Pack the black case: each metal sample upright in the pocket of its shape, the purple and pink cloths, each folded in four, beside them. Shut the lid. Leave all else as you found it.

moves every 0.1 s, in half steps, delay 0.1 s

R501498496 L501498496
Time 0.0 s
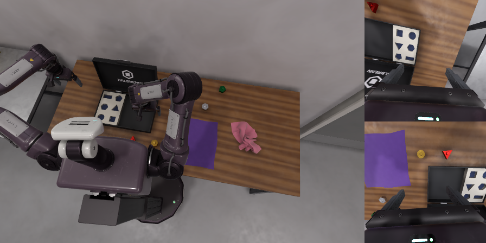C570 R450771356500600500400500507110e500649328 L343756394500600500400500507110e324664323

R501498498500510500500
R503500499500524500500
R503500499500546500500
R503498497500568500500
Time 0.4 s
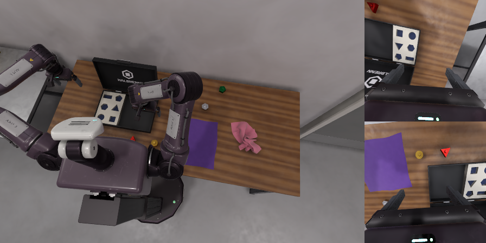C570 R450771356500600500402500521110e501650328 L343756393500600500400500507110e324664323

R501498496502584501500
R501500496502596501500
R503500497500604500500e516520515
R503498499500606500500
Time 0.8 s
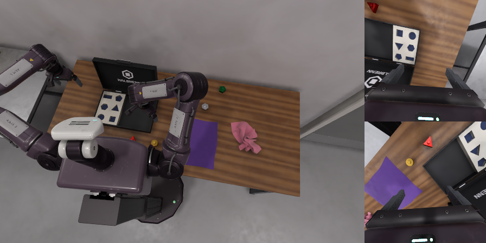C570 R450771356500600500437500578110e505654331 L343756393500600500400500507110e324664323

R501498498500606500500
R501500496500606500500
R501500496500606500500e513522512
R503500497500606500500
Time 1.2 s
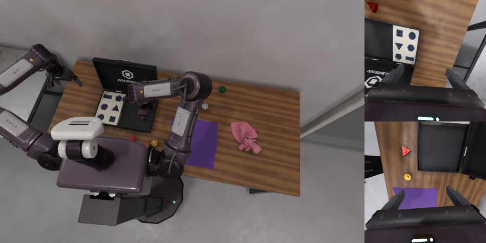C570 R450771356500600500514500599110e509659334 L343756394500600500400500507110e324664323

R503500497500598500500
R501498498502582501500
R509494504506558502500e513506501
R522488511511534504500
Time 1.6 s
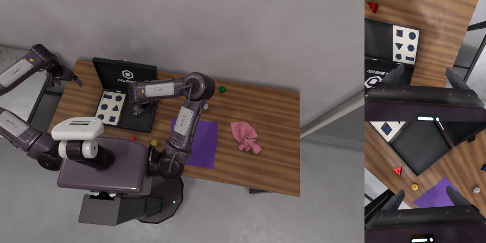C570 R450770356500600501574500568110e513663336 L343756394500600500400500507110e324665323

R534482518517522505500 L503498497
R540476523521522506500
R544474524520524508500
R545474527521522506500
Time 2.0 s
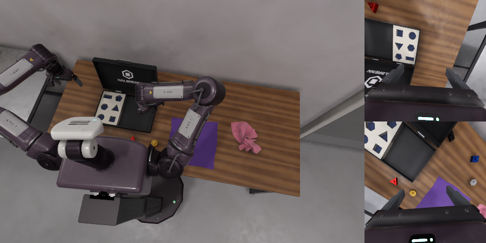C570 R458766361496599514586496551110e521662330 L343756394500600500400500507110e324664323

R545476527523522507500
R543476526523524507500
R543474526523524507500
R543472526523524507500
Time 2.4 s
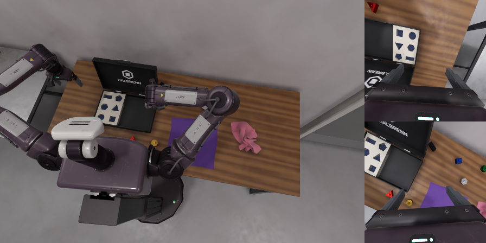C570 R467761367495595532594493534110e532663322 L343756394500600500400500507110e324664323

R546474525521524506500e542524470
R546474525521524506500e545536475
R546474525523524507500e541540478
R545472527523524507500e536532476
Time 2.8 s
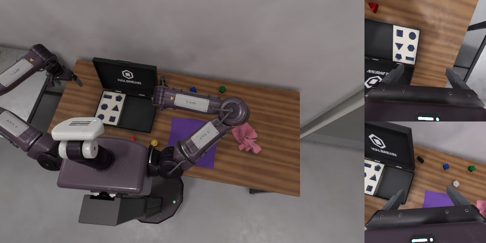C570 R477755374498588548599495515110e542668314 L343756394500600500400500507110e324665323

R544474524521524506500
R541474521521522506500
R532480517517516505500
R522486511510512502500
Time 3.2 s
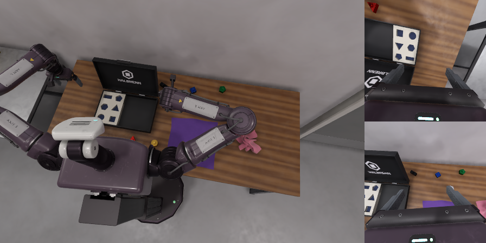C570 R487749379503579561600499497110e549674308 L343756394500600500400500507110e324665323

R513492505506506502500
hold
hold
hold
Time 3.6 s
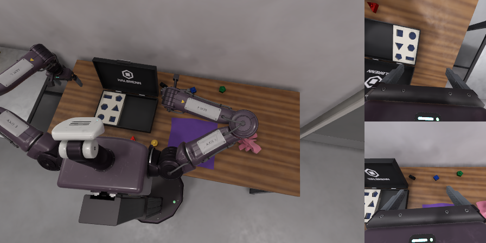C570 R489748381504577564600501493110e551675306 L343756394500600500400500507110e324665323

hold
hold
R500498496
hold
R501498496
R501498496
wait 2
L499498497
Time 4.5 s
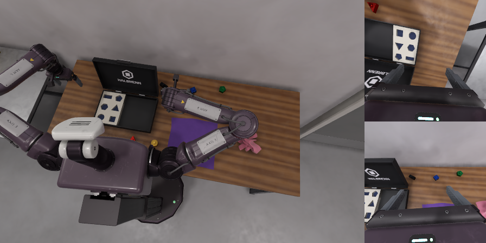C570 R489748380504577564600500493110e551675306 L343756394500600500400500507110e324665323

L493496495502500501500
L488494493502502501500
L483492493502502501500
L477490493504502501500
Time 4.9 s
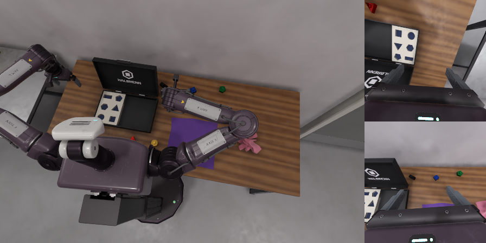C570 R489748380504577564600500493110e551675306 L341756393500600501400500508110e323665322

L472488489506504502500
L468488487506504502500e491494479
L465488486506504502500
L462488483506506502500
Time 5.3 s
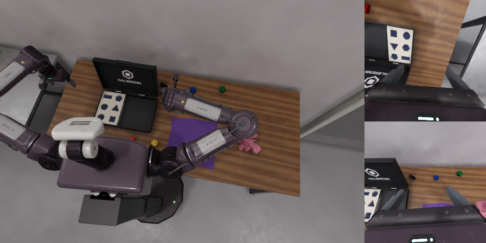C570 R489748380504577564600500493110e551675306 L335753391499600505401498511110e320664317

L461490480506508502500
L460492477506508502500e486502471
L461494474506508502500e486502466
L464496472506510500500e482510465
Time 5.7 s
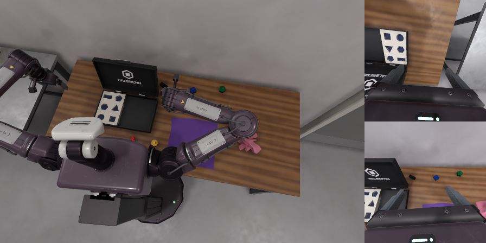C570 R489748380504577564600500493110e551675306 L325752387498600509401496516110e316665310

L468500472504512500500
L473506472504514500500
L479510472507516499500
L487514473507520499500
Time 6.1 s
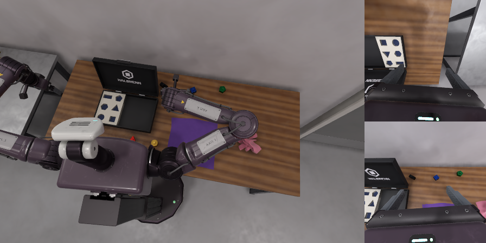C570 R489748380504577564600500493110e551675306 L318753382500599514404496526110e311669300

L495518474505522498500
L504522478506524496500e481538473
L516526483508526497500e479548477
L527528487508530497500e480552481
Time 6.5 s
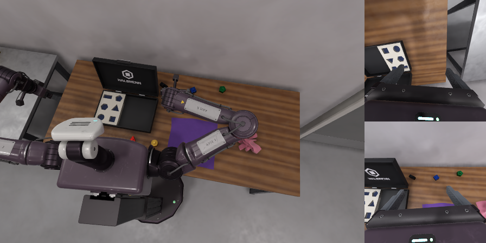C570 R489748380504577564600500493110e551675306 L318758377505598518410497543110e306676292

L536526491508534497500e483550489
L546526497510536497500e485554494
L556524501512538498500e488556502
L565520504512542498500e490558509
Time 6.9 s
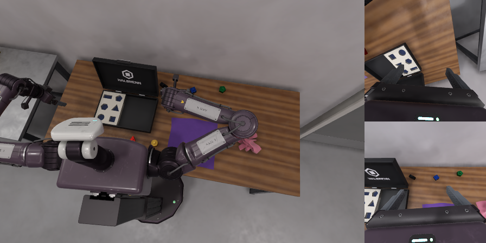C570 R489748380504577564600500493110e551675306 L326764376513596523424495565110e302687288

L574516510513546501500e491556518
L579512512514548501500e495554528
L583504514516550504500e498548532
L583500514519552507500e502540538
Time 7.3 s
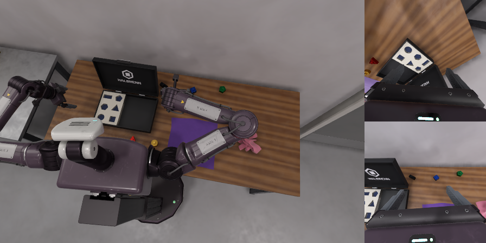C570 R489748380504577564600500493110e551675306 L343768379522594526452487587110e300699291

L583496514520552510500e503536540
Re497496503 L583490514521554513500e507528546
L577488512522556515500e507520546
L579482512524560520500e511514554
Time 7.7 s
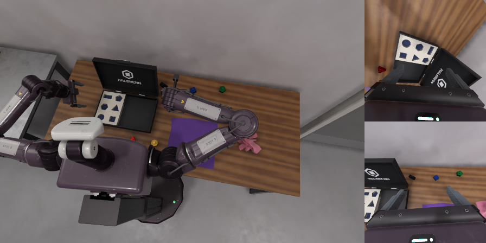C570 R489748380504577564600500493110e551675306 L360767383525592530490471595110e301706299

L572480509523556522500e511502552
L562480507523554522500e515496549
L554480504524552525500e514492545
L549480502524550527500e515486543
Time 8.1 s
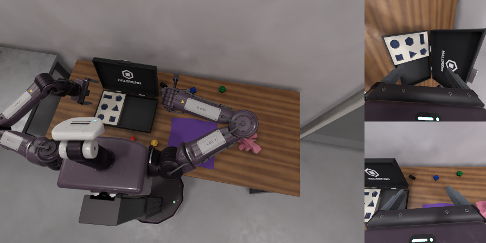C570 R489748380504577564600500493110e551675306 L375763385524590536538457582110e304707310

Re497498503 L544478503523548529500e516480541
L538478502523544529500e517476537
L530478501523542529500e517476533
L525478502520540530500e515470527
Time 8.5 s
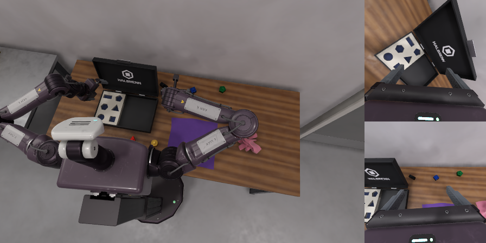C570 R489748380504577564600500493110e551674306 L384758386519588544573457553110e307703318

L519480501519536529500e516470526
L514478501519534529500e513470520
L511480500517532528500e514470519
L508482501516528526500e515472517
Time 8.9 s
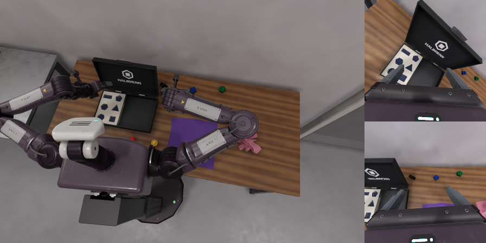C570 R489748380504577564600501493110e551675306 L388754387513584553593471524110e311696323

L506484500514524523500e516474515
L503484499513520522500e513474512
L500486500512518520500e512474507
L500486500510516517500e512480507
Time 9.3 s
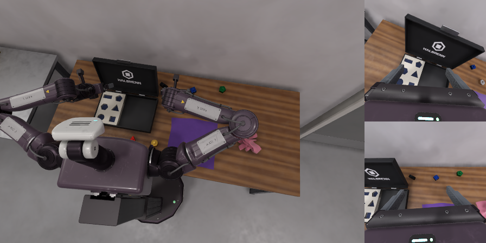C570 R489748380504577564600500493110e551675306 L389751388508580559599487504110e313690326

L498488499509512516500e508484507
L498490499506510513500e509484506
L498494499505508509500e507490503
L501494498504504506500
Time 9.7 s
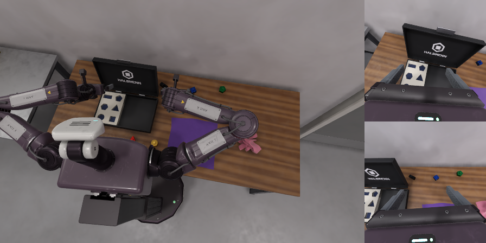C570 R489748380504577564600500493110e551675306 L389749388505577563600498494110e315685327

L499496497501502503500
hold
hold
hold
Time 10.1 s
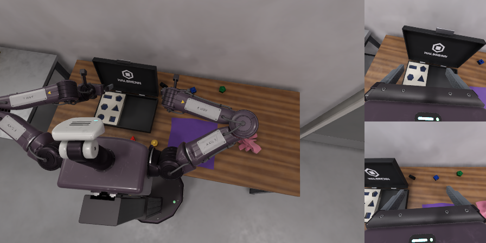C570 R489748380504577564600500493110e551675306 L389748388505577564600500493110e315685327

hold
L501498496
L500498494
hold
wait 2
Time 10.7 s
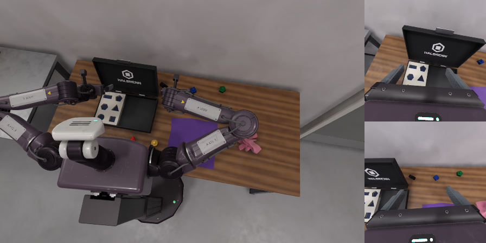C570 R489748380504577564600501493110e551675306 L389748388505577564600500493110e315685327

R499502497 L501502498
R499514497e497514507 L501514498e502512501
R501528498e498530506 L501530498e502528501
R501536498e499538504 L501536498e502538501
R501532498e497536503 L501532498e500538500
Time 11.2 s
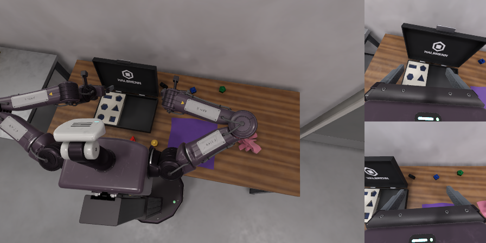C570 R489752380504577564600500493110e551678306 L389752388505577564600500493110e315688327

R499520497e497524503 L499518497e500526500
Re497510503
R500498496
hold
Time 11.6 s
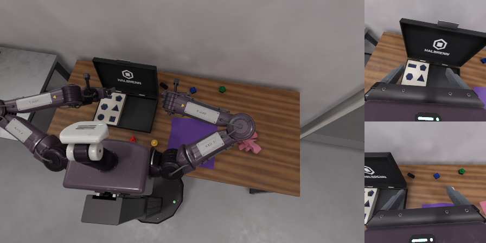C570 R489757380504577564600500493110e550683306 L389757388505577564600500493110e315693327

hold
L501500498
B497498505
B487491518
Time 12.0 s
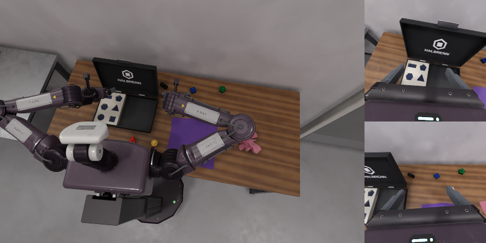C570 R489757380504577564600501494110e551683306 L389757388504577564600500493110e315693327

B475483536
B465476550
B460472556
B460472555
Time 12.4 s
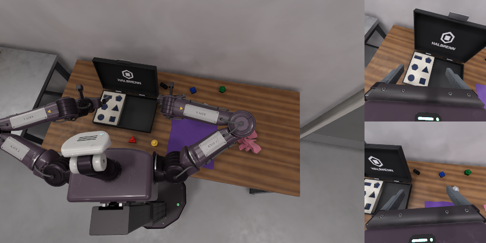C570 R481757374496577564600500506110e552683307 L381757369497577564600500505110e316693305

B467477546
B479485532
B492494514
hold
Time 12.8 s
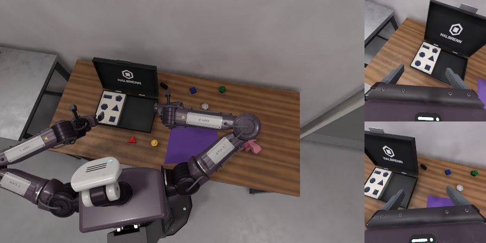C570 R477756365488576563598501518110e554683310 L378756348488576564598500517110e321693274

hold
hold
hold
hold
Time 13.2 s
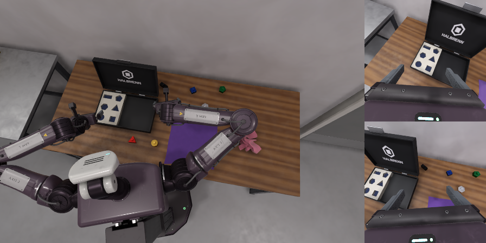C570 R475757368488577563598500518110e554683310 L377757351489577563598500517110e321693273

hold
hold
hold
hold
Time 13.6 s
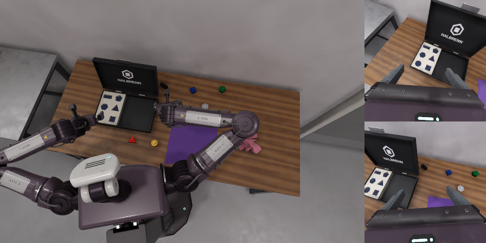C570 R476757367488577563598501518110e554683310 L377757350489577563598500517110e321693273

R507506505498498499460 L507506494498502499460
R516514513498496499460 L516514487497504501460
R527530530494494498460e522546498 L529530481494506500460
R538546545491492496500 L539546479491510501500
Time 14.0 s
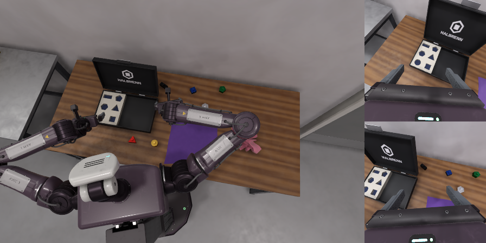C570 R478759370488578562598500520103e556686309 L379759348490578562599500515104e321693274

R544556556488490497460 L544554477489512500460
R547558560491488496460e517544496 L547558474487512499460
R548558558491488496473e507538505 L548558472487512499472
R547556555489488496500 L546558471487512499500
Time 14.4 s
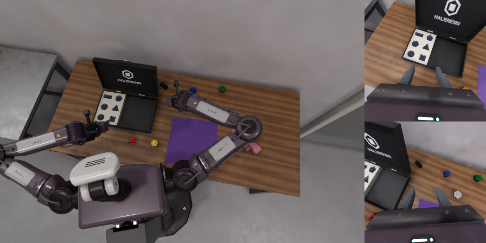C570 R488772383486583554596499528045e560696308 L389772344495583555600501506047e324695282

R546556557489488496500 L546558471487512499500
R545556559489490496500e485522526 L546558471489512500500
R546556557491490496500 L546558471489514500500
R546558557491488496500 L546556471487514499500e532522543
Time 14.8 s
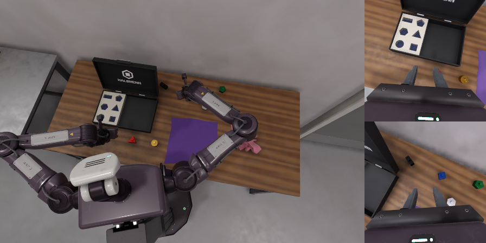C570 R499785396484588544593499536040e559701312 L400785338500588548600502497040e331698293

R546554557489488496500 L544556470487512499500e533520541
R544554556489490496500 L543556472487512499500
R540552555491490496500 L541554473487512499500
R539546548491490496500 L538548474490510498500
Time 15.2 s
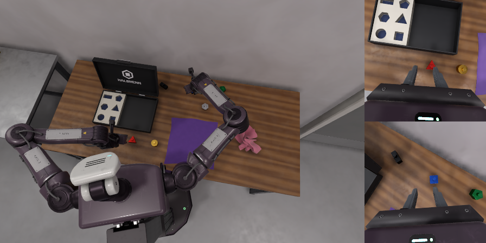C570 R509799410483592535590500544040e551704321 L410798332504592539599501487040e338704303

R527532535494494498500e461530534 L527534481494508500500
R516518519496496499500e473526524 L516522487496506500500
R509506506 L506508490
L500500494
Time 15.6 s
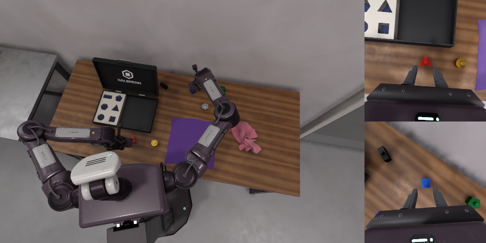C570 R515805417483594529587501549040e544709328 L416805329506594534598500482040e344709308

hold
hold
hold
hold
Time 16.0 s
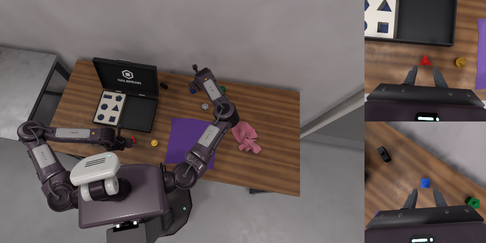C570 R515805417483594530587501549040e543709328 L416805328506594534598500482040e344709308

R497498497 L498498499
hold
hold
hold
R496510500 L499512502
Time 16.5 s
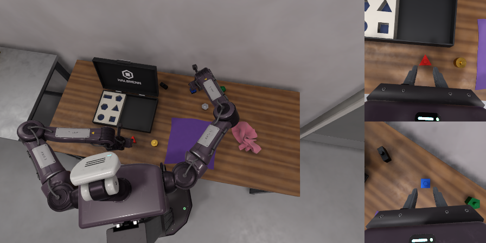C570 R515805417483594530587500549040e543709328 L416805329506594534598500482040e344709308

R493524506 L501528509
R491544512501500498500 L502546516
R488556514 L503558520
R488552514 L502554516
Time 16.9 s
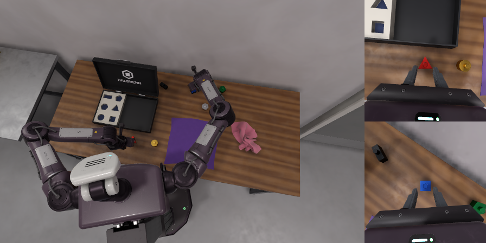C570 R513813419484594530587500549040e540713331 L416813332506594533598500482040e345713308

R491538512 L502540512501500498500
R494522504 L500524504
R496510499 L499512502
R499502497 Le506498502
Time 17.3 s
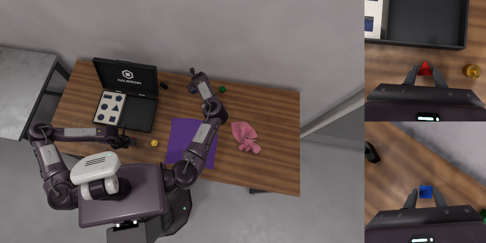C570 R512821422484594530587500549040e533719334 L417821335506594533598500482040e346719309

L499500497
hold
R497498497502500501460 L499500497500500500460
hold
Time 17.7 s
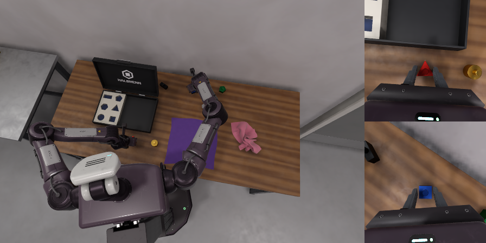C570 R512822422484594530587500549040e533720334 L417822335506594534598500482040e346718309

hold
hold
hold
hold
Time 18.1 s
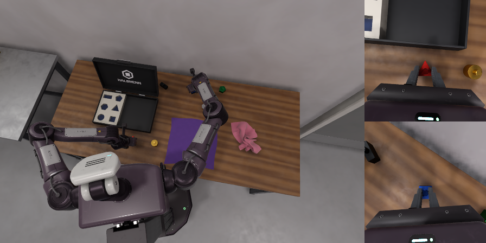C570 R512822422483594530587500549015e534720334 L417822335506594534598500482025e347718310

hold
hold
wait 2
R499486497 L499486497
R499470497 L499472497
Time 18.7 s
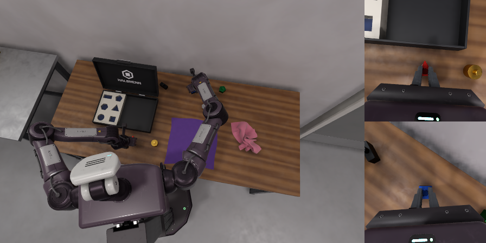C570 R512822422483594530587500549015e534720334 L417822335506594533598500482015e347718310

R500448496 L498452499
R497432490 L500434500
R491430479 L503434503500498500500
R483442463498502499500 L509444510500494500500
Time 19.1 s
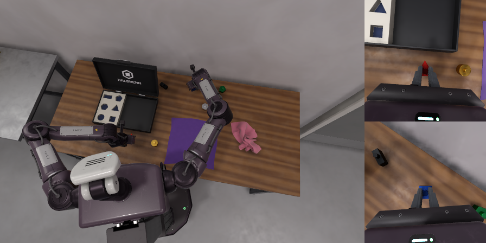C570 R511810421483594531587500549015e537714332 L417810335507594534598500482015e345713309

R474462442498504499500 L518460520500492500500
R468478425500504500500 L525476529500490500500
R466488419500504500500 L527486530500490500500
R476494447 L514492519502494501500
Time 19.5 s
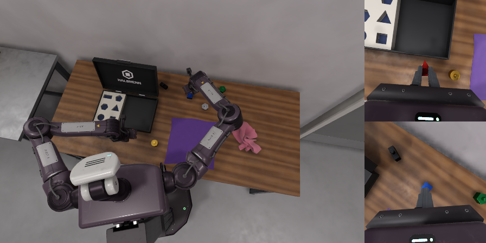C570 R506803408484594531589499546000e547708325 L421803340504594534599499488015e349709312

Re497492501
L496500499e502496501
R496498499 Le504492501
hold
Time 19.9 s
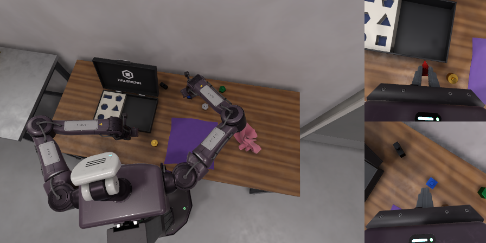C570 R503802404485594531589500546000e550707323 L422802342504594534600500490015e352708313

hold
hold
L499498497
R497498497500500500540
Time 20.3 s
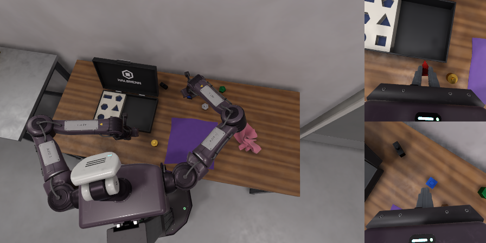C570 R504803404485594531589500546000e550707323 L423802342503594534600500490015e353707313

R499498497500502500500
R501500498500506500500
R504502500500514500500
R508502501500522500500
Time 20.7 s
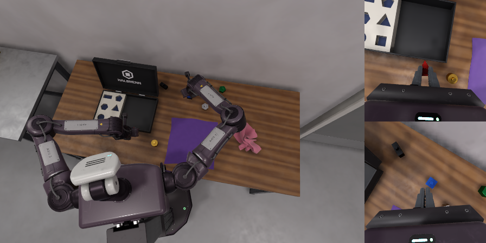C570 R504803404485594531591500542009e550707323 L423802342504594534600500490015e353707313

R509504504500526500500
R509506504500528500500
R510506502500528500500
R510504502501526498500
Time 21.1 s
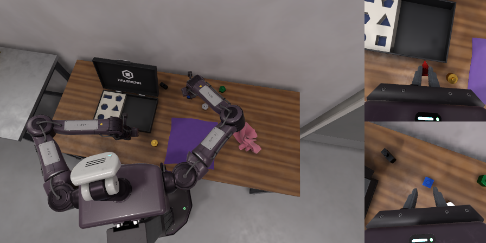C570 R506805405492594533597500523040e549708324 L423802342504594534600500490015e353707313

R506502500501520498500
R503500499500512500500
hold
hold
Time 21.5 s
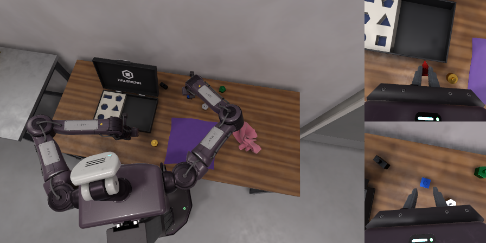C570 R508805406496594534599500510040e548709324 L423802342504594534600500490015e353707313

R499510502
R499526508
R496544516
R494556519
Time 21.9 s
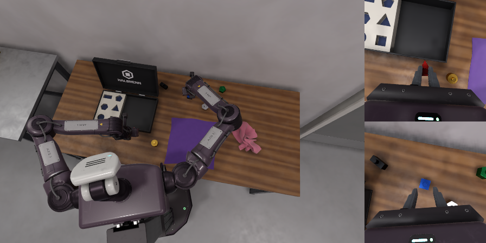C570 R508810407496594534599500510040e547710326 L423802342504594534600500490015e353707313

R497552518
R499538514
R498524506
R497512501
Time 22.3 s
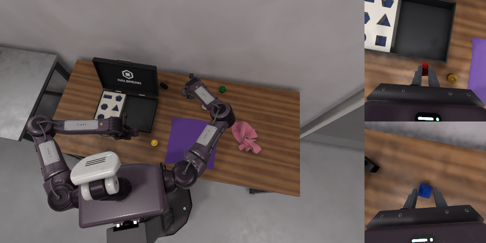C570 R508821412496594534599500511040e541716330 L423802342504594534600500490015e353707313

hold
hold
R499498497502500501460
hold
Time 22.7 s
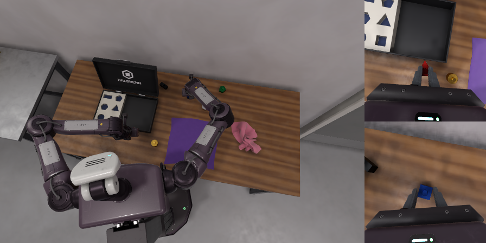C570 R507822412496594534599500511040e540717330 L423802342504594534600500490015e353707313

hold
R499496497
hold
hold
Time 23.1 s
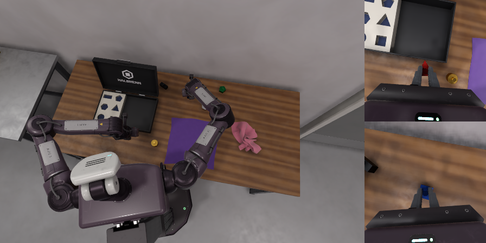C570 R508822412496594534599500511015e540718330 L423802342504594534600500490015e353707313

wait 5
R499496497
hold
hold
R499484497
R499470497
R497450497e501472503
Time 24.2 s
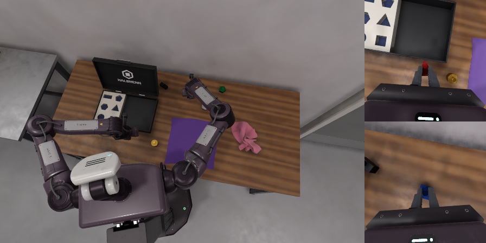C570 R508820412496594534599500511015e540717330 L423802342504594534600500490015e353707313

R497434492e506464496 L499498497
R491432479498498499500e515470489 L501496503500498500500
R484442464498496499500 L508496507500496500500
R473458444500490500500 L516496515500494500500
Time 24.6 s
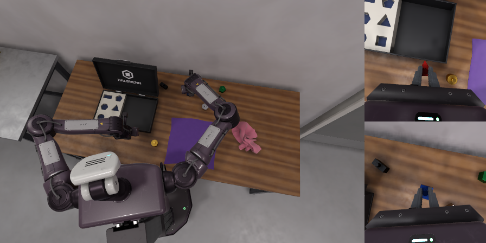C570 R506807409496594534599500512015e544710328 L423802343503594534600500491015e353707314

R466476424500486500500 L520494521500492500500
R462486412500486500500 L522492526500490500500
R457488407500484500500 L523490529500490500500
R456490405500484500500 L523492529501490498500
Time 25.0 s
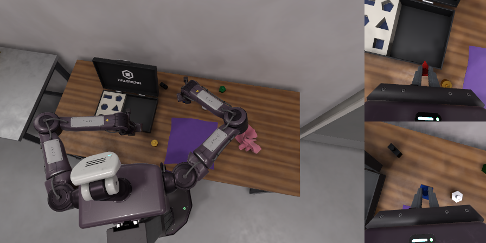C570 R499802392492594534598500522015e552707321 L428801349501594534600500498015e359708316

R456490405500484500500e516494483 L523492529503490499500
R457490409500484500500 L521492528502490501500
R462490418498486499500 L520492525500490500500
R473494438498490499500 L515494517500492500500
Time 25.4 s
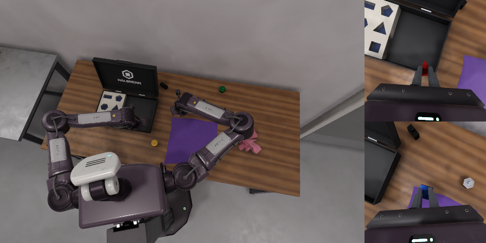C570 R489800372488594533594500533015e557707315 L433800355498594534600500506015e366708319

R483496461500494500500 L507496509
R491498479 L503496503
hold
hold
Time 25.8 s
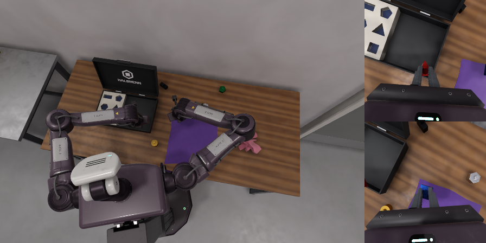C570 R486799365487594532593500537015e558707314 L435799358497594534600500508015e370708320

hold
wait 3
L498498495
hold
R499498497
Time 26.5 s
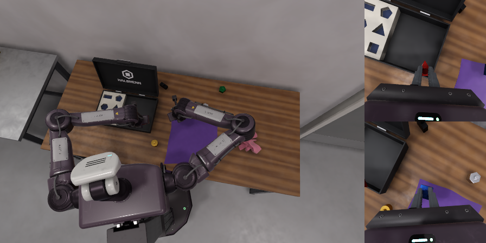C570 R486799365487594532593500537015e558707314 L435799357497594534600500508015e370708320

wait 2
B500502499
B501509495
B503519490
B505529485
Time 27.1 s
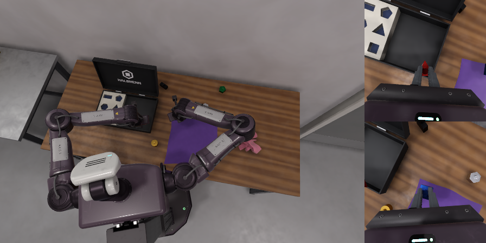C570 R486800365487594532593500536015e557707313 L435799357497594534600500508015e369708320

B507537481
B508545476
B510552472
B511557470
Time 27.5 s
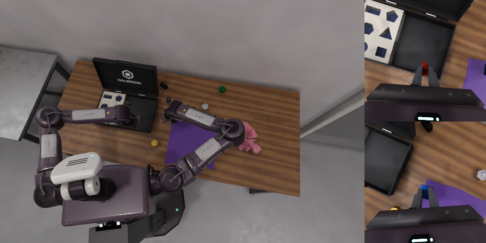C570 R477799363489594533595500531015e545707307 L425799358499594534600500502015e357708325

B511561468
B512563466
B513565465
B513565465
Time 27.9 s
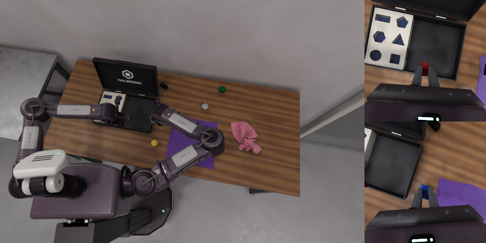C570 R462800360493594534598500521015e524707298 L410799361503594534600500492015e339708335

L498500499 B512563466
B511560468
B510556470
B509549474
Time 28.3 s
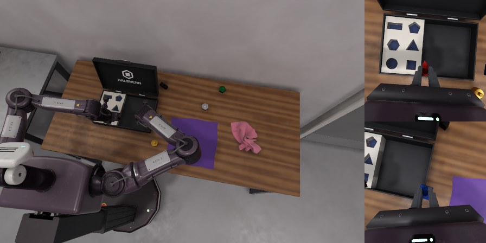C570 R445800359496594534599500511015e501707290 L393799365507594534598500481015e321708347

B508542477
B506535481
R503500499 B504526486
B503516492
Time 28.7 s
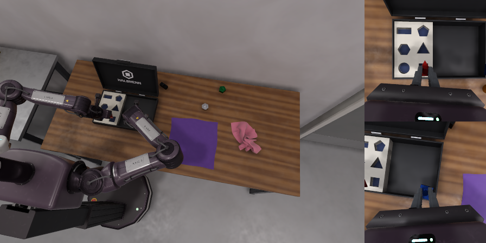C570 R434799359499594534600500503015e484707286 L383799369509594533597500474015e309708356

B501507497
hold
hold
hold
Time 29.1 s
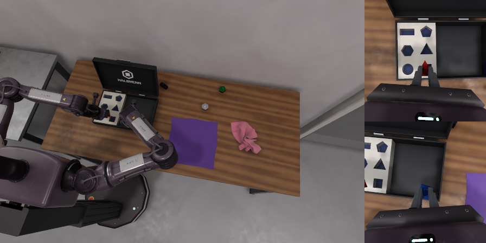C570 R431800360500594534600500502015e481707286 L380799370510594533596500473015e306708358

hold
hold
hold
hold
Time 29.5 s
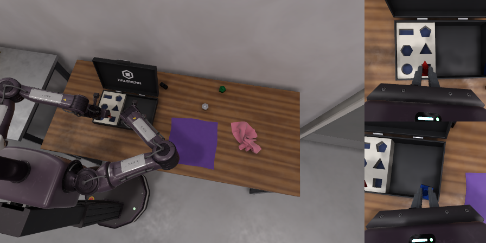C570 R432800359499594534600500502015e481707286 L381799370509594533596500473015e306708358

hold
L502508512
L505520526500498500500
L507524531
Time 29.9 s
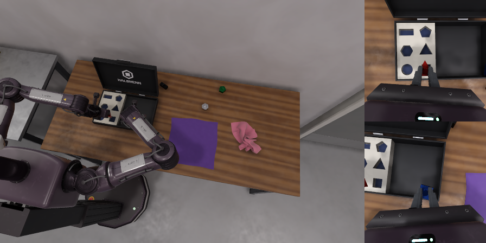C570 R432800359499594534600500502015e481707286 L381800371509594533596500473015e307709358

L508522529
L502512516
L499502502
hold
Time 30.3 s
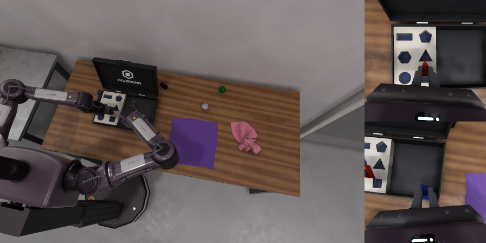C570 R432800360499594534600500502015e481707286 L383805377509594533596500473015e309711358

hold
L499500504
L501504513
L505510526
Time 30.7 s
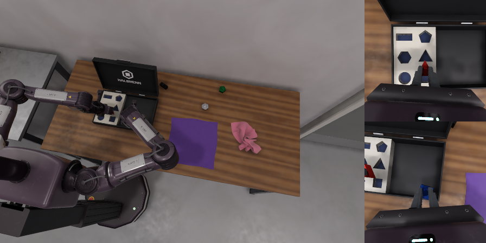C570 R432800359499594534600500502015e481707286 L383805378509594533596500473015e309711358

L508514533
L508516533
L505518526
L503518514501502498500
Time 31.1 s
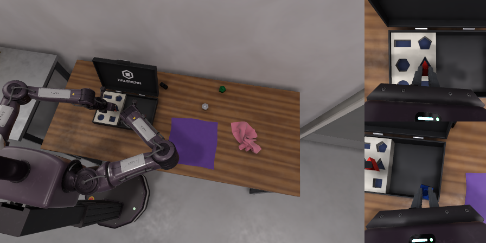C570 R432800359499594534600500502015e481707286 L385809385509594533596500473015e311714358

L500518506
L497516501
L496514499
L497510497
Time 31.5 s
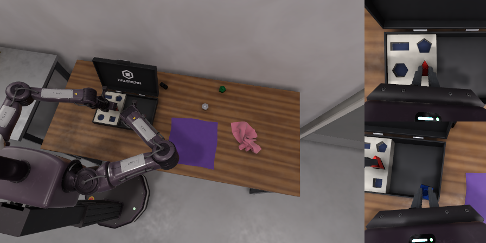C570 R432800359499594534600500502015e481707286 L386813387510594533596500473015e312716357

L497506497
hold
hold
hold
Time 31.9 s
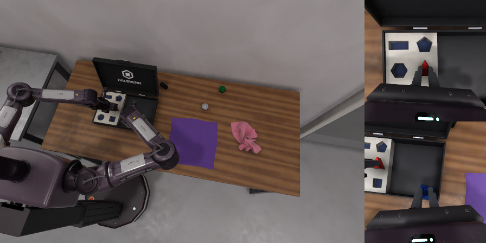C570 R432800359499594534600500502015e481707286 L386815387510594533596500473015e312717357

L498502499
L498508499500500500525
L499508497
hold
hold
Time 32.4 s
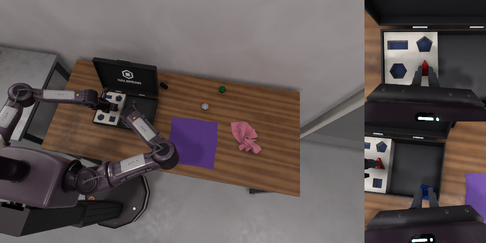C570 R432800359499594534600500502015e481707286 L386816387510594533596500473020e312718357

hold
hold
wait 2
L495478491
R494498498 L489458485
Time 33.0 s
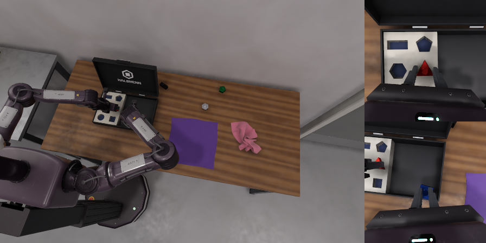C570 R432800359499594534600500502015e481707286 L386817387510594533596500473040e312718357

R484498498 L473448481
R471500497500498500500 L452452481
R451502498500496500500 L429466489500502500500e436470504
R438504499500494500500 L410484494500504500500
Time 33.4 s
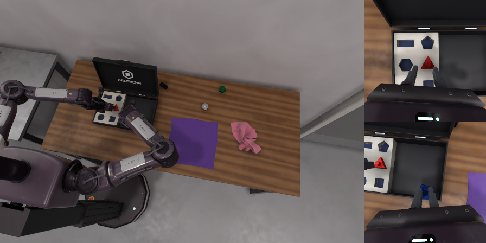C570 R429800359499594534600500503015e480707288 L380807383510594533596500472040e305712358

R434504497501494498500 L400490497500506500500
R432504497500494500500 L400490497
R432504497500494500500 L403490495500504500500
R435506496500494500500 L403490495499506502500
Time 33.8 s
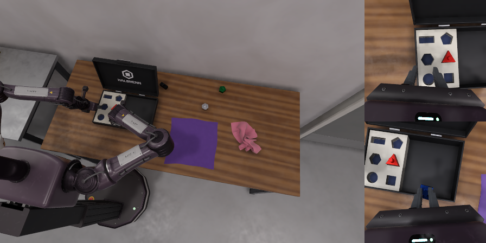C570 R415801359498594534600500507015e475707299 L359804383511594533595500469040e284708357

R433506495500494500500e461500553 L403492495
R434504497500494500500e457496554 L402492497498504499500
R434506497500494500500 L402492497500504500500
R435506496500494500500 L403492495500504500500e417498443
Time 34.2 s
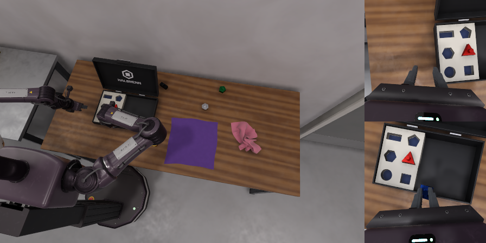C570 R400803359496594534599500512015e466707312 L338802383512594532594500466040e262706349

R439504495502494501500 L409490496500504500500e422494436
R445502497502494501500 L418490495500504500500
R460502497 L441492496
R477502497 L467496497
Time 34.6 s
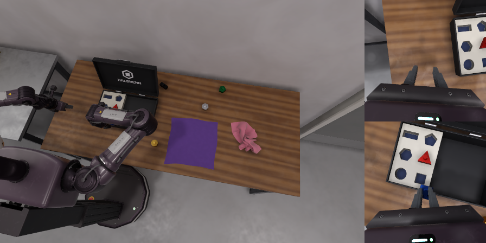C570 R386804359495594534599500516015e457709321 L317800382513594532593500463040e244706335

R492500499 L486498499499502502500
hold
R501498496
hold
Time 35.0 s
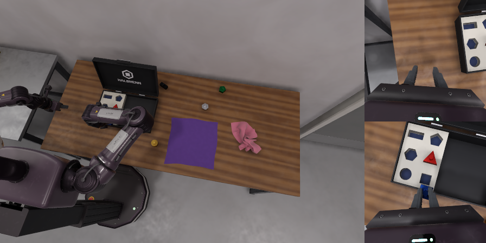C570 R383805359495594534599500517015e454709323 L312800382513594531592500462040e241706331

hold
hold
R503498497 L503498497
hold
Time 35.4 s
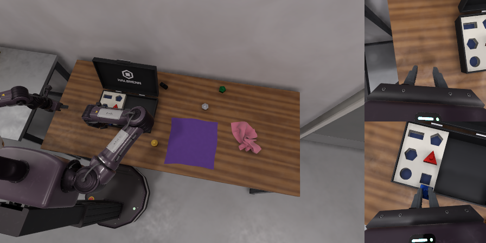C570 R383805359495594534599500517015e454709323 L312800382513594531592500462040e241706331

hold
hold
hold
R501502507500498500500
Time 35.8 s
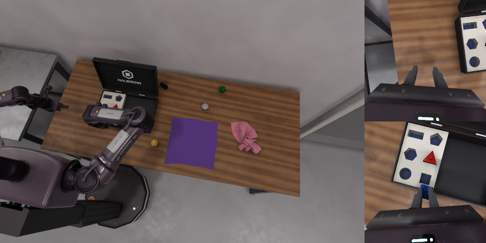C570 R383805359494594534599500517015e454709323 L313800382513594532592500462040e241706331

R499508519500496500500
R498514532500492500500
R497520540500492500500
R497522533500494500500
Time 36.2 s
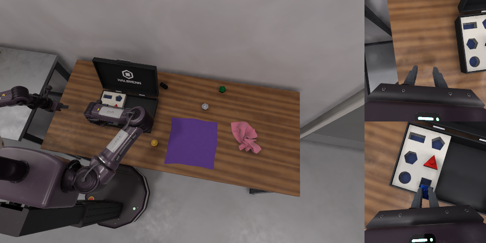C570 R383807364493594533598500521015e453710324 L313800382513594532592500462040e241706331

R499522519500496500500
R501522507
R503520499
R501512496
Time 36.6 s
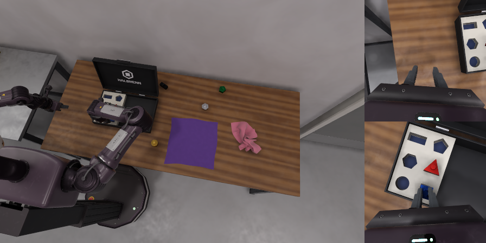C570 R382813369493594533597500523014e451713325 L313800382513594531592500462040e241706331

R501508496
hold
R501508496499500502500
hold
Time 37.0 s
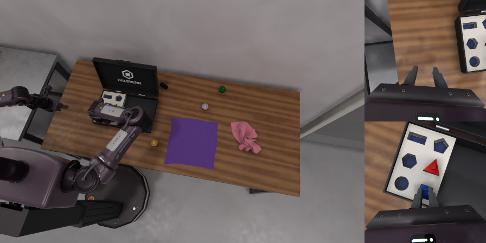C570 R382814369493594534597499523014e451714325 L313800382513594532592500462040e241706331

hold
R501504498499502502500
R503502499499504502500
R501502498499500502500
R498500495500494500500
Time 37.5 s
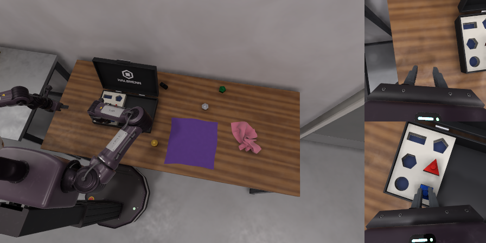C570 R382814369493594534598500522014e451714325 L313800382513594531592500462040e241706331

R499500493500498500500
R503500493499504502500
R505500493499500502500
hold
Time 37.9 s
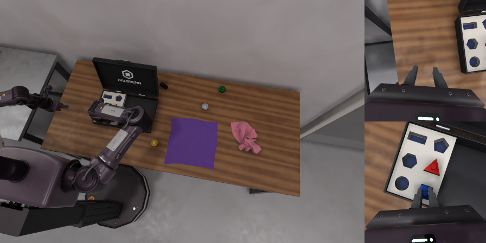C570 R382814369492594534597500523014e451714325 L313800382513594531592500462040e241706331

R506500496
R504500500
R503502497e493494508
R501506496e491498507 Le501500503
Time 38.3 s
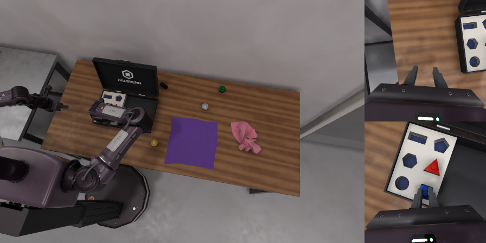C570 R382814369491594533597501524014e452714325 L313800382513594532592500462040e241706331

hold
hold
hold
hold
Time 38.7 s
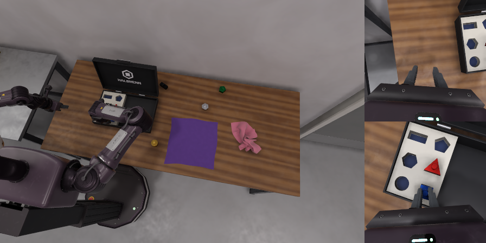C570 R382815369491594533597500524014e451714325 L313800382513594531592500462040e241706331

R504504495
R504510495501500498526
hold
R503502497498500499500
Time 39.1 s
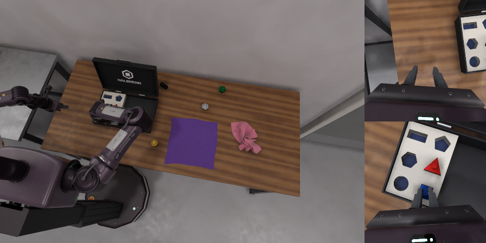C570 R382816369492594534597500523014e451715325 L313800382513594531592500462040e241706331

hold
hold
hold
R501498498
hold
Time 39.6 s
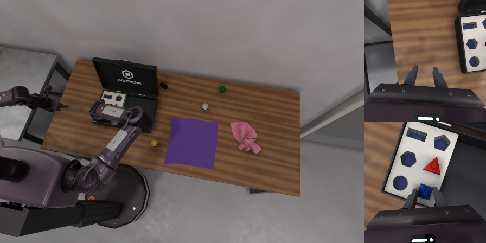C570 R382816368492594533597500523040e451715325 L313800382513594532592500462040e241706331

hold
R504480491
R509462484
R522450478500502500500
R541448478500504500500
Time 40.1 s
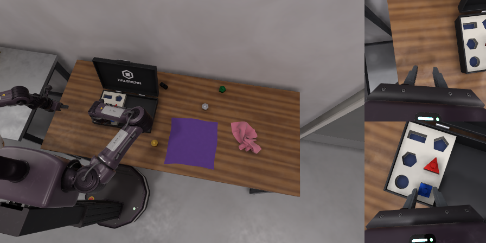C570 R383812367492594533597500524040e452713324 L313800382513594531592500462040e241706331

R565460483500508500500
R587478487500512500500
R595486489500512500500
R594488490500512500500e551488437
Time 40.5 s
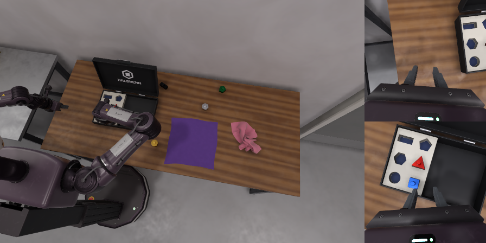C570 R396804363494594534598500518040e464708314 L313800382513594532592500462040e241706331

R594488490500512500500
R592486490500512500500
R588486490500512500500
R579488491501510498500
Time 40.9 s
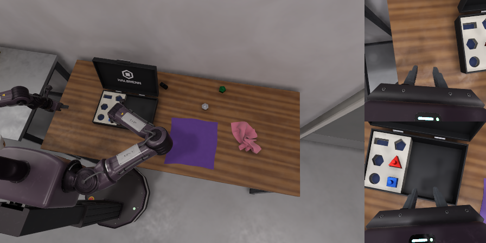C570 R417801362497594534600500508040e476707298 L313800382513594532592500462040e241707331

R557492493501508498500
R535496494
R516498498498502499500
hold
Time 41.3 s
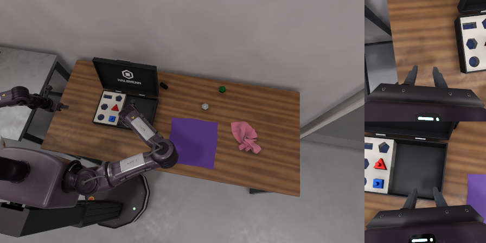C570 R431799360499594535600500503040e480707287 L313800382513594532592500462040e241707331

hold
R499498497
hold
B500496500
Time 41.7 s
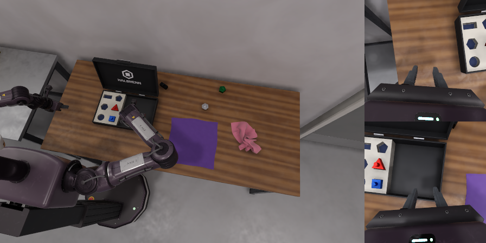C570 R431799360499594534600500502040e480707287 L313800382513594531592500462040e241707331

B499488500
B498479500
B497471500
B496464500
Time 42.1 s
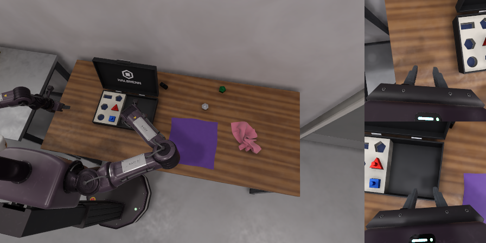C570 R435799359500594534600499502040e485707285 L316800381513594531592500462040e246707330

B496458500
B495452500
B494447500
B494443500
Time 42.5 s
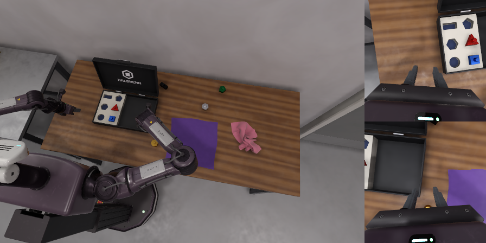C570 R453799354500594534600500502040e503707280 L335800375513594532592500462040e263707324

B494439500
B494437500
B494437500
B494438500
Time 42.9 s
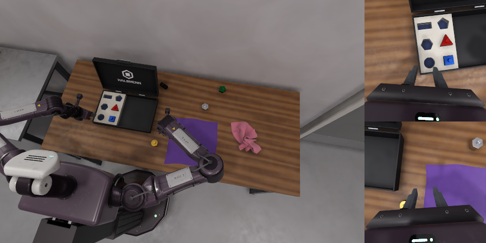C570 R479799346500594534600500502040e529707273 L361800368513594532592500462040e289707317

B494439500
B494441500
B494444500
B495449500
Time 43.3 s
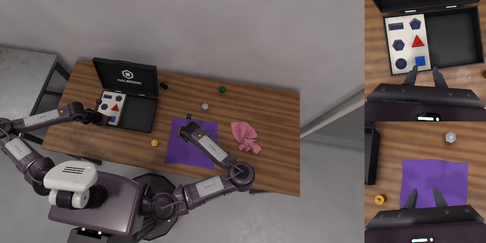C570 R506799338499594534600500502040e555707265 L388800360513594532592500462040e316707309

B496455500
B496461500
B497468500
B498476500
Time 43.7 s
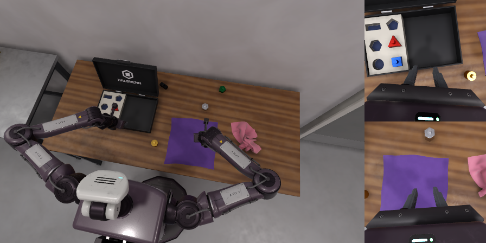C570 R526800332499594534600500502040e575707259 L408799354513594532592500462040e336707303

B498484500
B499492500
hold
hold
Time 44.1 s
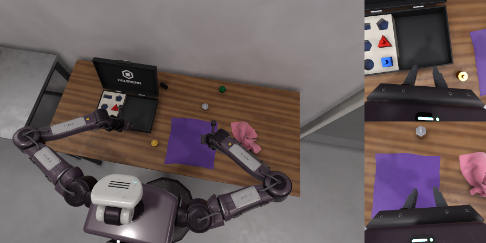C570 R534800330499594534600500502040e583707257 L416799352513594532592500462040e343707301

hold
hold
hold
R501500509 L508498490
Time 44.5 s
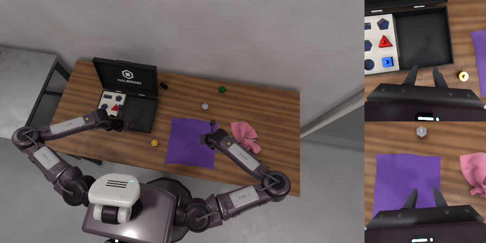C570 R533799331500594534600500502040e582707257 L415800352513594531592500462040e343707301

R498502525500502500500 L517502483
R498504549500506500500 L530506473
R496506569500508500500 L545506464500498500500
R497508583500508500500 L554508457
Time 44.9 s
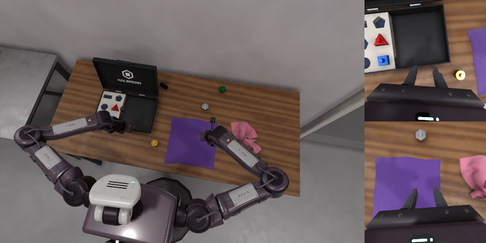C570 R533800337500594534600500500040e580707262 L419800349513594532592500462040e345707303

R497508587500508500500 L558508452500498500500
R497506589502508501500e452498571 L559508448500498500500
R497506589502510501500e450504566 L560508447500498500500
R496506591503510499500e443514568 L561508449
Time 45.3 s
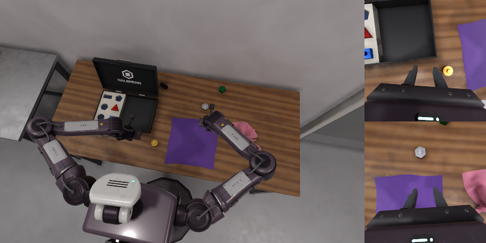C570 R533803356502594533600500494040e572707278 L432802339512594532593500463040e355707313

R497508587501508498500e438516563 L561508451500498500500e578504546
R497506583502508501500e436516558 L555508453500498500500e577502539
R496506574502508501500 L549506457
R498504553 L535504467
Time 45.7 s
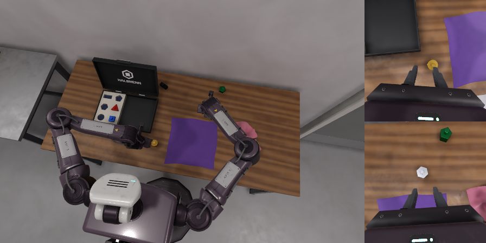C570 R532804377504594533599500487040e559710291 L445804328512594532594500465040e372708322

R499500530503502499500 L521502480
R498498510 L509500488
R497496501500502500500
hold
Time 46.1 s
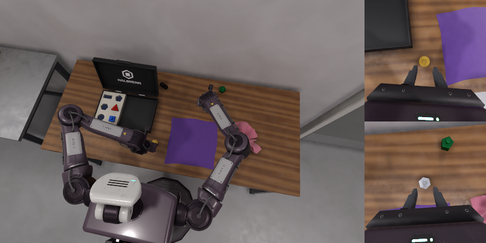C570 R532805385505594534599500484040e552712296 L450805324512594532594500465040e380709326

hold
L500500500500498500500
hold
R500506500 L500504500
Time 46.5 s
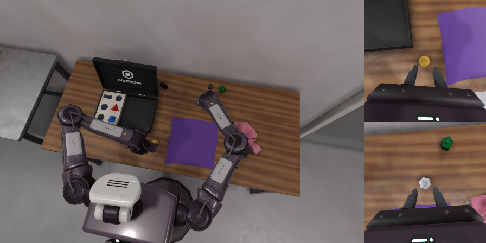C570 R532805385505594533599500484040e552712296 L450805324512594532594500465040e380709326

R500516504 L500516504
R500534511 L502534512
R500554517 L503554520
R501558520503498499500 L502558522
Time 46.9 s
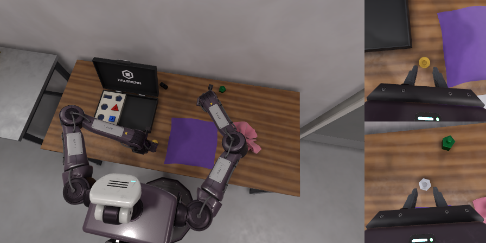C570 R532809387505594533599500484040e550715298 L451809325511594532594500466040e380712326

R501548518 L502548516
R501530509 L503532510501500498500
R499516502 L503518503
R501508498500500500500 L502508501
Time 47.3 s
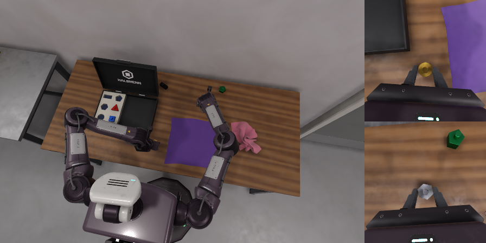C570 R532821391505594534599500484040e543722301 L452821330512594532594500466040e381718326

R501502498
hold
hold
R500496496500500500460 L499498497500500500460
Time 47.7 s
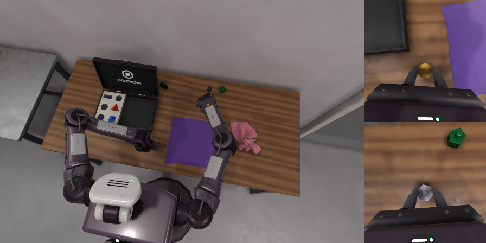C570 R532822392505594534599500485040e542724301 L452822330512594532594500466040e381719326

hold
hold
R499498497
hold
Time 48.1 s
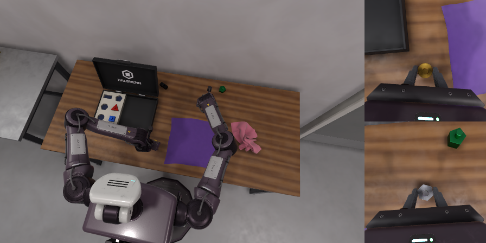C570 R532822392505594534599500485039e542723301 L452822330512594532594500466034e381719326

hold
hold
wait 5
R498498495
hold
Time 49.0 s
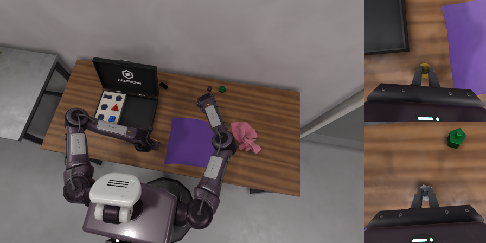C570 R532822392505594534599500485015e542724301 L452822330512594532594500466015e381719326

hold
hold
R500486496 L501488498
R500472496 L501474498e501480503
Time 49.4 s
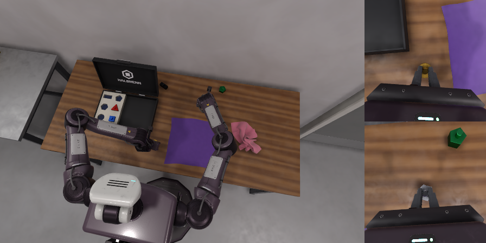C570 R532822391505594534599500485015e542723301 L452822330512594532594500466015e381719326

R501450496 L501450498
R501434492 L500432496
R500432478 L500432496
R499442461500498500500 L503442497
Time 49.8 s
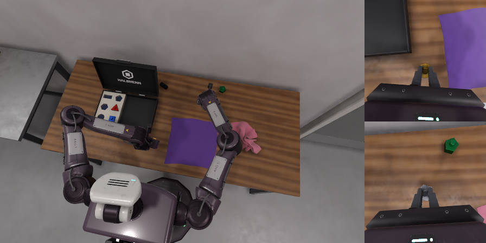C570 R532810391505594534599500485015e546718300 L452810330512594532594500466015e380713326

R500460440500494500500 L506458496
R502476419500492500500 L509474495
R503486406500492500500e561476451 L512484492500502500500
R503490400499492502500 L512488492
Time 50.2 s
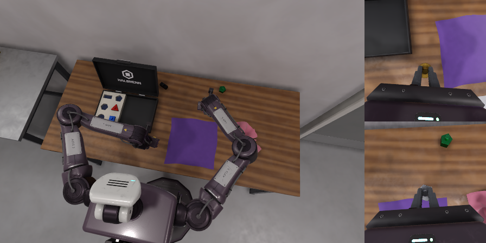C570 R532803376504594535599500489015e559710291 L453803329512594532594500465015e380708325

R502492397497490501500 L509490493
R500494397498490499500 L509490493501502498500
R500494397500490500500 L509490493
R502494399500492500500 L509490493500502500500
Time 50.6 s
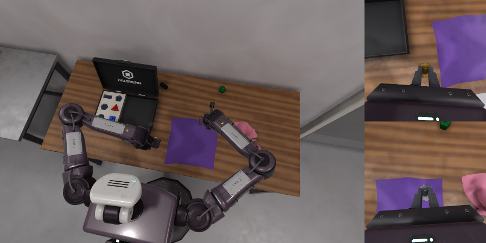C570 R533801354501594535600500496015e572707277 L456801328513594532593499464015e382707326

R502494404498492499500 L509490495
R501494412498492499500 L507492494502502501500
R500494435500494500500 L504494495
R499496461500496500500e510500476 L501494496
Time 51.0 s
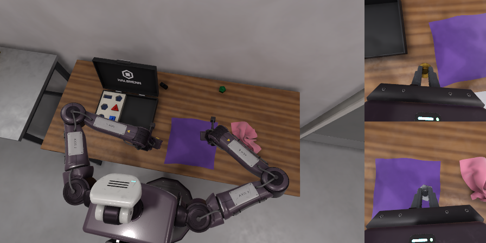C570 R533800334499594535600500502015e581708261 L458800327513594532593500463015e384706327

R497498481e501496496
Re498498506
hold
hold
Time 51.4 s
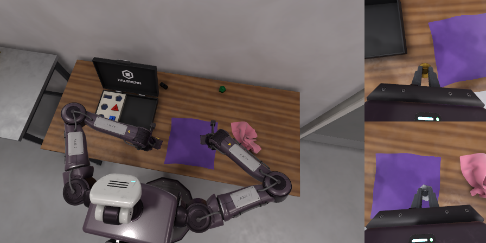C570 R533800331499594535600500503015e583708257 L458799327513594532593500463015e385706327

hold
hold
R499498497
hold
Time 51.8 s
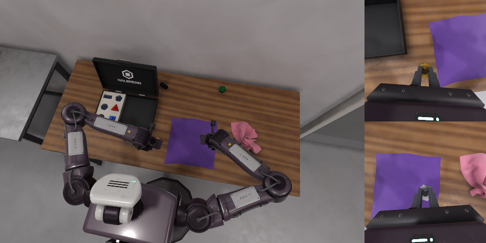C570 R533800331499594535600500503015e583708257 L458799327513594532593500463015e385706327

L496498499
hold
L497498497
hold
B500502500
B501508500
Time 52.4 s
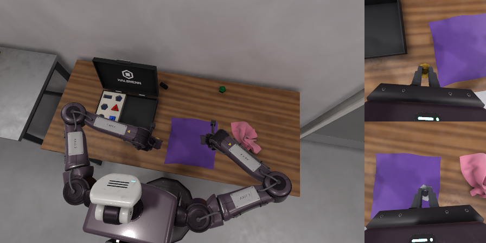C570 R533800331499594535600500503015e583708256 L458799327513594532593500463015e385706327

B502517500
B503527500
B503536500
B504543500
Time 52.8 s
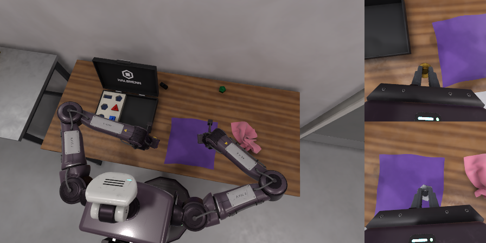C570 R528800332499594535600500503015e576708259 L452799329512594532593501463015e378706329

B505549500
B505554500
B505559500
B506563500
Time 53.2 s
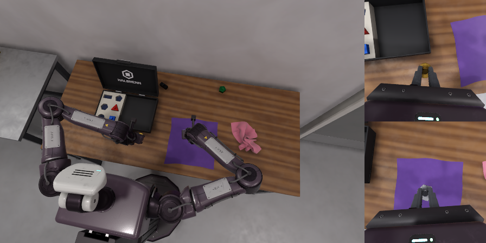C570 R506800339499594535600500503015e555708265 L431799335513594532593500463015e357706334

B507565500
B507566500
B506566500
B506564499
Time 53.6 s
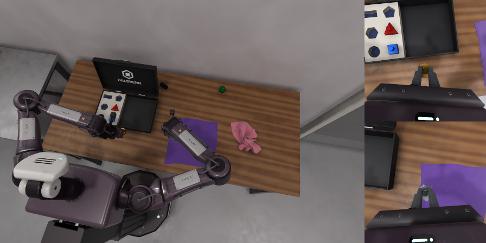C570 R478800347499594535600500503015e527708273 L403799343513594532593500463015e329706343

B506562499
B505558500
B505553500
B505547500
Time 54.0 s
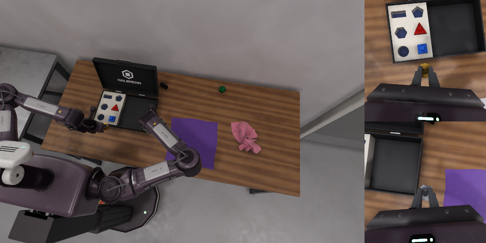C570 R451800354499594535600500503015e501708280 L376799351513594532593500462015e303706350

B504540500
B503532500
B502524500
B501515500
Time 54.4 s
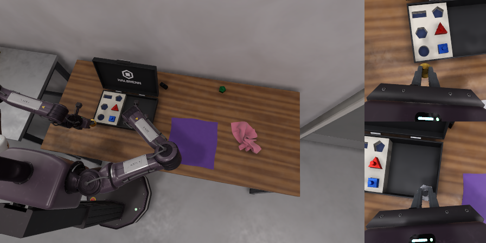C570 R433800360500594535600499503015e483708285 L358799356513594532593500462015e285706356

hold
hold
hold
hold
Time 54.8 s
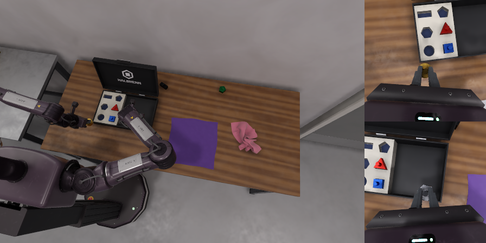C570 R430800360499594535600500503015e479708286 L354799357513594532593500462015e282706357

hold
hold
hold
hold
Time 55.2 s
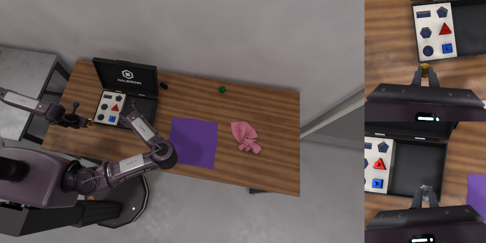C570 R430800360499594535600500503015e479708286 L355799357513594532593500462015e282706357

hold
L510508508
L518518520
L520522525
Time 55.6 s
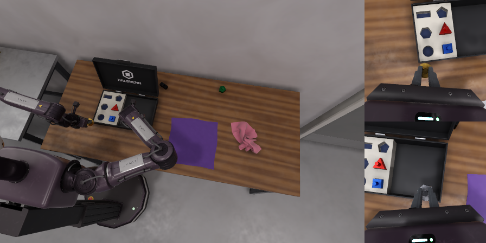C570 R430800360499594535600500503015e479708286 L356800358513594532593500462015e282707357

L517522522
L509512510
L502500501
hold
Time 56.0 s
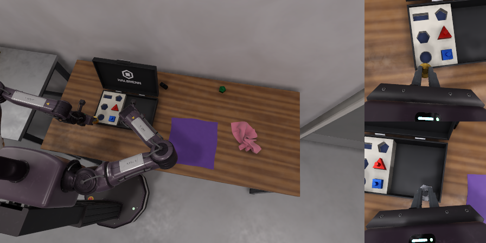C570 R430800360499594535600500503015e479708286 L360805363513594532593500463015e286710358

hold
L501500507
L506506517
L510512530
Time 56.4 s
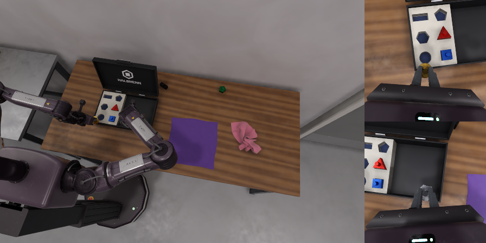C570 R430800360499594535600500503015e479708286 L360805363513594532593500462015e286710358

L512518539
L511520532
L506520517500500500500
L500518504
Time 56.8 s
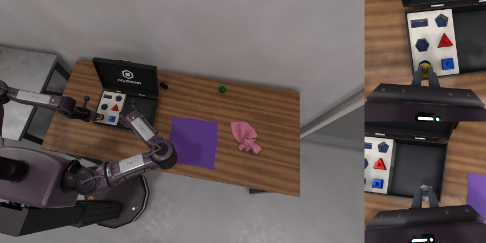C570 R430800360499594535600500503015e479708286 L363810371513594532593500463015e288713358

L498518499
L496512499
L496508499
hold
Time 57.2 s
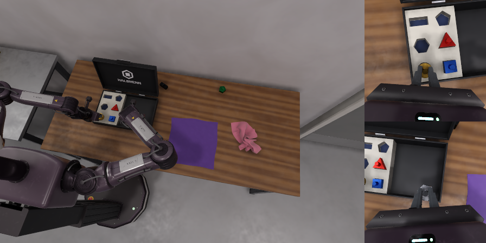C570 R430800360499594535600500503015e479708286 L364814372513594532593500462015e289715358

hold
L499496497
hold
hold
L498502499
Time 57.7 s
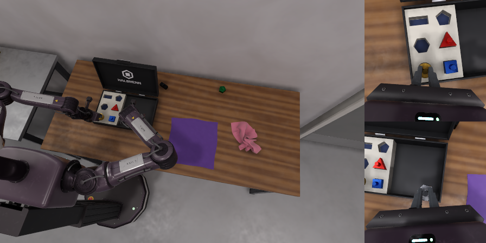C570 R430800360499594535600500503015e479708286 L364815372513594532593500463015e289715358

L498510499500500500525
L497508497
hold
hold
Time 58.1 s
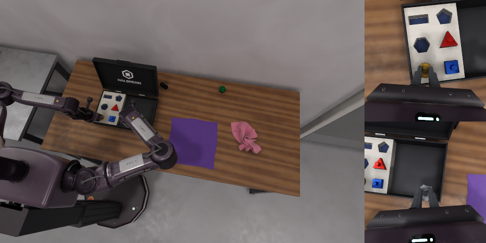C570 R430800360499594535600500503015e479708286 L364816372512594532593500463024e289716358

hold
hold
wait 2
L495478491
R494498500 L489456485
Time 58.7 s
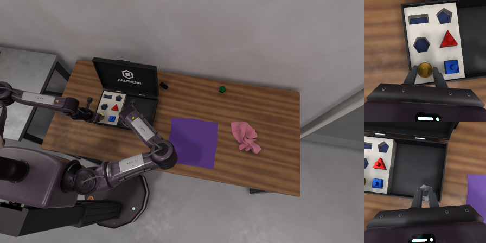C570 R430800360499594535600500503015e479708286 L363816371512594531593500463040e289716358

R474498505500498500500 L475448488e472464495
R452500511e480494550 L455452493
R426504522500496500500 L437466507e437478485
R407506527500494500500 L422484516498502499500e423486478
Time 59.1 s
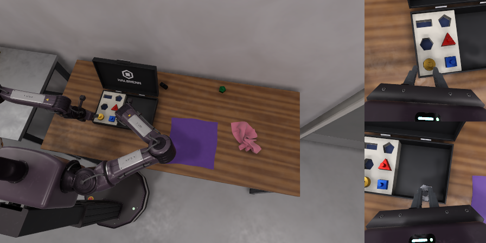C570 R423801362499594534600500504015e477706292 L357806370513594532593500462040e282710357

R399502531501492498500 L419488524e418482469
R401506527501494498500 L419492519
R401504527502494501500 L423488521
R403506526500494500500 L422490518
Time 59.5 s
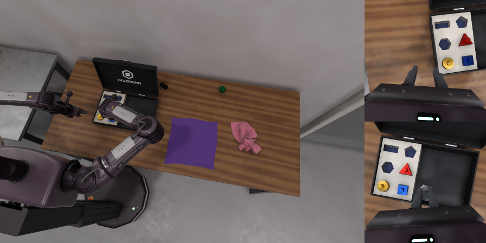C570 R401802370497594534600499509015e465707311 L339803375513594531592499462040e264707351

R405506529500494500500 L423488519
R404504530499492502500e420506559 L423490521
R408506526499494502500 L425490520
R416504522502494501500 L432490518
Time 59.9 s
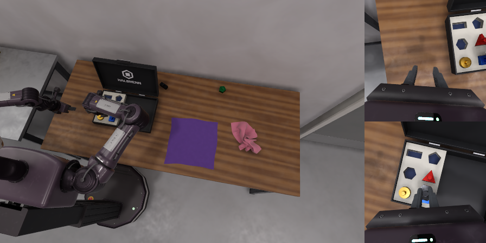C570 R380804377495594533599500515015e448709326 L322801380513594531592499462040e248707340

R439502517 L452492511
R466500510 L472494506
R488500504 L490496503
hold
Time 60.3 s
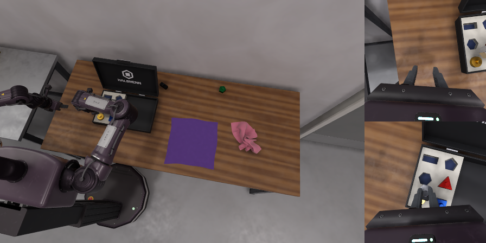C570 R367805380495594534599499517015e436711332 L312800383514594531592499462040e240708332

R503498497500498500500
hold
R499496497500500500500
hold
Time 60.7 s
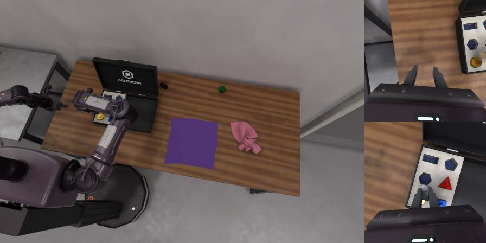C570 R368805380494594534598500517015e436711332 L312800383513594531592500462040e240708331

R500500504
R501504513 L501498496
R499510523500498500500
R497514533500496500500
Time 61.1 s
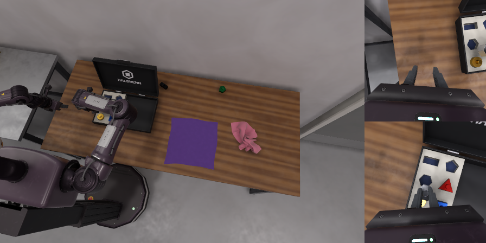C570 R367806383494594534598500517015e435712333 L312800383513594531592500462040e240708331

R497516535500496500500
R497516529502496501500 L501498498
R500518515
R500518504
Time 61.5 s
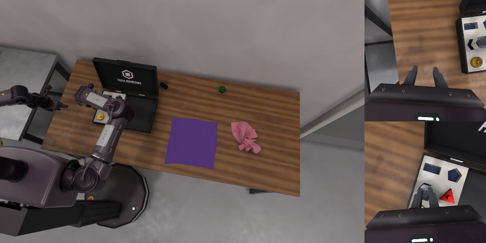C570 R366810390493594534598500520015e431714334 L312800383513594531592499462040e240708331

R503516499
R503514497
R501510498
R501506498
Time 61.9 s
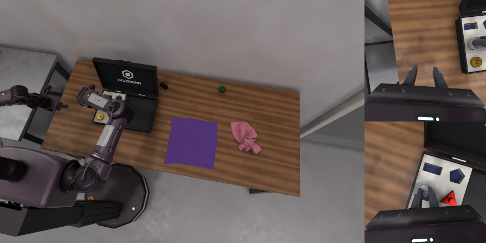C570 R366814391493594534598500520015e430716334 L312800383513594531592500462040e240708331

hold
hold
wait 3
R505498498
hold
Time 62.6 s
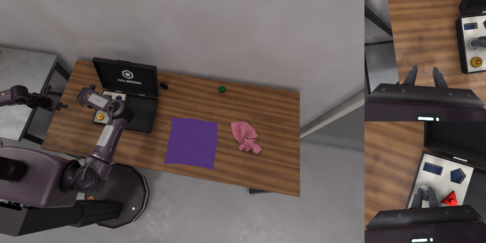C570 R366815391493594534598500520015e430717334 L312800383513594531592500462040e240708331

hold
R504504500
R504510500500500500525
hold
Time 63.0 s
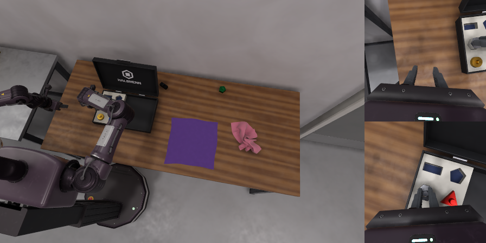C570 R366815391493594534598500520015e430717334 L312800383513594531592499462040e240708331

R503502499
hold
hold
hold
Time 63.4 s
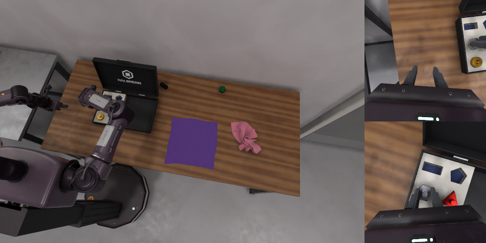C570 R367816391493594533598500520034e430718334 L312800383513594531592500462040e240708331

hold
hold
hold
R504476491
R510454480
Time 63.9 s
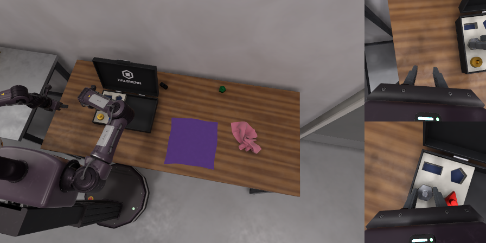C570 R367816391493594533598500520040e430718334 L312800383513594531592499462040e240708331

R530446469500502500500
R552452463500504500500e551466481
R577468460500506500500e566472470
R593484457500508500500e577486460
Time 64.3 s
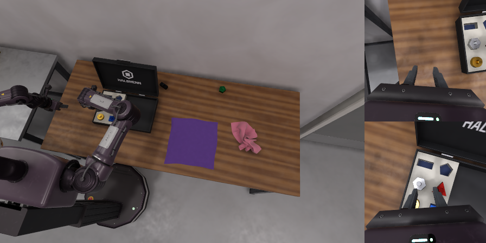C570 R375805384494594534598500518040e439711331 L312800383513594531592499462040e240708331

R599490458500508500500e578488451
R599490458498508499500
R597490457498508499500
R597490457500508500500
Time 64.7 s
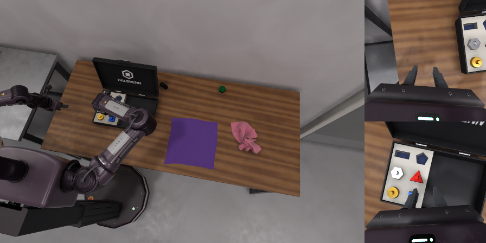C570 R396803375496594534599500512040e457708320 L312800383513594531592500462040e240708331

R599490458500508500500
R597490457500508500500
R594490460500508500500
R586492463498508499500e539498423
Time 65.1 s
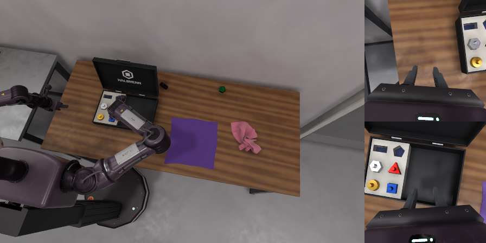C570 R418801366498594535600500506040e472707301 L312800383513594531592500462040e240708331

R563492471e525496443
R537494483500502500500
R516498491 L498500499500502500500
hold
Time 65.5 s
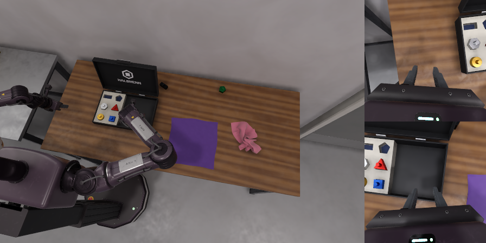C570 R430799361499594534600500503040e479707287 L312800383513594531592500461040e240708331

hold
R501498498
R501498498
B501495498
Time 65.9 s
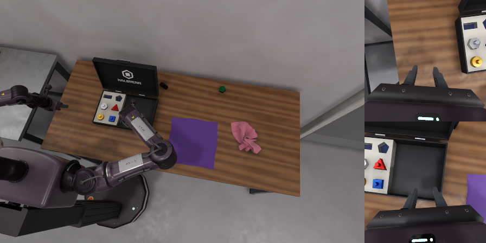C570 R430799361499594534600500503040e479707286 L312800383514594531592500461040e240708331

B503488495
R505500498500502500500 B506479492
B508470489
B510462486
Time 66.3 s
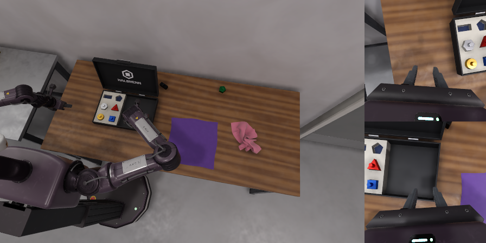C570 R438799360501594534600499500040e485707285 L320800384515594531591499459040e246708333

B511455484
B512450482
R499498497 B514445480
B515441478
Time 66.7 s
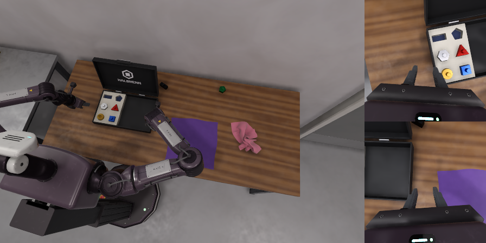C570 R466799356502594534600500495040e506707279 L349800386516594530589500454040e270707339

B515439477
B515438476
B515437476
B515438477
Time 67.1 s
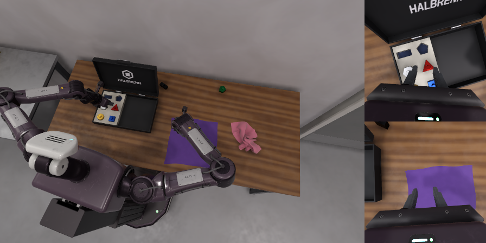C570 R501800349504594534599500488040e535707270 L387800387518594529585500448040e304708346

B515441478
B514445479
B513449481
B511454483
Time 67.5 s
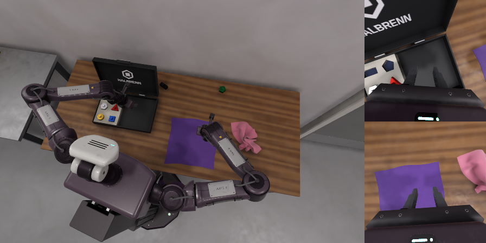C570 R534800339506594534598500481040e563707258 L423800385519594527582500442040e338708350

B509461485
B508469488
B506477491
B504486495
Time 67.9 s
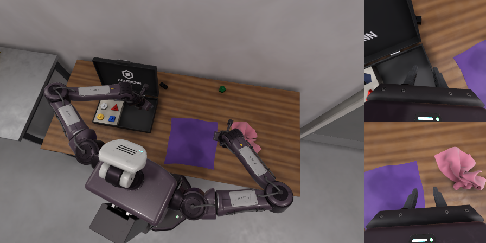C570 R555800332508594533597500477040e581707248 L446799383521594527579500439040e360708351

B502494498
B503495498
B506490495
B511481492
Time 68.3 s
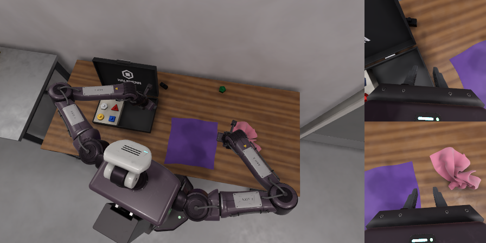C570 R558799331509594533597500476040e586707247 L449800383521594526579499438040e366708351

B515472489
B520464485
B523458482
B526453480
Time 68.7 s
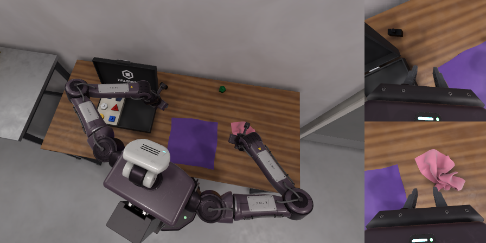C570 R577799327510594533596500472040e599707242 L471800384522594525576500435040e383707356

B529448479
B531445477
B531443476
B531442475
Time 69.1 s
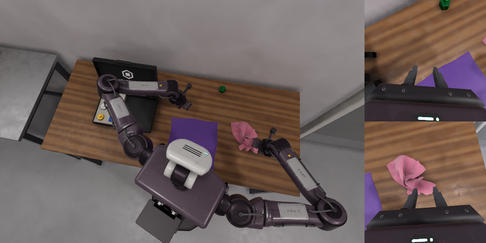C570 R609799320512594532594500465040e624707234 L507800383524594524571499430040e416708361

B532442476
B531443476
B529446477
B527450479
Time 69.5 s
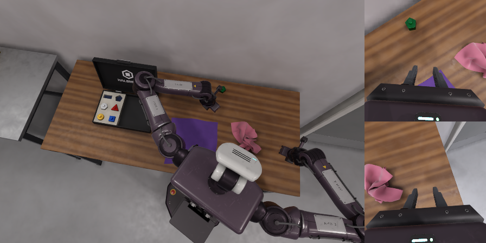C570 R643800308514594531591500458040e652707222 L546800380525594522566500425040e454708364

B525455481
B522461484
B518468487
B514476490
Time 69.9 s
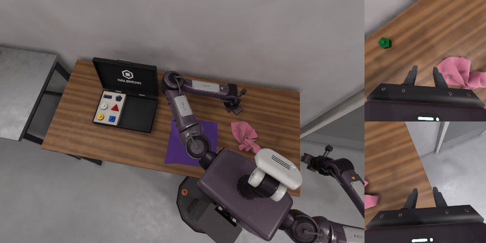C570 R668800298516594530588500453040e673707211 L576799375526594521562500421040e484708365

B509484493
B504492496
hold
hold
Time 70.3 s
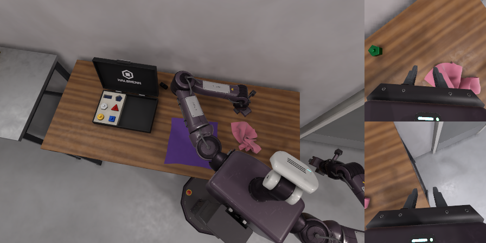C570 R676800295516594530588500452040e681707207 L585800373527594520560500420040e495708365

hold
hold
hold
hold
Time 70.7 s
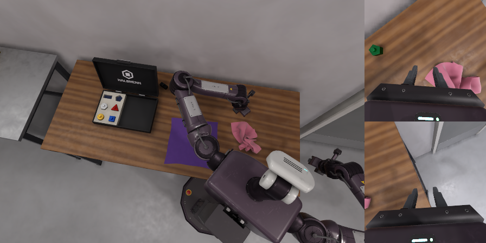C570 R675799295517594530588500452040e681707207 L584800373527594520560500420040e496708365

hold
hold
hold
hold
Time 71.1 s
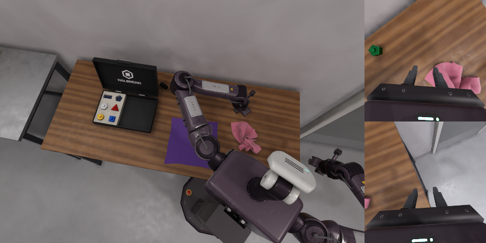C570 R675799295517594530588500452040e681707207 L584800373527594520560500420040e496708365

L492500503502496501500
L481500510504490501500
L463502517506480500500
L451504526506472500500
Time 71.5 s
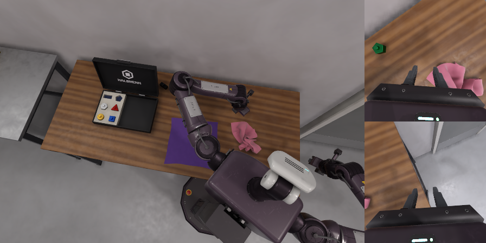C570 R676800295516594530588500452040e681707207 L581800375525594523565502424040e495708364

L443504529508468501500
L440504532510466502500
L438504531510466502500
L438504531509466504500
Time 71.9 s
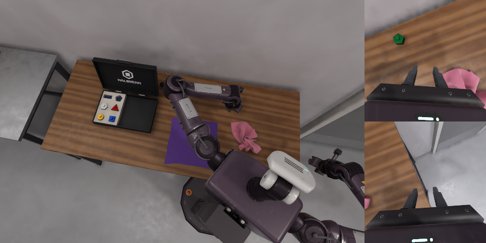C570 R675799295517594530588500452040e681707207 L569801382517592535582506442040e488710361

L439504529509466504500
L439504529510466502500
L438504531510466502500
L438504531510466502500e493498497
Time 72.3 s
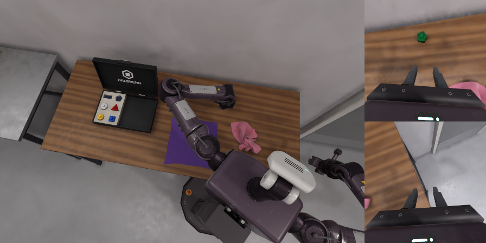C570 R676799295517594530588500452040e681707207 L555802389505590544594511466040e482711359

L439504529510466502500
L439504529510466502500
L437504529509466504500
L437502529509466504500
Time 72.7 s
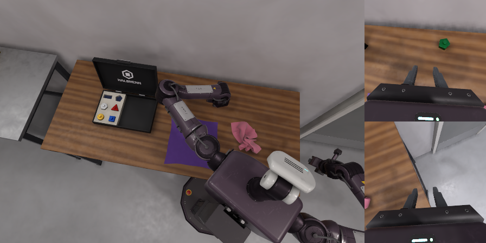C570 R675799295517594530588500452040e681707207 L541804397492586550599514493040e480712357

L439504527510466502500
L439504527510466502500
L438502527509466504500
L438502527510466502500
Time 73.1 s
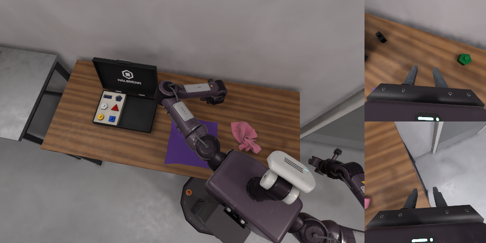C570 R675799295517594530588500452040e681707207 L528805403476582552597515520040e479713356

L438502527510466502500
L438504527510466502500
L440504526510466502500e518496509
L440502526509466504500
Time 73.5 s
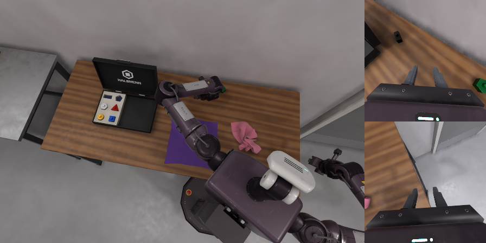C570 R675799295517594530588500452040e681707207 L514806410462578550588514546040e479714356

L438500525509466504500
L439502523510466502500
L439504523510466502500
L439504523510466502500
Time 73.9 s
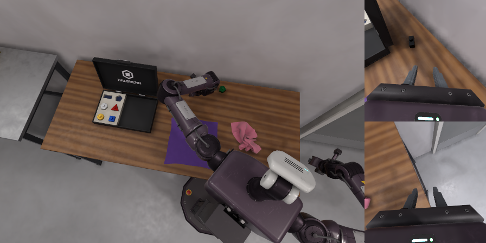C570 R675799295517594530588500452040e681707207 L500807416448574543572511568040e481714358

L439502523510466502500
L441502524510466502500
L442502522509466504500
L442502522509468504500
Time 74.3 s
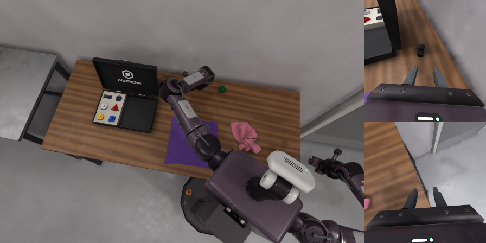C570 R675799295517594530588500452040e681707207 L487808422437570533551506586040e485715360

L444502521508470501500
L449502519508470501500e536510517
L462500513508478501500e531504515
L478498506504488501500e520508508
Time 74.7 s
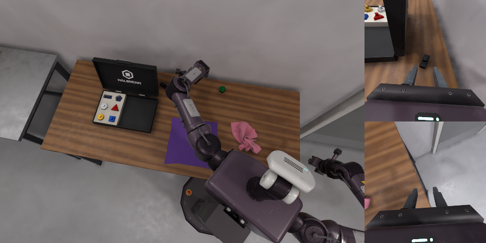C570 R675799295517594530588500452040e681707207 L475809427429567521530501595040e491717363

L491496501502494501500e513506505
hold
hold
hold
hold
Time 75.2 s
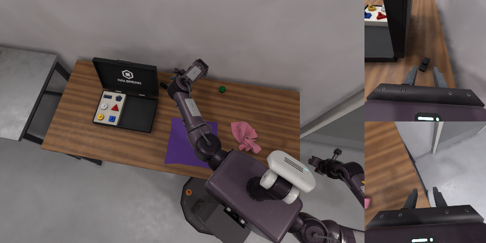C570 R675799295517594530588500452040e681707207 L473809428428567519526500597040e493718364

L499498497
L501498498
L501498496
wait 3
L490506498
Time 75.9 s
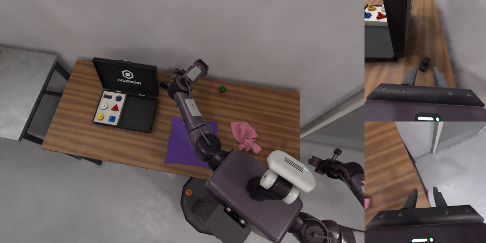C570 R675799295517594530588500452040e681707207 L473809428428567519526500597040e493718364

L478516502
L464530505
L456538508
L460534508
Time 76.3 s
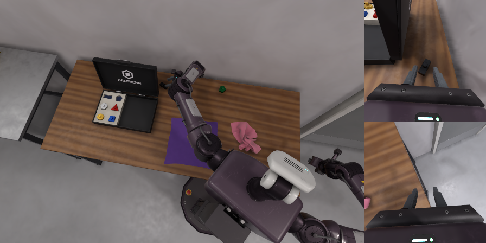C570 R675799295517594530588500452040e681707207 L467815429428567519526500597040e494720364

L470526505e505524498
L482514501
L487506499
hold
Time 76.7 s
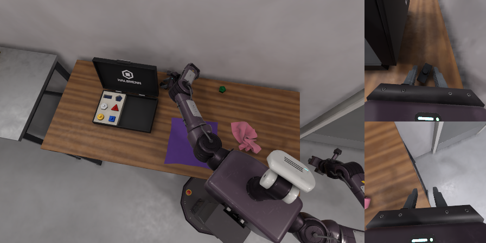C570 R675799295517594530588500452040e681707207 L461820431428567519526500597040e494724364

hold
L501496496500500500460
hold
L499498497
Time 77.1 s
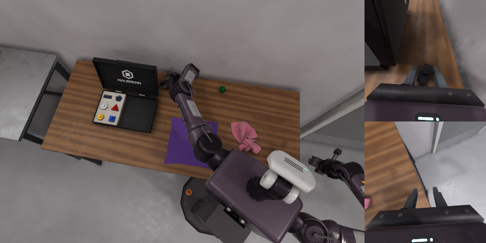C570 R675799295517594530588500452040e681707207 L461821431428567519526500597040e495725364

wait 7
L501496496
hold
L501496496
hold
hold
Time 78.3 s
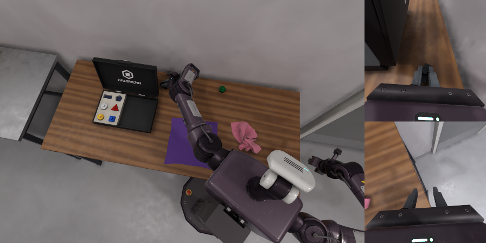C570 R675799295517594530588500452040e681707207 L461821431428567519526500597015e495725364

L509486495
L516472491
L529454488
L543438485
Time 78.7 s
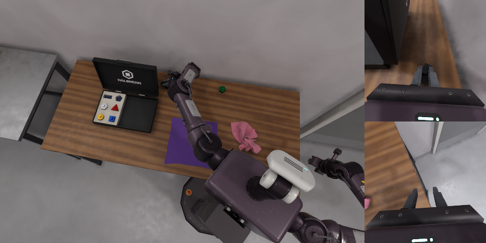C570 R675799295517594530588500452040e681707207 L463817430428567519526500597015e493723363

L554436483502504501500
L563442478501508503500
L573456473499514502500
Re500502504 L585472471500520500500e514472508
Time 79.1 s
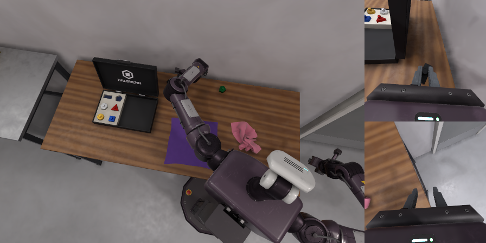C570 R675799295517594530588500452040e681707207 L477804426429567523531500595015e489717362

Re500504504 L594484469500526500500e529462514
L600488465500530500500e538464517
L600492460499530502500e545468516
L600494460500532500500e553472519
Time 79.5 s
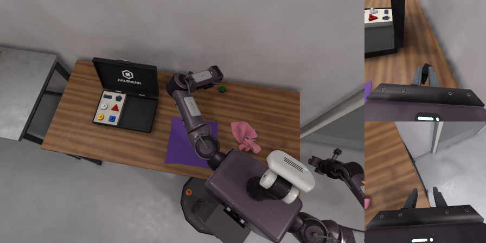C570 R675800295517594530588500452040e681708206 L498802419436567537550500587015e492710364

L602496461500532500500e558472517
L604494462500532500500e569476517
L604494462500532500500e568484514
L604494462500530500500e573488512
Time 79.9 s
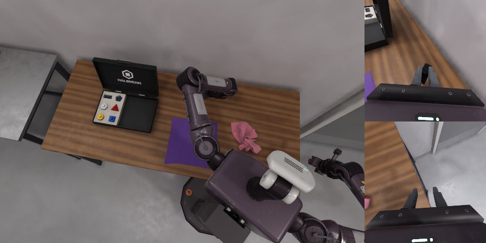C570 R675800295517594530588500452040e681708206 L521801411447567552570500571015e504704367

L604496462500530500500e581486509
L602496461500532500500e580490504
L602494461500532500500e578490499
L604494462500532500500e575492496
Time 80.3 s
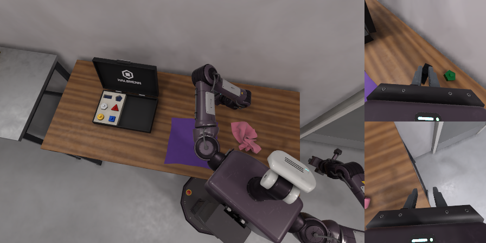C570 R676799295517594530588500452040e681708206 L544800403461567564585500552015e521701369

L604494460500532500500e579494491
L604496460500532500500e587484483
L599494462500530500500e580482478
L591494466500528500500e561494481
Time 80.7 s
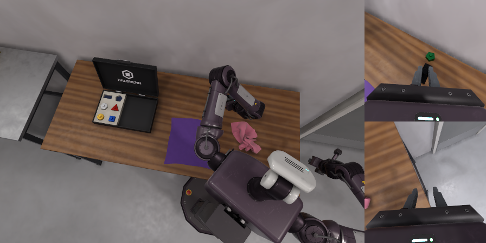C570 R676799295517594530588500452040e681708206 L567800394478567571595500530015e539698366

L567496473500522500500e539502488
L539496483501514498500e523500492
L516498491
L503498497500502500500
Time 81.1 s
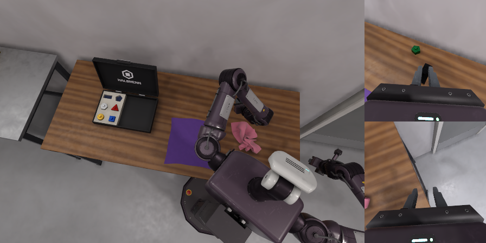C570 R676800295516594530588500452040e681708206 L581799389488567574599500516015e548697363

hold
hold
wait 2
L496498500
hold
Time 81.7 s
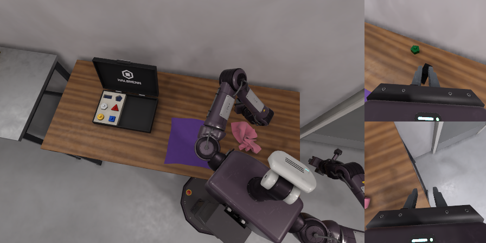C570 R676799295516594530588500452040e681708206 L581799389488567573599500516015e549697363

L496498500
hold
hold
hold
B499503503
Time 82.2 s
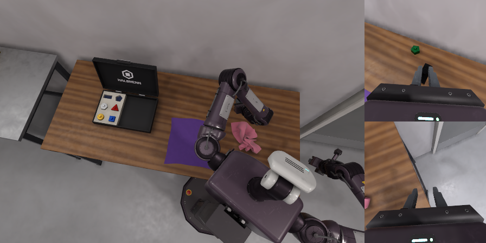C570 R676799295517594530588500452040e681708206 L581799390488567573599500516015e549697363

B496511513
B491522527
B487533541
B483542552
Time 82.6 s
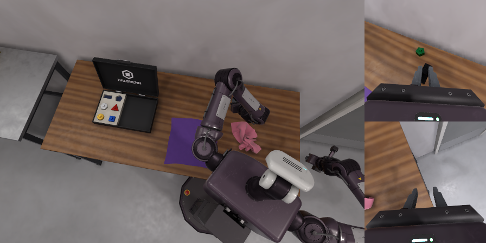C570 R670800301515594531589501455040e677708213 L571799392484566573598501520015e539697364

B479550561
B477554567
B476556570
B475557570
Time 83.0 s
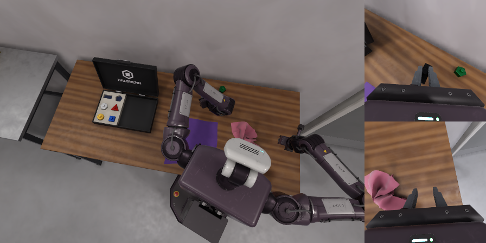C570 R634799329509594533596500473040e659708243 L520800400472567569593500538015e494697366

B476555568
B478550563
B481543555
B485534543
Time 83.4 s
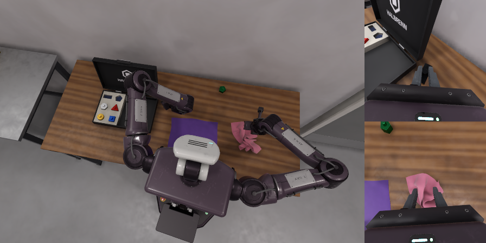C570 R588799350503594534600500493040e631708272 L462800396458567562583500556015e445697358

B490525531
B495514517
hold
hold
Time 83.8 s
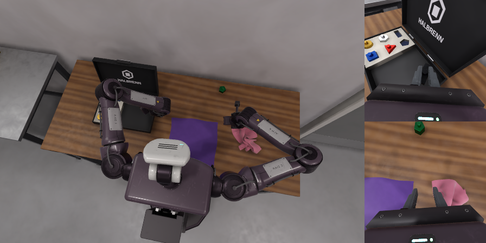C570 R565799357499594534600499503040e616708283 L435800389453567557577500564015e422697350

hold
hold
hold
hold
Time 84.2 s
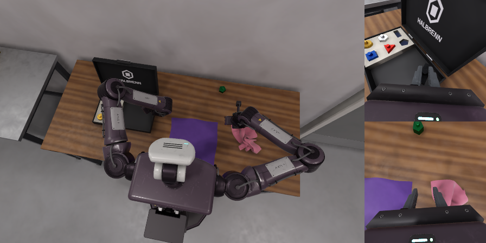C570 R567800357499594534600500503040e616708283 L437799390452567557577501564015e423697350

hold
hold
hold
R500500506 L501498496500504500500
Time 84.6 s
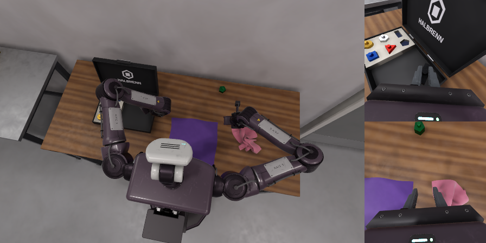C570 R566799357499594534600500503040e616708283 L436799390452567557577500564015e422697350

R496500516503502499500 L500498494500510500500
R494502532504504500500 L503496493500520500500
R492504546504506500500 L506496491500528500500
R493504555504506500500 L508498490500532500500
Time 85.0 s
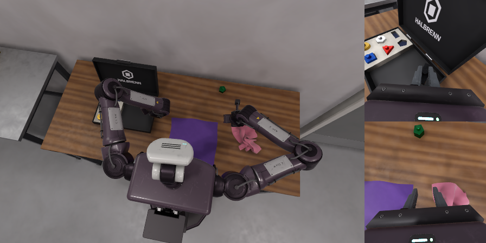C570 R566800361500593536600500502040e615708286 L437799389457567561582501557015e420696350

R491504561506506500500 L510500491500534500500e454494486
R493504560506506500500 L511500489501534498500e433504480
R493504560505506498500 L510498487501534498500e425502472
R491504559507506499500 L510496487500534500500e422500464
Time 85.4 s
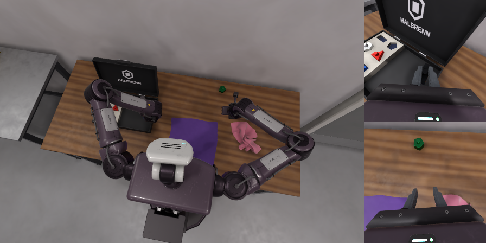C570 R565802375501592539600500497040e610708296 L440800387474567569594500535015e409695346

R492506557506508500500 L512498486500536500500e400512447
R496504554506508500500 L512498486501534498500e382534429
R494502552504506500500 L510498487501530498500e386550418
R493504551504504500500 L510496487500530500500e404556412
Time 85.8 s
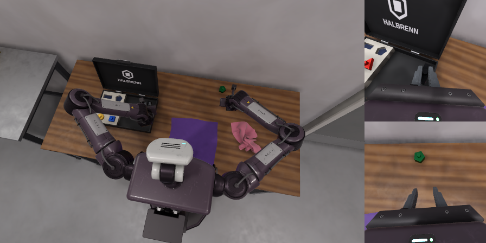C570 R564803388504590543600500491040e604710305 L442800385493567574600500509015e388698335

R493504555507506499500 L512494487501534498500e424548416
R496506559507506499500 L513496488501536498500e442540423
R498506559506506500500 L513496488503536499500e459532436
R497506557506506500500 L514496486503534499500e470522447
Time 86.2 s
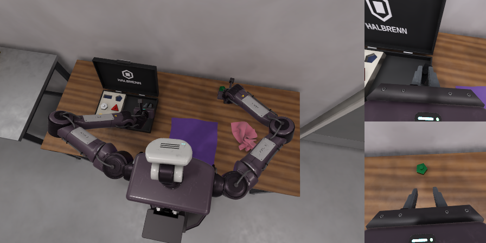C570 R562804401506589546599499487040e597712313 L444800382511568573599500485015e370709316

R496504554506506500500 L515496484501534498500e475518455
R496502542504506500500 L510496485500526500500e484512465
R498500527 L506496490500516500500e492506482
R499500513 L505496493500510500500e499502493
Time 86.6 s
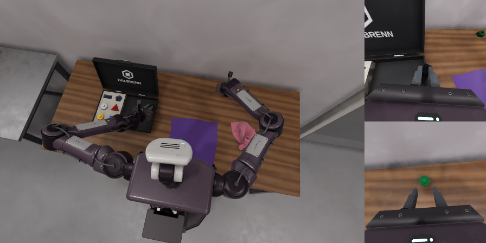C570 R561806413509587548598500483040e589715320 L447800380528567569593500462015e364713305

Le500502500
R503498497
hold
hold
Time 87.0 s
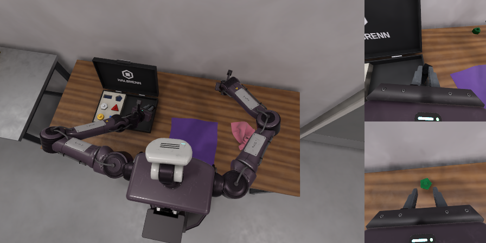C570 R561806415509587549598500482040e588715321 L447800379531567567591500458015e364714303

hold
L501498496
hold
L503498497
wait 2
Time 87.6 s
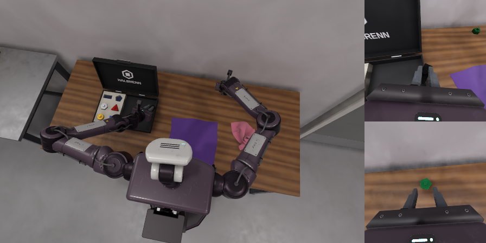C570 R561806415509587549598500482040e588715321 L447800379531567567591500458015e364714304

R501502498
R501510503
R503522510502502501500
R506540522
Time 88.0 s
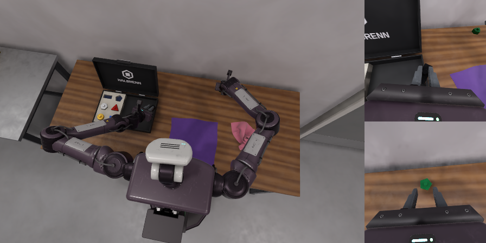C570 R561808416509587549598500482040e587716321 L447800379531567567591500458015e364714304

R508554529
R507548526
R505536519
R504522510503500499500
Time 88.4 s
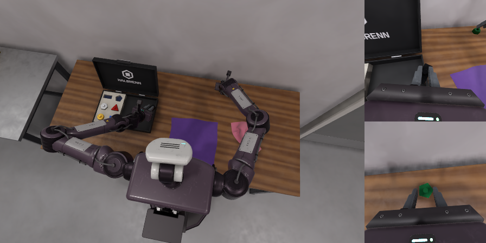C570 R562819423509587549598500481040e580723325 L447800380531567567591500458015e364714304

R504512501
hold
hold
R501498498500500500460
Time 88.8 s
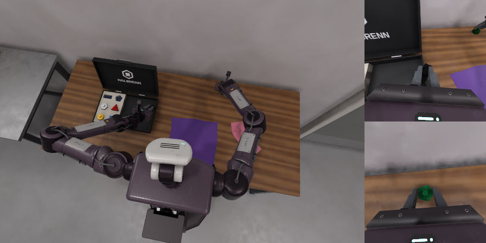C570 R562821424509586550598500481040e577726325 L447800379531567567591500458015e364714304

hold
hold
hold
hold
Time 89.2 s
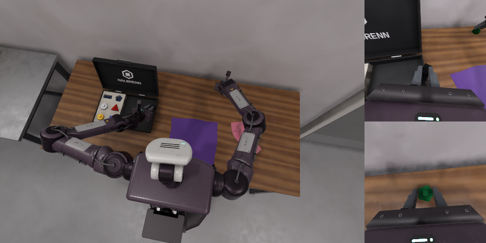C570 R562821424510586550598500481033e577726326 L447800379531567567591500458015e364714304

hold
hold
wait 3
R500486494 L503496497503504499500
R501472492 L507496499503510499500
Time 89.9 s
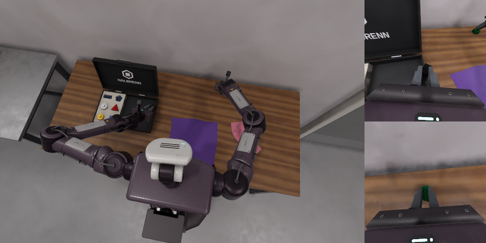C570 R562821424510586550598500481015e577726326 L447800379531567567591500458015e364714304

R501448487 L513498499500518500500
R499432480 L518496499500524500500e503502503
R503432467500498500500e535452484 L520496499500528500500e502506501
R503444449500496500500 L522496500502532501500e504504506
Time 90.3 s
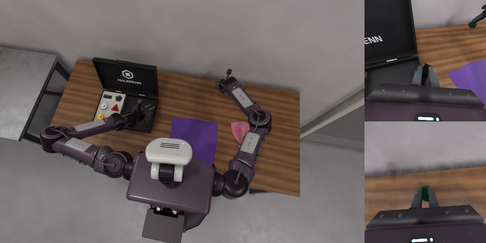C570 R562811422510586550598500481015e582720324 L450800380540567563585500447015e364714303

R503462428500494500500 L522496500502532501500e506500513
R506480410499492502500 L522496500500532500500e509500516
R508490400499490502500 L522496500500532500500
R507492395500490500500 L522496500500532500500
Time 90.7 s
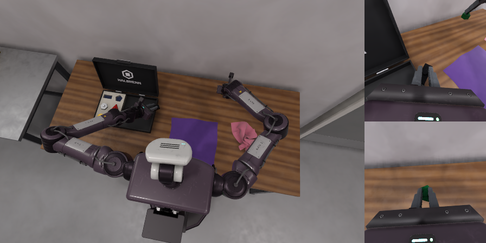C570 R562803407507586550599500486015e596711314 L454800380554567552569500428015e364715304

R506494393498490499500 L521496502500532500500
R506496393498488499500 L519498501500532500500
R506496395500488500500 L520498499502532501500
R506494395500490500500e541498424 L520496499502532501500e519504533
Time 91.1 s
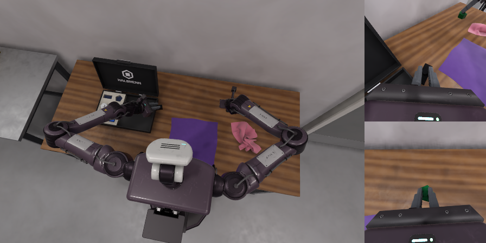C570 R563801384503586551600500494015e609710299 L459800381565567536549500413015e367714310

R507496397500490500500e536498422 L518496499500530500500
R506496405500492500500 L514498497500528500500
R503498428497494501500 L511496500502522501500
R503498456498496499500 L506498500500512500500
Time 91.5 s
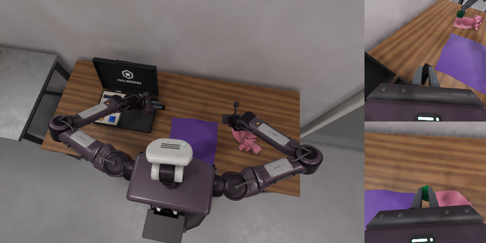C570 R564800362499586551600500501015e617710280 L463799381572567520527500404015e370714316

R501498481500498500500 L503498499500506500500
R499498493
hold
hold
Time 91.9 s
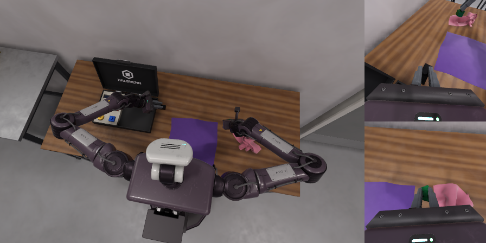C570 R565800356498586551600500503015e619711274 L464799381572567516521501402015e371714318

hold
B499504500
B499510500
L496498499501500498500 B498517500
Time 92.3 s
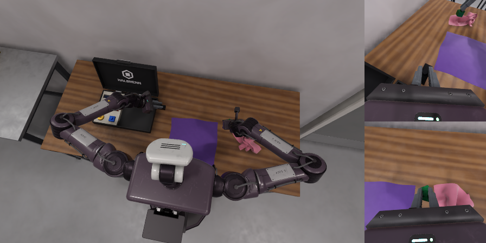C570 R564800356498586551600500503015e618711274 L463799381572567516521501402015e371714318

B496524500
B495531500
R494496498 B495537499
B494542499
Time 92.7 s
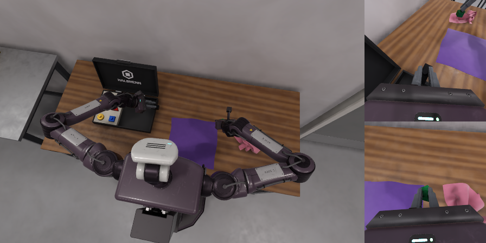C570 R552800357498586551600500503015e608711275 L451799382573567516521501402015e360714318

B493547499
B493552499
B492556499
B492559499
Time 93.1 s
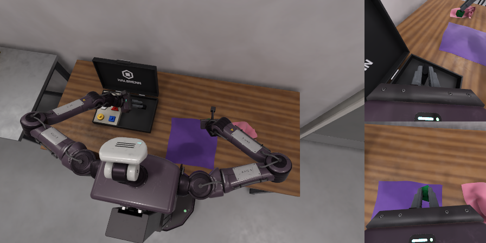C570 R531800357498586551600500503014e587711275 L430799383573567516520501402015e340714320

B491561499
B491563499
B491564499
B491564499
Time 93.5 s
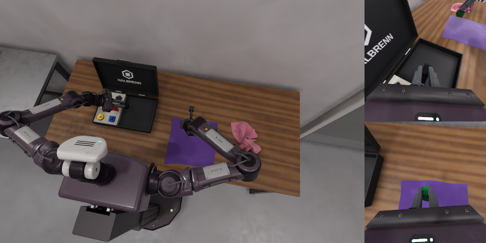C570 R502800358499586551600500503014e560711275 L402799384573567515520501402015e312714321

B491564499
B491563499
B491560499
B492557499
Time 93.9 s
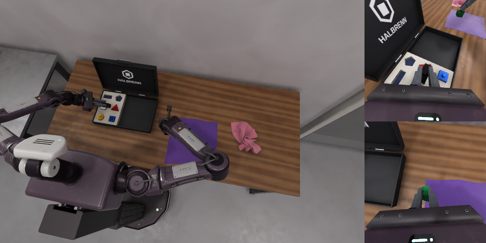C570 R474800359499586551600500502014e531711276 L373799385573567515520501402015e284714323

B492553499
B493549499
B494545499
B495540499
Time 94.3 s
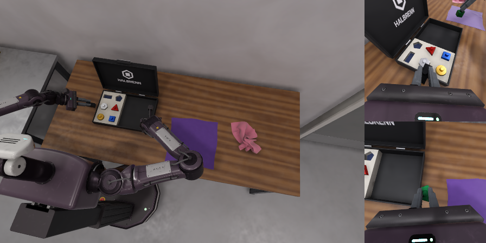C570 R451800360499586551600500502014e506711277 L350799386573567515519501402015e259714324

B495534500
B496527500
B497520500
B498514499
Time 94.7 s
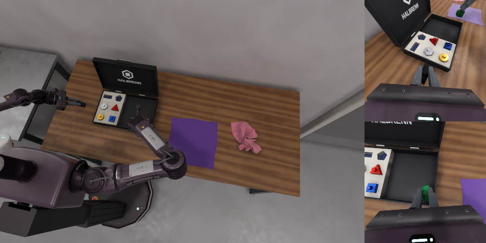C570 R436800360499586551600500502014e491711277 L336800387573566515519501402015e244714325

B499507500
hold
hold
hold
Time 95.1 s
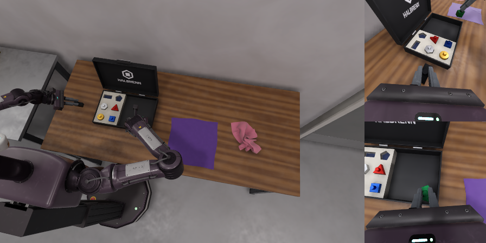C570 R434800360499586551600500502014e487711277 L334799387573567515519501402015e240714325

hold
hold
L509500506
L525502519
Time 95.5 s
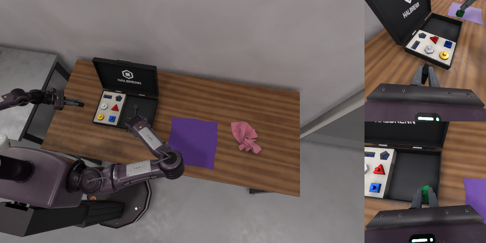C570 R434800360499586551600500502014e487711278 L334800387573567515519501402015e240714325

L546506536
L563510551500498500500
L571512554
L567510553500498500500
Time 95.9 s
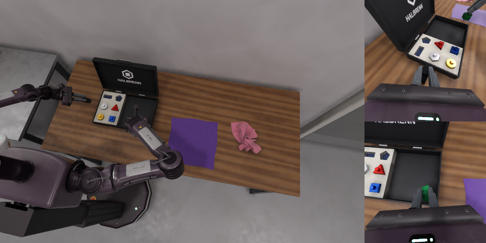C570 R434800360499586551600500502014e487711278 L345802396573567515520500402015e248715335

L549506539
L530502523
L512498509
hold
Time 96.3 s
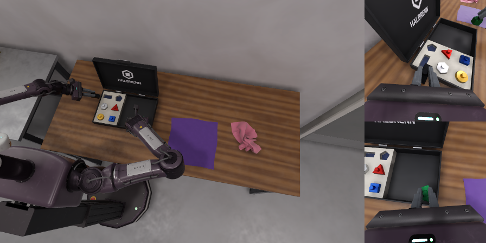C570 R434800360499586551600500502014e487711277 L355804404573567515520500402015e259718344

hold
hold
hold
hold
L509498499
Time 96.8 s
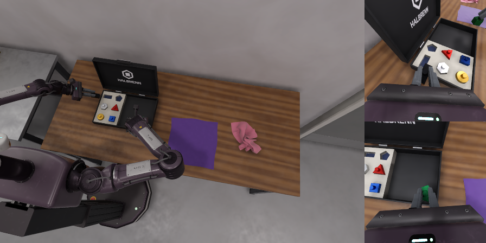C570 R434800360499586551600500502014e487711277 L355804404573567515520500402015e259718344

L519502501
L534506507
L550508509
L554510511
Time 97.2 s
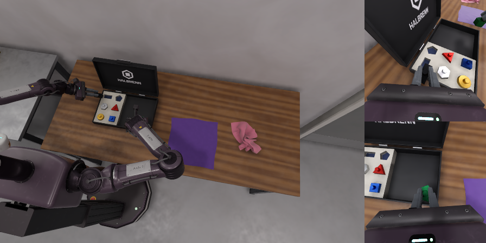C570 R434800360499586551600500502014e487711277 L361806406573567515520500402015e262719347

L550514509
L535516505
L519516501
L505518498
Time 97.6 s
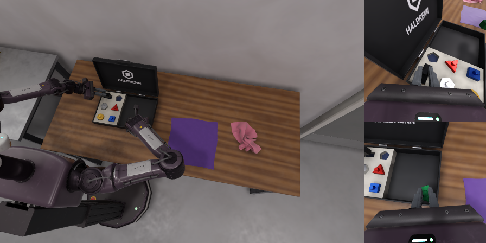C570 R434800360499586551600500502014e487711277 L371810408573567515520500402015e271723351

L499516497
L498512499
L498506499
hold
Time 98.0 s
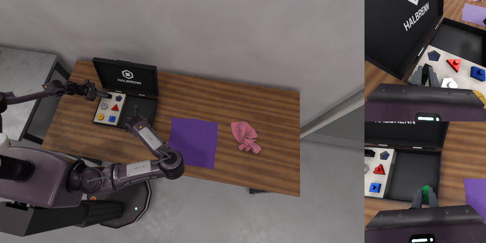C570 R434800360499586551600500502014e487711277 L372813408573567515520500402015e273725352

L497498497
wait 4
L498496499
hold
hold
hold
L497502497
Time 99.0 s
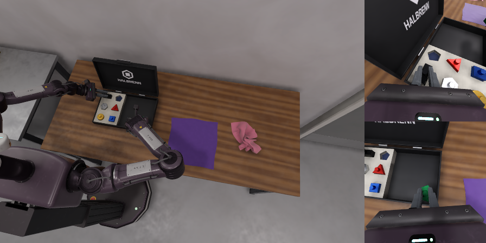C570 R434800360499586551600500502014e487711277 L371814408573567515520500402015e274726352

L499510497500500500525
hold
L499500497
hold
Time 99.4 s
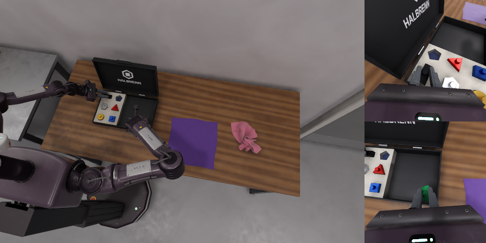C570 R434800360499586551600500502014e487711277 L371815408573567515520500402028e274726352

hold
hold
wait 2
L481484494e490484498
R496498499 L463468490500498500500
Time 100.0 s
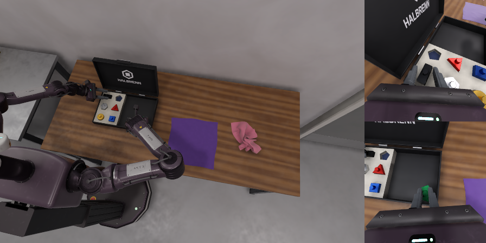C570 R434800360499586551600500502014e487711277 L371815408573567515520500402040e274727352

R487498506 L448460485499492504500
R474500516500498500500 L440464478495486507500
R459502527500496500500 L441474474493478508500
R450504534500494500500 L446486474489472511500
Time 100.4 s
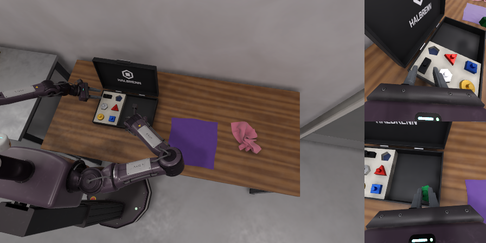C570 R432800362499586551600500502014e486711282 L361808405570569519526499404040e264720347

R448502537500494500500 L448490475488468513500
R451502536500496500500 L448490473488468513500
R450502534500496500500 L449488471488470513500
R450502534500494500500e464498563 L449488471490470513500
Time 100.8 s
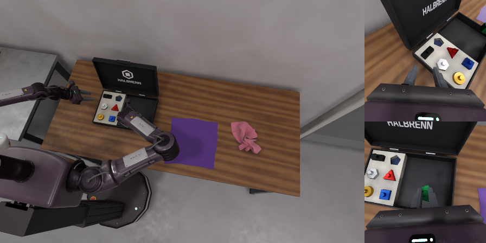C570 R421802371497587550600500506014e480710297 L349805400558577528549495413040e254716341

R449504536500494500500e460498562 L449490471490468515500
R449502536502494501500e461500555 L447490470488468514500
R449502536502494501500e460506551 L447490470488470513500e484486487
R452502535500496500500e458508550 L447490470488470513500
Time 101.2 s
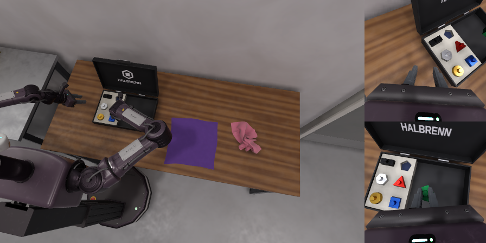C570 R409803379495587550599500511014e472710309 L337803393542585533569494428040e248713336

R452502535500496500500 L450488469490470513500
R452502535500494500500 L450490469490470515500
R452502533500494500500 L452488470488470513500
R458504530 L455490471489472511500
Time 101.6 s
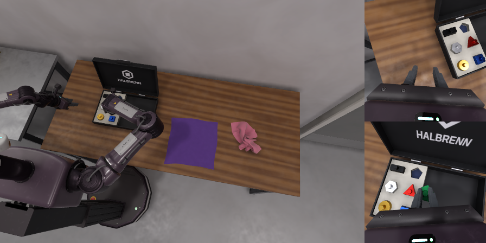C570 R398804388493587549599500514014e463712319 L326801387525591534584497446040e245711332

R468500522502496501500 L466492478492480510500
R480498512 L480496486495488507500
L492498493499494504500
R501500498
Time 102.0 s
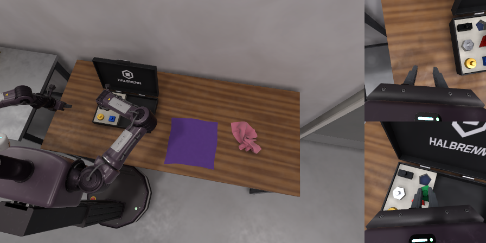C570 R390804393491587549598500517015e456713324 L317799383514594532592499461040e244710330

hold
hold
hold
hold
L503498497
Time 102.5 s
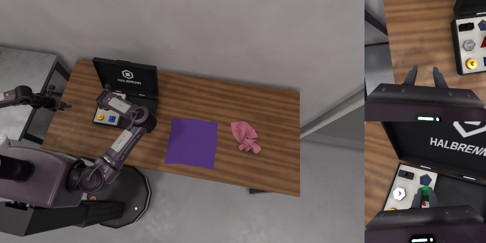C570 R390805393491587549599500517014e456713324 L317799383513594532592500461040e244710331

L504498495
hold
hold
hold
R500500504
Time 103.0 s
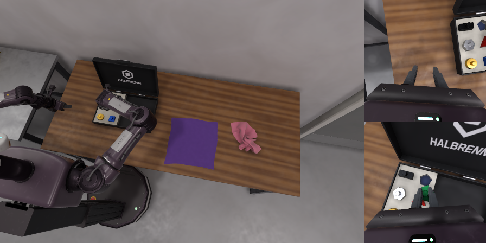C570 R390805393491587549599500517014e456713325 L318799382513594532592500461040e244710331

R500502515500498500500
R497508529500496500500
R495512539500496500500
R495514539500496500500
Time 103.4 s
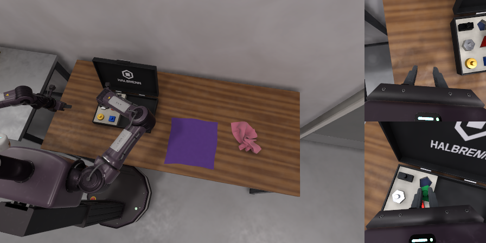C570 R390806397491587549598500519014e454714326 L318799382513594532592500461040e244710331

R496516533502496501500
R496518520502496501500
R501516509 L503498497
R501516503
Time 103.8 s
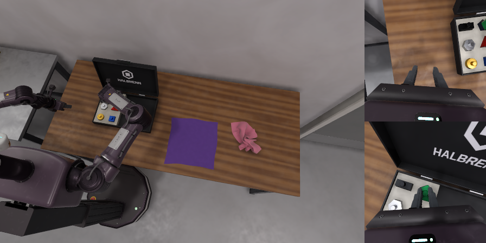C570 R389810405489587549598500522014e450717328 L318800383513594532592500461040e244710331

R501516498
R501512498
R503506499
hold
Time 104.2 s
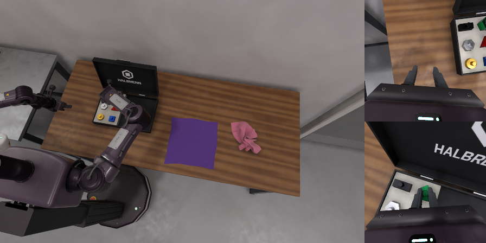C570 R388814406489587549598500522014e448719329 L318799382513594532592500461040e245709331

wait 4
R504498500
hold
hold
R504504500
R504510500501500498525
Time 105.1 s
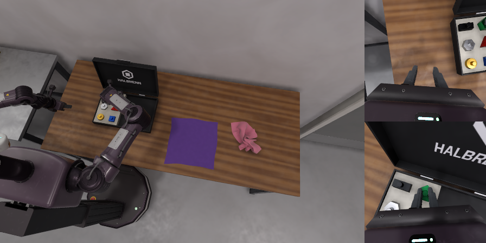C570 R388814406488587549598501522015e448719329 L318799382513594532592500461040e245710331

hold
R504502500
hold
hold
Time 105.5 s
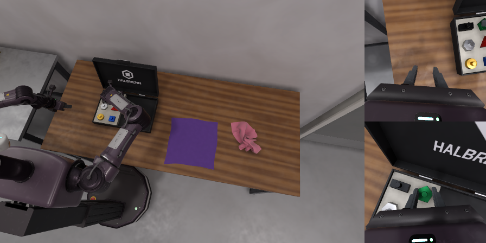C570 R389816406489587549598500522040e448720329 L318800383513594532592500461040e245709331

hold
R500498496
hold
hold
R503478486500500500510e507482499 L501498498500500500510
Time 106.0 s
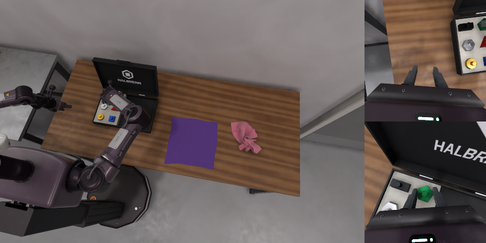C570 R389816406489587549598500522040e448720329 L318799382513594532592500461040e245710331

R508458475500502500500 L501498498500498500500
R513450468499508502500 L504496495498492499500
R514454465496516505500 L509494495496486499500
R516468470493524506500 L512492498496478499500
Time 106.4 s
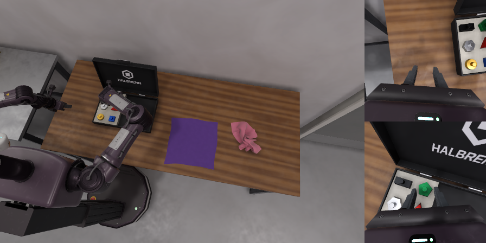C570 R390809402490587549598500519050e452715327 L318799382513594531593499464041e245709331

R518482477493530508500 L513492499494472498500
R517486479493534508500 L514492497494470498500
R517488479493534506500 L514490497494468498500e526486526
R515488478493534508500 L514490497494468498500
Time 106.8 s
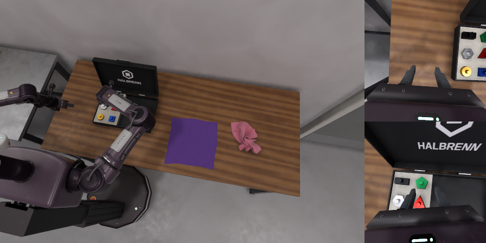C570 R394804396496589546600506497050e455714325 L321798382509595530598496483050e249709336

R516488476491534507500 L515490495494470498500
R516486476491534507500 L515490495493470497500
R516486476493534508500 L514490497495470496500
R516488476493532508500 L513490494495470496500
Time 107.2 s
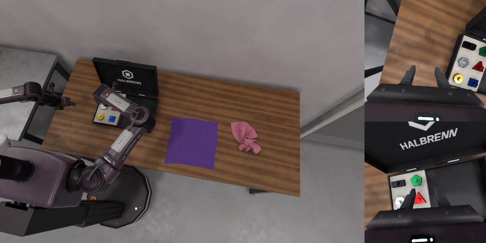C570 R397801392502591540595511471050e455714325 L324796382504596526600494507050e254707341

R514488475491532507500 L515490495493470497500
R516488476491534505500 L514490497494470498500
R515488478493534506500e497492503 L514490497494470498500
R516488476493534508500e497482501 L515490495493470497500e527484517
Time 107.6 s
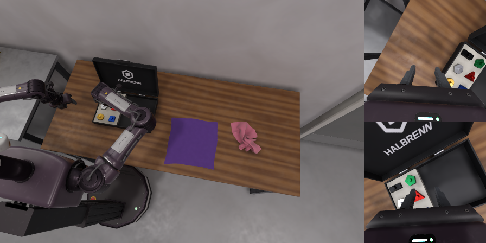C570 R400798387506594534583513447050e456714325 L326794382501597523595492531050e259706344

R516486476493534508500e497474501 L515492495493470497500e528476516
R516486476491532507500e497474501 L515490495494470498500e527476513
R516484476493532508500e497474501 L515490495495470496500e528474511
R514486475493534508500e499474497 L515490495495470496500e523486512
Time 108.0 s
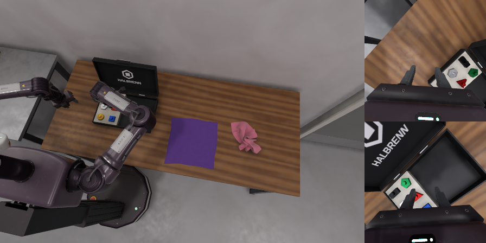C570 R404796382508596526566514426050e456709324 L330792381498598518585492553050e265702347

R514488475491534507500e499474497 L515490495494468498500e525488512
R513488477491532507500e499474497 L513492494493468497500e529480509
R513486477493532508500e502476494 L514490497494470498500e527472507
R514486475493534508500e502476494 L515490495495470496500e526478506
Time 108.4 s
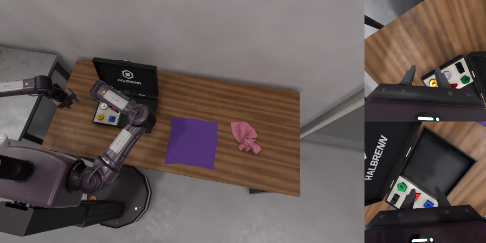C570 R407793377509598518544512411050e457703323 L333791381497599512569493572050e269697349

R514486475493534508500e502476494 L516490493495470496500e519490506
R512486477493532508500e503476493 L515490495493470497500e519498507
R512486477491532507500e503478493 L515490495493470497500e521492506
R513486477491534507500e504480491 L514490497495470496500e520486504
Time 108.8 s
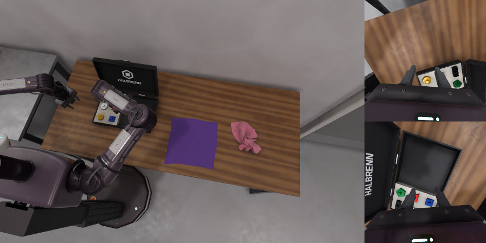C570 R409790372506599510519509402050e458697321 L336789380497600507550495586050e273694350

R513486477493534508500e506480490 L515490495495470496500e520492504
R512488477493532506500e508492490 L515490495494472498500
R511488478493528506500e510500491 L513492494494474498500
R507492483494520504500 L510494497496480499500
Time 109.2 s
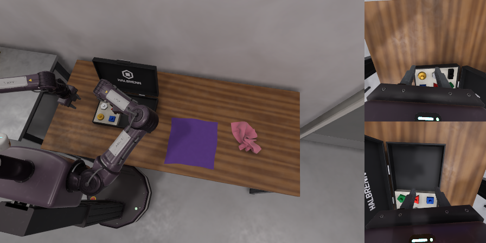C570 R412787368503600503492503400050e461693317 L339787380499600502529498596050e277692351

R504494491497514503500 L505496498497488497500
R500496494
hold
hold
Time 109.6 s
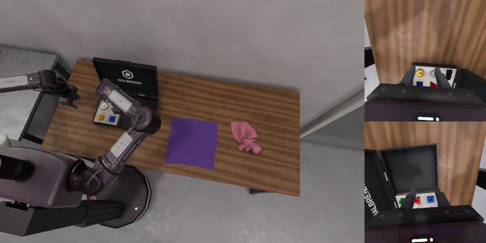C570 R413786366500600500481500402050e463693316 L341786379500600500519500598050e277692351

hold
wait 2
R499500497
R497500497
hold
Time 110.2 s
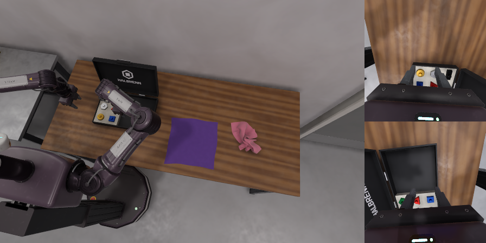C570 R413786366500600500481500402050e463693316 L341786379500600500519500598050e277693351

hold
hold
B500498500
B499494501
B498488501
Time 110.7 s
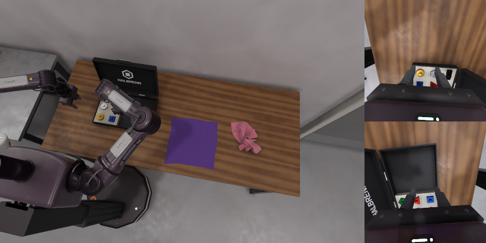C570 R413786366500600500481500402050e463693316 L341786379501600500519500598050e277693351

B497481501
B496475502
B495469503
B495463503
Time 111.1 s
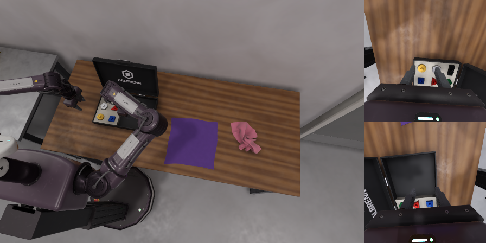C570 R421786363500600500482500402050e470693313 L349786376501600500518500598050e284692348

B494458503
B493454504
B492449505
B492445505
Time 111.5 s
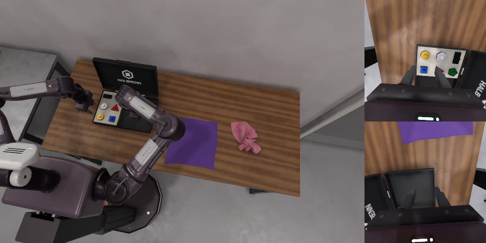C570 R439786357500600500483500401050e487693309 L366786370501600500517500599050e300692341

B492442505
B491440505
B490438505
B490436505
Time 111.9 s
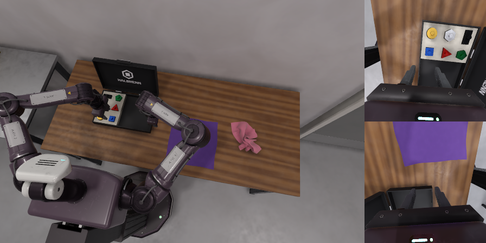C570 R463786350500600500485500401050e511693303 L390786361500600500516500599050e324692332

B491435506
B491435506
B491435505
B490436505
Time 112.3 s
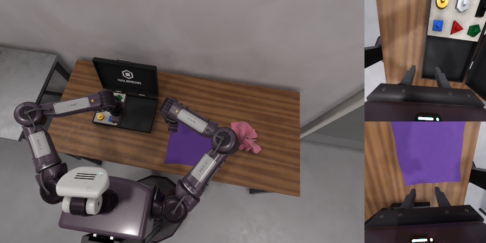C570 R489786342500600500486500401050e537693296 L416786352500600500514500599050e350692322

B491438505
B491440505
B492443505
B492447505
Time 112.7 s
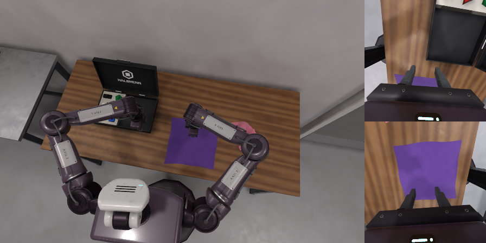C570 R514786335500600500488500401050e564693289 L441786344500600500512500599050e376692313

B493451504
B493456504
B494461504
B495466503
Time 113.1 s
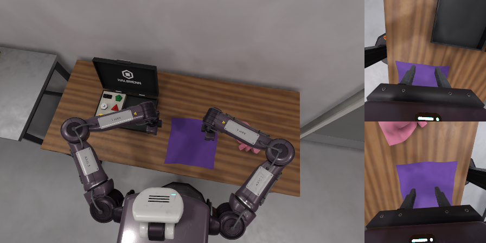C570 R534786330500600500489500401050e584693285 L460786338500600500511500599050e396693305

B496471502
B496477502
B497483502
B499490501
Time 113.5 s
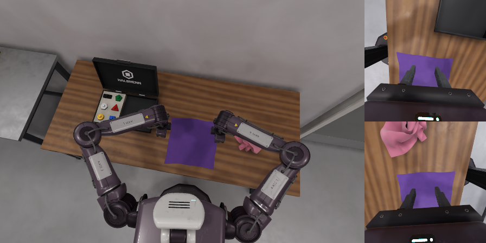C570 R544786328500600500490500400050e597693282 L471786335500600500510500599050e408693301

hold
hold
hold
hold
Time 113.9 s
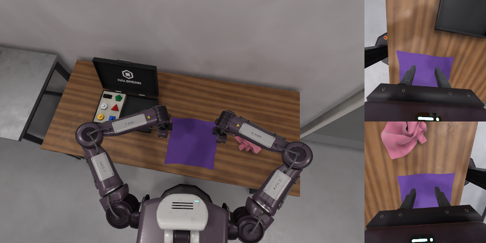C570 R545786327500600500490500400050e599693282 L472786335500600500510500599050e411693301

hold
hold
hold
hold
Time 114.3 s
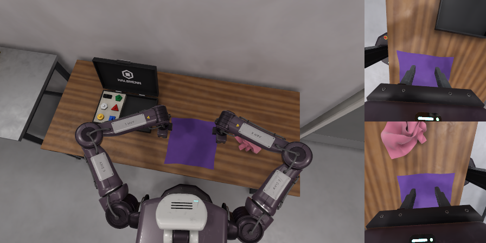C570 R545786327500600500490500400050e599693282 L472786335500600500510500599050e411692301

hold
R499510497 L499510497
R501526496 L501526498
R503544497 L504546500
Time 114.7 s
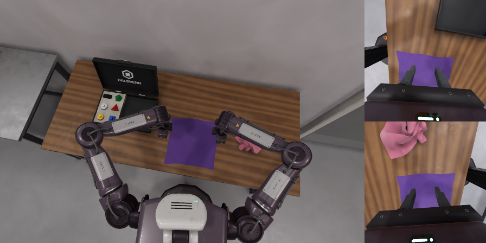C570 R545788327500600500490500400050e599694282 L472788335500600500510500599050e411693301

R503556499 L504556500
R503550499500502500500 L503550499
R501532498 L501532498502502501500
R501512496 L501514496
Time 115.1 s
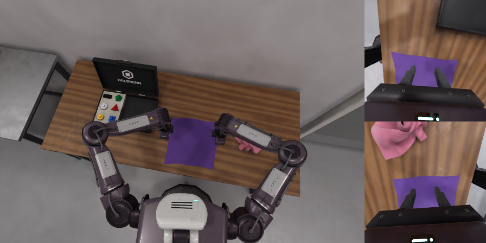C570 R546799328500600500489500401050e598699284 L473799335500600500510500599050e413699303

hold
R499498497
hold
hold
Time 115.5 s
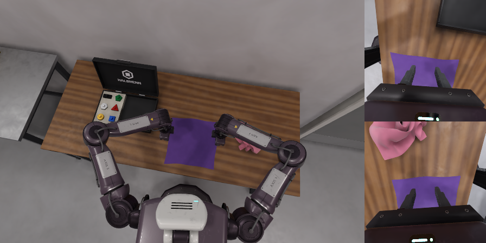C570 R546800327500600500489500401050e599700284 L473800335500600500511500599050e413700304

hold
L498498499
hold
L498498499
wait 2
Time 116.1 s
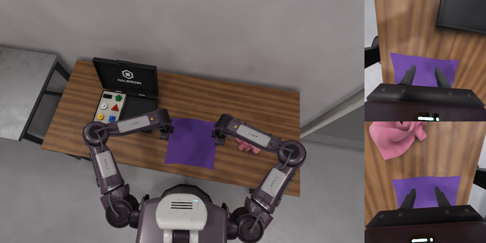C570 R546800327500600500489500401050e598701285 L473800335500600500511500599050e413700304

L499498497
R501506498 L501504498
R499516497 L503516497
R497538497 L505538498
R497562497e485530516 L510564497e526530515
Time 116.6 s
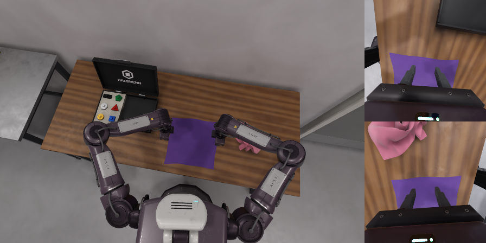C570 R546802327500600500489500401050e598702285 L473802335500600500511500599050e414701304

R496578499502502501500e480538518 L513580499500502500500
R494586498e480544518 L515586500
R495580496 L512578498
R497560497500502500500 L508560497
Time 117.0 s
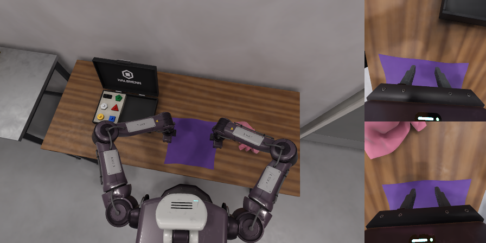C570 R545819327500600500488500401050e595709288 L476819336500600500512500599050e420709307

R499538497 L503540497
R499520497 L501522496
R499510497 L499508497
hold
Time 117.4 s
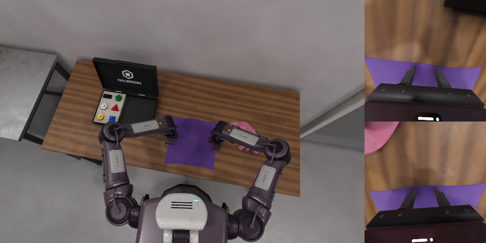C570 R545828327500600500487500401050e592715290 L477828336500600500512500599050e423715308

hold
R499508497500500500490 L499508497498502499490
R499508497500500500490 L499510497500502500490
R499510497500500500490 L499510497500500500490
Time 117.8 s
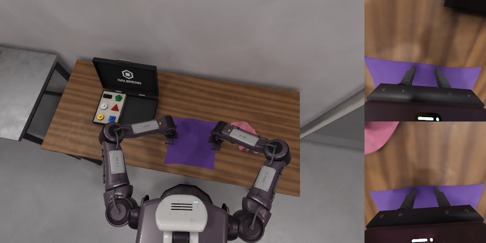C570 R545828327500600500488500401050e592716290 L477828336500600500512500599050e423715308

hold
L500510496500500500490
R501508496500500500490 L500510496500500500490
R501510496500500500490 L499510497500500500490
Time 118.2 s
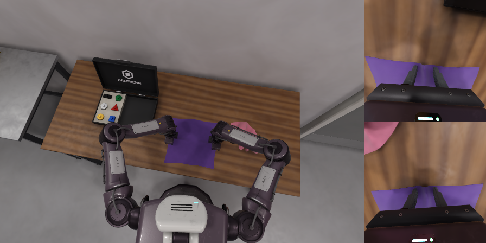C570 R545828327500600500488500401040e592716290 L477828336500600500512500599040e424715308

R501510496500500500490 L499510497500500500490
hold
L497510497500500500490
R501510498500500500490 L497510497500500500490
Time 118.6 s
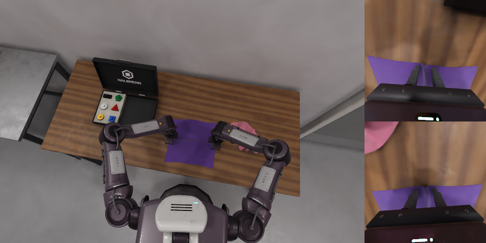C570 R544828327500600500488500401031e592716290 L477828336500600500512500599031e424715309

R501510498500500500490 L497510497500500500490
R501510496500500500490
R501510496500500500490 L499510497500500500490
R501510496500500500494 L499510497498500499490
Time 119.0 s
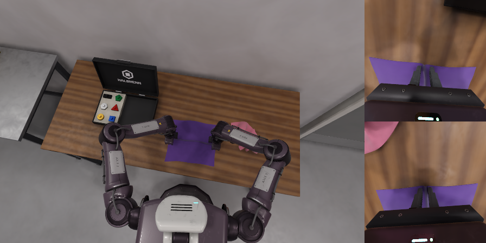C570 R544828327500600500488500401012e592716290 L477828336500600500512500599021e424715308

R501510496500500500494 L497510497498500499494
L497510497500500500494
hold
hold
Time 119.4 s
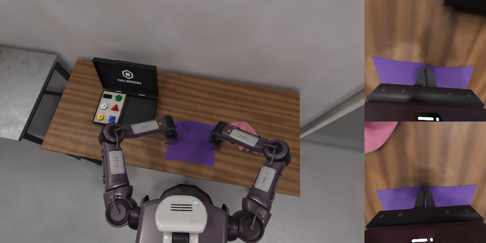C570 R544828327500600501488500401003e592716290 L477828336501600500512500599004e423715308

R503506499 L499508497
R503504499 L499504497
R503502499 L499502497
R503500499 L499500497
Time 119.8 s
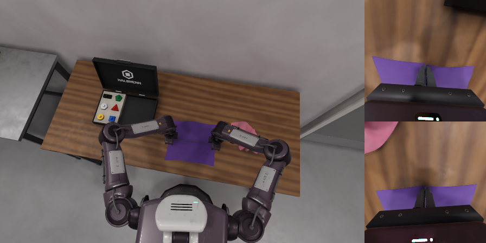C570 R544828327500600500488500401003e592716290 L477828336500600500512500599004e423715308

R501498496 L499498497
R501496496 L499496497500500500495
hold
hold
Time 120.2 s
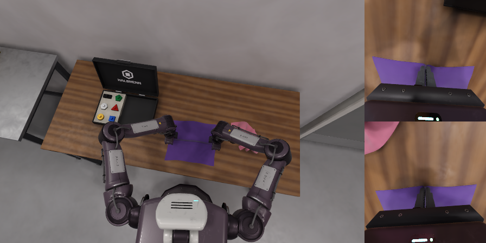C570 R545828327500600500488500401003e593715289 L477828336500600500512500599003e423715308

hold
hold
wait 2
R499494497 L499494497
R499486497 L499486497
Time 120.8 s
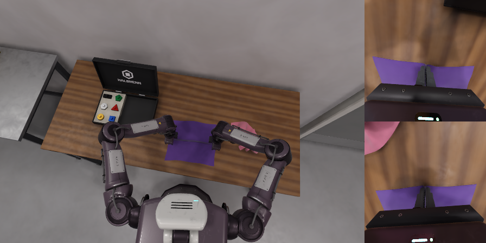C570 R545828327500600500488500401003e593715289 L477828336500600500512500599002e423715308

R501470498 L499470497
R499454497 L498454499
R499432497 L498432499
R501416498e507454492 L502416501
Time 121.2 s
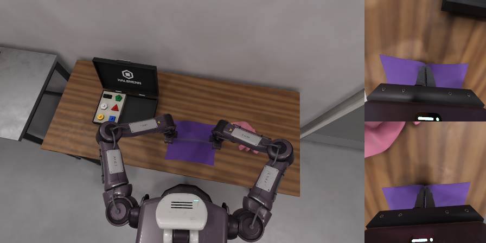C570 R545821327500600501488501401003e595712288 L477821336501600500512500599002e421711308

R504414501500506500500e506452490 L507414516499506502500e505452498
R509422506498514499500 L515424532499514502500e527456502
R513438512498520499500 L527438556499520502500e548468509
R515452517500526500500 L537450575500526500500e570476513
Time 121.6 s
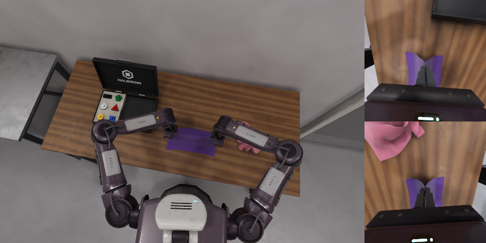C570 R545803328500600500483500402003e598702285 L479803339500600500517500598002e421701307

R519458518500530500500 L542456584500528500500
R519458518500530500500 L540458583500530500500
R514464512500528500500 L534466576503528499500
R512474509501524498500e496482499 L530474564503524499500
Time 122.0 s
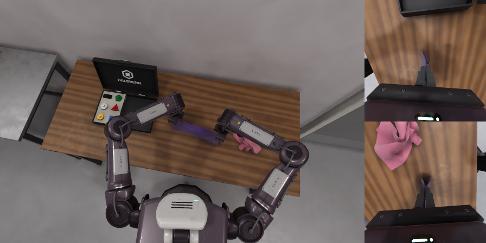C570 R549793332500600500462500408003e599698283 L488793358500600499538501593002e437697309

R503496499503516497500e490482503 L516498536505518498500
R494522487506510496500 L501522509508512497500
R484538474508504497500 L484540485509504495500
R479546466509500495500 L478546470509500495500
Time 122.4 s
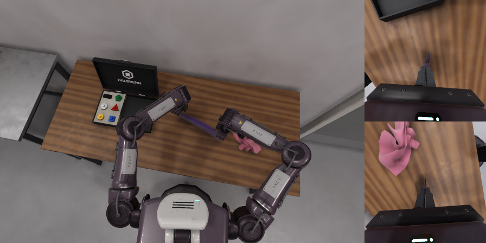C570 R551793333501600503449503414003e599696283 L492793367501600502551498586002e446698309

R476548458509500493500 L473548459511500494500
R473546455511500494500 L471544454511500494500
R472542452511500494500 L471542449512500492500
R473542450512500492500 L471542449512500492500
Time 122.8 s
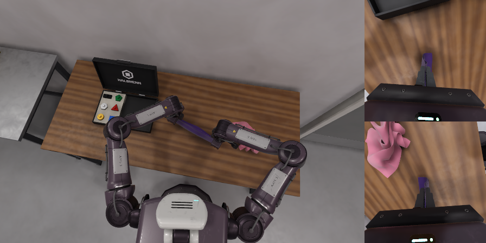C570 R546803325506599510450511414003e599701284 L487803359506599509550489586002e431701309

R471542449514500493500 L471542449511500494500e447514487
R471542449511500494500 L473542450511500494500
R473542450511500494500 L473540450512500492500e441532481
R473542450512500492500 L471542449512500492500e438544477
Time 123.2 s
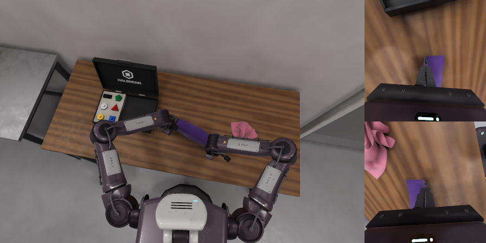C570 R539813314511598519450522416003e593707289 L481813348511598518550479584002e417705306

R472540452512500492500 L472540452513500494500
R474538453511500494500 L473538455513500494500e451536476
R478534459510500496500 L478534459511500494500e454542471
R483526467509500495500e446522517 L483528467509500495500e464534477
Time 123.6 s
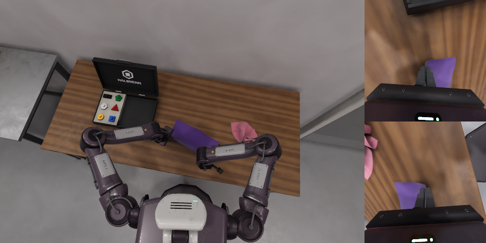C570 R533822303516595528452532419003e582715295 L474822338516595527548468582002e404713300

R490518477506500496500e458512513 L489518478506500496500
R494510487e478506506 L494510487
R499506493e493504501 L499504493
hold
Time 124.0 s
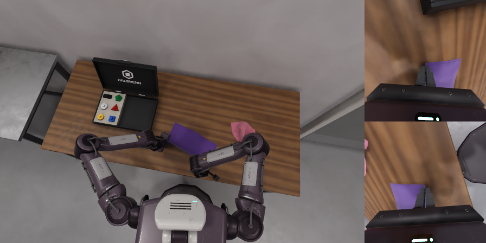C570 R530827298519593532453537420003e573719298 L471827333519593532547463580002e398718296

hold
hold
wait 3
L503498497
hold
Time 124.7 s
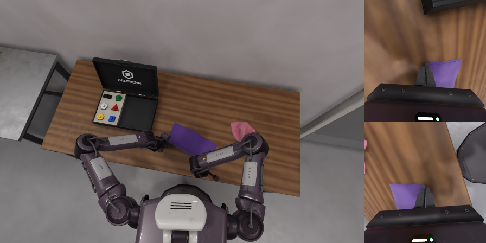C570 R530827298519593532453537420003e572719298 L471827333519593531547463580002e398718296

hold
hold
R503498497502500501525 L501498498502500501526
R503496497 L501496498
R501496498
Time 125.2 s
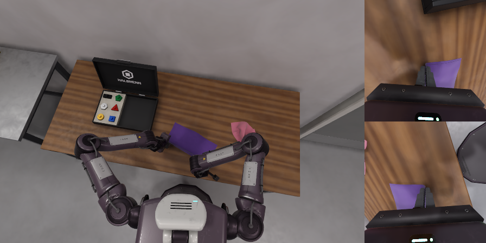C570 R530827298519593532453537420003e573719298 L471827333519593532547463580002e398718296

hold
L500498496
hold
hold
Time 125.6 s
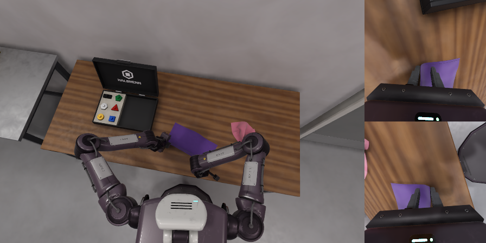C570 R530826299519593533453538420027e573719298 L472826333519593532547463580028e398718296

hold
R494490487494500504500 L497488490495500502500
R492476482487498506540 L494476483489500506528
R494464493484494507540 L498462484484494507500
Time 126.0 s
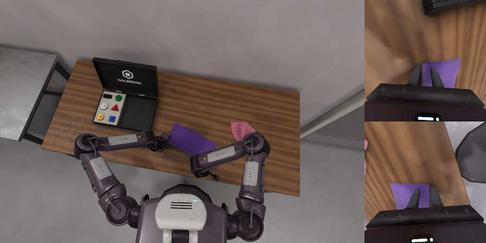C570 R529825297517594530452534419028e573718297 L471825332518594529547466581028e398717296

R496458509482488508540 L501456481482488508500
R504460534483478506540 L512458486484478507500
R511464554488470504540 L521462491485468505500e538482524
R513464564488466502528 L524464494488466504500e540484525
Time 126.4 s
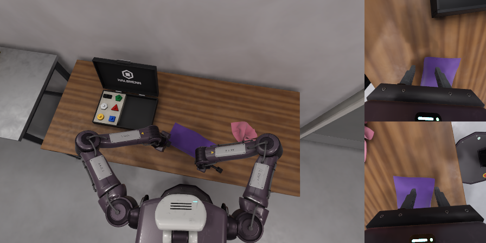C570 R529816302510598520462522410055e583711294 L472816328510598519538478590056e401713298

R513464564488466502500 L524466494488466502500e535490520
R513466564488466502500 L523466492488466502500e534490518
R513466565488466502500 L523464492488466502500
R513464564488466502500 L523464492488468502500
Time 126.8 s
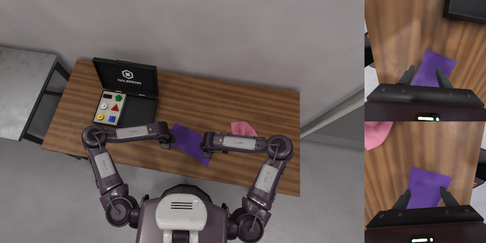C570 R532809317504599512487513402076e590703290 L477809327504599512512487598056e408709302

R513464564490466503500e489474500 L523466492488468502500
R512466561490466503500 L525468493488466502500
R507470557491466501500 L525470491491466501500e528482511
R500476548491466501500 L523476490494466500500e533470509
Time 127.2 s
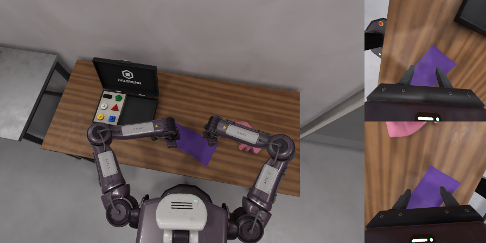C570 R535801332500600504513504401076e589697290 L482801326501600504486496599056e414708305

R493482538493466501500 L524482488494466498500e527476507
R487490527495466502500 L527490487497466497500e526484506
R479494520497466503500 L527494487501466498500e521492506
R475500514499466504500 L526500484501466496500e515508506
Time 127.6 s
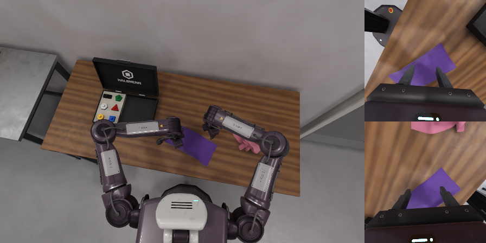C570 R533798340498600499539499408076e582695292 L488798324502600501461499592056e420702307

R475502509499464504500 L527502485502464494500e515516506
R473504509499464504500 L527502485503464497500e517512507
R472502510499466504500 L527504485503466497500e517510507
R473502509497466503500 L527504485504466495500
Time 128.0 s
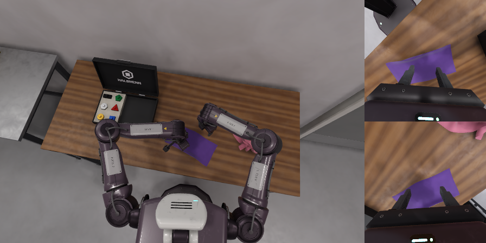C570 R527799343496600496563499422076e576695295 L494799321503600504437499578056e423704308

R473502509497464503500 L527502487504464495500
R473504509499466504500 L525502486501466496500
R475502507499470504500 L522502487501470496500
R483500504499478504500 L519500490503478497500
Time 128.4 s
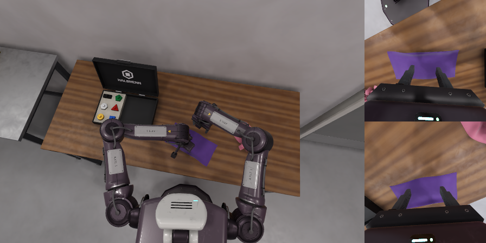C570 R521800346495600493581500441076e567695297 L500800318505600507419500559056e427706309

R490500503499486502500 L512500492501486498500
L504500495500494500500
L501500498
hold
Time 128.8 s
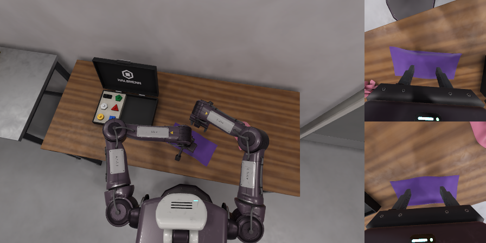C570 R519800346495599491586500449076e564696297 L502800317505599509414500551056e429708310

hold
R500510496 L501510498
R497526492500498500500 L501526498500498500500
R494550489500496500500 L503550499500496500500
R491572486500494500500e489560511 L505572498500494500500e519540501
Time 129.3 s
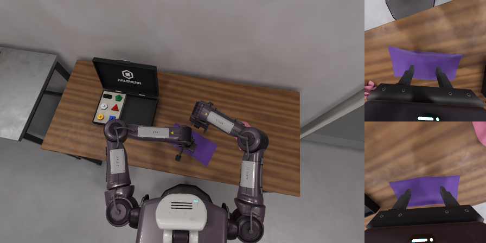C570 R519803346495599491586500450076e563698298 L502803318505600509414500550056e430710310

R491584484500494500500e489574511 L506584500500494500500e525542503
R491586484500494500500 L506586500503496499500
R494570487 L504570500503496499500
R496550490502498501500e490550503 L501550496
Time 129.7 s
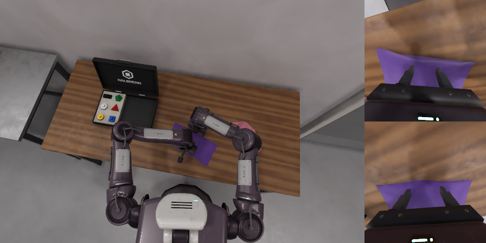C570 R517821343495599490589500453076e561711300 L503821318505599509412500547056e434719310

R498530495e493538501 L500528496
R501516496e494522500 L501514498
L499510497
hold
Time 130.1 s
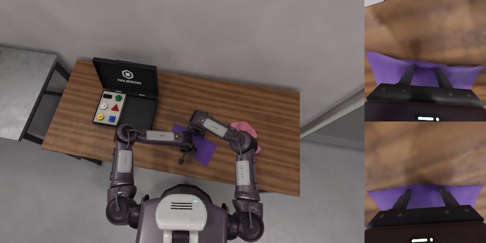C570 R516828342495599491589501454076e560717300 L504828318505599510411500546056e436723310

hold
R501510496498500499490 L499508497498500499490
R501512496498500499490 L499506497498500499490
R501512496500500500490 L497506497500500500490
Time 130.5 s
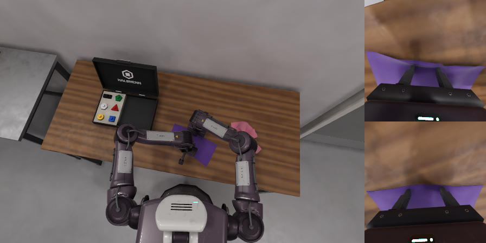C570 R516828342495599491589500454076e560718300 L504828318505599510411500546056e436724310

hold
R501512496498500499490
R501512496498500499490 L499506497498500499490
R504512495498500499490 L499506497497500501490
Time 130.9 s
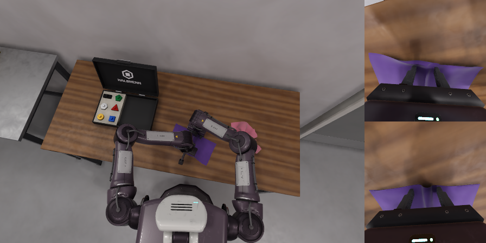C570 R516828342495600491589500454057e559718300 L504828318505599510411500546046e436724310

R504512495498500499490 L499506497499500502490
R504512495498500499490 L499506497500500500490
R504512495500500500490 L499506497500500500490
R504512495498502499490 L497506497500500500490
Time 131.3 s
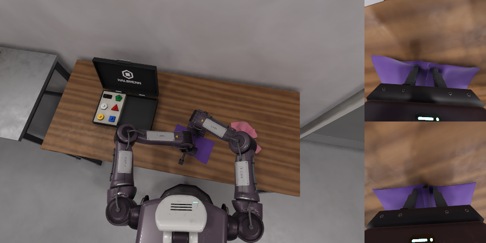C570 R516828343495599491589500455038e559718300 L504828318505599510411500546036e436724310

R504512495498502499490 L499506497498500499490
R502512494498500499490 L499506497497500501490
R504512495498500499490 L499506497499500502490
R504512495498500499491 L500506496500500500491
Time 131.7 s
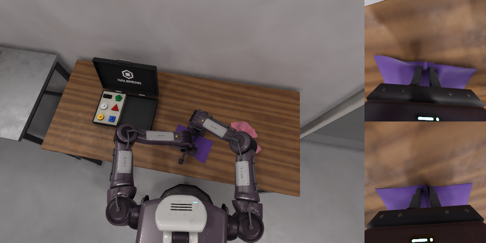C570 R516828343495599491589501454019e560718300 L504828318505599509411500545017e436724310

R505512493498500499491 L500506496500500500493
R505512493498500499495 L499506497500500500494
R505510493498500499495 L497504497500500500494
R504508495 L497502497500500500495
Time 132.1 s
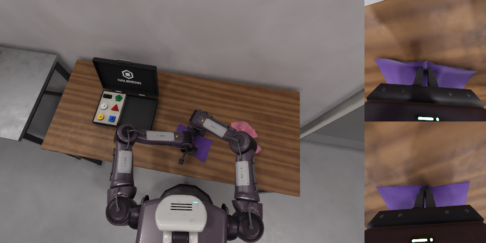C570 R516828343495599491589501454004e560718300 L504828318505599510411500545010e436724310

R504506495 L497500497497500501495
R504504495 L497498497497500501495
R502500494 L499496497
R502498494 L499494497
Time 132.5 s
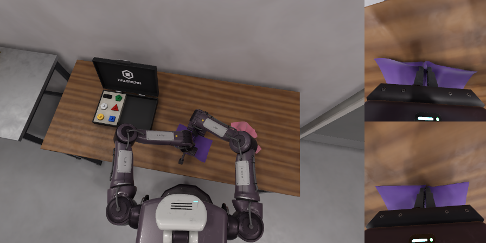C570 R516828342495599491589500454004e560718300 L504828318505599509411500545009e435724310

hold
hold
hold
hold
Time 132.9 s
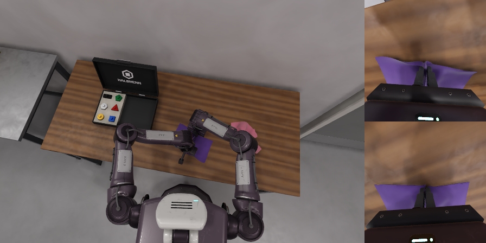C570 R516828342495599490589500454004e560717300 L504827318505600509411500545008e435723310

L501498498
hold
R501496498 L501496498
R501490498 L499492497
R501482498 L499484497
R501474496 L501476498
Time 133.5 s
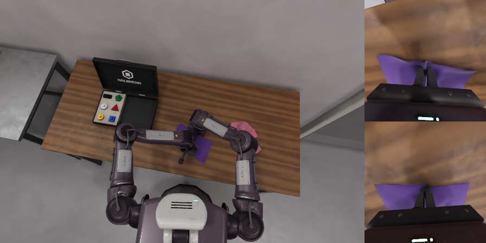C570 R516827342495599490589500454004e561717300 L504826318505599509411500545008e435723310

R501458496 L501462498e495476502
R501444498 L499446497e495464502
R501430498 L501430498
R500420496 L499422497500502500500
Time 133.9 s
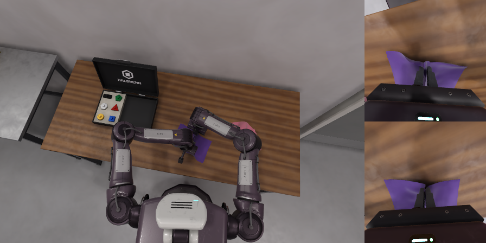C570 R516818342495599491589500454004e563711299 L504818318505599509411501545008e434717310

R501422496500506500500 L498424499500506500500
R505432498500512500500 L496432505500510500500
R509448499500520500500 L494448510500520500500
R511462500500528500500 L490464515499528502500
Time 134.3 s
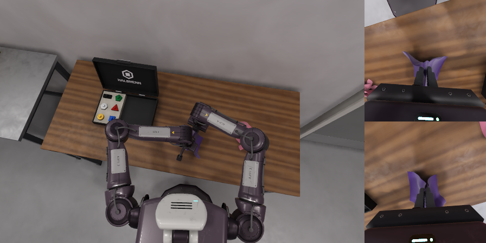C570 R517802342495599491587500450004e568702298 L503801319506599509413501549008e430709310

R513472501498532499500 L490472520500534500500e487474495
R513474501500534500500 L488476523500536500500
R513476499500536500500 L488476523500536500500
R512476496500536500500 L489476522502534501500
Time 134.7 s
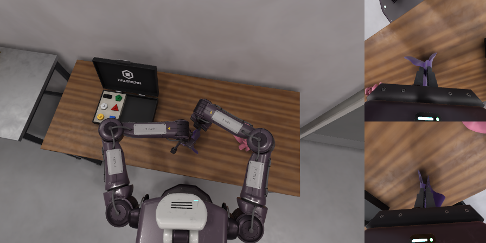C570 R519794343493599493573500431004e573699296 L501795323508599507428501569008e426703309

R510476496500536500500 L489476522502534501500
R510476496500536500500e513492494 L490474524500536500500
R509476495500536500500 L492476525500536500500
R509476495500536500500 L492476525500536500500
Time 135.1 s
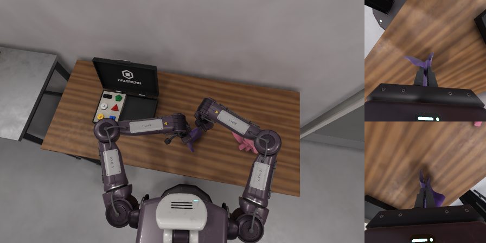C570 R522789343491599495550500414004e578698295 L499789329509599505449500586008e424700307

R509476495500536500500e511492494 L493476527500536500500
R507474494500536500500e505482493 L495476528500536500500
R505474493498534499500e505484493 L496474526500536500500
R503476493500534500500e506492496 L497474525500534500500
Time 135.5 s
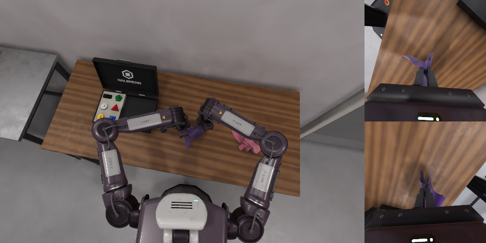C570 R523784342490599498524500403004e582695293 L497784336510599502476501597008e424696307

R501478492500534500500e507490494 L498476525502534501500
R502478494500534500500e503480493 L499478523502532501500
R502482494500526500500 L499482519500524500500
R500488496500516500500 L500488511500516500500
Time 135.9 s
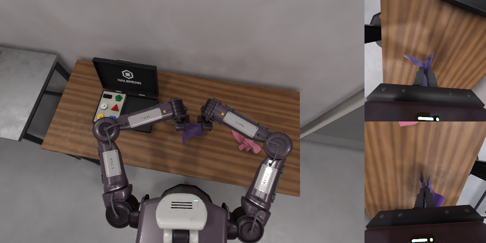C570 R524779341489599501498500400004e584692291 L497779342511599500502500600008e427692306

R499494497500508500500 L500494504500508500500
hold
hold
hold
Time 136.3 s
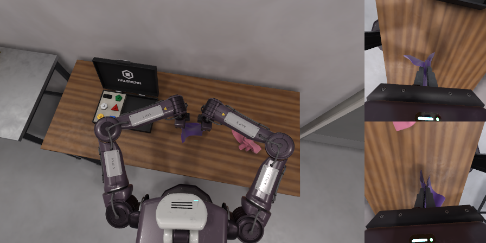C570 R524778341490599501490500400004e584691290 L497777344510599498509501600008e428691306

hold
hold
L497500497
hold
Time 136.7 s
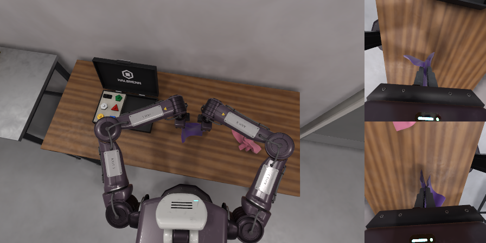C570 R524778341490599501490500400004e584691290 L497777344511599498509501600008e428691306

hold
hold
hold
hold
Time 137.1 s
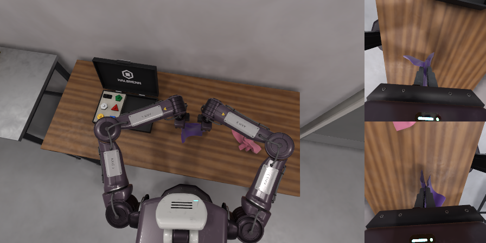C570 R524778341490599501490500400004e584691290 L497778344511599498509501600008e428691306

B501503500
B502510499
B504519498
B506527497
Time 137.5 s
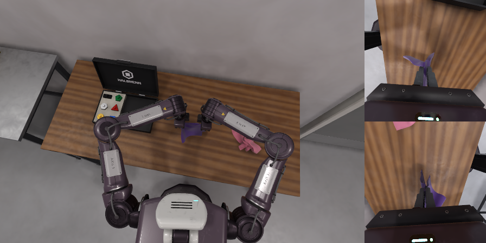C570 R523778341489599501490500400004e583691291 L496777344510599498509501600008e426691307

B507534496
B509541495
B510547495
B511552495
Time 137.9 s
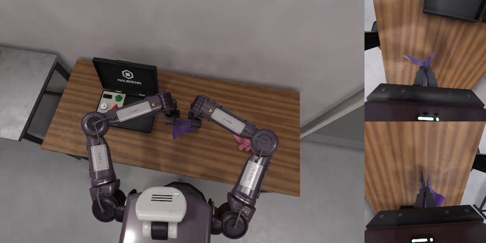C570 R510778346490599501489500401004e569691294 L482778349510599498510501599008e413691312

B512556494
B513559493
B513562493
B513563494
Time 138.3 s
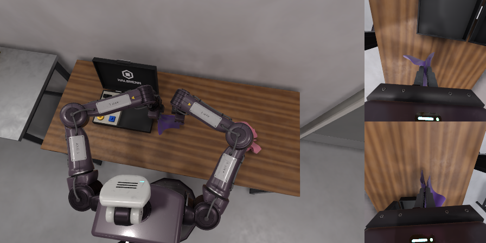C570 R488778353489599502487500401004e547691301 L461778357510599498512501599008e391691322

B513562494
B513560493
B513558493
B512555494
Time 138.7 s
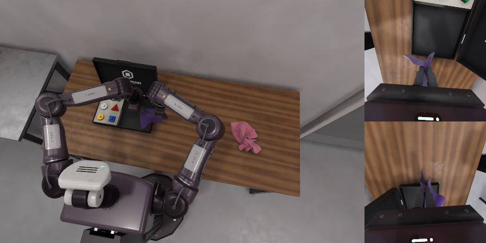C570 R463778362490599502485500401004e522691308 L437778366511599498514501599008e366691332

B511550495
B510544495
B508538496
B506531497
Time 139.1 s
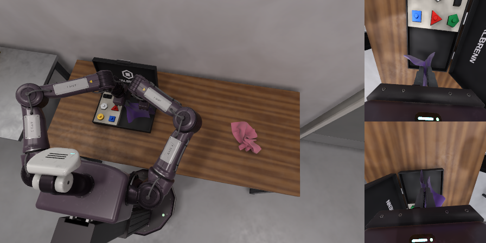C570 R444778370490599502483500401004e501691315 L417778375511599498516501599008e346691342

B505524497
B503516498
B502507499
hold
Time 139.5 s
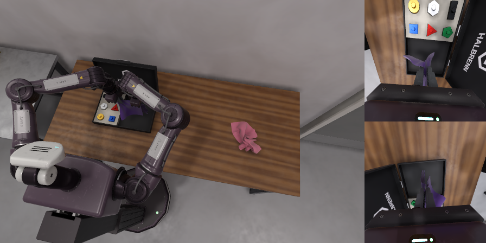C570 R434778374490599502483500402004e491691318 L408778379511599497517501599008e336691347

hold
hold
hold
hold
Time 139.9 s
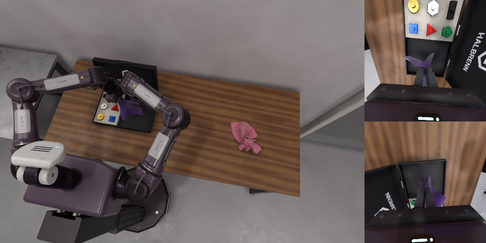C570 R435778374490599502483500402004e491691319 L408778379510599498517501599008e336691347

hold
R502504512504500500500 L500504511504500500500
R506512528510500497500 L504512527510500497500
R510524551519500497500 L509524553519500497500
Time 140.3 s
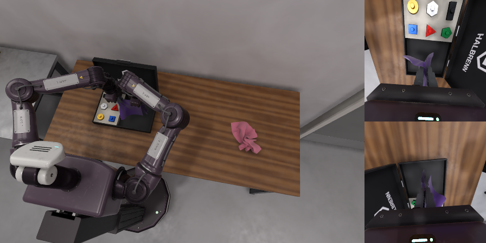C570 R435778375490599504483502402004e491692319 L408778380511599499517499599008e336691347

R509532575525500497500 L511532575526500495500
R511538586527500496500 L513538587530500495500
R511540586530500495500 L511540584530500495500
R509542564526500495500e481528514 L507544563526500495500e516528509
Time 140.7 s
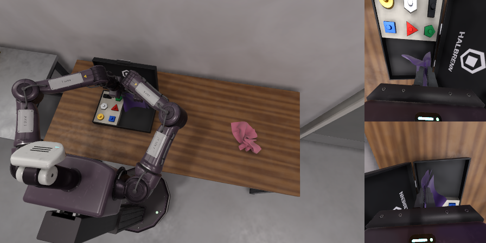C570 R437785391493598519483518403004e488696322 L410785396514598515517482597008e339696349

R505546536519500497500e487526512 L505548536519500497500e513526505
R501546507 L501548509512500498500
R498548484506500500500 L498548484507500499500
R494544467 L494542465
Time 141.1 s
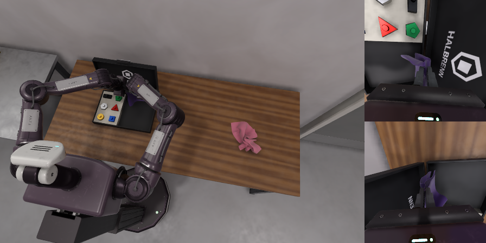C570 R438796400495595532484531406004e486701324 L412796405516594529517469594008e341701350

R493538454 L493536454
R491534447 L492534449
R491532447 L491534447
R490534449503500499500e508512497 L491534447
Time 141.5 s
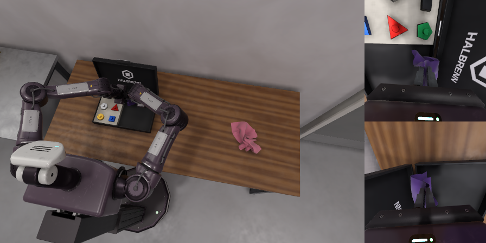C570 R437805392495594534484533407004e490706323 L410805397516594530516467593008e337705350

R490534449 L489534448502500501500e494510500
R490532449 L489532448
R491532447 L493532448
R491532447 L491534447
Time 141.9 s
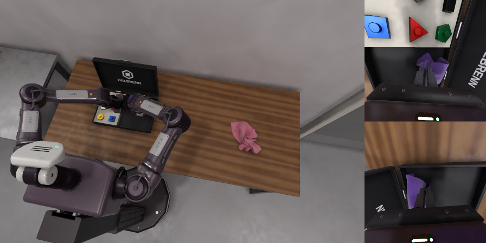C570 R435813381496594535484534407004e492709322 L408812385516594531516466593008e334708350

R493532448 L490532449501500498500
R493530454 L493528454
R493528458e497514501 L493528458
R494522467 L494522467
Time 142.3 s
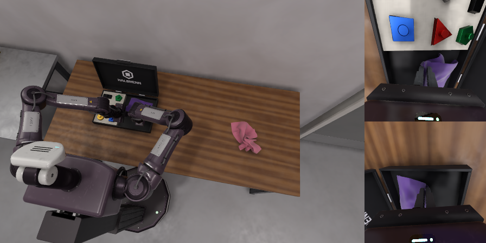C570 R433820370496594535484534407004e494713321 L406820374517593532516466593008e332713350

R495516474 L495516474
R498510484 L499510482
R498506488 L498506488
hold
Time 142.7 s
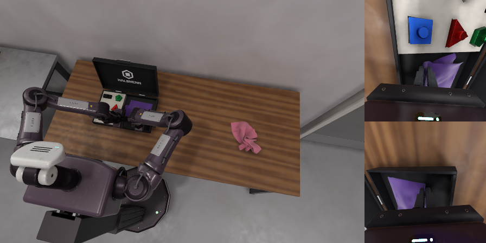C570 R432824364496594535484534407004e493715321 L405824369517593532516466593008e332715350

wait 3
R501500498 L501500498
L500500500
hold
hold
R501498498500500500522 L501498498500500500517
R501496498 L501496498
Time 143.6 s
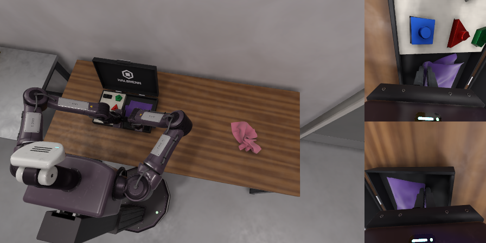C570 R432824364496594535484534407004e494715321 L405825369517593531516466593009e332716350

hold
hold
R499498497
hold
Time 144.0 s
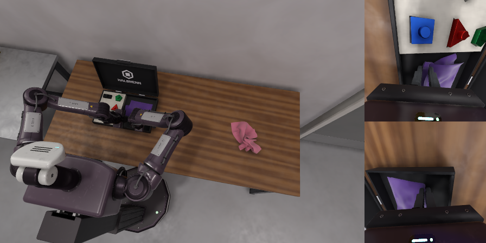C570 R432824364496594535484534407012e494715321 L405824369517593531516466593023e332715350

hold
hold
R499490497 L499490497e504490500
R499482497497500501540 L500482496497500501540
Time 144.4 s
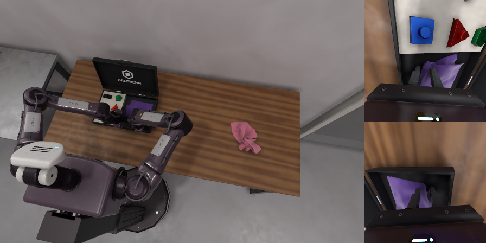C570 R432824363496594535484534407026e494715321 L405824369517593531516466593026e332715350

R500468496493500501540 L500468496493500501540
R501456492489500500540 L497456492488500502540
R508446490487502501540 L490444494488500504540
R519440490485502500540e513462490 L481440499487500506540
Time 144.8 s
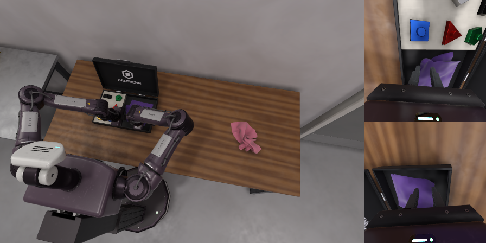C570 R432816363495596529484528405040e495711320 L405816368516595525517472595032e331711349

R533436492484500498540e517456485 L468436504484500507540
R547436491482500497540e521460480 L455434506483500510540
R556432490480502496540e522462477 L444434510482500512540
R562432490478502496540e520460476 L443432514483500510540
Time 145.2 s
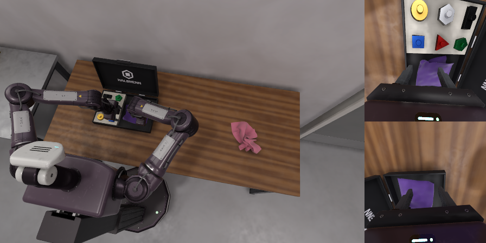C570 R440802361496599516483516403066e500702316 L396802369509599514518485597072e325702347

R560436490481502494537 L444436512483498510530
R553442491483500495500 L449442510485498511500
R539458494486500497500 L463458507490500509500
R524474494493502497500 L477474504494500504500
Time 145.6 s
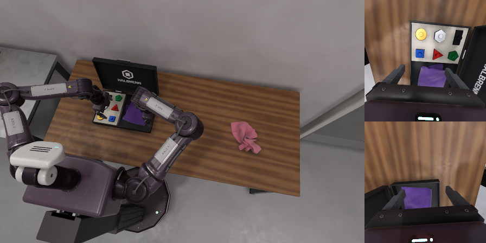C570 R453788359499600502482502402106e504694311 L385788372502600502518497598106e320694344

R510488496 L488488502497500503500
R503496499 L496496499
hold
hold
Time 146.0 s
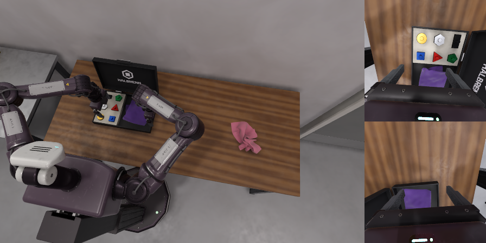C570 R455786359500600500482500402110e505692309 L383786373500600500518500598110e319692343

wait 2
B500498500
B500493500
B500487500
B500480500
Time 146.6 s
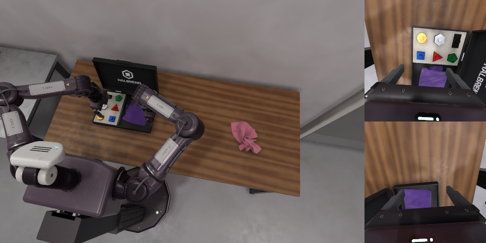C570 R456786359501600500482500402110e506692309 L383786372500600500518500598110e320692343

R506500496499500502500 B500473500
B501466500
B501460500
B501456500
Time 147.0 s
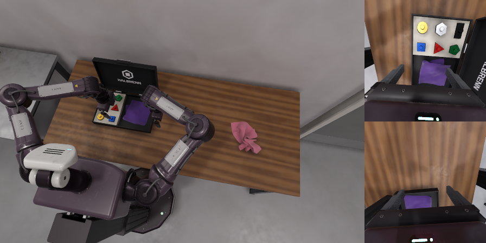C570 R467786357500600500482500402110e517693307 L395786370500600500518500598110e332692341

B500451500
B500447500
B501443500
B501440499
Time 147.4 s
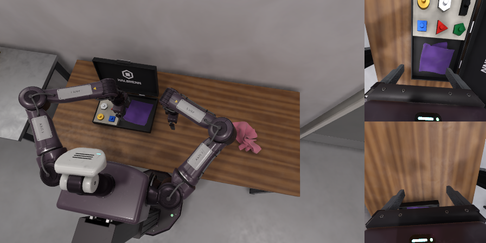C570 R488786354500600500482500402110e539693304 L416787367500600500518500598110e353692337

B501438500
B501436500
B501435500
B500436500
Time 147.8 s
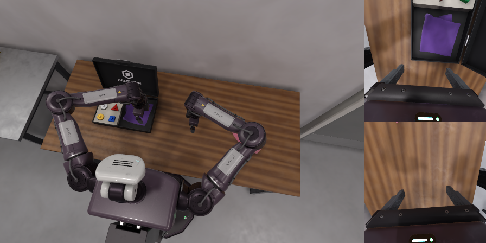C570 R516786349500600500482500402110e566693299 L444786363500600500518500598110e381692333

B500437500
B501438500
B501441500
B501444500
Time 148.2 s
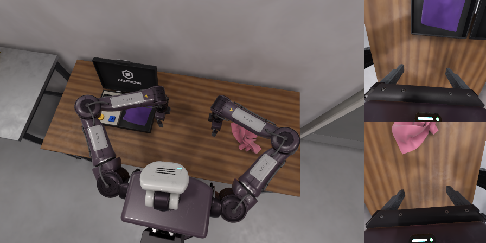C570 R544786344500600500482500402110e594693295 L472786357500600500518500598110e409692328

B501447500
R497498497 B500452500
B500457500
B500462500
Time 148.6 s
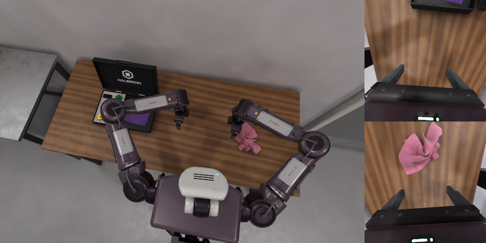C570 R568786340500600500482500402110e617693291 L496786354500600500518500598110e432692324

B501468500
B501474500
B500481500
B500488500
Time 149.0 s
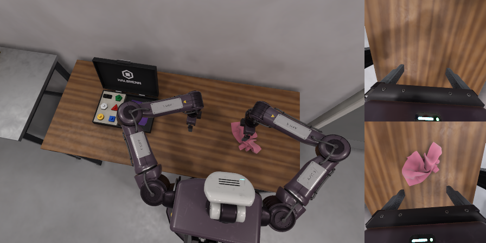C570 R583786338500600500482500402110e632693288 L511786351500600500518500598110e447692322

B500495500
hold
hold
hold
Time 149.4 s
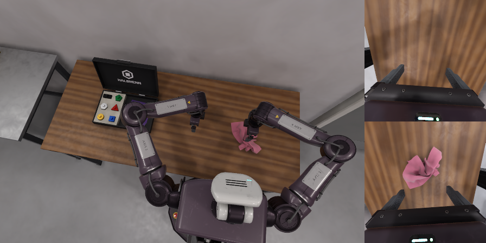C570 R586786337500600500482500402110e635693288 L513786351500600500518500598110e450692321

hold
hold
R499504502500494500460
R495510507500488500460
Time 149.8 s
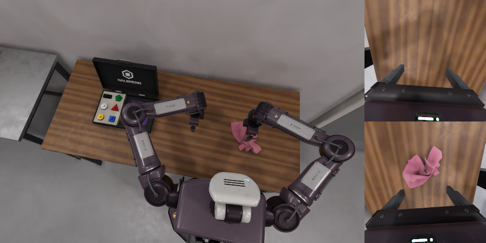C570 R585786337500600500482500402110e635693288 L513786351500600500518500598110e450692321

R490518513500480500460
R489526522500472500500
R488530525500466500500
R490532526500464500460
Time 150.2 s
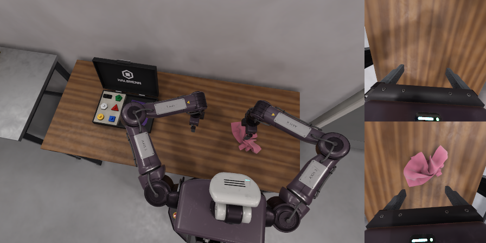C570 R584790341500600499497499400096e632694291 L513786351500600500518500598110e450692321

R490534526500464500461
R488532525500464500500
R488532525501464498500
R487532527501464498500
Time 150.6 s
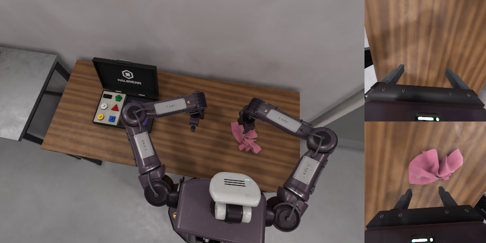C570 R582798347500600498525498403066e625697296 L513786351500600500518500598110e450692321

R488534525500464500500e458512524
R487532527500464500500
R490532526500464500500
R490532526500464500500
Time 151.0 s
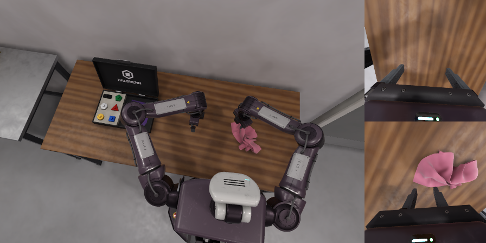C570 R579806354502600498551498414042e617700302 L513786351500600500518500598110e450692321

R490530524500466500500e467536517
R488528523502468501500
R493522517502476501500
R496512509500486500500e482522508
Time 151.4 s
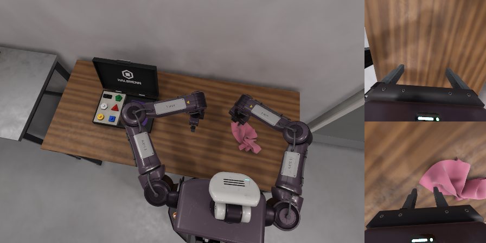C570 R576813360502600498572497431042e610706305 L513786351500600500518500598110e450693321

R499504502500494500500
hold
hold
hold
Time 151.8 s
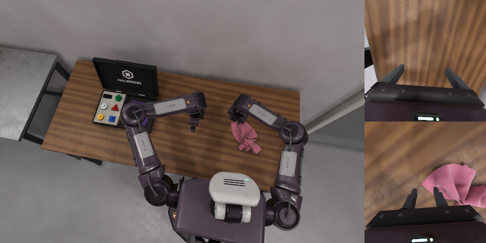C570 R576815361502600498577497436042e608708306 L513786351500600500518500598110e450692321

R501514496
R500532496
R500548494
R500554496e486552503
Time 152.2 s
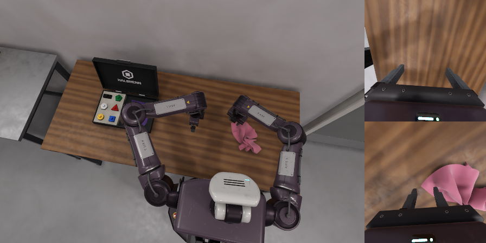C570 R576820361502600498577497436042e607710306 L513786351500600500518500598110e450693321

R501544496
R502528494
R501514496
R500508496
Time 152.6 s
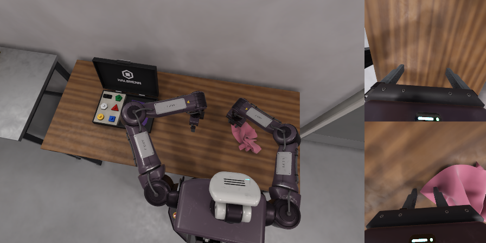C570 R576828361502600498577497436042e606718307 L513786351500600500518500598110e450692321

hold
hold
R500510496500500500460
R500510496500500500460
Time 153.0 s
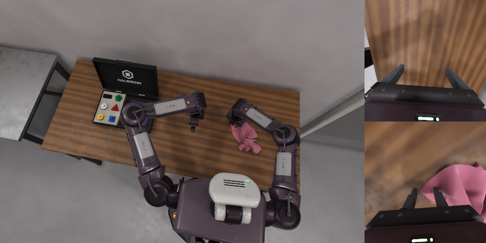C570 R576828361502600499577497436042e605718307 L513786351500600500518500598110e450692321

R500510496500502500460
hold
R501512496500500500460
hold
R497512497
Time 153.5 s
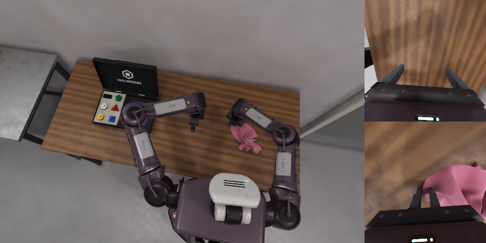C570 R576828361503600498576497435011e605718307 L513786350500600500518500598110e450692321

hold
hold
R498508495
R498506495
R498502495
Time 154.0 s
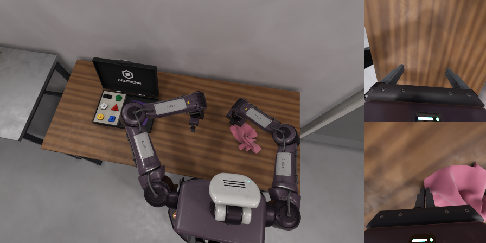C570 R576828361503600499576497435002e605718307 L513786351500600500518500598110e450692321

R500500496
R500496496
hold
R500496496
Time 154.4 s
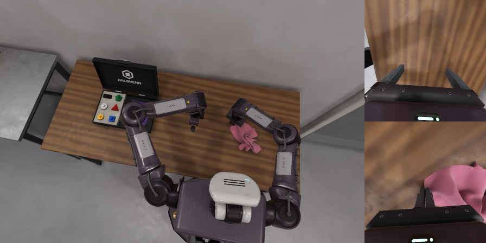C570 R576828361502600499576497435002e606718307 L513786351500600500518500598110e450692321

hold
hold
hold
R501484496
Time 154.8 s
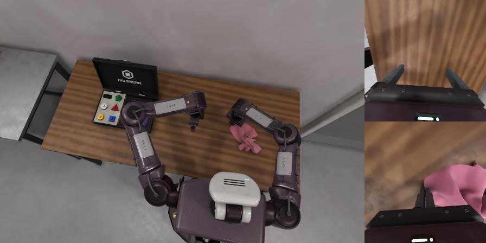C570 R576828361502600499576497435002e606718306 L513786351500600500518500598110e450692321

R501466496
R501438498
R498414499 L499498497
R494402500 L493494495500504500500
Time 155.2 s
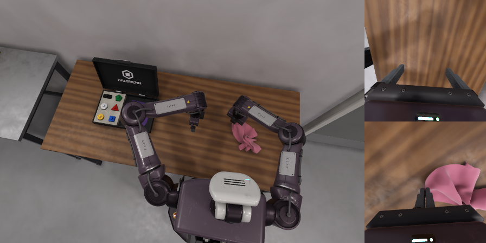C570 R576818361502600499576498435002e608713306 L513786351500600500518500598110e450692321

R486400503502500501500 L487490495500510500500
R477400508504500500500 L479486494500514500500
R471402512507500499500 L471482493500518500500
R465404516507500499500e474450496 L467480491500522500500
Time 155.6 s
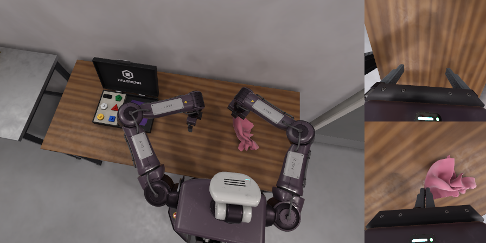C570 R572796363502600502576499435002e611701304 L510784350500600500526500596110e447691320

R464404516507500499500 L467478491500522500500
R464402516509500499500e464446494 L467478491500522500500
R465402516508500501500e461442491 L466478493502522501500
R465404516508500501500e453442488 L467478491502522501500
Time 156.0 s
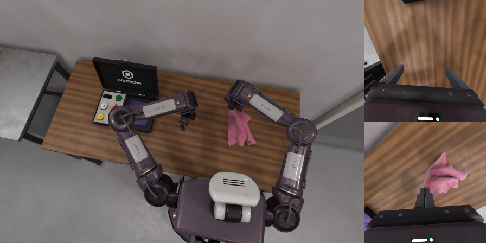C570 R564774367503600508576503435002e605689303 L502780349500600500543500590110e440689316

R466404514509500499500e448446484 L469478492500522500500e482482480
R466402514509500499500e447454483 L469480492499522502500e487472480
R468402515508500501500e441454481 L467478491499522502500e484478481
R470406516508500501500e438460482 L469478492500522500500
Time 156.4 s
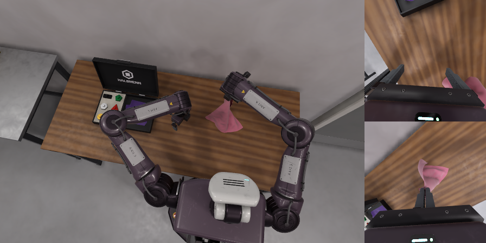C570 R556752371503599514576507436002e596676299 L494775348500600500558500582110e435685310

R469410513509498499500 L471480493500520500500
R479432504 L473482491500518500500
R493460495504500501500 L480484492500514500500
R512498481e520488493 L489490496499510502500
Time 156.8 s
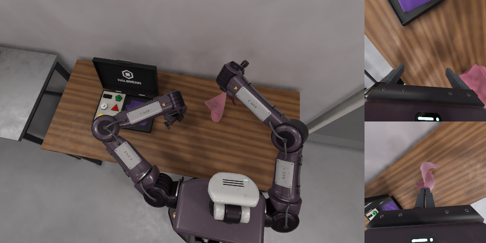C570 R549735374504598519577509437002e585668294 L487771346501600500569499572110e429684305

R530530469 L499494497
R542552459497500501500 L512496498
R545564451496500500500 L523496496
R547564448496500500500 L540498497
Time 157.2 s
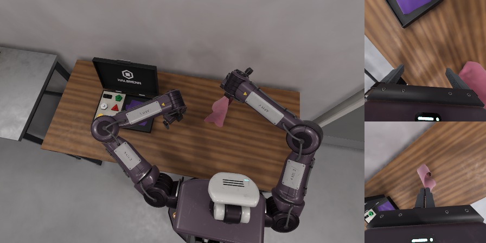C570 R556743367503598518576509436002e595666292 L488770346500600500572500570110e429683304

R548562446495500502500 L555500496
R552560445495500502500 L569500495
R555560444496500500500 L579498495e561486535
R553558444496500500500 L584498495e566486533
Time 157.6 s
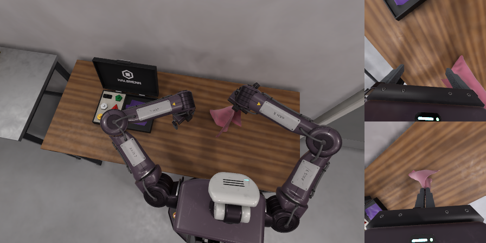C570 R567757356502599515576508436002e612670290 L501770346500600500572501570110e437682310

R553558444496500500500 L582498494e567492531
R553558444496500500500 L580498493e568496529
R550558445496500500500 L579498495e569498526
R550558445496500500500 L581500496501502498500e573500523
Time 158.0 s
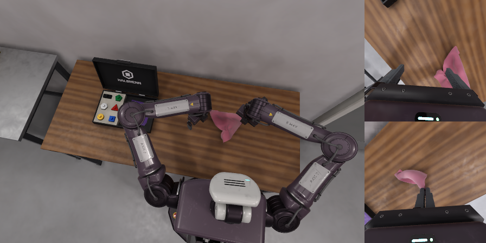C570 R578771344502599511576506436002e625675286 L519770345500600500572501570110e451679317

R550560445495500502500 L579500495
R550558445e555544477 L579498495
R549558447497500501500e551546475 L579498495
R550558445496500500500e550550473 L581498496
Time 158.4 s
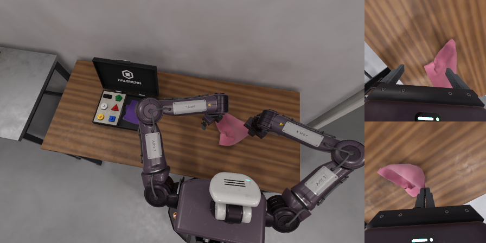C570 R590784332501600508576505435002e637682281 L537770345500600500572500569110e467679321

R550558445496500500500e549554468 L579500497
R549558447496500500500e546558465 L577498496
R548558446496500500500e545568458 L578498494e584502490
R548558446496500500500e540564454 L578498494e588494479
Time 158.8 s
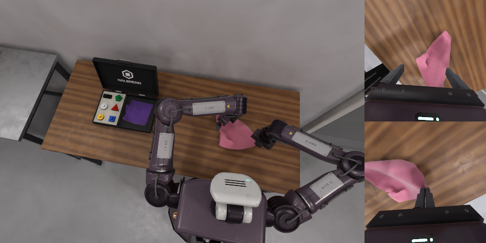C570 R601798320500600505576503435002e648694273 L555770344500600500572500569110e484680321

R550558445496500499500e535556450 L577498496
R547554448496500499500e528548451 L572498497
R540550454496500500500e524540451 L566500496
R529536466e515532463 L546500497
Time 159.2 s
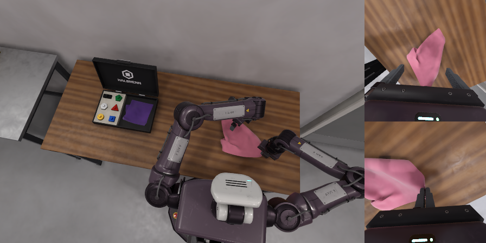C570 R612811308500600501576501435002e657707261 L573770343500600500572500569110e503681316

R518522477 L527498498
R506508490 L510498497
hold
hold
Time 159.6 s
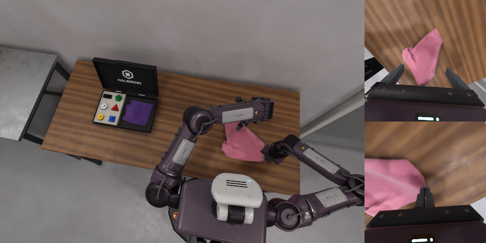C570 R616815304500600501576500435002e659712255 L579770343500600500572500569110e511683313

hold
R499498497
hold
R497498497 L494498498
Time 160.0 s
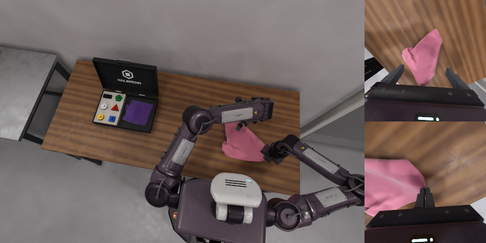C570 R616815304500600500576500435002e659712255 L579770343500600500572500569110e511683313

R494498498
hold
hold
hold
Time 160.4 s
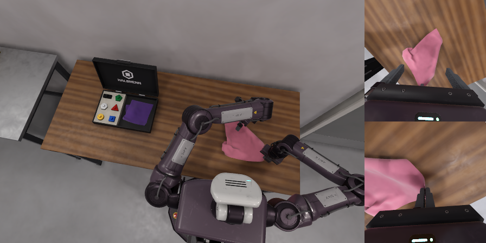C570 R616815304500600500576500435002e659712255 L579770343500600500572500569110e510683314

R499496497 L482498497
R499492497 L461498495
R496488499 L432498497
R496486500 L407500495
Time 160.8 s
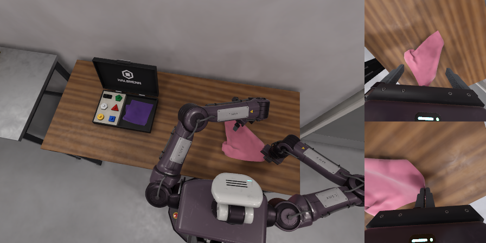C570 R616814304500600501576500435002e659711254 L574770343500600500572500569110e506682315

R496486500 L395500494500498500500
R498484499 L392498495e407484512
R499484497 L392498495
R500486496 L393498494
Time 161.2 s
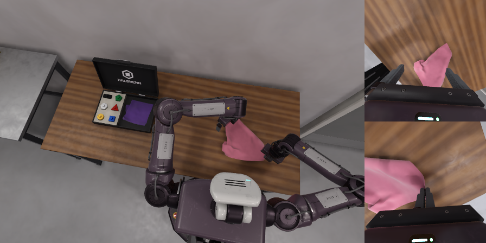C570 R616811305500600501576500435002e659711254 L550770343500600500572499570110e484678320

R499486497 L393500494
R498484499 L392498495
R495480502 L394500496e416496479
R489476506 L400498497e422496473
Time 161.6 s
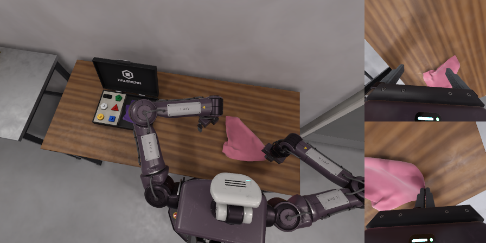C570 R616808304500600500576500435002e659710252 L527770342501600500572499570110e462677319

R481468516 L413498495e434502476
R470460527503500499500 L427500494e446506478
R458448541504500500500 L441500498e460504482
R448440548504500500500 L453500498
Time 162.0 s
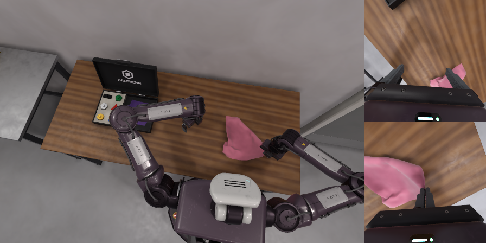C570 R611801309500600502576501435002e658707256 L509770342500600500572500570110e445677313

R444434555504500500500e462450567 L461498501
R441432556504500500500e452430567 L463498500
R440430558505500498500e450432560 L464498498
R441432556507498499500e444438553 L465498497
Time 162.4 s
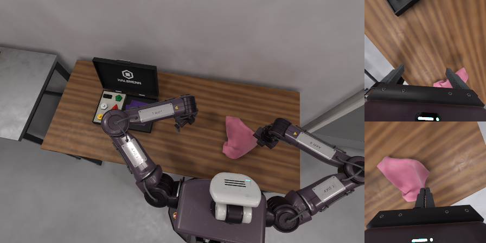C570 R598786322501600505576503435002e651696269 L500770342500600500572500570110e438678309

R441432556506498500500e443442546 L467498497
R441430556506500500500e439444540 L467500497
R440430558e433446538 L467500497
R442432559506500500500e435456534 L466498499
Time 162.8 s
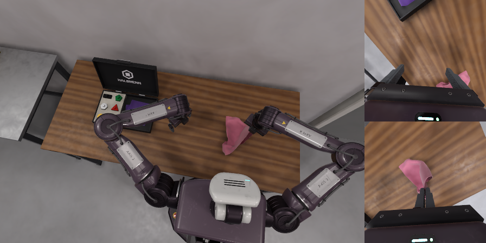C570 R585771335502600510576505436002e638683280 L493770342500600500572500570110e432680305

R443432557506500500500e431454528 L466498499
R443432557507500499500e424452523 L468498498
R443430557507500499500e422462523 L468498498
R444430555506500500500e422472523 L467500497
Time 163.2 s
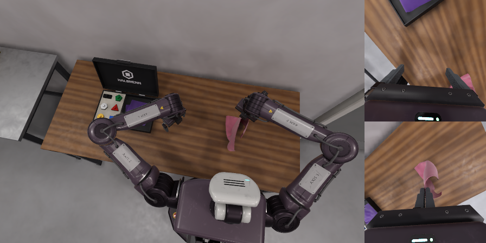C570 R572756349503599514576507436002e623672286 L485770343500600500572500570110e427681301

R443432557506500500500e412466514 L466498499
R443432557506500500500e407470512 L468498500
R449436551507500499500 L471498497
R456444545 L475498497
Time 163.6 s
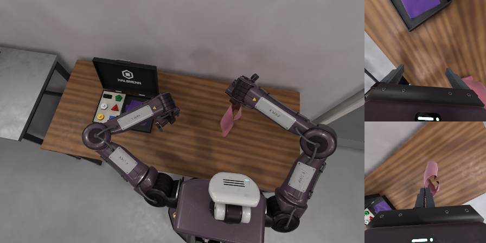C570 R559740362503598517576509436002e604664289 L477770343500600500572500570110e422684297

R464454537504500500500 L481498499
R471462529 L486498499
R484474517504500501500 L491498496
R493484508 L494498498
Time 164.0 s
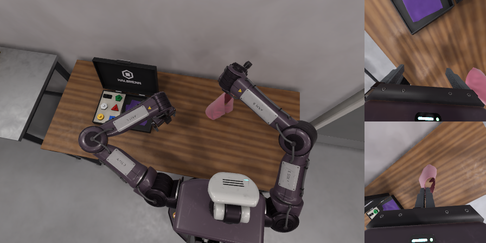C570 R551731371504598520576510436002e588663291 L473770343500600500572500570110e419685295

R497494501
R501498498
hold
L501498496
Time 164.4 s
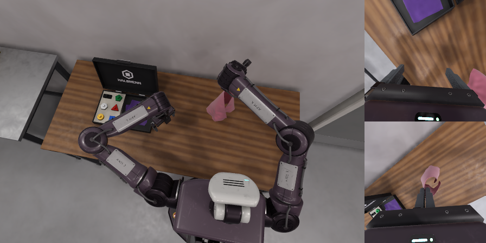C570 R550730372503598521576511436002e586664291 L472770343500600500572500570110e419686294

hold
hold
R504500495 L503498497
R507500494 L506498496
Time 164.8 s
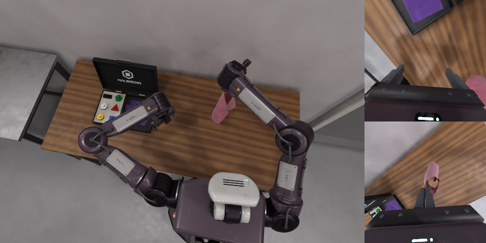C570 R550730372503598521576511436002e586664291 L472770343500600500572500570110e419686294

hold
hold
hold
hold
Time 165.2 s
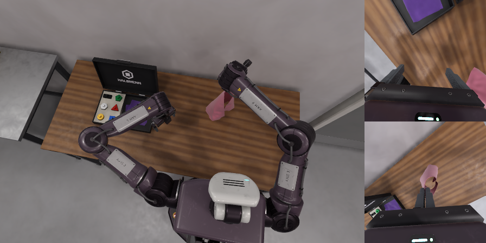C570 R550730372503598521576511436002e587663291 L473770343500600500572500570110e419686295

hold
hold
hold
hold
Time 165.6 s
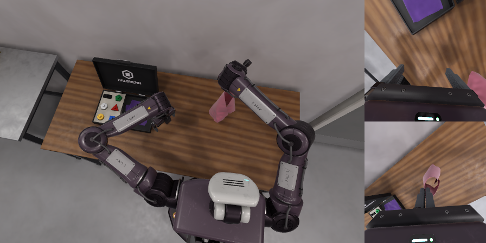C570 R550730372503598521576511436002e587663291 L473770343500600500572500570110e419686295

hold
hold
hold
hold
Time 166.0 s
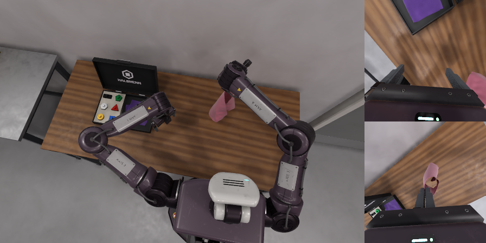C570 R550730372503598521576511436002e587663291 L473770343500600500572500570110e419686295

hold
hold
hold
hold
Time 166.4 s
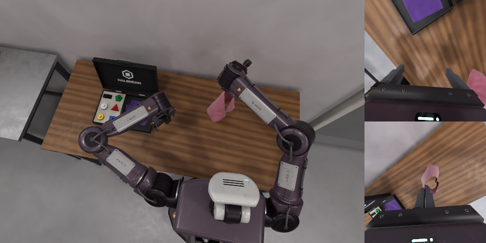C570 R550730371503598521576511436002e587663291 L473770343500600500572500570110e419686295

hold
hold
hold
hold
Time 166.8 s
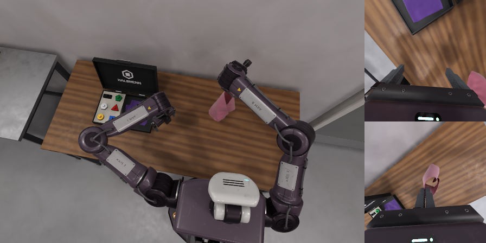C570 R550730371503598521576511436002e587663291 L473770343500600500572500570110e419686295

hold
hold
hold
hold
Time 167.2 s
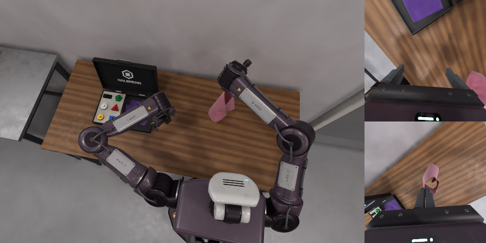C570 R550730371503598521576511436002e587663291 L473770343500600500572500570110e419686295

hold
hold
hold
hold
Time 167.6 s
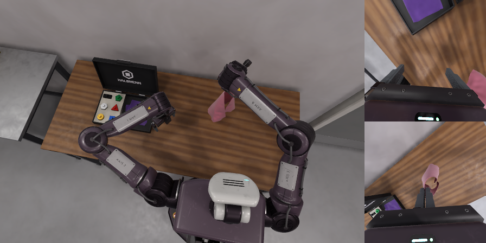C570 R550730371503598521576511436002e587663291 L473770343500600500572500570110e419686295

hold
hold
R501500496500504500500
R501500496501512503500
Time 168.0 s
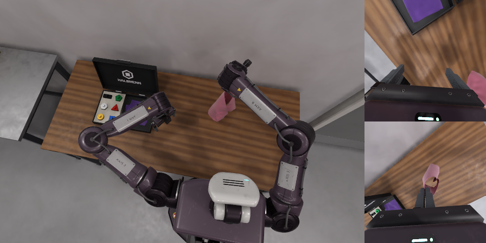C570 R550730372503598521576511436002e587663291 L473770343500600500572500570110e419686295

R501498496502522505500e491500501
R504498495501530507500
R504498495501534507500
R503498497501536507500e488502502
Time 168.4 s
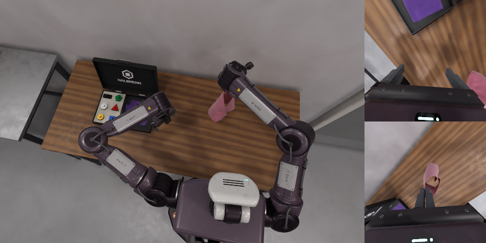C570 R550730371503598521562514423002e587663290 L473770343500600500572500570110e419686295

R501500496501536507500
R501500496501536507500
R503498497501536509500e494504504
R503498497501536509500e490498498
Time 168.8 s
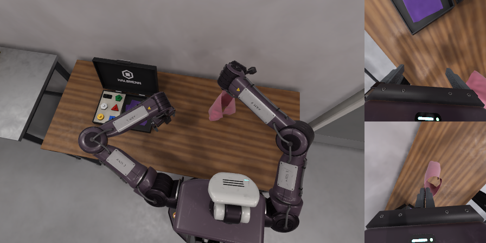C570 R550730372504598521538518409002e586664291 L473770343500600500572500570110e419686295

R502498494501536507500
R500500494501536507500
R501500496501536507500e496508505
R503500497501536507500e494500500
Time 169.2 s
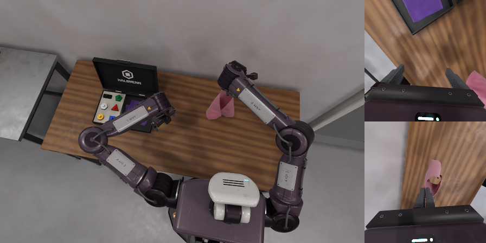C570 R550730371504598520510520403002e586664291 L473770343500600500572500570110e419686295

R503498497501536507500
R503498497501536507500
R501500496503536510500e495504502
R502500494503536510500
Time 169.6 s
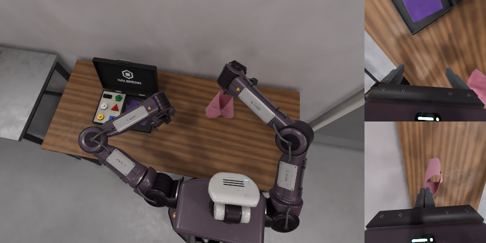C570 R550730372504598520482521404002e586664291 L473770343500600500572500570110e419686295

R506502491501536507500
R510508491500536506500e502502501
R515522484499536508500e515500500
R520534476499536508500e536508506 L503498497
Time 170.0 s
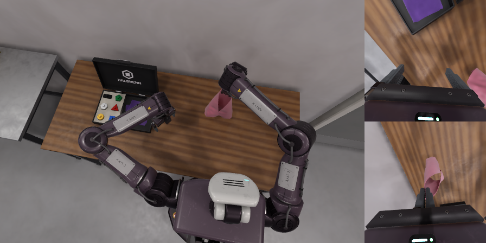C570 R551732371504598520455520413002e587663290 L473770343500600500572500570110e419686295

R530548469499536508500e552516510 L506498496
R536556463497534507500 L512498498
R541560458497526507500 L527498498
R544562455496520505500 L545498496
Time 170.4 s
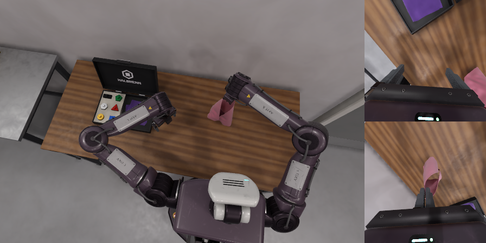C570 R558743364503598518433515428002e599666291 L474770343500600500572500570110e419685295

R548562450495512502500 L565498498
R552560445495506502500 L581498498e559474545
R553562444 L591498498e569472547
R555562444496502500500 L598496496
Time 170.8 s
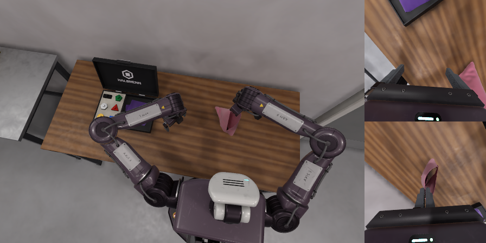C570 R568757353502599515427512433002e615671290 L490770343500600500572500570110e428681302

R555562444494502500500 L598498496
R553560444495500502500 L598498498
R553562444495500502500 L598498498
R553562444496500500500 L596498497e588492533
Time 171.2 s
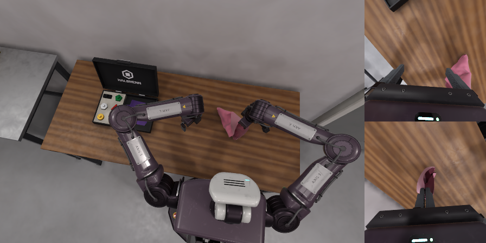C570 R580772341502599511426509433002e628677285 L512770343500600500572500570110e445678312

R553562444496500500500 L596500497
R551560443496500500500 L596500497
R550560445496500500500 L596498497
R550562445496500500500e547552469 L596498497
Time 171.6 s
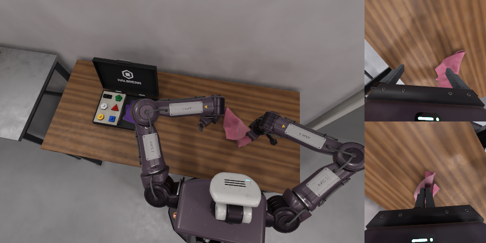C570 R592786329501600507426506433002e640684279 L534770343500600500572500570110e464677319

R552562445496500500500e552564463 L595498499
R552562445496500500500e547564458 L594500497
R551560443496502500500e539562455 L594498497
R550560445496502500500e539562447 L593498499
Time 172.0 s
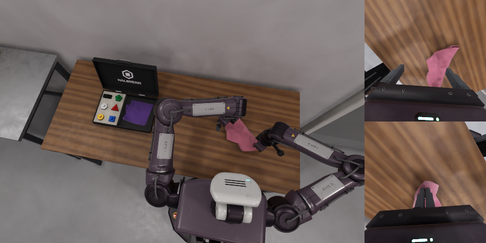C570 R604800317500600504426503432002e651697270 L556770343500600500572500570110e484678320

R547558448496500500500e532554446 L591498500
R543554451496500500500e520546454 L582500499
R532540463e515532463 L559500498
R519524475498500499500e508522480 L535498499
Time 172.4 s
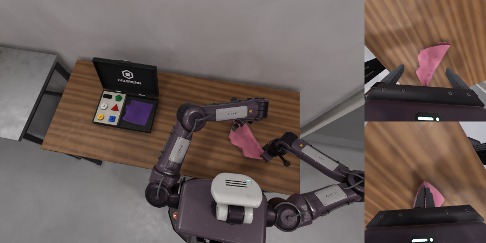C570 R614813306500600501426500433002e658709258 L576770343500600500572501570110e505682316

R506508490 L513496501
hold
hold
hold
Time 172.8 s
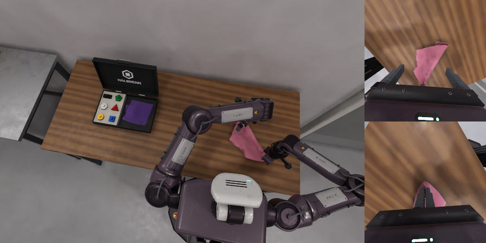C570 R616815304500600500426500432002e659712255 L579770343500600500572500570110e510683314

hold
hold
R496498499
R494496500 L492500499
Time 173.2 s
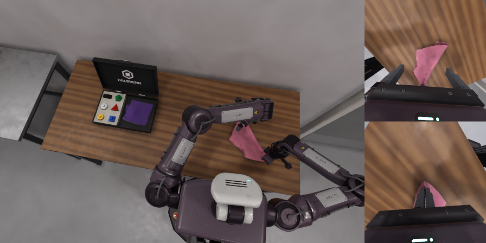C570 R616815304500600500426500433002e659712254 L579770343500600500572500570110e510683314

hold
hold
L497498497
hold
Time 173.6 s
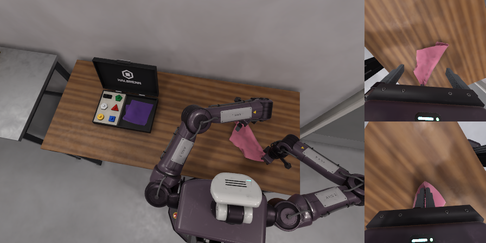C570 R616815304500600500426500432002e659712255 L578770343500600500572500570110e510683314

L498504495500502500460
L494516493500506500460
L488538491500514500460
L484562487501524498500
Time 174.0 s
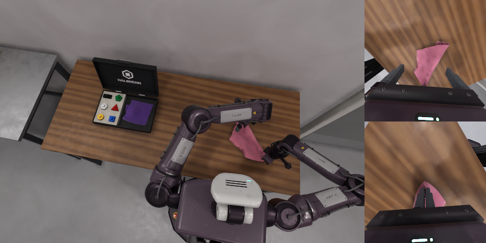C570 R616815304500600500426500433002e659712255 L578773342500600500574500567110e509684315

L481578484501530498500
L481586482501534498460e497532514
L482590480501536498460e500532511
L480588479501534498463e502540512
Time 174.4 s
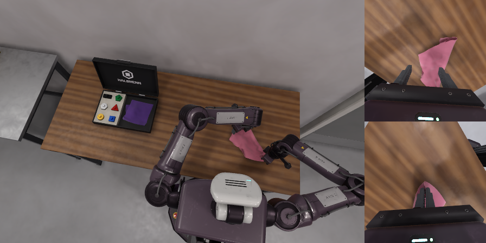C570 R616815304500600500426500433002e659712255 L575791339501600500588499547070e507690318

L482586480501534498500e496552516
R498498499 L481582482501532496500e493566519
L484568487501526498500e492558514
L489546489503518499500e500540506
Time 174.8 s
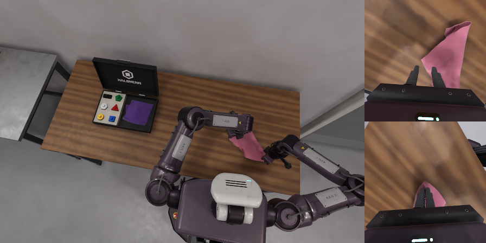C570 R616815304500600500426500433002e659712255 L571810335502600500597498524033e506700322

L494522493503510499500e504514500
Le505502498
hold
L496498499
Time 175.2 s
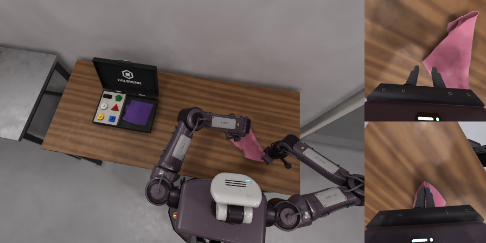C570 R616815304500600500426500432002e659712255 L570815334503600501599497517033e506705322

hold
hold
hold
L498498499
L497498501
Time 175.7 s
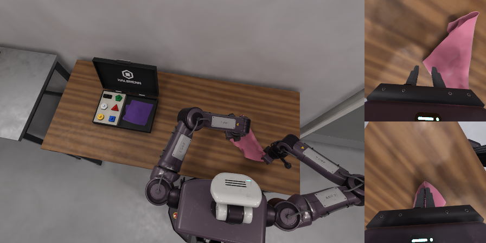C570 R616815304500600500426500433002e659712255 L570815334503600501598497517033e506705322

hold
hold
hold
L499514497e501524503
L499532497e503542503
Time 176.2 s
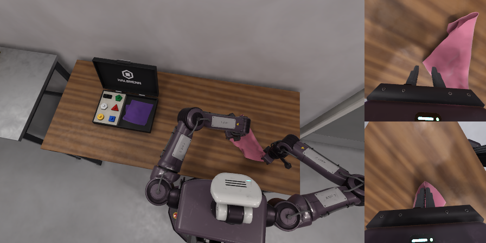C570 R616815304500600500426500433002e659712255 L570815335503600501598497517033e506705322

L499548497e510548496
L501554498e513552494
L501544496e509548495
L500526496e506532496
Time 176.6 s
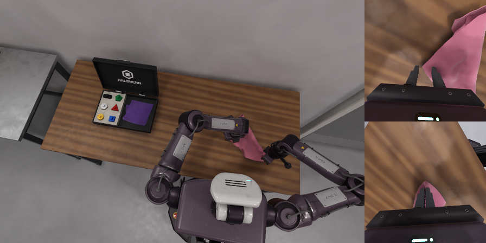C570 R616815304500600500426500432002e659712255 L570825335502600501598498517033e507715323

L496514499e505520498
L496510499
hold
hold
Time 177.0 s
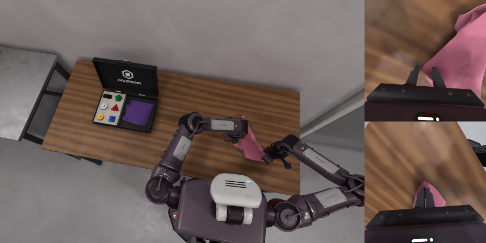C570 R616815304500600500426500433002e659712255 L571828335503600501598497517033e506719322

L496512499499500502467
hold
hold
hold
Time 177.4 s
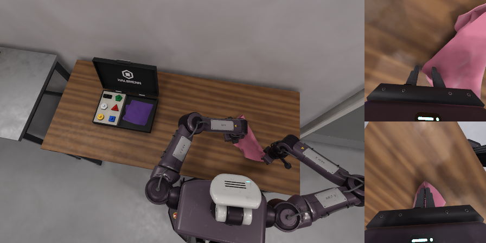C570 R616815304500600500426500433002e659712255 L571828335504600501598496517032e506719322

hold
hold
hold
hold
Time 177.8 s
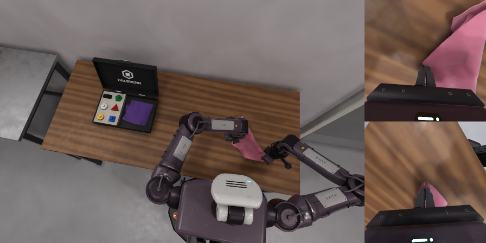C570 R616815304500600500426500433002e659712255 L572828335504600501598496517002e507719322

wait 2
L489510496
L489506496
L489504496
L491500496
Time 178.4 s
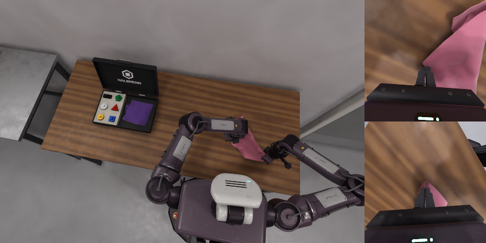C570 R616815304500600500426500432002e659712255 L571828335504600501598496517002e506719322

L493498497
hold
L497496497
hold
hold
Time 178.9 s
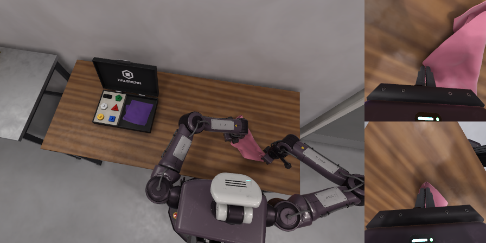C570 R616815304500600500426500432002e659712255 L571828334503600501598497517002e506718322

hold
R497492503500498500500 L495490502500494500500
R495484507500496500500 L491478507500488500500
R492472514500492500500 L484462513500478500500
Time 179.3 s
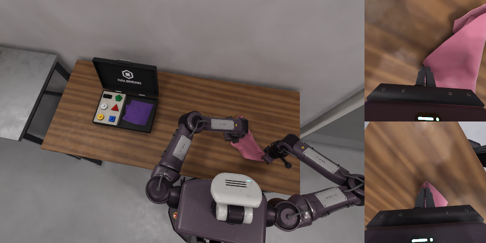C570 R616814305500600500427500432002e659712255 L570826335502600501598497520002e506718323

R487462521500488500500 L480448518499470502500
R487454527500486500500 L478440522499466502500
R487452527498486499500 L477436521498464499500
R488454525498486499500e490476526 L477436521498464499500
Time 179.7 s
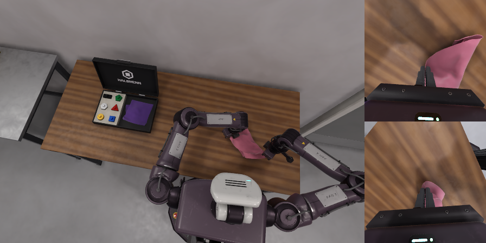C570 R614805310500600500434500425002e658709257 L567815339502600501591498542002e501713325

R488454525500486500500e488476523 L476436523499464502500
R489452528500486500500e488480523 L478436523499462502500
R489452528500486500500e486472525 L479436520499462502500e487468501
R487454527500486500500e484462524 L478436522499464502500e488456497
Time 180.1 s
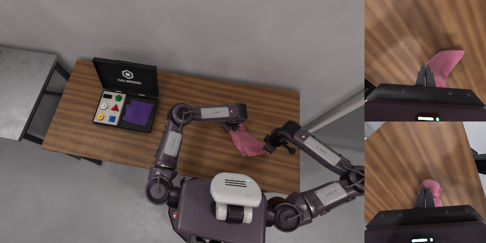C570 R612795317500600500442500418002e656704262 L562800345501600501575499566002e494707327

R486454529500486500500e481464525 L476436523500464500500e491448494
R487452533503486499500e478460528 L473438526500466500500e488448491
R484452541503486499500e473458530 L470440531500470500500e488452491
R480452550505486498500 L465440538503472499500e485456490
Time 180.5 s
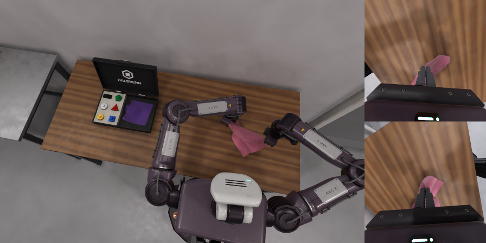C570 R609785324500600501451501413002e652696267 L557787351501600501555499584002e490696326

R476450559505486498500e463462539 L462442545507474499500e477464493
R472448571508486497500e452454543 L456446551510480497500e472474495
R470448581510486496500e449460546 L451448558510484497500
R468448584512486496500e447472546 L447448563510484496500
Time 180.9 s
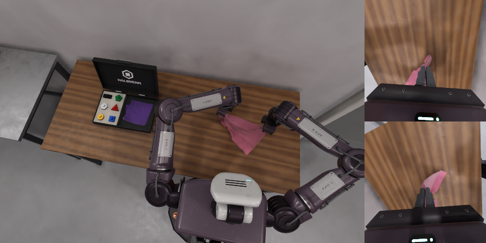C570 R604774339502600506461506408002e644686274 L548774362502600506539494592002e484687324

R467448588512486496500e445478547 L448446565512486496500
R467448588512486496500e440480547 L446448565512486496500
R466448590512486496500 L446448565512486496500
R466448590515488495500 L446450565512486496500
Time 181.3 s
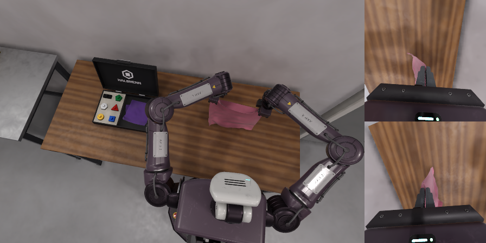C570 R597763359503599514472515405002e632680284 L537763377504599515528485595002e476682322

R466452585515488495500 L448450561512488496500
R471464568512488496500 L453464548512488498500
R475482546508490497500 L459482531509490499500
R484508513505494498500 L471508501505494498500
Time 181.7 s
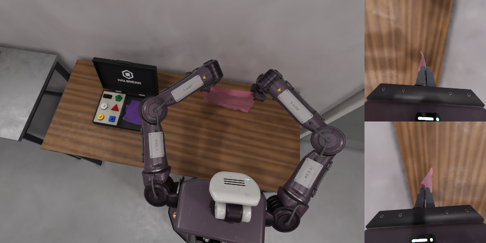C570 R590754377504597523481524405002e619678292 L526754390504597523519476595002e471679321

R491532484505498498500 L480530479504496500500
R494550461 L488548461
R497558447 L490556449
R496562440500500500500 L491560442e468518500
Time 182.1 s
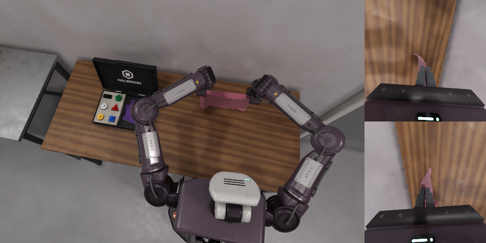C570 R587761374505596526483527405002e621680292 L523762385504596526516474595002e463682321

R493562437 L490562438503500499500
R494564433503500499500 L487562435
R493564431 L487562435502500501500
R493564431503502499500 L487562435502500501500
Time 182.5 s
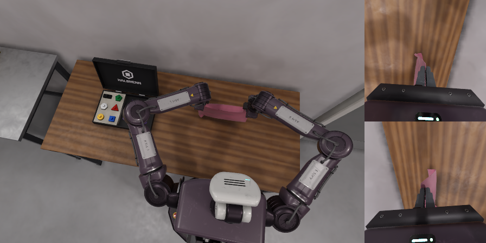C570 R585775361504596528484528405002e629685290 L520775372505596527516472595002e454686321

R493564432 L487562435502500501500
R493564432503500499500e514520497 L487564435502500501500
R493564431e511522500 L490564434503500499500
R492562430501502498500 L488562433
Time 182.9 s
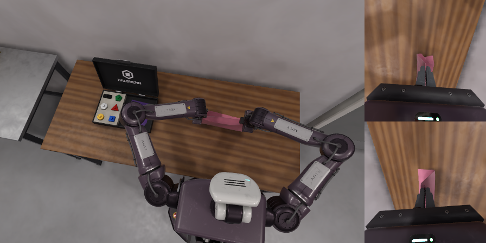C570 R582789347505595530484530406002e634690288 L518789358505596529517470594002e449692321

R493562431503502499500 L487562435502500501500
R493562432 L487562435504500501500
R493564431503500499500 L488562433
R493564431e498534510 L487562435503498499500
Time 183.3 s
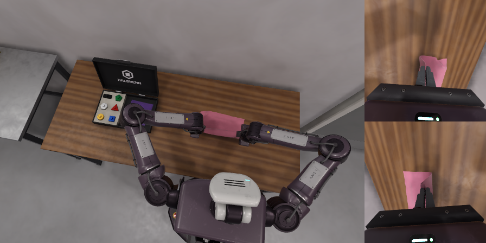C570 R580802334505595531484532407002e636697289 L516803344506595531516468593002e448699322

R492562430e501550509 L487562435
R491560432503502499500e507566505 L487562435502500501500
R493560432 L489560435504500501500e504564506
R493554437503500499500e505560498 L490552440504500500500e497564501
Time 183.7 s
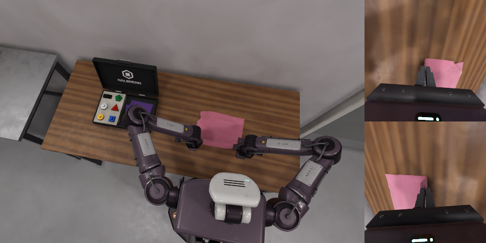C570 R578816320505594533484533407002e636708290 L513816331506594533516467593002e449707324

R493544443505500498500e507560494 L489544446504500500500e504550501
R496532451 L491534453e501544496
R497522460504500500500 L494522461504500500500e492544493
R499514471e502520494 L495514474
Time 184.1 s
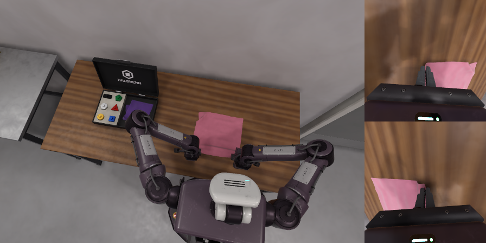C570 R576825309506593536484536408002e636719290 L511825320506593535516464592002e448719324

R500508478503502499500e505522493 L496508483
Re503516493
hold
L498506495
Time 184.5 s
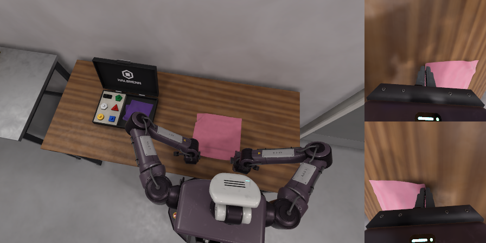C570 R575827307506593537484538409002e637723289 L511826318507593537515462591002e448723323

hold
R502498494500500500528 L498504495500500500528
hold
R502496494 L498502495
hold
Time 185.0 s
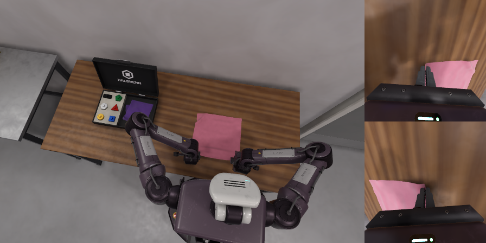C570 R575827307506593537484538409002e637723289 L511826318507592538515461591002e448723323

hold
hold
L500500494
hold
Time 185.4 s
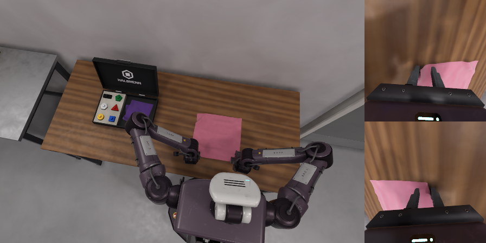C570 R576826307506592538484538409030e637723289 L511826318506592538515462591030e448723323

R500498494498500499500
hold
hold
R498488488495500502500 L498490488493500501500
R498476484488500502520 L499476482486500503520
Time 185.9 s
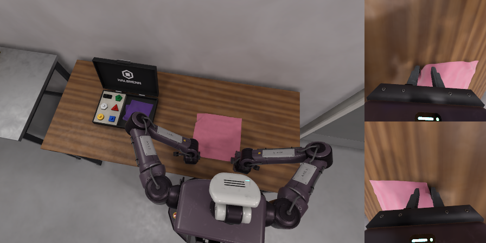C570 R576826306507593537484537409030e637723289 L511826318506592537515462591030e448723323

R500462494481500503500 L500462496481500503500
R504454510477500504500 L499452513477500504500
R514450540477500504500 L502448544479500504500
R520450568480500503500 L503450572481500503500
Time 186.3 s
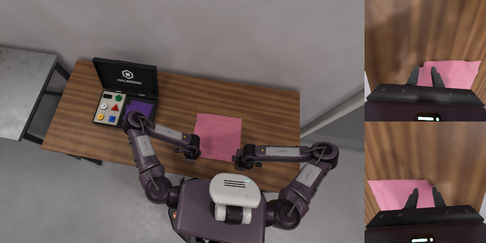C570 R576819306504597525484525405043e640717287 L510819317504597524516476596030e445717322

R523450578481502503500e500458500 L503450583481500503500e495458496
R523450578481500503500 L504450581481500503500
R521450575484500502500 L506452578482500501500
R521456566484500502500 L505456569484500502500
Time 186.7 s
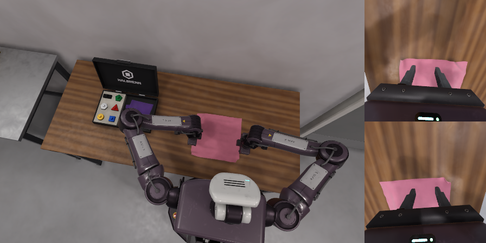C570 R581808322501600510483510402050e640708286 L511808335501600510517490598050e443709322

R513468548488500502500 L501466550488500502500
R508478529493500501500 L501478530493500501500
R504490510 L499490513
hold
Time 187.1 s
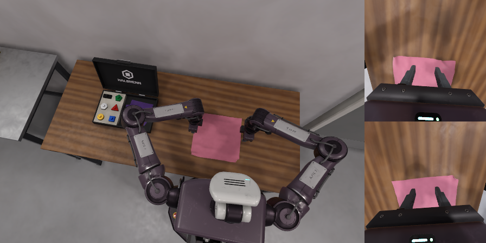C570 R585800334500600500483500401050e637705289 L512800347500600500517500599050e447705323

hold
hold
hold
hold
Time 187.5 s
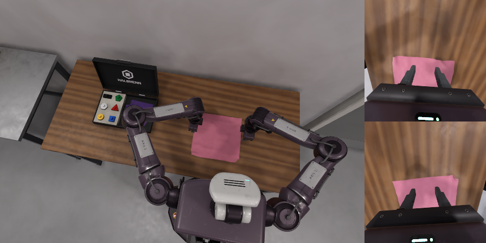C570 R585800334500600500483500401050e637704289 L512800347500600500517500599050e447705323

L501500498
R501500498
L501498496
hold
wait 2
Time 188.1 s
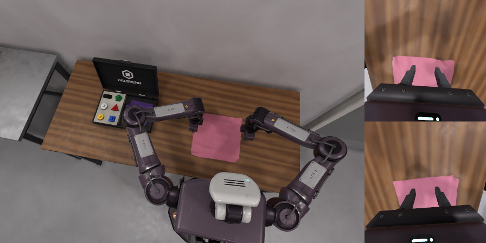C570 R585800335500600500483500401050e637705289 L512800347500600500517500599050e447705323

R499510497 L501512496
R496526499 L504528495
R494552498 L507552494500498500500e518522509
R494572498500498500500 L512572492e525530512
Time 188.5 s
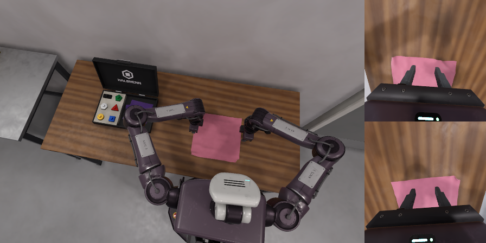C570 R584805335500600500483500401050e636706290 L513805347500600500517500599050e448707324

R491584496 L515584489
R492584499503498499500e475542520 L513584488502498501500
R494570498e479536515 L508570490
R495548496e486526509 L505550493
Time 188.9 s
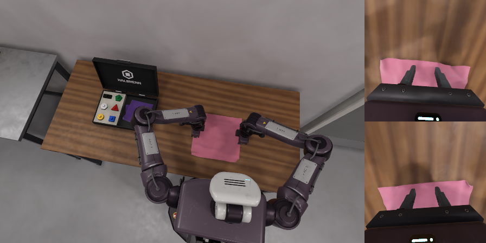C570 R583823335500600500484500401050e632715294 L516823345499600500515500599050e454715326

R497530497 L501530496
R499514497 L501514498
R501508498
hold
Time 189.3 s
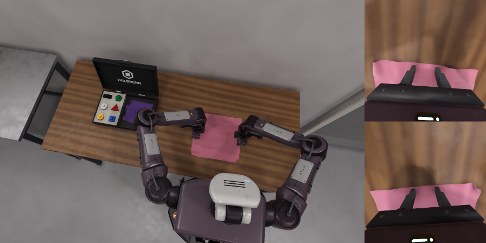C570 R582828334500600501484501401050e631718295 L516828345500600501515499599050e457720326

hold
R501508498500500500490 L499510497500500500490
R501510498500500500490 L499510497500498500490
R501510498500500500490 L499510497500498500490
hold
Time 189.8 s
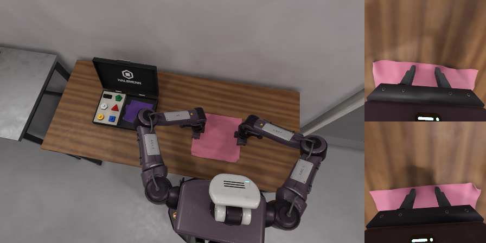C570 R582828334500600500484500401050e630719295 L516828345499600500515500599050e457720326

hold
R501510496500500500490
R501510496500500500490
R501510496500500500490 L499512497500500500490
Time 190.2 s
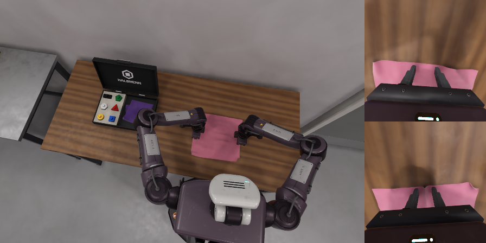C570 R582828334500600500484500401032e630719295 L517828345500600500515500599042e457720326

R501510498500500500490 L499512497500500500490
R501510496500500500490 L499512497500500500490
R501510496500500500490 L499512497500500500490
R501510496500500500493 L496512499500500500490
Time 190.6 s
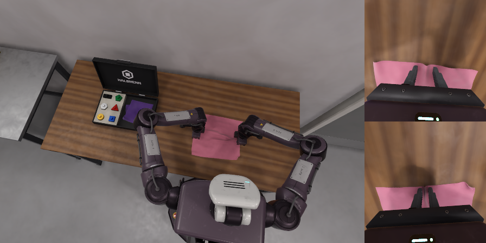C570 R582828334500600500484500401013e630719295 L517828344500600500515500599032e457720326

R503510499500500500494 L496512499500500500490
R501510496500500500495 L496512499500500500490
L497512497500500500490
L497512497500500500490
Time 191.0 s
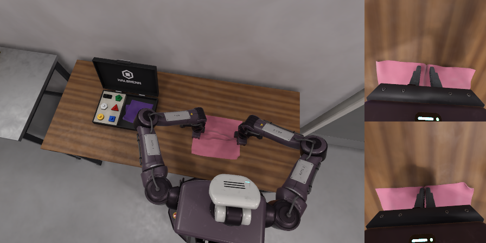C570 R582828334500600501484501401004e630719295 L517828345500600500515500599021e457720326

L497512497500500500490
L497512497500500500490
L496512499500500500493
L496512499500500500494
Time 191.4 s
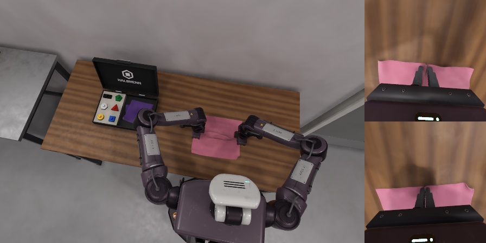C570 R582828334500600501484501401002e630719295 L517828344500600500515500599012e457720326

L496512499500500500494
L496512499500498500494
hold
hold
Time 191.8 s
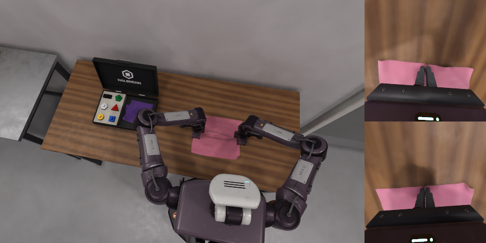C570 R582828335500600501484501401002e630719295 L517828345500600501515499599005e457720326

R501508496 L497508497
R501506496 L497506497
R501504496 L497504497
R501502496 L497502497
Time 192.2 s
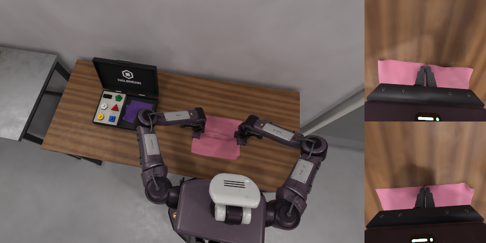C570 R582828335500600501484501401002e631719295 L517828345500600501515499599004e456720326

R501500496 L497500497
R501498496 L497498497500500500495
R501496496
hold
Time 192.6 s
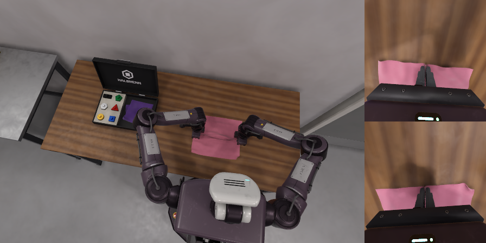C570 R582828334500600500484500401002e631719295 L517828345500600500515500599002e456720326

hold
hold
R501494498 L499492497
R501486498 L499484497
R499470497 L499472497
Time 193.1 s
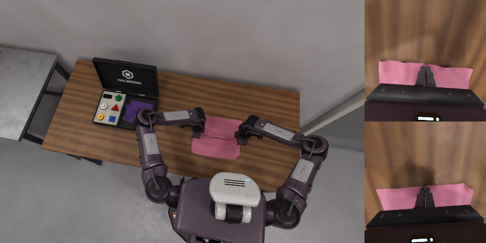C570 R582827334500600500484500401002e631718294 L516827345500600500515500599002e456719326

R499454497 L501456498
R499432497 L501430498
R501416498 L501414503499502502500e494454498
R504414501498506499500 L509414516499508502500e510452502
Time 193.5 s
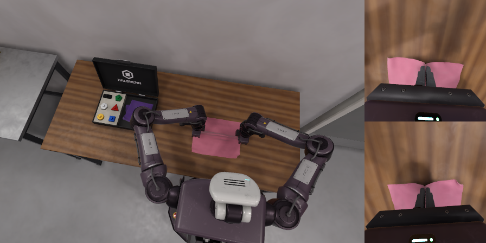C570 R582817334500600501484501401002e634713293 L517817345500600501515499599002e453714325

R506424507498514499500 L518426535500514500500e522458504
R512442513500522500500 L530442559500520500500
R515454517500528500500e499470497 L539454576500528500500e566466512
R517462517500530500500e492462499 L543460582500532500500e582464511
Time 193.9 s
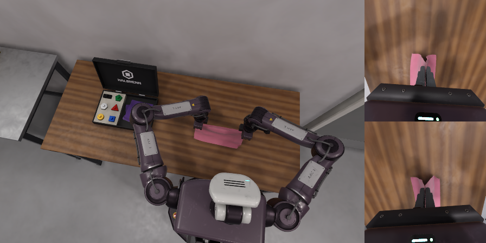C570 R584800336500600500475501403002e636705290 L520801353500600500525500597002e457705326

R517462517500530500500e492462499 L544460584502532501500e588470507
R515464517500530500500e492468499 L541462581503530499500e589484503
R512470513500530500500e494480500 L536470572503528499500
R504492501503522499500 L522492548503522497500
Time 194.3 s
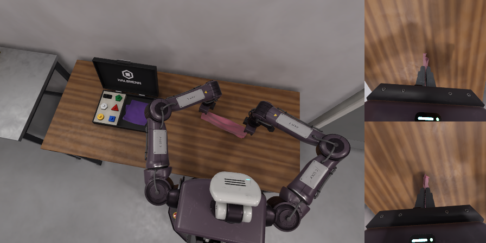C570 R588792341500600500453500412002e635697289 L530792372500600500547500588002e475698328

R497516492505514498500 L507516520506514496500
R487536480507506494500 L488538493508506497500
R478546470509502493500 L478548474509502495500
R470548462509500493500 L472548463509500493500
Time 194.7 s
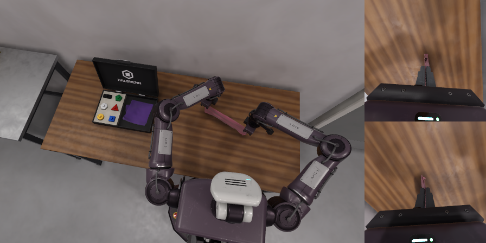C570 R588795340502600503443504418002e635698289 L533795378502600503557496582002e479700328

R468546457509500493500 L468546455512500492500
R469544453512500492500 L467544452512500492500
R469542453514500493500e479518520 L467542452512500492500
R467542452512500492500 L467542452510500491500
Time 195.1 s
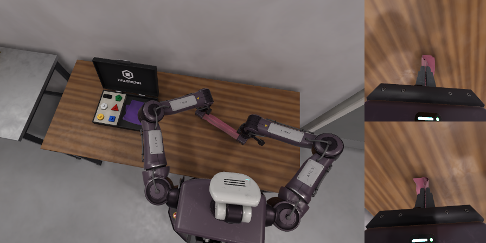C570 R581806331508599511443514419002e633703292 L526806369507599512557486581002e463704327

R467542452512500492500 L468542451510500491500
R467542452512500492500 L467542452512500492500
R469540453512500492500 L467542452512500492500
R469540453512500492500 L469540453512500492500
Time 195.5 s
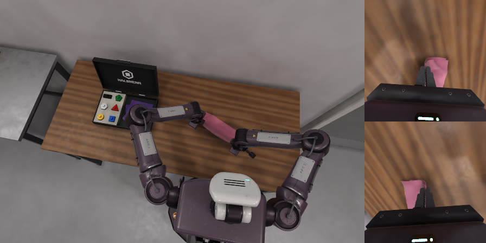C570 R574815321514597520444524421002e626709298 L519815359513597520555476580002e450708324

R469540453511500494500 L471540454512500492500
R475534460509500493500e443534524 L475534460509500493500e456536476
R480528468509500495500 L480526468509500495500e460538475
R487518480506500496500 L487518480506500496500e471530480
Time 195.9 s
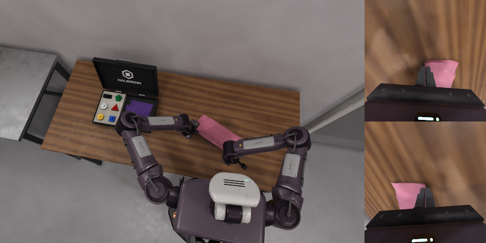C570 R567824311519594528446534423002e614718304 L513824349519594528553466578002e438715319

R493510486503500497500 L494510487503500497500e480522486
L499504493503500499500
R501502496
hold
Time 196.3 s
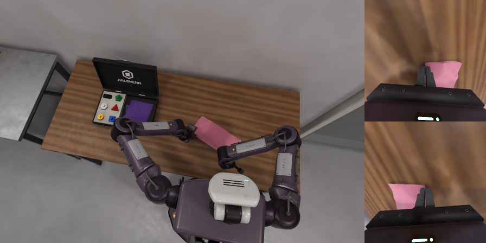C570 R565827308522593531447537424002e608721306 L510827346521593531553463576002e433720316

hold
R501496498500500500526 L501498498500500500526
L501496498
hold
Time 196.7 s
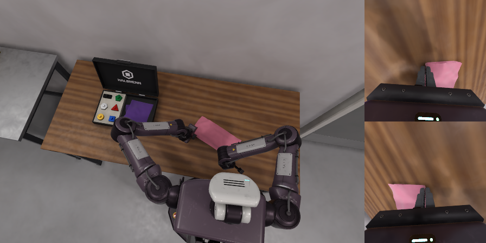C570 R565827308521593530447537424002e608721306 L511827346521593531553463576002e433720316

L501496498
hold
R499500493
hold
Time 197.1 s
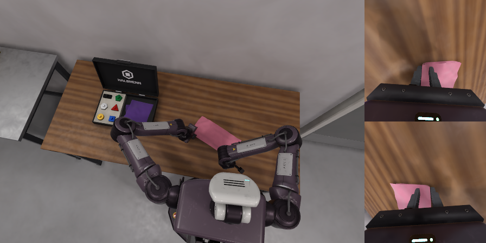C570 R566826309522593531447538424027e608720306 L511826347521593531553462576025e433719315

hold
hold
R494490487494500504500 L494490487494500504500
R491478484488498508540 L490478481488500508528
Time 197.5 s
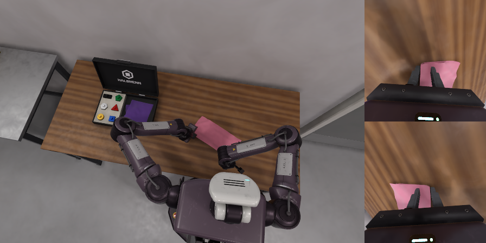C570 R565826309522593531447538424028e608721306 L511826347521593531552462576028e433719315

R495464496486494509540 L497462481486494509500
R499458508484486509540 L501458481483486510500
R507458531484478507540 L509458484484478507500
R515464553487470506540 L518462488488470504500
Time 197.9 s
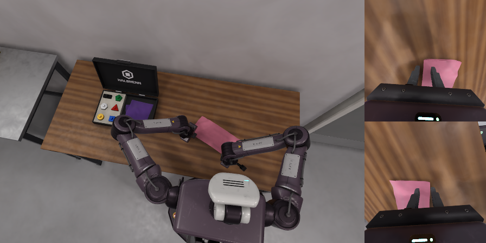C570 R564819308515596522449526418035e616715303 L509819343514597522550474582035e435716317

R518466563488466504526e539462479 L521466491488466504500
R520466564488466502500e526462483 L523466492488466504500
R520464562488466502500 L523464492488466504500
R519464561488466502500 L521464491488466502500e535484516
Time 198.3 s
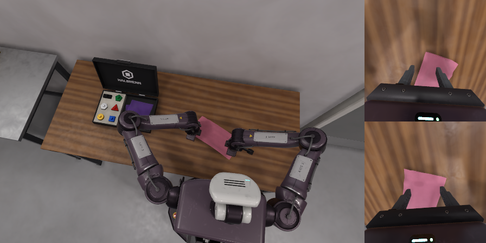C570 R567812321507599515470516406076e625706298 L513812341507599515529484594056e441713321

R519464561490466503500 L521464491488468502500
R517466561490466503500 L521466491488468502500
R516468558490466503500 L523468490490466503500e538482513
R513470555490466503500 L524470488490466503500e536470512
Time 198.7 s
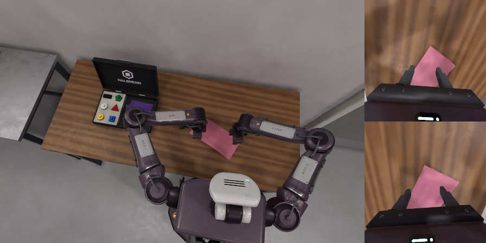C570 R572804335502600507496507400076e626701297 L518804339503600507504493600056e448710324

R507474548490466503500 L522476487491466501500e531468508
R499480540492466503500 L524482488494466498500e530474506
R489490528495466502500 L523490486499466497500e524490505
R482496519497464503500 L526496484501466496500e524492505
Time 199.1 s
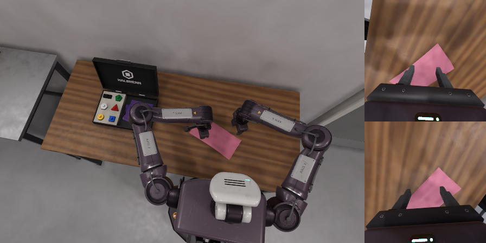C570 R573799347499600500522500402076e621697299 L523799337501600502477499597056e455704325

R475500514499464504500 L526500484501464496500e524490505
R474502511499466504500 L526502484501464496500e517496505
R474504511498466506500 L528504483502466494500
R472504510498466506500 L526504483502466494500
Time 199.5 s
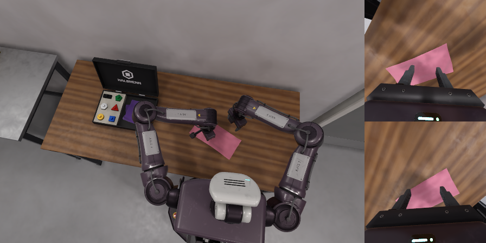C570 R568799351497600497548499412076e615696302 L529799334503600503452499587056e459702326

R472502510499464504500 L526502484504464495500
R474502511499464504500 L526502484503466497500
R477502510499468504500 L524502484501468496500
R477502508499470504500 L523502486502470494500
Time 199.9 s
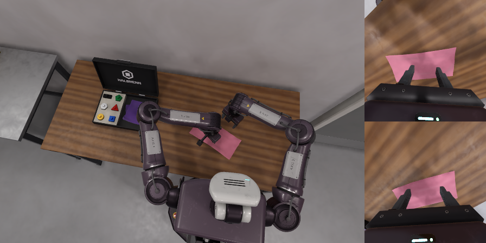C570 R562799354495600494570499429076e608697304 L535800331505600507430499571056e463705328

R483502506499478504500 L518502488503476497500
R490500503499486502500 L509500493503486499500
L506498496501494498500
R499498497
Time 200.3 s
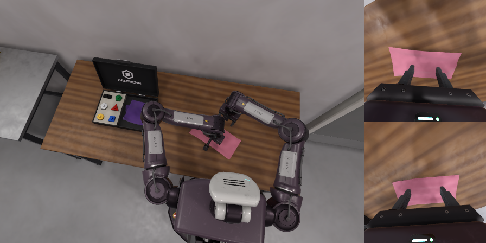C570 R558800356494599491582500442076e603697306 L539800329506599509418500558056e466707328

R499498497500500500500 L499500497500500500500
L499500497
hold
R501502496 L501500498
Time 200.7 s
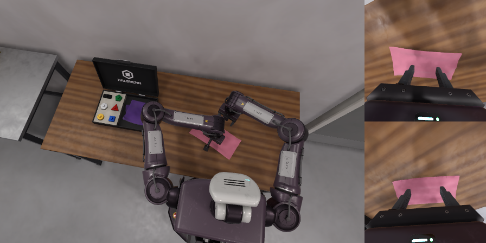C570 R558800356494599491582500443076e602697306 L539800329506599509418500557056e466707328

R500512494 L501510498
R497526490500502500500e490512504 L501526498
R493548486 L501550498500502500500e512522503
R492570482500502500500 L501570498
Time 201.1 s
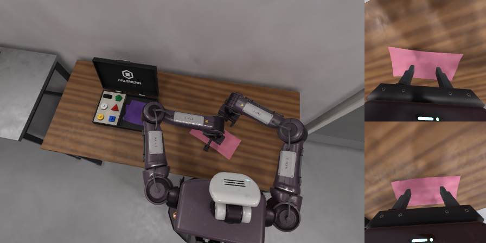C570 R558803355494599491582500442076e602698306 L539803329506599509418500557056e467709328

R492584477499502502500 L501584498503502499500
R489586478499502502500 L501586498503504499500
R492570482500502500500e491564507 L501570498
R496550488 L501550498
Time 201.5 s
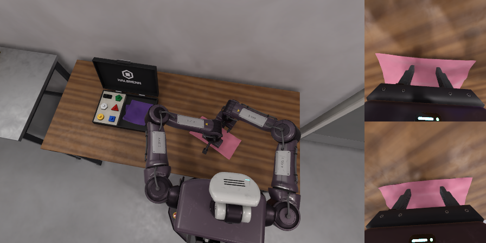C570 R556821351493599490581500441076e600710308 L539821329507599510419500559056e470718329

R500530494 L499530497
R500516496 L499516497
hold
hold
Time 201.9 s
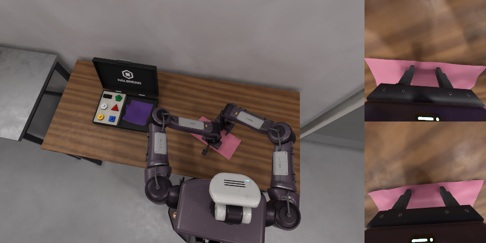C570 R555828350493599491580500441076e599716308 L540828329507599510419500559056e471722328

R499510497497500501490 L499510497500500500490
R499508497497500501490 L499508497500500500490
R500508496499500502490 L499508497500500500490
L499508497499500502490
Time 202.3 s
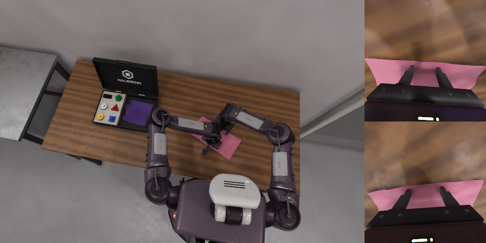C570 R555828350493599490580500441075e599716308 L540828329508599510419500559054e470722328

L498508499499500502490
L498508499500500500490
R501508496500500500490 L496508499500500500490
R501508496500500500490 L496508499500500500490
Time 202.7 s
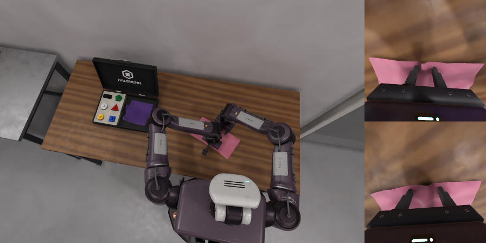C570 R555828350493599491580500441066e599716308 L540828329507599510420500559036e471722328

R500508496499500502490 L499508497500500500490
R500508496499500502490 L499508497500500500490
R500508496498500499490 L499508497499500502491
R500508496498500499490 L497508497499498502491e504498501
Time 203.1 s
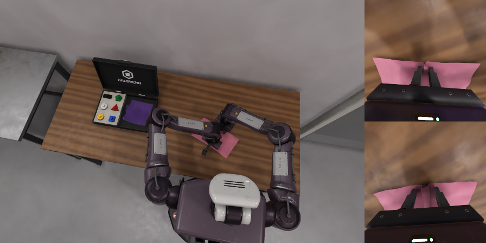C570 R555828350493599491580500440047e599716308 L540828329508599510420500560017e470722328

R501508496499500502490 L497508497500498500495
R501508496499500502490 L497508497500500500495
R501508496500500500490
R501508496500500500490 L494510500
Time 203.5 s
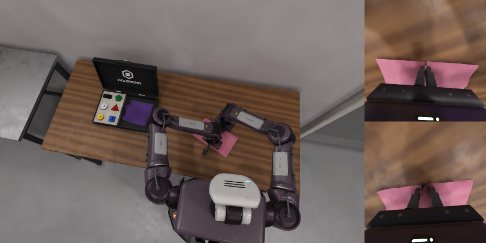C570 R555828350492599490580500440027e599716308 L540828329508599510419500559005e471722328

R500508496500500500491
R499508497498500499491
R499508497 L494510500499500502490
R499508497499500502495
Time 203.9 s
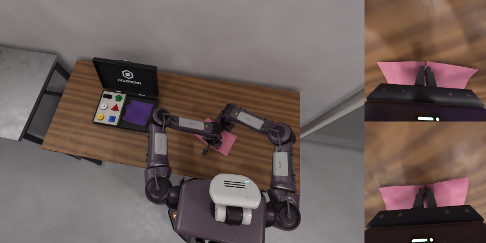C570 R555828350493599490580500440008e599716308 L540828329508599510419500559005e471722328

hold
hold
R501506498 L494508500
R499504497 L494504500
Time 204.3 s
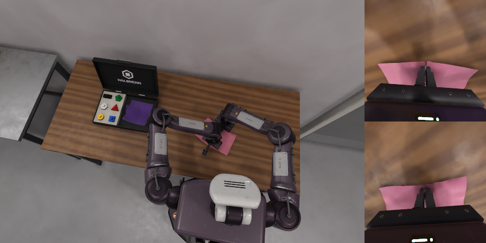C570 R555828350492599490580500440004e599716308 L540828329508599510419500559004e471722328

R499502497 L494502500
R499500497 L494500498
R499498497 L496498499
R501496496 L497496497
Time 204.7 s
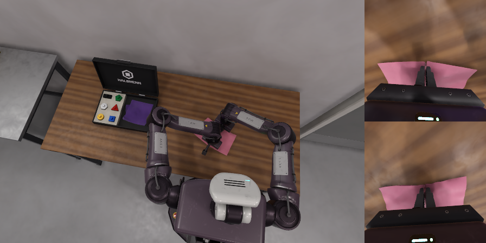C570 R555828350492599490580500440004e600716308 L540828329507599510419500559004e471722328

R501496496
R501496498
hold
hold
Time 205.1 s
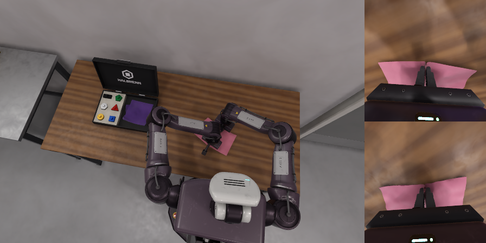C570 R555827350492599490580500440004e600716308 L539827329507599510419500559004e471721328

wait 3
R501494498 L499494497
R501488498 L499488497
R501478498 L501478498
R501466496 L501466498
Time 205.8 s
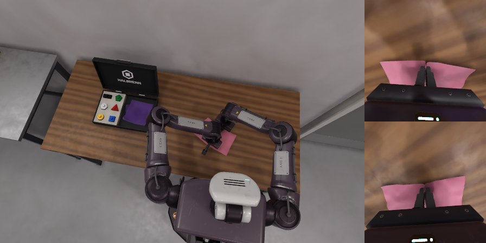C570 R555825350492599490580500440004e600715308 L539825329507599510419500559004e470721328

R501446496 L499448497
R499430497 L499432497e491462501
R501422498 L500422500
R501422496500504500500 L500422500500504500500
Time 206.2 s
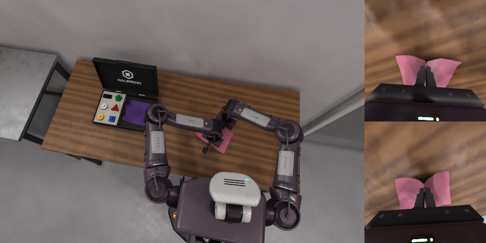C570 R555813350492599490580501440004e603708307 L540813330507599510419500559004e468715329

R505430498500510500500 L498432506500512500500e491458496
R508442501498518499500 L495444513499518502500
R512458503498526499500 L494456519499526502500
R514468503500532500500 L494466526500532500500
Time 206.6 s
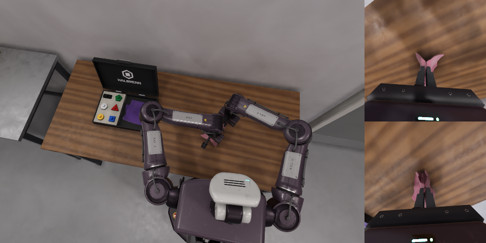C570 R556798351491599491574500432004e608699305 L539798332508599509426500568004e465705328

R514474501500536500500 L493472527500534500500
R514474501500536500500 L493474527500536500500
R513474501500536500500e514490493 L495474528500536500500
R513474501500536500500e511492494 L497474529500536500500
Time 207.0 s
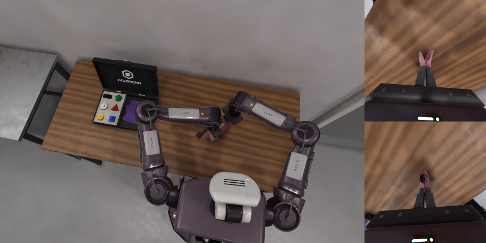C570 R560792352489599494553500415004e613698303 L538792338510599506447500585004e461701327

R511472500500536500500 L496474531502536501500
R511474500500538500500 L496474531502536501500
R509474499500538500500 L499474530500536500500e508478497
R509474499500536500500 L501474530500536500500
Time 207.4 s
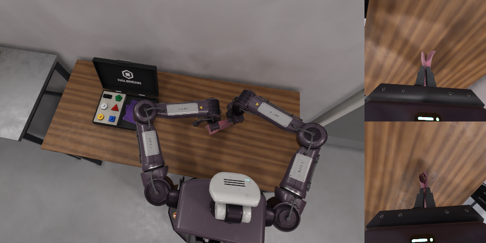C570 R562787352488599497526500404004e617696301 L537787346512599504473500596003e460697326

R507474499500536500500 L503472531500536500500
R505474498500536500500 L501474530500536500500
R505474498498534499500e500484496 L501474530502536501500
R504476500498532499500e495476496 L502476527502532501500
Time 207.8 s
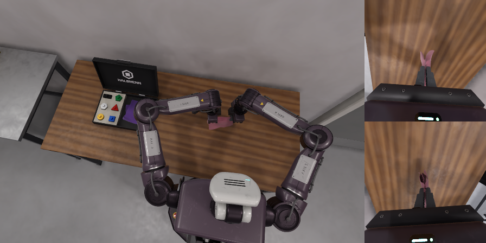C570 R563781353487599500499500400004e621696299 L537781353513599500500500600003e462693325

R501480498500524500500e497484497 L503482520500524500500
R501488496500514500500 L500488511500514500500
R501494496500506500500 L500494504502508501500
L500498500
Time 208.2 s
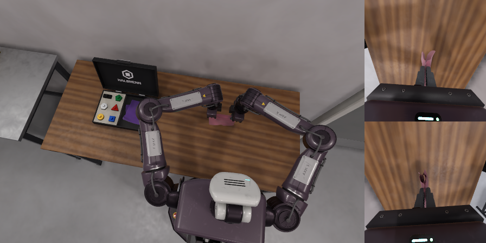C570 R564778353488599502483500401004e621692297 L538778357512599498516500599003e465690325

L499500497500500500500
hold
hold
hold
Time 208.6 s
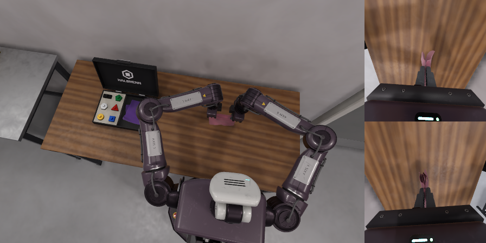C570 R564778353487599502483500401004e622692297 L538778357512599498517500599003e465690325

hold
B500504500
B500510500
B500517500
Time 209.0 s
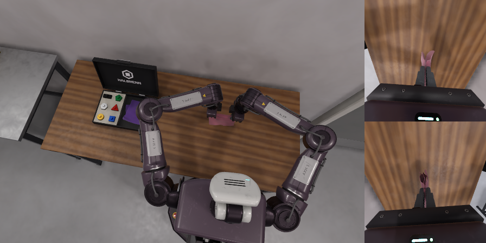C570 R563778353487599502483500401004e621692297 L538778358512599498517500599003e465690325

B500524500
B500531500
B500537499
B499542499
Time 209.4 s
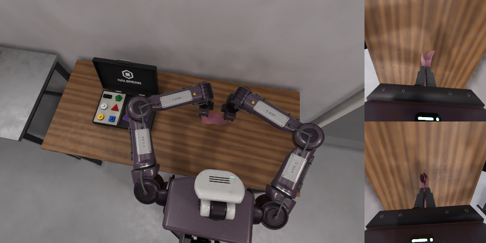C570 R552778355487599502483500401004e611692299 L526778360512599498517500599003e455690326

B499547500
B500551500
B500555499
B500559499
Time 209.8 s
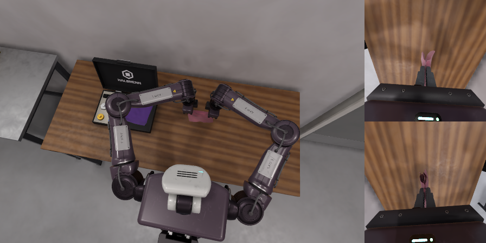C570 R531778358487599502483500401004e591692302 L505778363512599498517500599003e435690330

B500562499
B500563499
B499564500
B499564500
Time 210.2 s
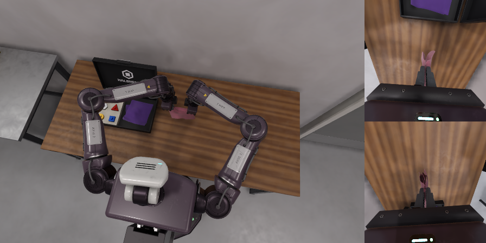C570 R503778363488599502483500401004e564692307 L478778368512599498517500598003e408690335

B500563499
B500562499
R503500499 B500560499
B500557499
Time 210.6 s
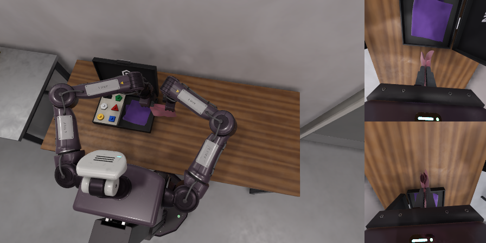C570 R476778368488599502483500402004e536692312 L450778373512599498517500598003e380690340

B499554499
B499549500
B500545500
B500539500
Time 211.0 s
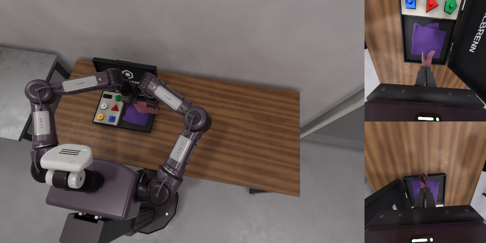C570 R452778372488599502482500402004e513692316 L427778377513599498518500598003e357690345

B500533499
B500527499
B500521500
B500514500
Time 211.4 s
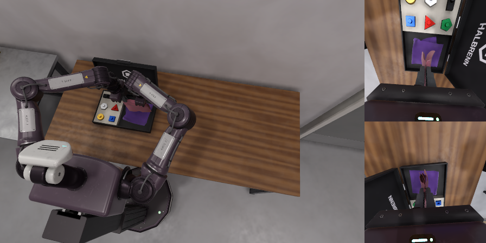C570 R439778375488599502482500402004e498692318 L413778380513599498518500598003e342690348

B500507500
hold
hold
hold
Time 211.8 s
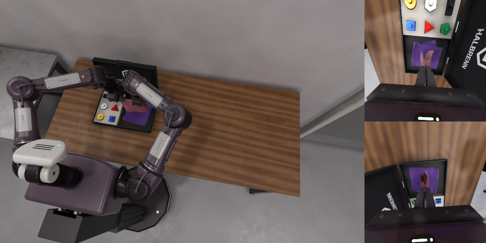C570 R437778375488599502482500402004e494692319 L411778380512599498518500598003e338690348

hold
hold
hold
R500502511504500500500 L500504511504500500500
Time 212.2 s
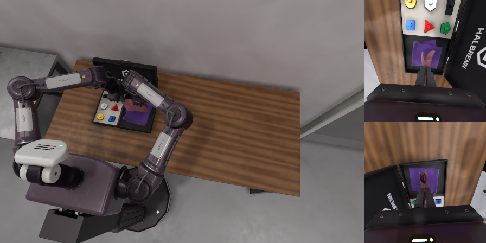C570 R437778375487599502482500402004e494692319 L411778380512599498518500598003e338690348

R501510529510500497500 L502510527512500498500
R504518553519500497500 L503518553520500497500
R504526577527500496500 L502526576527500496500
R503530585533500494500 L503530585530500495500
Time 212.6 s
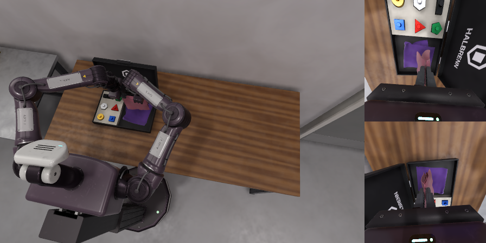C570 R437781385489599512483510402004e492694321 L412781389514599509518489598003e338691349

R504534581531500493500 L502534581530500495500
R503538557525500497500 L501540556523500496500e510522506
R501544529518500499500e489526511 L500546526516500498500
R500546500 L500544500512500498500
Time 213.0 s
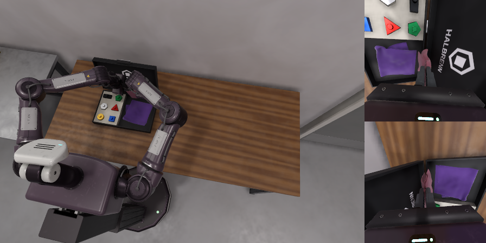C570 R438790400493595531484529406004e489699324 L412790405517595526517471594003e340696350

R496544479504502500500 L496544477
R493540463 L493540463
R493536452503500499500 L491536451
R493532448 L491532447
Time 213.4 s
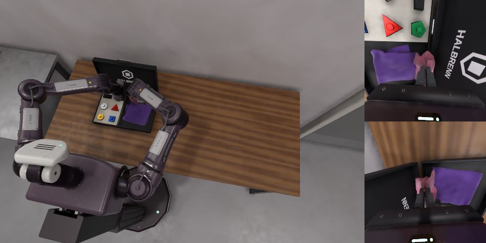C570 R437800395494594534483532407004e490703324 L411800400518594530517467593003e338701351

R492532445 L491532447503500499500
R491532447502500501500e507512499 L491532447
R491532447 L491532447
R491532447 L489534446e496512500
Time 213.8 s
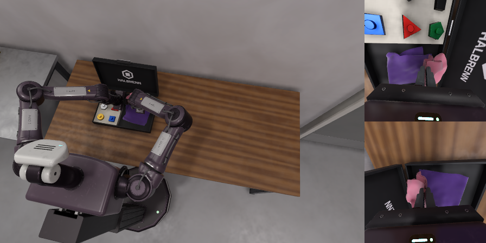C570 R435807384494593535483534407004e493706322 L409807388518593531516466593003e334704351

R491532447 L489534446
R491532447 L491530447
R491532447 L491532447
R493530452503500499500 L491530453502500501500
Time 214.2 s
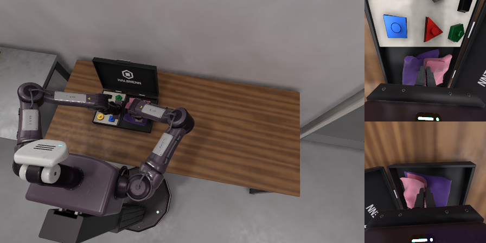C570 R433815372494594535483533407004e496710322 L407815377518593531516466593003e332707351

R494526457 L492526460
R494520465 L494522467
R497516475e495506502 L495516474e506508502
R498512484 L496512483e507504503
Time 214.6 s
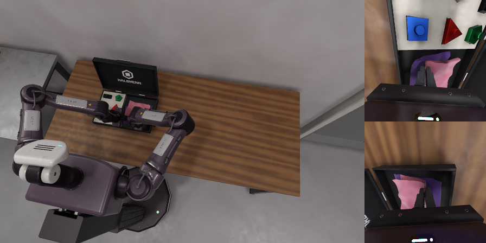C570 R431820364494593536483534408004e496714321 L406820369518593531516466593003e332711351

R499506491 L497506490
R500502494 L499502493
L500500496
hold
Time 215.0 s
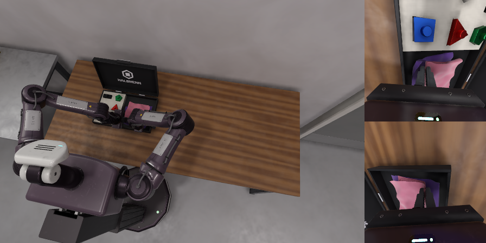C570 R431822362494593536483534408004e496714322 L405822367518593531516466592003e332712351

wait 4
R501498496
hold
R501498498
hold
R501498498500500500522 L499498497500500500522
R501496498
L499496497
R499496497
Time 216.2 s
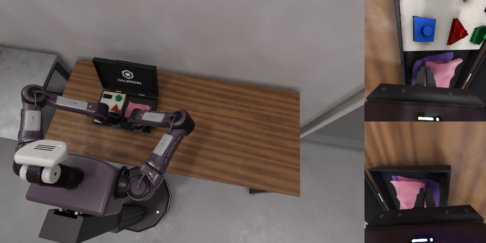C570 R431821362494593536484534407010e496714321 L405822367518593531516466593003e332712351

R499496497
hold
hold
L501498498
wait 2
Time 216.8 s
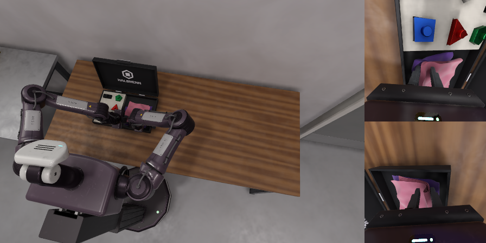C570 R431821362494593536483534408026e496714321 L405821367518593531516466593025e332712351

hold
hold
L501496498
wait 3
R501490496498500499500 L500490496498500499500
R500478496496500500540 L500478496496500500540
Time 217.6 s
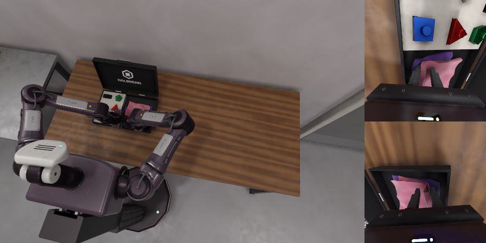C570 R431821362494593536483534408026e496714321 L406821367518593531516466593025e332711351

R500460496490500503540 L500462496492500503540
R503450493488500502540 L500448496490502504540
R513448490488500502540 L500442500491508507540
R525454486489500500540 L501442509494514509540e508458497
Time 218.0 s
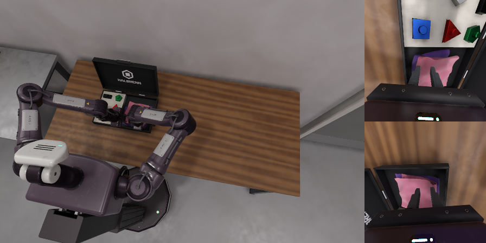C570 R432813361493595530483528406026e498710320 L406813366517595526518471594025e331707351

R538462485490500498540 L500446522499520513540
R550472483490502498540e529474475 L498450532504526517540
R556476484490502498540 L499452534506530517540
R556476484493500497539 L498450536506530517528
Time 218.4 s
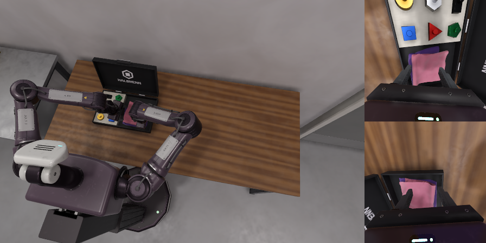C570 R440805358493597522483521404067e504704315 L405801371511597523534475591078e333698350

R557476482493500497500 L496450537508530518500
R557476482493502497500 L497452535508530518500
R557476482493500497500 L498452538505530519500
R554476483493500497500 L498450538505532519500e532464491
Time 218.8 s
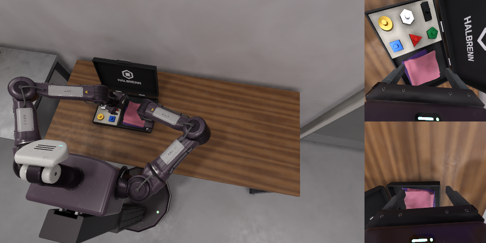C570 R453800355495599516482515403106e512700307 L405791379504597526558477578106e338690348

R554476483491502496500 L498450536508532518500e528464490
R554476483490502498500 L496450537509530516500e526468489
R556476484492500499500 L496452537506530517500
R557476482493500497500 L498450538506530517500
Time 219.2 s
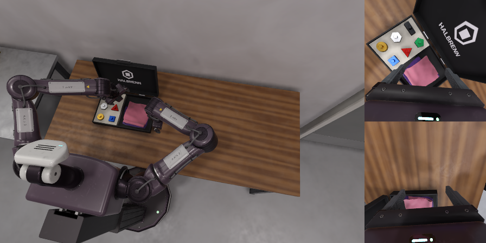C570 R465795352497599510482509402106e518698299 L405780388497595530578483561106e343682346

R554474483493502497500e513486473 L498450538508530518500
R552476484493502497500 L496450537508530518500
R549478485493500497500 L497450540507532516500
R540480486494500498500 L500450543508532512500
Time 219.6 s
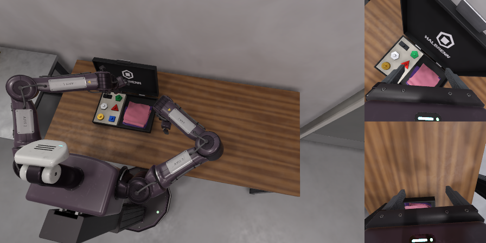C570 R478789348498600504482504402106e523695291 L405769397491593536592493540106e348675343

R530484490495500496500 L504448549509532510500
R521490491 L506448554508532507500
R510494496498500499500 L509448559507534503500e500500500
L510448560508536501500e494508504
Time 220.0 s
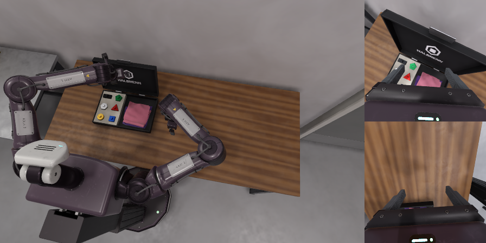C570 R486786346500600501482501402106e525695287 L406758408494590544599499515106e350671340

L513450559508534501500e501506503
L513454555507530499500e504508506
L508464540505524498500e501512509
R499498497 L504478523504516500500e501514509
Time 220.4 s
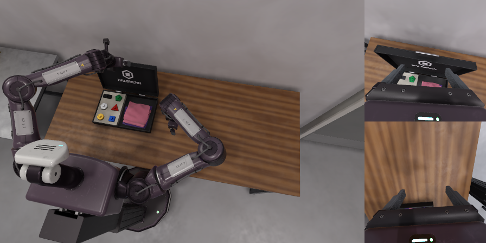C570 R486786346500600500482500402106e525695287 L410747422505587548599500489106e349672340

L500488511
hold
hold
hold
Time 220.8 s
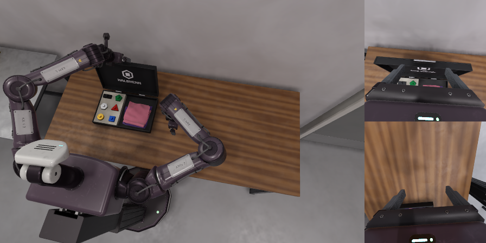C570 R486786346500600500482500402106e525695286 L410744425509587549598500482106e349673341

hold
hold
R494498498 L494500498
hold
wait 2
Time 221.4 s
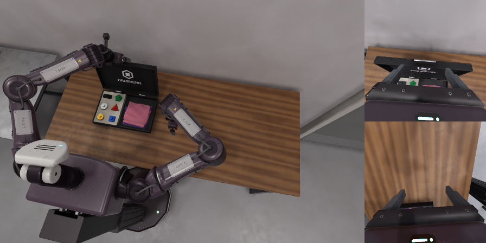C570 R486786346500600500482500402106e525695287 L410744426509586550598500482106e348673341

L497520507
L499542519
L500556528
L501558530
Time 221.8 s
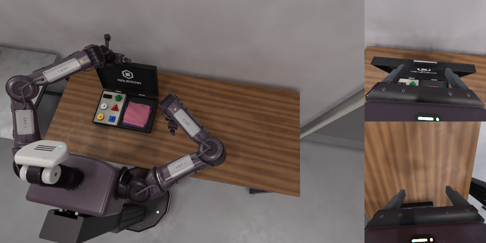C570 R486786346500600500482500402106e525695287 L410749428509587549598500482106e349676343

L500544522e518544520
L500524511e511534515
L497508501e508518507
L497500497
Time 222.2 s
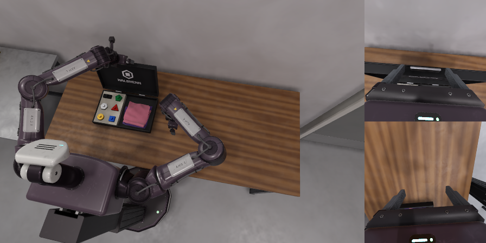C570 R486786346500600500482500402106e525695287 L411759433509587549598500482106e352684346

hold
L496498499500500500460
L496500499500500500460
L497500497500500500460
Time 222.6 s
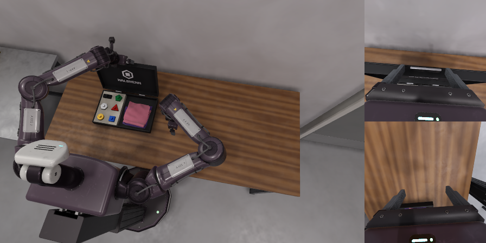C570 R486786346500600500482500402106e525695287 L411759433509586549598500482106e352684347

hold
L497496497500500500460
L497498497500500500460
L494498498500500500490
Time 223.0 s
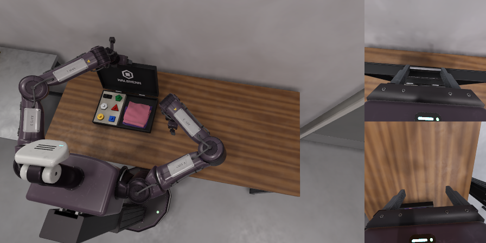C570 R486786346500600500482500402106e525695287 L411759433509587549598500482080e352684347

L494498498500500500490
L494498498500500500490
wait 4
L491492473
L486484445
L482484422
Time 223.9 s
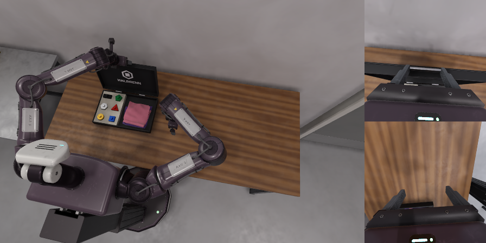C570 R486786346500600500482500402106e525695287 L411758430509586550598500482080e350683346

L480488410
L478494405
L479502408
L480510410e468488487
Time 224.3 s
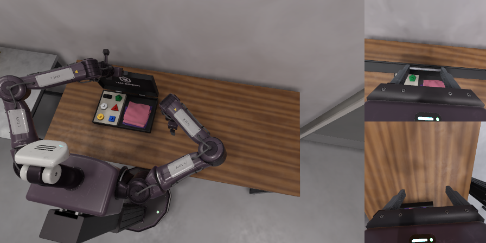C570 R486786346500600500482500402106e525695287 L407756411509586551598500482080e338677343

L480518410e472490489
L480526410e477496493
L479532412e480502496
L481540417e487508499
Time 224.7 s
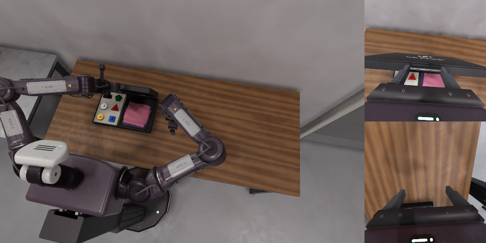C570 R486786346500600500482500402106e525695287 L404760391509586550598500482080e330674340

L482546422e494510504
L483554424e501514509
L483558429e508516512
L484564433e517522517
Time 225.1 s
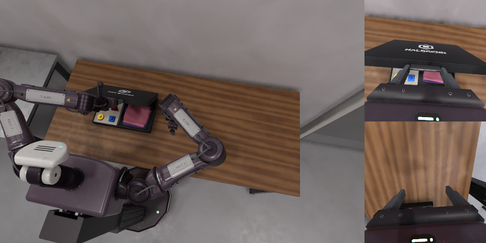C570 R486786346500600500482500402106e525695287 L401769374509586550598500482080e328676340

L484570438e525526523
L486576445e531532525
L487578452e533540526
L489582459e539546526
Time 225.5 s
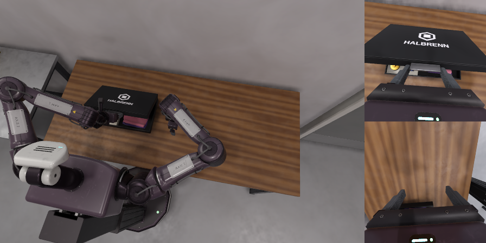C570 R486786345500600500482500402106e524695287 L398785360509586550598500482080e334681344

L488582465
L491574475
L491562484
L494552489
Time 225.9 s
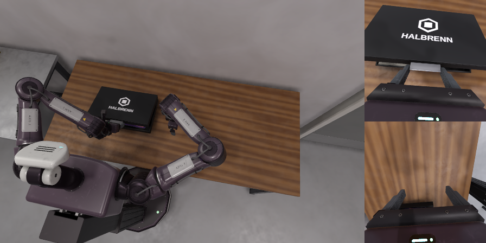C570 R486786346500600500482500402106e524695287 L397801352509586550598500482080e343691349

L494548493
L493546495e501544509
L495540496e486550507
L496532499e481548505
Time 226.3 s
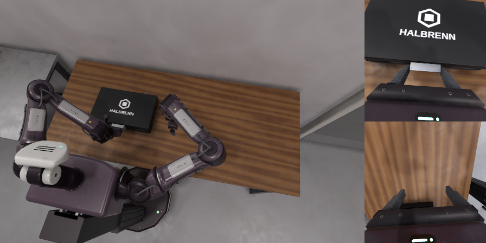C570 R486786346500600500482500402106e524695287 L396811350509586550598500482080e346700352

L496524500e480534501
L496516500e487522501
L495510502e485516500
Le487510501
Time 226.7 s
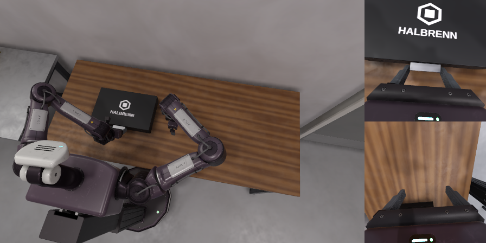C570 R486786346500600500482500402106e525695287 L396816350509586550598500482080e344709353

hold
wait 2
L497504503500500500526
hold
hold
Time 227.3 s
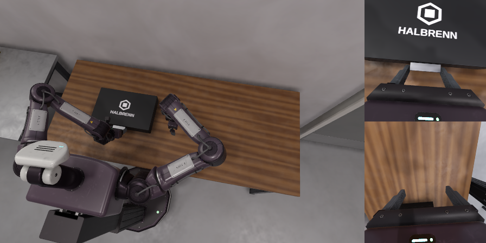C570 R486786346500600500482500402106e524695287 L396816350509586549598500482080e342710352

hold
hold
hold
hold
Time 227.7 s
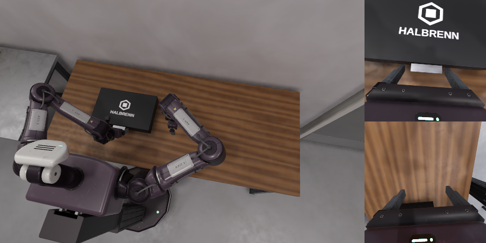C570 R486786346500600500482500402106e525695287 L396816350509587549598500482106e342710352

L499498497
hold
hold
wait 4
L498482488
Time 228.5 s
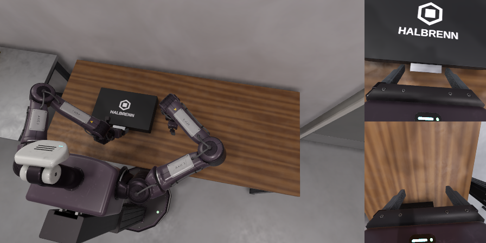C570 R486786346500600500482500402106e525695287 L396816350509586549598500482106e342710352

L496460479
L493438474
L495420474e509434493
L496408483e513404484
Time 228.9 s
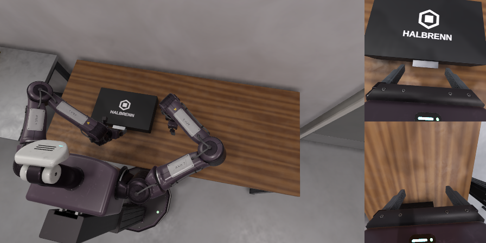C570 R486786346500600500482500402106e525695287 L395806346509587549598500482106e342706352

L497404492e500390472
L497410497e489396463
L499418497e480406458
R496498499 L498440499e479438466
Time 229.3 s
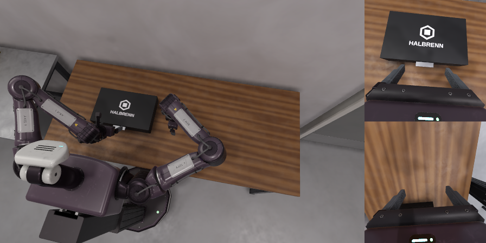C570 R486786346500600500482500402106e525695287 L395785345509586550598500482106e343683346

L498464499e481470482
L498482499
hold
hold
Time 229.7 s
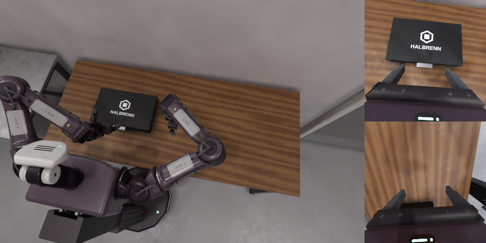C570 R486786346500600500482500402106e525695287 L395778345509587549598500482106e340674341

L499500497
hold
hold
hold
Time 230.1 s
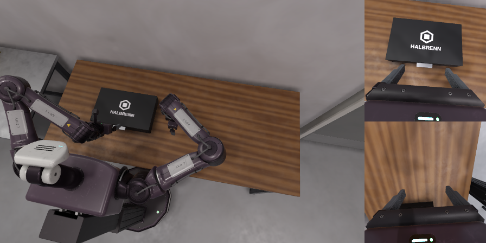C570 R486786346500600500482500402106e525695287 L395778345509586549598500482106e340674341

hold
hold
hold
hold
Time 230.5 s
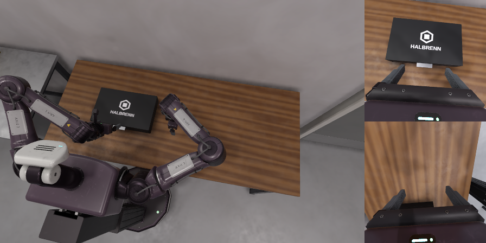C570 R486786346500600500482500402106e525695287 L395778345509586549598500482106e340674341

hold
hold
hold
hold
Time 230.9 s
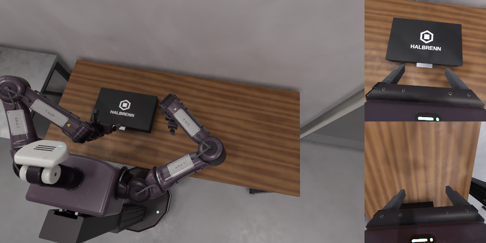C570 R486786346500600500482500402106e525695287 L395778345509586549598500482106e340674341

done
